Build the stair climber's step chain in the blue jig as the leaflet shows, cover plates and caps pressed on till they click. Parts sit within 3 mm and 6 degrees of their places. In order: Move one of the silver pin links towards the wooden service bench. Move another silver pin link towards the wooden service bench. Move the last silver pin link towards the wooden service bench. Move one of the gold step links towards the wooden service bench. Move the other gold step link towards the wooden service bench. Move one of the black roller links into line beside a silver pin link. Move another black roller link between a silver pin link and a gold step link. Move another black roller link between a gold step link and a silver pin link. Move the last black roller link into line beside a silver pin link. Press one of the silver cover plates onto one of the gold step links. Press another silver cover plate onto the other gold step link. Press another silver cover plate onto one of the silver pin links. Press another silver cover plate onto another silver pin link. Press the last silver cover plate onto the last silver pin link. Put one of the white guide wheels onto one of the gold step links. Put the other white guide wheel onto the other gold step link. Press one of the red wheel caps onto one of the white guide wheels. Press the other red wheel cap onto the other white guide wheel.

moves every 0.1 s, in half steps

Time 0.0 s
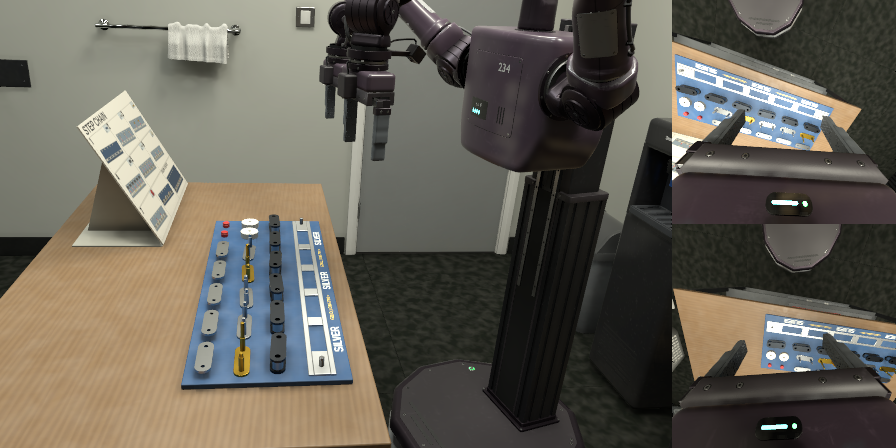C522 R505569565500600500536500407110e525491636 L514562484500600500536500407110e588484466

R502498501 L502498501
R502494501 L502494501
R502484501e497484497 L502482501e494486502
R502468499e496468495 L502468499e494468502
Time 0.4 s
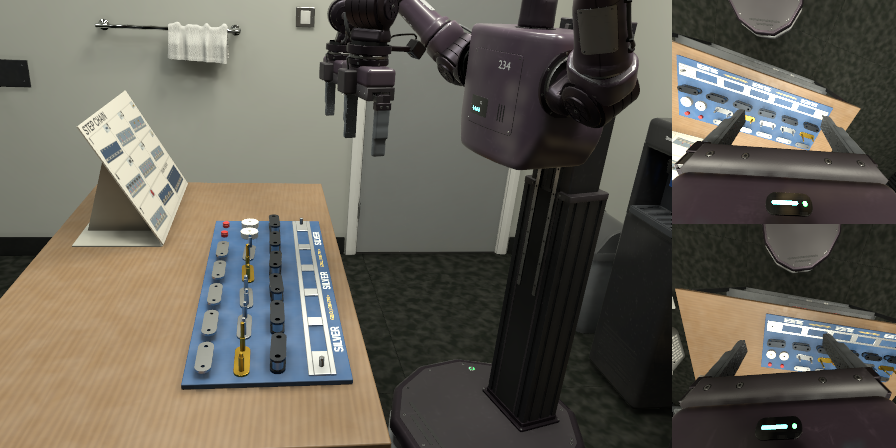C522 R505566565500600500536500407110e526489636 L514559484500600500536500407110e588482466

R502456499e498458494 L502456499e495460504
R504448501e501456496 L504448501e495458506
R502452501e499458496 L502452501e495458504
R502458501e497460497 L502458501e495460504
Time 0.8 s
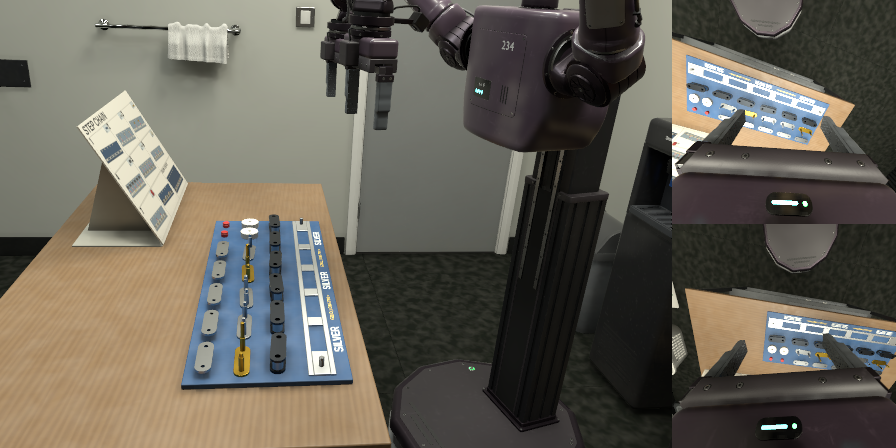C522 R505556565500600500536500407110e526479636 L515549484500600500536500407110e588473466

R502458499e499460496 L502460501e495462504
R502460499e499462496 L502462499e494464502
R502462501e497462497 L502460499e494464502
R502460501e497462497 L502458501e494462502
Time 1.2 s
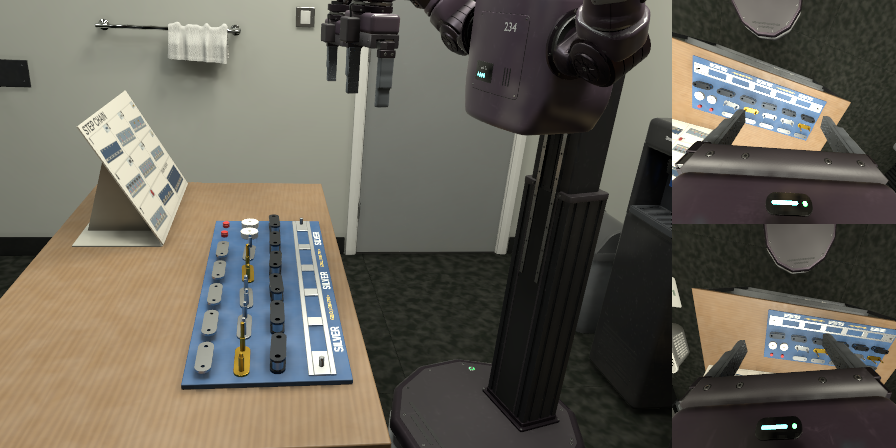C522 R505547565500600500536500407110e526471636 L514540484500600500536500407110e588464466

R502464501e494462495 L502464501e494464500
R502478501e493470496 L504480501e493472498
hold
hold
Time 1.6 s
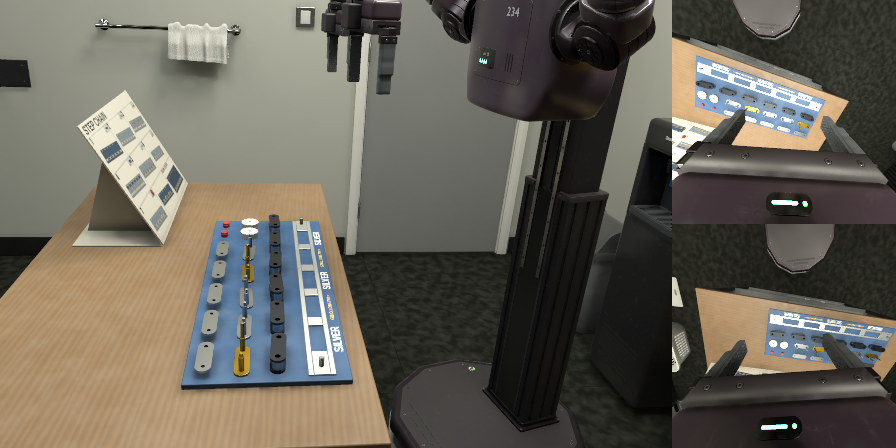C522 R505543565500600500536500407110e525464636 L515536484500600500536500407110e588458465

hold
L502496501
hold
B501501501
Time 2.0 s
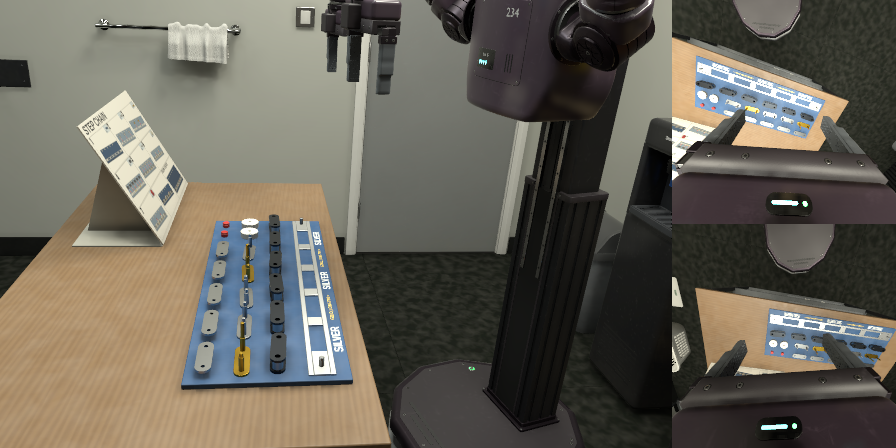C522 R505543565500600500536500407110e525465636 L515536484500600500536500407110e588458466

B504506504
B510515510
B516524516
B521532522
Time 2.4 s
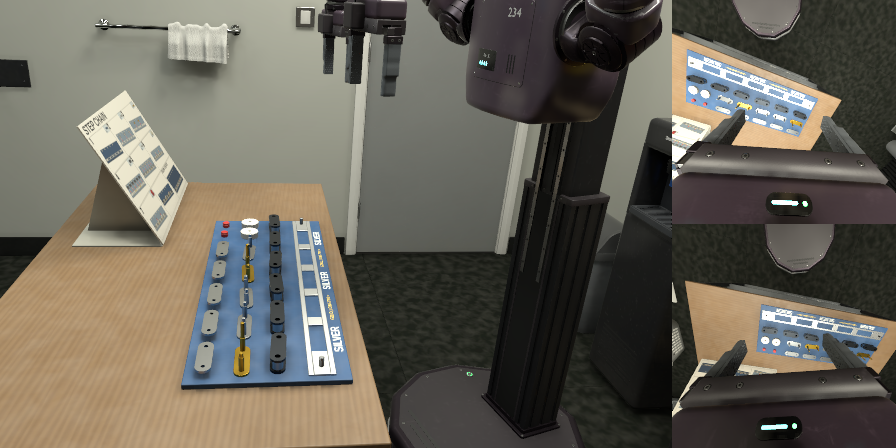C522 R503543556500600499538499408110e522465626 L515535476500600499538499408110e589458458

B525540527
B528546531
B530550533
B533553536
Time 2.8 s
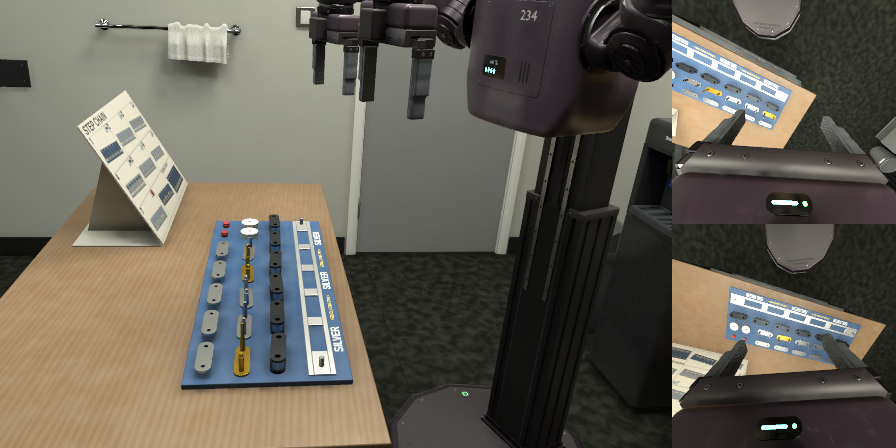C522 R501543521500600500547500412110e513465594 L520536442500600500547500412110e596458433

B534554537
B534555538
B534555537
B533552535
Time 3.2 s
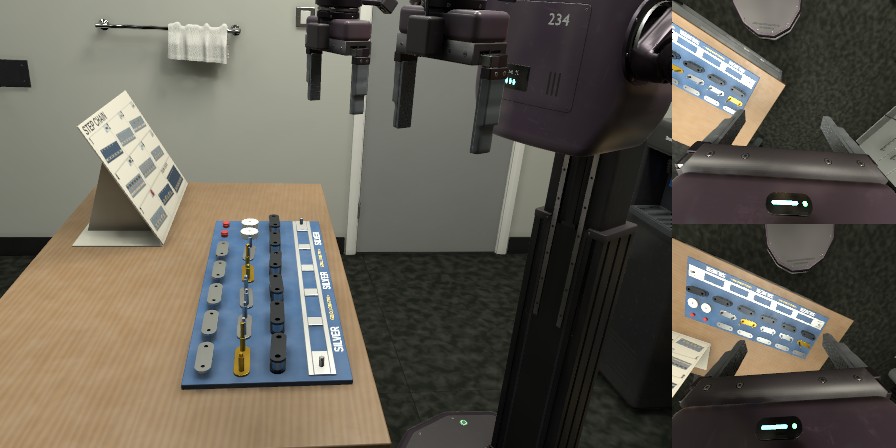C522 R502543474500600500558500418110e505465554 L532536399500600500558500418110e607458403

B530548533
B526543530
B523537525
B519530520
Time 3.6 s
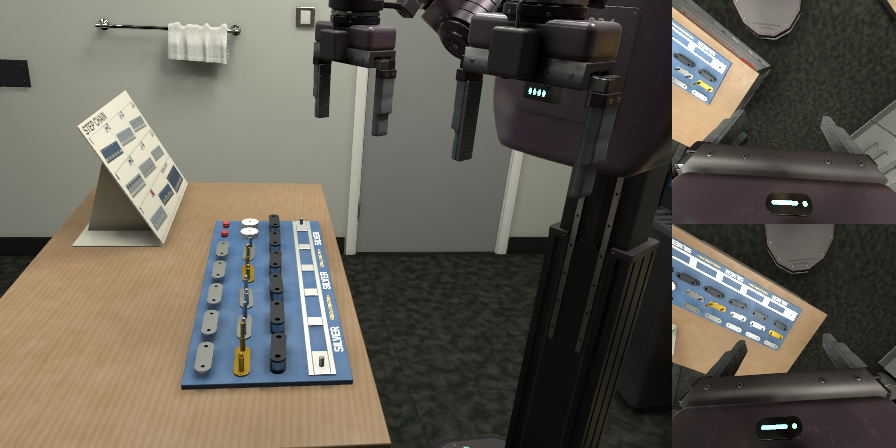C522 R508543443500600500565500424110e503465521 L544536370500600500565500424110e619458380

B514522515
B509513509
hold
hold
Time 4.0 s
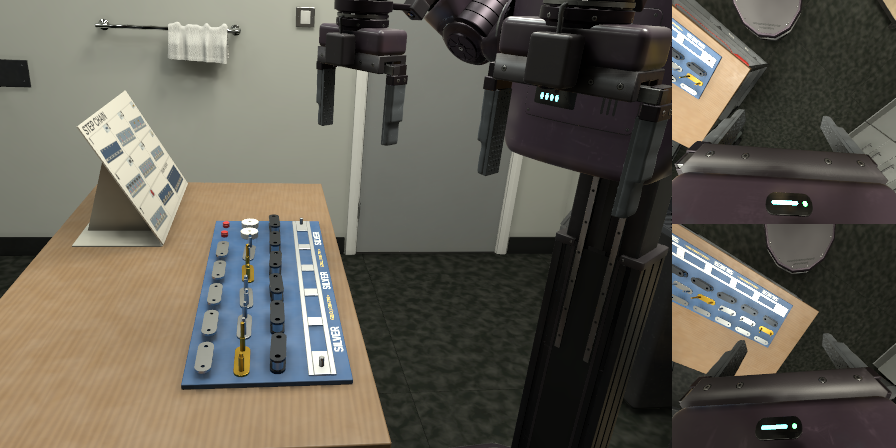C522 R509543434500600500567500425110e503465510 L547536363500600501567500425110e622458372

hold
R502498501
hold
hold
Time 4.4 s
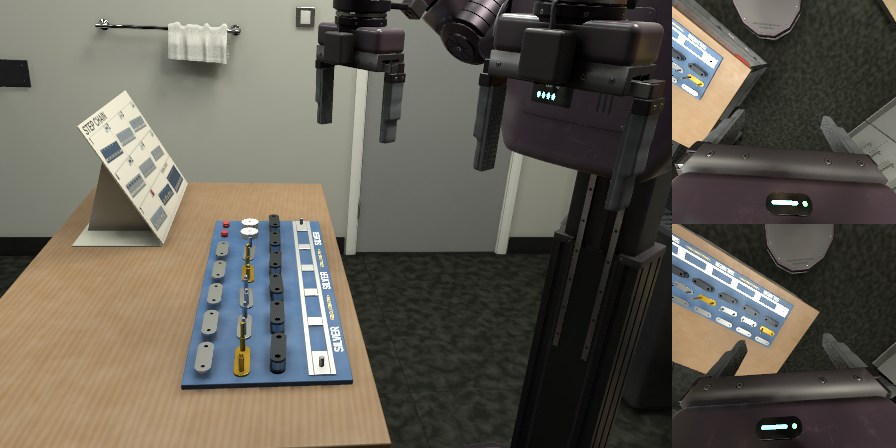C522 R509543436500600500567500425110e503465510 L546536364500600500566500425110e622458373

hold
hold
hold
hold
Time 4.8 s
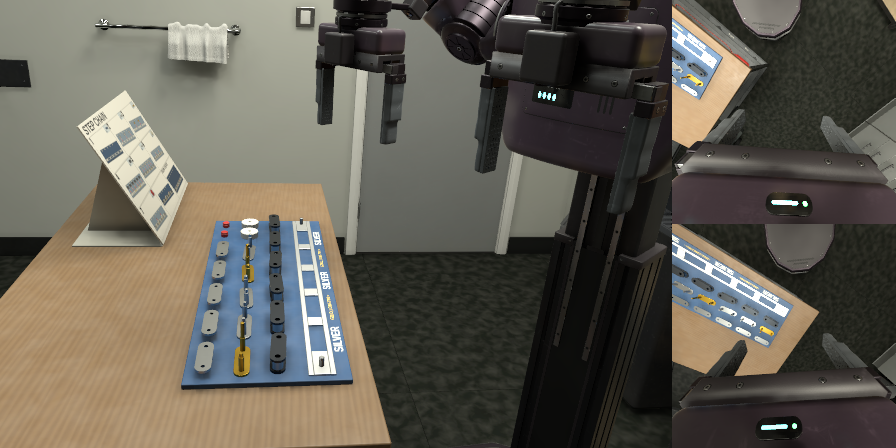C522 R509543435500600500567500425110e503465510 L547536364500600500566500425110e622458373

R501500502500498500500
R499502498500494500500 L502500499
R499504496498490499500
R495506497498486499500
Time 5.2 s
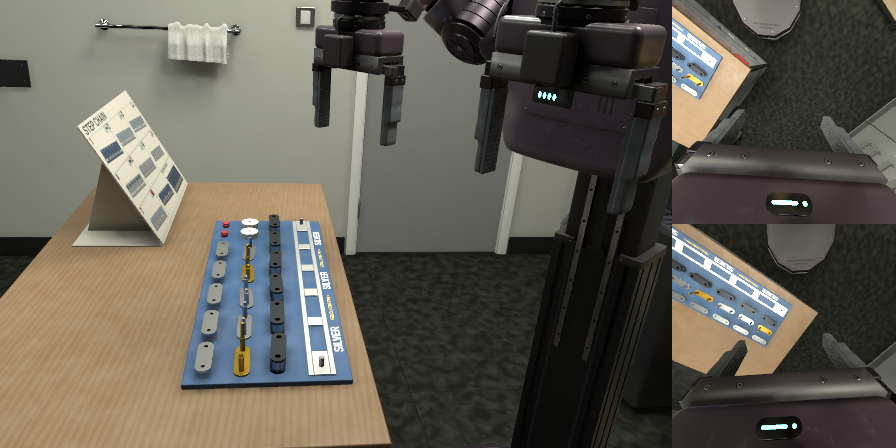C522 R508544435501600499571499429110e502465510 L546536364500600500566500425110e622458373

R493510498498480499500e488516493
R492512494496474499500e484520494
R488514493496470499500e486520494
R486516494496468499500e486522496
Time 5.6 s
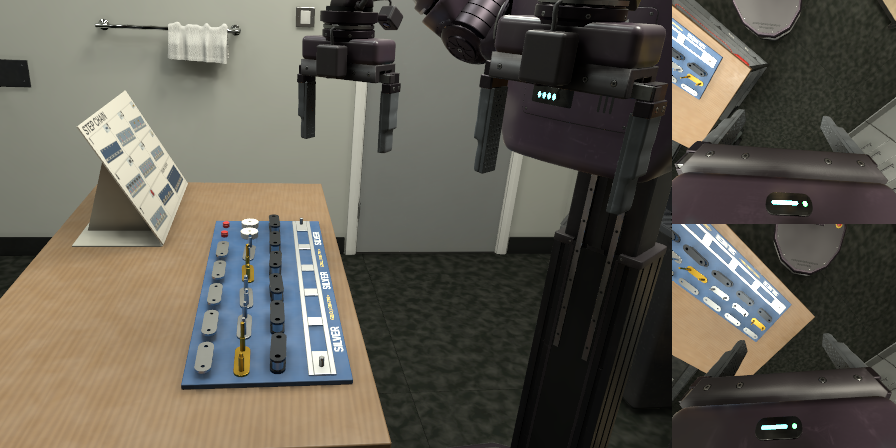C522 R505547433502600497584497446110e500469510 L546536364500600500566500425110e622458373

R486520494496464499500e484524496
R484522494494460500500e482526497
R480524495494456500500e483528499
R476528497494454500500e483532499
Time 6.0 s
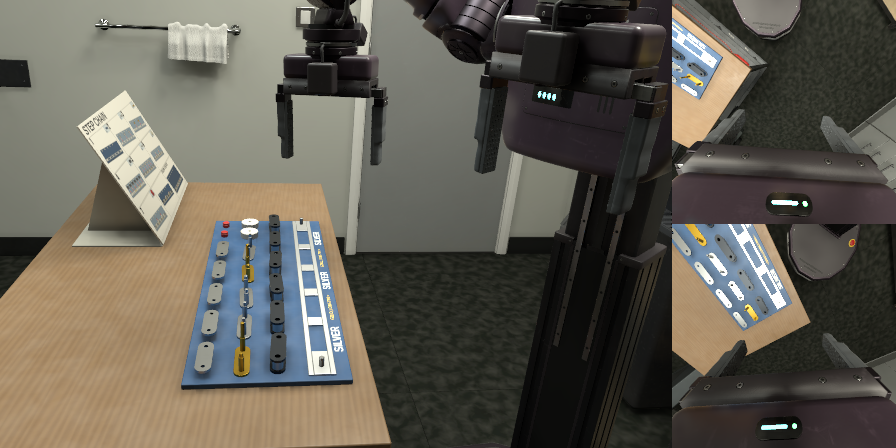C522 R501553432505600494597494475110e496474510 L546536364500600500566500425110e622458373

R474532497494452502500e481536499
R475534499493448504500e482536501
R473536502493448504500e484536503
R470538505493448504500e484538503
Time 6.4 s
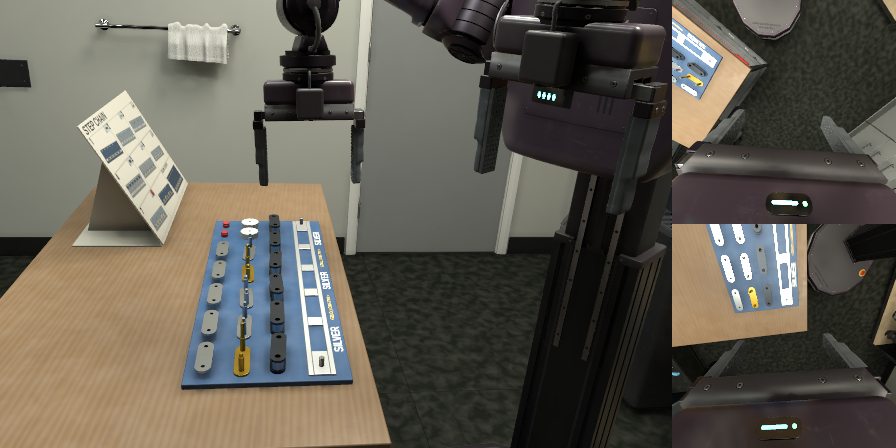C522 R494561432506599491599496515110e492482511 L546536364500600500566500425110e622458373

R469542507493446504500e487536504
R470544511495446506500e487538504
R469546515496446507500e488540503
R470546517496446507500e490538509
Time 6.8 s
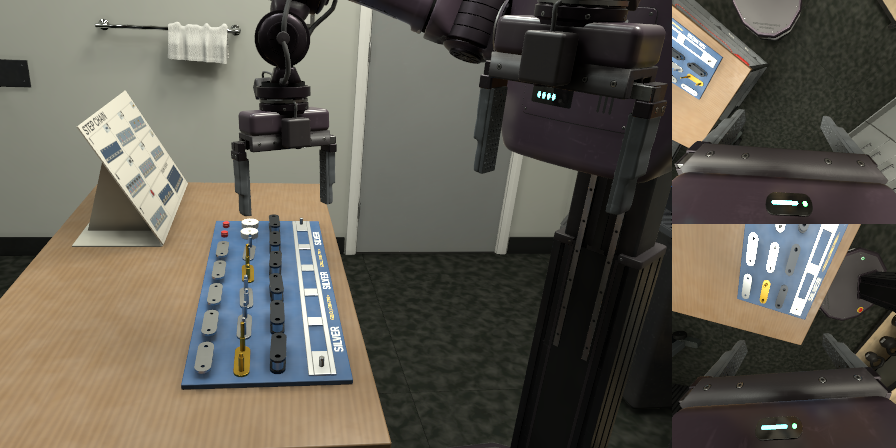C522 R487571434506599490584501554110e489491514 L546536364500600500566500425110e622458373

R471546521498446507500e492536507
R469546524498448507500e493536510
R471548527498450509500e495536510
R472548531500452508500e495536512
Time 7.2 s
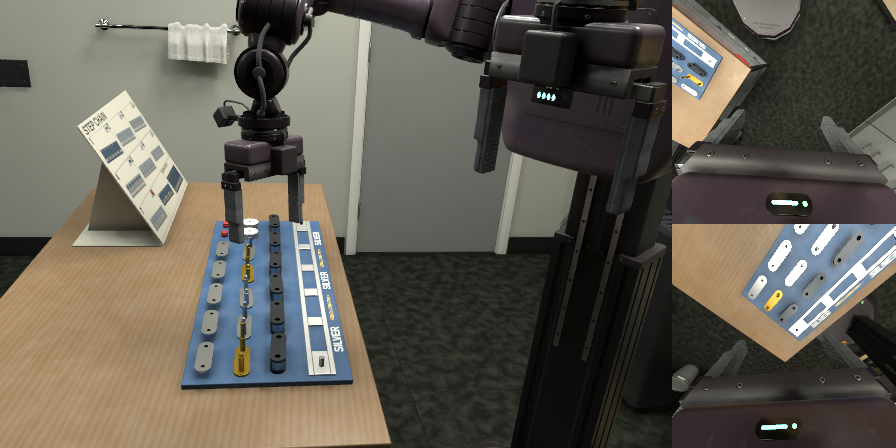C522 R479582440504599491556505583110e488499517 L546536364500600500566500425110e622458373

R474544533502454508500e496530509
R477542534502456508500e498526509
R479540533504458505500e498526509
R480538533504460505500e499526504
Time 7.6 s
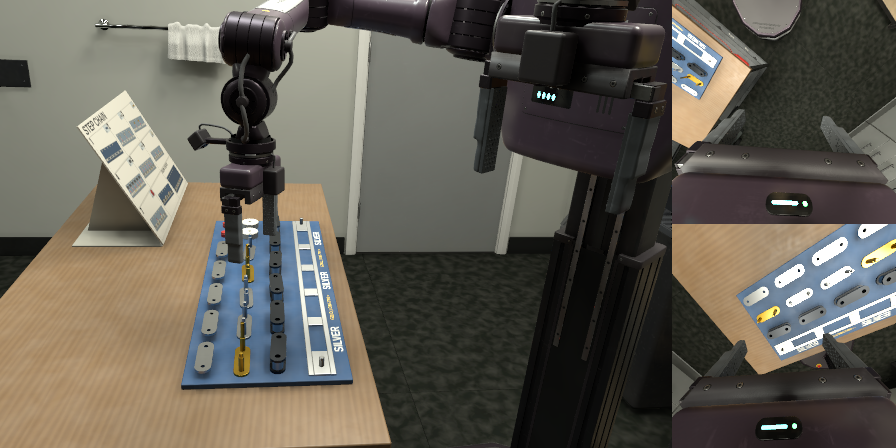C522 R474592447503600494525505597110e488505521 L546536364500600500566500425110e622458373

R484534532504464505500e500522506
R486532531503468503500e500518508
R488528531505472503500e499516504
R491522528505476503500e499514504
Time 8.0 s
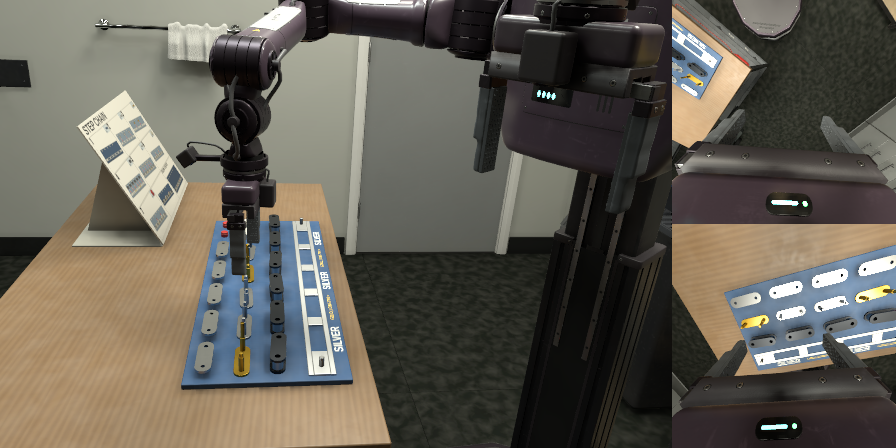C522 R470599453501600498503502600110e488509523 L546536364500600500566500425110e622458372

R492518521503480503500e499512504
R495514518502484501500
R498508513502488501500
R500506508
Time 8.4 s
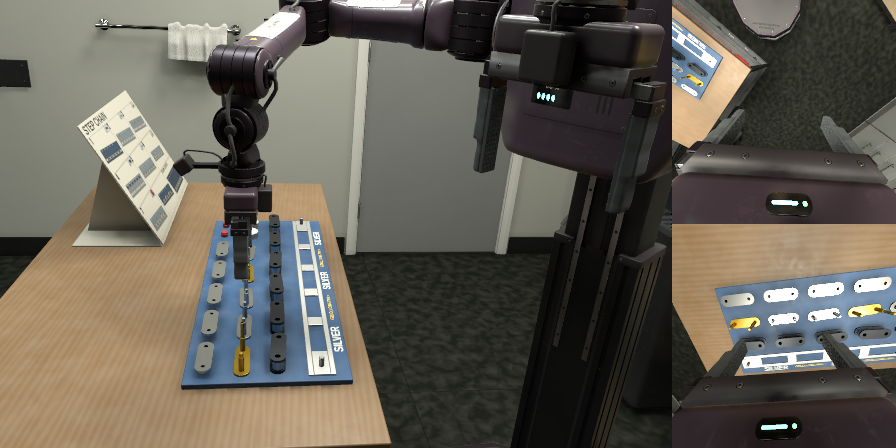C522 R468602457500600500490500600110e488511525 L546536364500600500566500425110e622458373

R501502504501498502500
hold
hold
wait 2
R506496498
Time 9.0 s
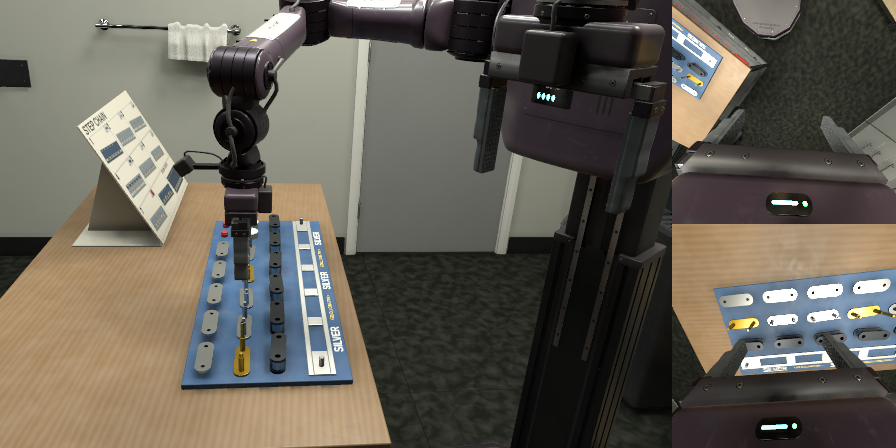C522 R468603458500600500489500599110e488511525 L546536364500600500566500425110e622458373

hold
hold
R504502501
R503530497
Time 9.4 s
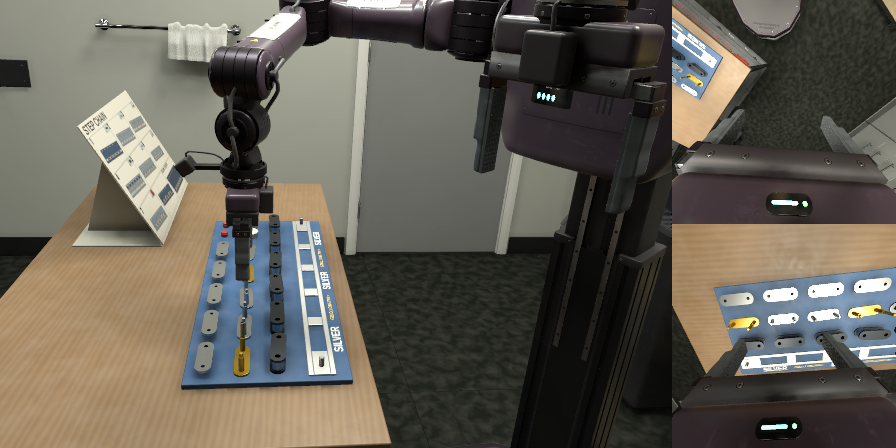C522 R469604457500600500489500599110e488511525 L546536364500600500566500425110e622458373

R504560493499500498500
R505572494
R501566498500500500465
R502548501
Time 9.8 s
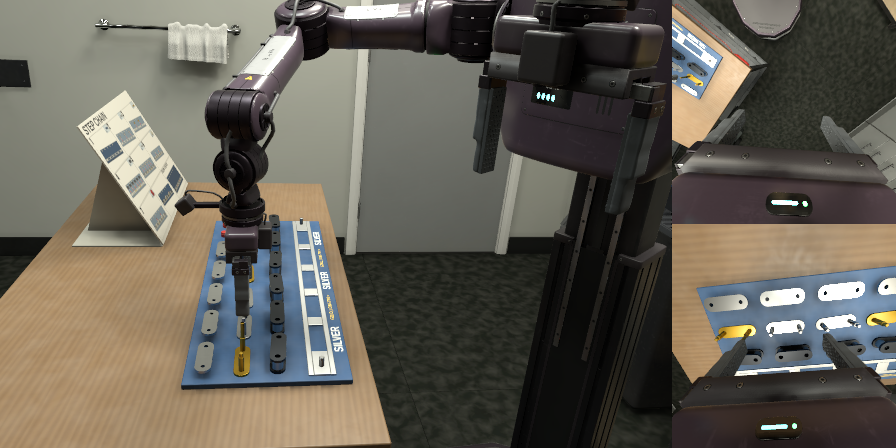C522 R469617456501600500489500599110e488517521 L546536364500600500566500425110e622458373

R504528501
R504512501
hold
hold
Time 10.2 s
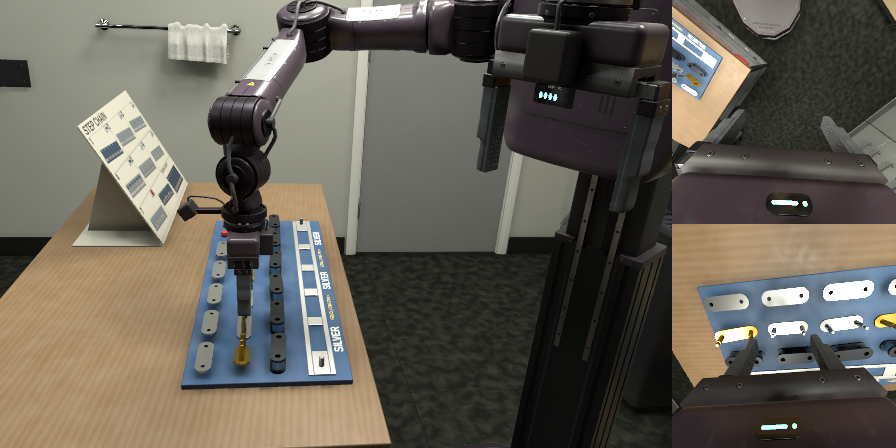C522 R469620455500600497489503599075e488518521 L547536364500600500566500425110e622458373

R500512508
hold
hold
hold
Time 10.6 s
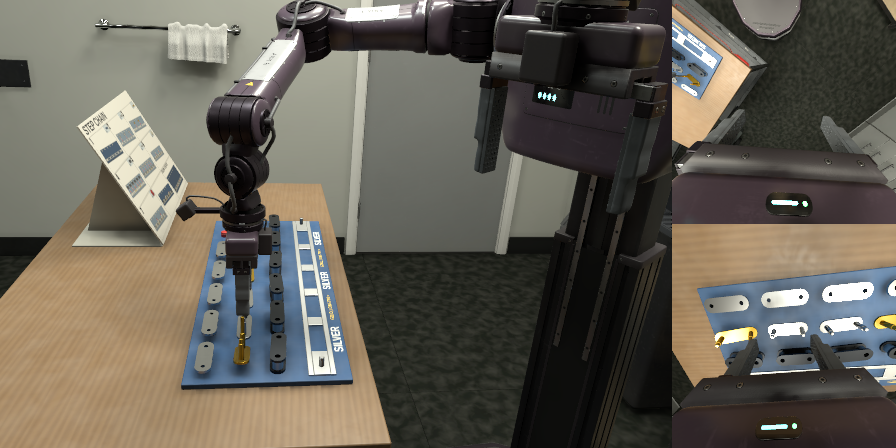C522 R469620456500600497489503599075e488518521 L547536364500600500566500425110e622458373

R505536509
R503558510506498500500
R506574519
R499548502
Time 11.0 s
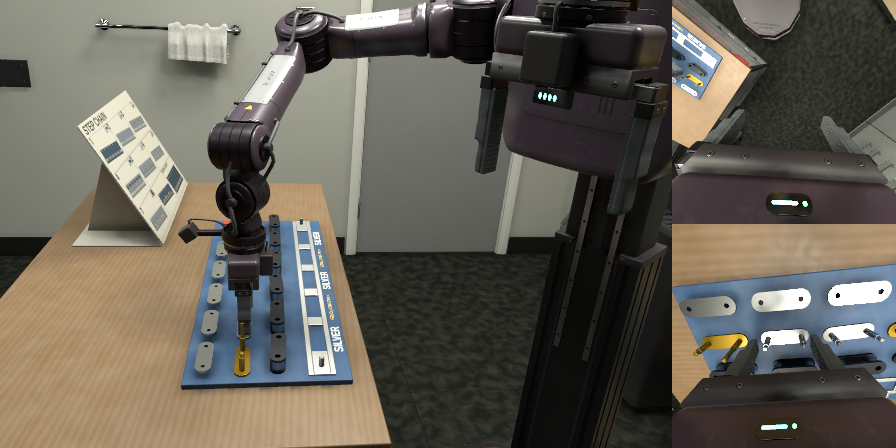C522 R469631457501600499488501599075e488522519 L546536364500600500567500425110e622458373

R501514502
hold
hold
R504494501501500502460
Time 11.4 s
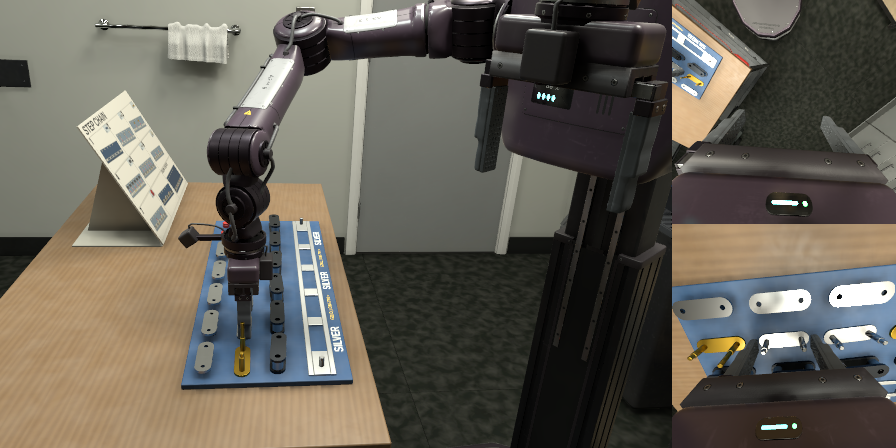C522 R469631457500600500488500599075e488523518 L547536364500600500567500425110e622458373

R502498499500500500460
R499500498500500500460
hold
R504498501500500500460
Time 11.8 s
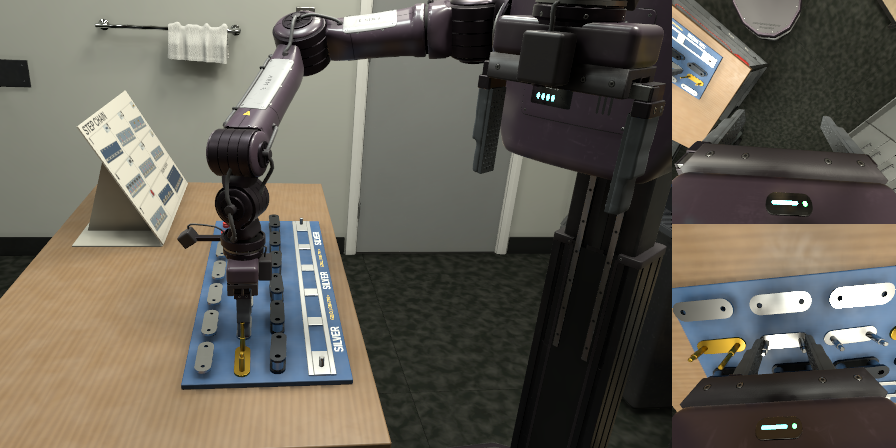C522 R469632457500600500488500599058e488523517 L546536364500600500566500425110e622458373

R504496501500500500460
R502496501500500500490
R502498499500500500490
R502498499500500500490
hold
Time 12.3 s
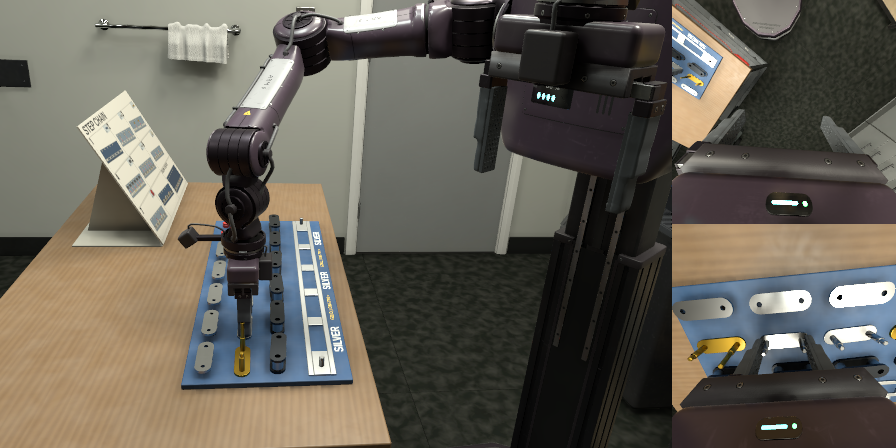C522 R469631457501600500488500599058e488523517 L546536364500600500566500425110e622458373

hold
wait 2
R516470497499500502500
R536444494
R561446488497500503500
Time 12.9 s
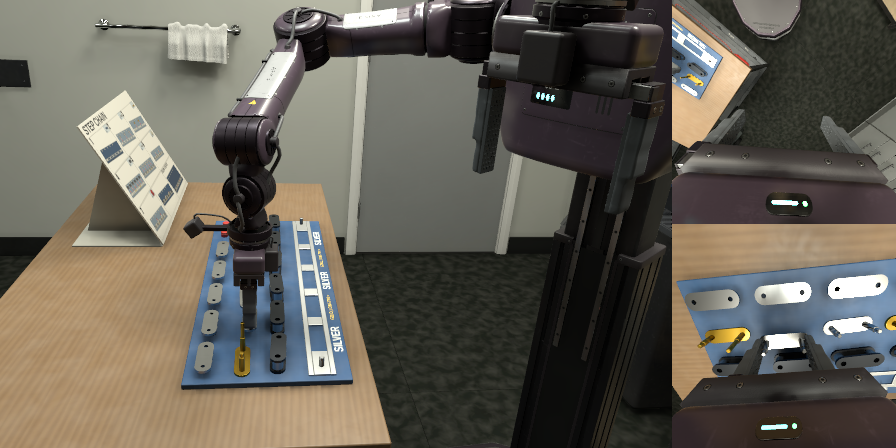C522 R472625456499600499488501599058e488521520 L546536364500600500566500425110e622458373

R583464484497500505500
R594486481497500505500e498498494
R594506481495500506500e498506480
R577526484
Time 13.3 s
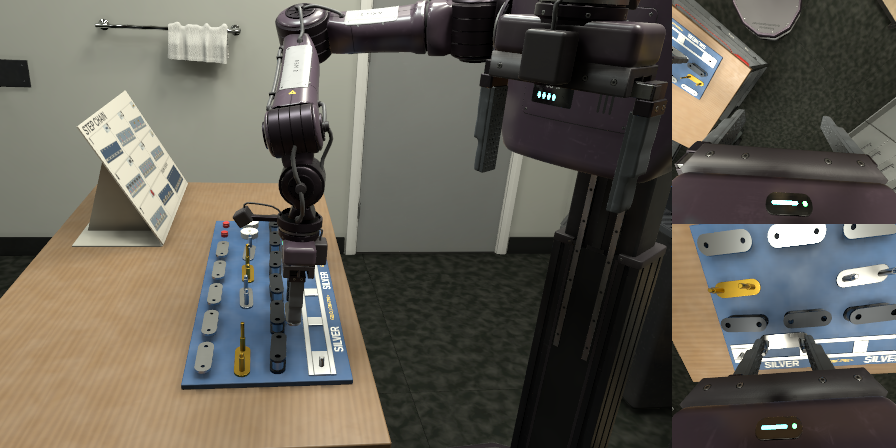C522 R491622452495600496488503599058e488520521 L546536364500600500566500425110e622458373

R557538489497500503500
R534536496
R515526500
R504512501
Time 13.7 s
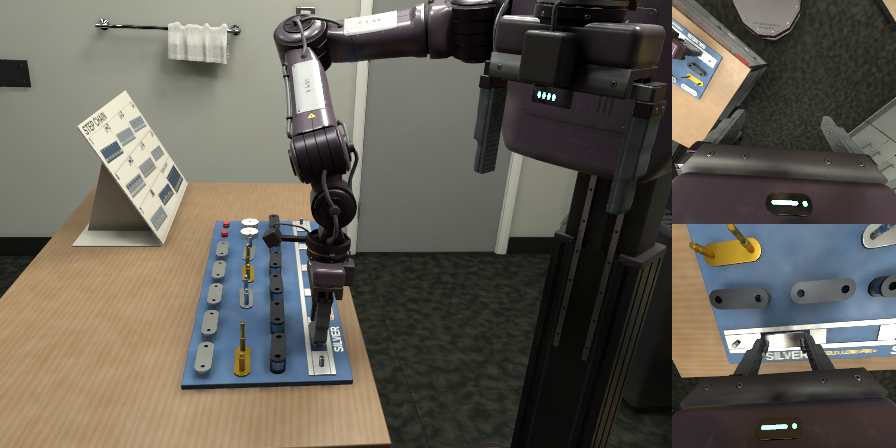C522 R499629450494600495488504599058e488525517 L546536364500600500566500425110e622458373

hold
hold
R500502500
R500506500
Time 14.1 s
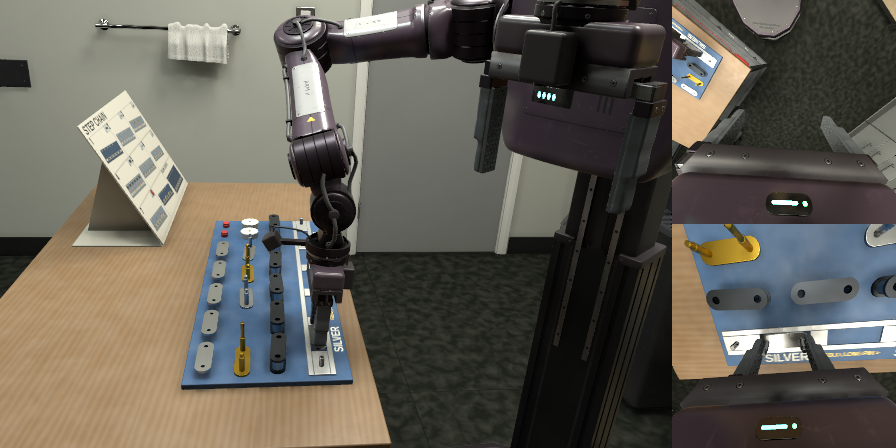C522 R499631450494600495488505599058e488525517 L546536364500600500566500425110e622458373

R506504505
R509502508499500498500
R506502507505500494500
R505502503509500489500
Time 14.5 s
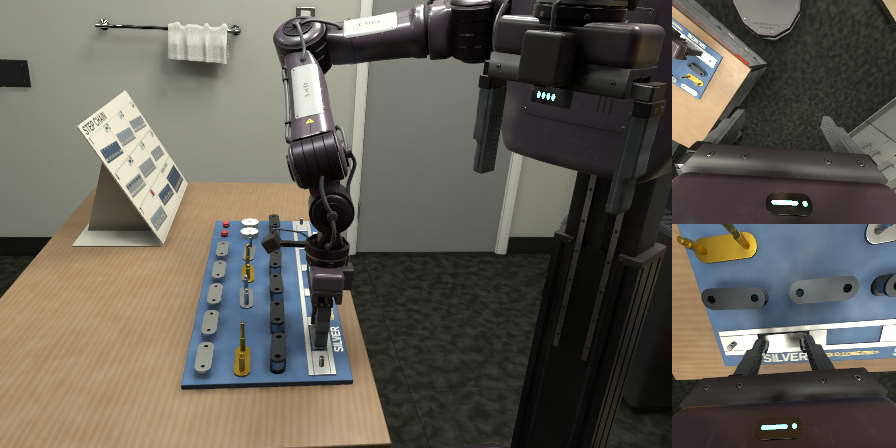C522 R500631451495600496488504599058e488525517 L546536364500600500567500425110e622458373

R504504501507500490500
R502504501505500494500
hold
hold
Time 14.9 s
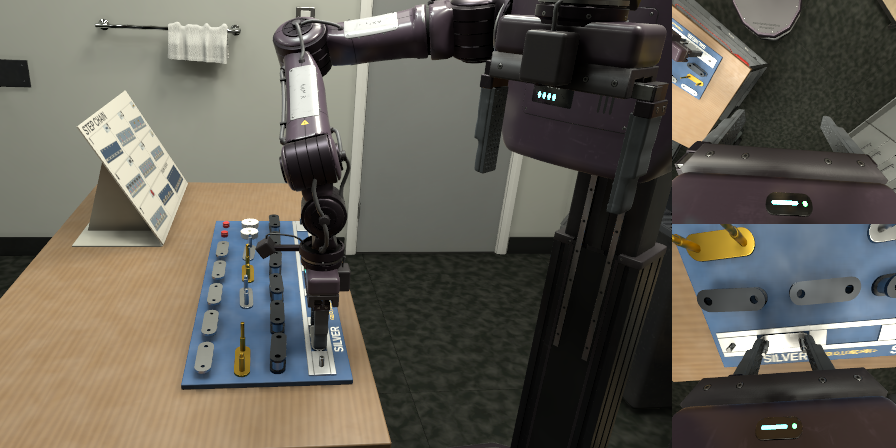C522 R500632451500600500488500599058e488526515 L547536364500600500566500425110e622458373

hold
hold
R502504501500500500511
hold
hold
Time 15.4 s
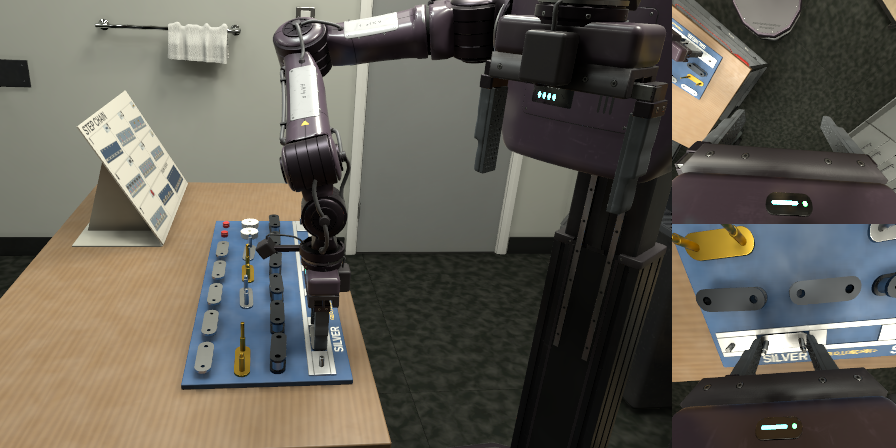C522 R500632451500600500488500599069e488526514 L546536364500600500566500425110e622458373

R502502499
hold
hold
hold
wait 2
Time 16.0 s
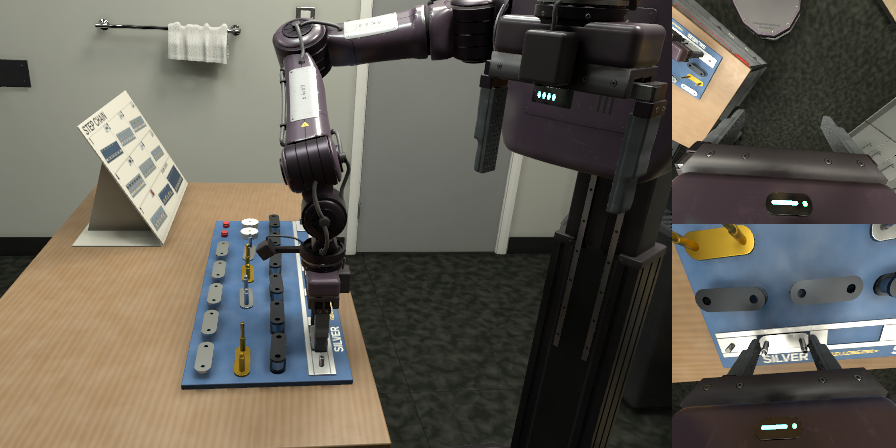C522 R500632451500600500488500599069e488526514 L546536364500600500566500425110e622458373

R501498502
hold
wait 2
R502470501
R499442504
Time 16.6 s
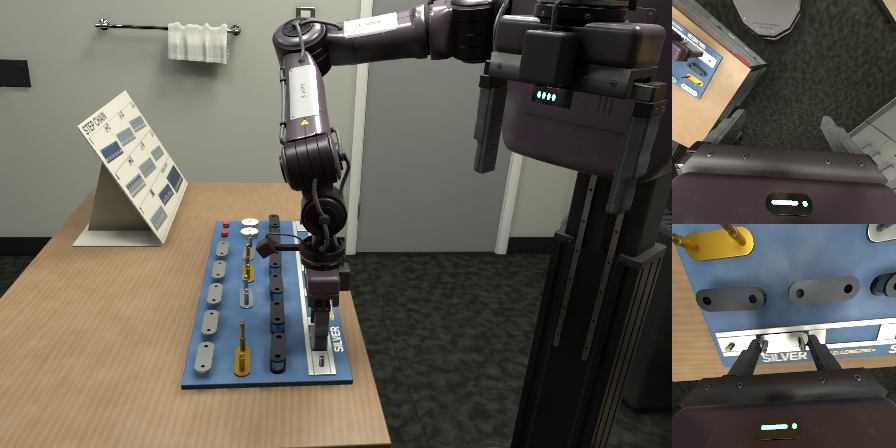C522 R500630451500600500488500599069e488525515 L546536364500600500566500425110e622458373

R482438518
R463448536500498500506
R446464549
R438482558502498499500
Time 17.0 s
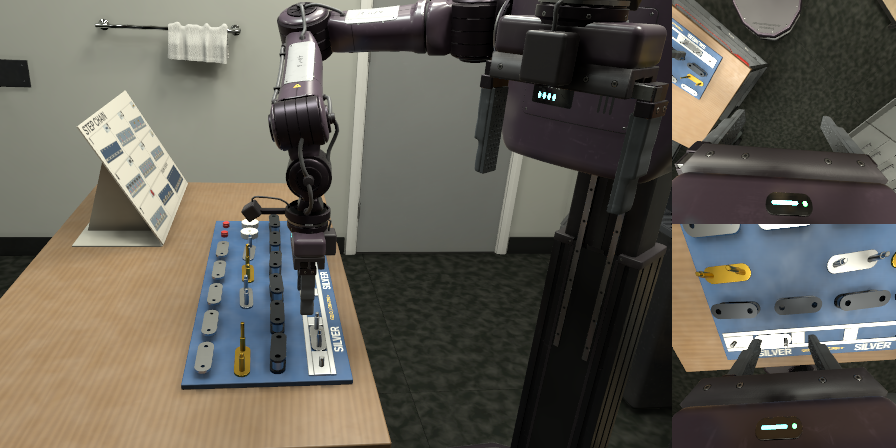C522 R492618458500600499487501599069e489519526 L547536364500600500566500425110e622458373

R434492559502496499500e511482545
R434496559500496500500
R434500559
R438506558500498500500
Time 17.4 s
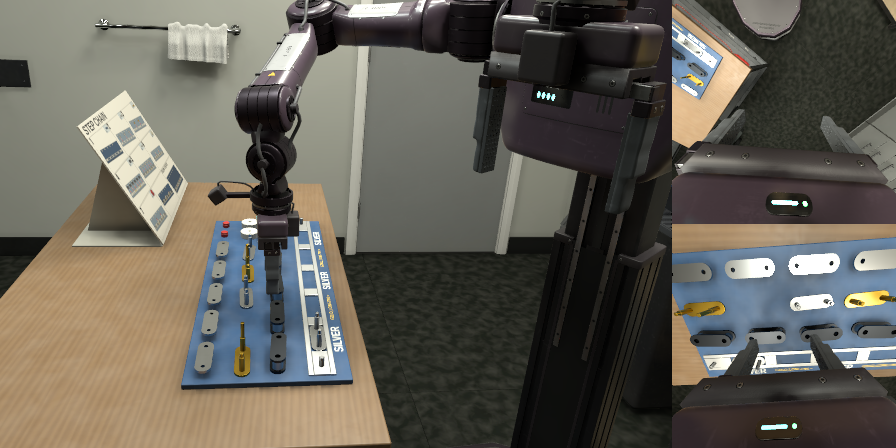C522 R476618471500600500485500599075e492516536 L546536364500600500566500425110e622458373

R446510551
R456514542501498502500
R472516527
R487514514
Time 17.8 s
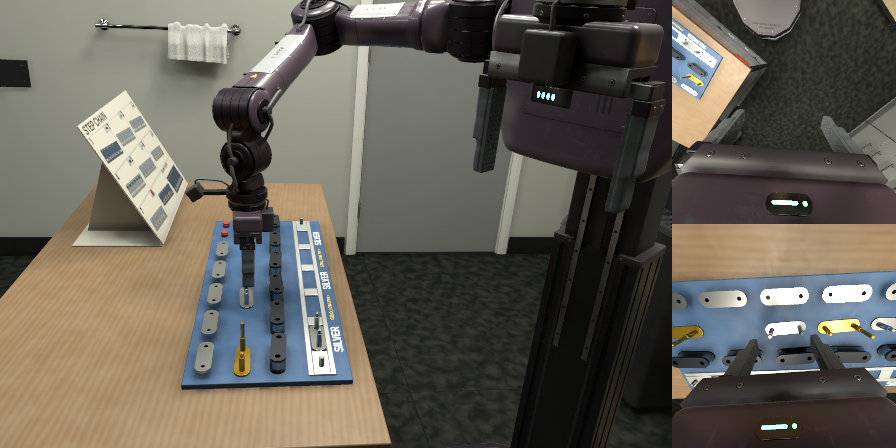C522 R466621481500600500483500599075e494517540 L546536364500600500566500425110e622458373

R495506506
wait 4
R504498499
hold
R504498499
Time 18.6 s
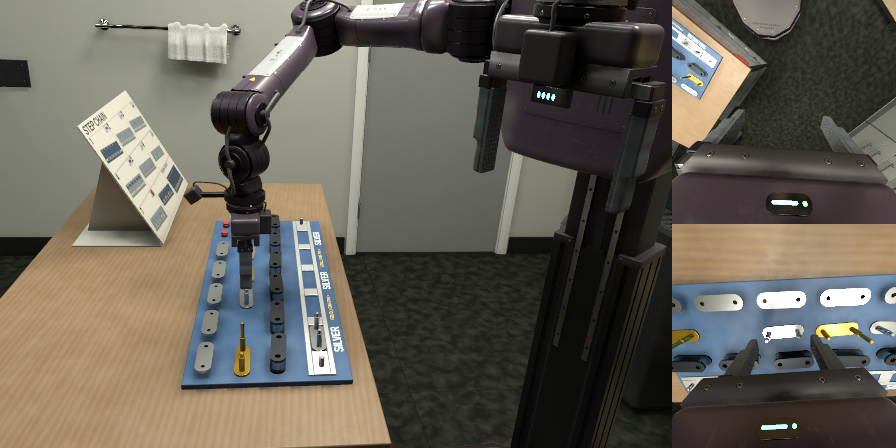C522 R465622481500600500484500599075e494517540 L546536364500600500566500425110e622458373

hold
hold
R503520497500498500500
R503542497
R501542498
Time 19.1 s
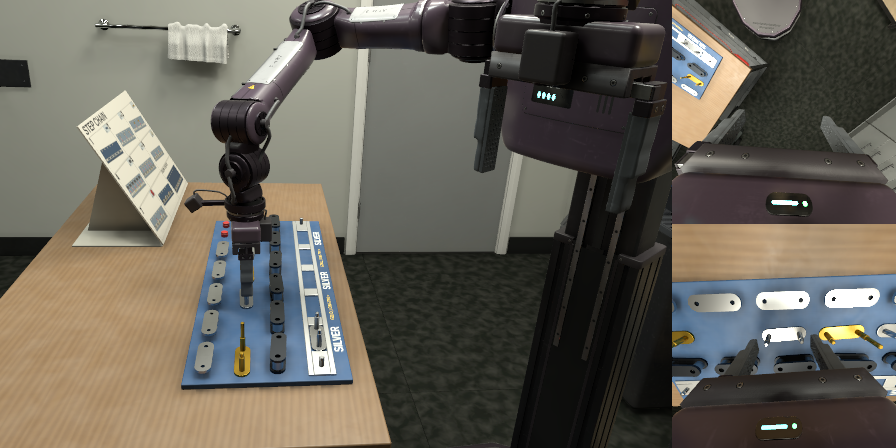C522 R466627481500600500483500598075e493519538 L546536364500600500566500425110e622458373

R502530499
R504514501
hold
hold
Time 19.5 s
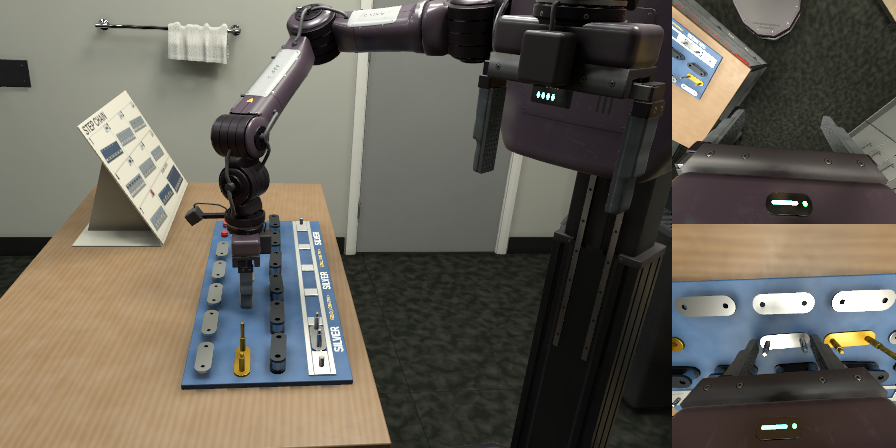C522 R466631480500600500483500599075e493520536 L546536364500600500566500425110e622458373

R502498499500500500460
R502498499500500500460
R502498499500500500460
hold
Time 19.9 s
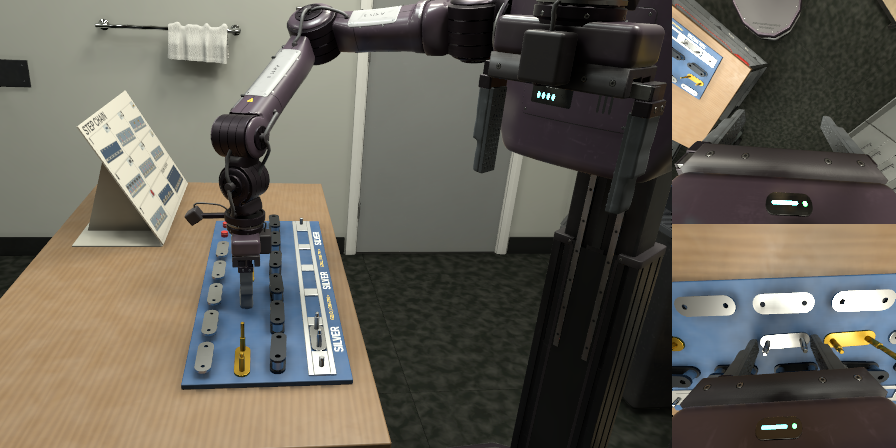C522 R466631480500600500483500599075e493520536 L546536364500600500566500425110e622458373

hold
R502498501500500500460
R502498501500500500490
R502498501500500500490
R502498501500500500490
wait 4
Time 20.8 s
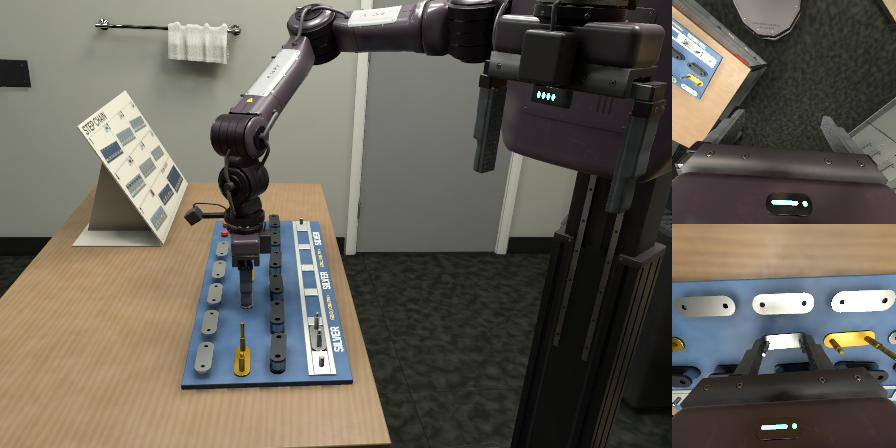C522 R465631481501600500483500599058e493520536 L546536364500600500567500425110e622458373

R512472507
R523450514499502502500
R539448526
R557458539497502503500
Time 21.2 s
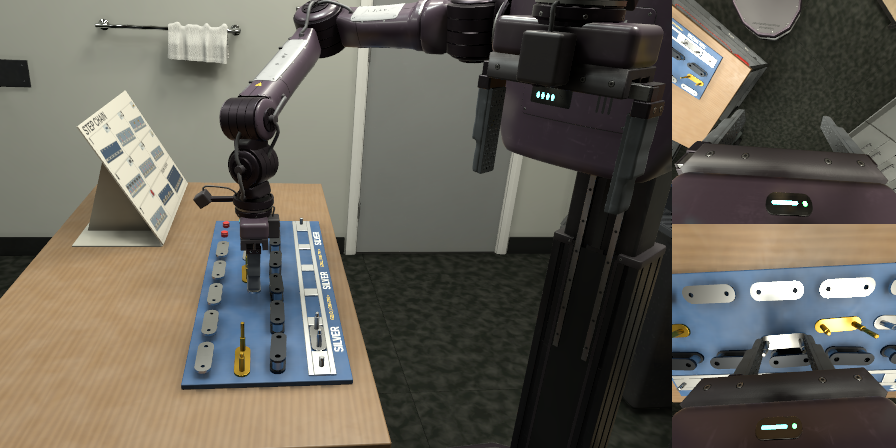C522 R470624484499600499484501599058e496517544 L546536364500600500566500425110e622458373

R565474545497504505500
R568490547497504505500
R568504547497504503500
R565516545497504503500
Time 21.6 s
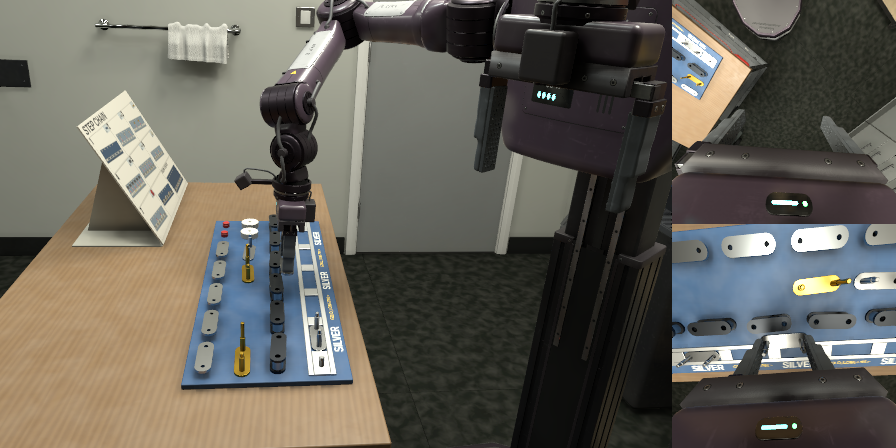C522 R484621495496600497487503599058e507515559 L546536364500600500566500425110e622458373

R552528537497502503500
R537536527
R523532516498500501500
R510520505
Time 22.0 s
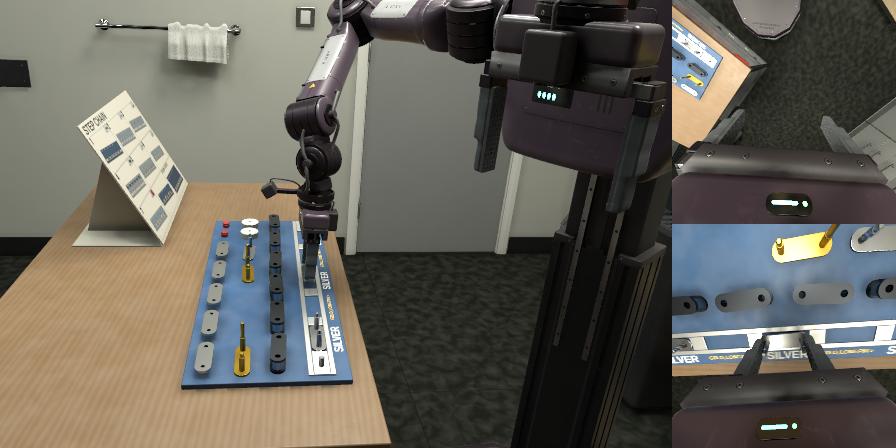C522 R493628501494600495487504599058e511514563 L546536364500600500566500425110e622458373

R502508501
hold
R504498501
hold
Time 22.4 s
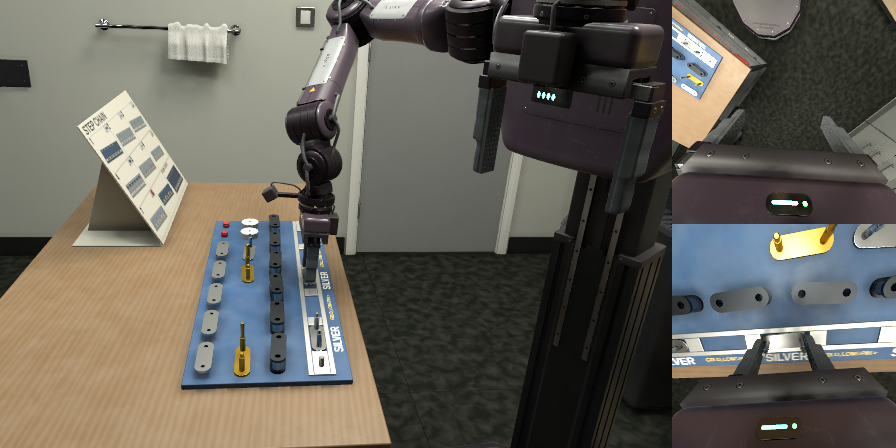C522 R493629501494600495487505599058e511514563 L546536364500600500566500425110e622458373

hold
hold
R500502500
R502506499
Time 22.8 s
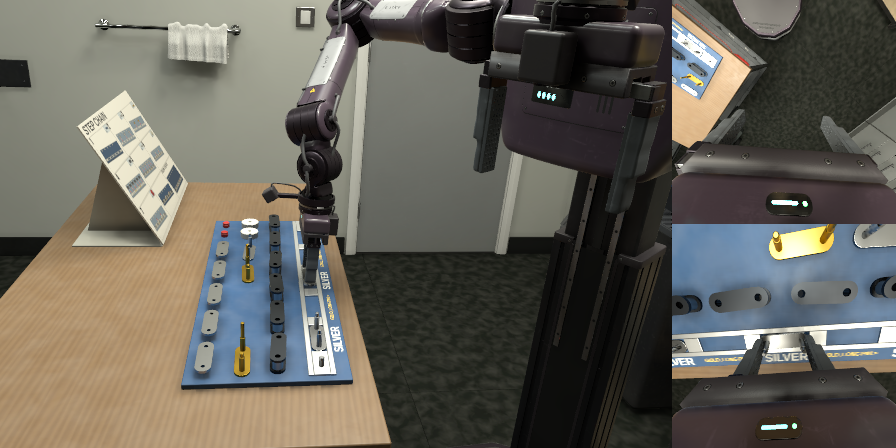C522 R493630501494600495488505599058e511514563 L546536364500600500566500425110e622458373

R507504502
R508500506
R506502505505500494500
R505502503509500489500
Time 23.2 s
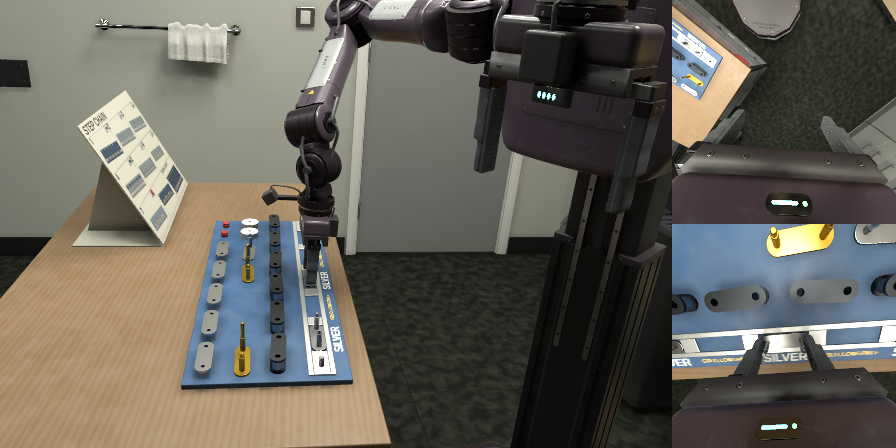C522 R493631501497600497488503599058e510514562 L546536364500600500567500425110e622458373

R504504501508500491500
R504504499505500494500
hold
hold
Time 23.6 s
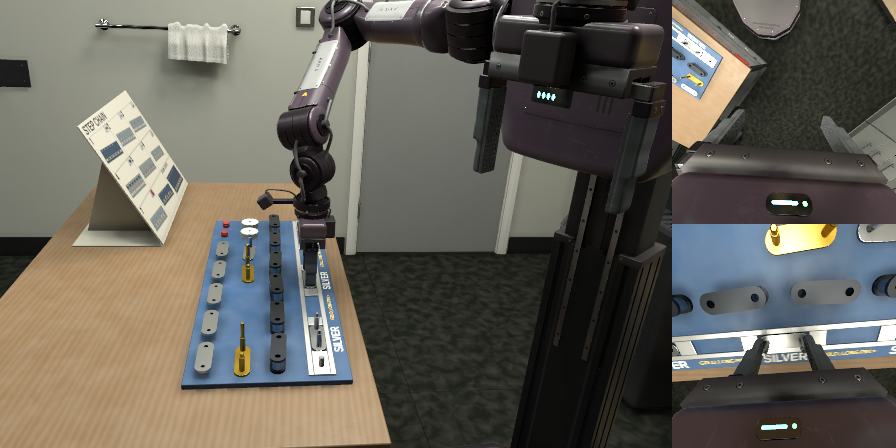C522 R493631501500600500488500599058e507516559 L546536364500600500566500425110e622458373

hold
hold
R502502501500500500511
hold
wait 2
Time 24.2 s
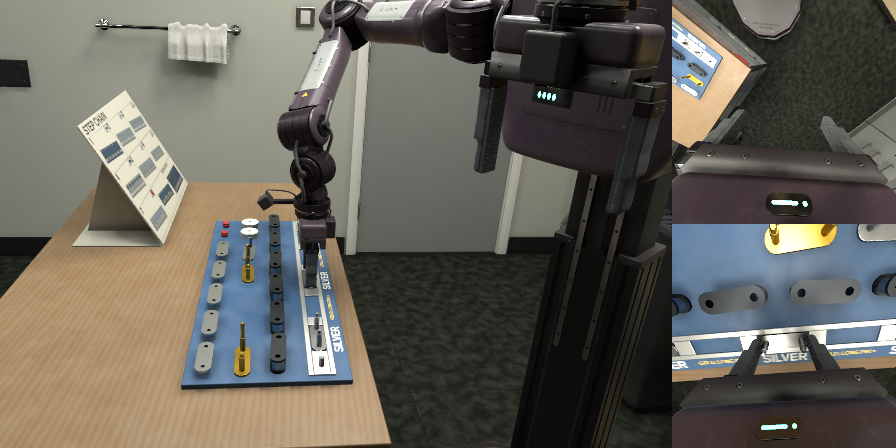C522 R493632501500600500488500599066e507516559 L546536364500600500566500425110e622458373

R502498499
hold
hold
R502468499
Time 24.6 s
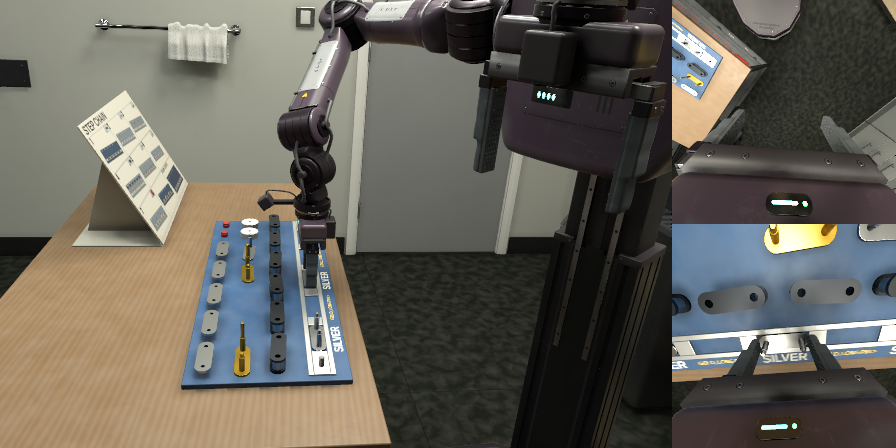C522 R494631502500600500488500599069e507516559 L546536364500600500566500425110e622458373

R499438502
R484428515
R465432531500502500506
R448448544e530498525 Le496502499
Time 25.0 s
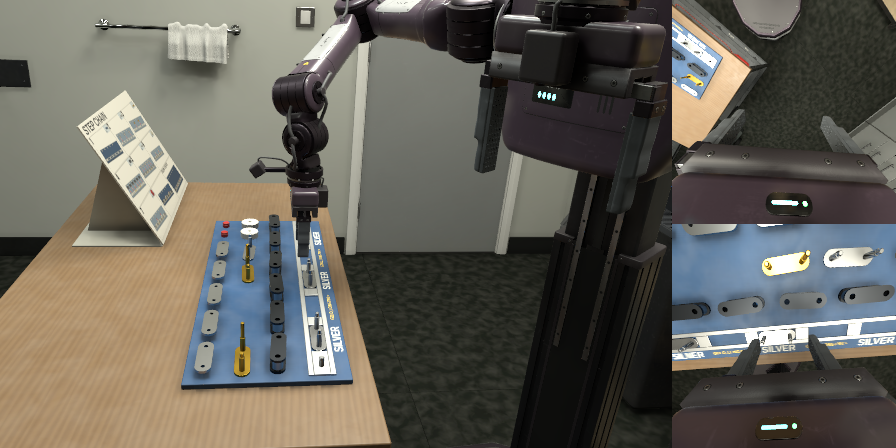C522 R488616506500600499489501599069e514512565 L546536364500600500566500425110e622458373

R437466554502502499500
R431480556502504499500
R431492558500504500500
R431504558500504500500
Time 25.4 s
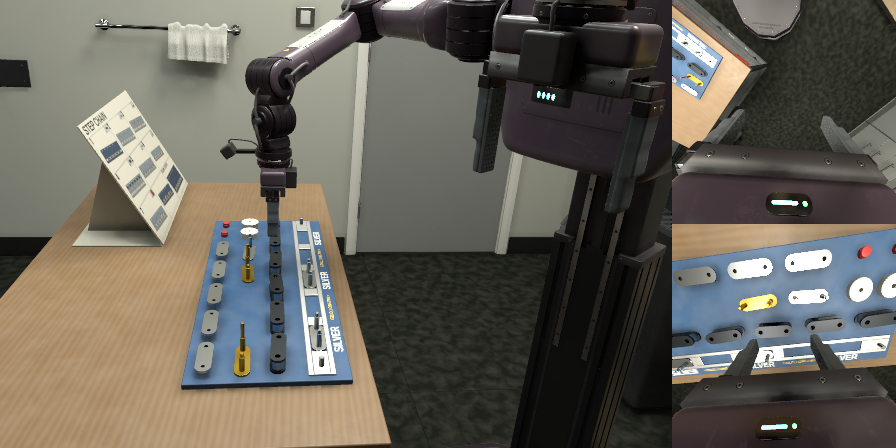C522 R474613517500600500491500600075e518512568 L546536364500600500567500425110e622458372

R433516557
R446526545501502502500
R461532532501502502500
R478530519
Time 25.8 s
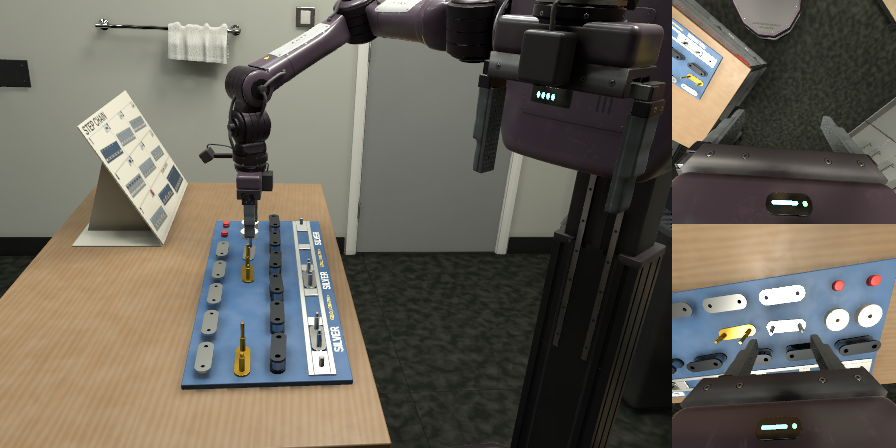C522 R461620528501600500493500600075e514513565 L546536364500600500566500425110e622458372

R492522509
R501510502
hold
hold
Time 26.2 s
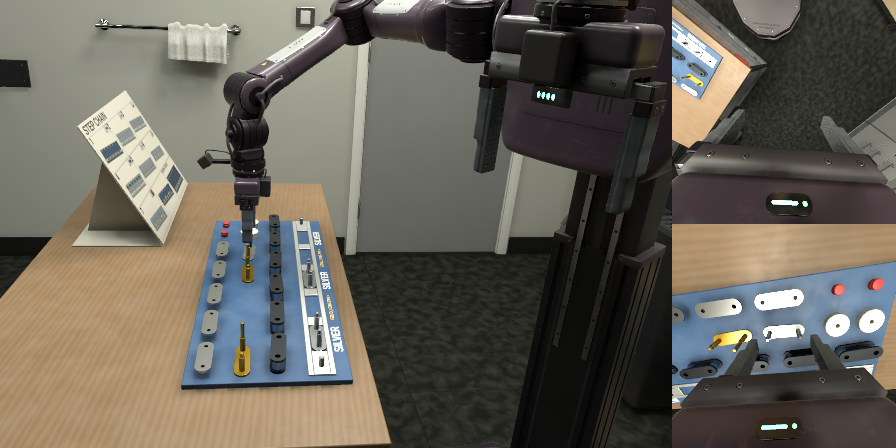C522 R460622529500600500493500600075e512513564 L546536364500600500566500425110e622458372

hold
R502522499
R502542499
R502542499
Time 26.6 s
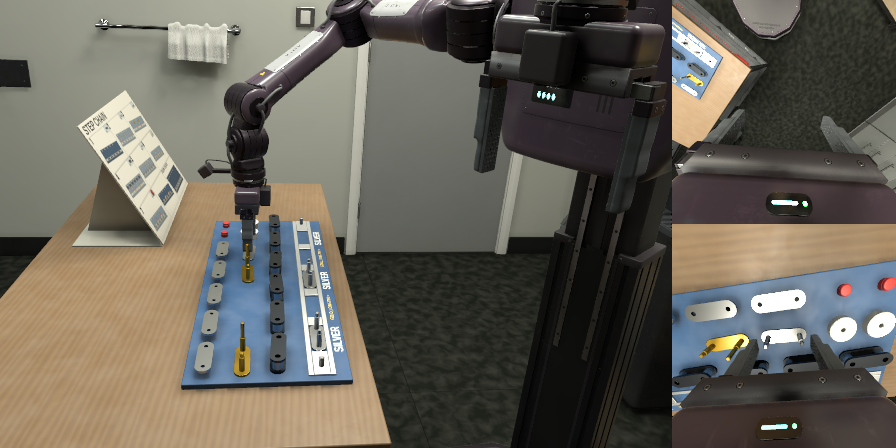C522 R460627528500600500493500600075e510514562 L546536364500600500567500425110e622458372

R502530499
R502514501
hold
hold
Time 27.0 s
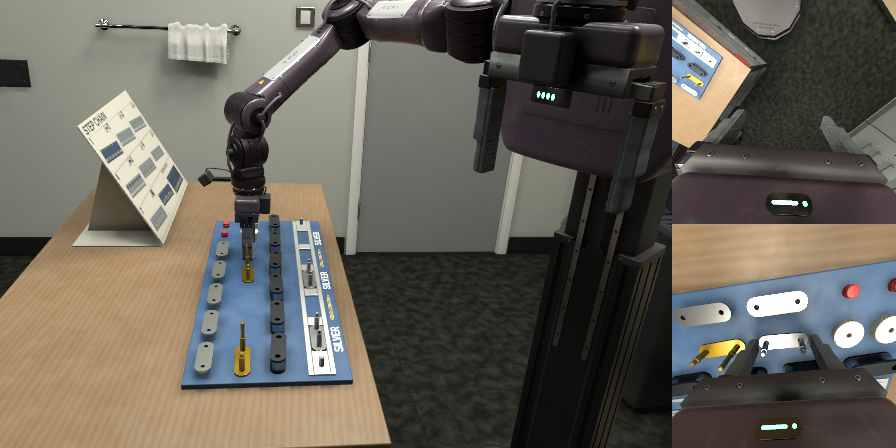C522 R460631529500600500493500600075e509515561 L546536364500600500566500425110e622458372

R504496499500500500460
R502498499500500500460
R502498499500500500460
hold
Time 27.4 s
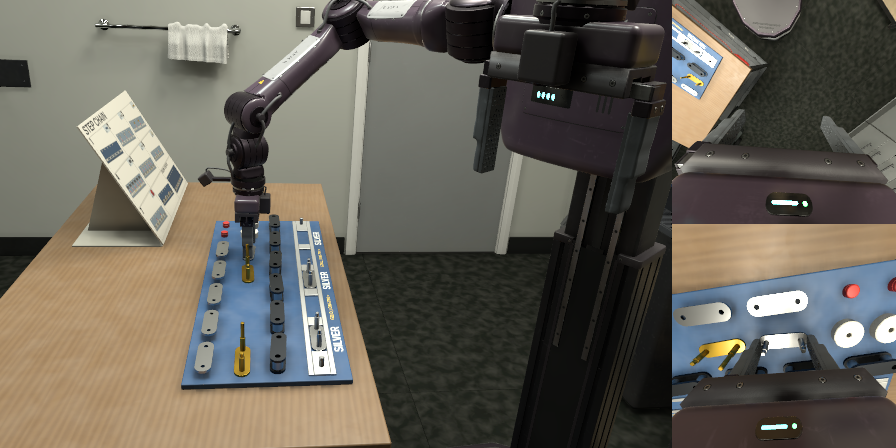C522 R460631529500600500493500600059e509515561 L546536364500600500566500425110e622458372

R502498499500500500460
R502498499500500500490
R502498499500500500490
R502498499501500502490
hold
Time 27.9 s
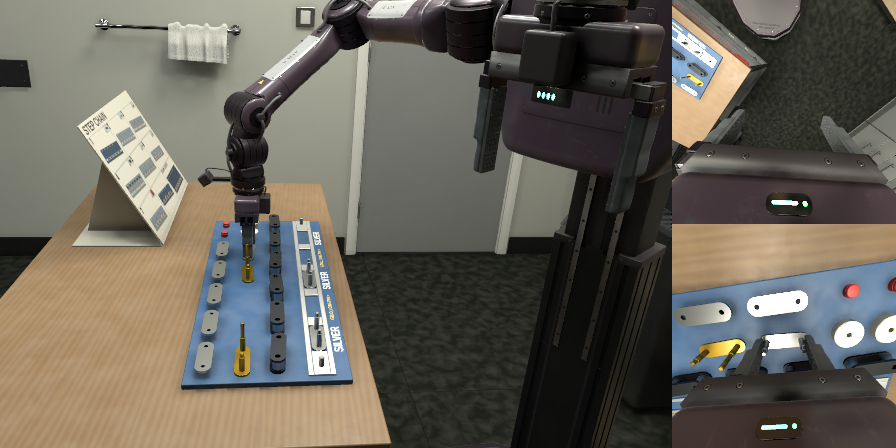C522 R460631529500600500493500600058e509515561 L546536364500600500566500425110e622458372

hold
hold
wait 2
R510472507498500501500
R523448516
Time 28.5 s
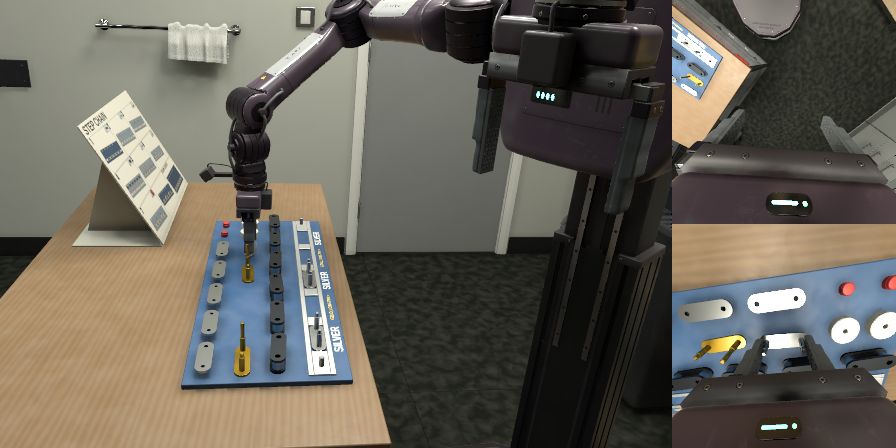C522 R461627530500600499493501600058e510514562 L546536364500600500566500425110e622458372

R541448532499498502500e558488548 Le496500501
R557460544497496503500
R565474550495496504500
R568488555497496505500
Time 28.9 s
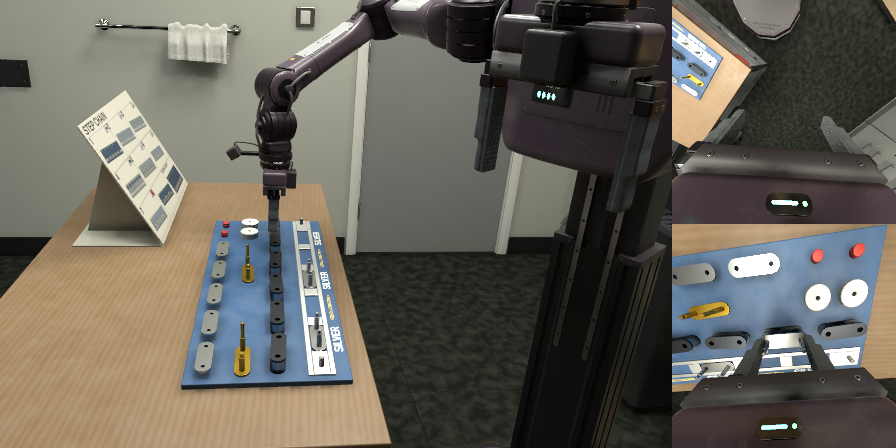C522 R473620540497600497490503599058e526511574 L547536364500600500566500425110e622458372

R566504554497496505500e572486533
R563516550497496503500e566490525
R552528541497498503500
R540536530
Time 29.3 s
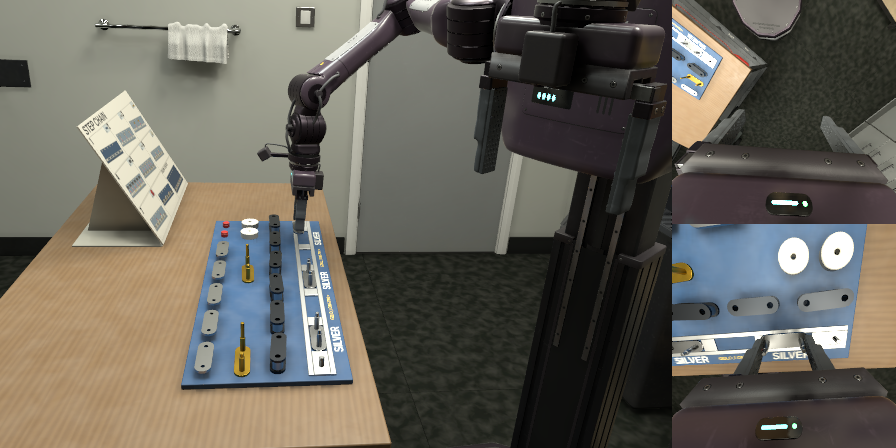C522 R486625550494600495488504599058e540508579 L546536364500600500567500425110e622458373

R521530515
R509520508
R505510503
hold
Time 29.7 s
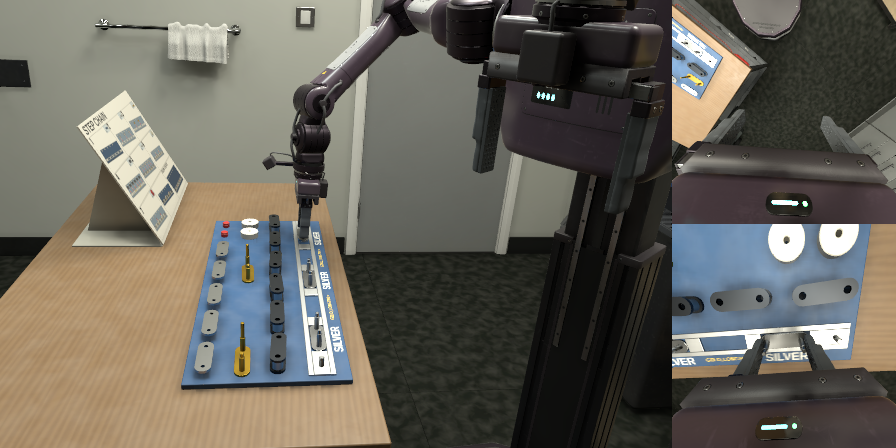C522 R487630551494600495488504599058e540508579 L546536364500600500566500425110e622458373

hold
hold
R502502499499498502500
R502506499
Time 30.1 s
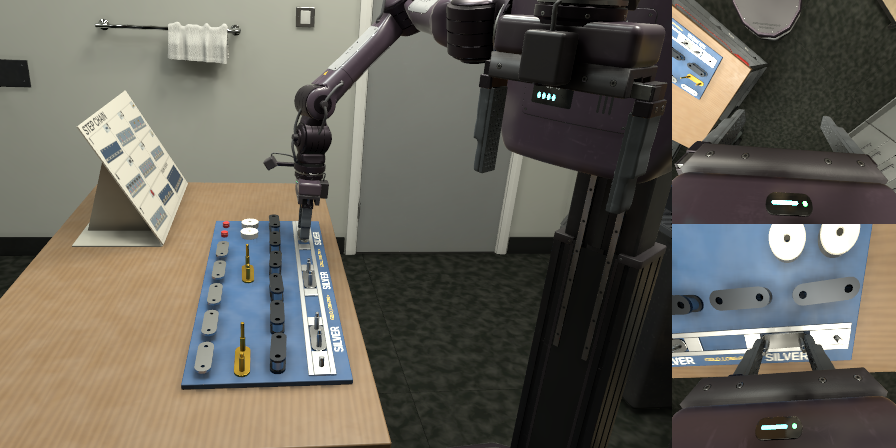C522 R487630551494600494487505599058e540508579 L546536364500600500566500425110e622458373

R505504503500500500500
R508500506
R506500507505500494500
R505502503509500489500
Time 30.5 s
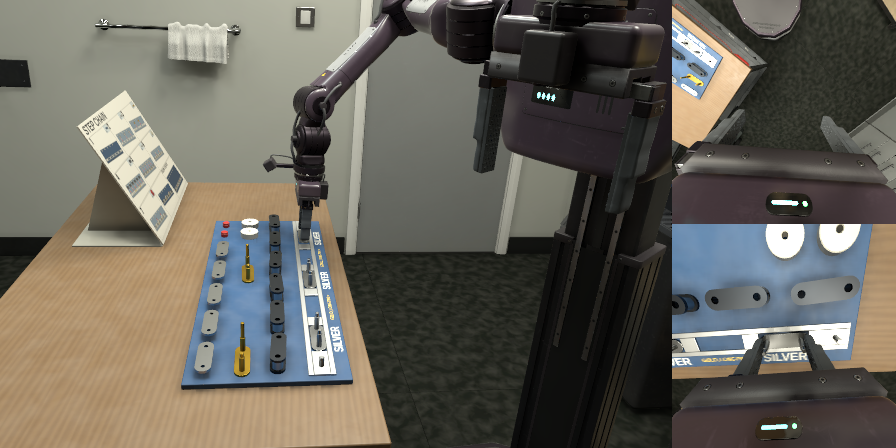C522 R487631552495600496487504599058e539508579 L546536364500600500567500425110e622458373

R504504501508500491500
R504504499505500494500
hold
hold
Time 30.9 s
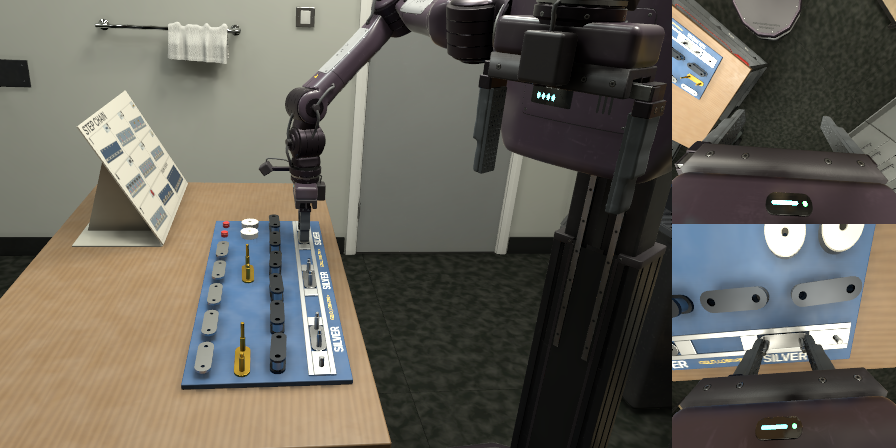C522 R487631552500600500488500599058e534509577 L546536364500600500566500425110e622458373

hold
hold
R504500499500500500511
hold
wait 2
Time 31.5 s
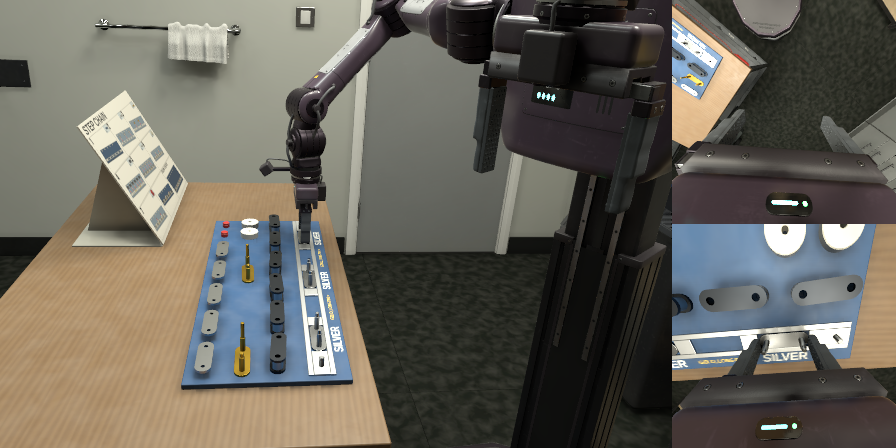C522 R488632552500600500488500599069e534509577 L546536364500600500566500425110e622458373

hold
hold
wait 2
R502466499e516498506
R498434492e530494510
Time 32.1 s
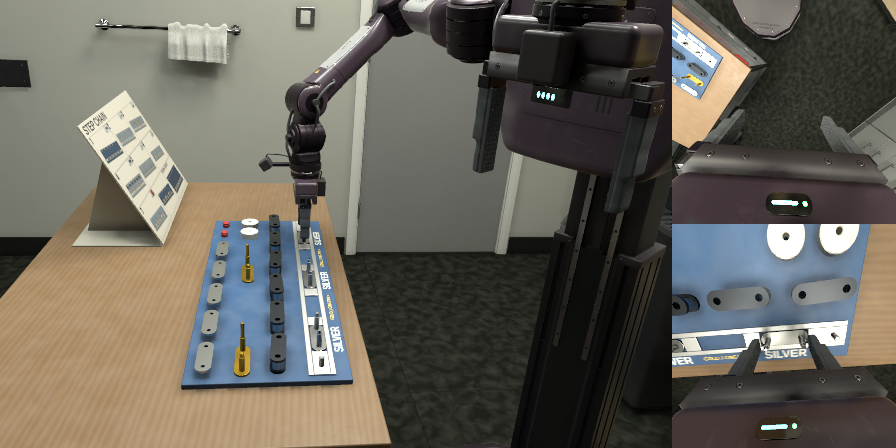C522 R487627551500600500488500599069e536508578 L546536364500600500566500425110e622458373

R486428467e514498504
R472438439500498500506
R460456420
R455472411499498498500
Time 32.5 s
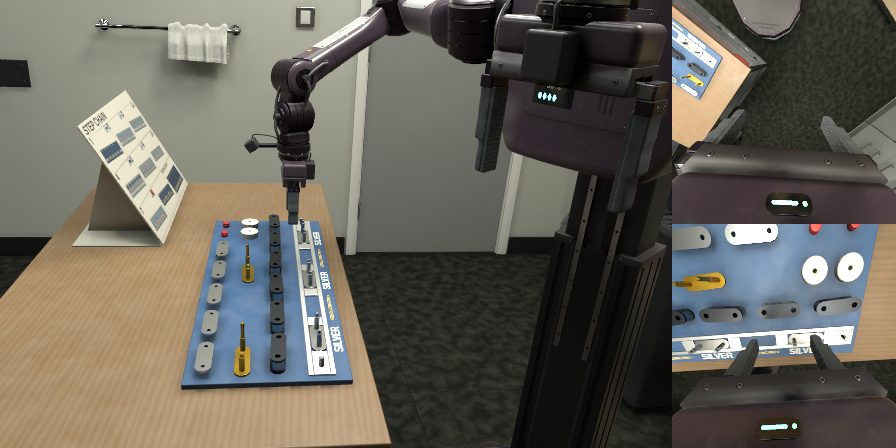C522 R480615537500600500487500599075e534509577 L546536364500600500567500425110e622458373

R455482409499496498500
R455488411
R457494410500498500500
R457500410501498502500
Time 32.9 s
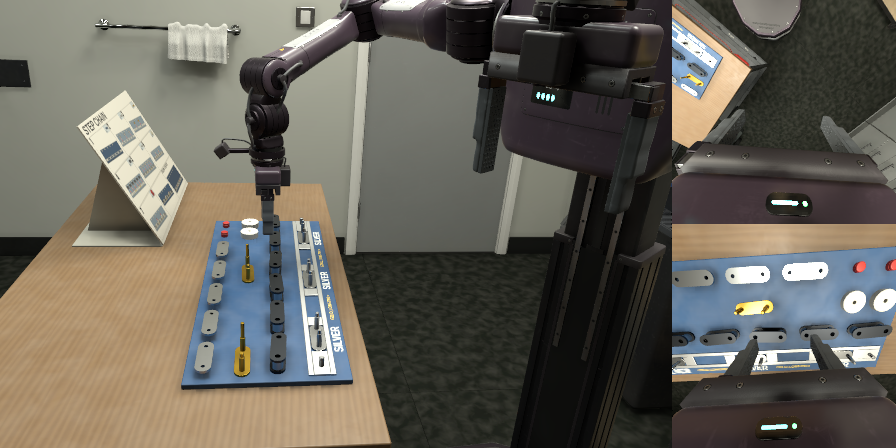C522 R469613517501600500484501599075e517512568 L546536364500600500566500425110e622458373

R462506421501498502500
R469512436500498500500
R482514459500498500500
R492514479
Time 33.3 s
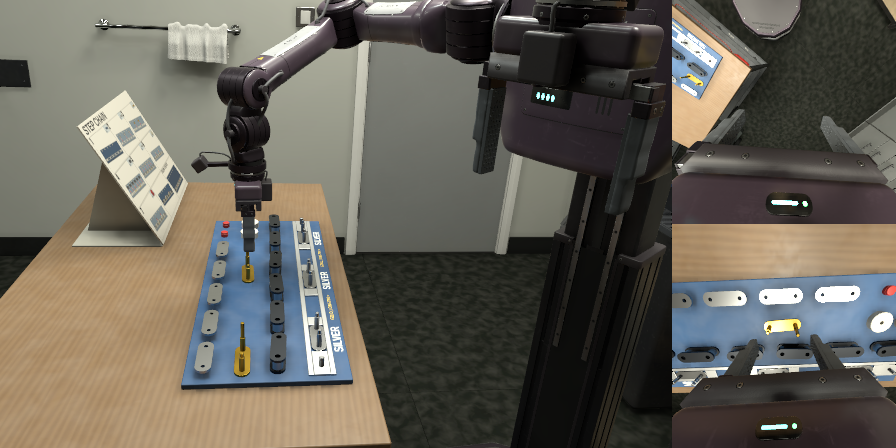C522 R463616505501600500483500599075e505515557 L546536364500600500566500425110e622458373

R500508492
hold
hold
hold
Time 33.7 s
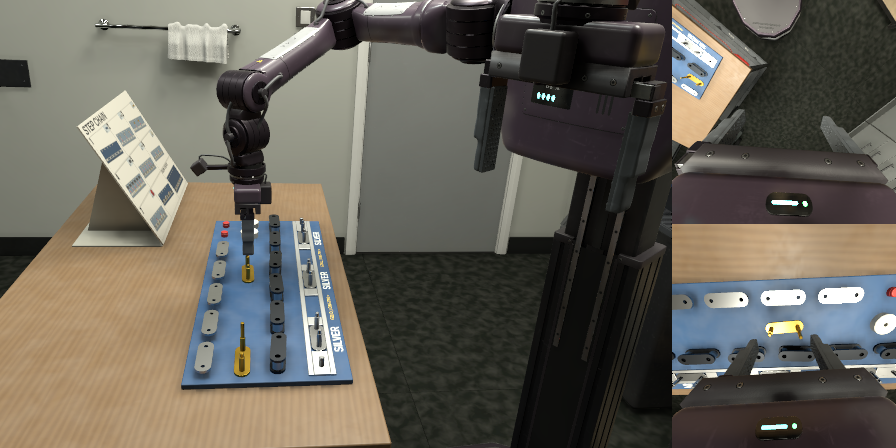C522 R463617504500600500483500599075e504515556 L546536364500600500566500425110e622458373

R500520500
R501542502e482502482
R502550501
R502546499
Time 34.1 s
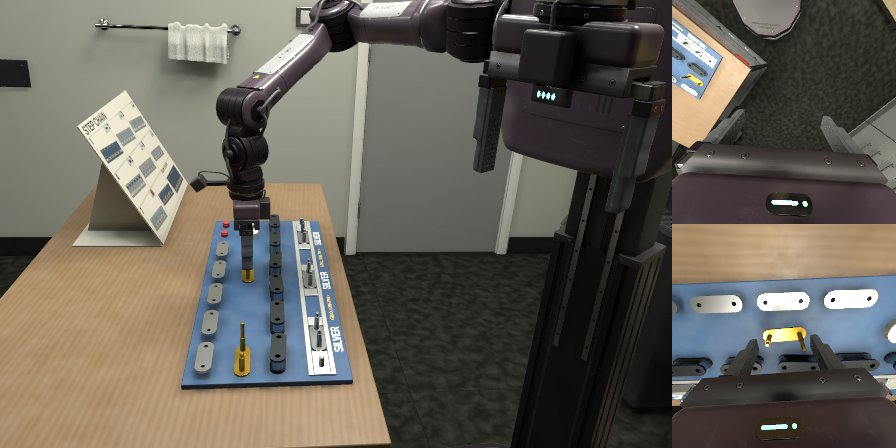C522 R462626504501600500483500599075e502516553 L546536364500600500566500425110e622458373

R504538501
R502522499
R502510501
hold
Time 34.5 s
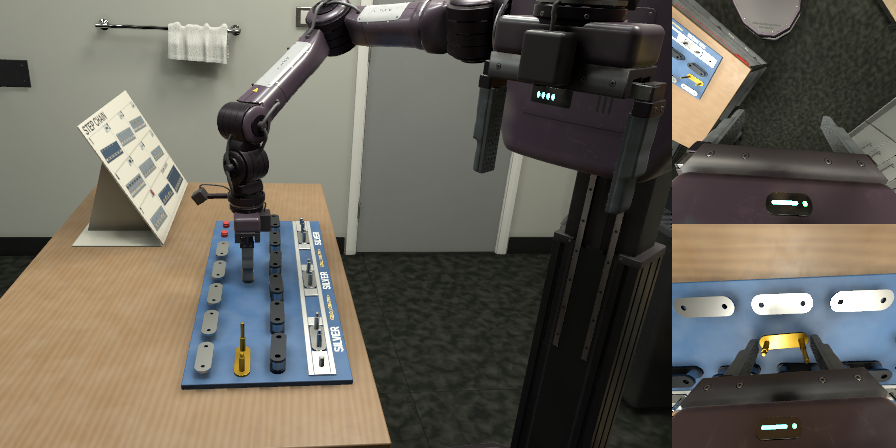C522 R463631505500600500483500599075e501517551 L546536364500600500566500425110e622458372

hold
R504498499500498500460
R504498499500498500460
R502498499500500500460
hold
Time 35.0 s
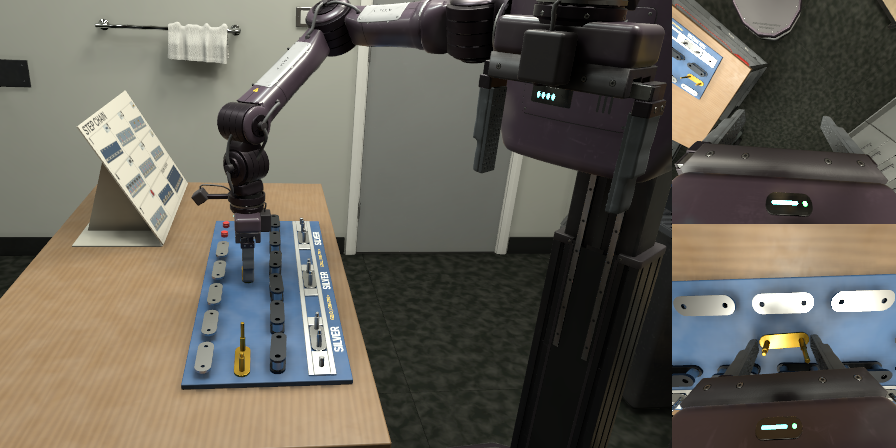C522 R463631505500600500483500598075e501517551 L546536364500600500566500425110e622458372

hold
R502498501501500502460
R502498499501500502490
R502498499500500500490
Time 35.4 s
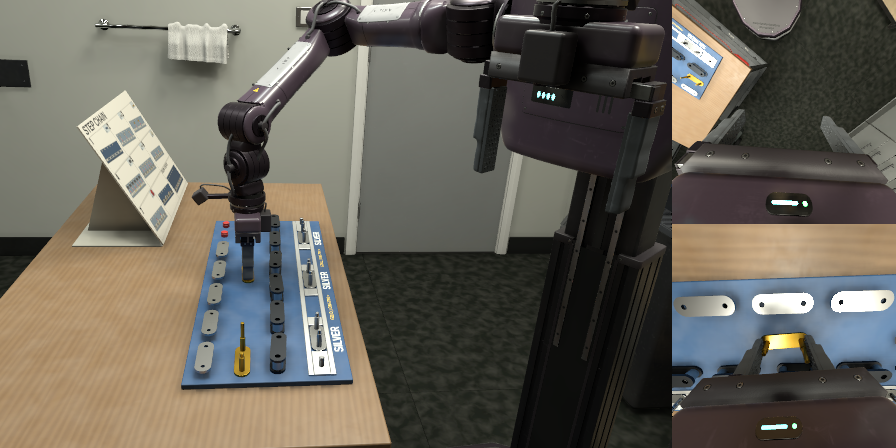C522 R463631505500600500483500598058e501517551 L546536364500600500566500425110e622458372

R502498499500500500490
hold
hold
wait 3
R512472507
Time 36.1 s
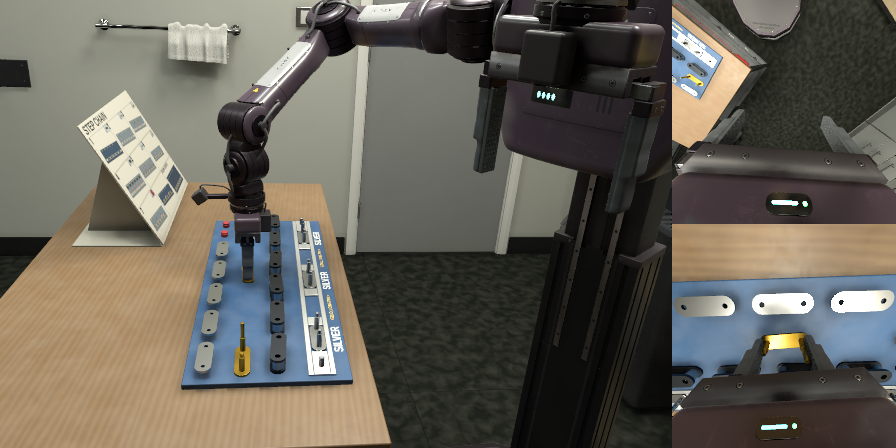C522 R463631505500600500483500598058e501517551 L546536364500600500566500425110e622458372

R523448516498502501500
R540448530497504503500
R556458542497502503500
R564474548497502503500
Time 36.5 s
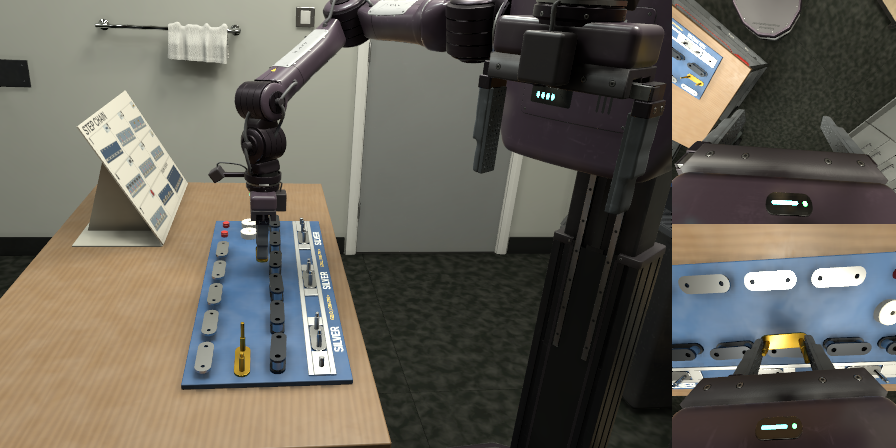C522 R471621511498600498484502599058e511513563 L546536364500600500566500425110e622458372

R567490551497504505500
R567504551497504505500e563484546
R564516548497504503500e559490537
R552528537497502503500
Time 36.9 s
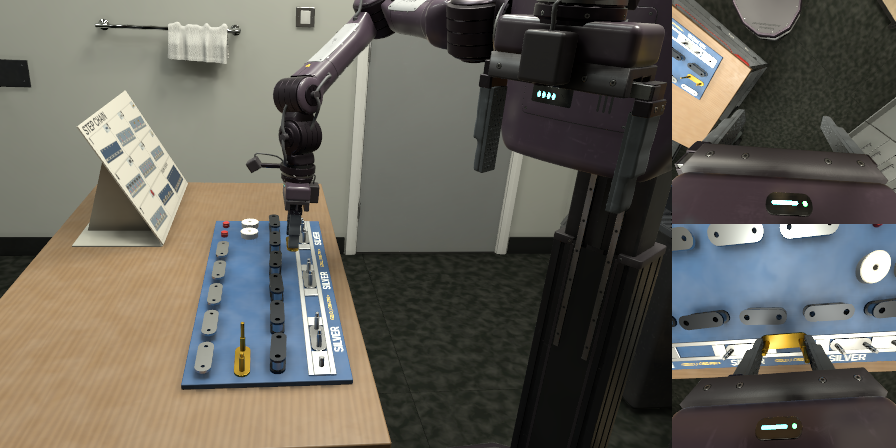C522 R485622522495600496487503599058e526510573 L546536364500600500566500425110e622458372

R537534527497502503500
R522530517
R510522507
R504510501
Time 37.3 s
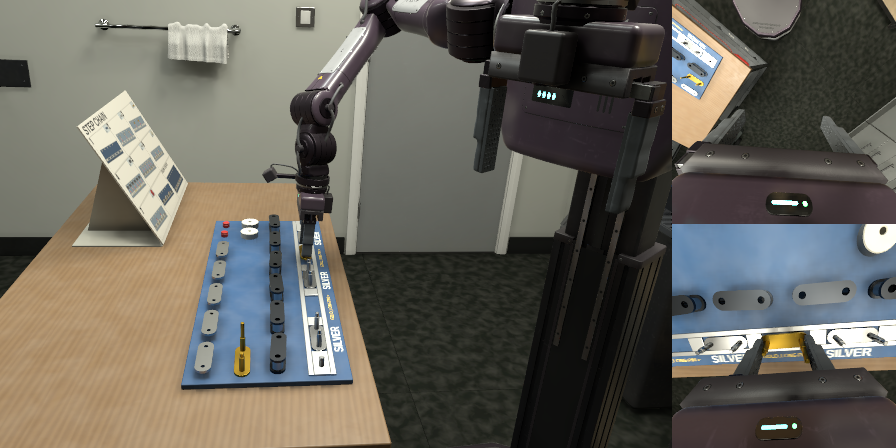C522 R490629526494600495488505599058e527509574 L546536364500600500566500425110e622458372

hold
hold
R502502501
R502506501
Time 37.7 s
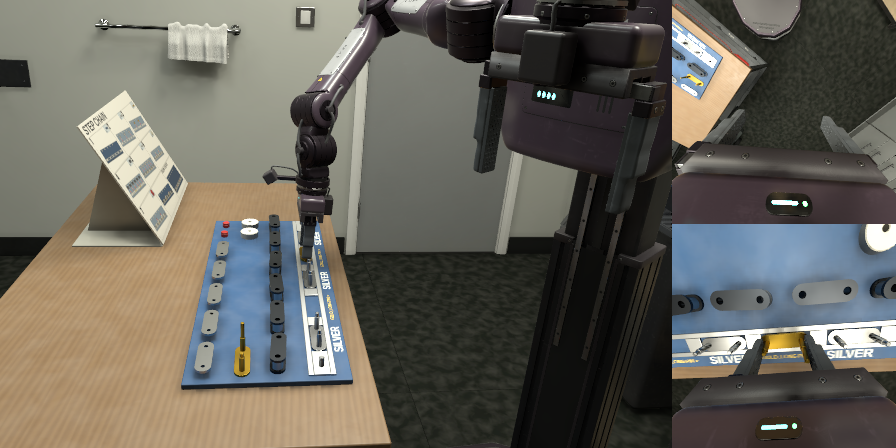C522 R490630526494600495488504599058e527509574 L546536364500600500566500425110e622458372

R505504503
R508500506
R508502506505500494500
R505502503509500489500
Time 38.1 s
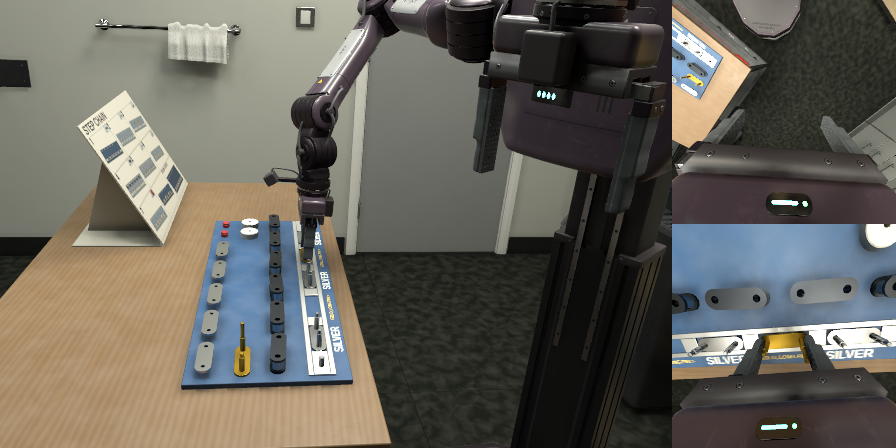C522 R490631527494600495488504599058e526509573 L546536364500600500566500425110e622458372

R504504501507500490500
R502504499505500494500
hold
hold
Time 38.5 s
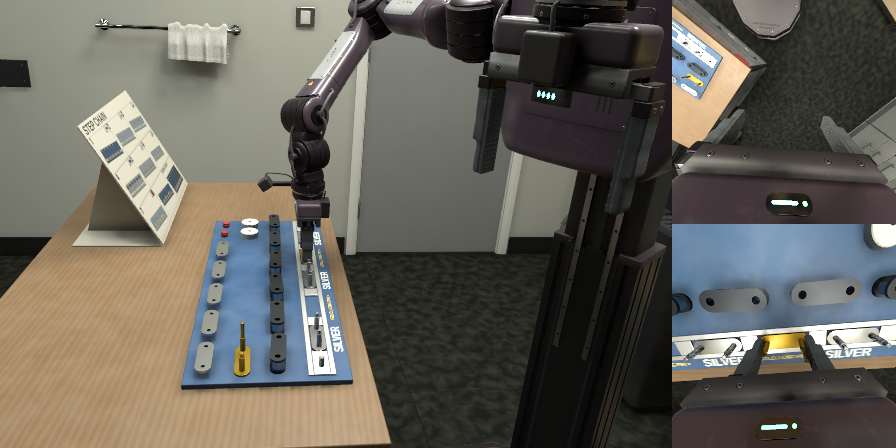C522 R490631527500600500488500599058e522510571 L546536364500600500566500425110e622458372

hold
hold
R502500499500500500511
hold
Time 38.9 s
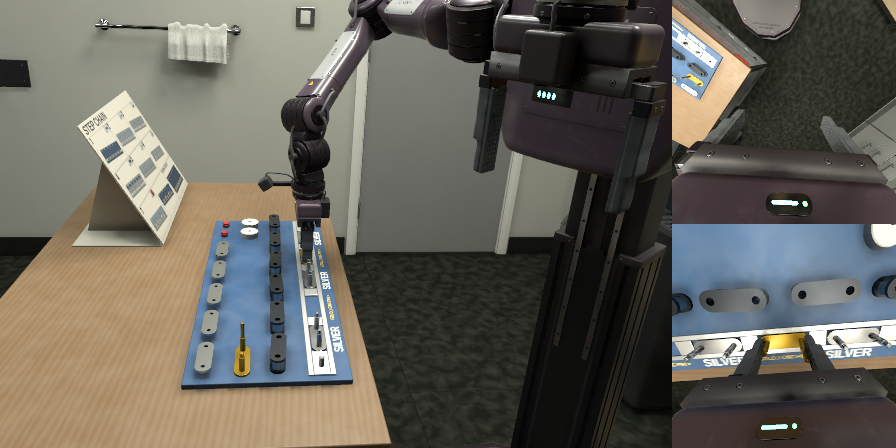C522 R490631527500600500488500599058e522510571 L546536364500600500566500425110e622458372

hold
hold
hold
hold
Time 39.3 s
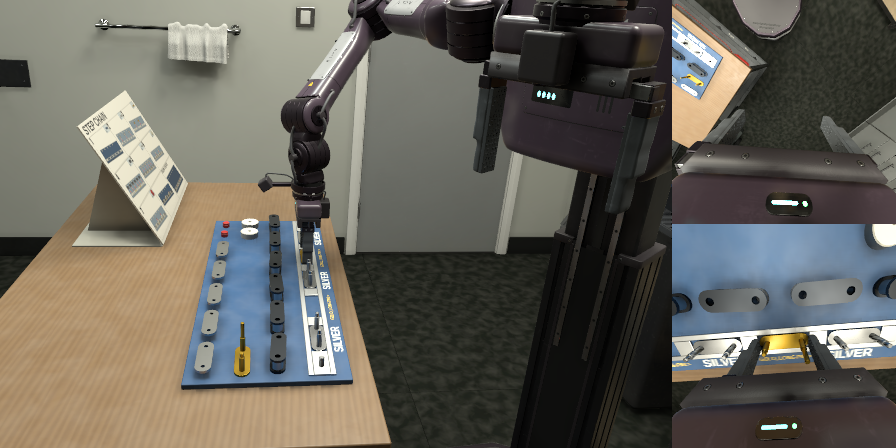C522 R490632526500600500488500599069e522510571 L546536364500600500566500425110e622458372

hold
hold
R502464501
R504428499
R502412485e535498519
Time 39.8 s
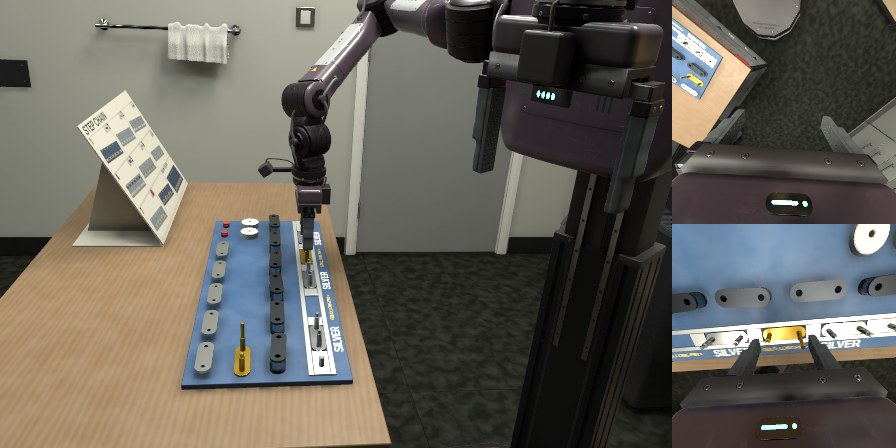C522 R490624526500600500488500599069e526509574 L546536364500600500566500425110e622458372

R497414468
R488436437
R484462409501500498506
R480476395
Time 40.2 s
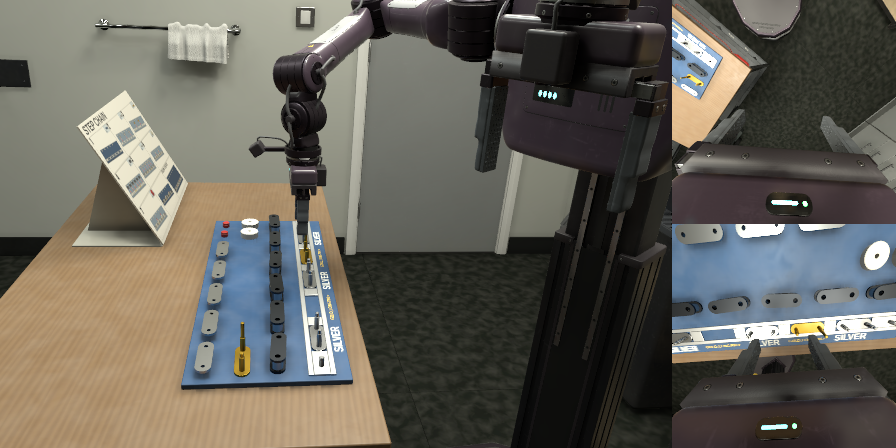C522 R487609511500600500488500599069e522510571 L546536364500600500567500425110e622458372

R480484395
R482488397
R484490396
R484494396
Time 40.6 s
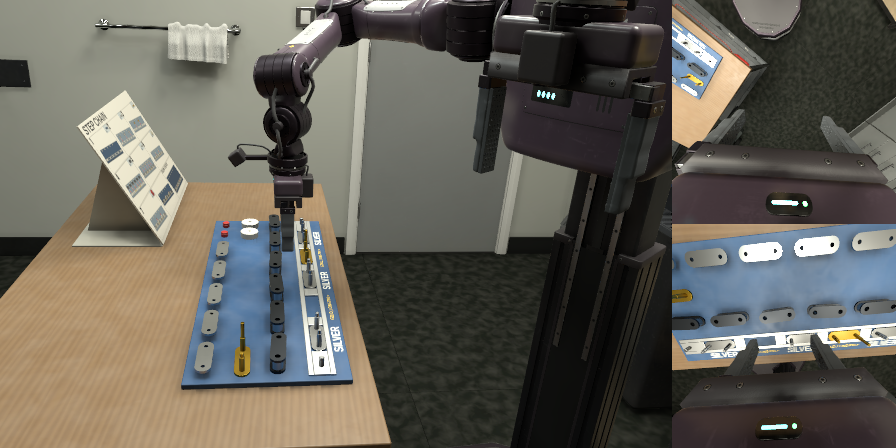C522 R482607487501600500488500599075e504514556 L546536364500600500566500425110e622458372

R482496395499502502500
R482500395
R482502397e452508399
R482504397500500500500e459502395
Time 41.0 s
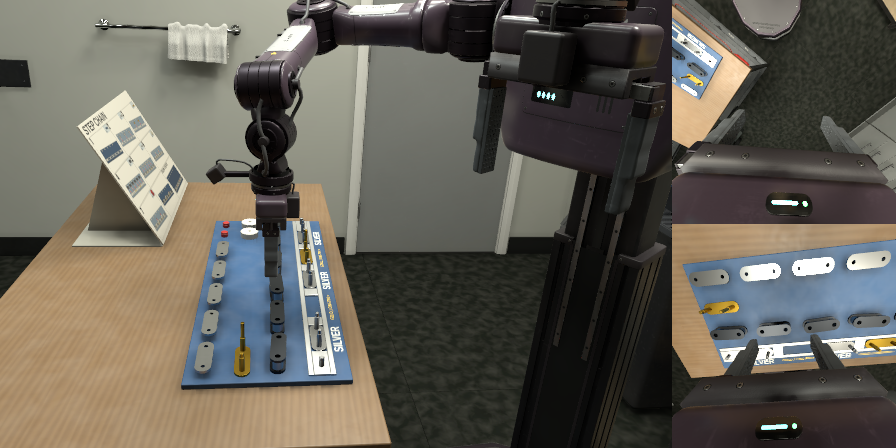C522 R478608464500600500489500599075e492516535 L546536364500600500567500425110e622458372

R480506397
R482512397
R483516401
R485522415
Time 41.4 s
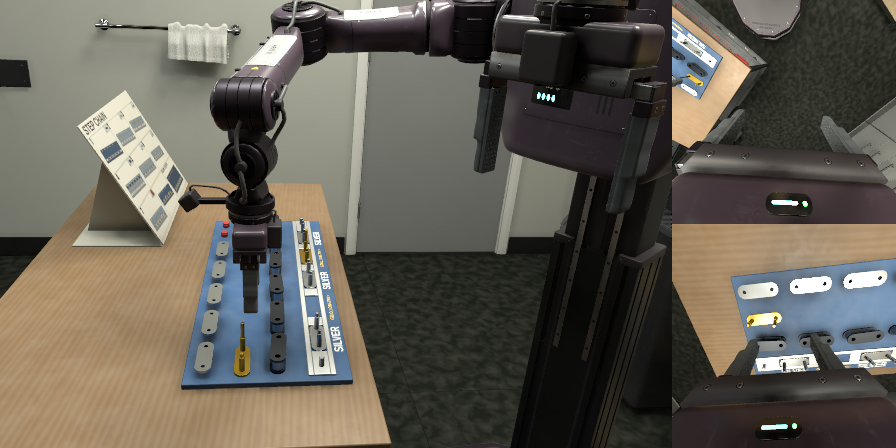C522 R473612441501600500489500599075e487518512 L546536364500600500566500425110e622458373

R489526432
R495524460
R497520484
R499510496
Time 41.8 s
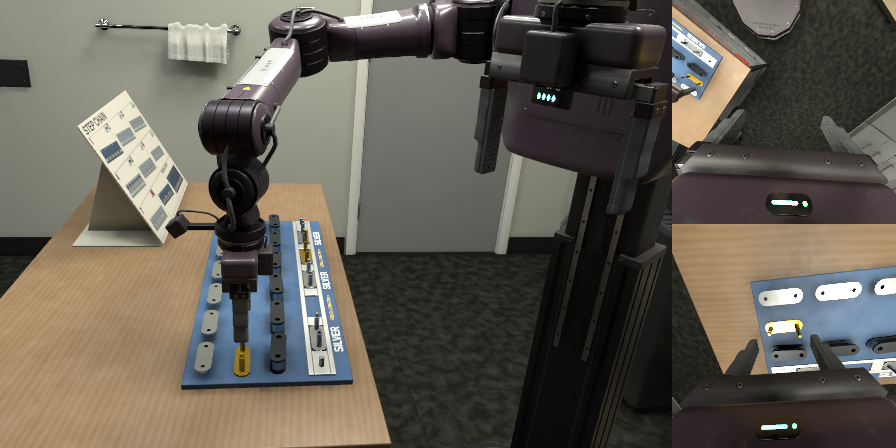C522 R472617433500600500489500599075e487522501 L546536364500600500566500425110e622458373

hold
hold
hold
R502522499500498500500
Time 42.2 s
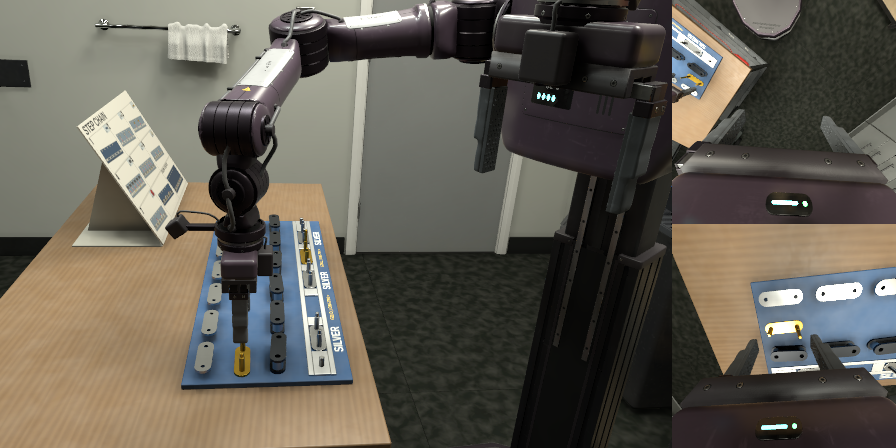C522 R471617433500600500489500599075e487522501 L546536364500600500566500425110e622458373

R502544501500496500500
R502552501500496500500
R501548502
R502536501
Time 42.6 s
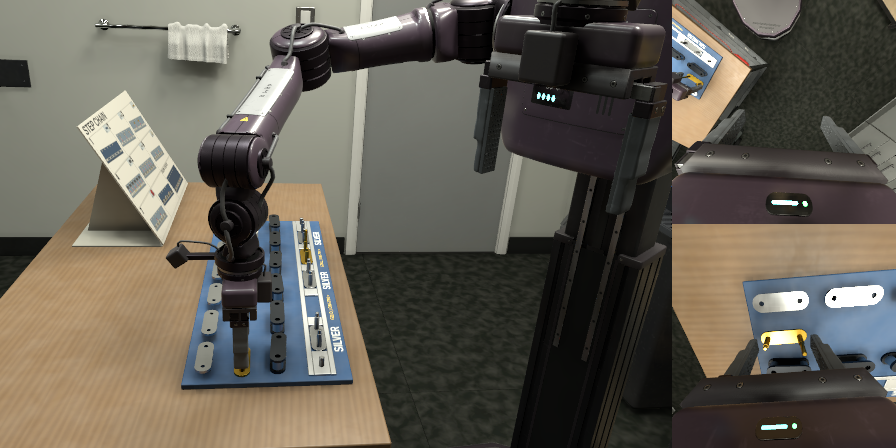C522 R471629433501600500487500599075e488527498 L546536364500600500566500425110e622458373

R504524501
R502510501
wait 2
R502498501500500500460
R502498501500500500460
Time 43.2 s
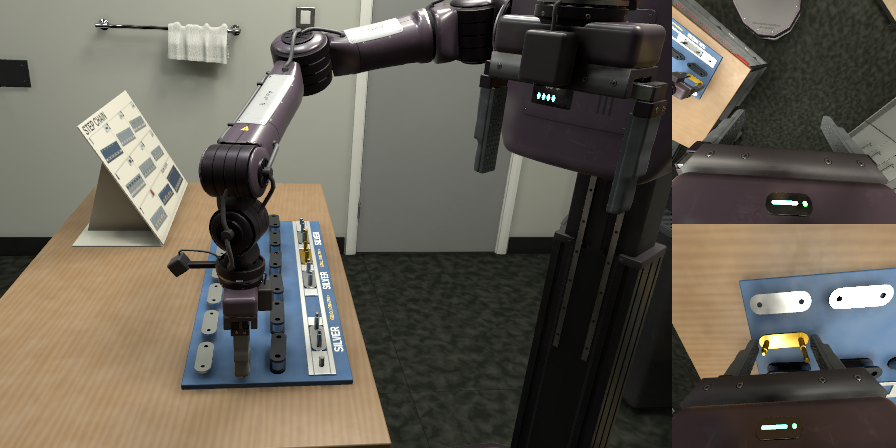C522 R471631433500600500487500599075e489528497 L546536364500600500566500425110e622458373

R502498501500500500460
hold
R502498501500500500460
R502498501501500502460
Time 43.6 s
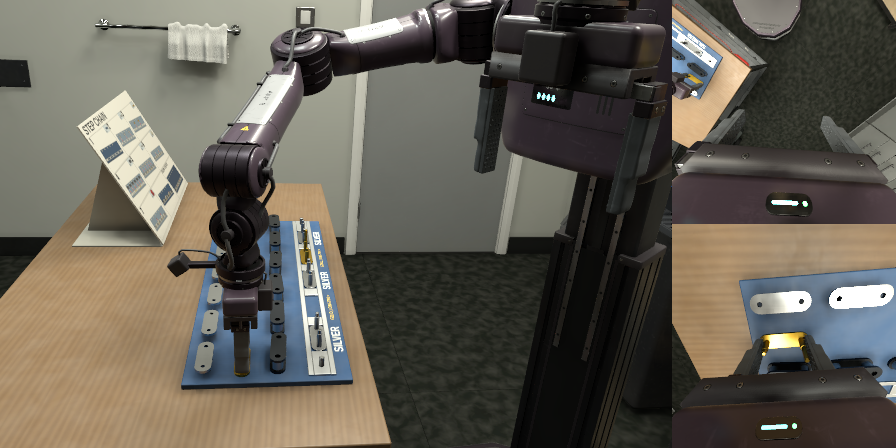C522 R471631433500600500487500599058e489528497 L546536364500600500566500425110e622458373

R502498499501500502490
R502500499500500500490
R501500502500500500490
hold
hold
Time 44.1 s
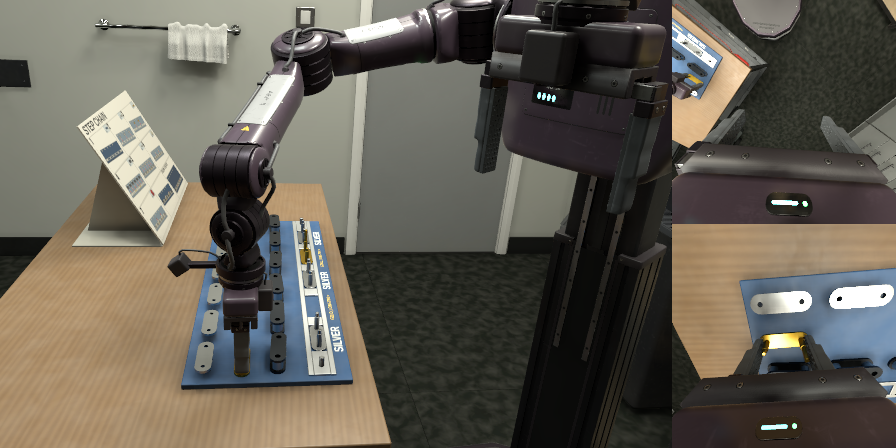C522 R471631433500600500487500599058e489528497 L546536364500600500566500425110e622458373

hold
hold
R508474514
R519452528499500502500
R531448547
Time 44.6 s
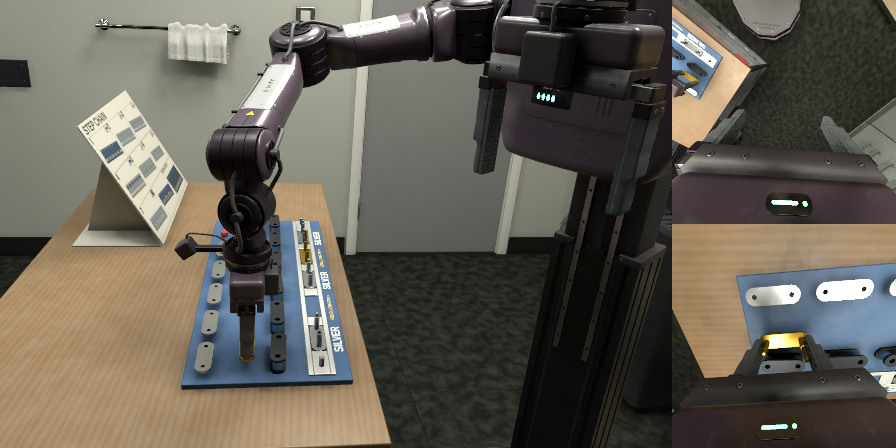C522 R474625437499600499487501599058e488526502 L546536364500600500566500425110e622458373

R542460567496502501500
R547474576497502503500e503482580
R545484576499500502500e507482575
R545492576499500502500
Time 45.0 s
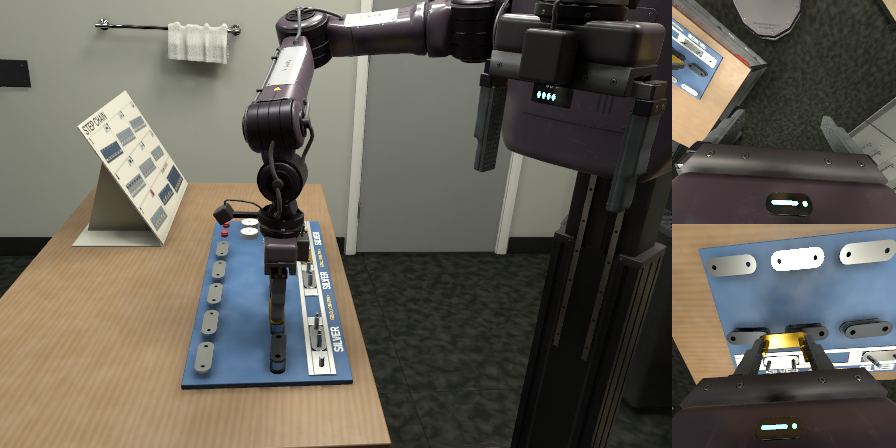C522 R483620454497600497487502599058e488522521 L546536364500600500566500425110e622458373

R547502576499500502500
R547510576497500503500
R547518574
R539526563499500502500
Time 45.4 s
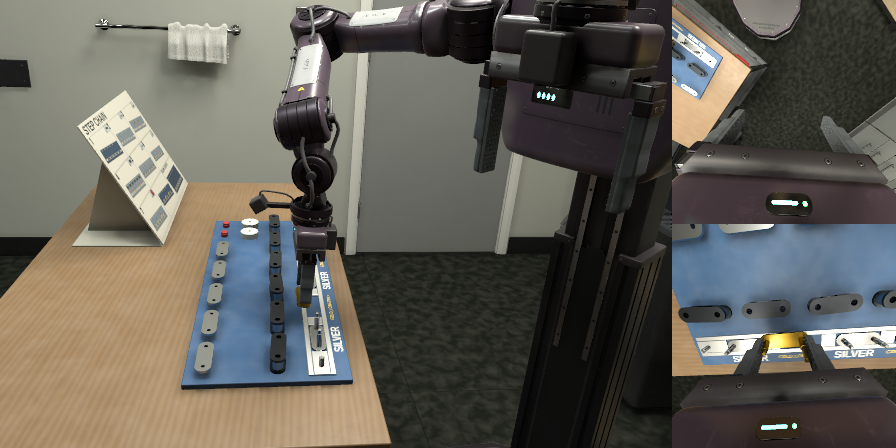C522 R493623471495600495487504599058e494521539 L546536364500600500566500425110e622458373

R530532545
R518530526
R507522510
R503510503
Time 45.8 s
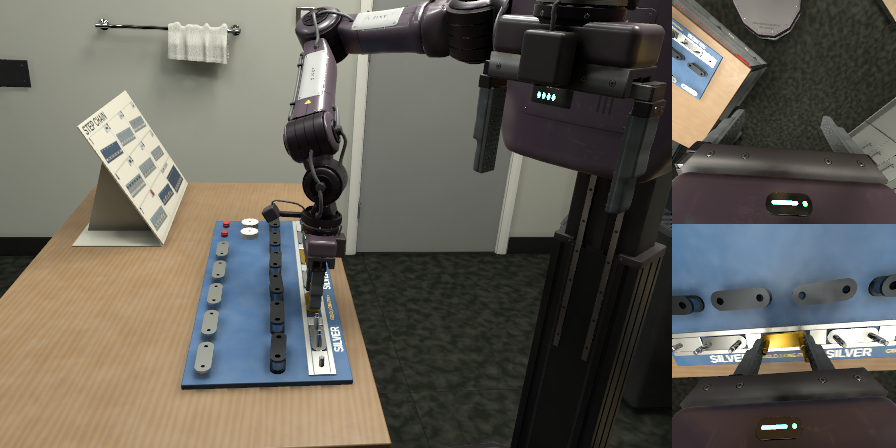C522 R496629475494600495487504599058e496522543 L546536364500600500566500425110e622458373

hold
hold
hold
hold
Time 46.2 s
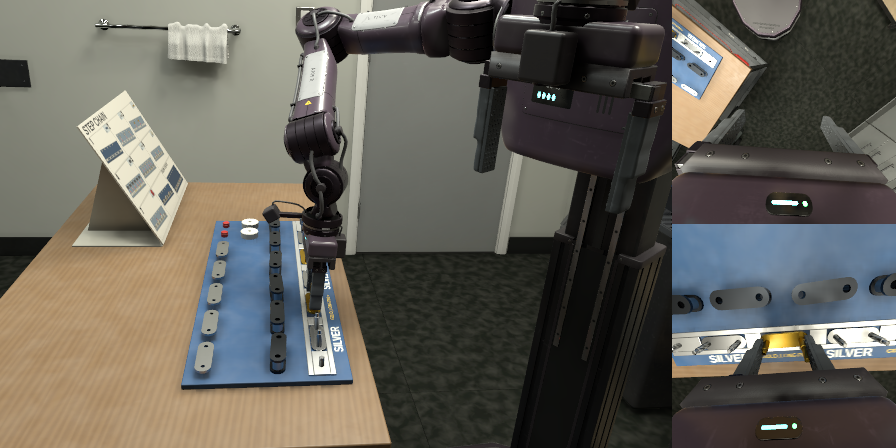C522 R496629476494600495487504599058e496522543 L546536364500600500566500425110e622458373

R502502499
R502506501
R506504505
R509500508
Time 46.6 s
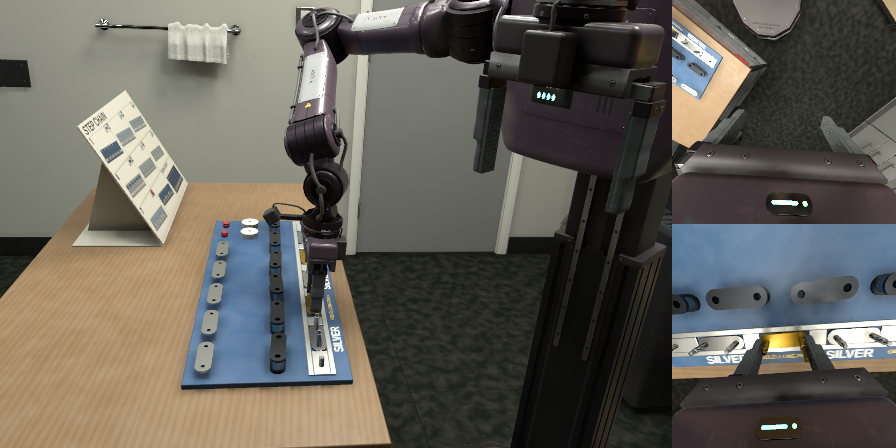C522 R497630476494600495487504599058e496522543 L546536364500600500566500425110e622458373

R506502505503500495500
R505502503507500490500
R504504501508500491500
R502504499505500494500
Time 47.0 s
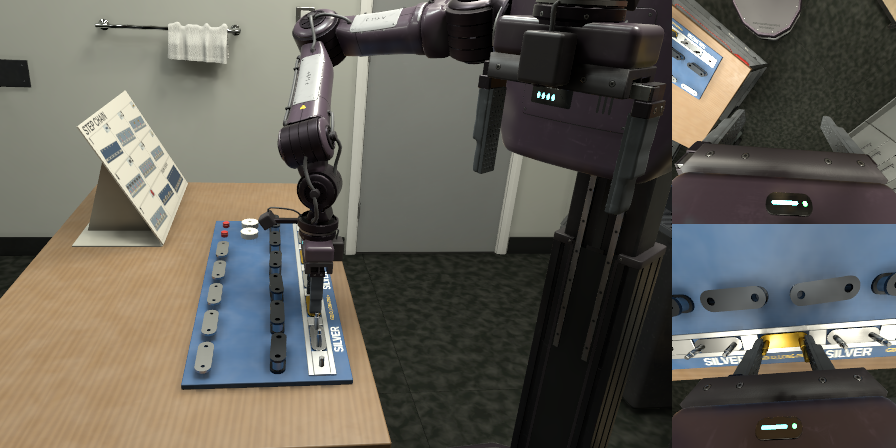C522 R497631476499600499488501599058e495523541 L546536364500600500566500425110e622458373

R502502499503500497500
hold
hold
hold
R502500501500500500511
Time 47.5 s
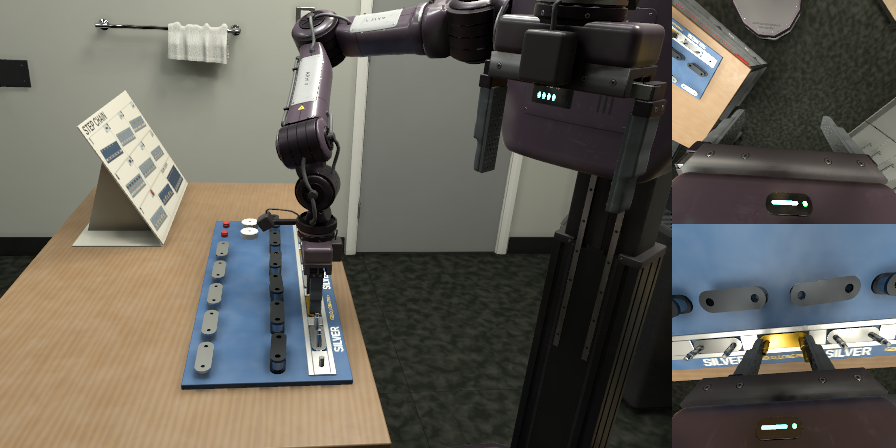C522 R497631476500600500488500599058e495523540 L546536364500600500566500425110e622458373

hold
hold
hold
hold
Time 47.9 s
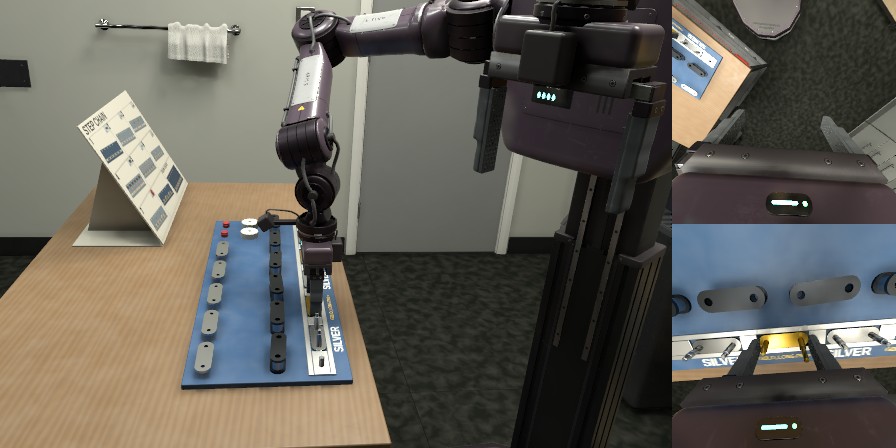C522 R497631476500600500488500599069e495523540 L546536364500600500566500425110e622458373

hold
R502468499
R503438497500502500500
R501422489500510500500
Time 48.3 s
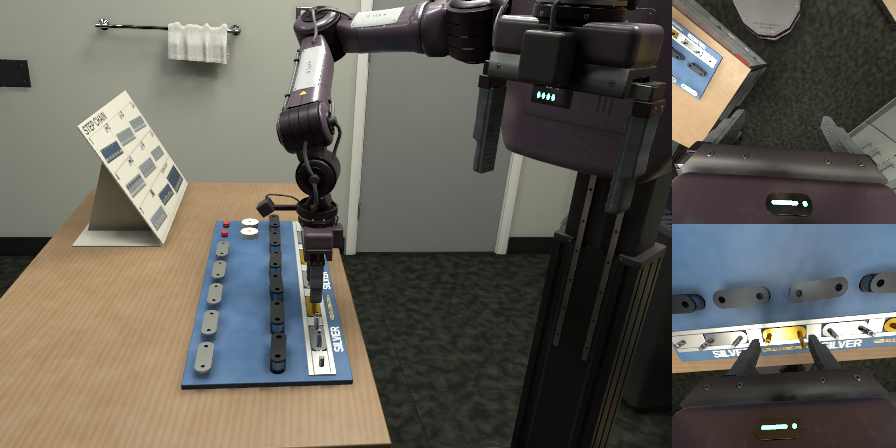C522 R497623476500600500490500599069e495521542 L546536364500600500566500425110e622458373

R496420480500522500500e494476495
R491440463500544500500
R486466446500562500471
R484482438502568499500
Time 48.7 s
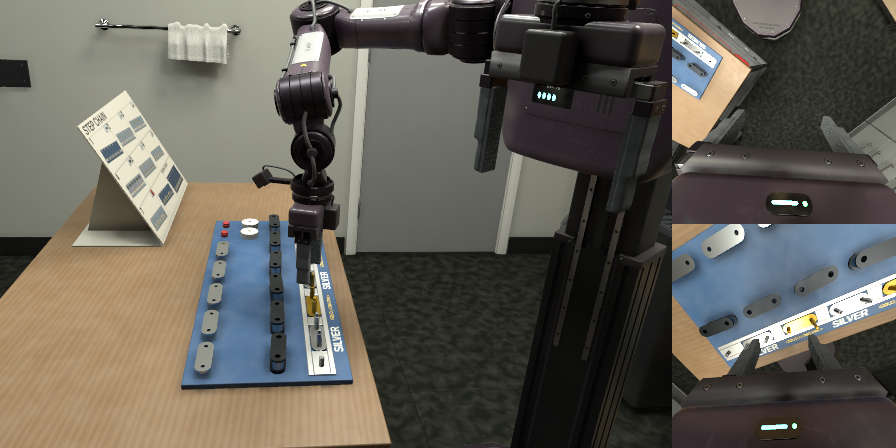C522 R494612467500600499527501596069e493518538 L546536364500600500567500425110e622458373

R484490438502570499500
R484496440500570500500
R487502441498570501500e484506440
R487506441500570500500e485496434
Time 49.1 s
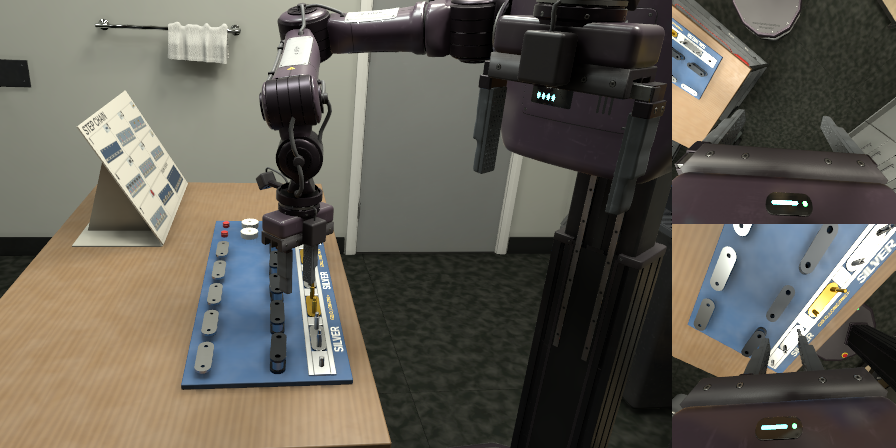C522 R490611453500600500573500569040e489520525 L546536364500600500567500425110e622458373

R484510440501570502500e488502431
R484520438501570502500e493514433
R485532442500568500500e498522436
R487540454498558501500
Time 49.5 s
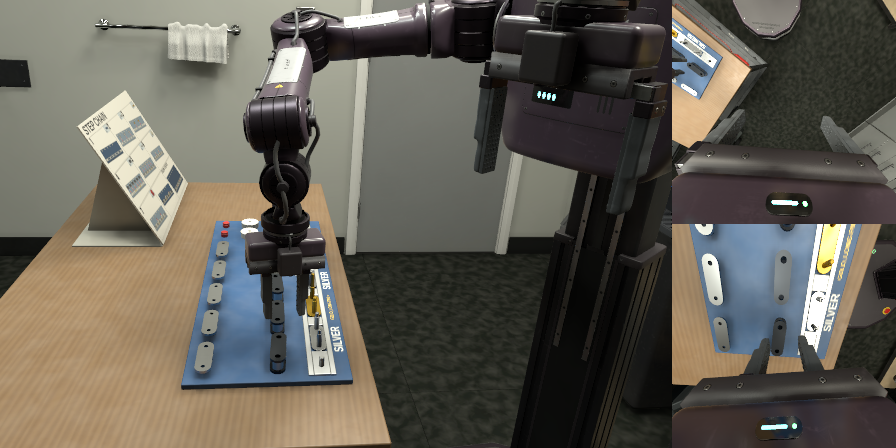C522 R486617439500600500597500523040e487522510 L546536364500600500567500425110e622458373

R490544465499544502500
R496536480499524502500
R500522494500508500500
R502510501500502500500
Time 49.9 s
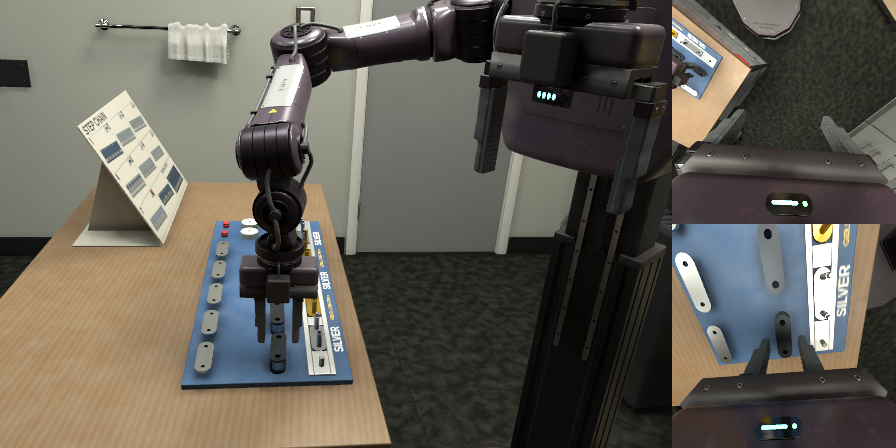C522 R485624436500600500600500507040e488527504 L546536364500600500566500425110e622458372

hold
hold
R500498500
hold
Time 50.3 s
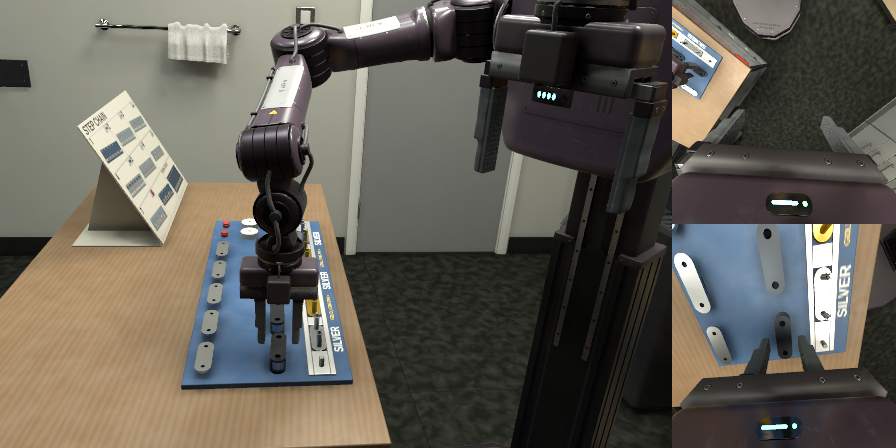C522 R485625436500600500600500507040e488527504 L546536364500600500566500425110e622458372

R502502501
R502520501
R502536501
R502536501
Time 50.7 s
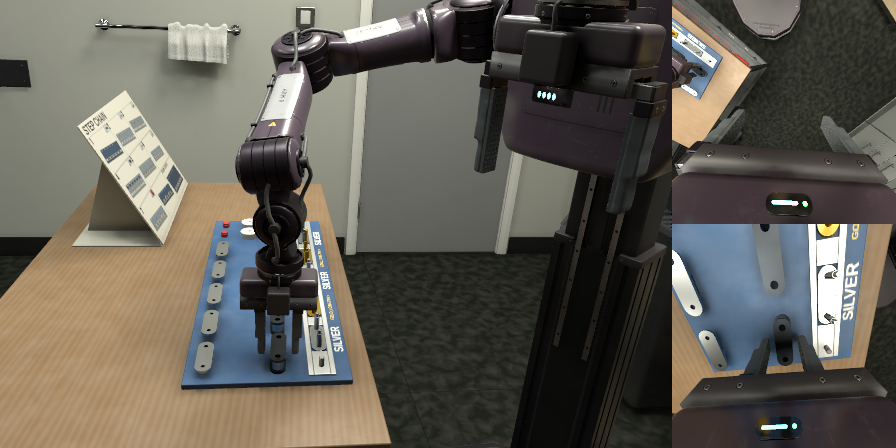C522 R485629436500600500600500507040e488529503 L546536364500600500566500425110e622458372

R502528501
R502514501
hold
hold
R500498500500500500460
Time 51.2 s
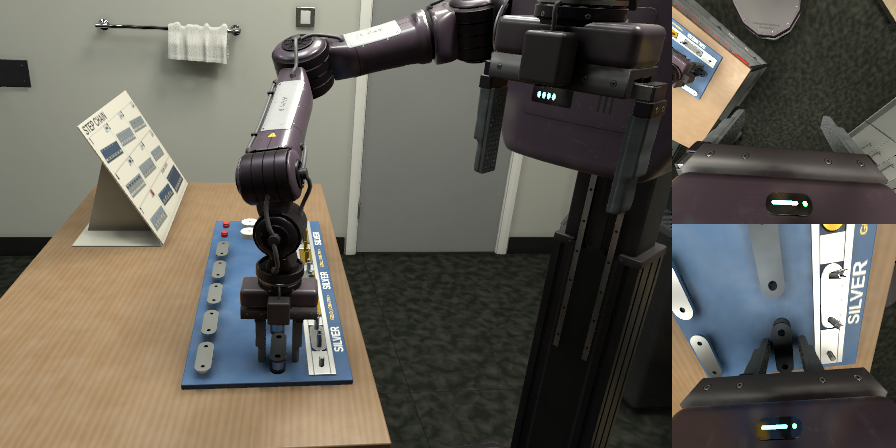C522 R485633436500600500600500507040e489531502 L546536364500600500566500425110e622458372

R500498500
hold
hold
R502498501
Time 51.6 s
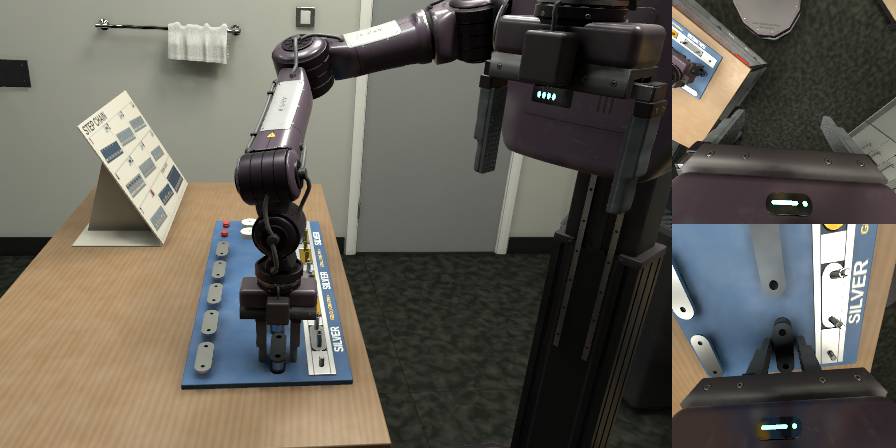C522 R485633436500600500600500507029e489531502 L546536364500600500566500425110e622458372

hold
hold
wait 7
R509474504
R518450505
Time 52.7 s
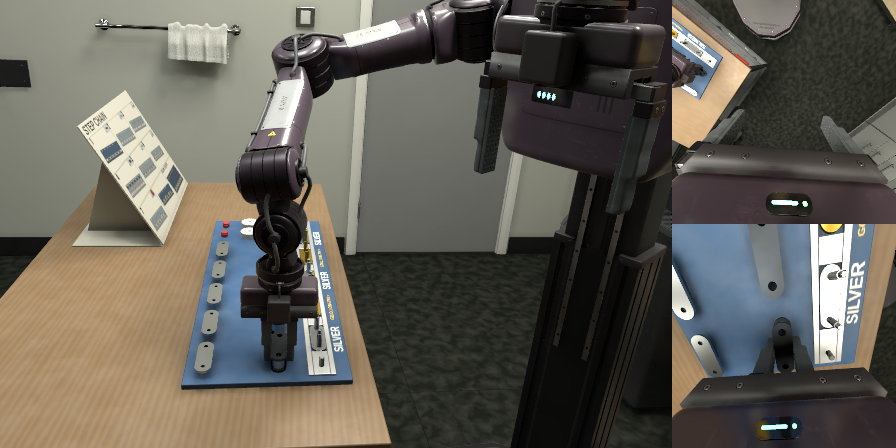C522 R485633436500600500600500507024e489530503 L546536364500600500566500425110e622458372

R537444506500498500500
R559452508500496500500e496484507
R561472509500496500500e498490501
R556494506500496500500e500500494
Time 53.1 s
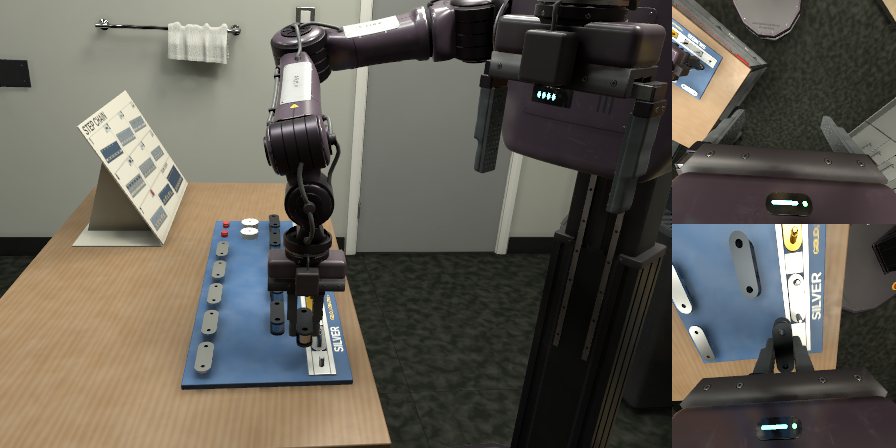C522 R496622438500600500600501509024e488527506 L547536364500600500566500425110e622458372

R539508505
R520510503
R509506502499498498500
hold
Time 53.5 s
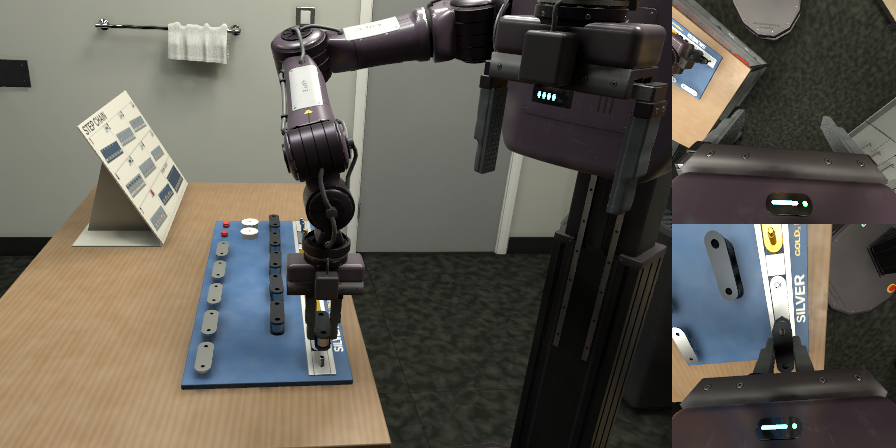C522 R501624438500600500599500511024e488528506 L546536364500600500566500425110e622458373

R502498501500500500500
hold
R502498499
R500504500
R501514502
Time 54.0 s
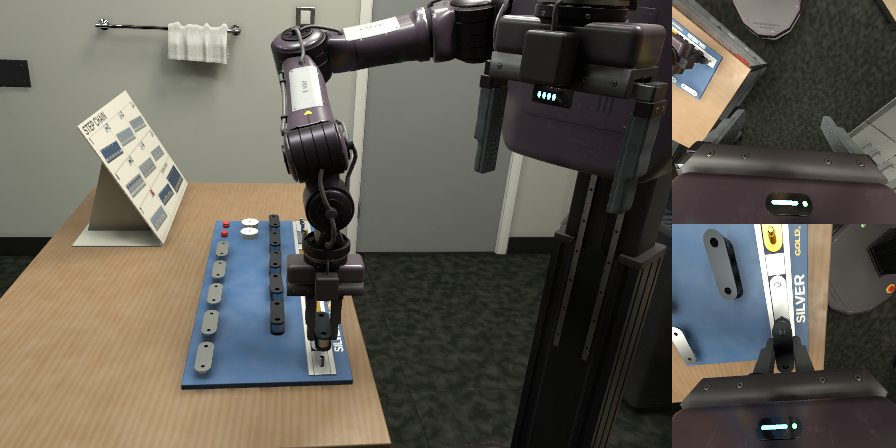C522 R501624438500600500599500511024e488528505 L546536364500600500566500425110e622458373

R502528501
R502538501
R502532501
R502520501
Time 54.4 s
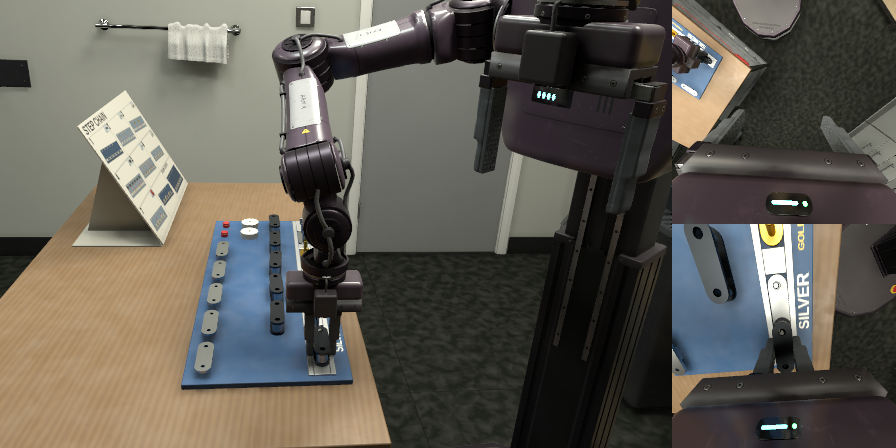C522 R501631438500600500599500511024e489532504 L546536364500600500566500425110e622458373

R502506501
hold
hold
hold
R502502501500500500510
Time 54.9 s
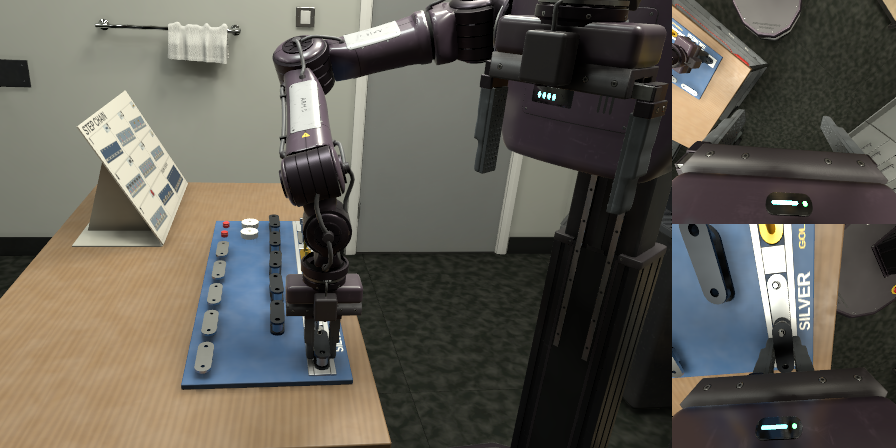C522 R501632438500600500599500511024e489532504 L546536364500600500566500425110e622458373

hold
hold
hold
hold
hold
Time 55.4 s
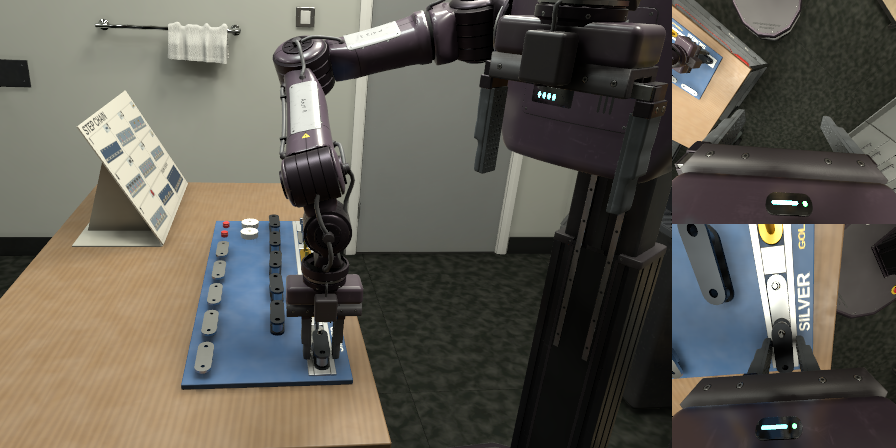C522 R501632438500600500599500511034e489532504 L546536364500600500566500425110e622458373

hold
hold
R499466502
R493434510
R474432533
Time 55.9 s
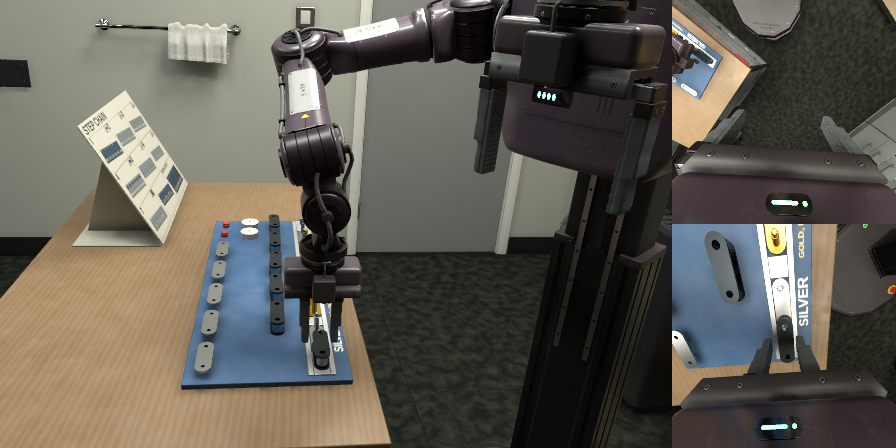C522 R500624440500600500599500511034e488529507 L546536364500600500566500425110e622458373

R455448559500500500507
R442472573
R439494576e506480565
R447512568e508488550
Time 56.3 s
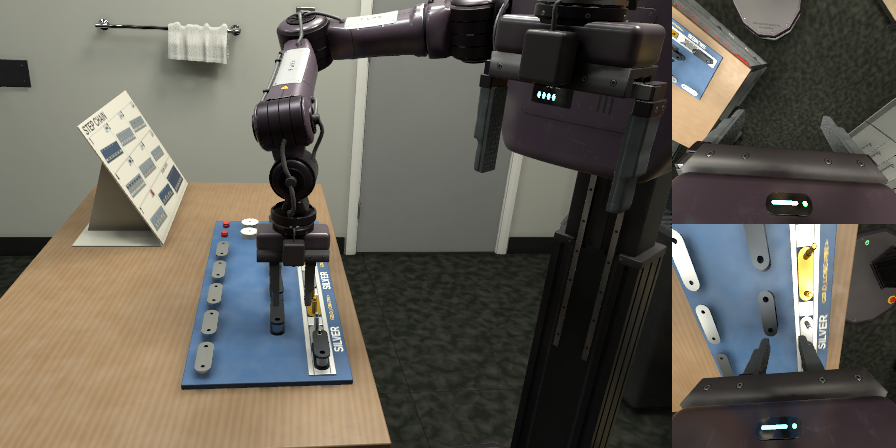C522 R487619456500600500599500511041e489523522 L546536364500600500566500425110e622458373

R459524552e508498533
R477528530
R491522513
R499510504
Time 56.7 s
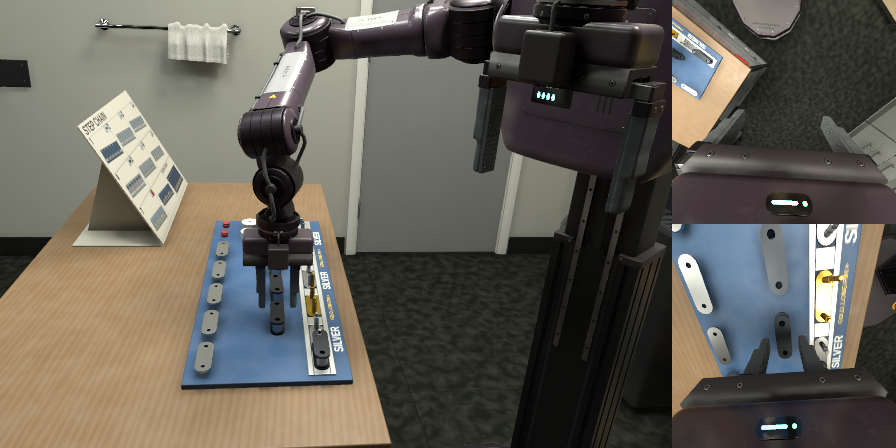C522 R482625461500600500599500511041e490523528 L546536364500600500566500425110e622458373

R502502501
hold
hold
R502518499500498500500
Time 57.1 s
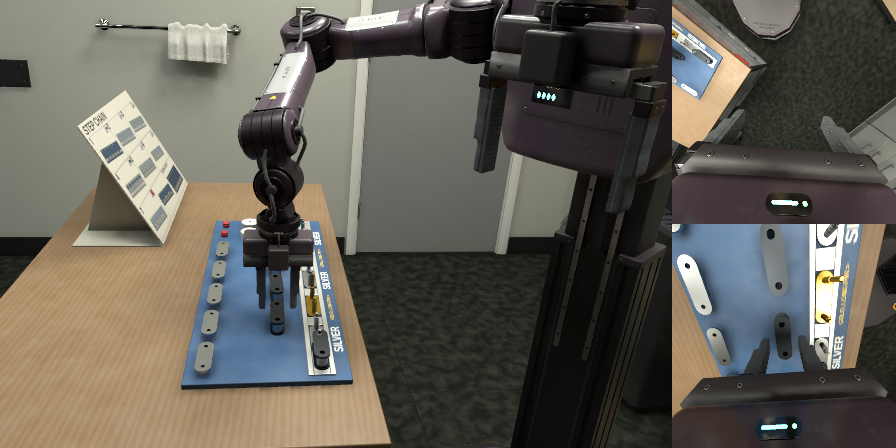C522 R482625461500600500599500511041e490524528 L546536364500600500566500425110e622458373

R502538499
R502538499
R502526499
R504514501
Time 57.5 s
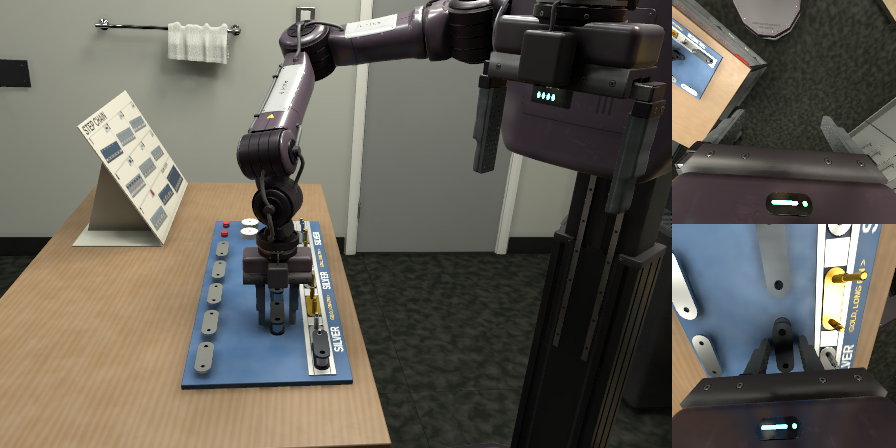C522 R482633461500600500599500512041e490527525 L546536364500600500566500425110e622458373

hold
hold
R502498499500500500460
hold
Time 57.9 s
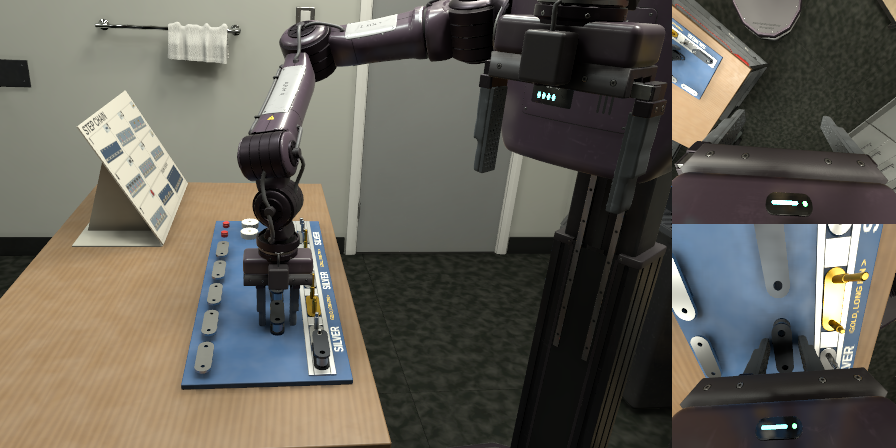C522 R482633461500600500599500512041e490527525 L546536364500600500566500425110e622458373

hold
hold
hold
hold
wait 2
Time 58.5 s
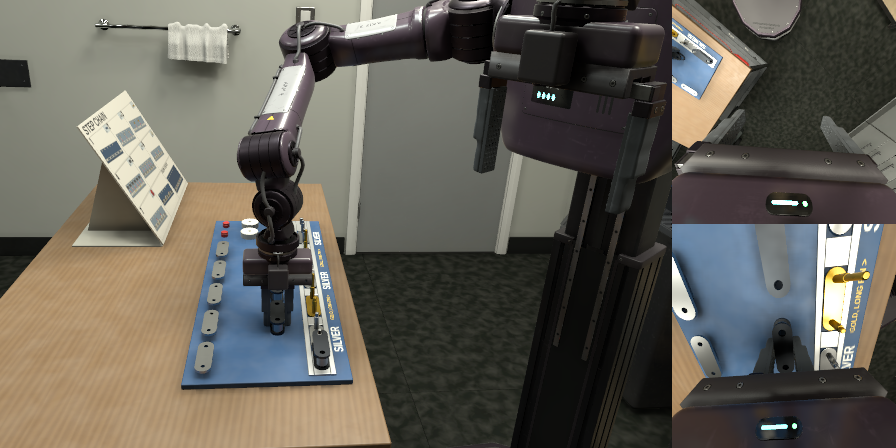C522 R482633461500600500599500512024e490527525 L546536364500600500566500425110e622458373

R509472502
R520448503
R537444506
R557454508
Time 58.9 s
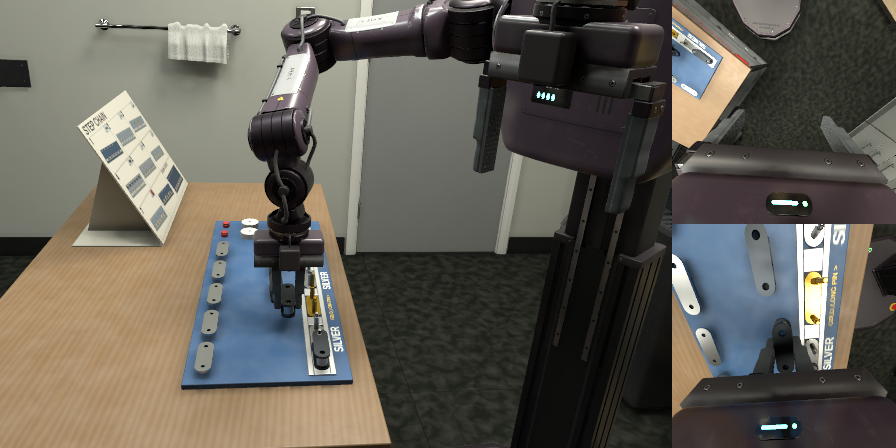C522 R488624462500600500599500512024e490524529 L546536364500600500566500425110e622458373

R561474509
R554494507
R539506505
R521510502e498500492
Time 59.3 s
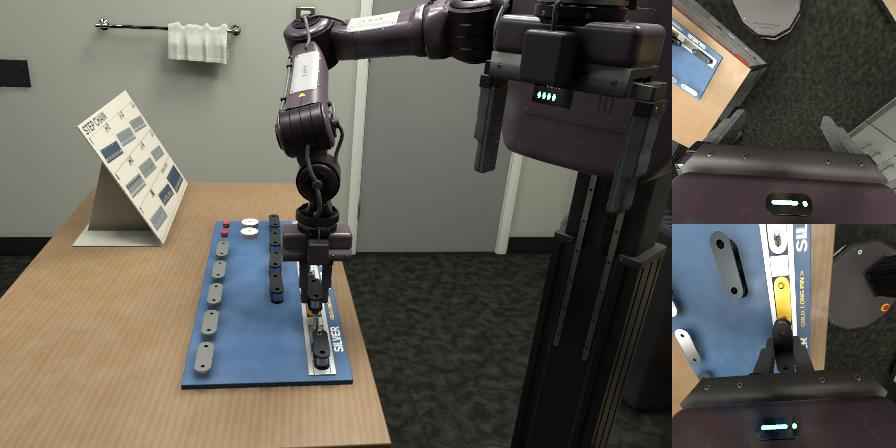C522 R498623464500600500599500512024e491524531 L546536364500600500566500425110e622458373

R511508501
hold
hold
hold
R500504500
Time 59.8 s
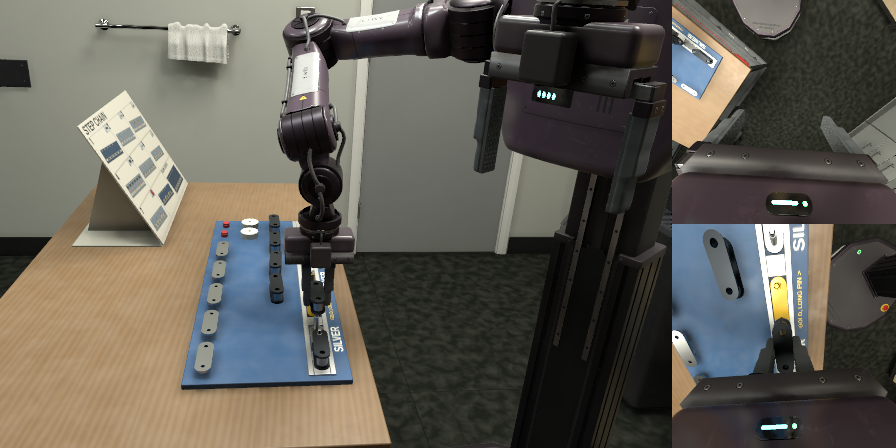C522 R498624464500600500599500512024e491524530 L546536364500600500566500425110e622458372

R500512500
R502528501
R502538501
R502530501
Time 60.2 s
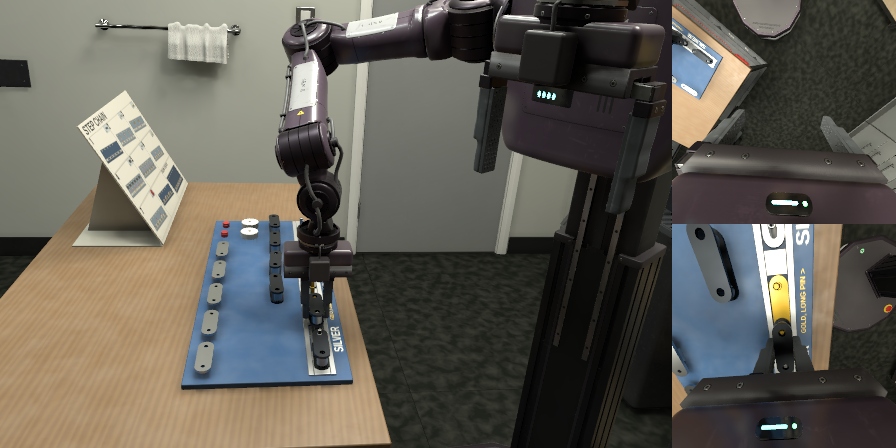C522 R498631464501600500599499512024e491527529 L546536364500600500567500425110e622458372

R502516499
R502506499
hold
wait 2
R502500501500500500510
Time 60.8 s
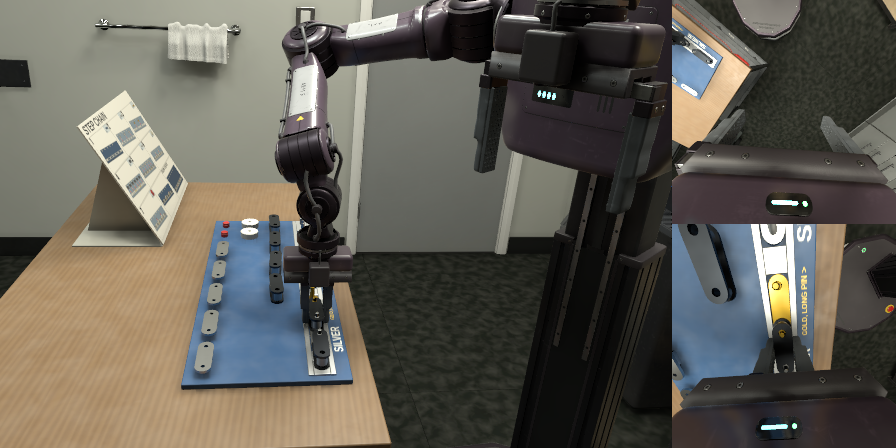C522 R498632463500600500599500512024e491528528 L546536364500600500566500425110e622458372

R502500501500500500508
hold
hold
hold
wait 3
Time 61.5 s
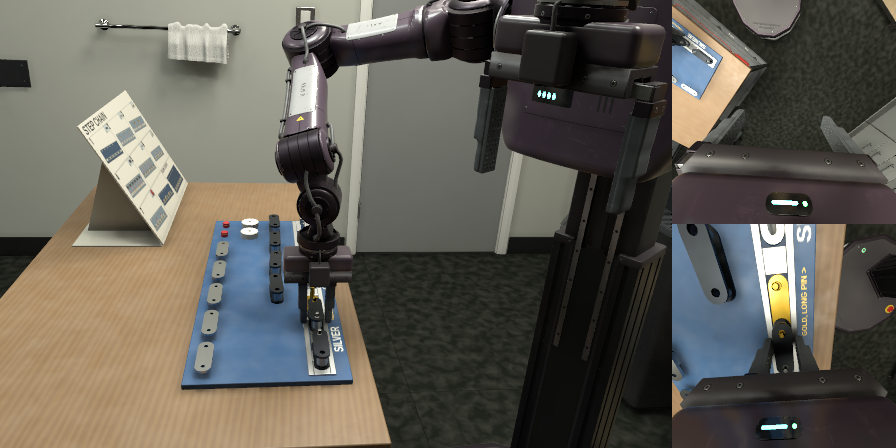C522 R498632464500600500599500512032e491528528 L546536364500600500566500425110e622458372

R501466502
R495436510
R474434533501498502500
R454446557500496500509
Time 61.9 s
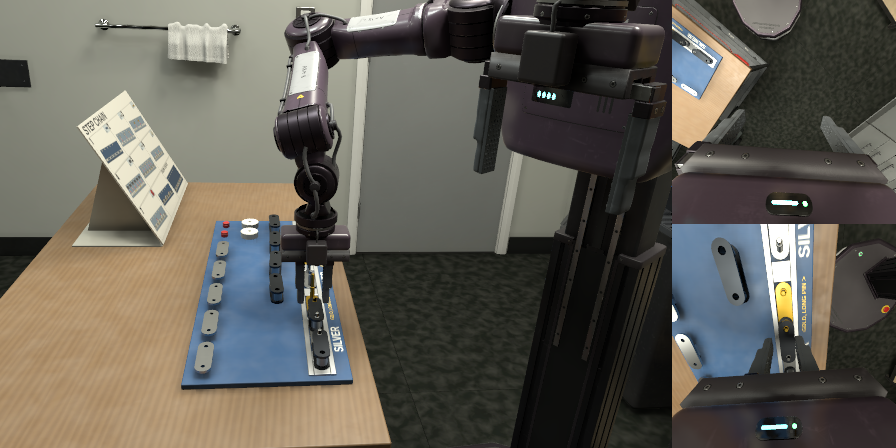C522 R495622467500600500599500513032e492523534 L546536364500600500566500425110e622458372

R444470571500496500500
R441492576500496500500
R446512566500496500500
R459524552500496500500
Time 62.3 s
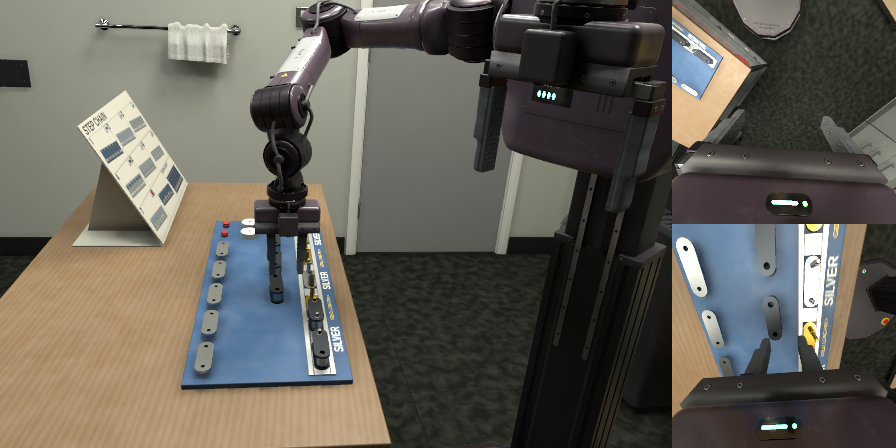C522 R484619481500600500599500515038e498519547 L546536364500600500566500425110e622458372

R477528530
R491522513
R499510504
R502502501
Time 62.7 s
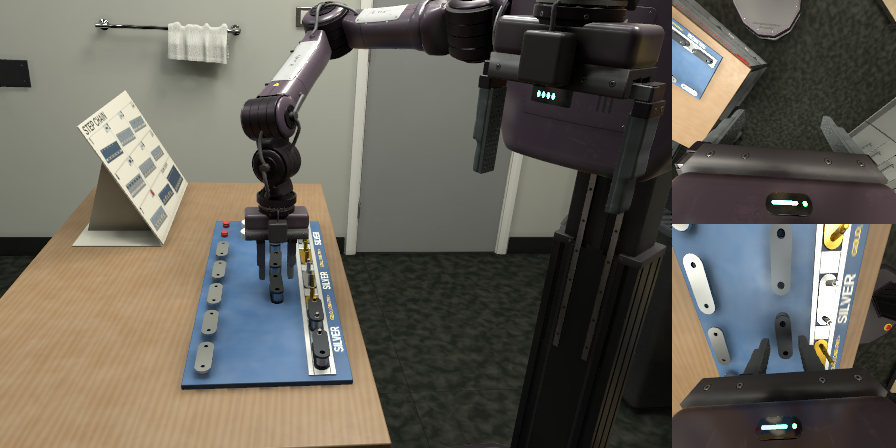C522 R479625487500600500599500517041e499519548 L546536364500600500566500425110e622458372

hold
hold
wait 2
R504498499
R503498497
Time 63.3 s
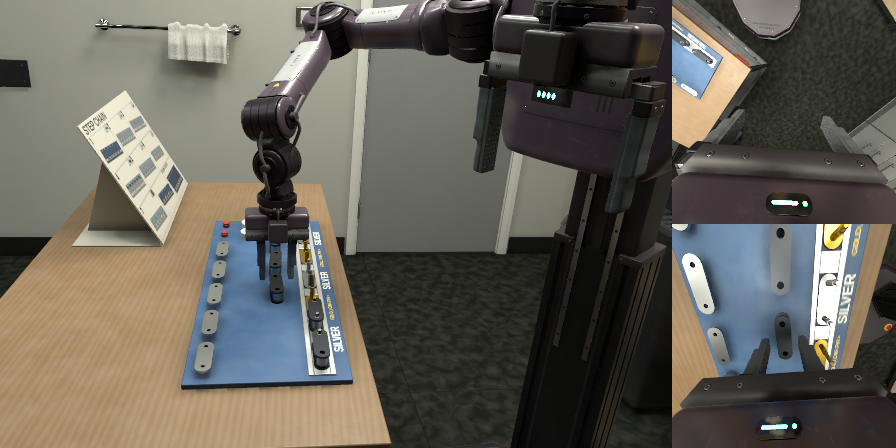C522 R479625487500600500599500517041e499519548 L546536364500600500566500425110e622458372

hold
hold
hold
R502518499
R504538501
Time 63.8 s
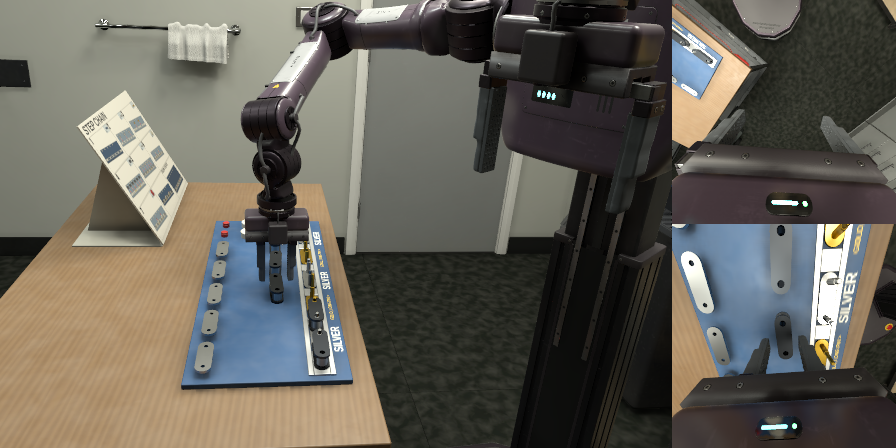C522 R479627486500600500599500517041e498520547 L546536364500600500566500425110e622458372

R504538501e487506479
R502526499e491506484
R499512498e495506491
hold
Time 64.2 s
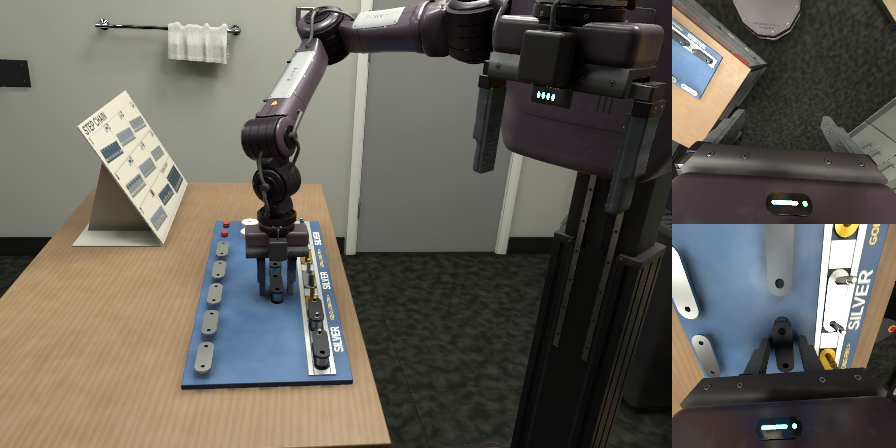C522 R479633486500600500599500517041e497521545 L546536364500600500566500425110e622458373

hold
R502496501500500500460
hold
R502498499
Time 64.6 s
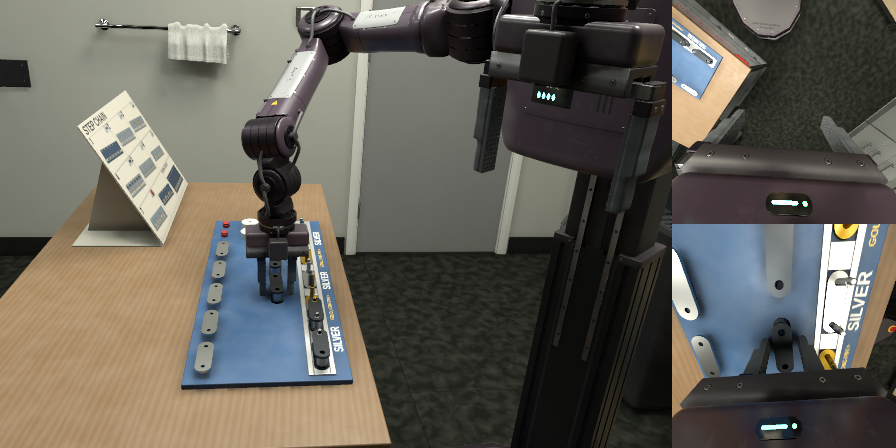C522 R479633487500600500599500517041e497521545 L546536364500600500566500425110e622458373

hold
hold
hold
hold
hold
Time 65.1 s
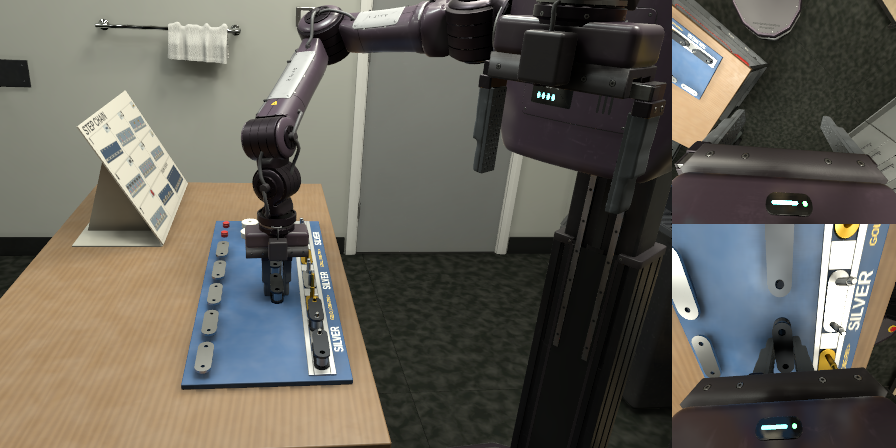C522 R479633486500600500599500517024e497521545 L546536364500600500566500425110e622458373

R508468500
R515438502
R533428505501504502500
R554434505500506500500
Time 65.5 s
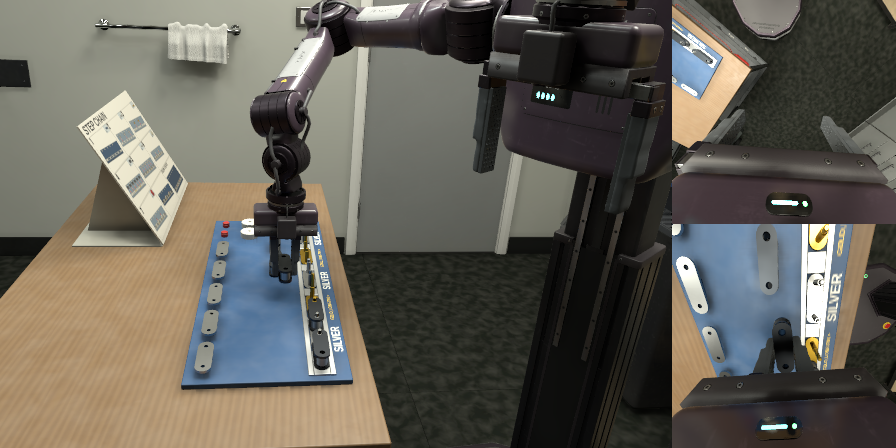C522 R482623487500600500599500515024e500518550 L546536364500600500566500425110e622458373

R562456507500506500500
R560482507500506500500
R543500504
R524510503
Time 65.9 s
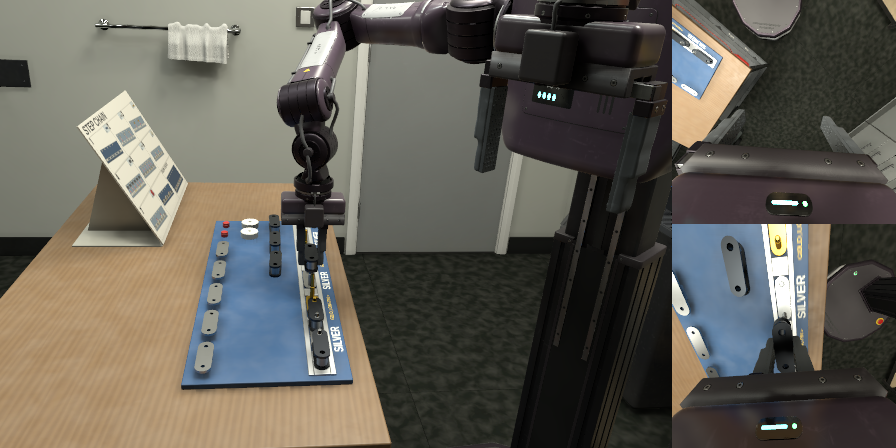C522 R494617488499600500599501512024e503516555 L546536364500600500566500425110e622458373

R511508501
hold
hold
R504504501
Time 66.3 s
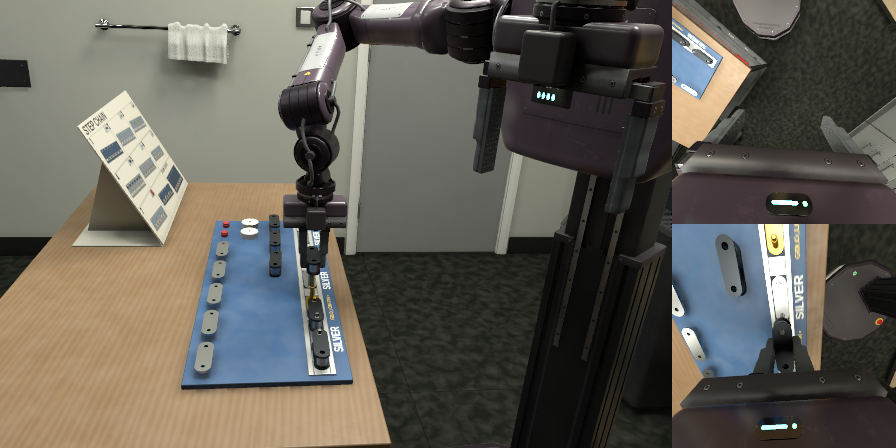C522 R495619488500600500599500512024e503516555 L546536364500600500566500425110e622458373

R502514501
R502528501
R502540499
R502542499500500500500
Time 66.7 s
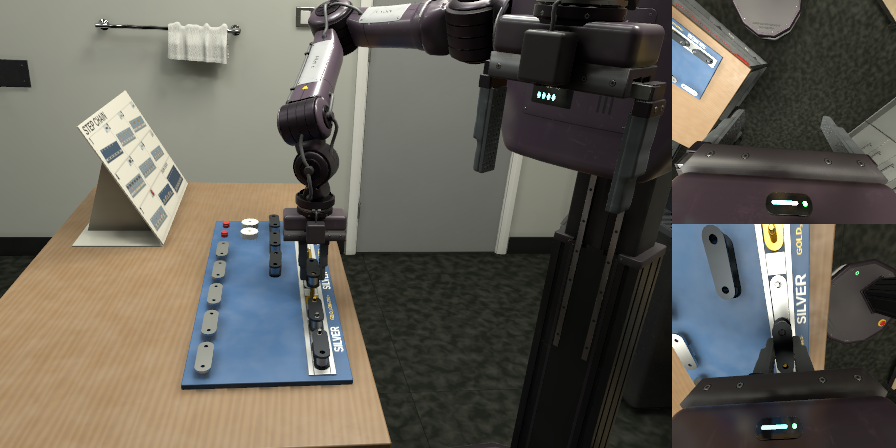C522 R495625488500600500599500512024e502518553 L546536364500600500566500425110e622458373

R502538501
R504528501
R504516501
R504506501
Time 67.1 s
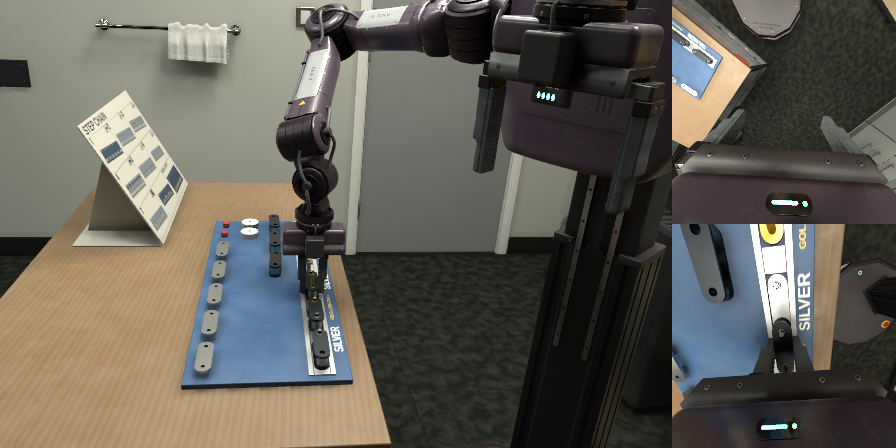C522 R495632489500600500599500512024e500520550 L546536364500600500566500425110e622458373

hold
hold
R504500499500500500510
hold
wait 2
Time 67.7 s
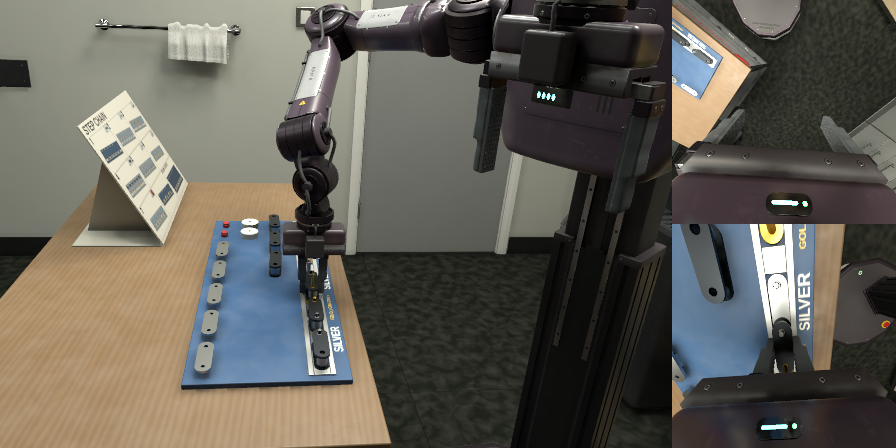C522 R495632489500600500599500512026e500521550 L546536364500600500566500425110e622458373

hold
hold
hold
hold
R499466504
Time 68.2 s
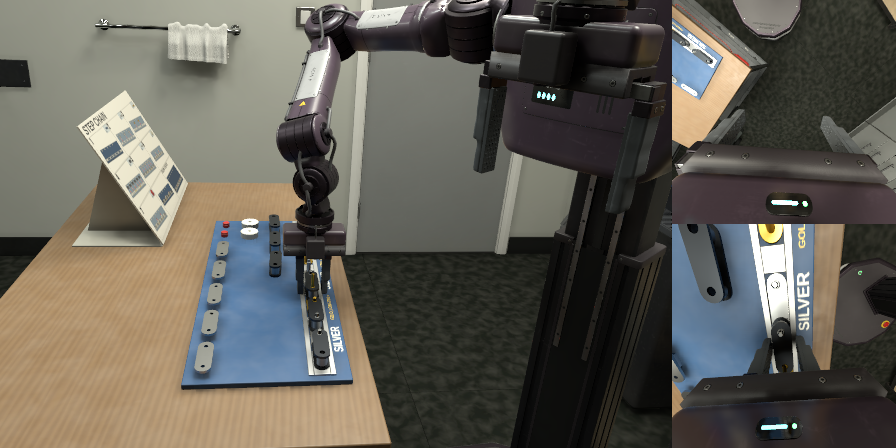C522 R495632489500600500599500512034e500521550 L546536364500600500567500425110e622458373

R493434510
R474432533500502500500
R457448559500504500507
R444472573500506500500
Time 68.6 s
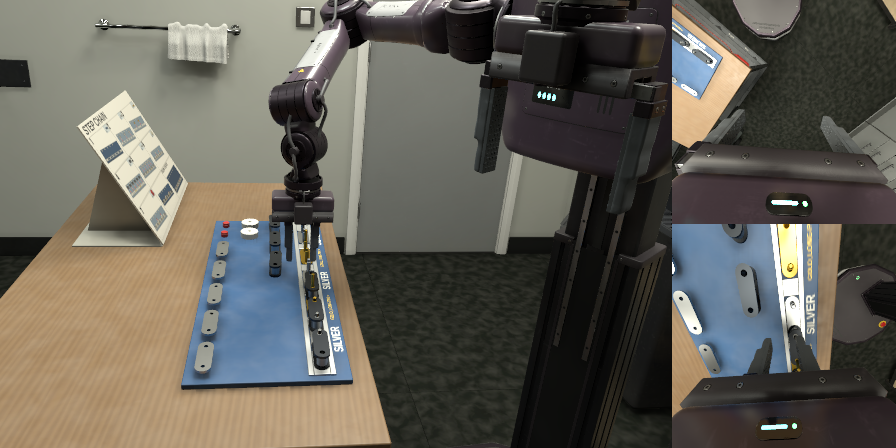C522 R489619496500600499599500510034e507515559 L546536364500600500566500425110e622458373

R439494576
R446512566502504499500
R458524550
R477526530
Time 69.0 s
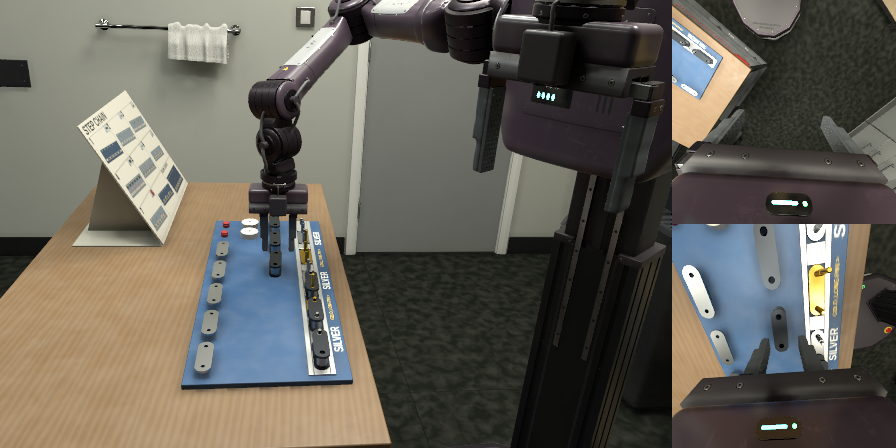C522 R476622511500600500600500507041e511513563 L546536364500600500566500425110e622458373

R493520512
R501510504
hold
R502500501
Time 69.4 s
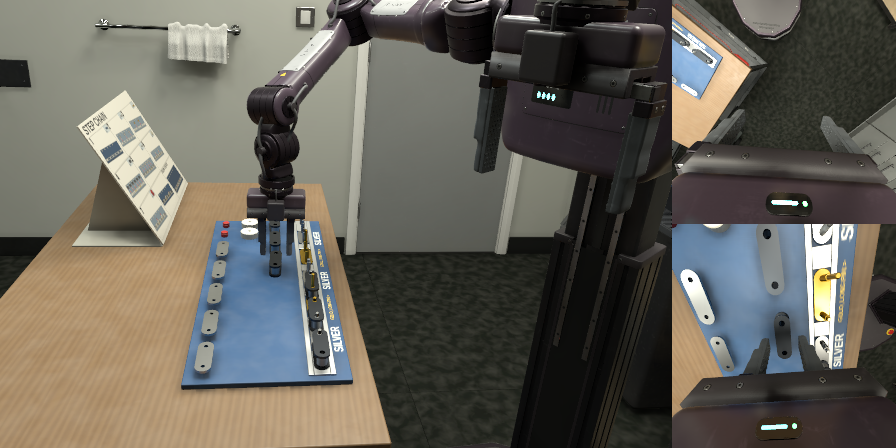C522 R476625512500600500600500507041e511513563 L546536364500600500567500425110e622458373

hold
R502502499
R502518499
R502536499500502500500
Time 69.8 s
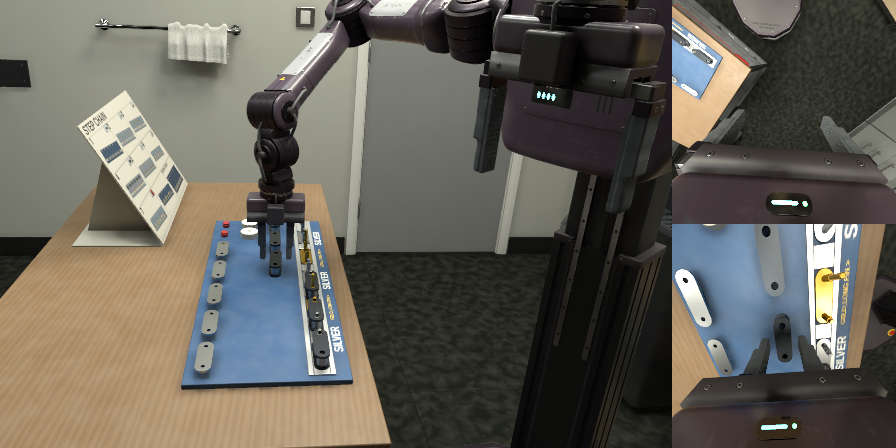C522 R476628512500600500600500507041e510514562 L546536364500600500566500425110e622458373

R502536499
R502526499
R504512499
hold
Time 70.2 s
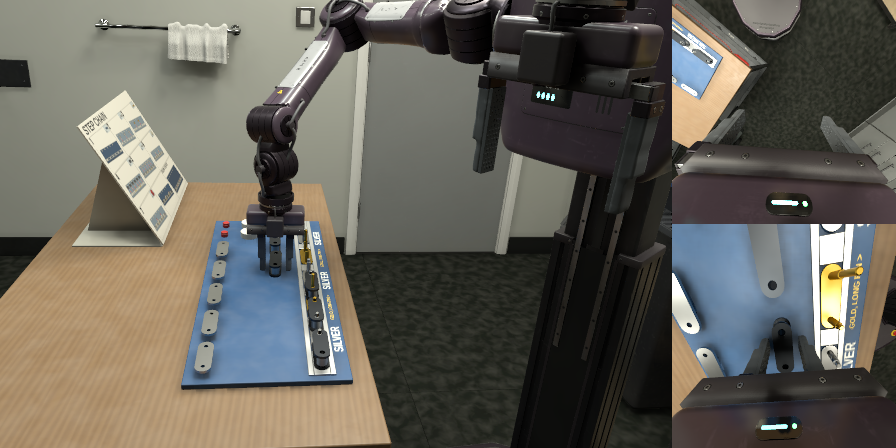C522 R476633512500600500600500506041e507516559 L546536364500600500566500425110e622458373

R502498501
R502498501501500502460
hold
R502498499
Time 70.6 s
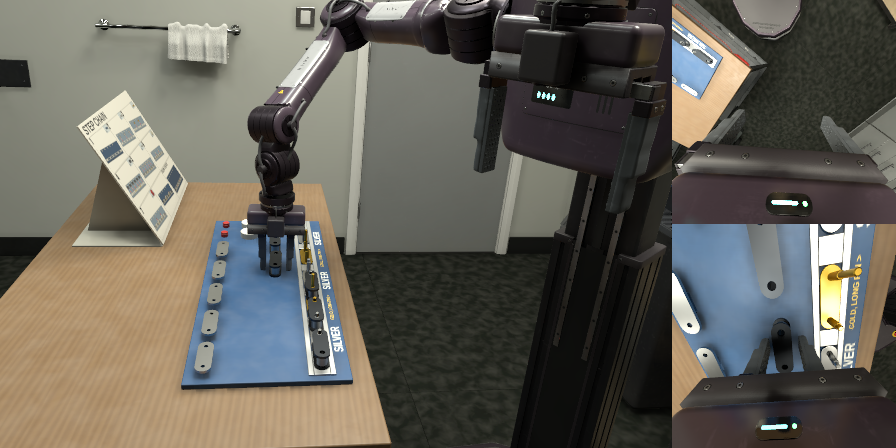C522 R476633512500600500600500506035e508516560 L546536364500600500566500425110e622458373

hold
hold
hold
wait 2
R508472500
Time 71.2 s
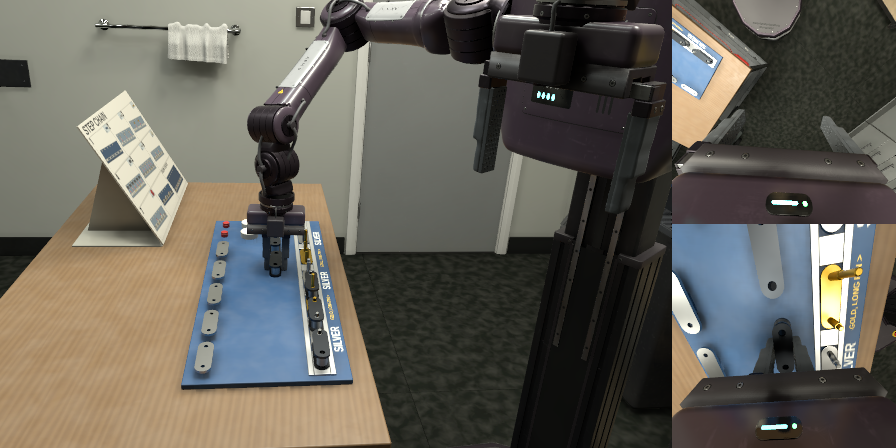C522 R476633512500600500600500506024e508516560 L546536364500600500566500425110e622458373

R519448501498498501500
R539444505500496500500
R559454508500494500500
R561474509e531490528
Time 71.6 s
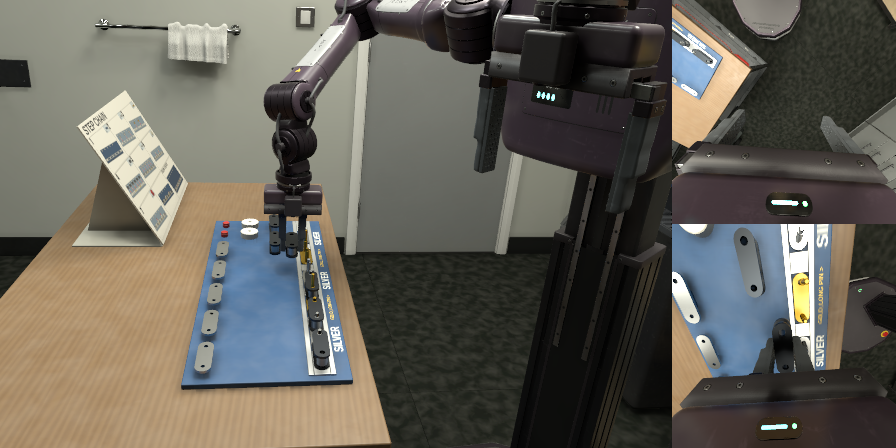C522 R484623513499600500600501509024e515511566 L546536364500600500566500425110e622458373

R554494507499496498500
R537506504
R520510503500498500500
R511506501
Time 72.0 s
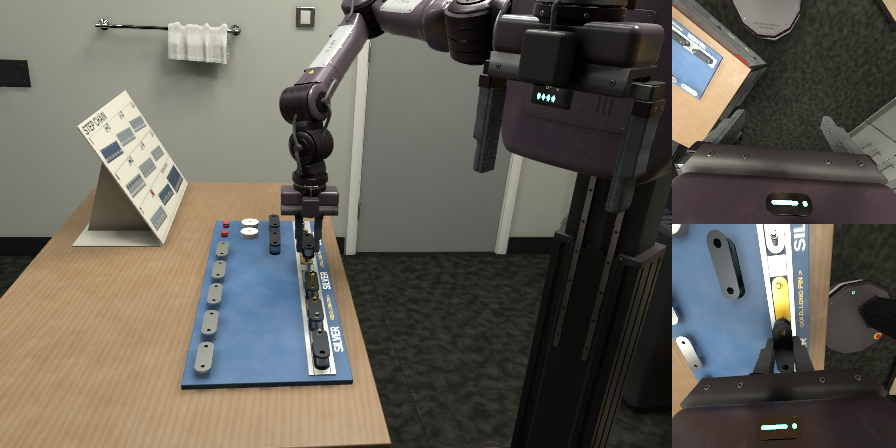C522 R492623514500600500599500511024e518510568 L546536364500600500567500425110e622458373

hold
hold
hold
R502506499
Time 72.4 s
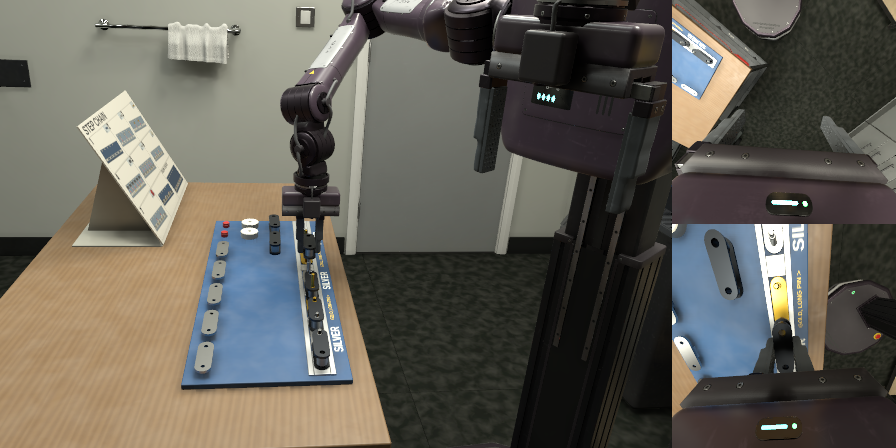C522 R492624514500600500599500511024e518510569 L546536364500600500566500425110e622458373

R502514499
R502528499
R502538499
R502532501
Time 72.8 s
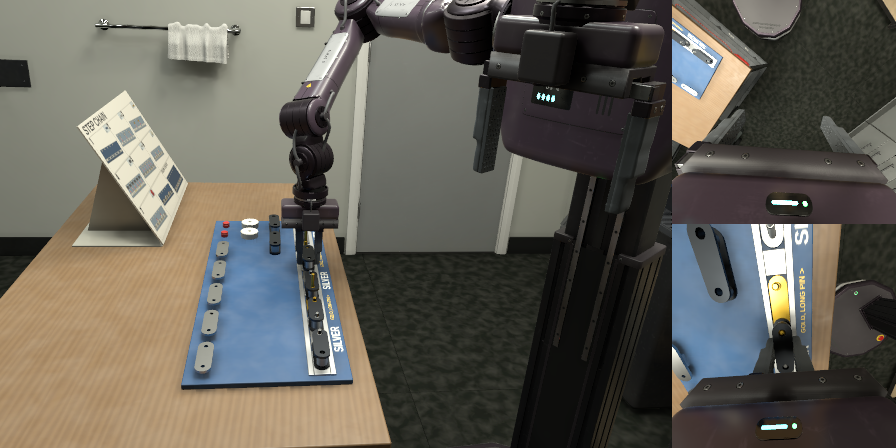C522 R492631514500600500599500511024e515512566 L546536364500600500566500425110e622458373

R502516499
R504504501
R504500501
hold
hold
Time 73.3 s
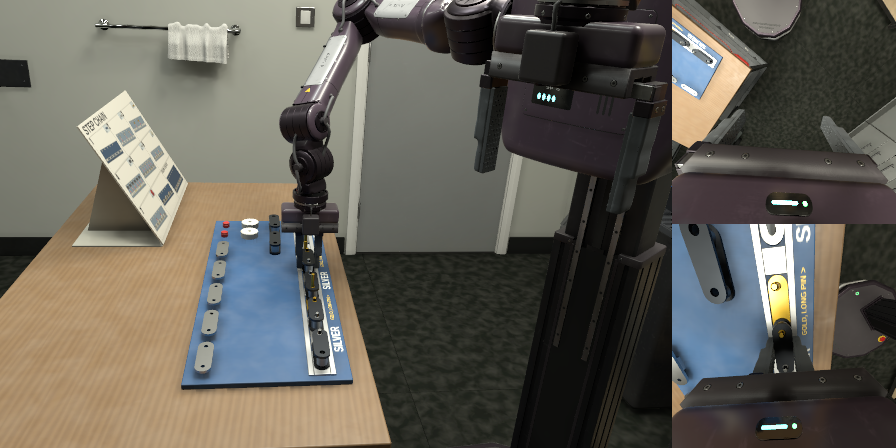C522 R492632514500600500599500511024e514512565 L546536364500600500567500425110e622458373

R502502499500500500510
hold
hold
hold
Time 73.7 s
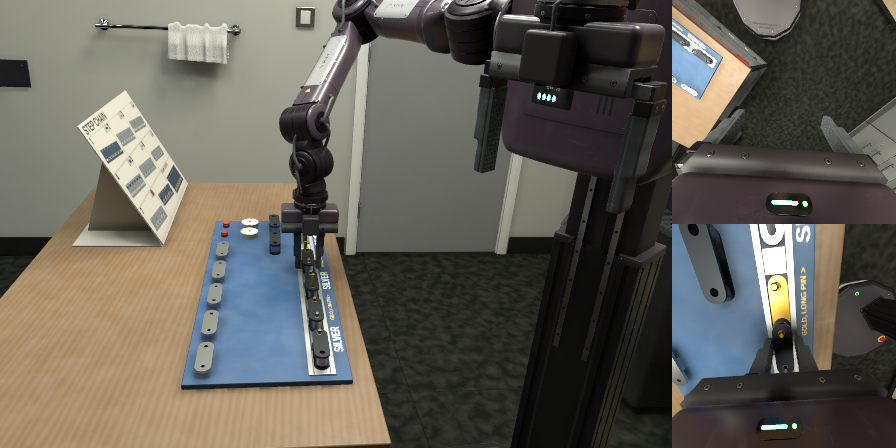C522 R492633514500600500599500511033e513512565 L546536364500600500566500425110e622458373

hold
hold
R501466502
R495434510
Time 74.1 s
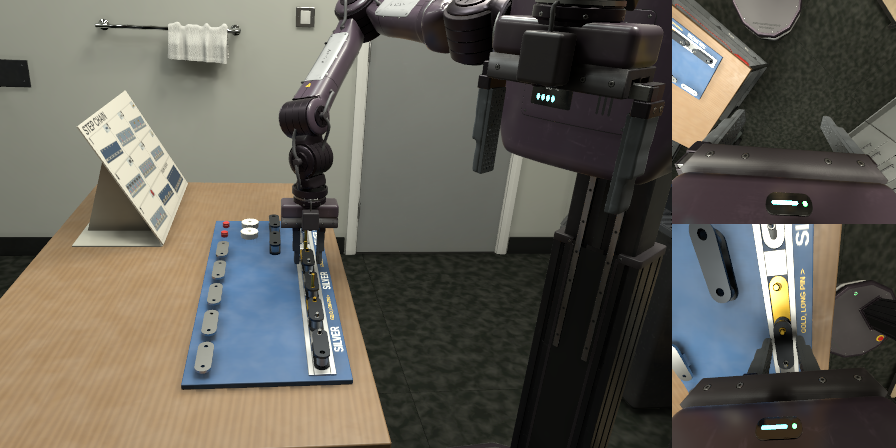C522 R491628514500600500599500511034e515511566 L546536364500600500566500425110e622458373

R475432535
R454448557500500500507e539490528
R442470571e525496515
R438492574e507496504
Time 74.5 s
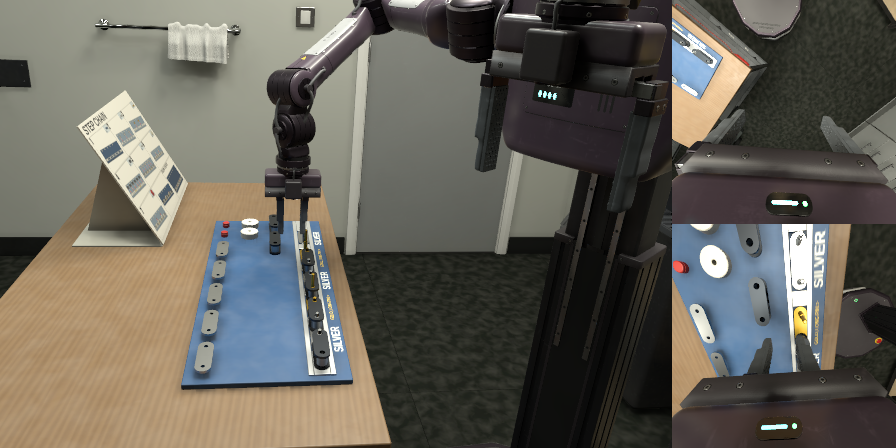C522 R481619527500600500599500511039e523508572 L547536364500600500566500425110e622458372

R449514567e495502497
R458524550
R477524530
R494520514
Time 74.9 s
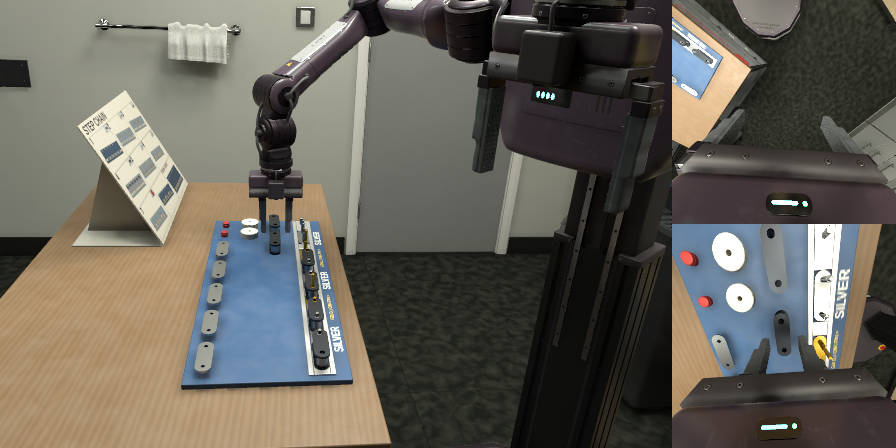C522 R473624537500600500599500511041e522508571 L546536364500600500566500425110e622458372

R499510504
R502502501
hold
hold
R502518499
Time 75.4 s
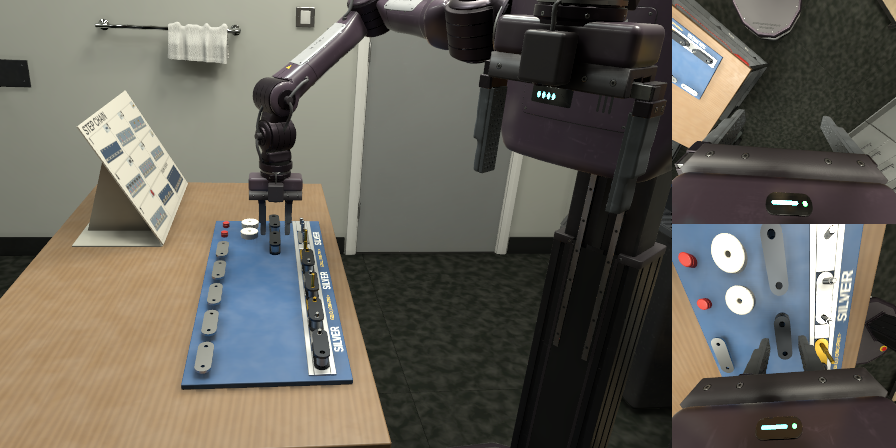C522 R473625537500600500599500511041e521509571 L546536364500600500566500425110e622458372

R501538498
R501538498
R504526499
R504512501
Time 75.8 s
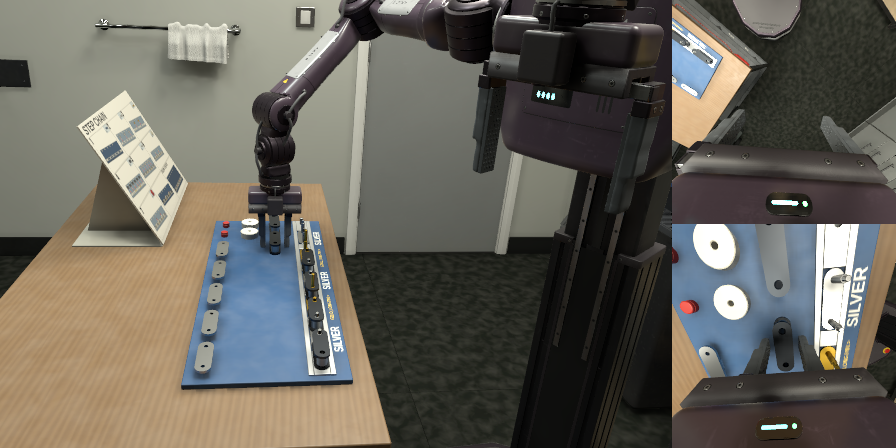C522 R473633537500600500599500511041e517511568 L546536364500600500566500425110e622458372

hold
hold
R502498499500500500460
hold
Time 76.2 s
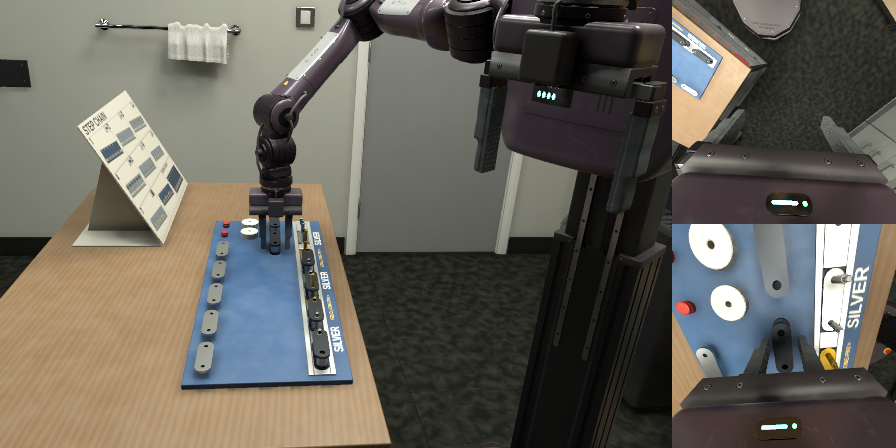C522 R473633537500600500599500511041e517511567 L546536364500600500567500425110e622458372

hold
hold
hold
hold
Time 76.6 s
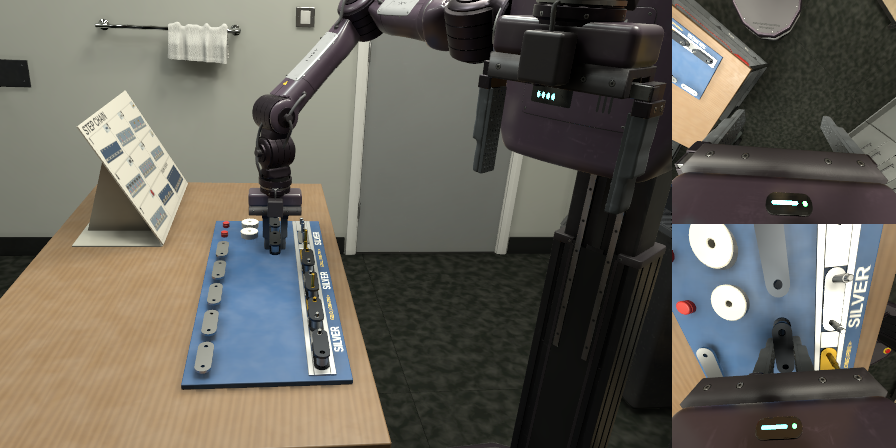C522 R473633537500600500599500511024e516511567 L546536364500600500566500425110e622458372

hold
hold
R506468500
R515438502
R534426503
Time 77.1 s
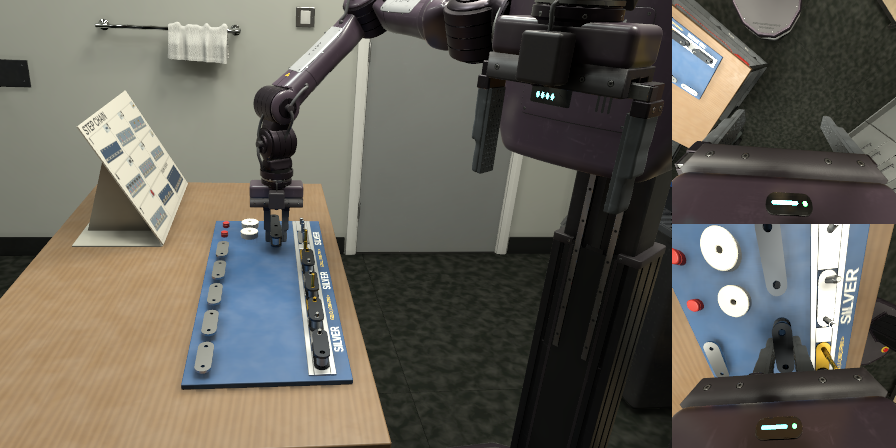C522 R473629537500600500599500511024e521508570 L546536364500600500566500425110e622458372

R554432505
R562458507e556484527
R560484507
R543502504
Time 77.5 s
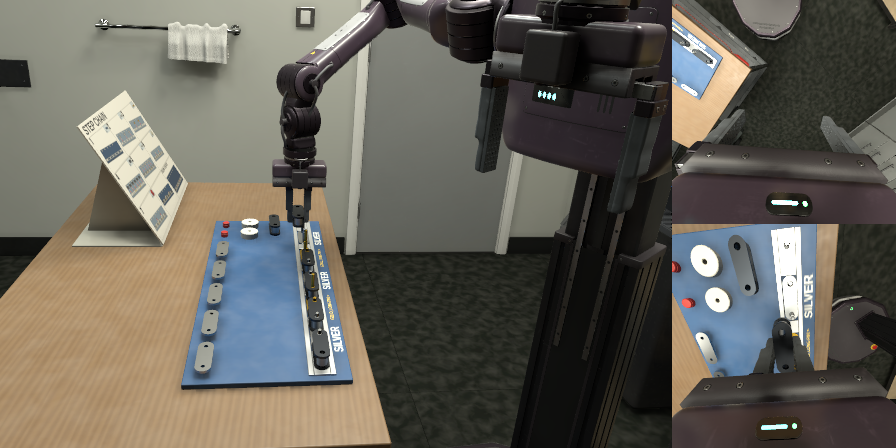C522 R486617539500600500599500511024e533504576 L547536364500600500567500425110e622458372

R523510501
R510506499
hold
hold
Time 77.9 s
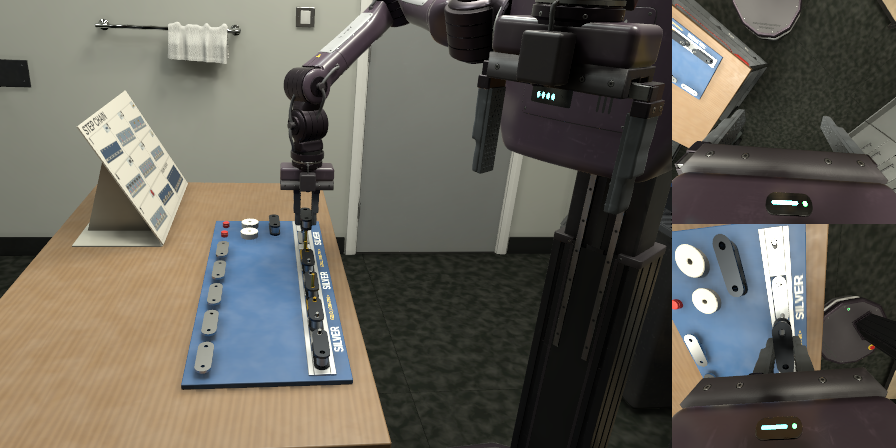C522 R489619539500600500599500511024e534503577 L546536364500600500566500425110e622458373

hold
R502504501
R501514502
R500530500
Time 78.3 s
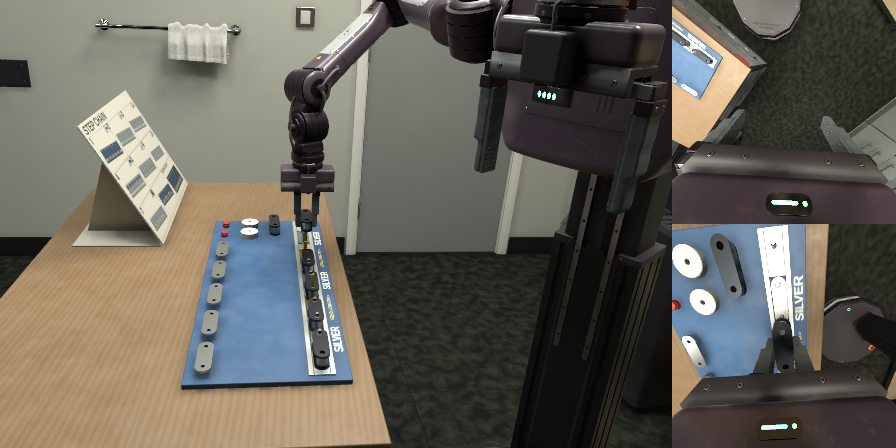C522 R489621539500600500599500511024e533504576 L546536364500600500567500425110e622458372

R502542499
R504542499
R502536501
R502526501
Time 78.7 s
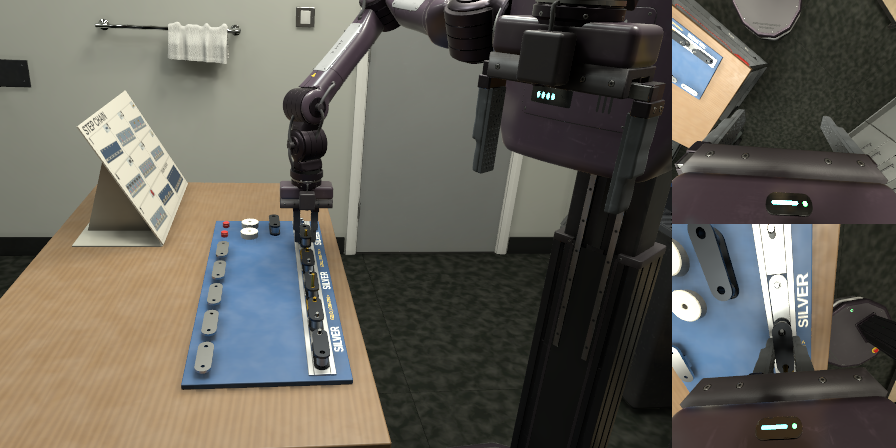C522 R489630539500600500599500511024e527506574 L546536364500600500566500425110e622458372

R504516499
R504506499
R502500501
hold
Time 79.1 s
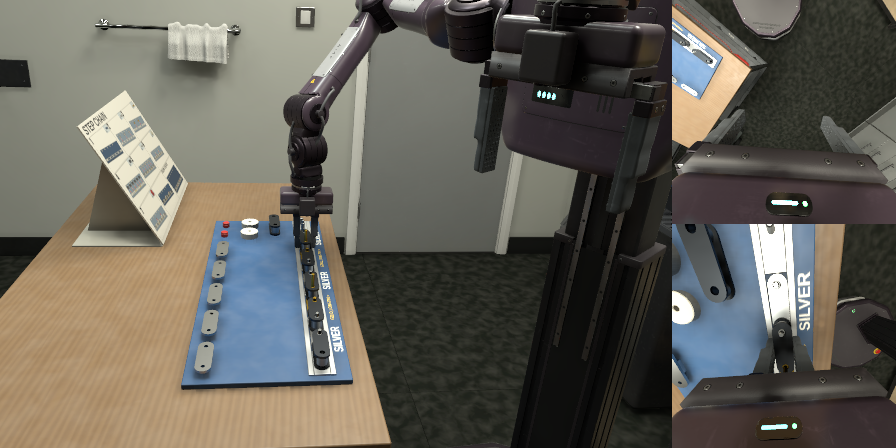C522 R489632539500600500599500511024e525507573 L546536364500600500566500425110e622458372

hold
R502502501500500500510
R502502501500500500507
hold
hold
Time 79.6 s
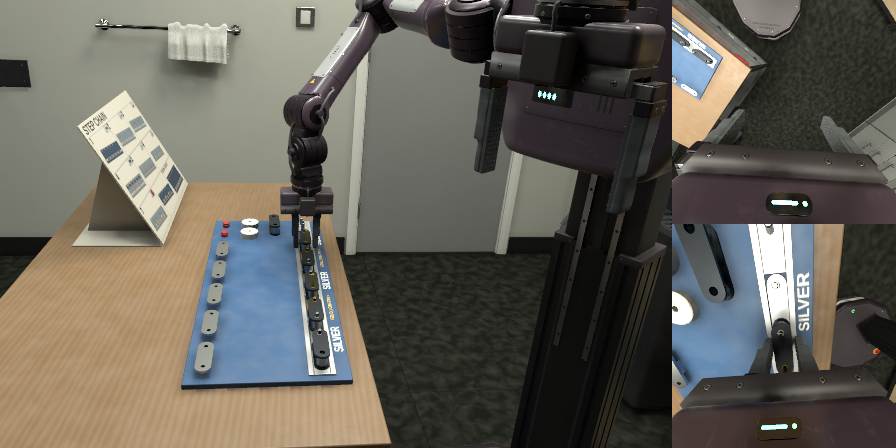C522 R489632539500600500599500511030e525507573 L546536364500600500566500425110e622458373

R500500500
hold
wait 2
R502468499
R497438505e539488518
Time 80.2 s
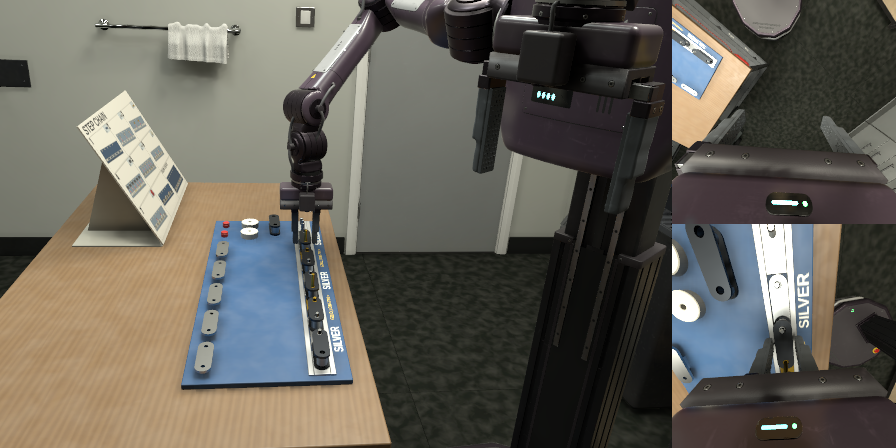C522 R489628539500600500599500511031e527506574 L546536364500600500566500425110e622458373

R478438531500498500500e539490518
R457456559500496500510
R442478573500494500500
R440496574500494500500
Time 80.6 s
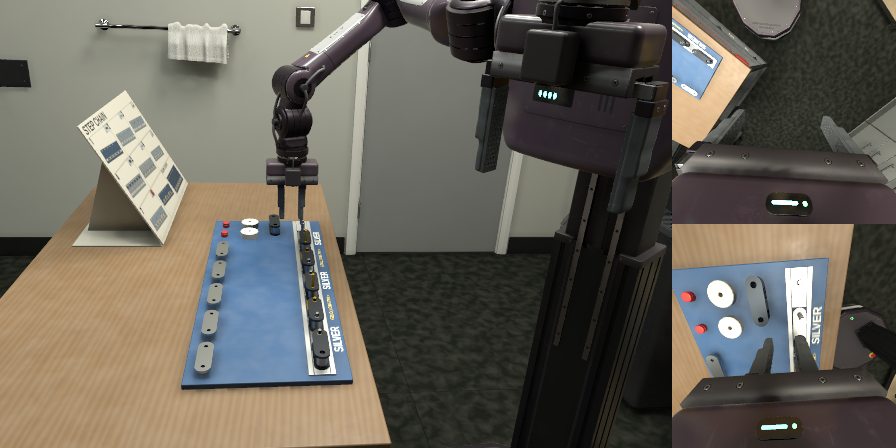C522 R478620552500600500599500515031e532504576 L547536364500600500567500425110e622458372

R446506564500496500500
R458514554501496502500
R475516535
R490516517
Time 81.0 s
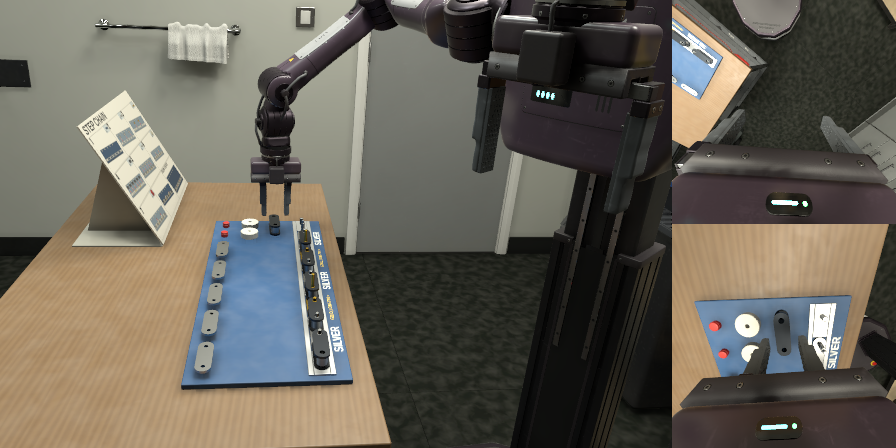C522 R470624562500600499599500517041e527505574 L546536364500600500566500425110e622458372

R500508506
hold
hold
R502520499
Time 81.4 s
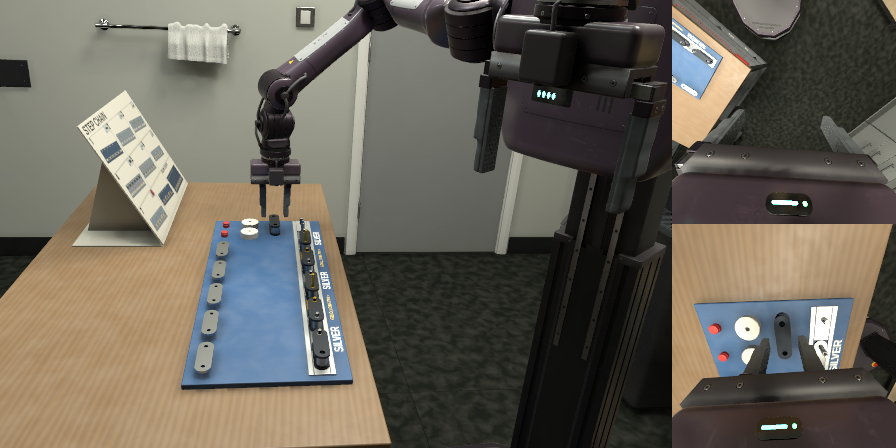C522 R470625563499600500599501517041e526506573 L546536364500600500566500425110e622458372

R502540499
R502538499
R502526499500500500500
R504512499
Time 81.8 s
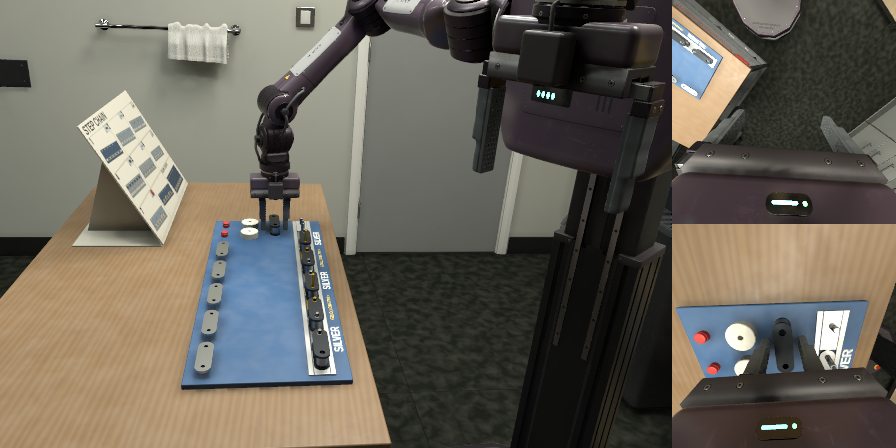C522 R470633562500600500599500517041e521508571 L546536364500600500566500425110e622458372

hold
hold
R502498499500500500460
R502498499
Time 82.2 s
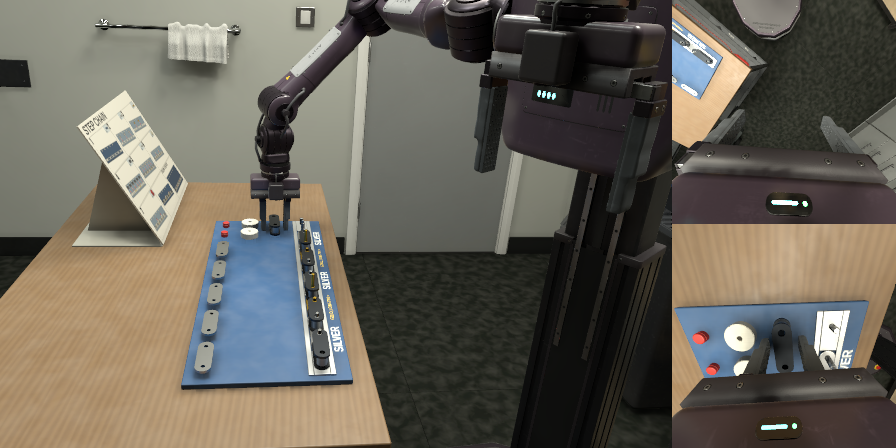C522 R470633563500600500599500517041e521508570 L546536364500600500567500425110e622458372

hold
hold
hold
hold
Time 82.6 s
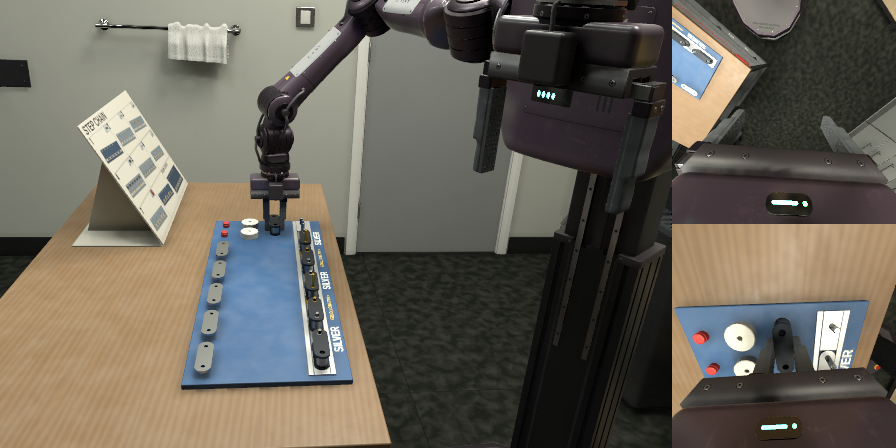C522 R470633562500600500599500517024e521508570 L546536364500600500566500425110e622458372

hold
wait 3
R509474502e520498513
R520450503500502500500
R538444503500504500500
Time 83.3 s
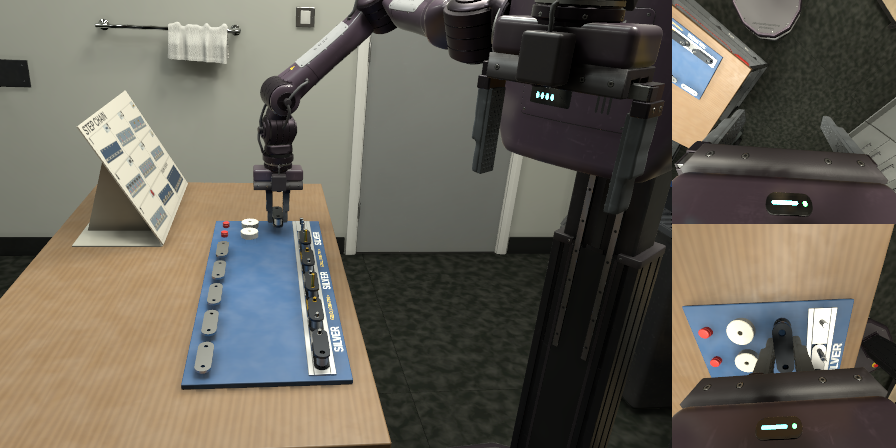C522 R472627563500600500599500516024e526507573 L546536364500600500567500425110e622458372

R557452504500504500500
R562472505500504500500
R556492505500504500500
R537506504
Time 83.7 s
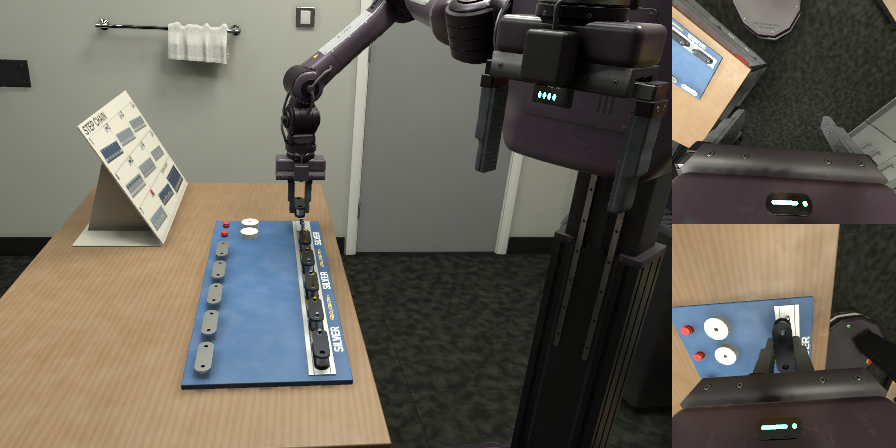C522 R485622564500600500599500513024e537501577 L547536364500600500567500425110e622458373

R518512503
R509508502
hold
hold
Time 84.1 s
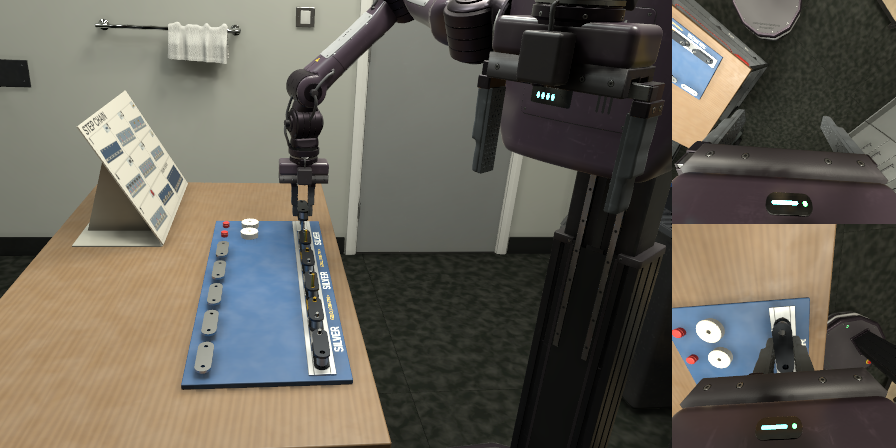C522 R486624564500600500599500513024e537501578 L546536364500600500566500425110e622458373

hold
R504504499
R502512499
R502526501
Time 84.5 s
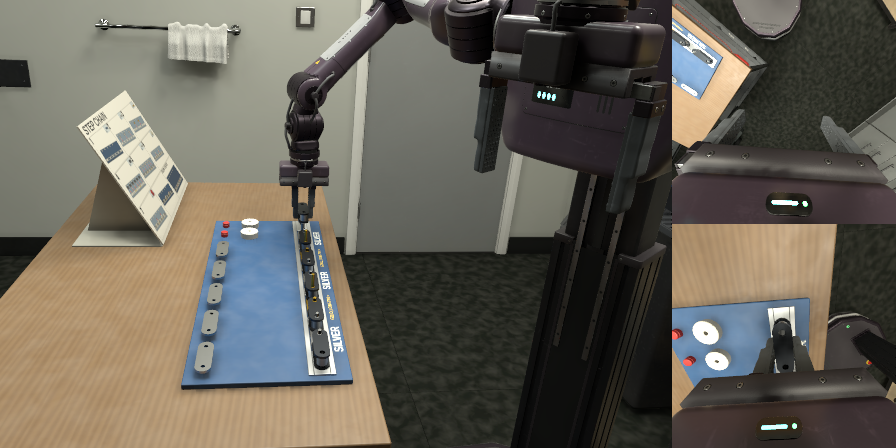C522 R486626564500600500599500513024e536502577 L546536364500600500566500425110e622458373

R502538499
R504532501e482516495
R504518501
hold
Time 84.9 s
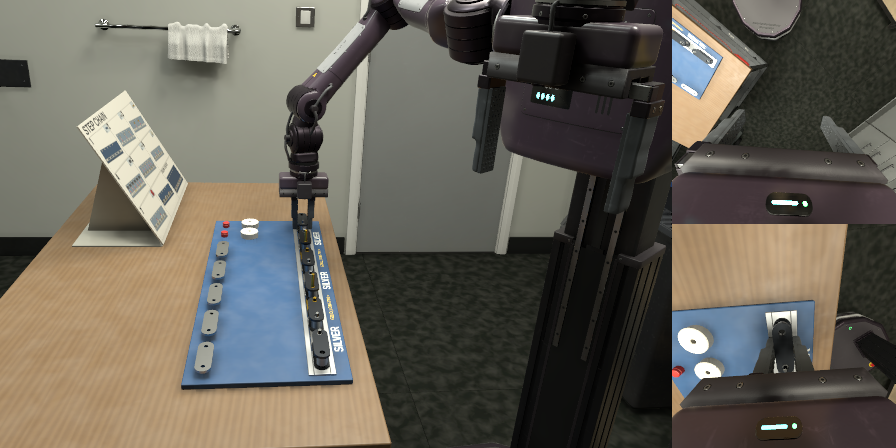C522 R486632564500600500599500513024e533504576 L546536364500600500566500425110e622458373

hold
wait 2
R504500499500500500510
hold
hold
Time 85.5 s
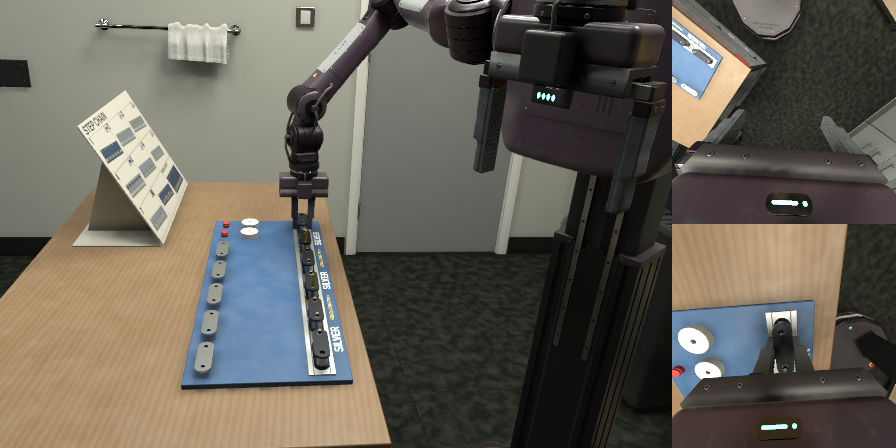C522 R486632564500600500599500513025e533505576 L546536364500600500566500425110e622458373

hold
hold
hold
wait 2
R500468500
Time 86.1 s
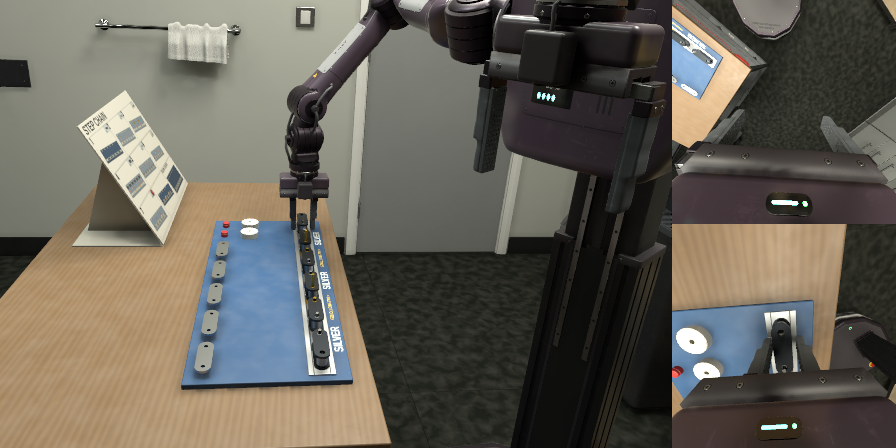C522 R486632564500600500599500513034e533505576 L546536364500600500566500425110e622458373

R497436497
R482428480500502500500
R463436461500502500507
R447454447e471514492
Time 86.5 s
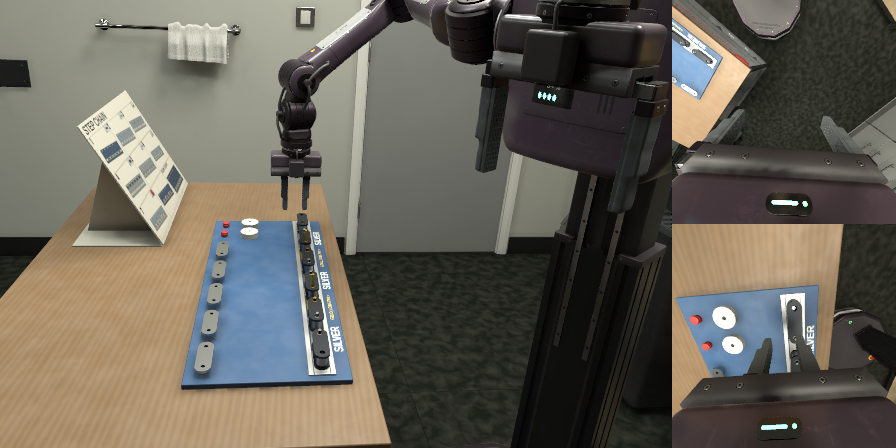C522 R480617558500600500599500512034e536501577 L547536364500600500567500425110e622458373

R436470439e452526485
R429484435e439528476
R431492435
R435500434
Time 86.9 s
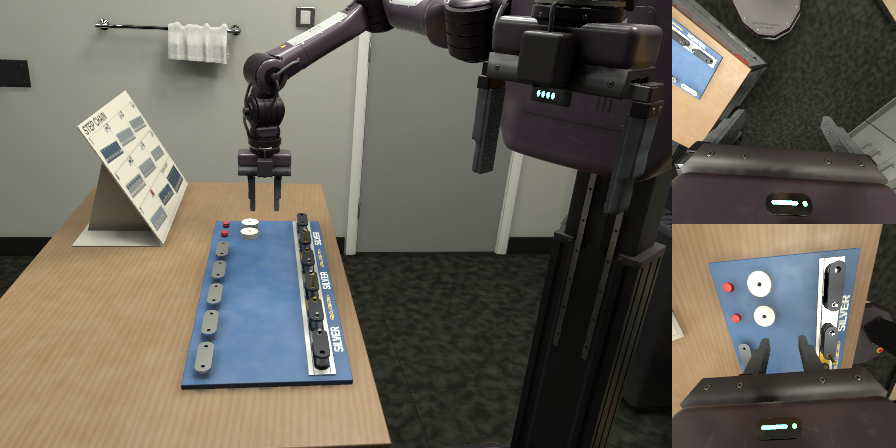C522 R464615544500600500599500512041e524507572 L546536364500600500566500425110e622458372

R435508434
R438518437
R439528441
R453538453
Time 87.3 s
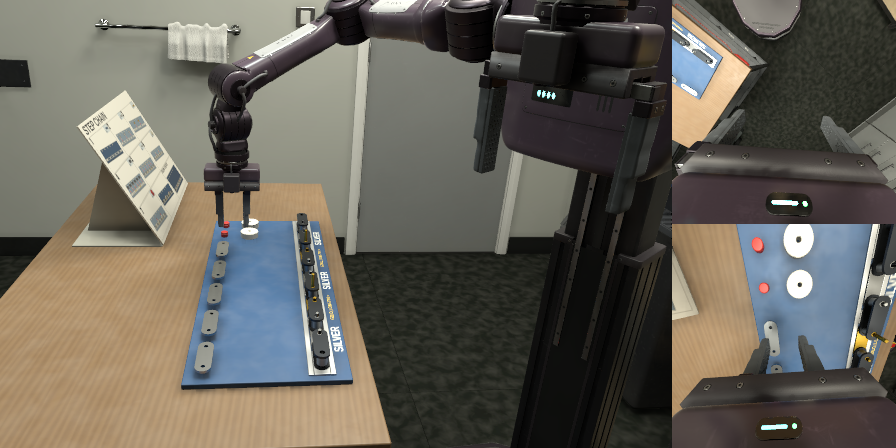C522 R450620530500600500599500512041e509513561 L546536364500600500567500425110e622458372

R467542466
R484536482501502502500
R496524495
R502510499
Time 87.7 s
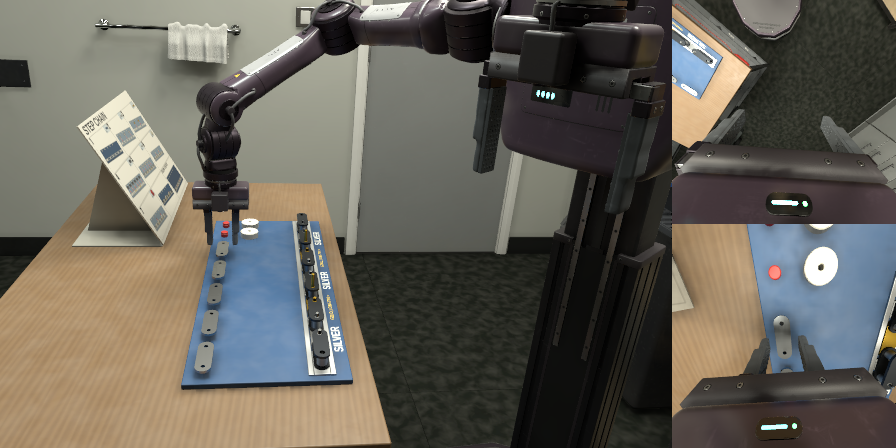C522 R446628527500600500599500511041e503517554 L546536364500600500566500425110e622458372

hold
hold
hold
R502508501
R502520501
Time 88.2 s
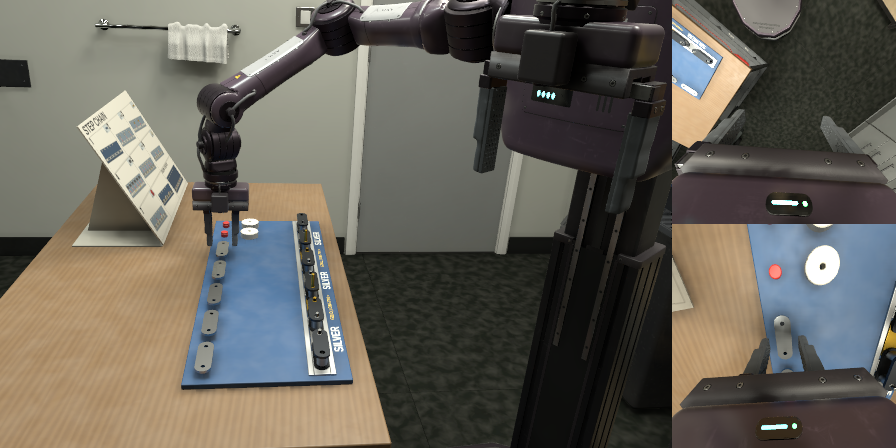C522 R446628527500600500599500511041e503518554 L546536364500600500566500425110e622458372

R504520499
R503512497
R502504501
hold
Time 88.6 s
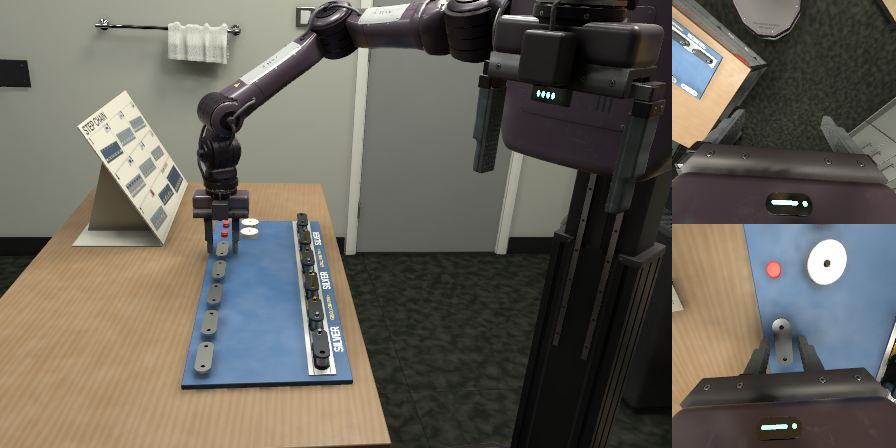C522 R446632527500600500599500511041e502519552 L546536364500600500566500425110e622458372

hold
R502498499500500500460
hold
hold
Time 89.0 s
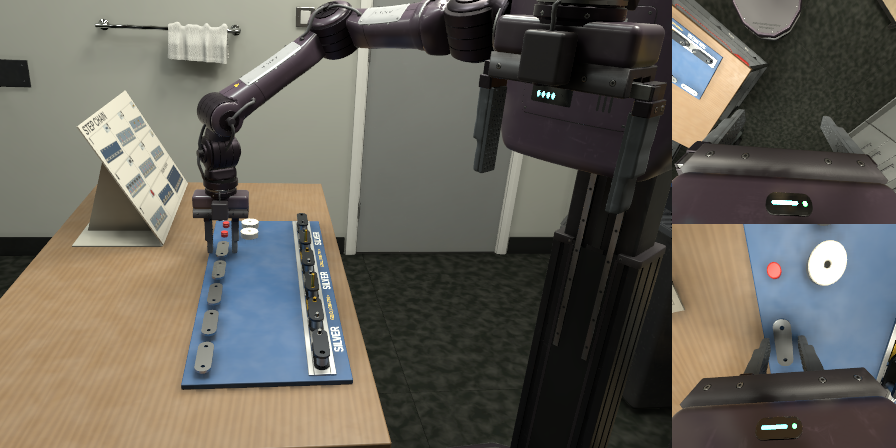C522 R446632527500600500599500511032e502519552 L546536364500600500566500425110e622458372

hold
hold
hold
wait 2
R517470501
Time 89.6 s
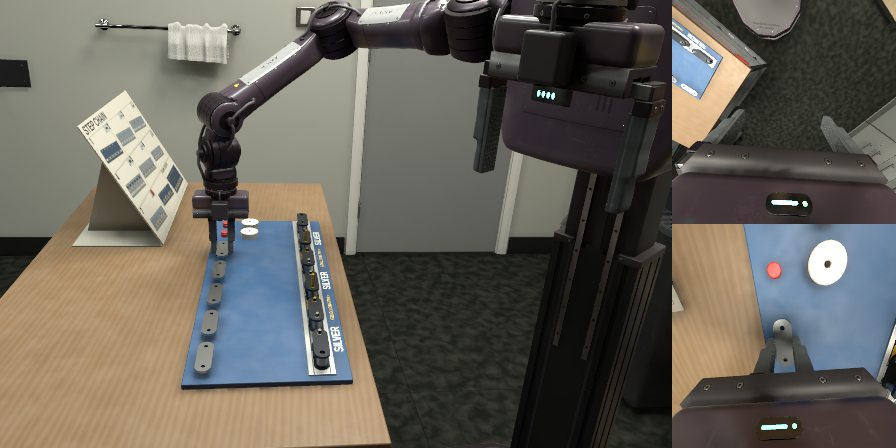C522 R446632527500600500599500511023e502519552 L546536364500600500566500425110e622458372

R535444500
R561442501
R581452499
R591466498
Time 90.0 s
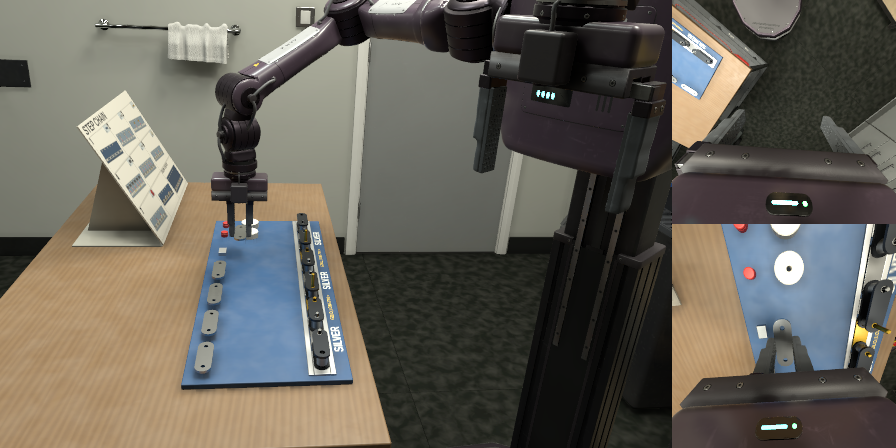C522 R458621527499600500599501511023e511512563 L546536364500600500566500425110e622458372

R596478499e547482540
R598488500
R596492499
R587498499
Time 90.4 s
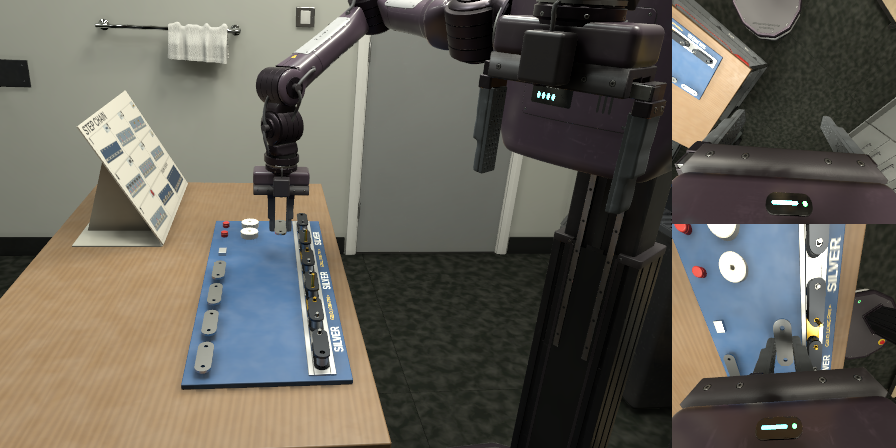C522 R479618526499600500599501511023e522507571 L546536364500600500567500425110e622458373

R573504500
R548508499
R527510500
R513506500
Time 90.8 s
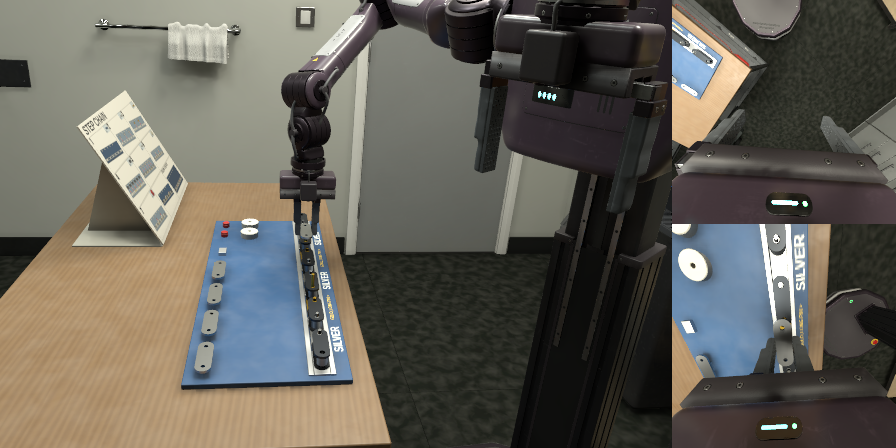C522 R490620526500600500599500511023e526505573 L546536364500600500567500425110e622458373

hold
hold
hold
R504504499
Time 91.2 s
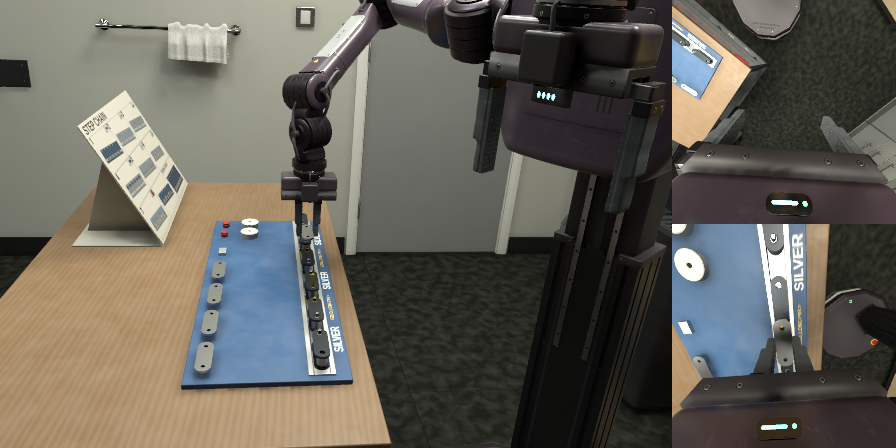C522 R491620526500600500599500511023e526505573 L546536364500600500566500425110e622458373

R504512499
R502524499
R502532499
R502524499
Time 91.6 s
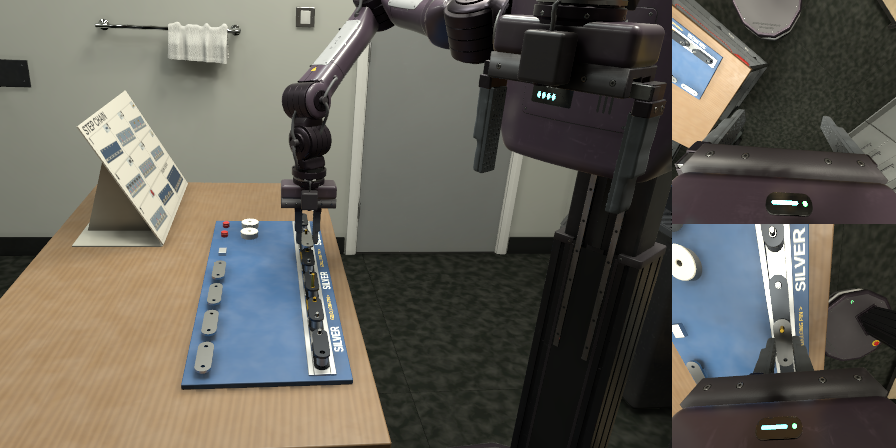C522 R490625526500600500599500511023e523506572 L546536364500600500566500425110e622458373

R504514499
R504506501
hold
hold
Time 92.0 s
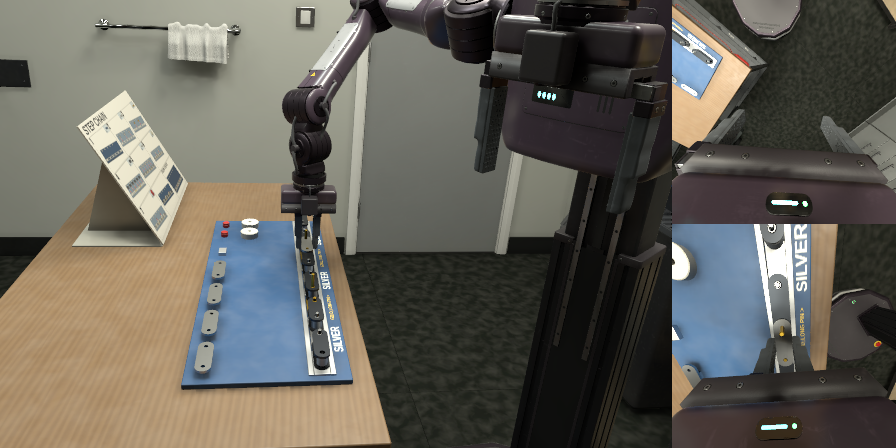C522 R490627526500600500599500512023e522506571 L546536364500600500566500425110e622458372

hold
R504510501
R504518501
R504520501
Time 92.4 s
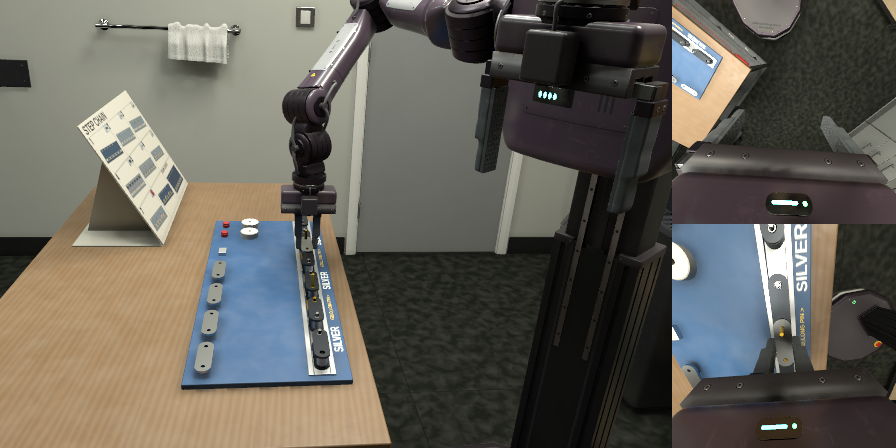C522 R490627526500600500599500511023e522507571 L547536364500600500566500425110e622458373

hold
hold
hold
hold
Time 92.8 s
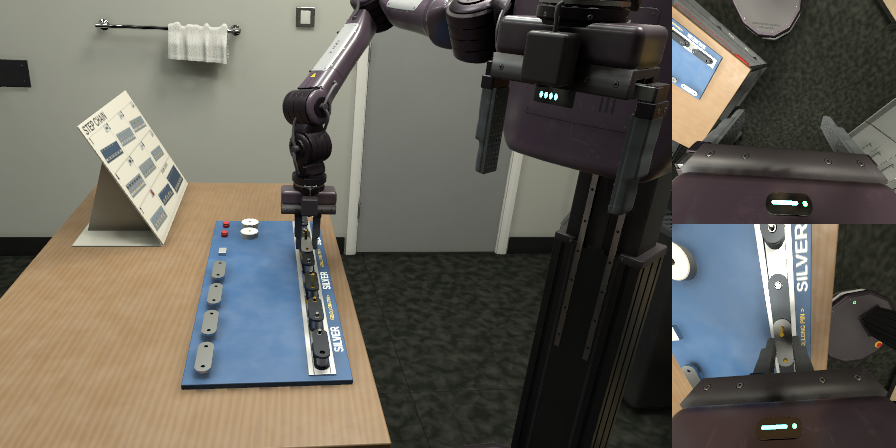C522 R490627526499600500599501511023e522507571 L547536364500600500566500425110e621458373

hold
R504508501
R504500501499500498510
R504500501499500498508
hold
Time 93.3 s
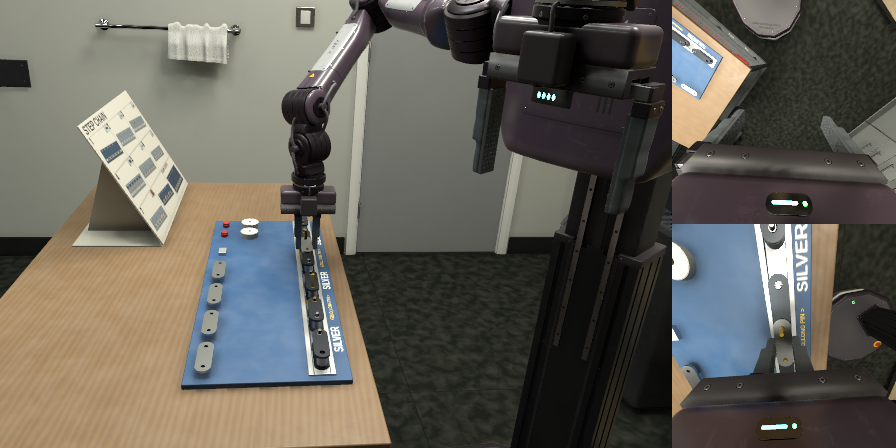C522 R490627526500600500599500512026e522507571 L546536364500600500567500425110e622458373

hold
R504496499
hold
hold
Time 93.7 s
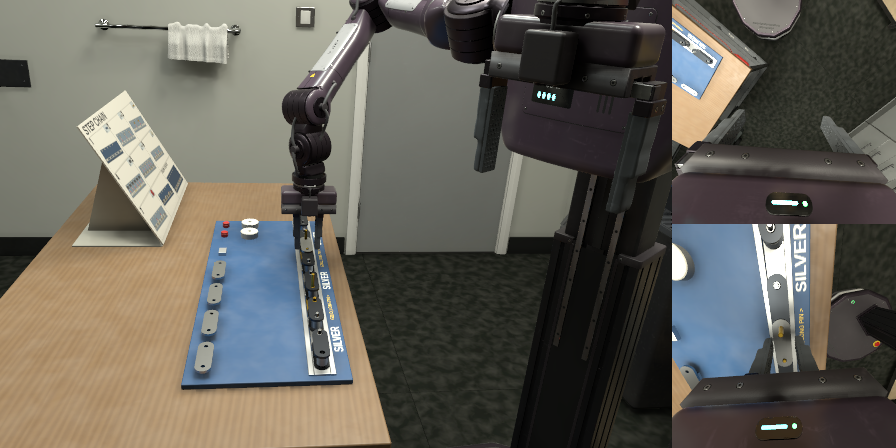C522 R491627526500600500599500512031e522506571 L546536364500600500567500425110e622458373

hold
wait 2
R496472493
R488448481e513502509
R469454459
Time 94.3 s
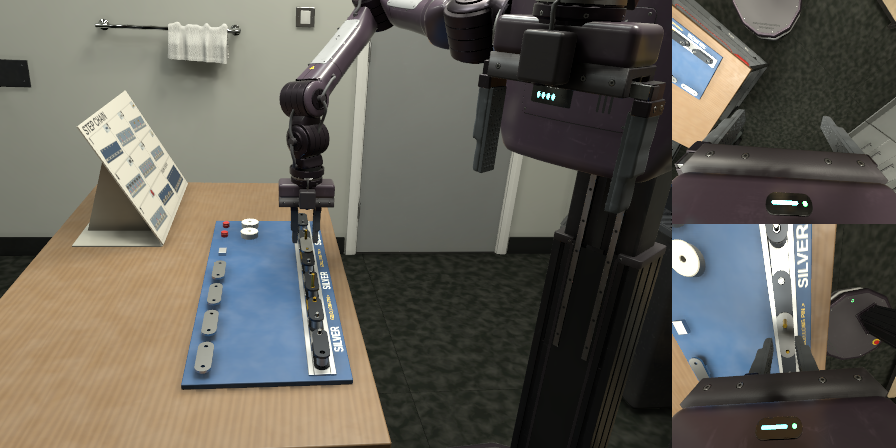C522 R489622524500600500599500511031e524506572 L546536364500600500566500425110e622458373

R453470439500500500509
R444484429
R441490426
R443494427
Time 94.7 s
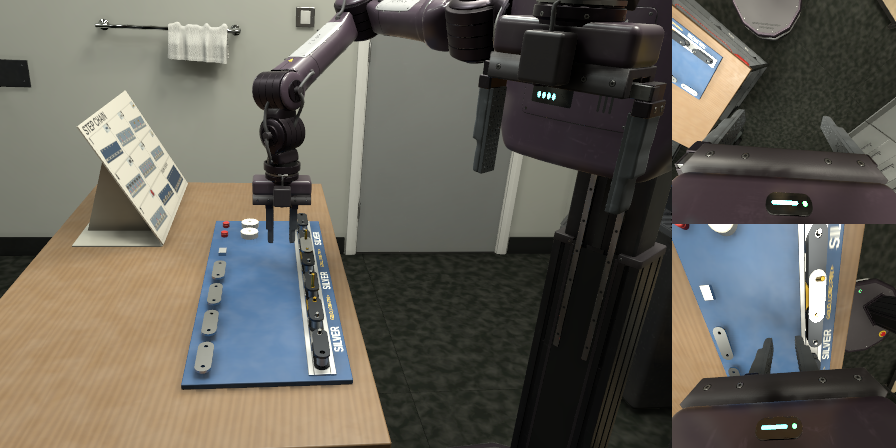C522 R477617509500600500599500511031e512512564 L546536364500600500566500425110e622458373

R444498429
R444502429
R444508429
R446514428
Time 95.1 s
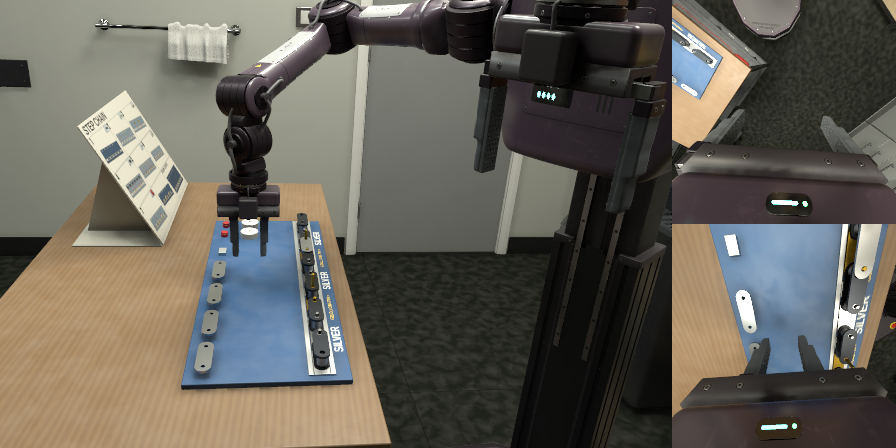C522 R463618494501600500599500511040e500518550 L546536364500600500566500425110e622458372

R446520430e456522419
R454526443e463516423
R466528456e476516438
R483526476
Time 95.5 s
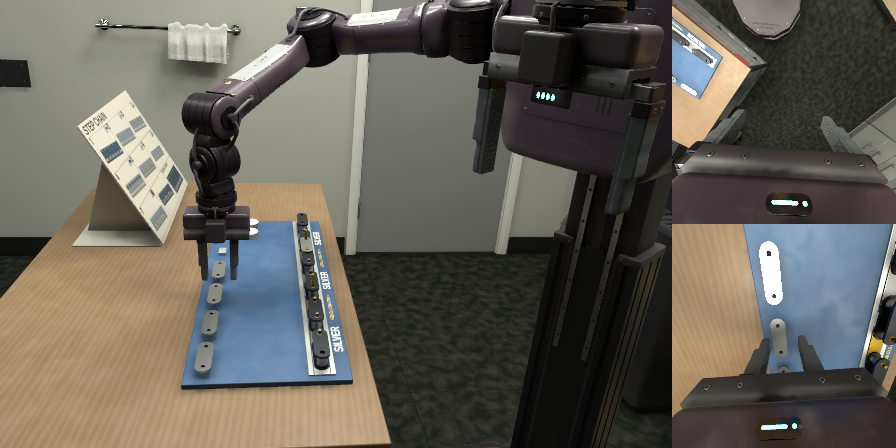C522 R453624480501600500599499511040e492522534 L546536364500600500566500425110e622458373

R495520491
R499510498
R502502501
hold
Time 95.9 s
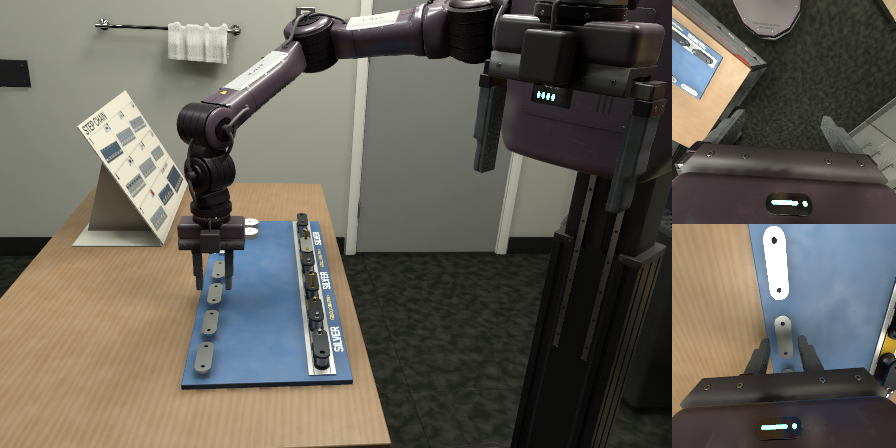C522 R452627479500600500599500511040e491524532 L546536364500600500566500425110e622458373

hold
R502508501
R502520501
R504520501
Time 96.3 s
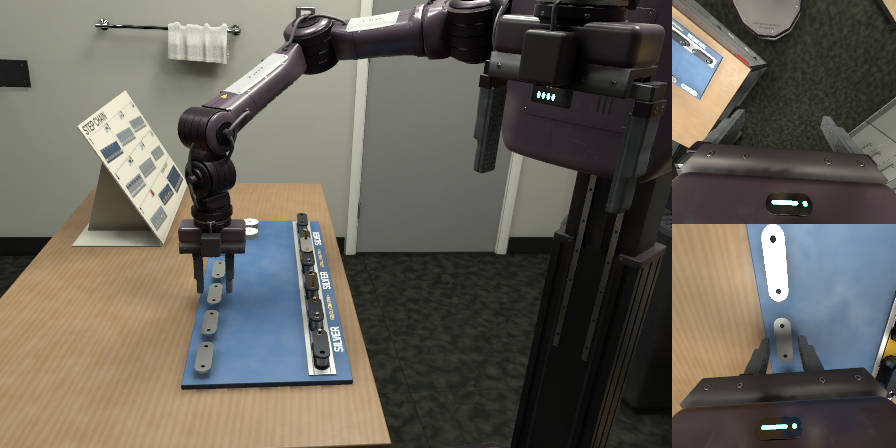C522 R452629479500600500599500511040e491525531 L546536364500600500566500425110e622458373

R504512499
R502504499
hold
hold
R504498501500500500460
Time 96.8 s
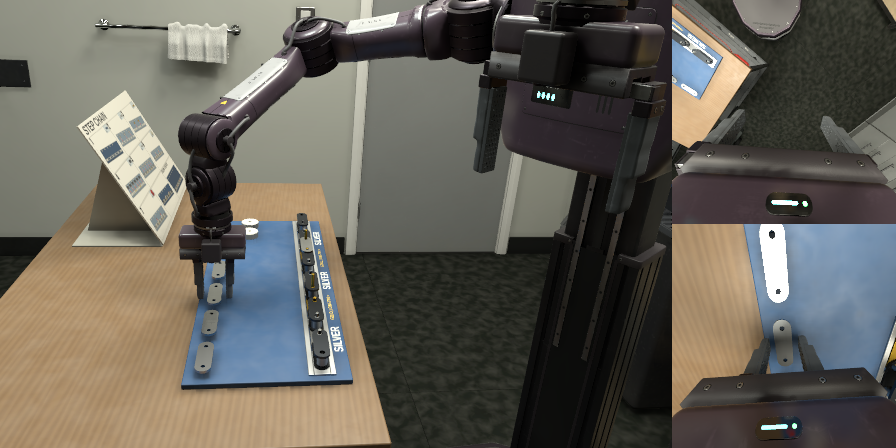C522 R452632479500600500599500511040e491525531 L546536364500600500566500425110e622458373

hold
hold
R502498499
hold
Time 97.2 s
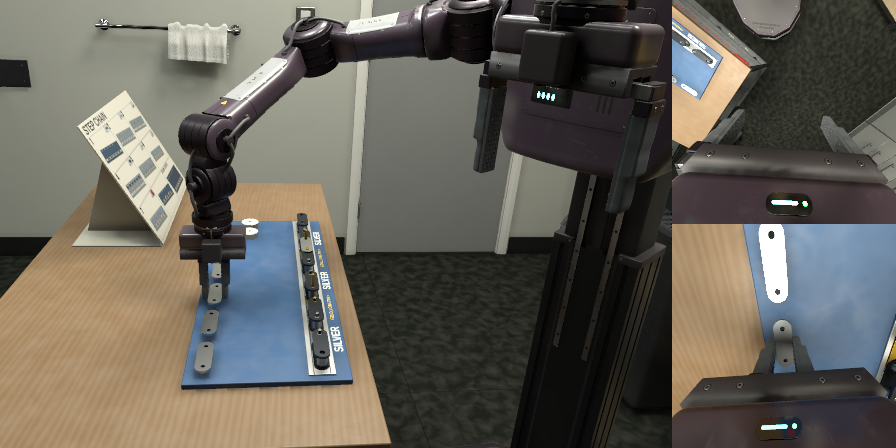C522 R452632479500600500599500511023e491525531 L546536364500600500566500425110e622458373

hold
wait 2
R515468500
R530440497
R558436498
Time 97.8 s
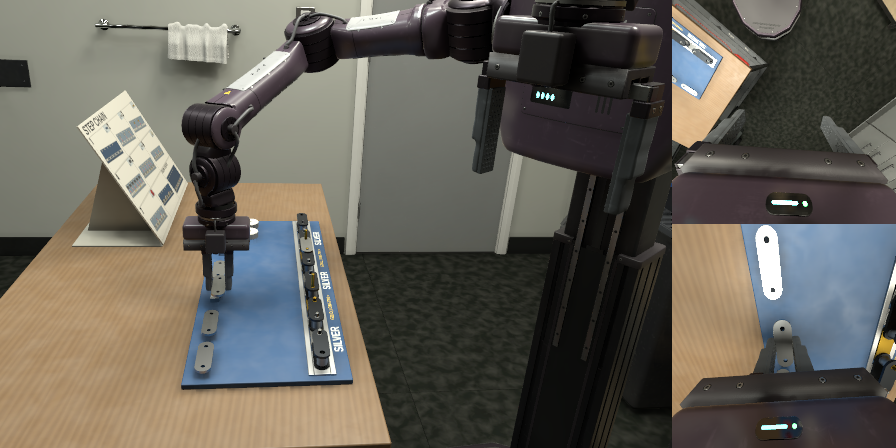C522 R455626479500600500599500511023e492523534 L546536364500600500566500425110e622458373

R582444495
R594458493
R598474494
R602488493
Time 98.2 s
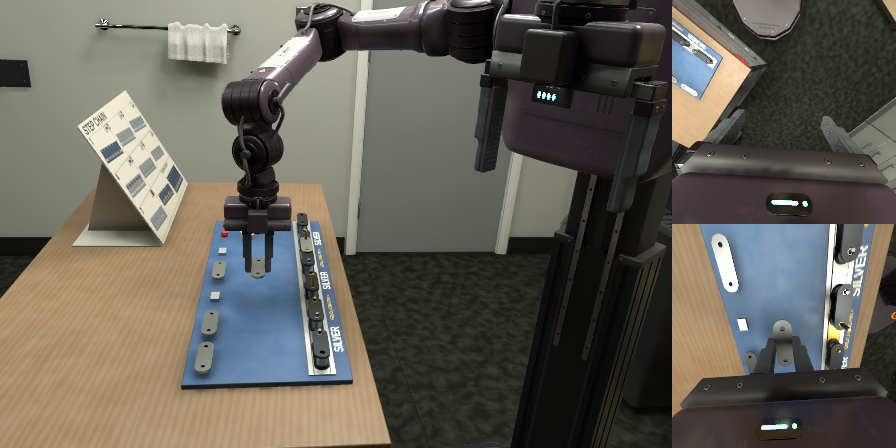C522 R471617478500600500599500511023e496520543 L547536364500600500567500425110e622458373

R600496494
R590504494
R574510495
R549514498
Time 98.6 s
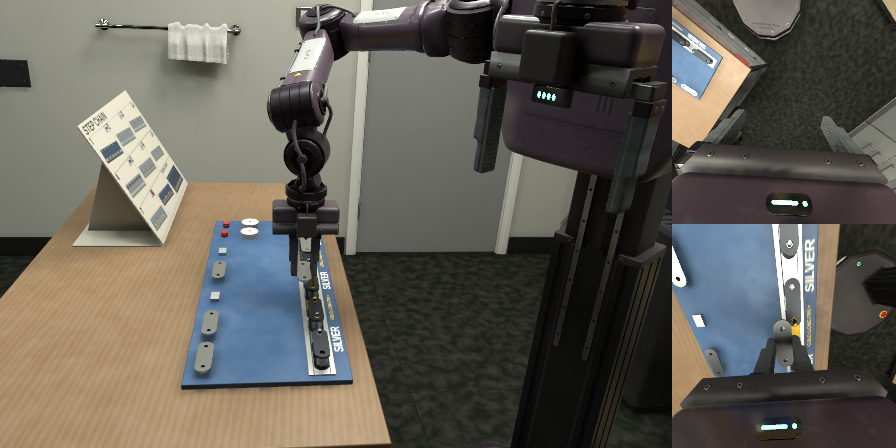C522 R493617476500600500599500511023e497521545 L546536364500600500566500425110e622458373

R527516498
R512510499
hold
hold
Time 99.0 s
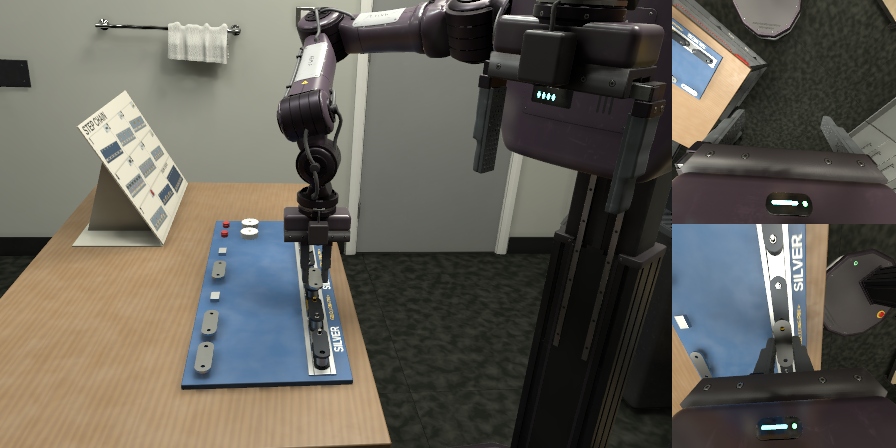C522 R497620476500600500599500511023e497522544 L546536364500600500566500425110e622458373

hold
R500504500
R500512500
R502524499
R502530499e494506485
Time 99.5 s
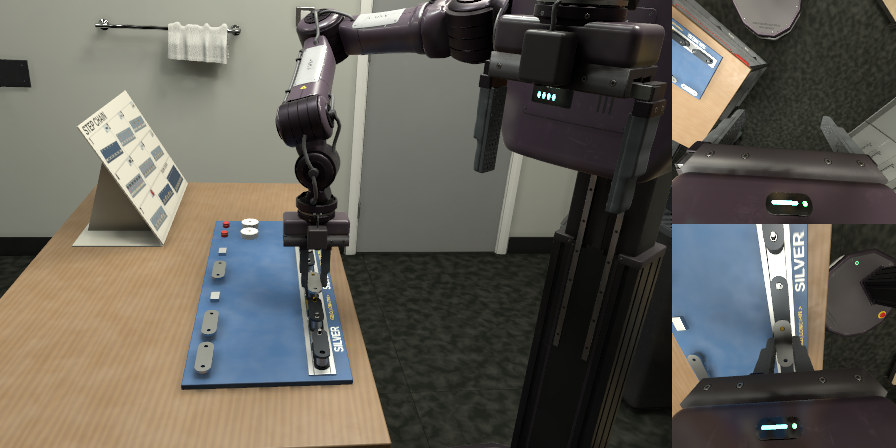C522 R496623476500600500599500511023e496523543 L546536364500600500566500425110e622458373

R502524501
R502514499
R504508499
hold
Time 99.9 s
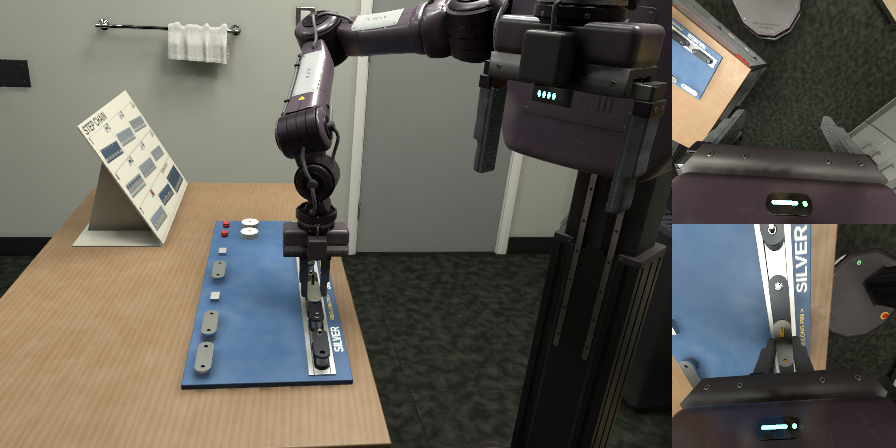C522 R496627476500600500599500511023e496523542 L546536364500600500566500425110e622458372

hold
R502502501
R502504501
R502512501
R502518501
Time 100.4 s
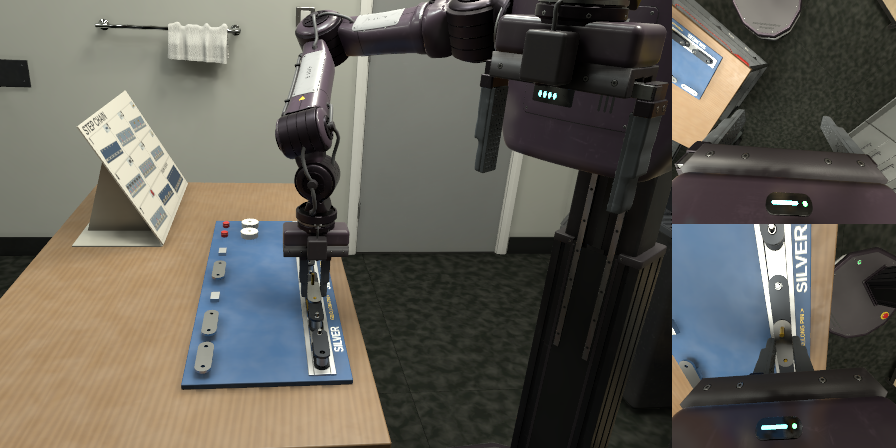C522 R496627476500600500599500512023e496523542 L547536364500600500566500425110e622458372

R502520501
hold
R502518501500500500500
hold
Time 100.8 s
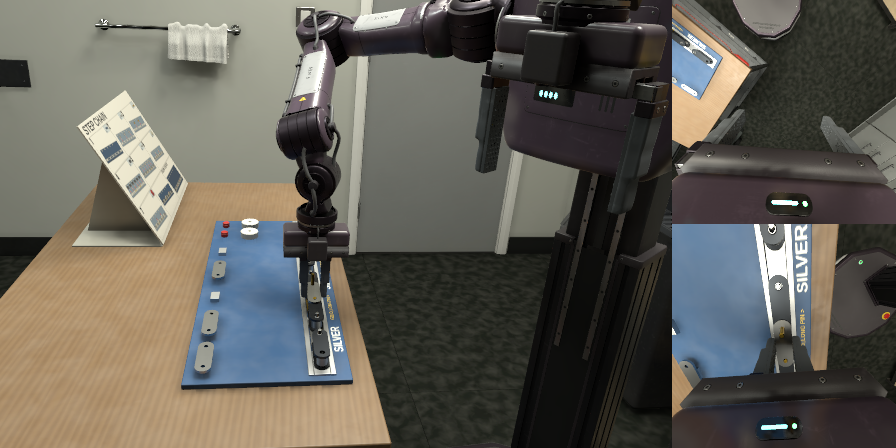C522 R496627476499600500599501512023e496523542 L547536364500600500566500425110e622458372

hold
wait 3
R504508501
R504500501500500500510
R502500501499500498507
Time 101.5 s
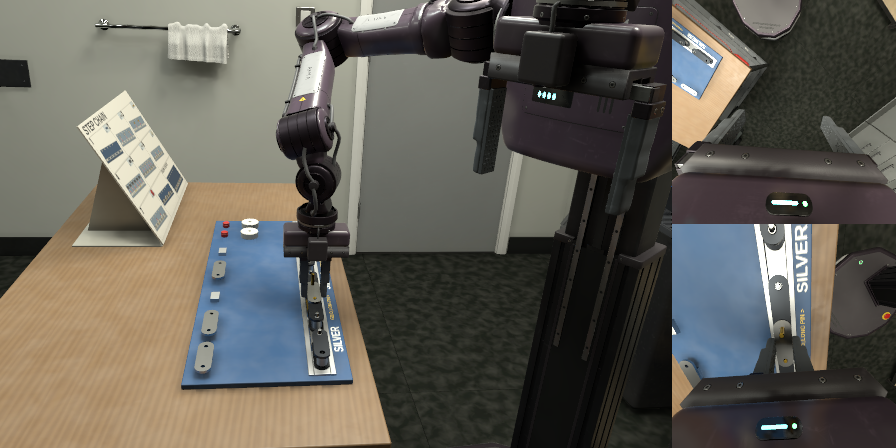C522 R496627476500600500599500512023e496524542 L546536364500600500567500425110e622458372

hold
hold
hold
R502498499
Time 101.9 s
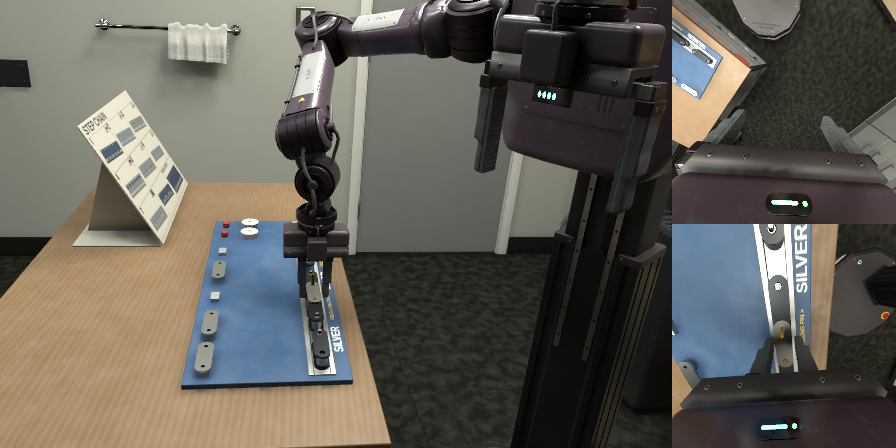C522 R496627476500600500599500512030e496523542 L546536364500600500567500425110e622458372

hold
hold
hold
R495472491
R483450478
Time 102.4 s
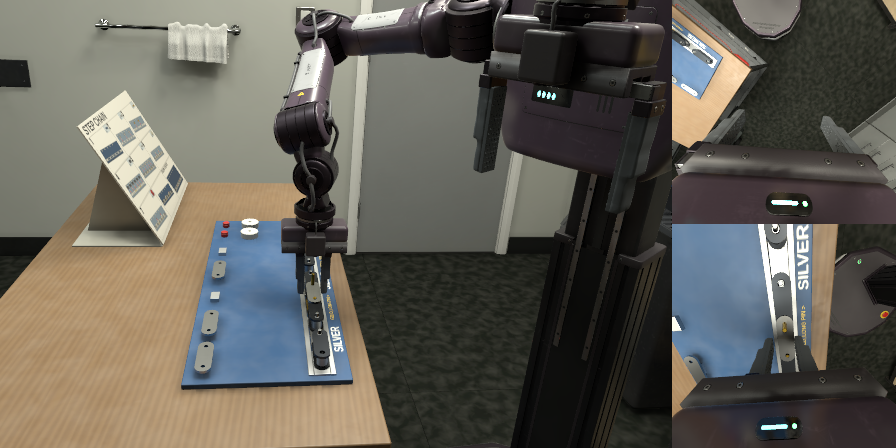C522 R496625475500600499599500512030e496523542 L546536364500600500566500425110e622458372

R463460452
R442480431502500501510
R433492420e468510413
R433498420500500500500e474508412
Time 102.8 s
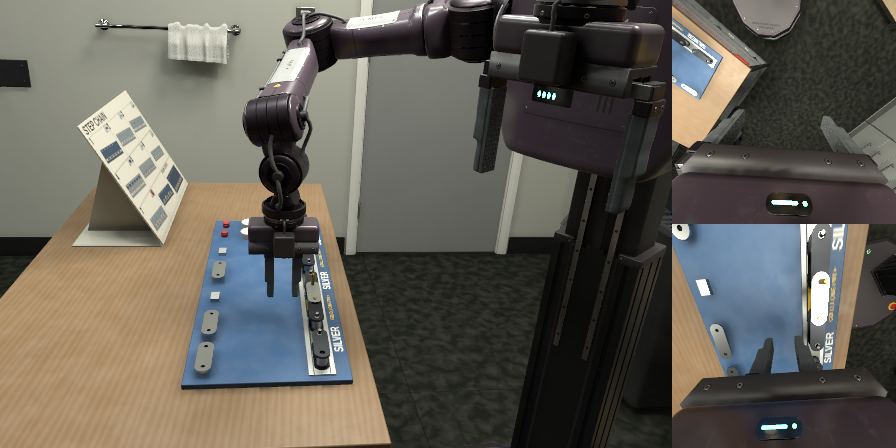C522 R482619459500600500599500512034e491524530 L546536364500600500566500425110e622458373

R433500422e480510412
R435504421e486510408
R436508423e492510402
R434512424e499508398
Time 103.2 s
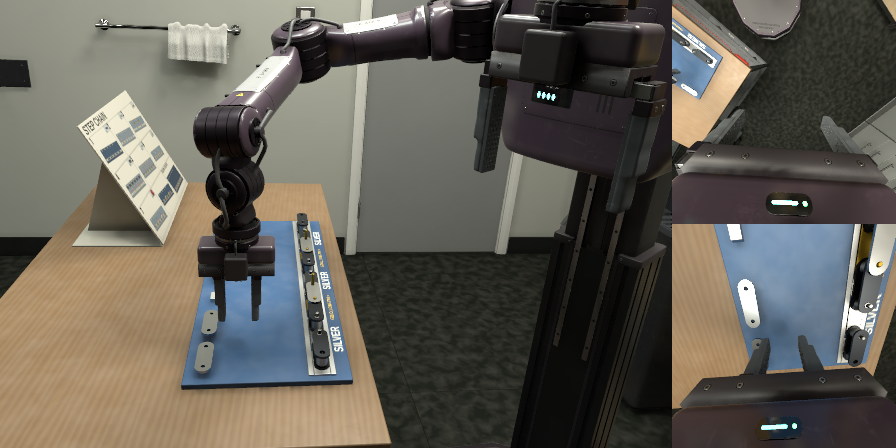C522 R467621442501600500599499511040e488526510 L546536364500600500567500425110e622458373

R443518433e507512402
R456522448
R474522468
R490520486
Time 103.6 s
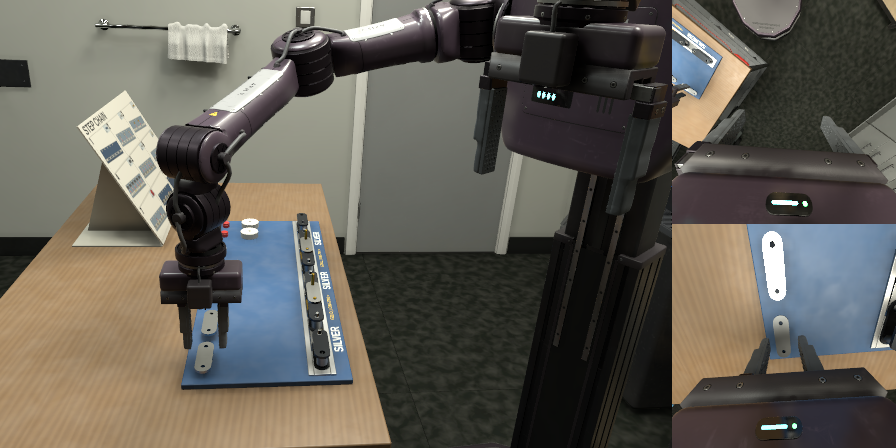C522 R458626432501600500599499511040e489528493 L546536364500600500567500425110e622458372

R498512499
hold
R502498501
hold
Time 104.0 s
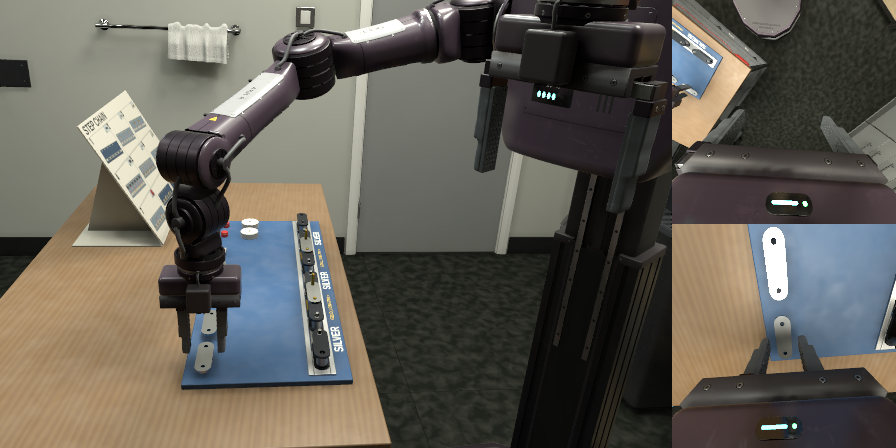C522 R457627431500600500599500511040e490529492 L546536364500600500566500425110e622458372

R502500499
R502510499
R504520501
R504520501
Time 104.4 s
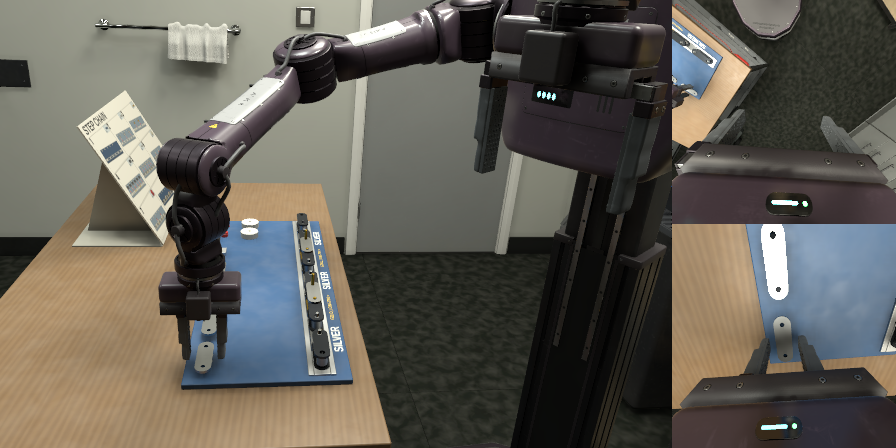C522 R458630431500600500599500511040e490530491 L546536364500600500566500425110e622458372

R503514503
hold
R502500501
R502498501500500500460
hold
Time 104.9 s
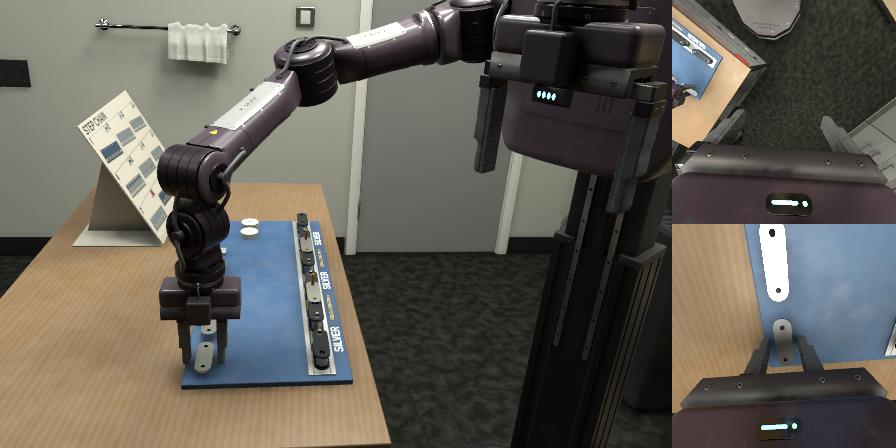C522 R457632431500600500599500511040e491531490 L546536364500600500566500425110e622458372

hold
hold
hold
hold
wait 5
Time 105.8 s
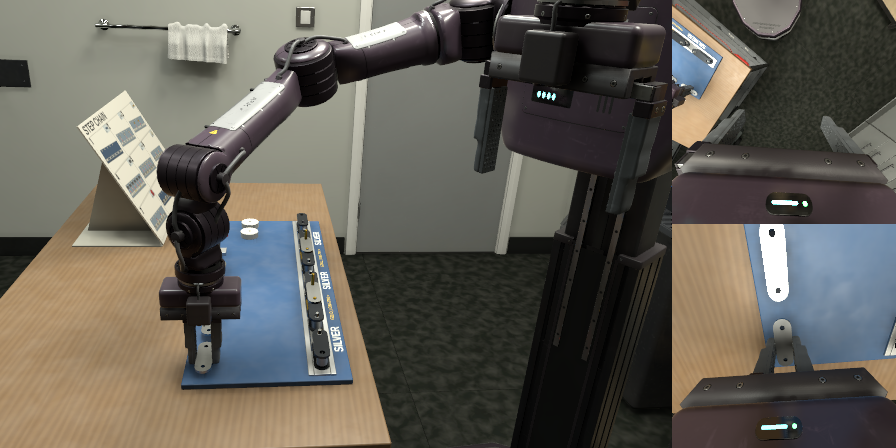C522 R457632431500600500599500511023e491531490 L546536364500600500566500425110e622458372

R503496503
hold
hold
R502498501
R505494503
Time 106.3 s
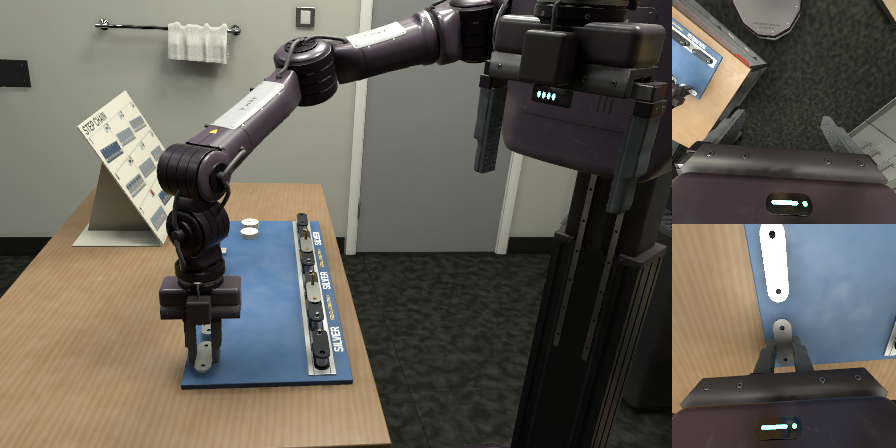C522 R457632432500600500599500511023e491531490 L546536364500600500566500425110e622458372

R517470508
R532444516
R558442527
R580452537
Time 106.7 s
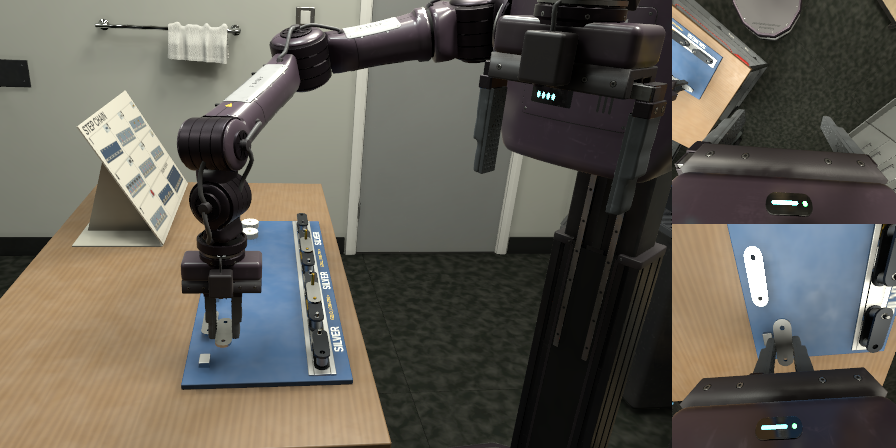C522 R464623435500600500599500511023e488527500 L546536364500600500566500425110e622458372

R591468542
R596482545e499494552
R596496545e501494546
R593504541e504504534
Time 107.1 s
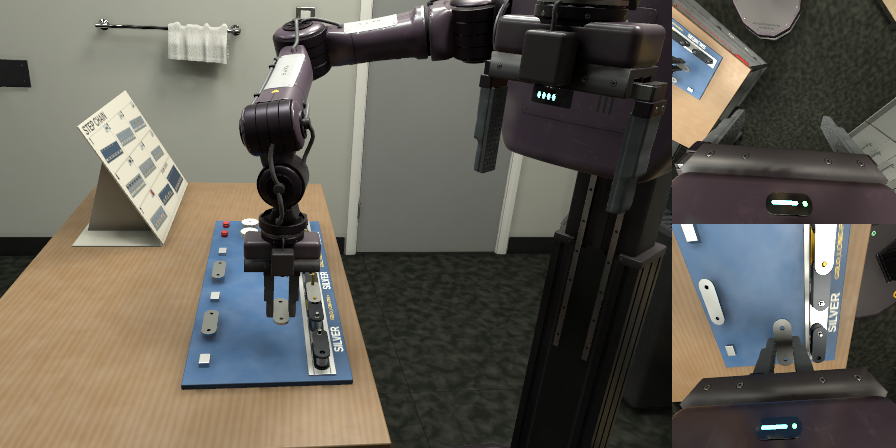C522 R487618445500600500599501511023e488526514 L546536364500600500566500425110e622458373

R582516537
R565524531
R543524519500498500500
R521520508
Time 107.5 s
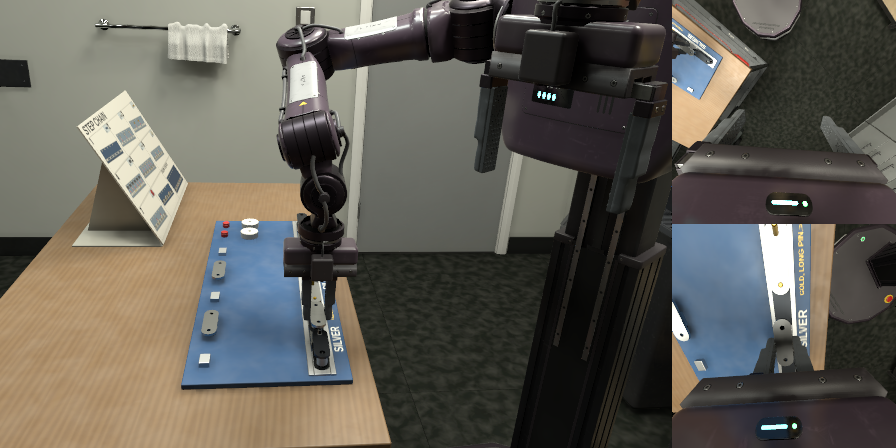C522 R499623451500600500599500512023e489528519 L546536364500600500566500425110e622458373

R507512504
R502502501
hold
hold
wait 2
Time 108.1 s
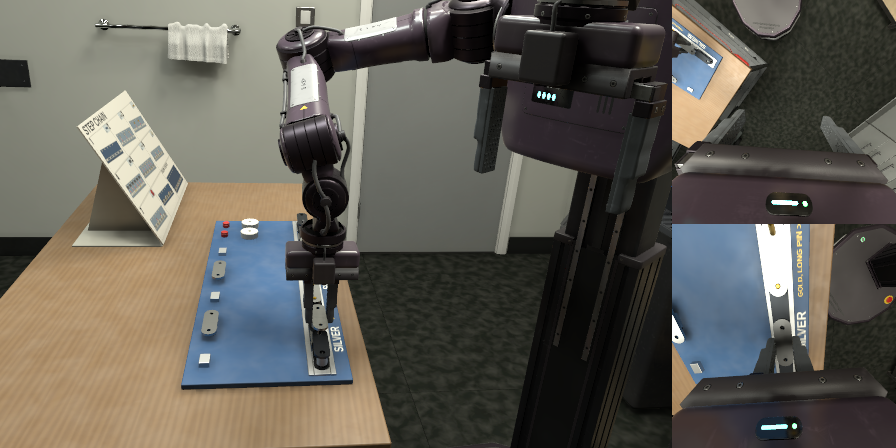C522 R500624451500600500599500512023e489529519 L546536364500600500566500425110e622458373

hold
R500500500
hold
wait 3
R504502499
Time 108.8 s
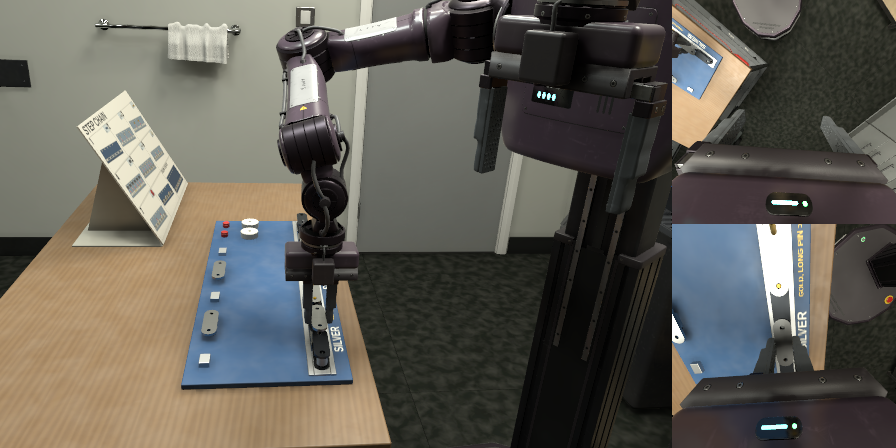C522 R499625451500600500599500512023e489529519 L546536364500600500566500425110e622458373

R504510499
R502514501
R502510501
hold
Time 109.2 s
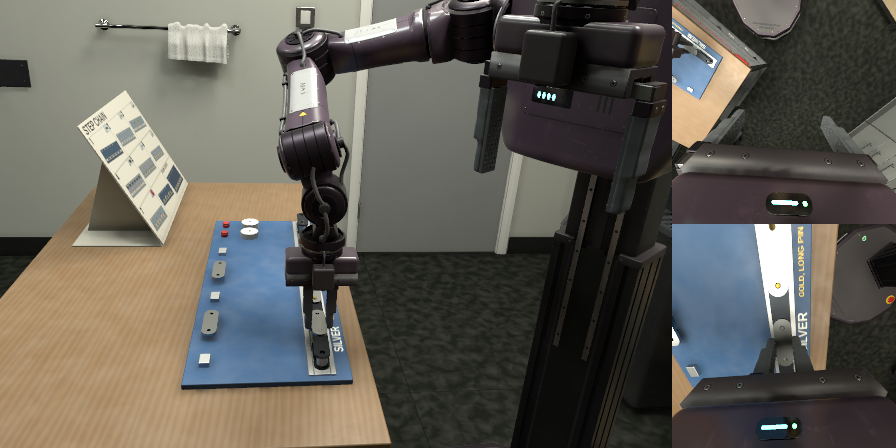C522 R499627451500600500599500512023e489530518 L546536364500600500566500425110e622458373

hold
R502510501
R502518501
R502520501
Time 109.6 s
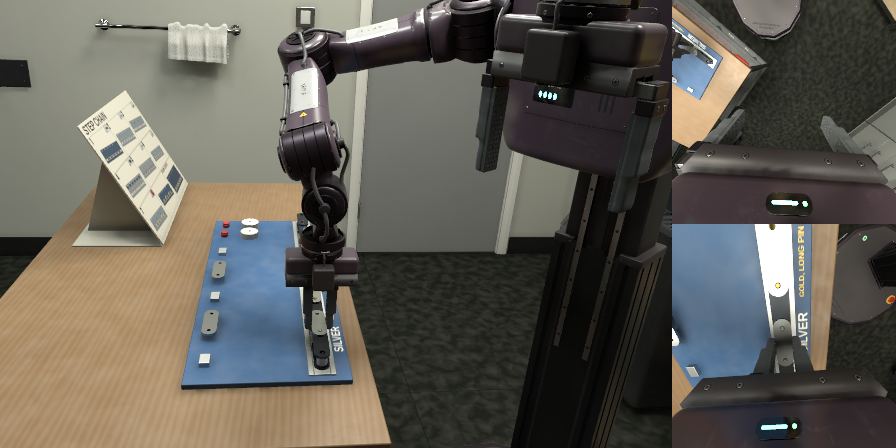C522 R499627451499600500599501512023e489530518 L547536364500600500566500425110e622458372

hold
hold
hold
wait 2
R502508501
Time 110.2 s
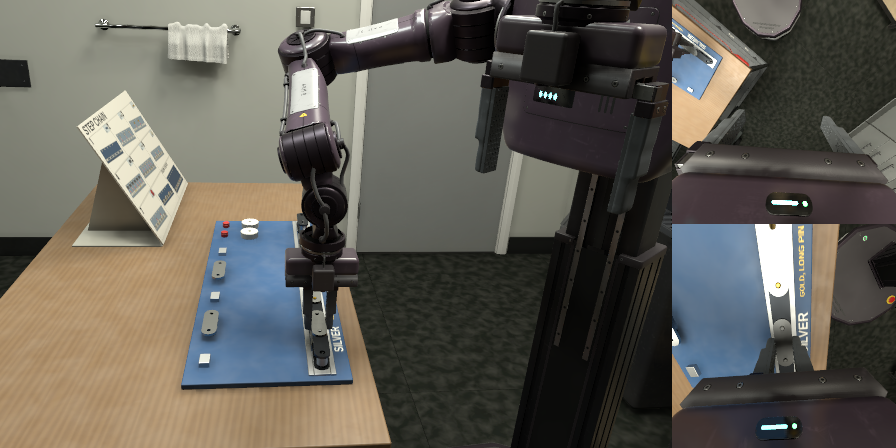C522 R499627451499600500599501512023e489531518 L547536364500600500566500425110e622458373

R502502501499500498510
R502500501499500498508
R502500501500500500500
hold
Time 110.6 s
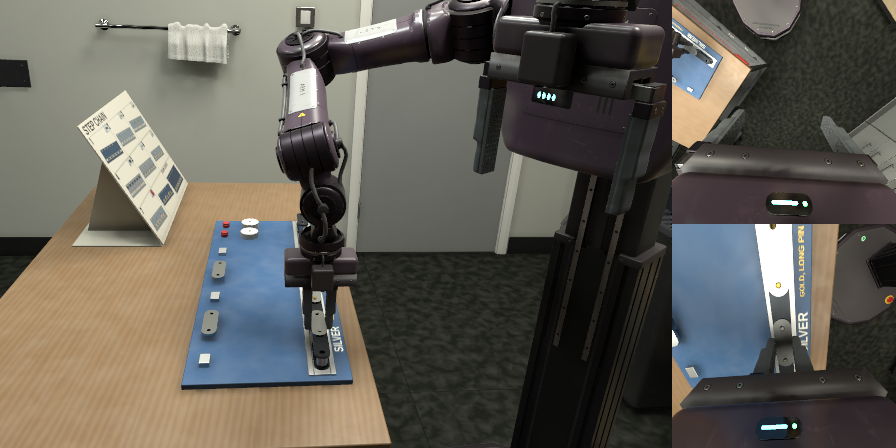C522 R499627451500600500599500512023e489531518 L546536364500600500567500425110e622458373

hold
hold
hold
hold
R492468502
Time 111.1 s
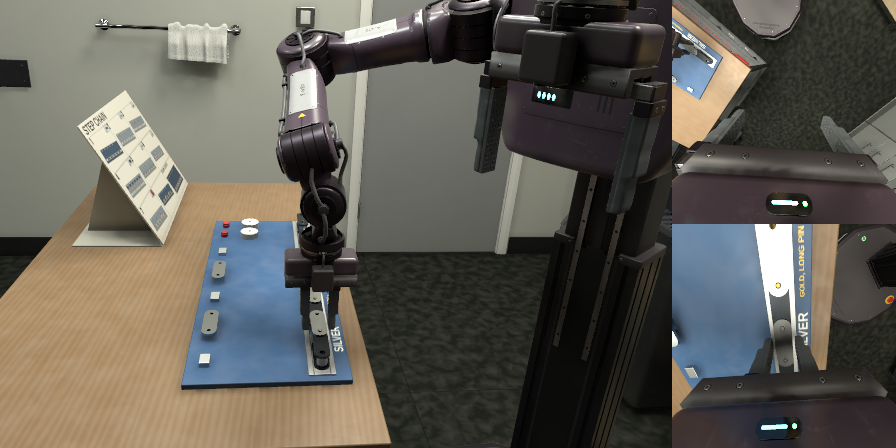C522 R499627451500600500599500512031e489531518 L546536364500600500567500425110e622458373

R474442503
R441450505
R413470509500498500509
R399486511
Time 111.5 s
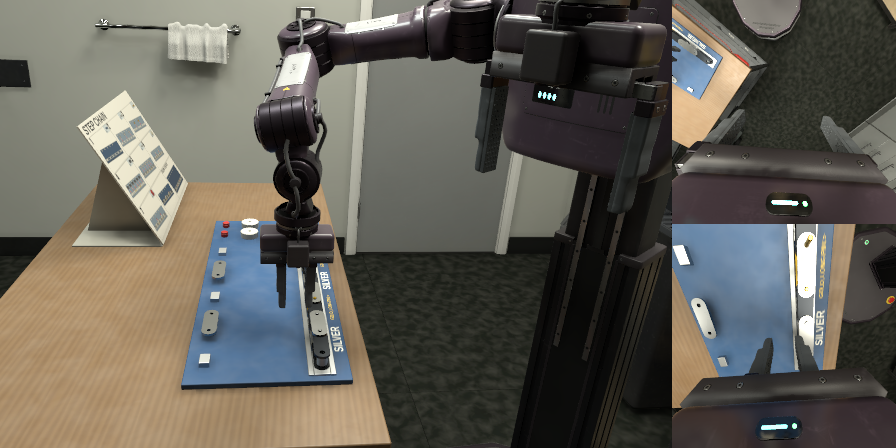C522 R487618452500600500599500513031e489526522 L547536364500600500566500425110e622458373

R397498511e495484491
R397508511e494490479
R403518510
R421530508
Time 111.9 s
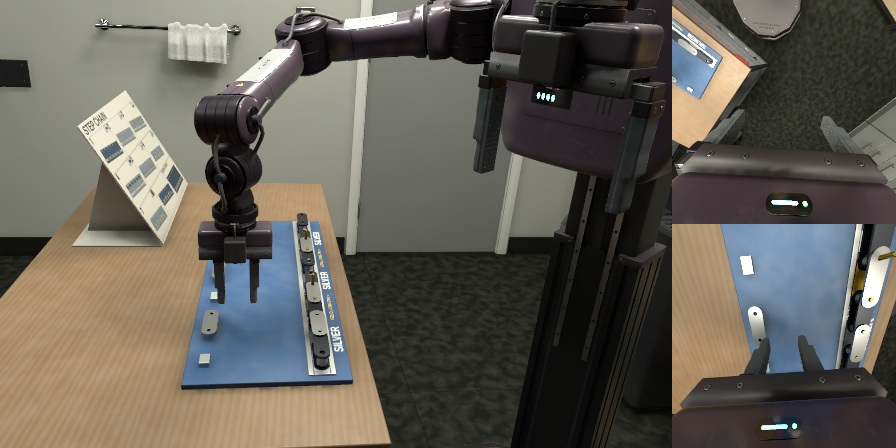C522 R464620454501600500599499513040e488524519 L546536364500600500567500425110e622458373

R442536507
R466532506
R488524503
R500512500
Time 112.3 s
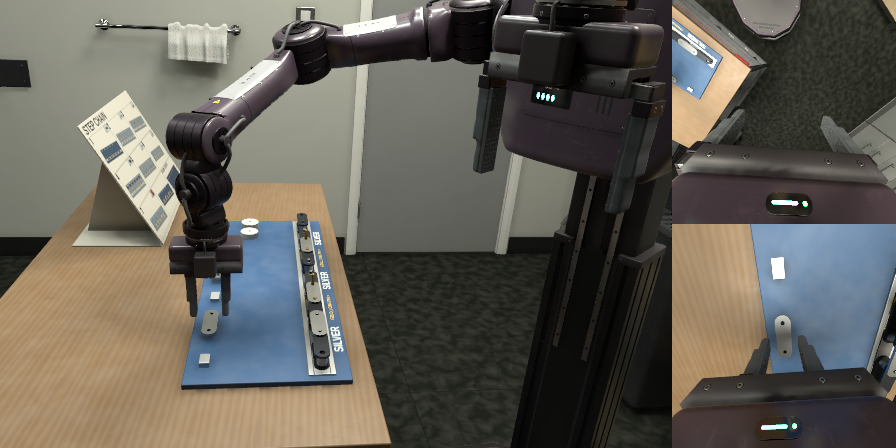C522 R454627455501600500599499513040e488527514 L546536364500600500566500425110e622458373

hold
hold
hold
R502510499
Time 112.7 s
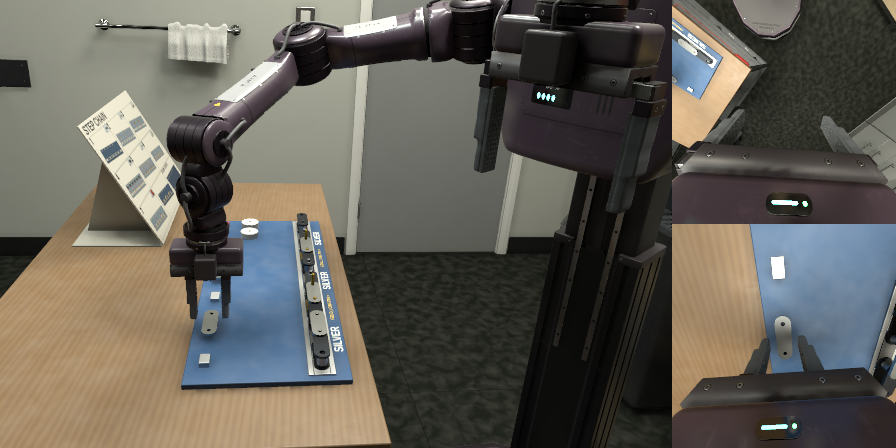C522 R454627455500600500599500513040e488527514 L546536364500600500566500425110e622458373

R504520499500502500500
R504520499
R502512499
R504506501
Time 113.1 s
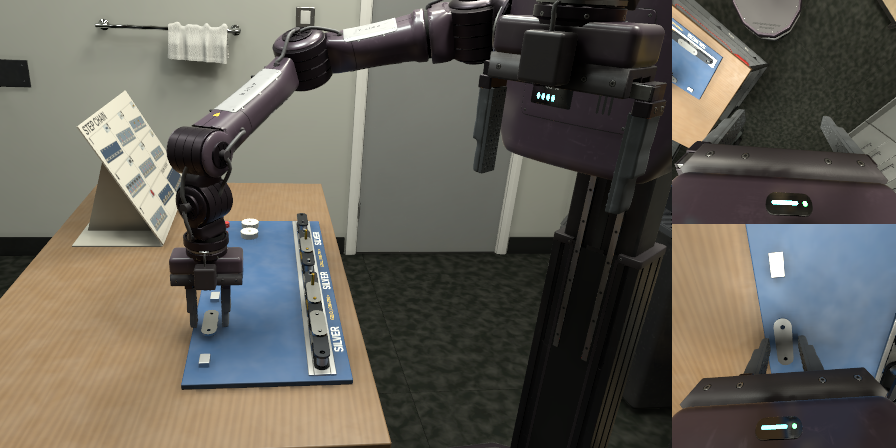C522 R454632455500600500599500512040e488529512 L546536364500600500566500425110e622458373

hold
hold
R502496499500502500460
hold
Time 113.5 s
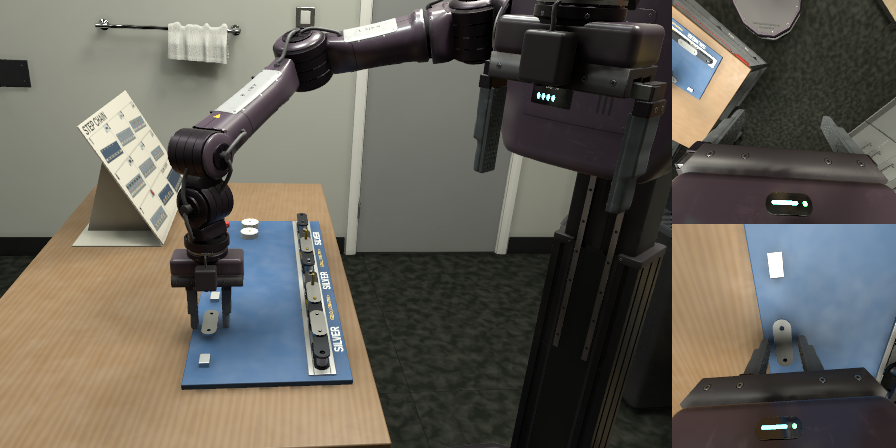C522 R455632455500600500599500512040e488529512 L546536364500600500566500425110e622458373

R502498499
hold
hold
hold
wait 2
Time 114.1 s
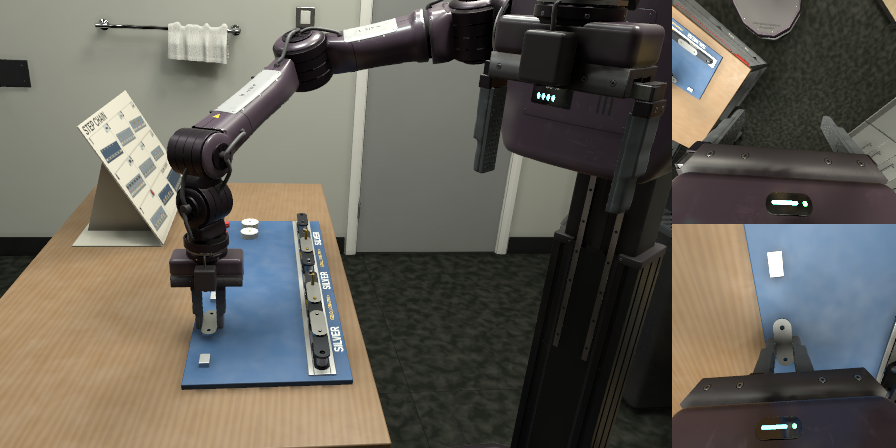C522 R455632455500600500599500511023e488529512 L546536364500600500566500425110e622458373

R515470514
R528444531
R547444553
R562456569
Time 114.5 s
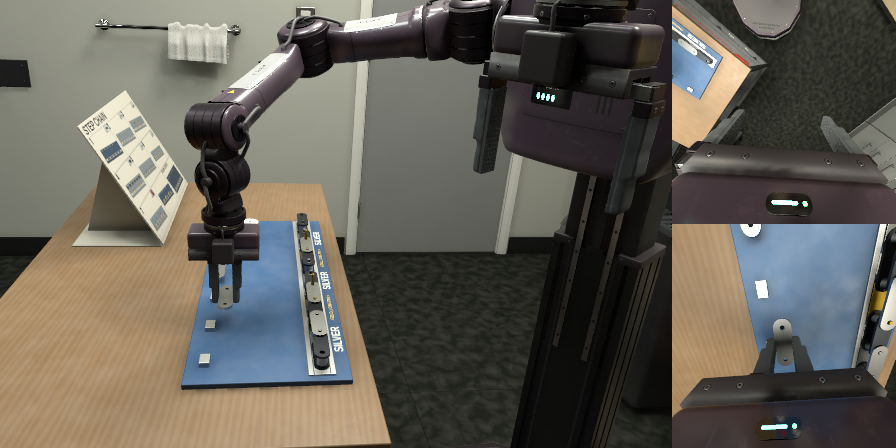C522 R462622464500600500599500511023e489525524 L546536364500600500566500425110e622458373

R566468576
R569480580
R569488580
R571494579
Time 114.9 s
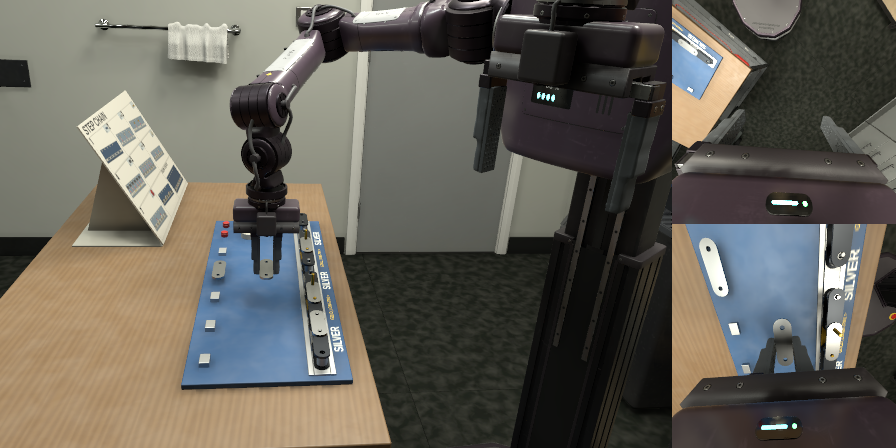C522 R475618479500600500599500511023e496520544 L546536364500600500566500425110e622458373

R571502579500498500500
R569508578
R560514568
R549520554
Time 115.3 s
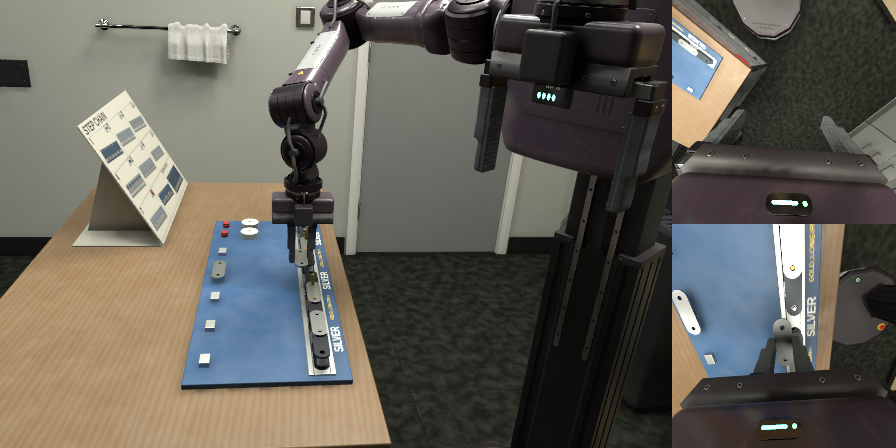C522 R491621498500600500599500512023e507515559 L546536364500600500566500425110e622458373

R531522535
R515520516
R506512507
hold
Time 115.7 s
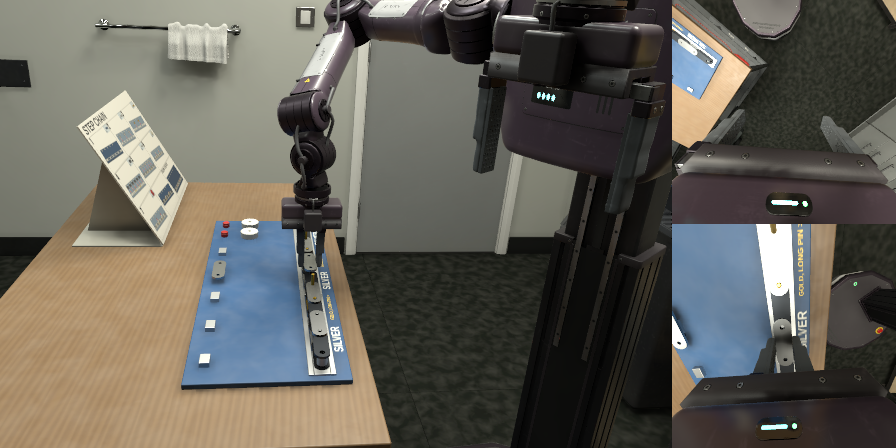C522 R493625501500600500599500512023e509514561 L546536364500600500566500425110e622458373

hold
R504496501
hold
R502498499
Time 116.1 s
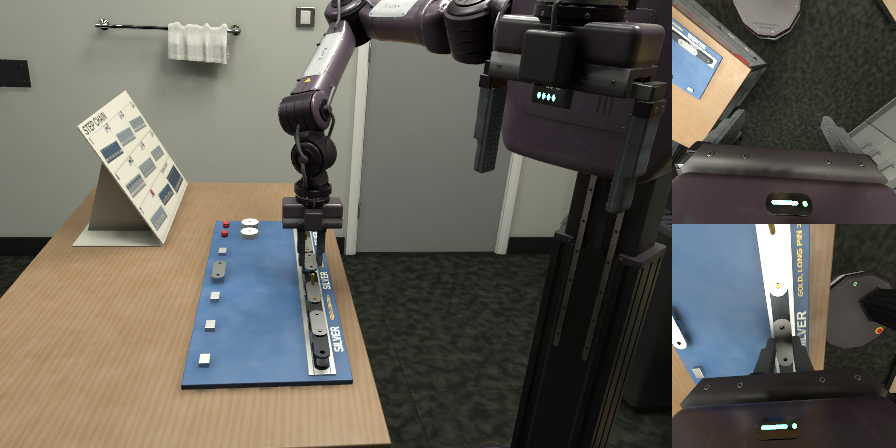C522 R494625501500600500599500512023e509514562 L546536364500600500566500425110e622458373

R502502499
R504510499
R504516499
R502510501
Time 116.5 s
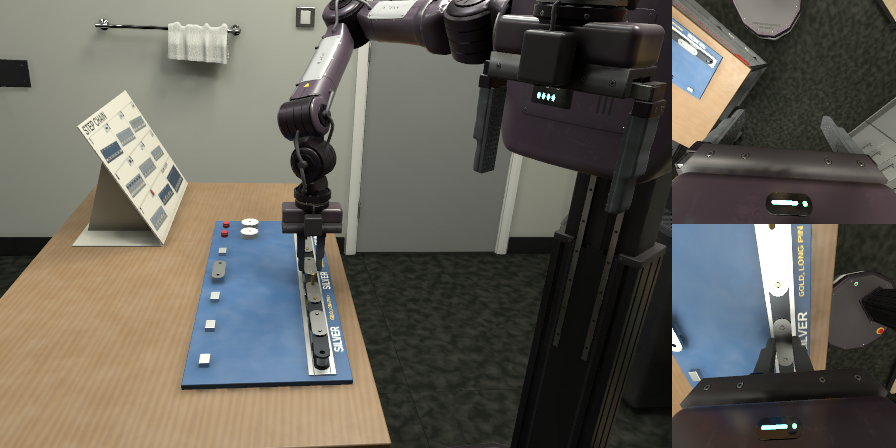C522 R493627501500600500599500512023e509515561 L546536364500600500566500425110e622458373

hold
hold
hold
R502510501
R502518501
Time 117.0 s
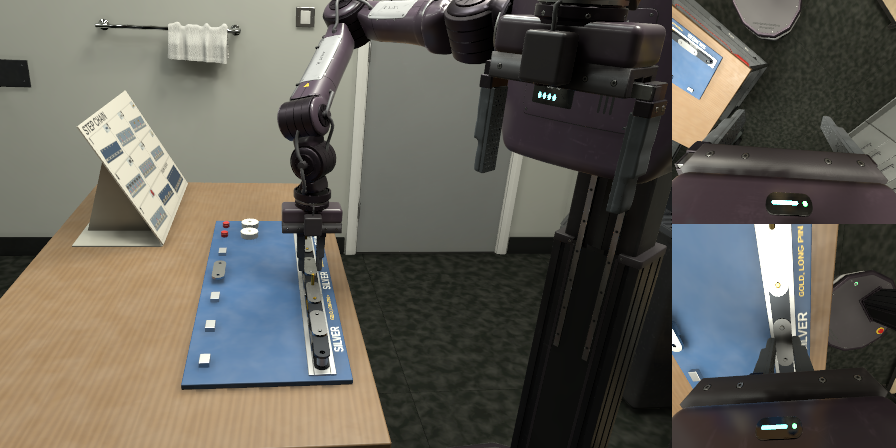C522 R493627501500600500599500512023e509515561 L546536364500600500566500425110e622458373

R502520501
hold
hold
hold
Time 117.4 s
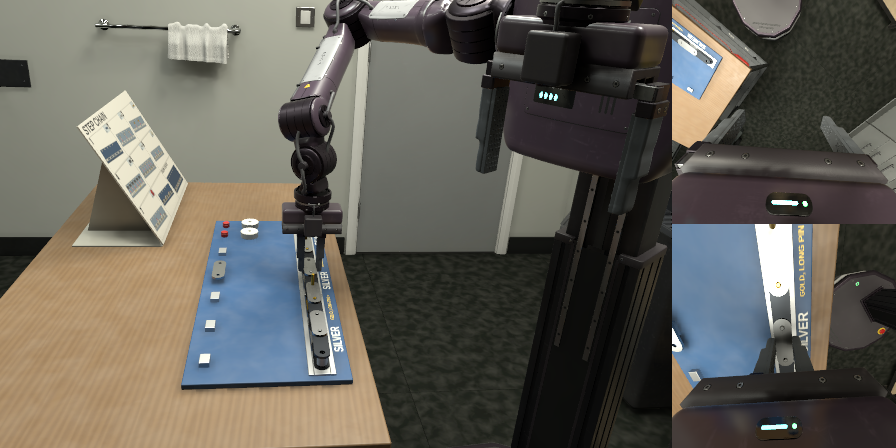C522 R493627501499600500599501512023e508515560 L547536364500600500566500425110e622458373

hold
hold
R504508501
R504500501500500500510
R504500501500500500507
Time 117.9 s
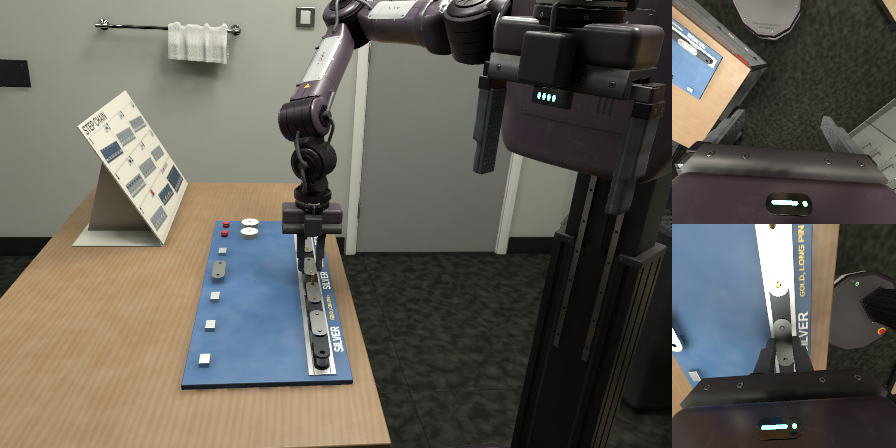C522 R493627501499600500599501512023e509515561 L546536364500600500567500425110e622458373

hold
hold
hold
hold
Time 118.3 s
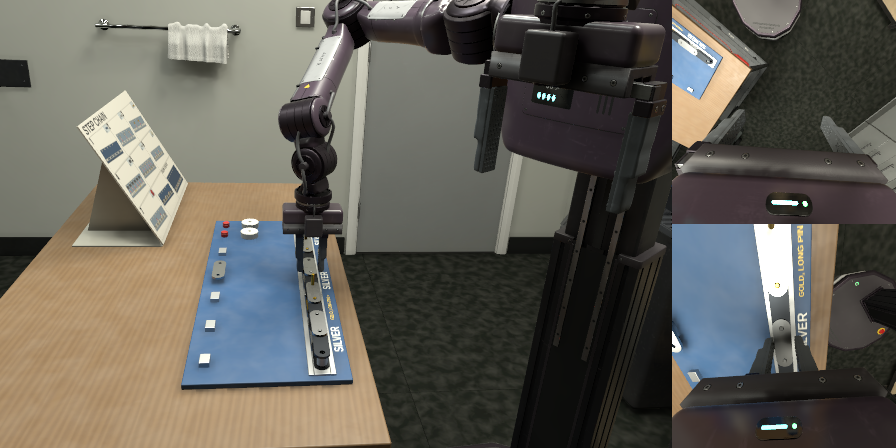C522 R494627501500600500599500512030e509515561 L546536364500600500567500425110e622458373

hold
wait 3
R492468500
R473442502
R442450502
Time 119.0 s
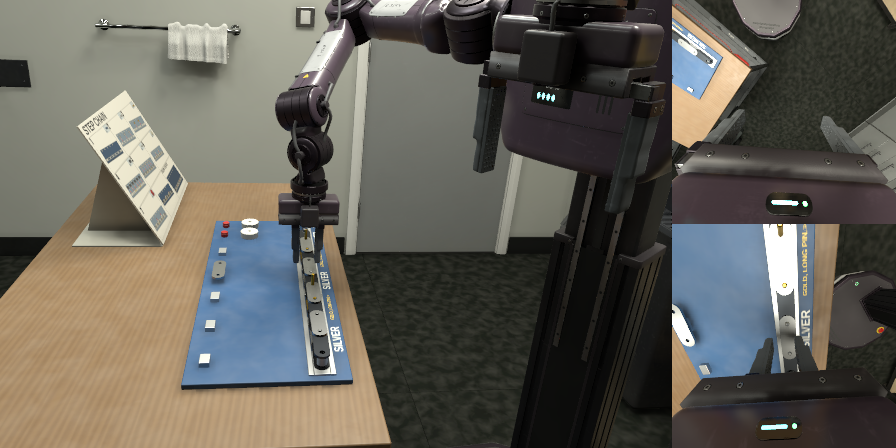C522 R491621501499600500599501512030e510513562 L546536364500600500566500425110e622458373

R414470504501500498510
R399486505
R397498503500500500500
R399510505e463516459
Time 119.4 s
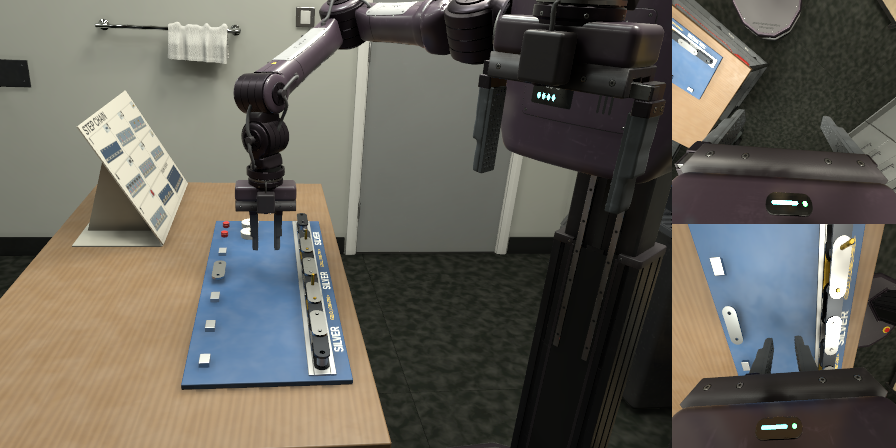C522 R469618502501600500599499512030e506516558 L546536364500600500566500425110e622458373

R404516505e461514451
R422526504
R442536502
R468534503
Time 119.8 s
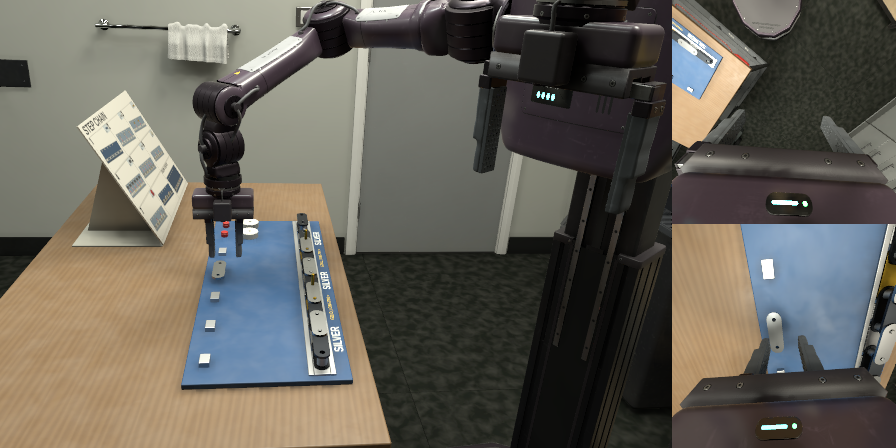C522 R452623503501600500599499512040e498519548 L546536364500600500566500425110e622458372

R488524501
R501512502
hold
hold
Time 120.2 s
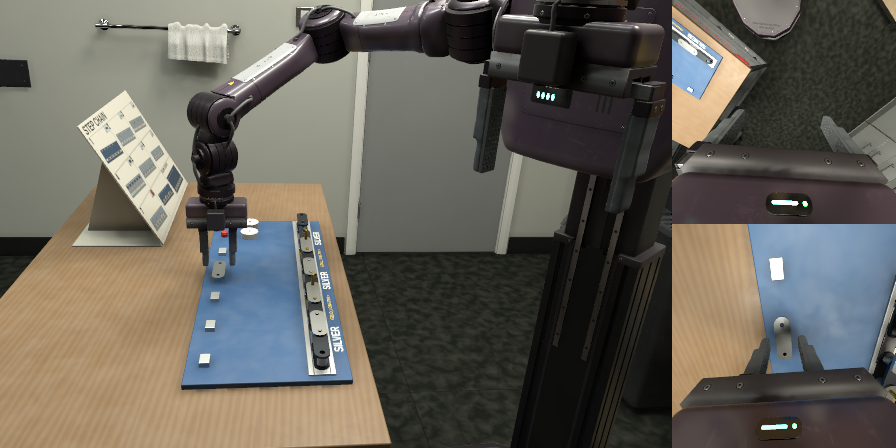C522 R449628503501600500599499512040e497521546 L546536364500600500566500425110e622458372

R502498499
R502500499
R501510498
R503518497
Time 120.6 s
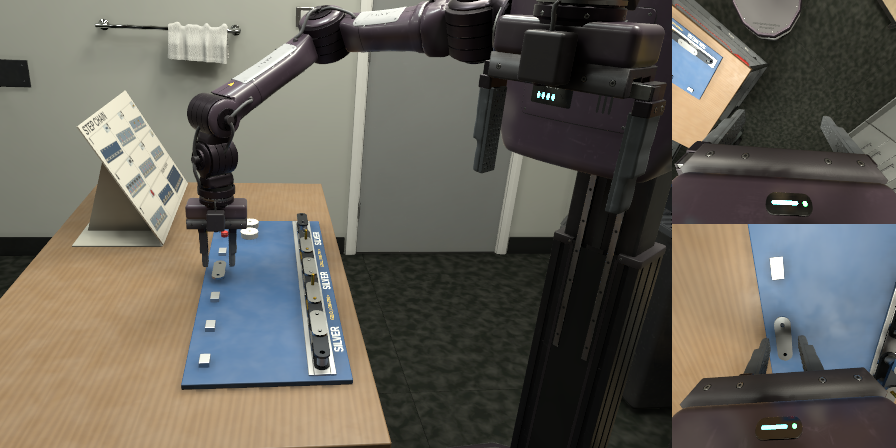C522 R449629503500600500599500512040e497521545 L546536364500600500566500425110e622458373

R504518499
R502514501
hold
hold
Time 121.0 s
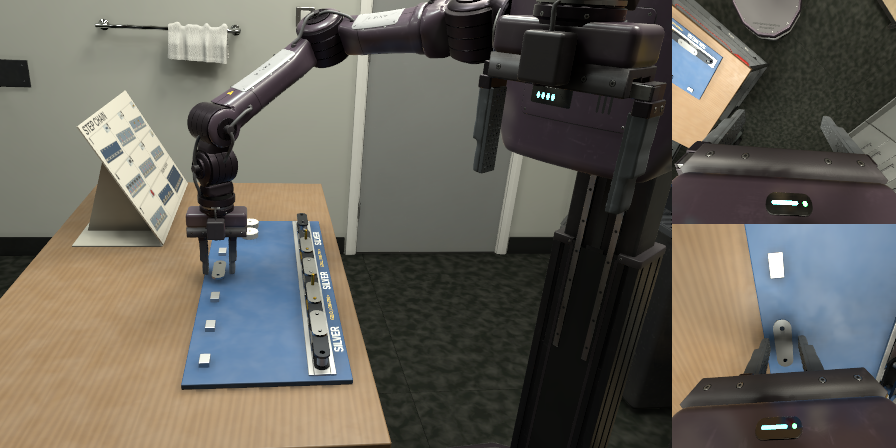C522 R449632503501600500599500512040e497522544 L546536364500600500566500425110e622458373

R504498499501502502460
hold
R502498499500500500500
hold
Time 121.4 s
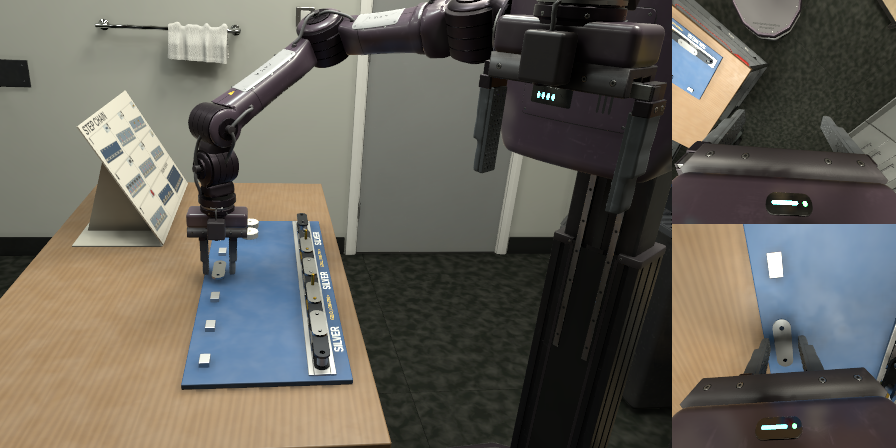C522 R449632503500600500599500512036e497522544 L546536364500600500566500425110e622458373

hold
hold
hold
hold
R512472513
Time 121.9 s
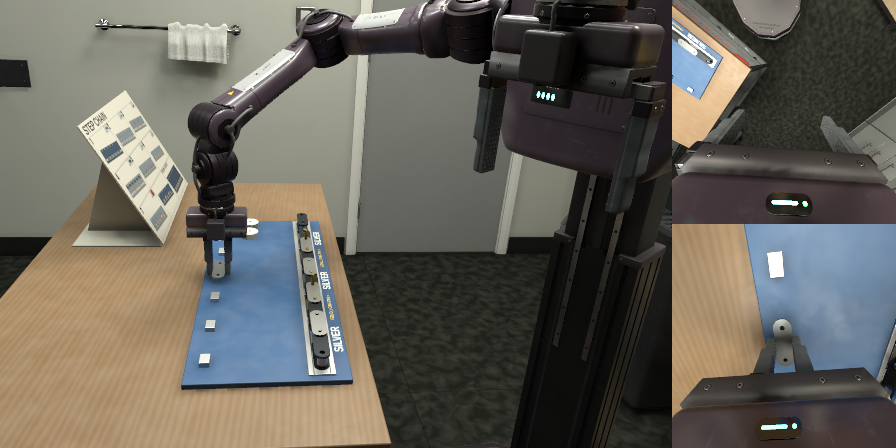C522 R449632503500600500599500512023e497522544 L546536364500600500567500425110e622458373

R524448526
R538446545
R551458560
R557470567
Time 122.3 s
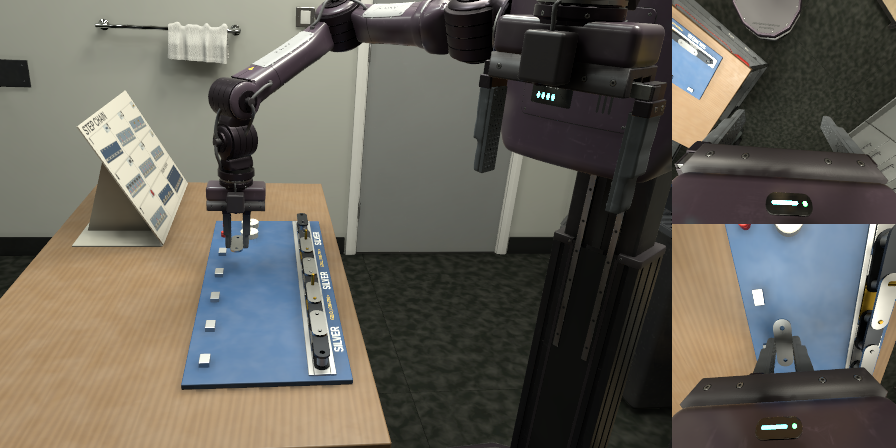C522 R458621514500600500599500512023e504516556 L546536364500600500566500425110e622458372

R558478569
R558484570
R559490572
R559496572
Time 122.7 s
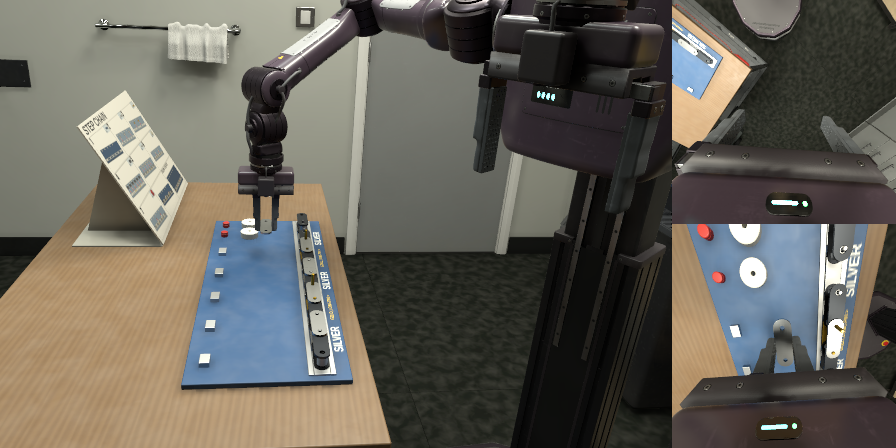C522 R470619530500600500599500512023e517509568 L546536364500600500566500425110e622458373

R561498572e556476534
R561504572e560480533
R558510569
R549514561
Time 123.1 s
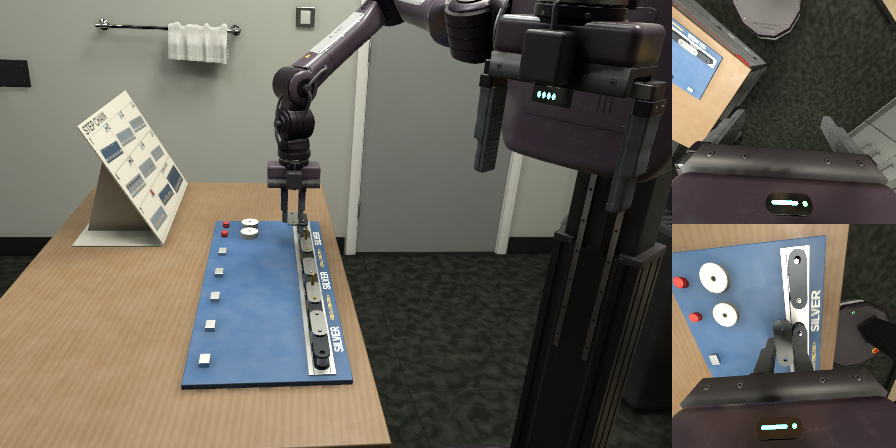C522 R483621546500600500599500512023e530503575 L546536364500600500566500425110e622458372

R541518548
R527520529
R513518515
R506508505
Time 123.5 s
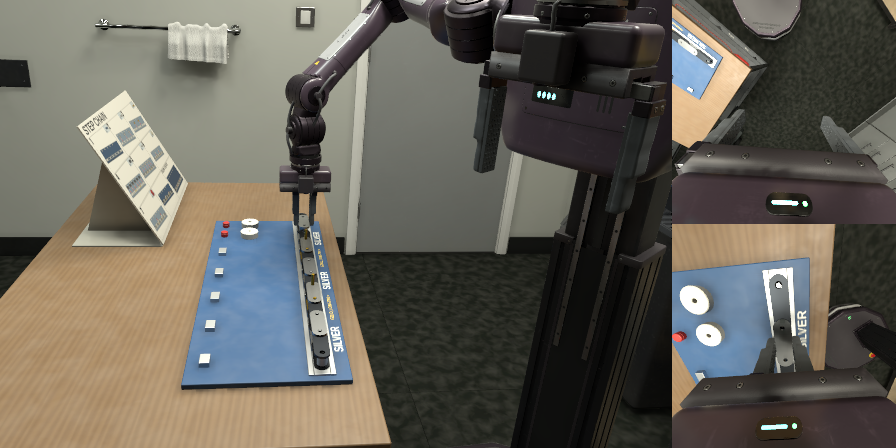C522 R487625552500600500599500512023e533501576 L546536364500600500566500425110e622458372

hold
R502498501
hold
R502500499
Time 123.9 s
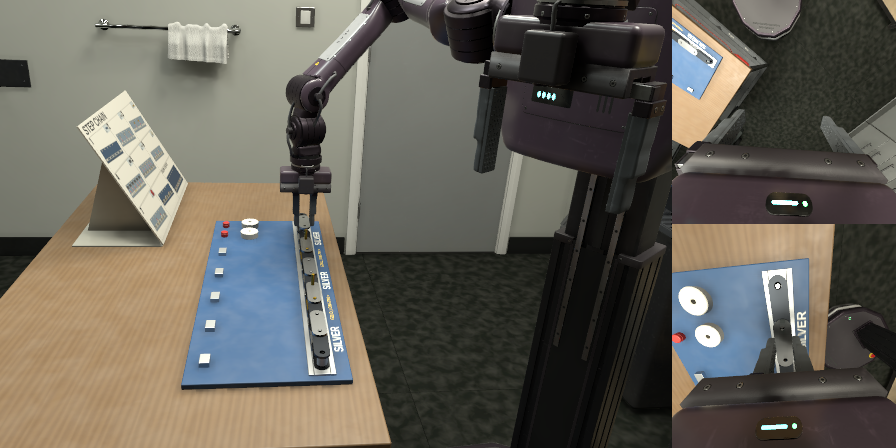C522 R488625552500600500599500512023e533501576 L546536364500600500566500425110e622458372

R502508499
R502516499
R502512499
hold
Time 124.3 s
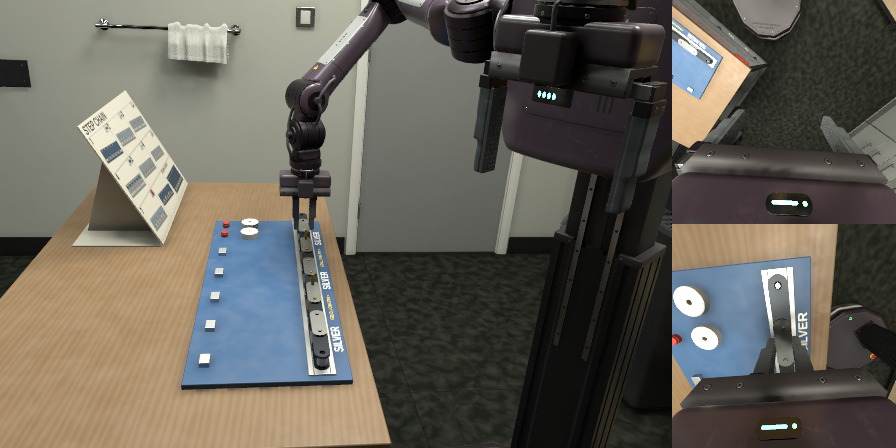C522 R487627552500600500599500512023e532502576 L546536364500600500566500425110e622458372

hold
hold
R504512501
R504520501
R504520501
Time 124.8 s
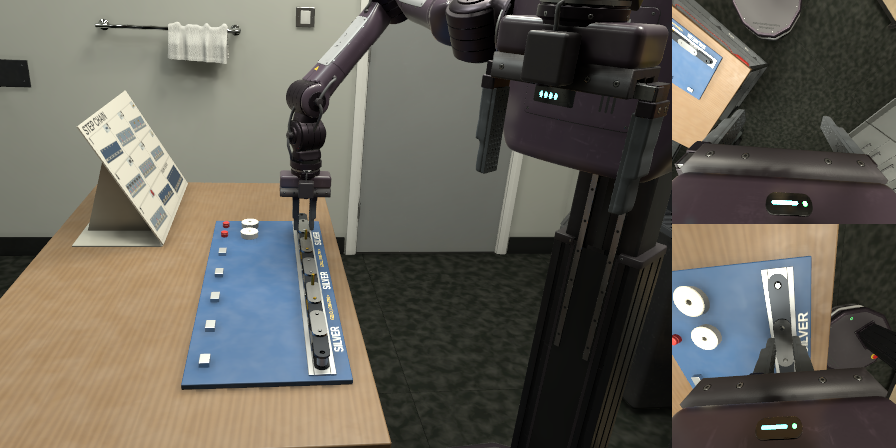C522 R487627552499600500599501512023e531502575 L547536364500600500566500425110e622458372

hold
hold
hold
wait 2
R504508501
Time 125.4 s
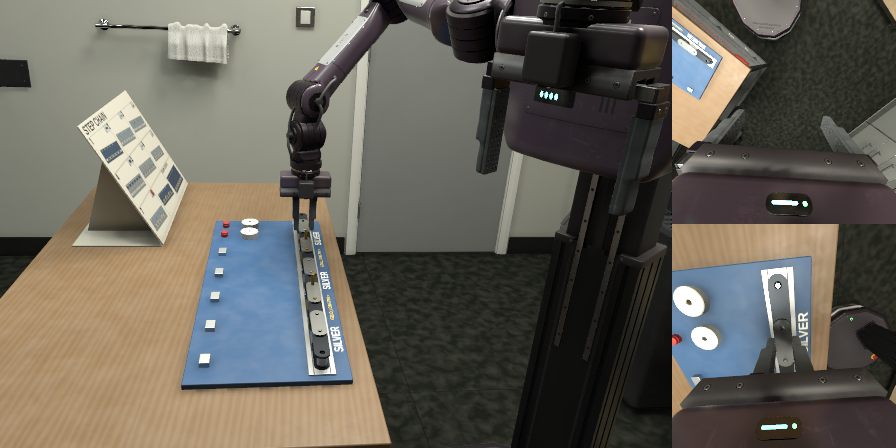C522 R487627552499600500599501512023e531502575 L547536364500600500566500425110e621458373

R504502501499500498510
R504500501499500498508
hold
R504500501
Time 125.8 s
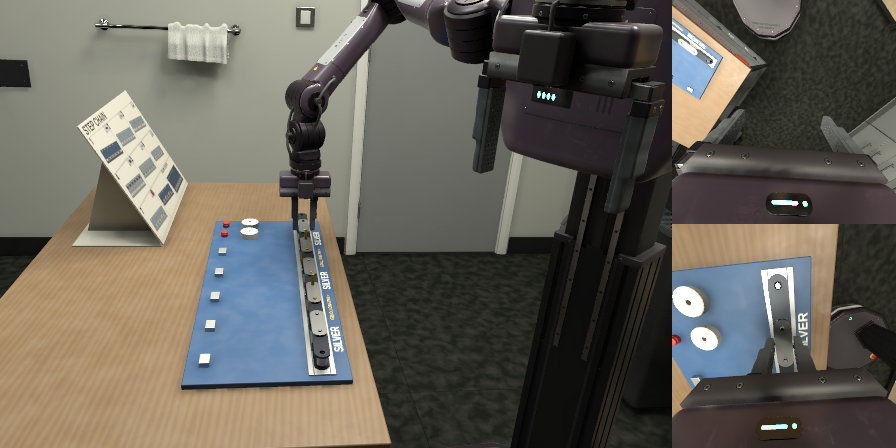C522 R487627552500600500599500512027e531502575 L546536364500600500567500425110e622458373

hold
hold
hold
hold
R490470503
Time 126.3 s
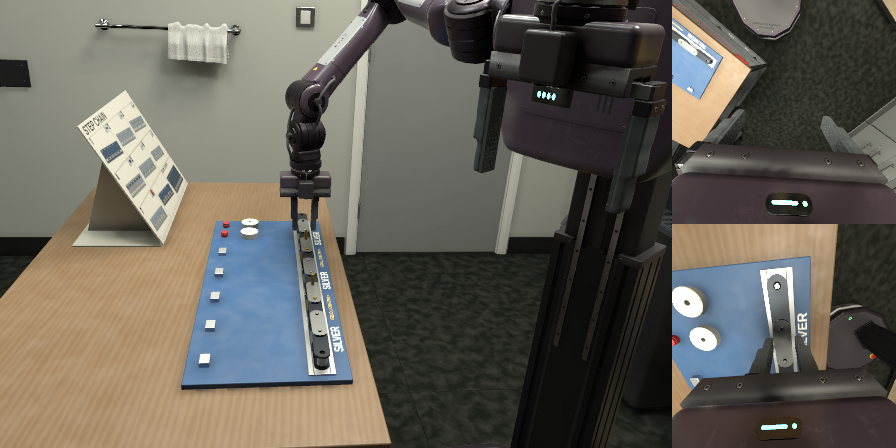C522 R487627552501600500599499512031e531502575 L546536364500600500566500425110e622458372

R476446509
R449458523e498508501
R418482534500500500525
R402500537
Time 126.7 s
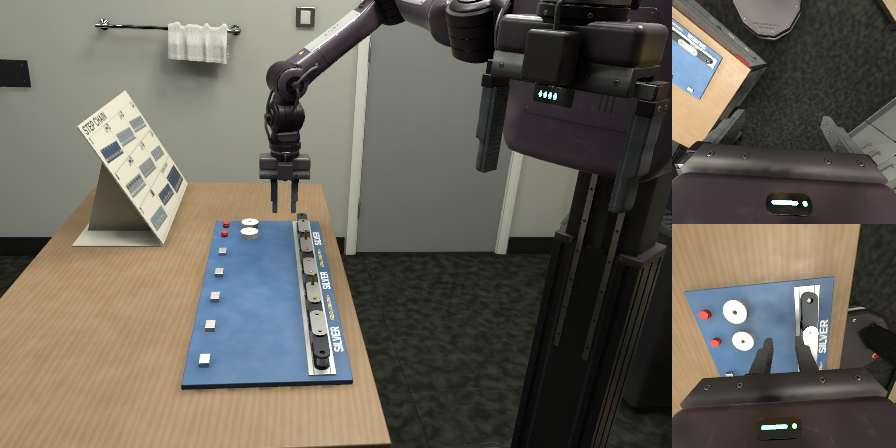C522 R476619557500600500599500512031e530503575 L547536364500600500567500425110e622458372

R405512538
R420520534
R440524524
R467524514
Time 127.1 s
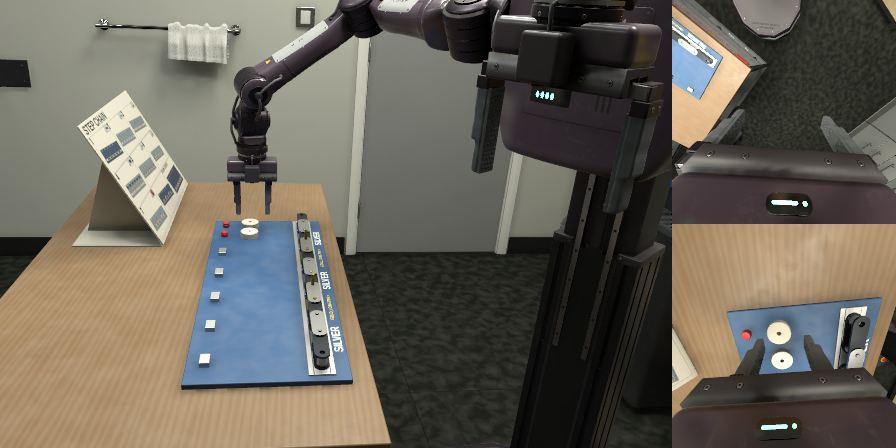C522 R456625564501600499599499512056e517509568 L546536364500600500566500425110e622458372

R488520508
R497512505
hold
hold
hold
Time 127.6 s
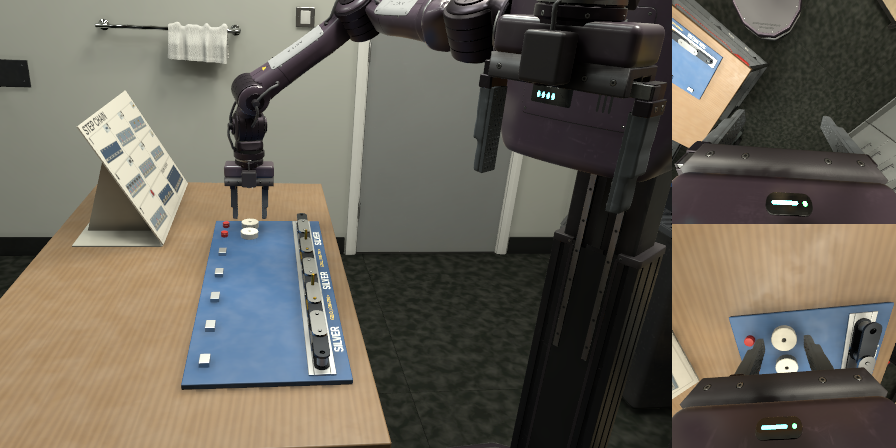C522 R455627565500600500599500512056e514511566 L546536364500600500566500425110e622458372

R504512499
R504524499
R504524499
R502516499
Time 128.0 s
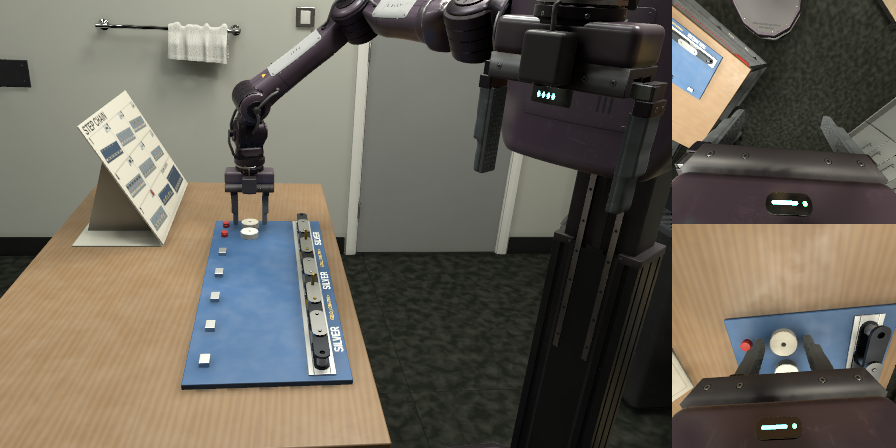C522 R455632565500600500599500512056e512512564 L546536364500600500566500425110e622458372

R502506499
hold
hold
R504498499501500502460
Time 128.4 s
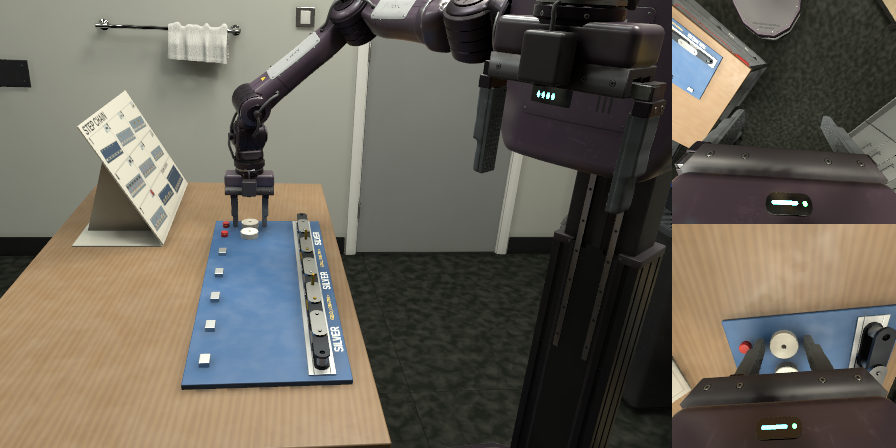C522 R455633565500600500599500512056e512513564 L546536364500600500566500425110e622458372

R502498499500500500460
R502498501500500500460
R502498499500500500460
R504498499500500500460
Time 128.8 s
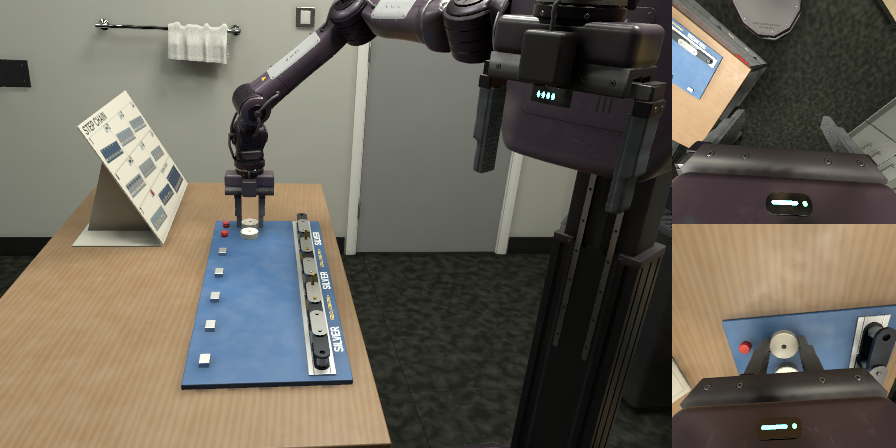C522 R455633565500600500599500511039e512513564 L546536364500600500566500425110e622458372

hold
hold
R502498501
hold
hold
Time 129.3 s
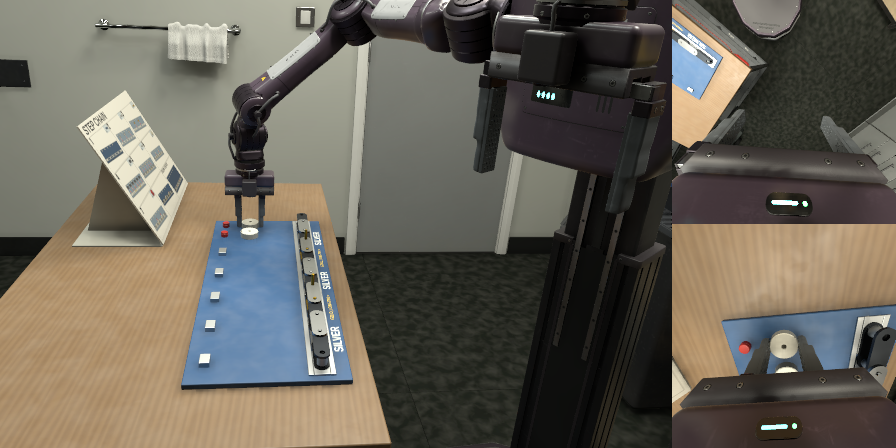C522 R455633565500600500599500512039e512513564 L546536364500600500566500425110e622458372

hold
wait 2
R512468490
R525440478
R545436462
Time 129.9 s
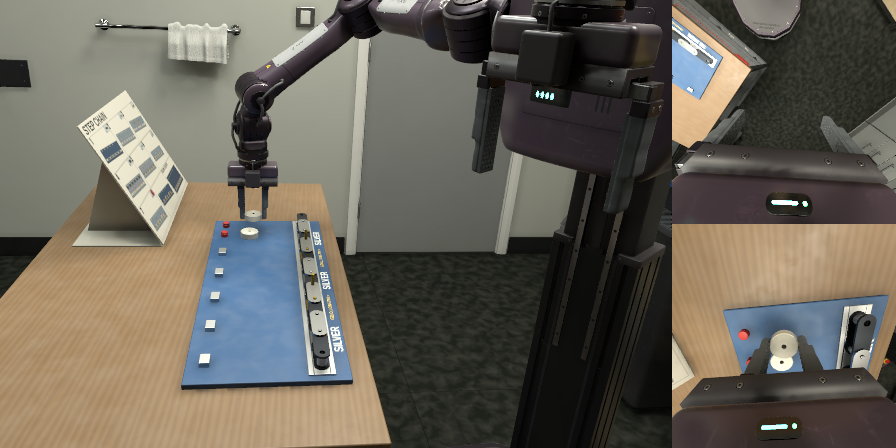C522 R459625561500600500599500511039e516509567 L546536364500600500566500425110e622458372

R563446446e549476532
R573460435e548482528
R576474432e537486518
R575484430e532488516
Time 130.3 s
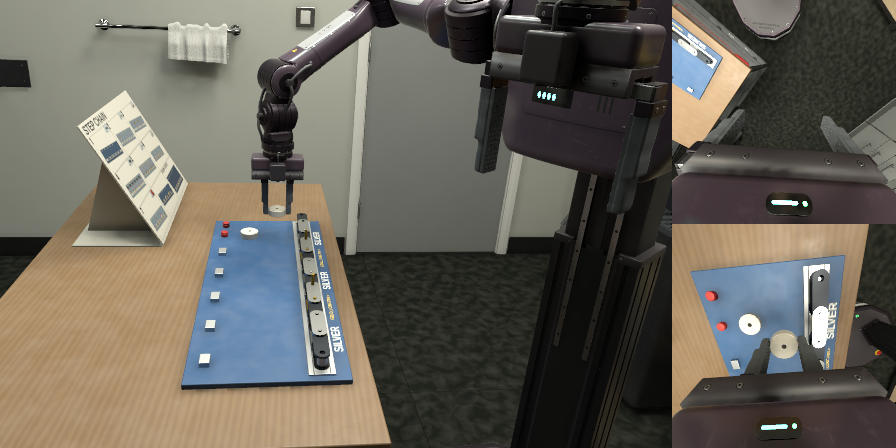C522 R474617547500600500599500512039e528504574 L546536364500600500567500425110e622458372

R575490430
R569498438
R559504452
R540508467
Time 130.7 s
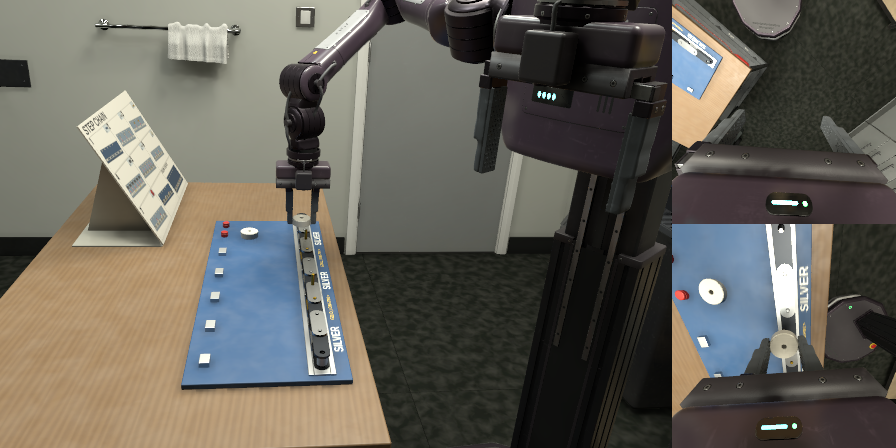C522 R488617534500600500599500512039e531502575 L546536364500600500566500425110e622458373

R523508481
R510504491
hold
hold
R504498501
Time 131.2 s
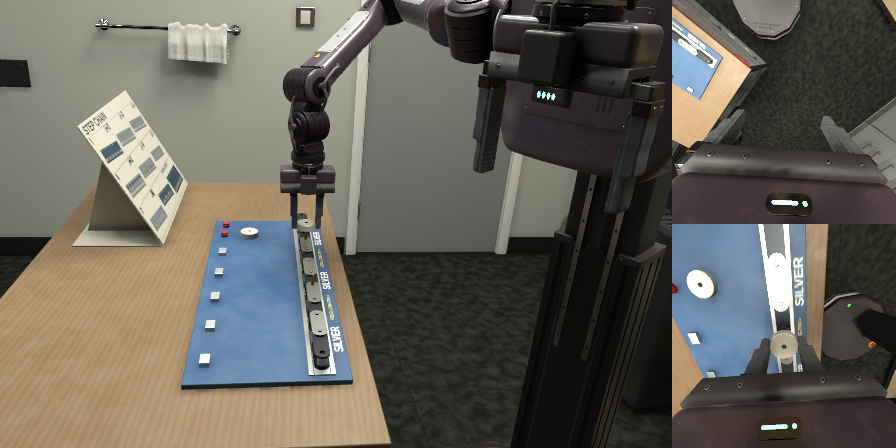C522 R490618533500600500599500512039e530503575 L546536364500600500566500425110e622458373

R504500501
R502506499
R502512499
R502520499
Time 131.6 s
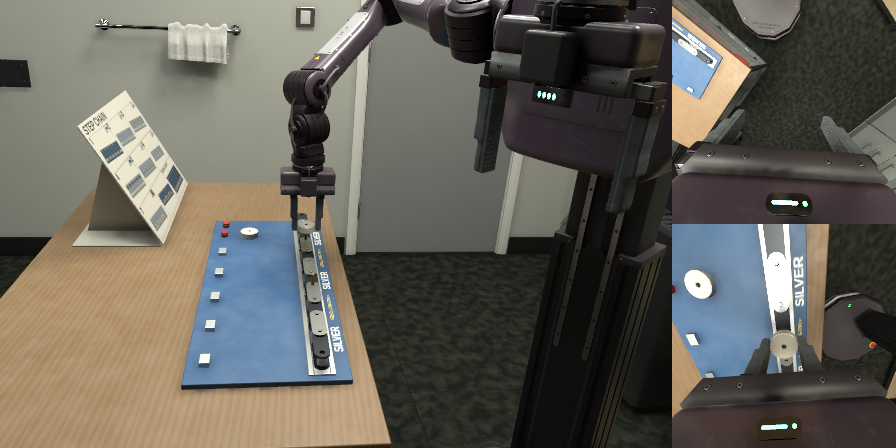C522 R490620533500600500599500512039e529503575 L546536364500600500566500425110e622458372

R502526499
R502522499
R504514499
R504506501
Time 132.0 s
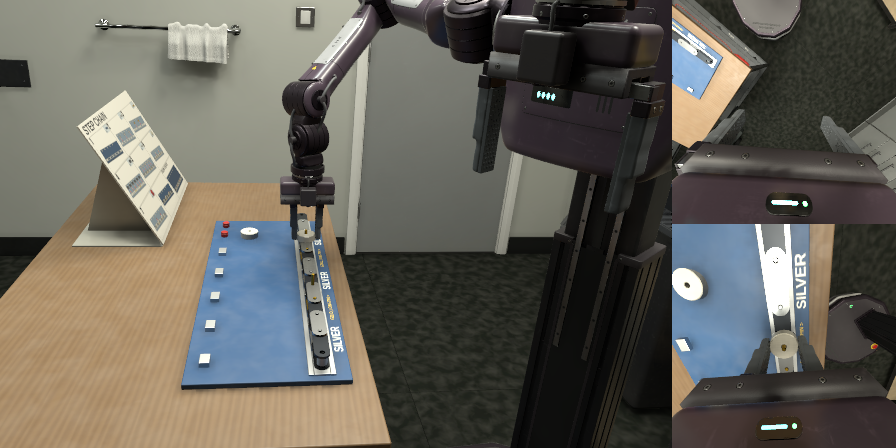C522 R490625533500600500599500512039e526504573 L546536364500600500566500425110e622458372

hold
hold
hold
R502502499500500500511
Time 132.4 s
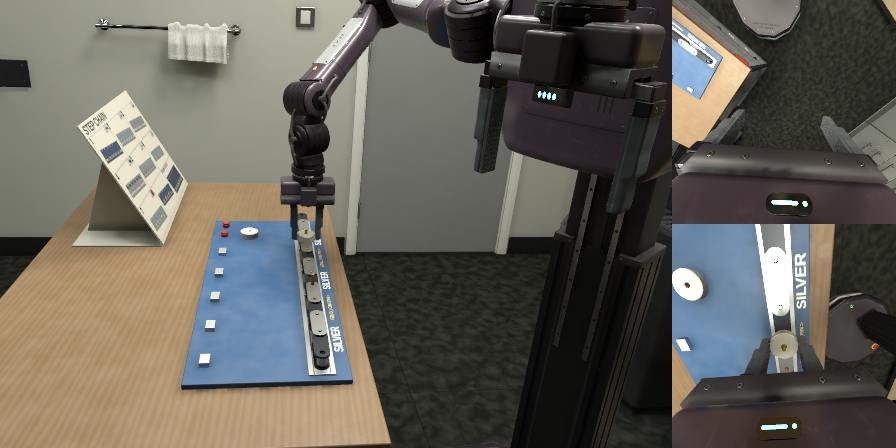C522 R490625533500600500599500512039e527504573 L546536364500600500566500425110e622458373

hold
hold
hold
R502500501
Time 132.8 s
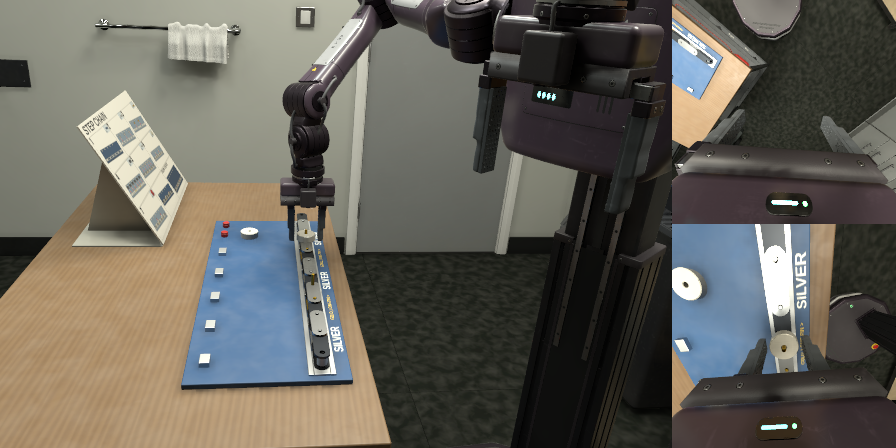C522 R490625533500600500599500512050e526504573 L546536364500600500566500425110e622458373

hold
hold
hold
hold
hold
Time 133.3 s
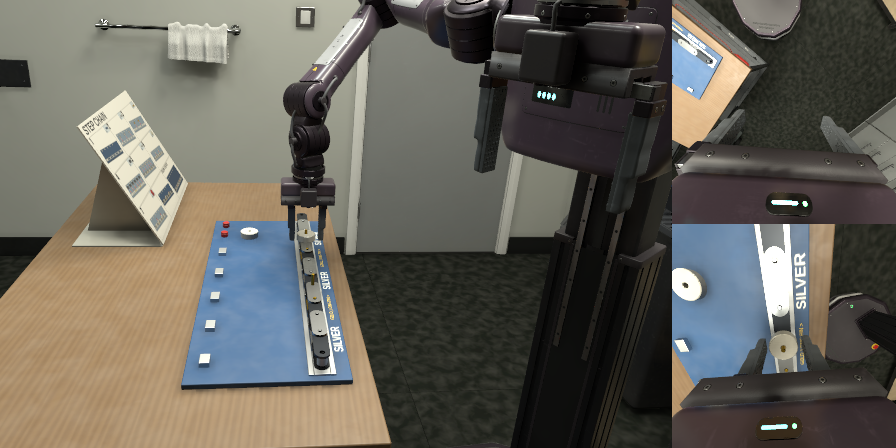C522 R490625533500600500599500512050e526504573 L546536364500600500567500425110e622458373

R500468500
R495442504e529494512
R468456520e517502510
R438482537500500500506
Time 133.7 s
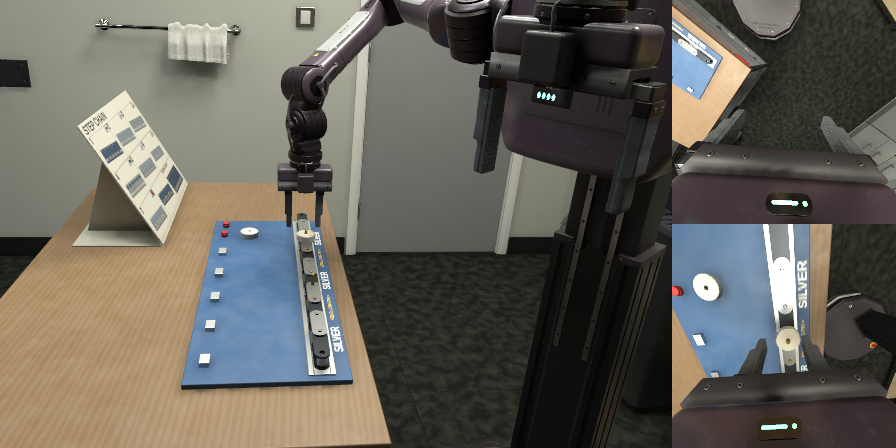C522 R486617535500600500599500512050e531503575 L547536364500600500566500425110e622458373

R421500544
R419508544
R421514544
R427518542
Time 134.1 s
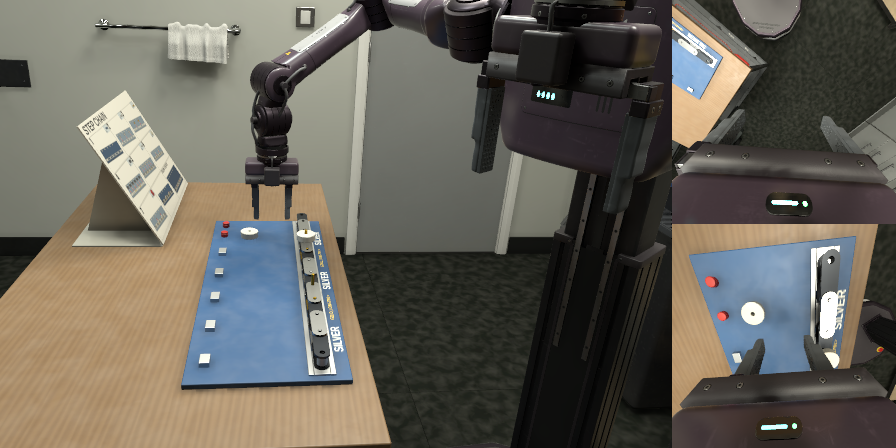C522 R470618544500600500599500512056e523506572 L546536364500600500566500425110e622458372

R440526536
R455532526
R475530516
R490520507
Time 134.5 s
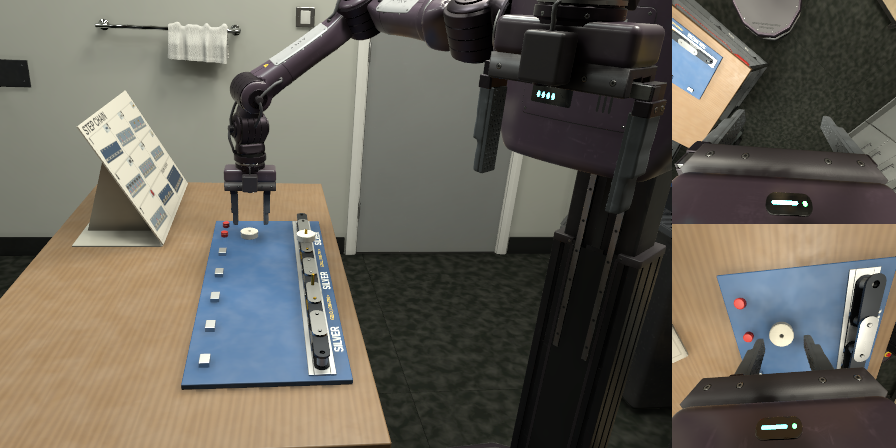C522 R457626551500600500599500512056e515510566 L546536364500600500566500425110e622458372

R499510502
hold
hold
hold
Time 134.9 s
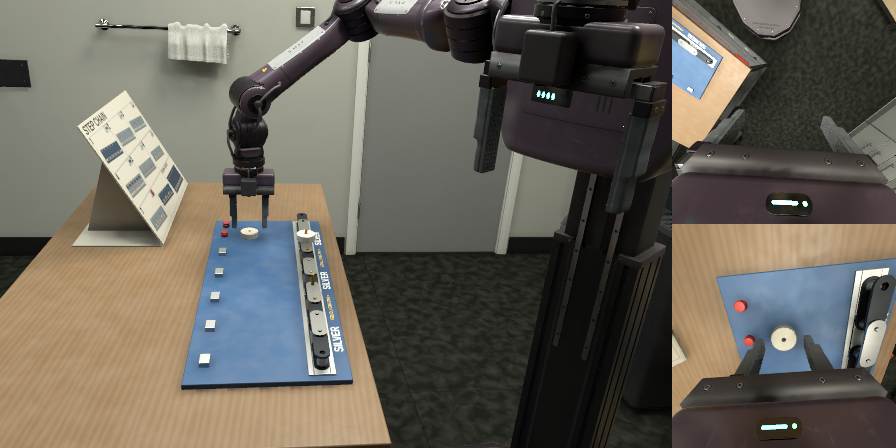C522 R457627551500600500599500512056e514511565 L546536364500600500566500425110e622458372

R502512499
R502524499
R504524499
R504516499
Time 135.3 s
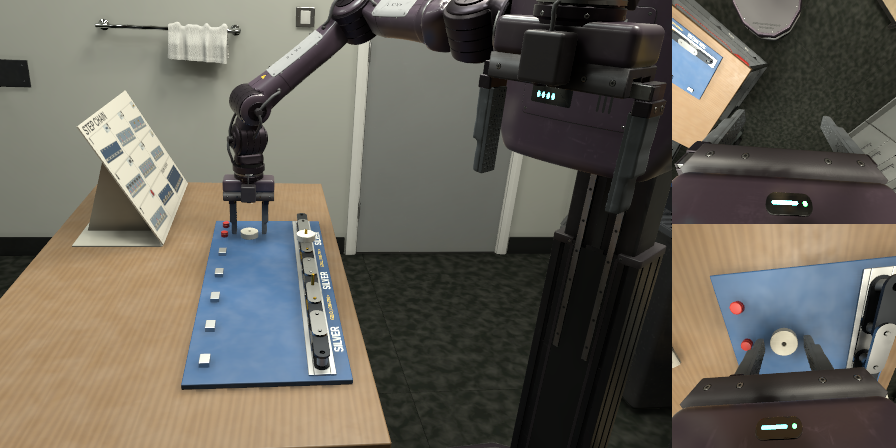C522 R457632551500600500599500512056e512512564 L546536364500600500566500425110e622458372

R502506501
hold
hold
R504498499500500500460
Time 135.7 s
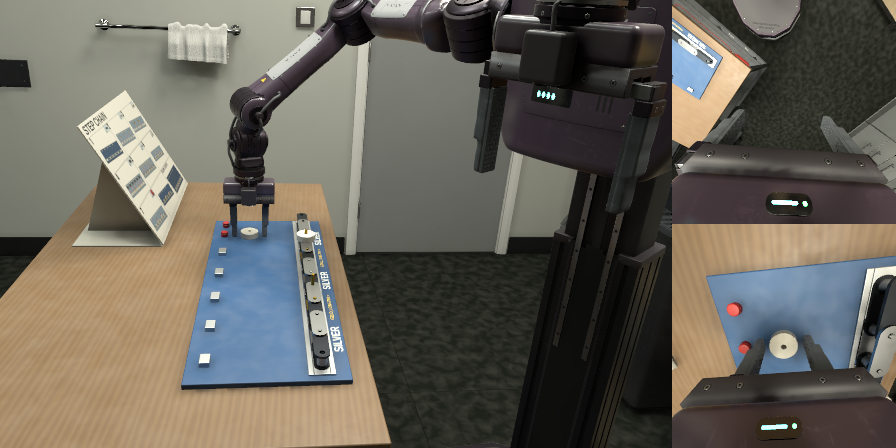C522 R457633551500600500599500511056e512513564 L546536364500600500566500425110e622458372

R502498499500500500460
R502498499500500500460
hold
R504498499500500500460
R504498499500500500460
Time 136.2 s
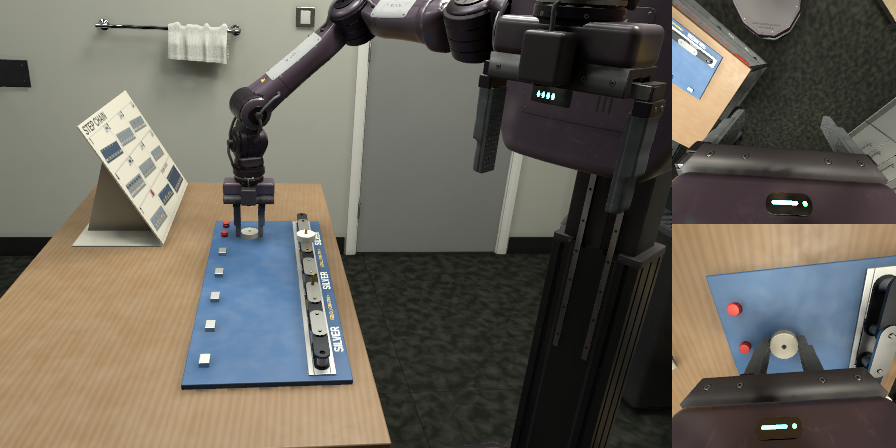C522 R457633551500600500599500511039e512513563 L546536364500600500566500425110e622458372

hold
hold
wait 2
R511472486
R520448469
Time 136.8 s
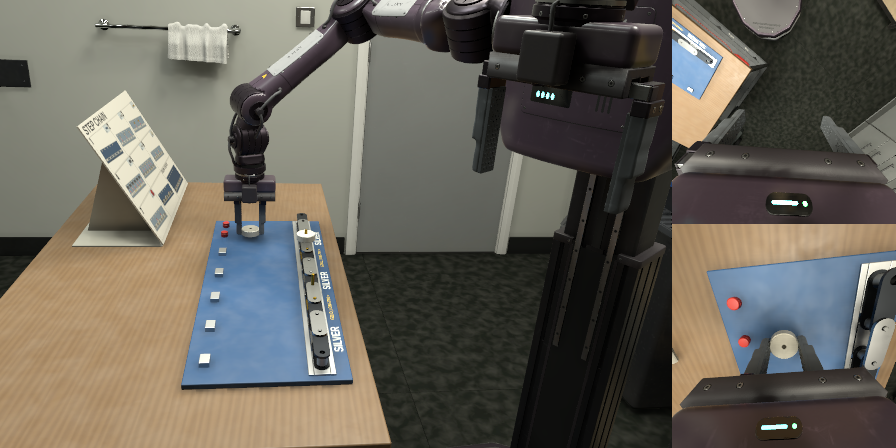C522 R458629549500600500599500511039e513512565 L546536364500600500566500425110e622458372

R533446449
R544454429
R547464419
R549474417e504504505
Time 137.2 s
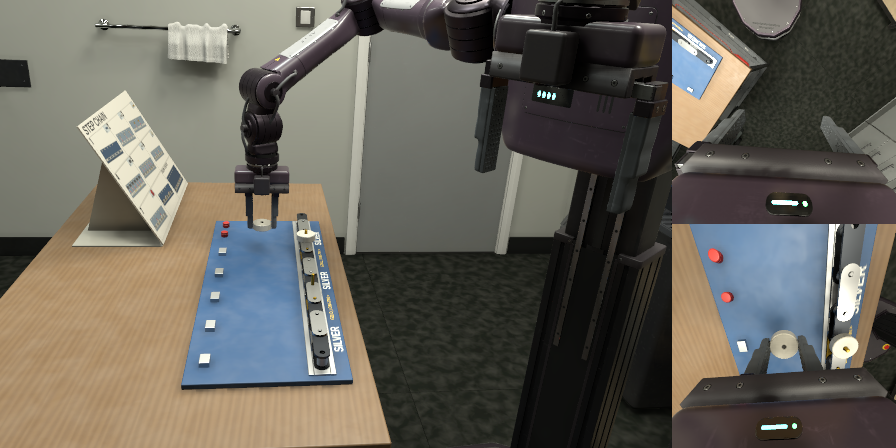C522 R466621535500600500599500511039e517508568 L547536364500600500567500425110e622458372

R549482417
R549484417
R551488416
R552490414
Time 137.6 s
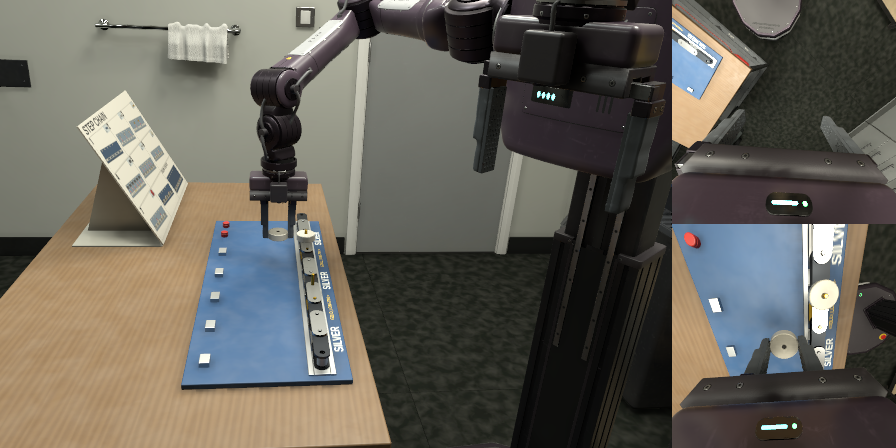C522 R478617514500600500599500511039e516510567 L546536364500600500566500425110e622458373

R552492414
R552494414
R550498415
R549500417
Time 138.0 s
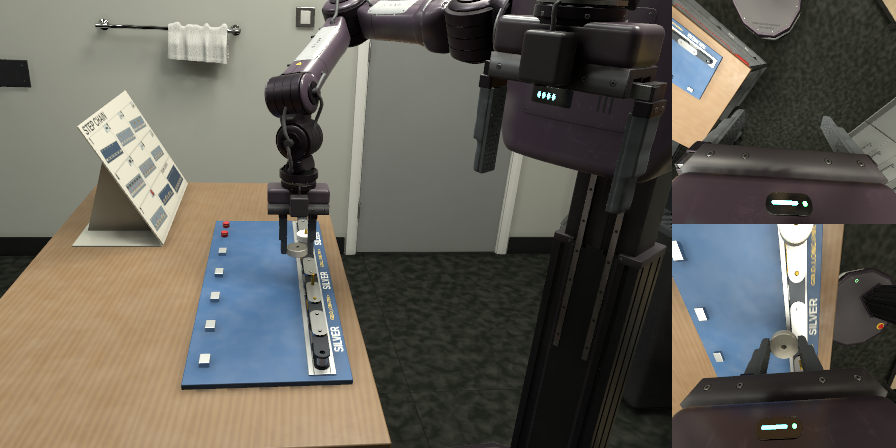C522 R488616495500600500599500511039e508514560 L546536364500600500567500425110e622458373

R545502426
R538504439
R527506459
R516508477
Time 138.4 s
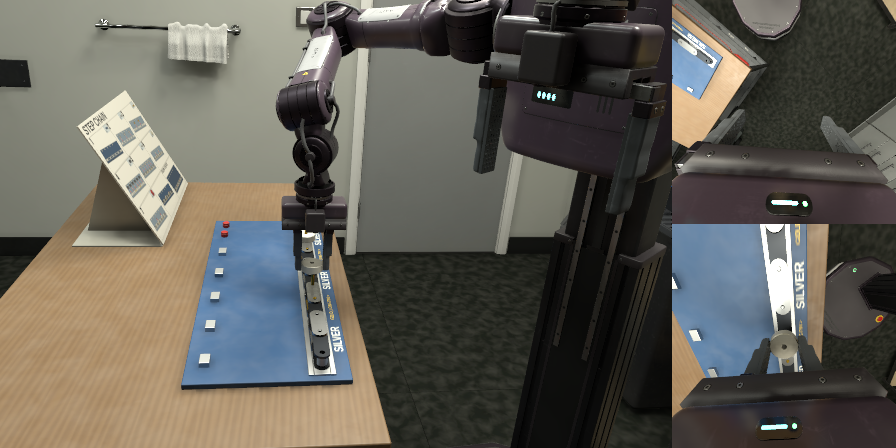C522 R495618484500600500599500511039e501519551 L546536364500600500566500425110e622458373

R510504491e490500486
hold
R502498499
hold
hold
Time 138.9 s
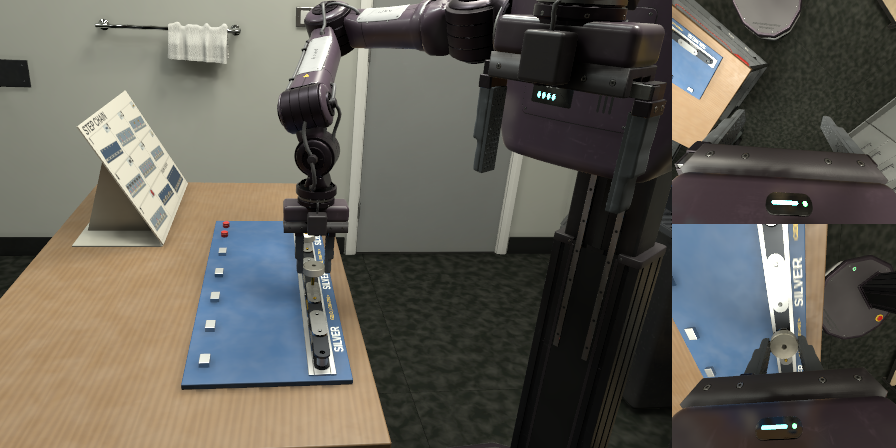C522 R496618482500600500599500511039e500519550 L546536364500600500566500425110e622458373

R502504499
R502512499
R502520499
R502528499
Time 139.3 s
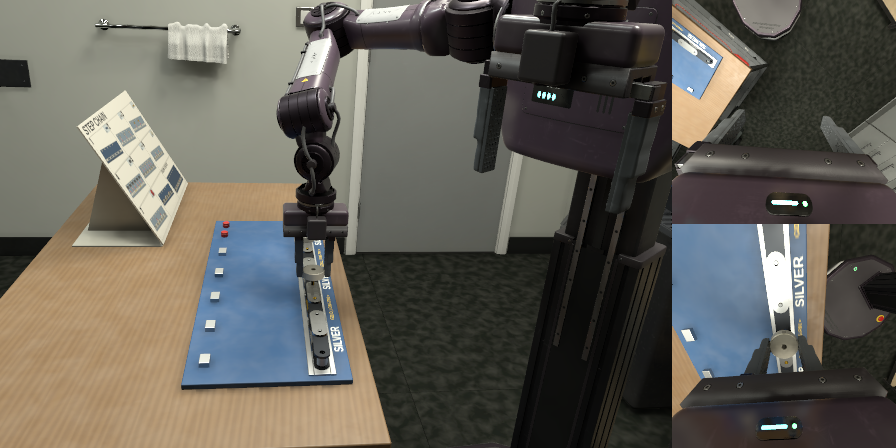C522 R496621482500600500599500511039e499520549 L546536364500600500566500425110e622458373

R502524499
R502514501
R502506501
hold
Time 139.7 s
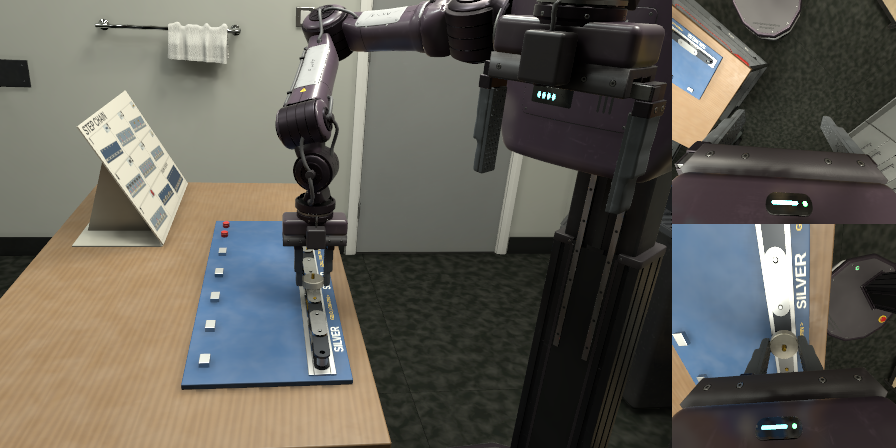C522 R496625482500600500599500511039e499521548 L546536364500600500566500425110e622458373

hold
hold
R502502501500500500511
hold
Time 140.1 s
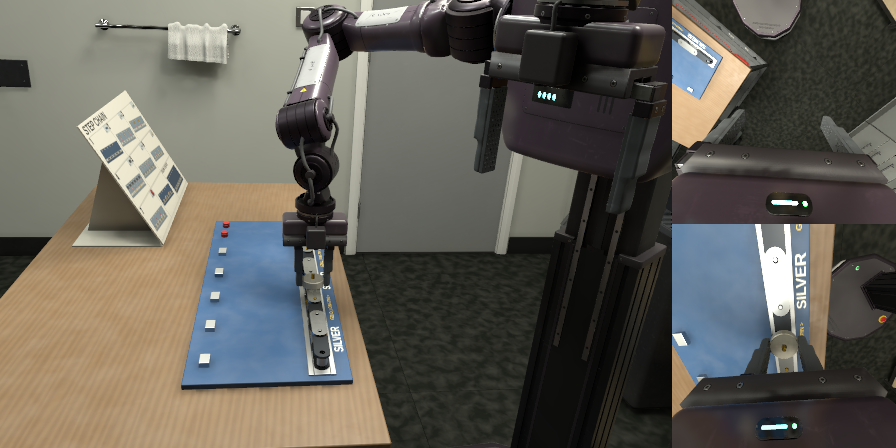C522 R496625482500600500599500511039e499521548 L546536364500600500566500425110e622458373

hold
hold
hold
R504498499
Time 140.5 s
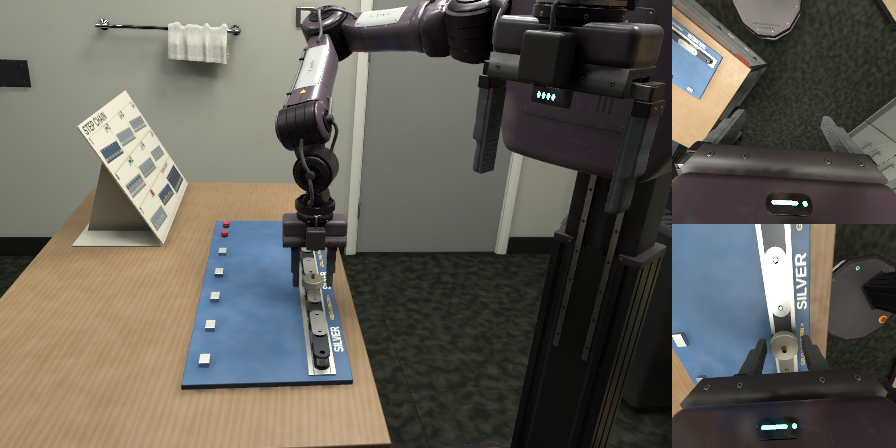C522 R496625482500600500599500511050e499521548 L546536364500600500566500425110e622458373

hold
hold
hold
R498468507
R492440517
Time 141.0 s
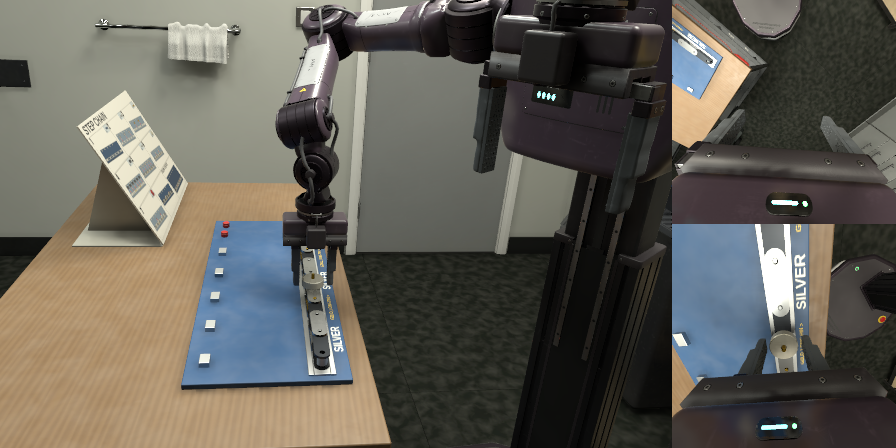C522 R495623483500600500599500512050e499520549 L546536364500600500567500425110e622458373

R474442541
R457460567500500500482
R448474580
R446484585
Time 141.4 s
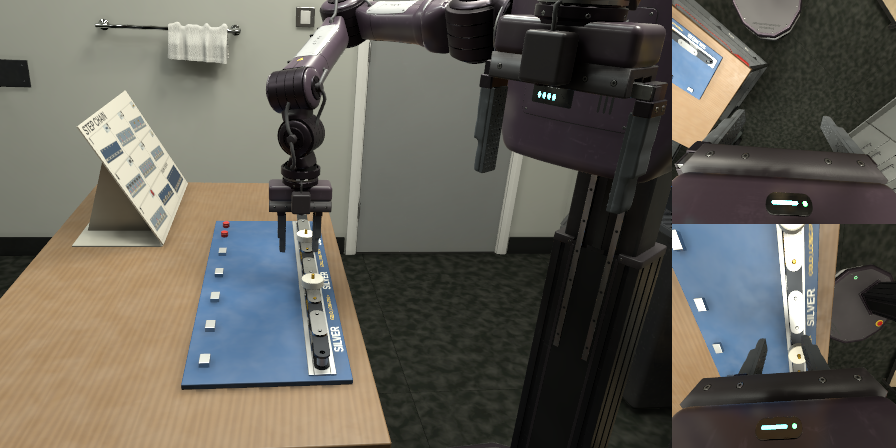C522 R487613496500600500599500511043e508514560 L546536364500600500566500425110e622458373

R446490585
R445492583
R445494583
R446498585
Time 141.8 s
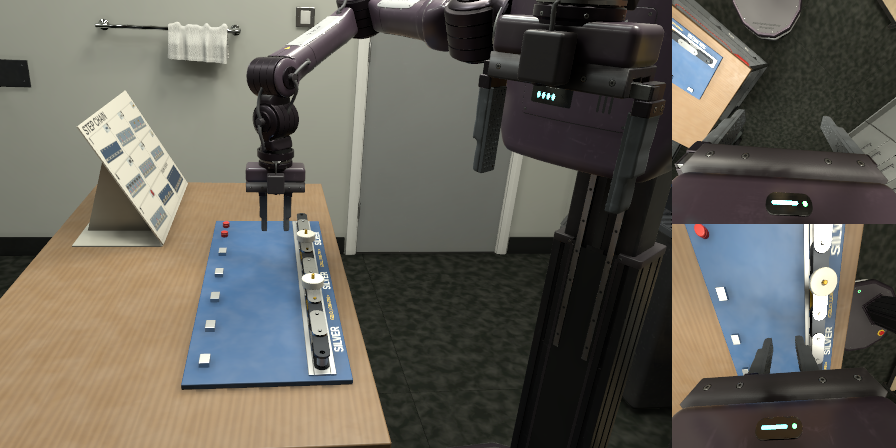C522 R475612512500600500599500511032e515510567 L546536364500600500566500425110e622458373

R446502585
R445504583e504504507
R447506582
R447508582
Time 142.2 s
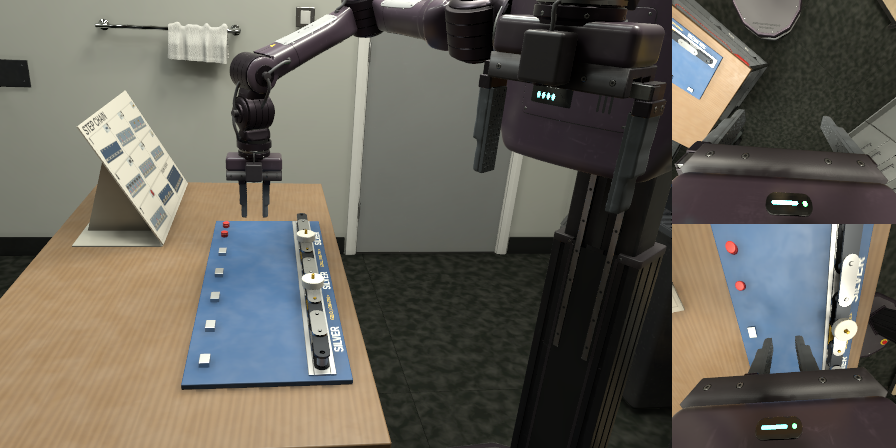C522 R463613531501600499599500511032e517509568 L546536364500600500566500425110e622458372

R447514582
R446518580
R448524580
R452530577
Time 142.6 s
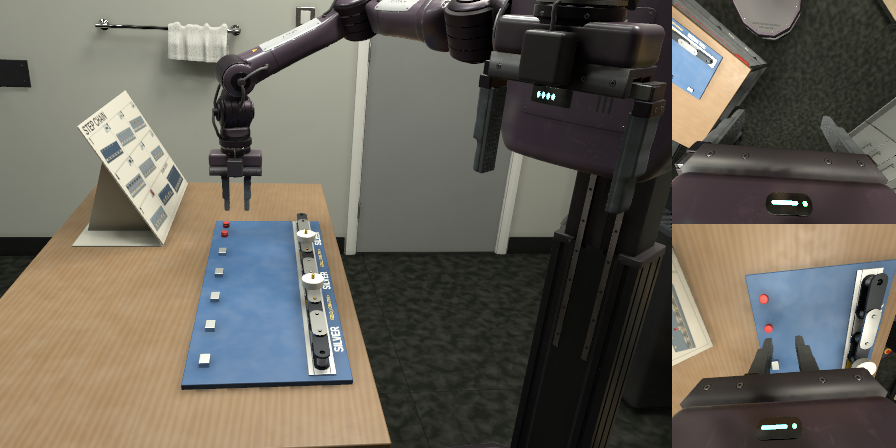C522 R449618552501600499599499511032e512512564 L546536364500600500566500425110e622458372

R460536564
R470538546
R485534527
R496524509
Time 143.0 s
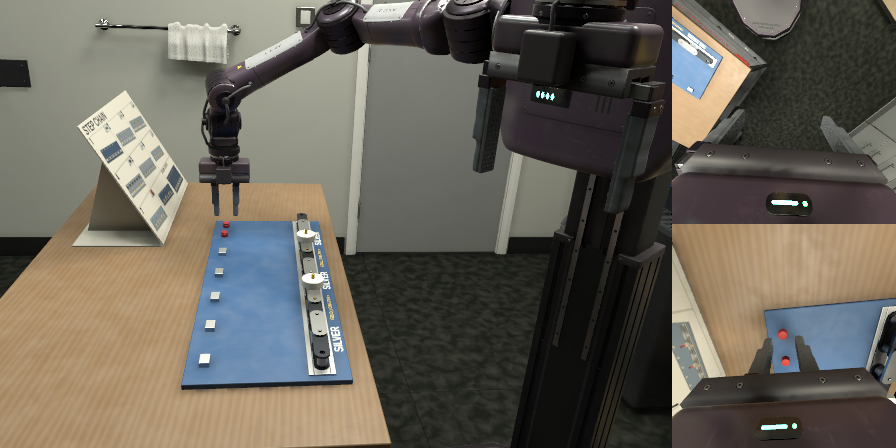C522 R442625562501600499599499511032e506517557 L546536364500600500566500425110e622458372

R502510501
R502500499501500502500
hold
R504498501
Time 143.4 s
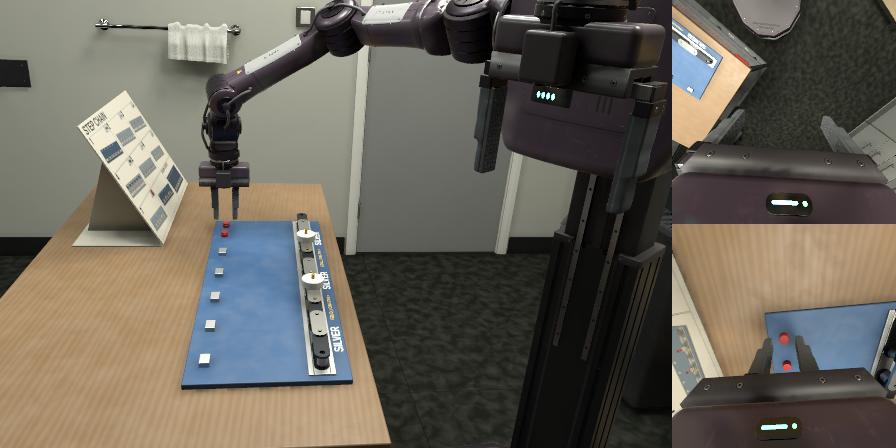C522 R441628563500600500599500512032e505518557 L546536364500600500566500425110e622458372

hold
R502500499
R502510499
R504520499
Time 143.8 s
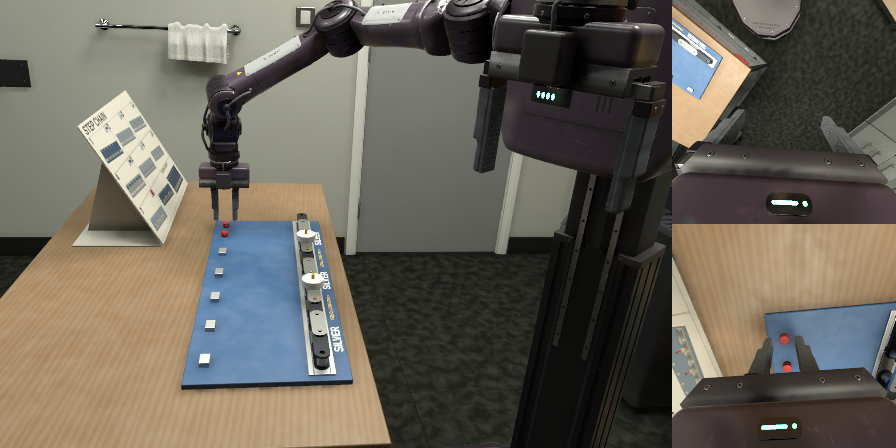C522 R441629563500600500599500511032e505518556 L546536364500600500566500425110e622458372

R504520499
R502514499
R504506501
R504500499
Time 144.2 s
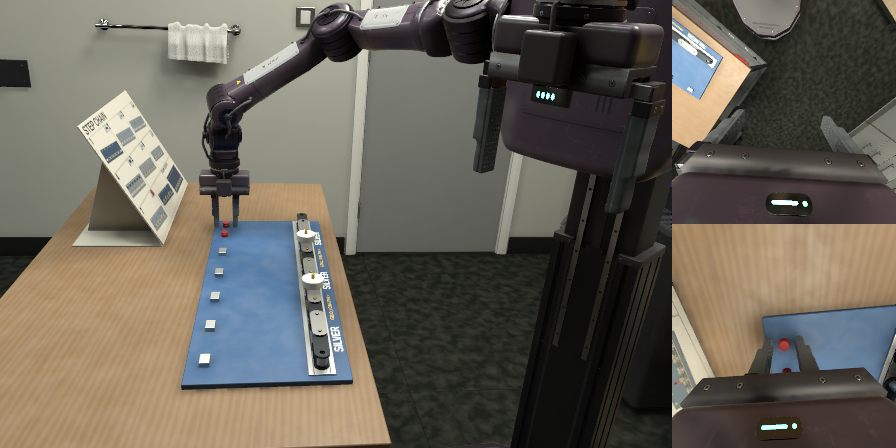C522 R441633563500600500599500512032e504520555 L546536364500600500566500425110e622458372

hold
R502498499500500500468
hold
hold
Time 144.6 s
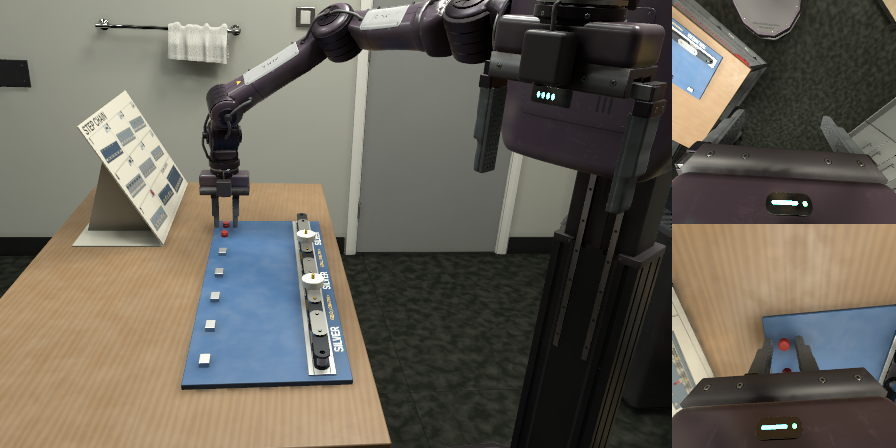C522 R441633563500600500599500511032e504520554 L546536364500600500566500425110e622458372

hold
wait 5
R504496499
hold
hold
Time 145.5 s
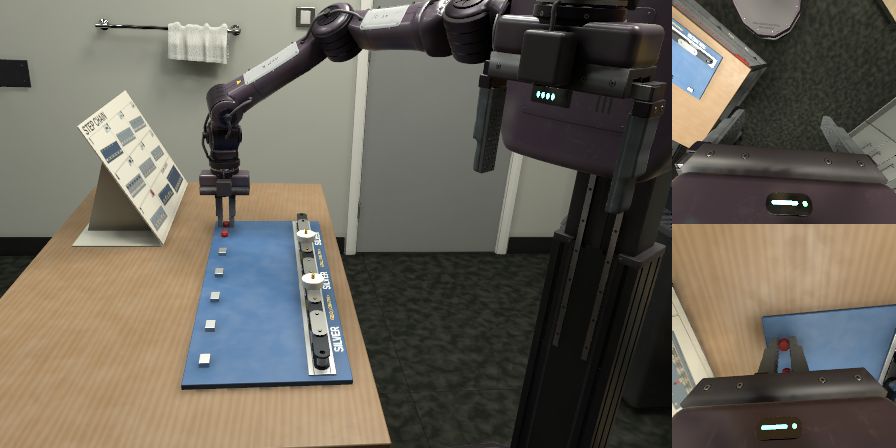C522 R441633563500600500599500511015e504520555 L546536364500600500566500425110e622458372

hold
R518472491
R534446482
R554444470
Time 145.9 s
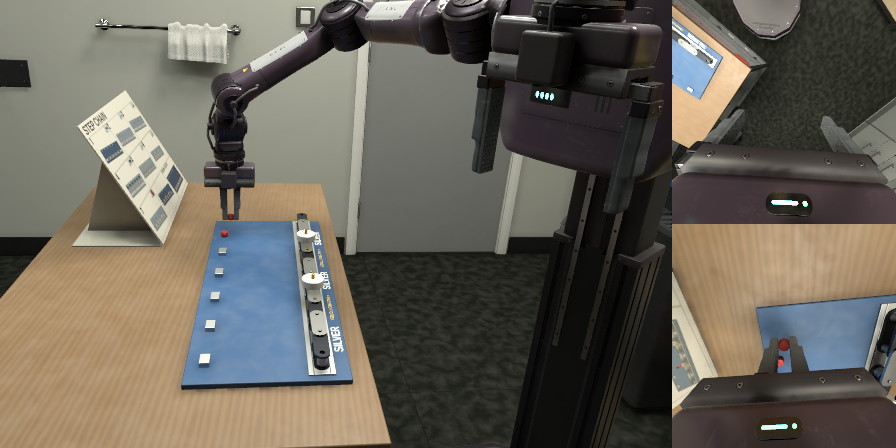C522 R446626560500600500599500511015e508515560 L546536364500600500566500425110e622458372

R573454458
R582466451e550472542
R583476449e551480537
R584484446
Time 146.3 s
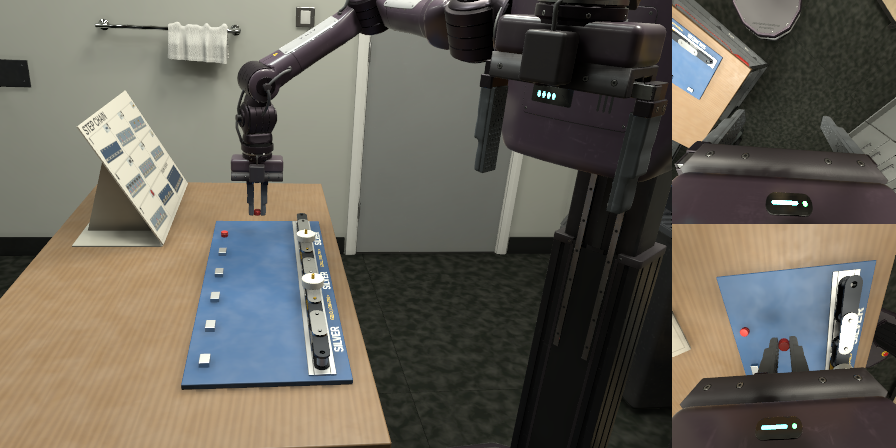C522 R461619551499600500599501512015e520508570 L547536364500600500567500425110e622458372

R585486448
R585490450
R585494450
R576498455
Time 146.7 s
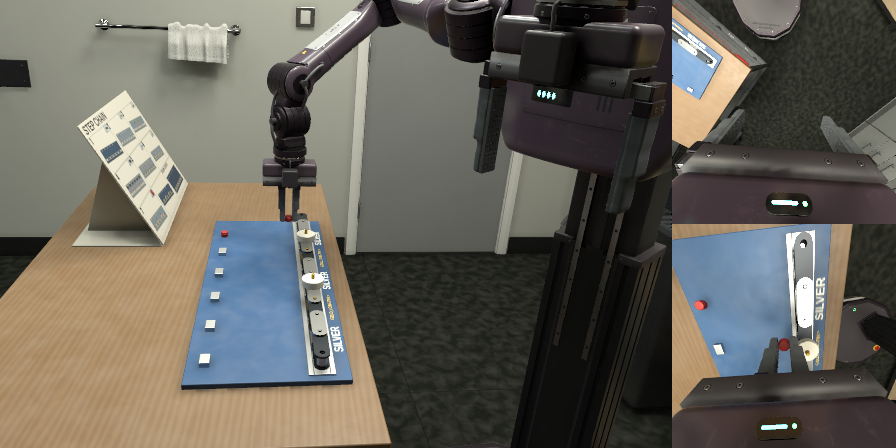C522 R480617539500600500599500511015e529504574 L546536364500600500566500425110e622458372

R562500463
R544502473
R527504484
R513502494
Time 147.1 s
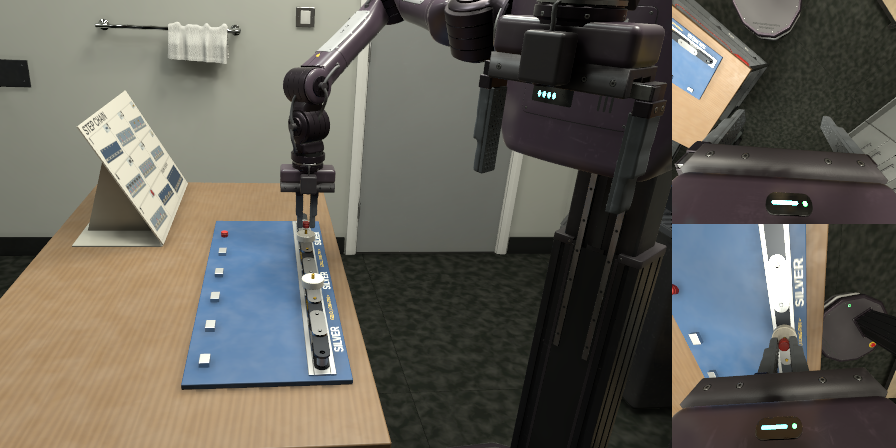C522 R490618533500600500599500512015e530502575 L546536364500600500566500425110e622458372

hold
hold
hold
R500502500
R500508500
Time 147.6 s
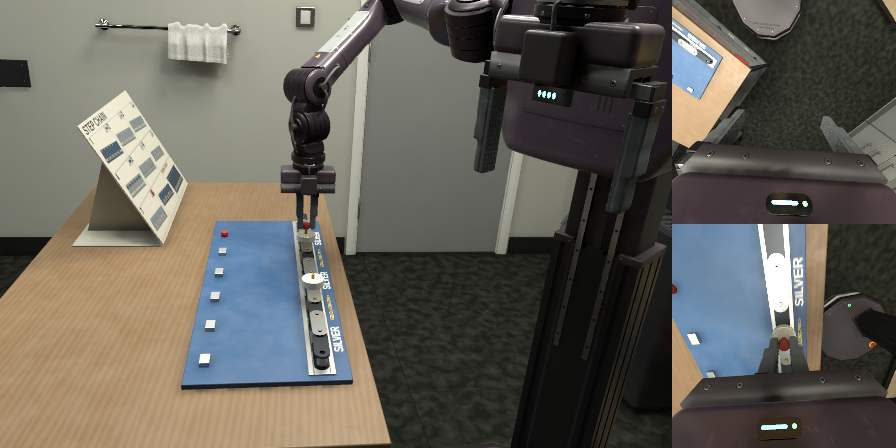C522 R490619533500600500599500511015e530502575 L546536364500600500566500425110e622458372

R502512501
R504510501e498510501
R504506499e498510501
R502502499
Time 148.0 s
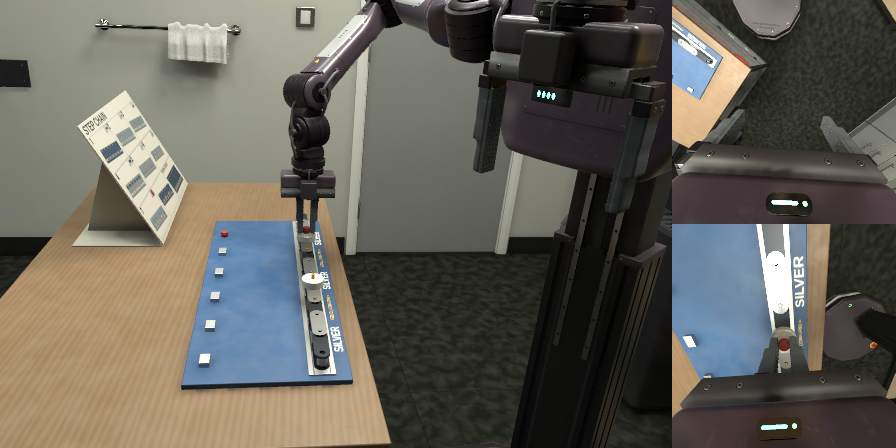C522 R490621533500600500599500511015e530504575 L546536364500600500567500425110e622458372

hold
hold
hold
R502506499
R504512501
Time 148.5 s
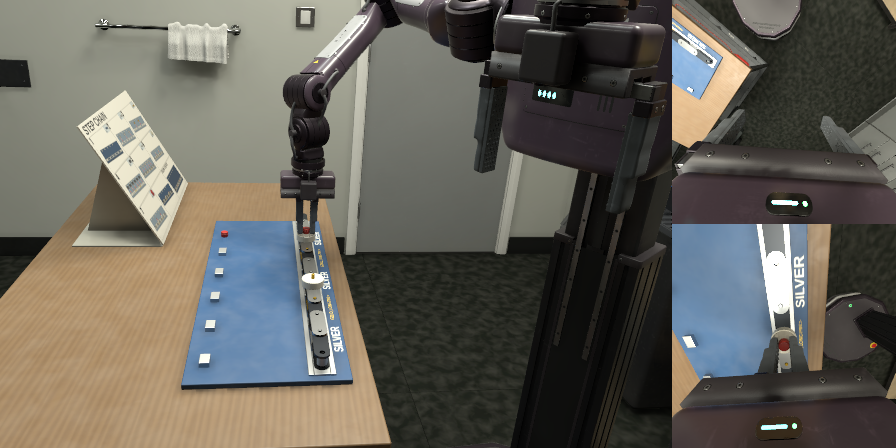C522 R490621533500600500599500511015e529504575 L546536364500600500566500425110e622458372

hold
R504510499
hold
hold
hold
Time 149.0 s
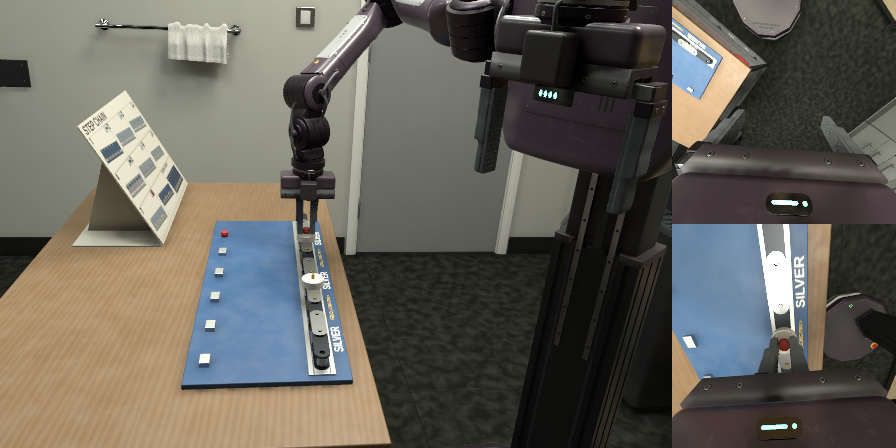C522 R490621533500600500599500511015e529504575 L547536364500600500566500425110e622458372

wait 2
R504504499
R504500499500500500510
R504500499500500500506
hold
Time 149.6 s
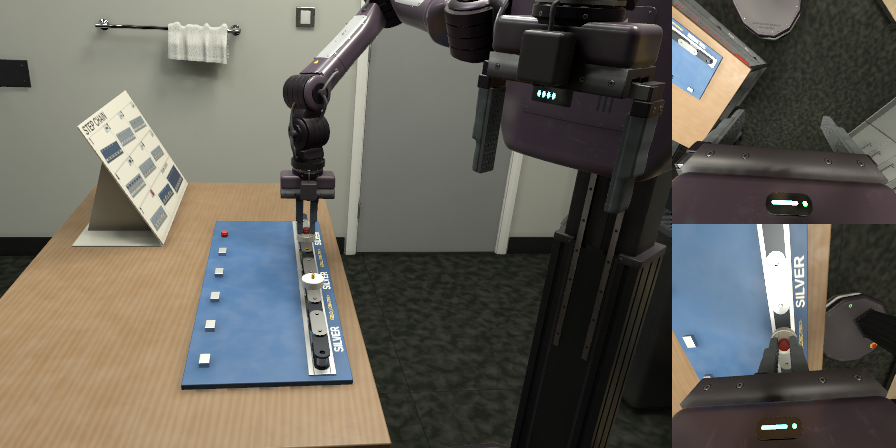C522 R490621533500600500599500511015e529504575 L546536364500600500566500425110e622458372

hold
hold
R502498501
hold
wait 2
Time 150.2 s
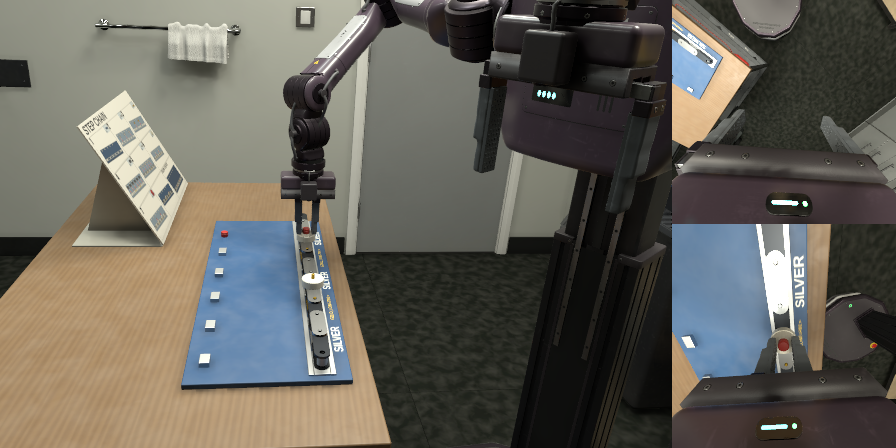C522 R490622533500600500599500512021e529504575 L546536364500600500567500425110e622458372

R500466500
R490436503
R459446516
R425470528500500500511
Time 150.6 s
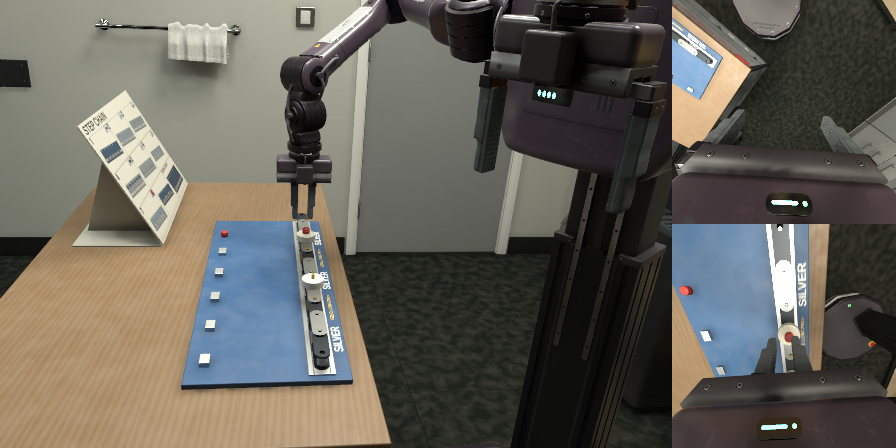C522 R485612535500600500599500511021e532502576 L547536364500600500566500425110e622458372

R407490531
R405502532
R407510531
R410516533
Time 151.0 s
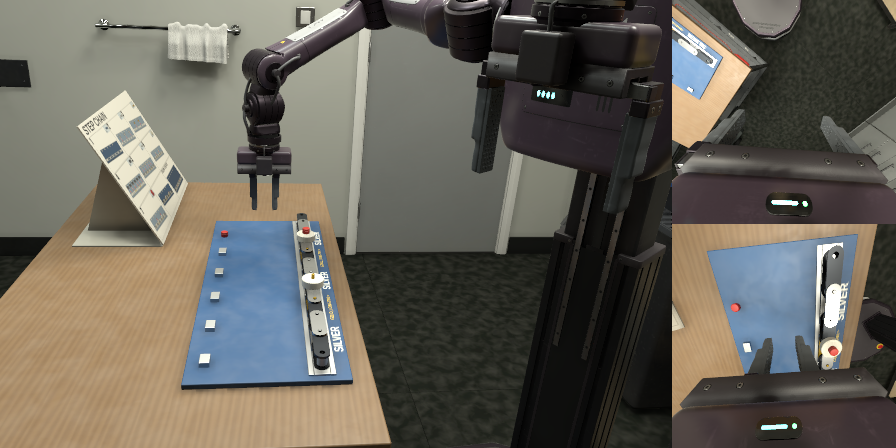C522 R464613542501600500599500511032e522506571 L546536364500600500566500425110e622458372

R413526532
R419536530
R438546522
R457550517
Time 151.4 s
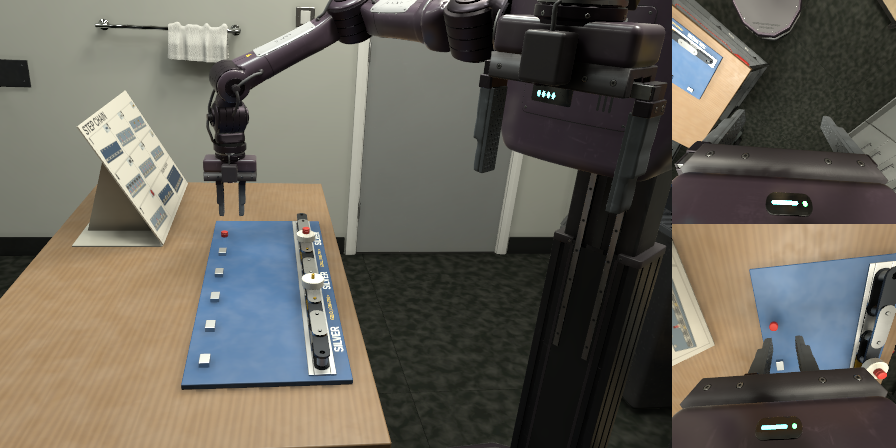C522 R446621548501600499599499511032e509513561 L546536364500600500567500425110e622458372

R480542510
R495526504
R502510501
hold
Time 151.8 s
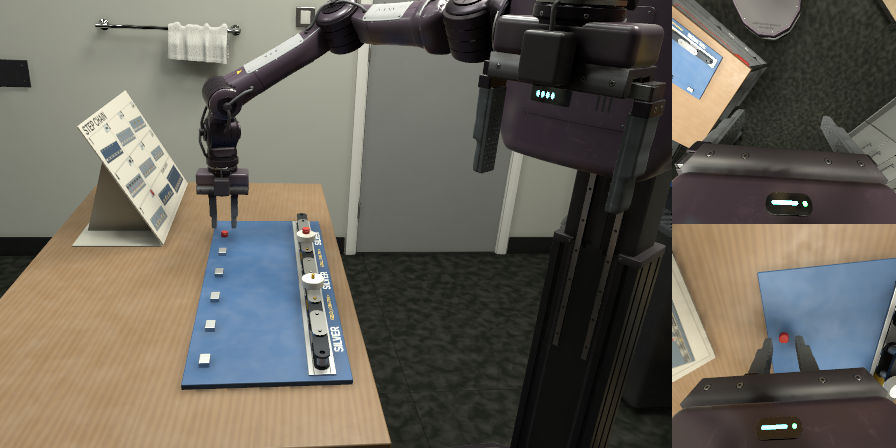C522 R443628549500600500599500511032e505517557 L546536364500600500566500425110e622458372

hold
hold
R502512499
R502524499
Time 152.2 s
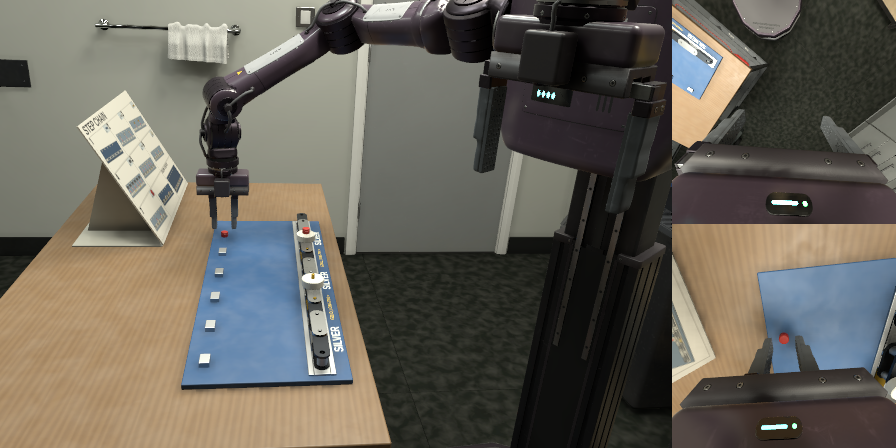C522 R443629549500600500599500511032e505517557 L546536364500600500566500425110e622458372

R504522499
R504514499
hold
hold
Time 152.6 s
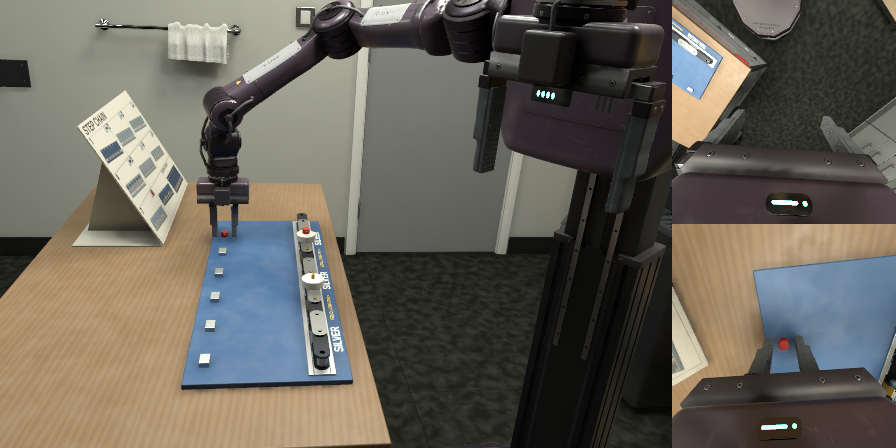C522 R443633549500600500599500511032e504519555 L546536364500600500566500425110e622458372

R502498501500500500468
hold
R504498499
hold
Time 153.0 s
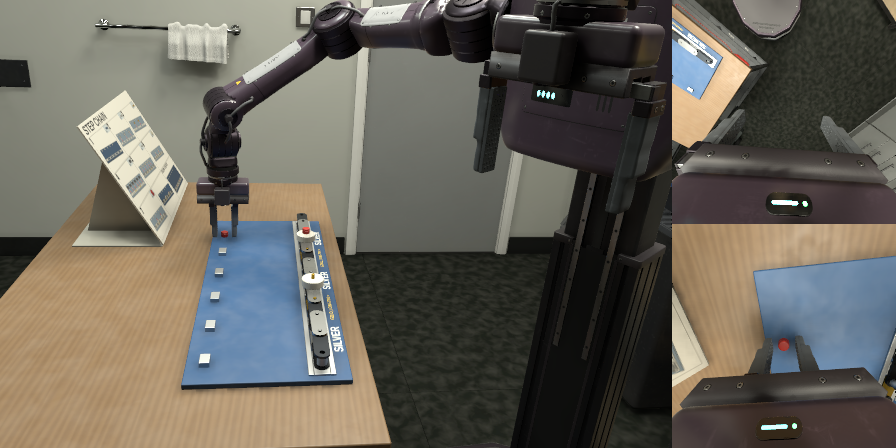C522 R443633549500600500599500511032e504519555 L546536364500600500566500425110e622458372

hold
hold
hold
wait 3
R514472483
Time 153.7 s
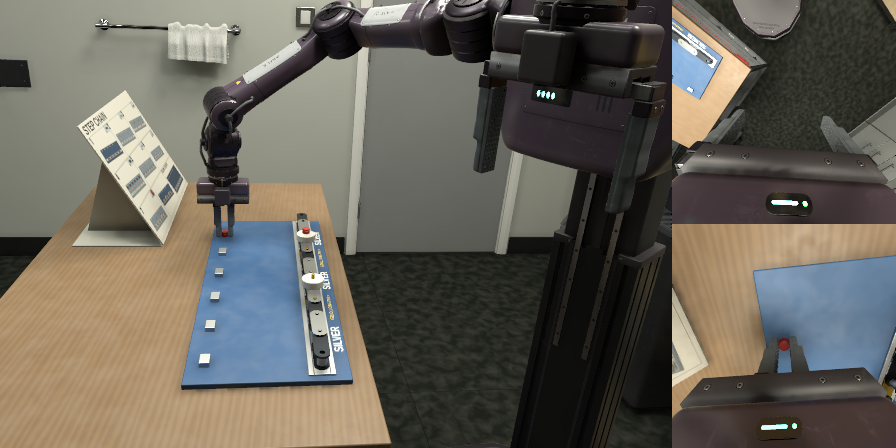C522 R443633549500600500599500511015e504519555 L546536364500600500566500425110e622458372

R529450464
R547450447
R561460430
R565470423
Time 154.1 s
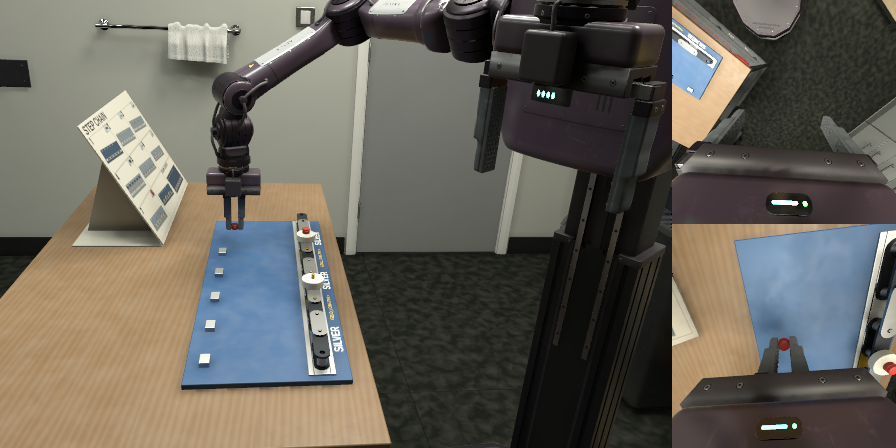C522 R450624540500600500599500511015e510512562 L546536364500600500566500425110e622458372

R564478419
R564484419
R566486418
R568488420
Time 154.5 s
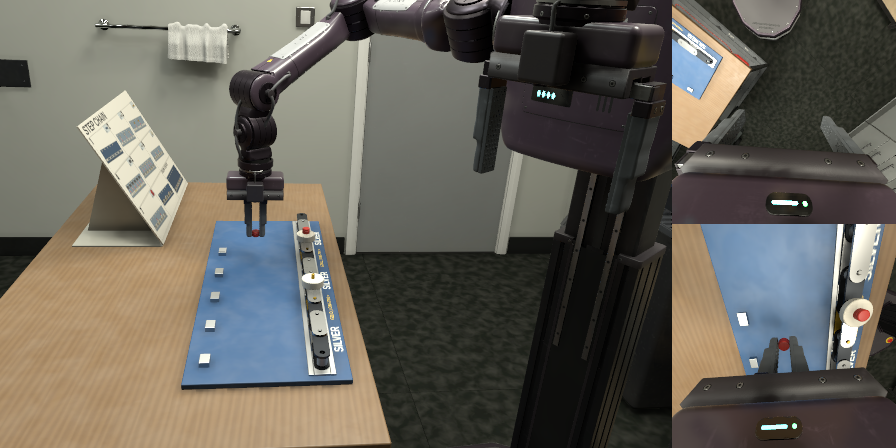C522 R466619520500600500599500511015e512511564 L546536364500600500567500425110e622458372

R568488418
R568490418
R566494418
R566496420
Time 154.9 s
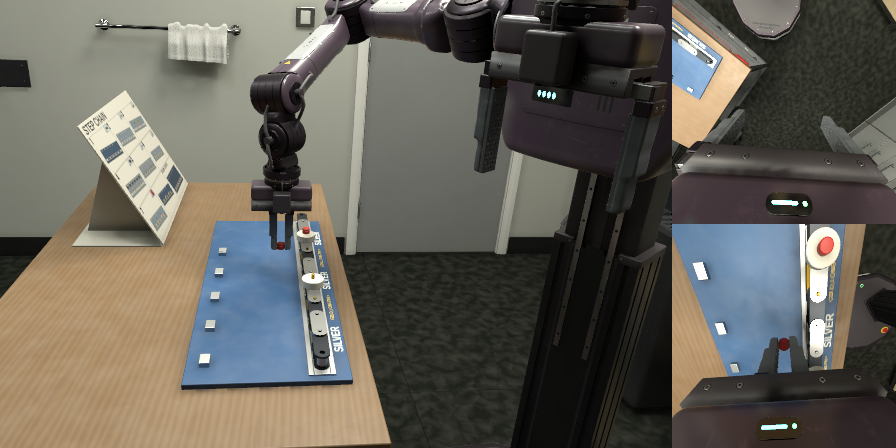C522 R481617501500600500599500511015e508513561 L546536364500600500566500425110e622458372

R564498421
R559500431e463520459
R550502442e467516460
R534500459
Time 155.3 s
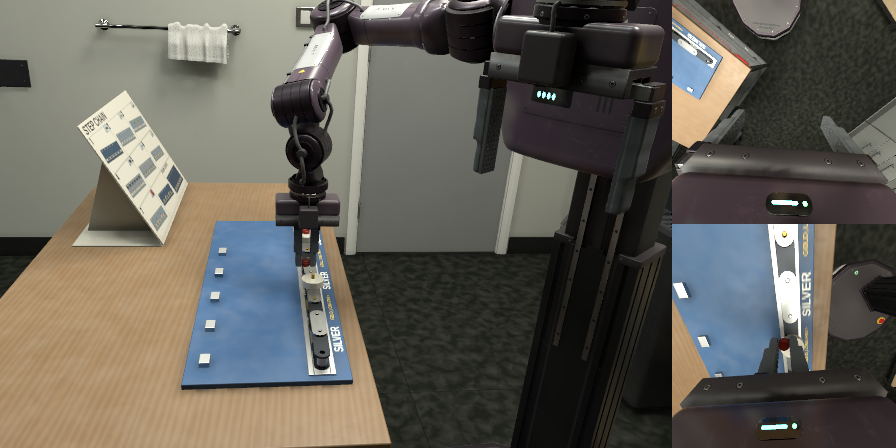C522 R493618485500600500599500511015e502518552 L546536364500600500566500425110e622458373

R524504476
hold
hold
R502498499
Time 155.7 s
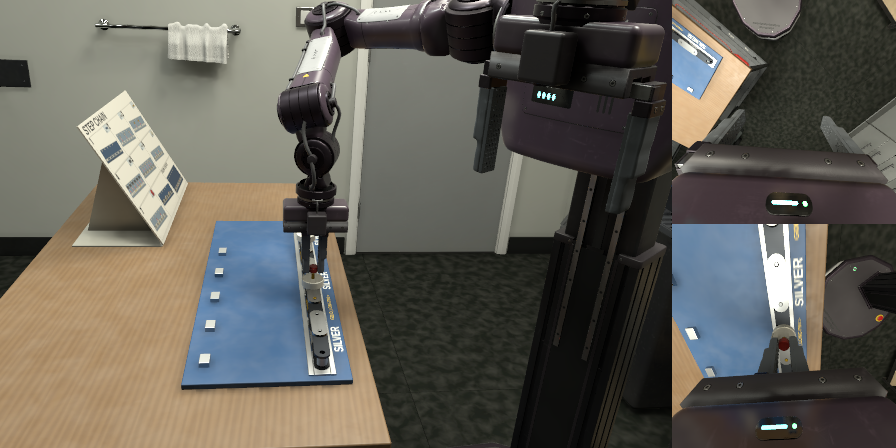C522 R496618482500600500599500511015e500519550 L546536364500600500566500425110e622458373

hold
R504500499
R504506499
R502514499
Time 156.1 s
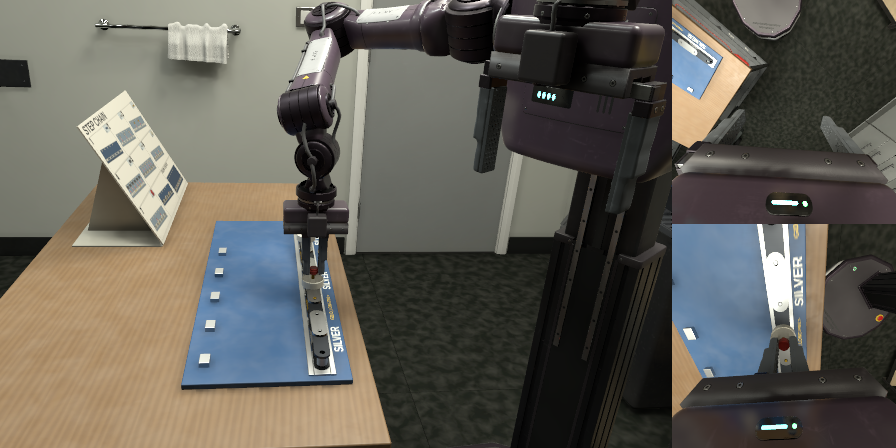C522 R496620482500600500599500512015e500519549 L546536364500600500566500425110e622458373

R502512499
R502508501
R502504499
hold
hold
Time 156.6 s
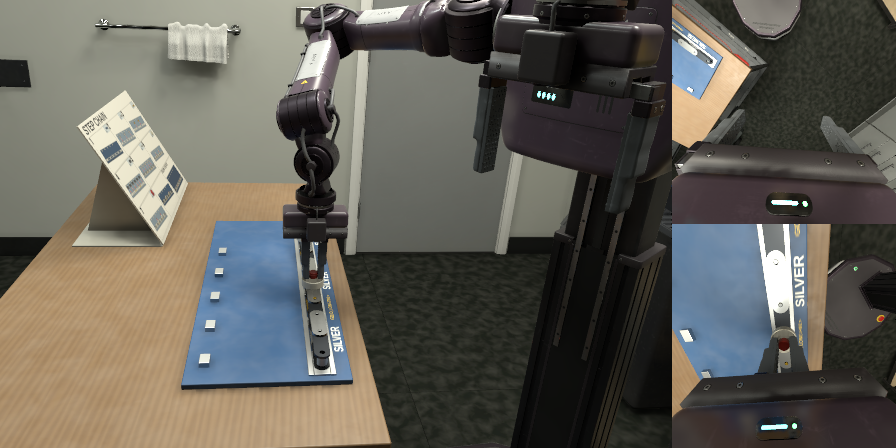C522 R496621482500600500599500511015e499520549 L546536364500600500566500425110e622458373

R502506501
R502512501
R502512501
hold
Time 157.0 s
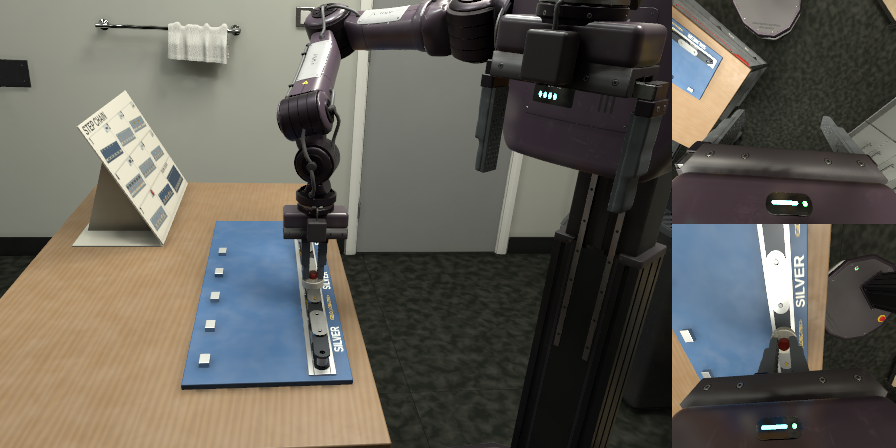C522 R496621482500600500599500511015e499520549 L547536364500600500566500425110e622458372

hold
hold
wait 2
R504506499
R504500499500500500510
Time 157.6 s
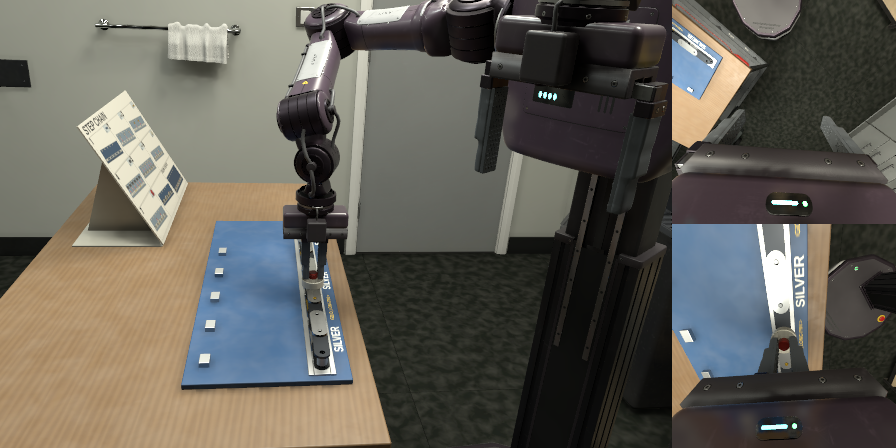C522 R496621482500600500599500511015e499520549 L547536364500600500566500425110e622458373

R502500499500500500506
hold
hold
hold
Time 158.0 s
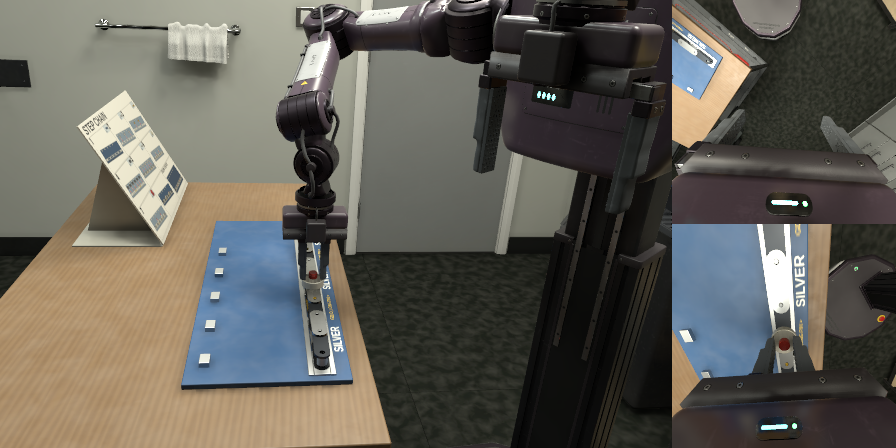C522 R496622482500600500599500511025e499520549 L546536364500600500566500425110e622458373

R504498501
hold
hold
hold
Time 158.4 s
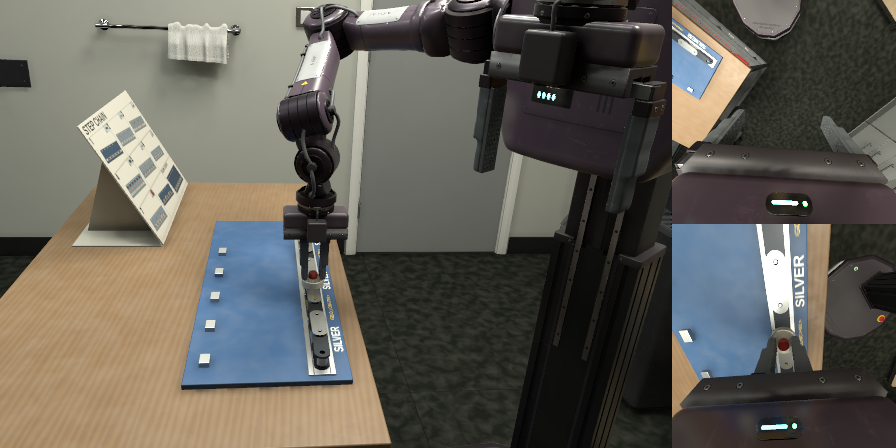C522 R496622482500600500599500511021e499520549 L546536364500600500567500425110e622458373

R502472499
R504444501
R511428501
R519426501
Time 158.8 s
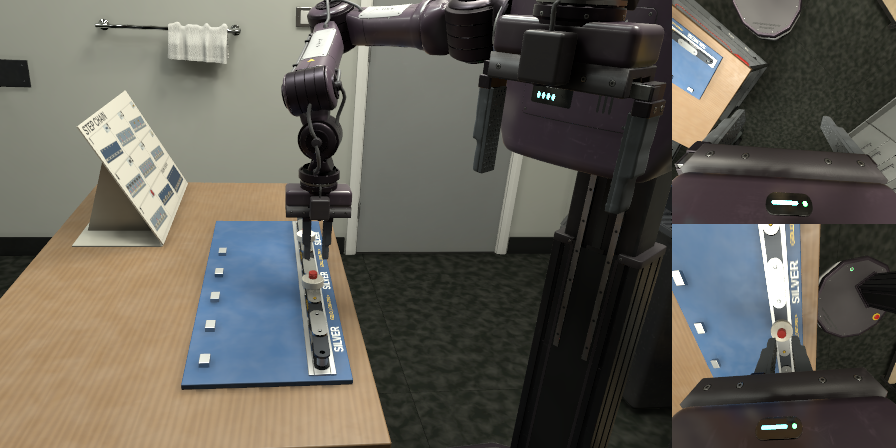C522 R497609482500600500599500511021e501517551 L546536364500600500566500425110e622458373

R524436503
R528450504500500500539
R526468503
R521486502
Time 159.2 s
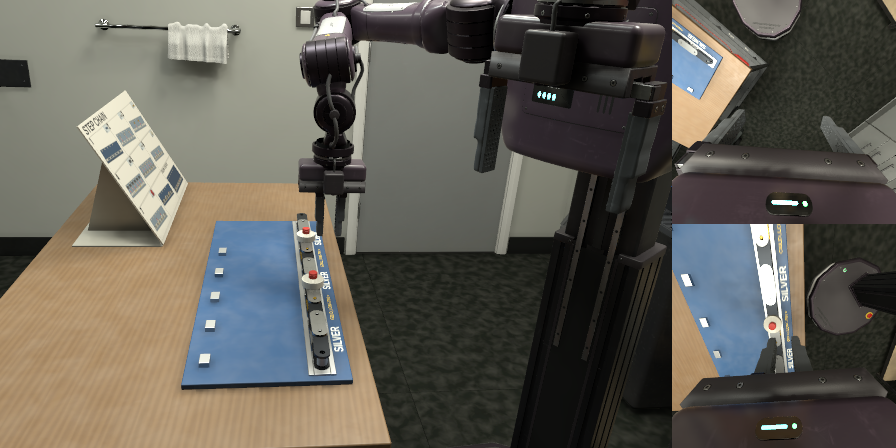C522 R502600483500600500599500511021e503515554 L546536364500600500566500425110e622458373

R513496500
R506498500
hold
hold
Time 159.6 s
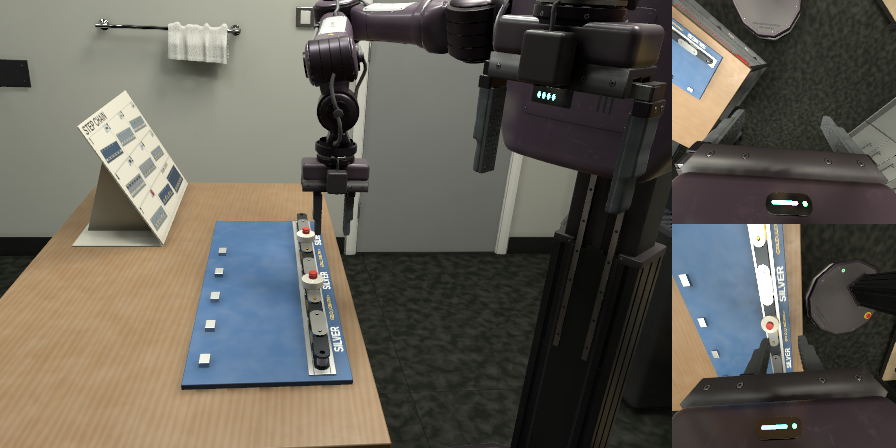C522 R503600483500600500599500511040e503515554 L546536364500600500566500425110e622458373

hold
hold
hold
hold
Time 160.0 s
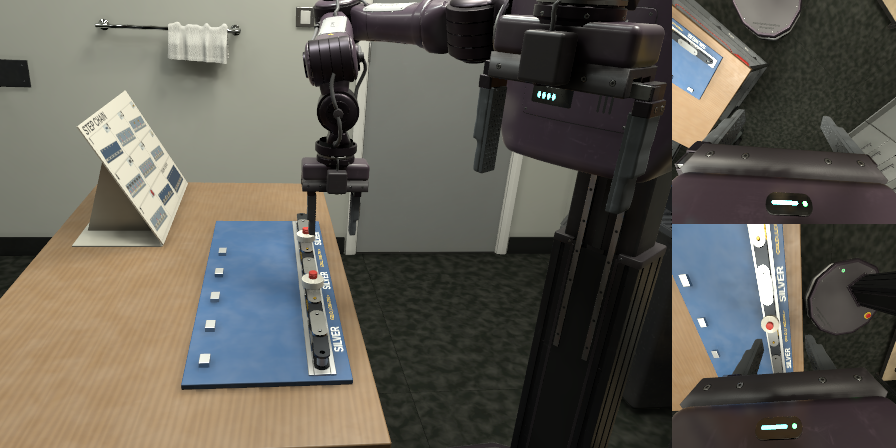C522 R503600483500600500599500511060e503515554 L546536364500600500566500425110e622458373

hold
hold
hold
hold
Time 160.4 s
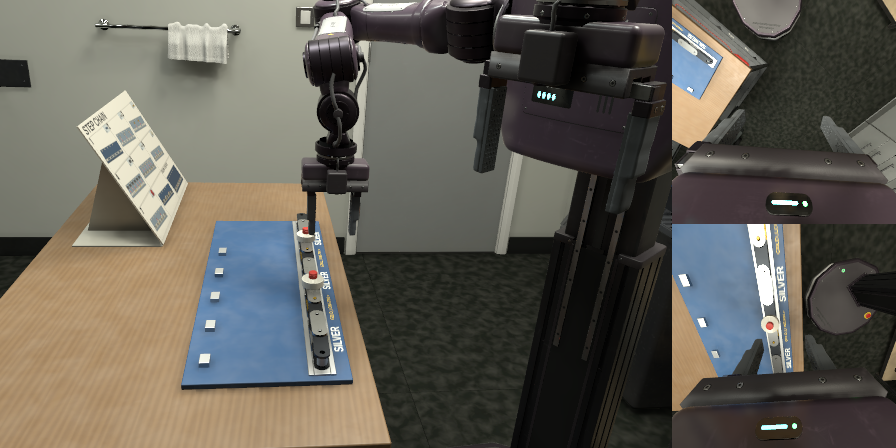C522 R503600483500600500599500511060e503515554 L546536364500600500566500425110e622458373

done
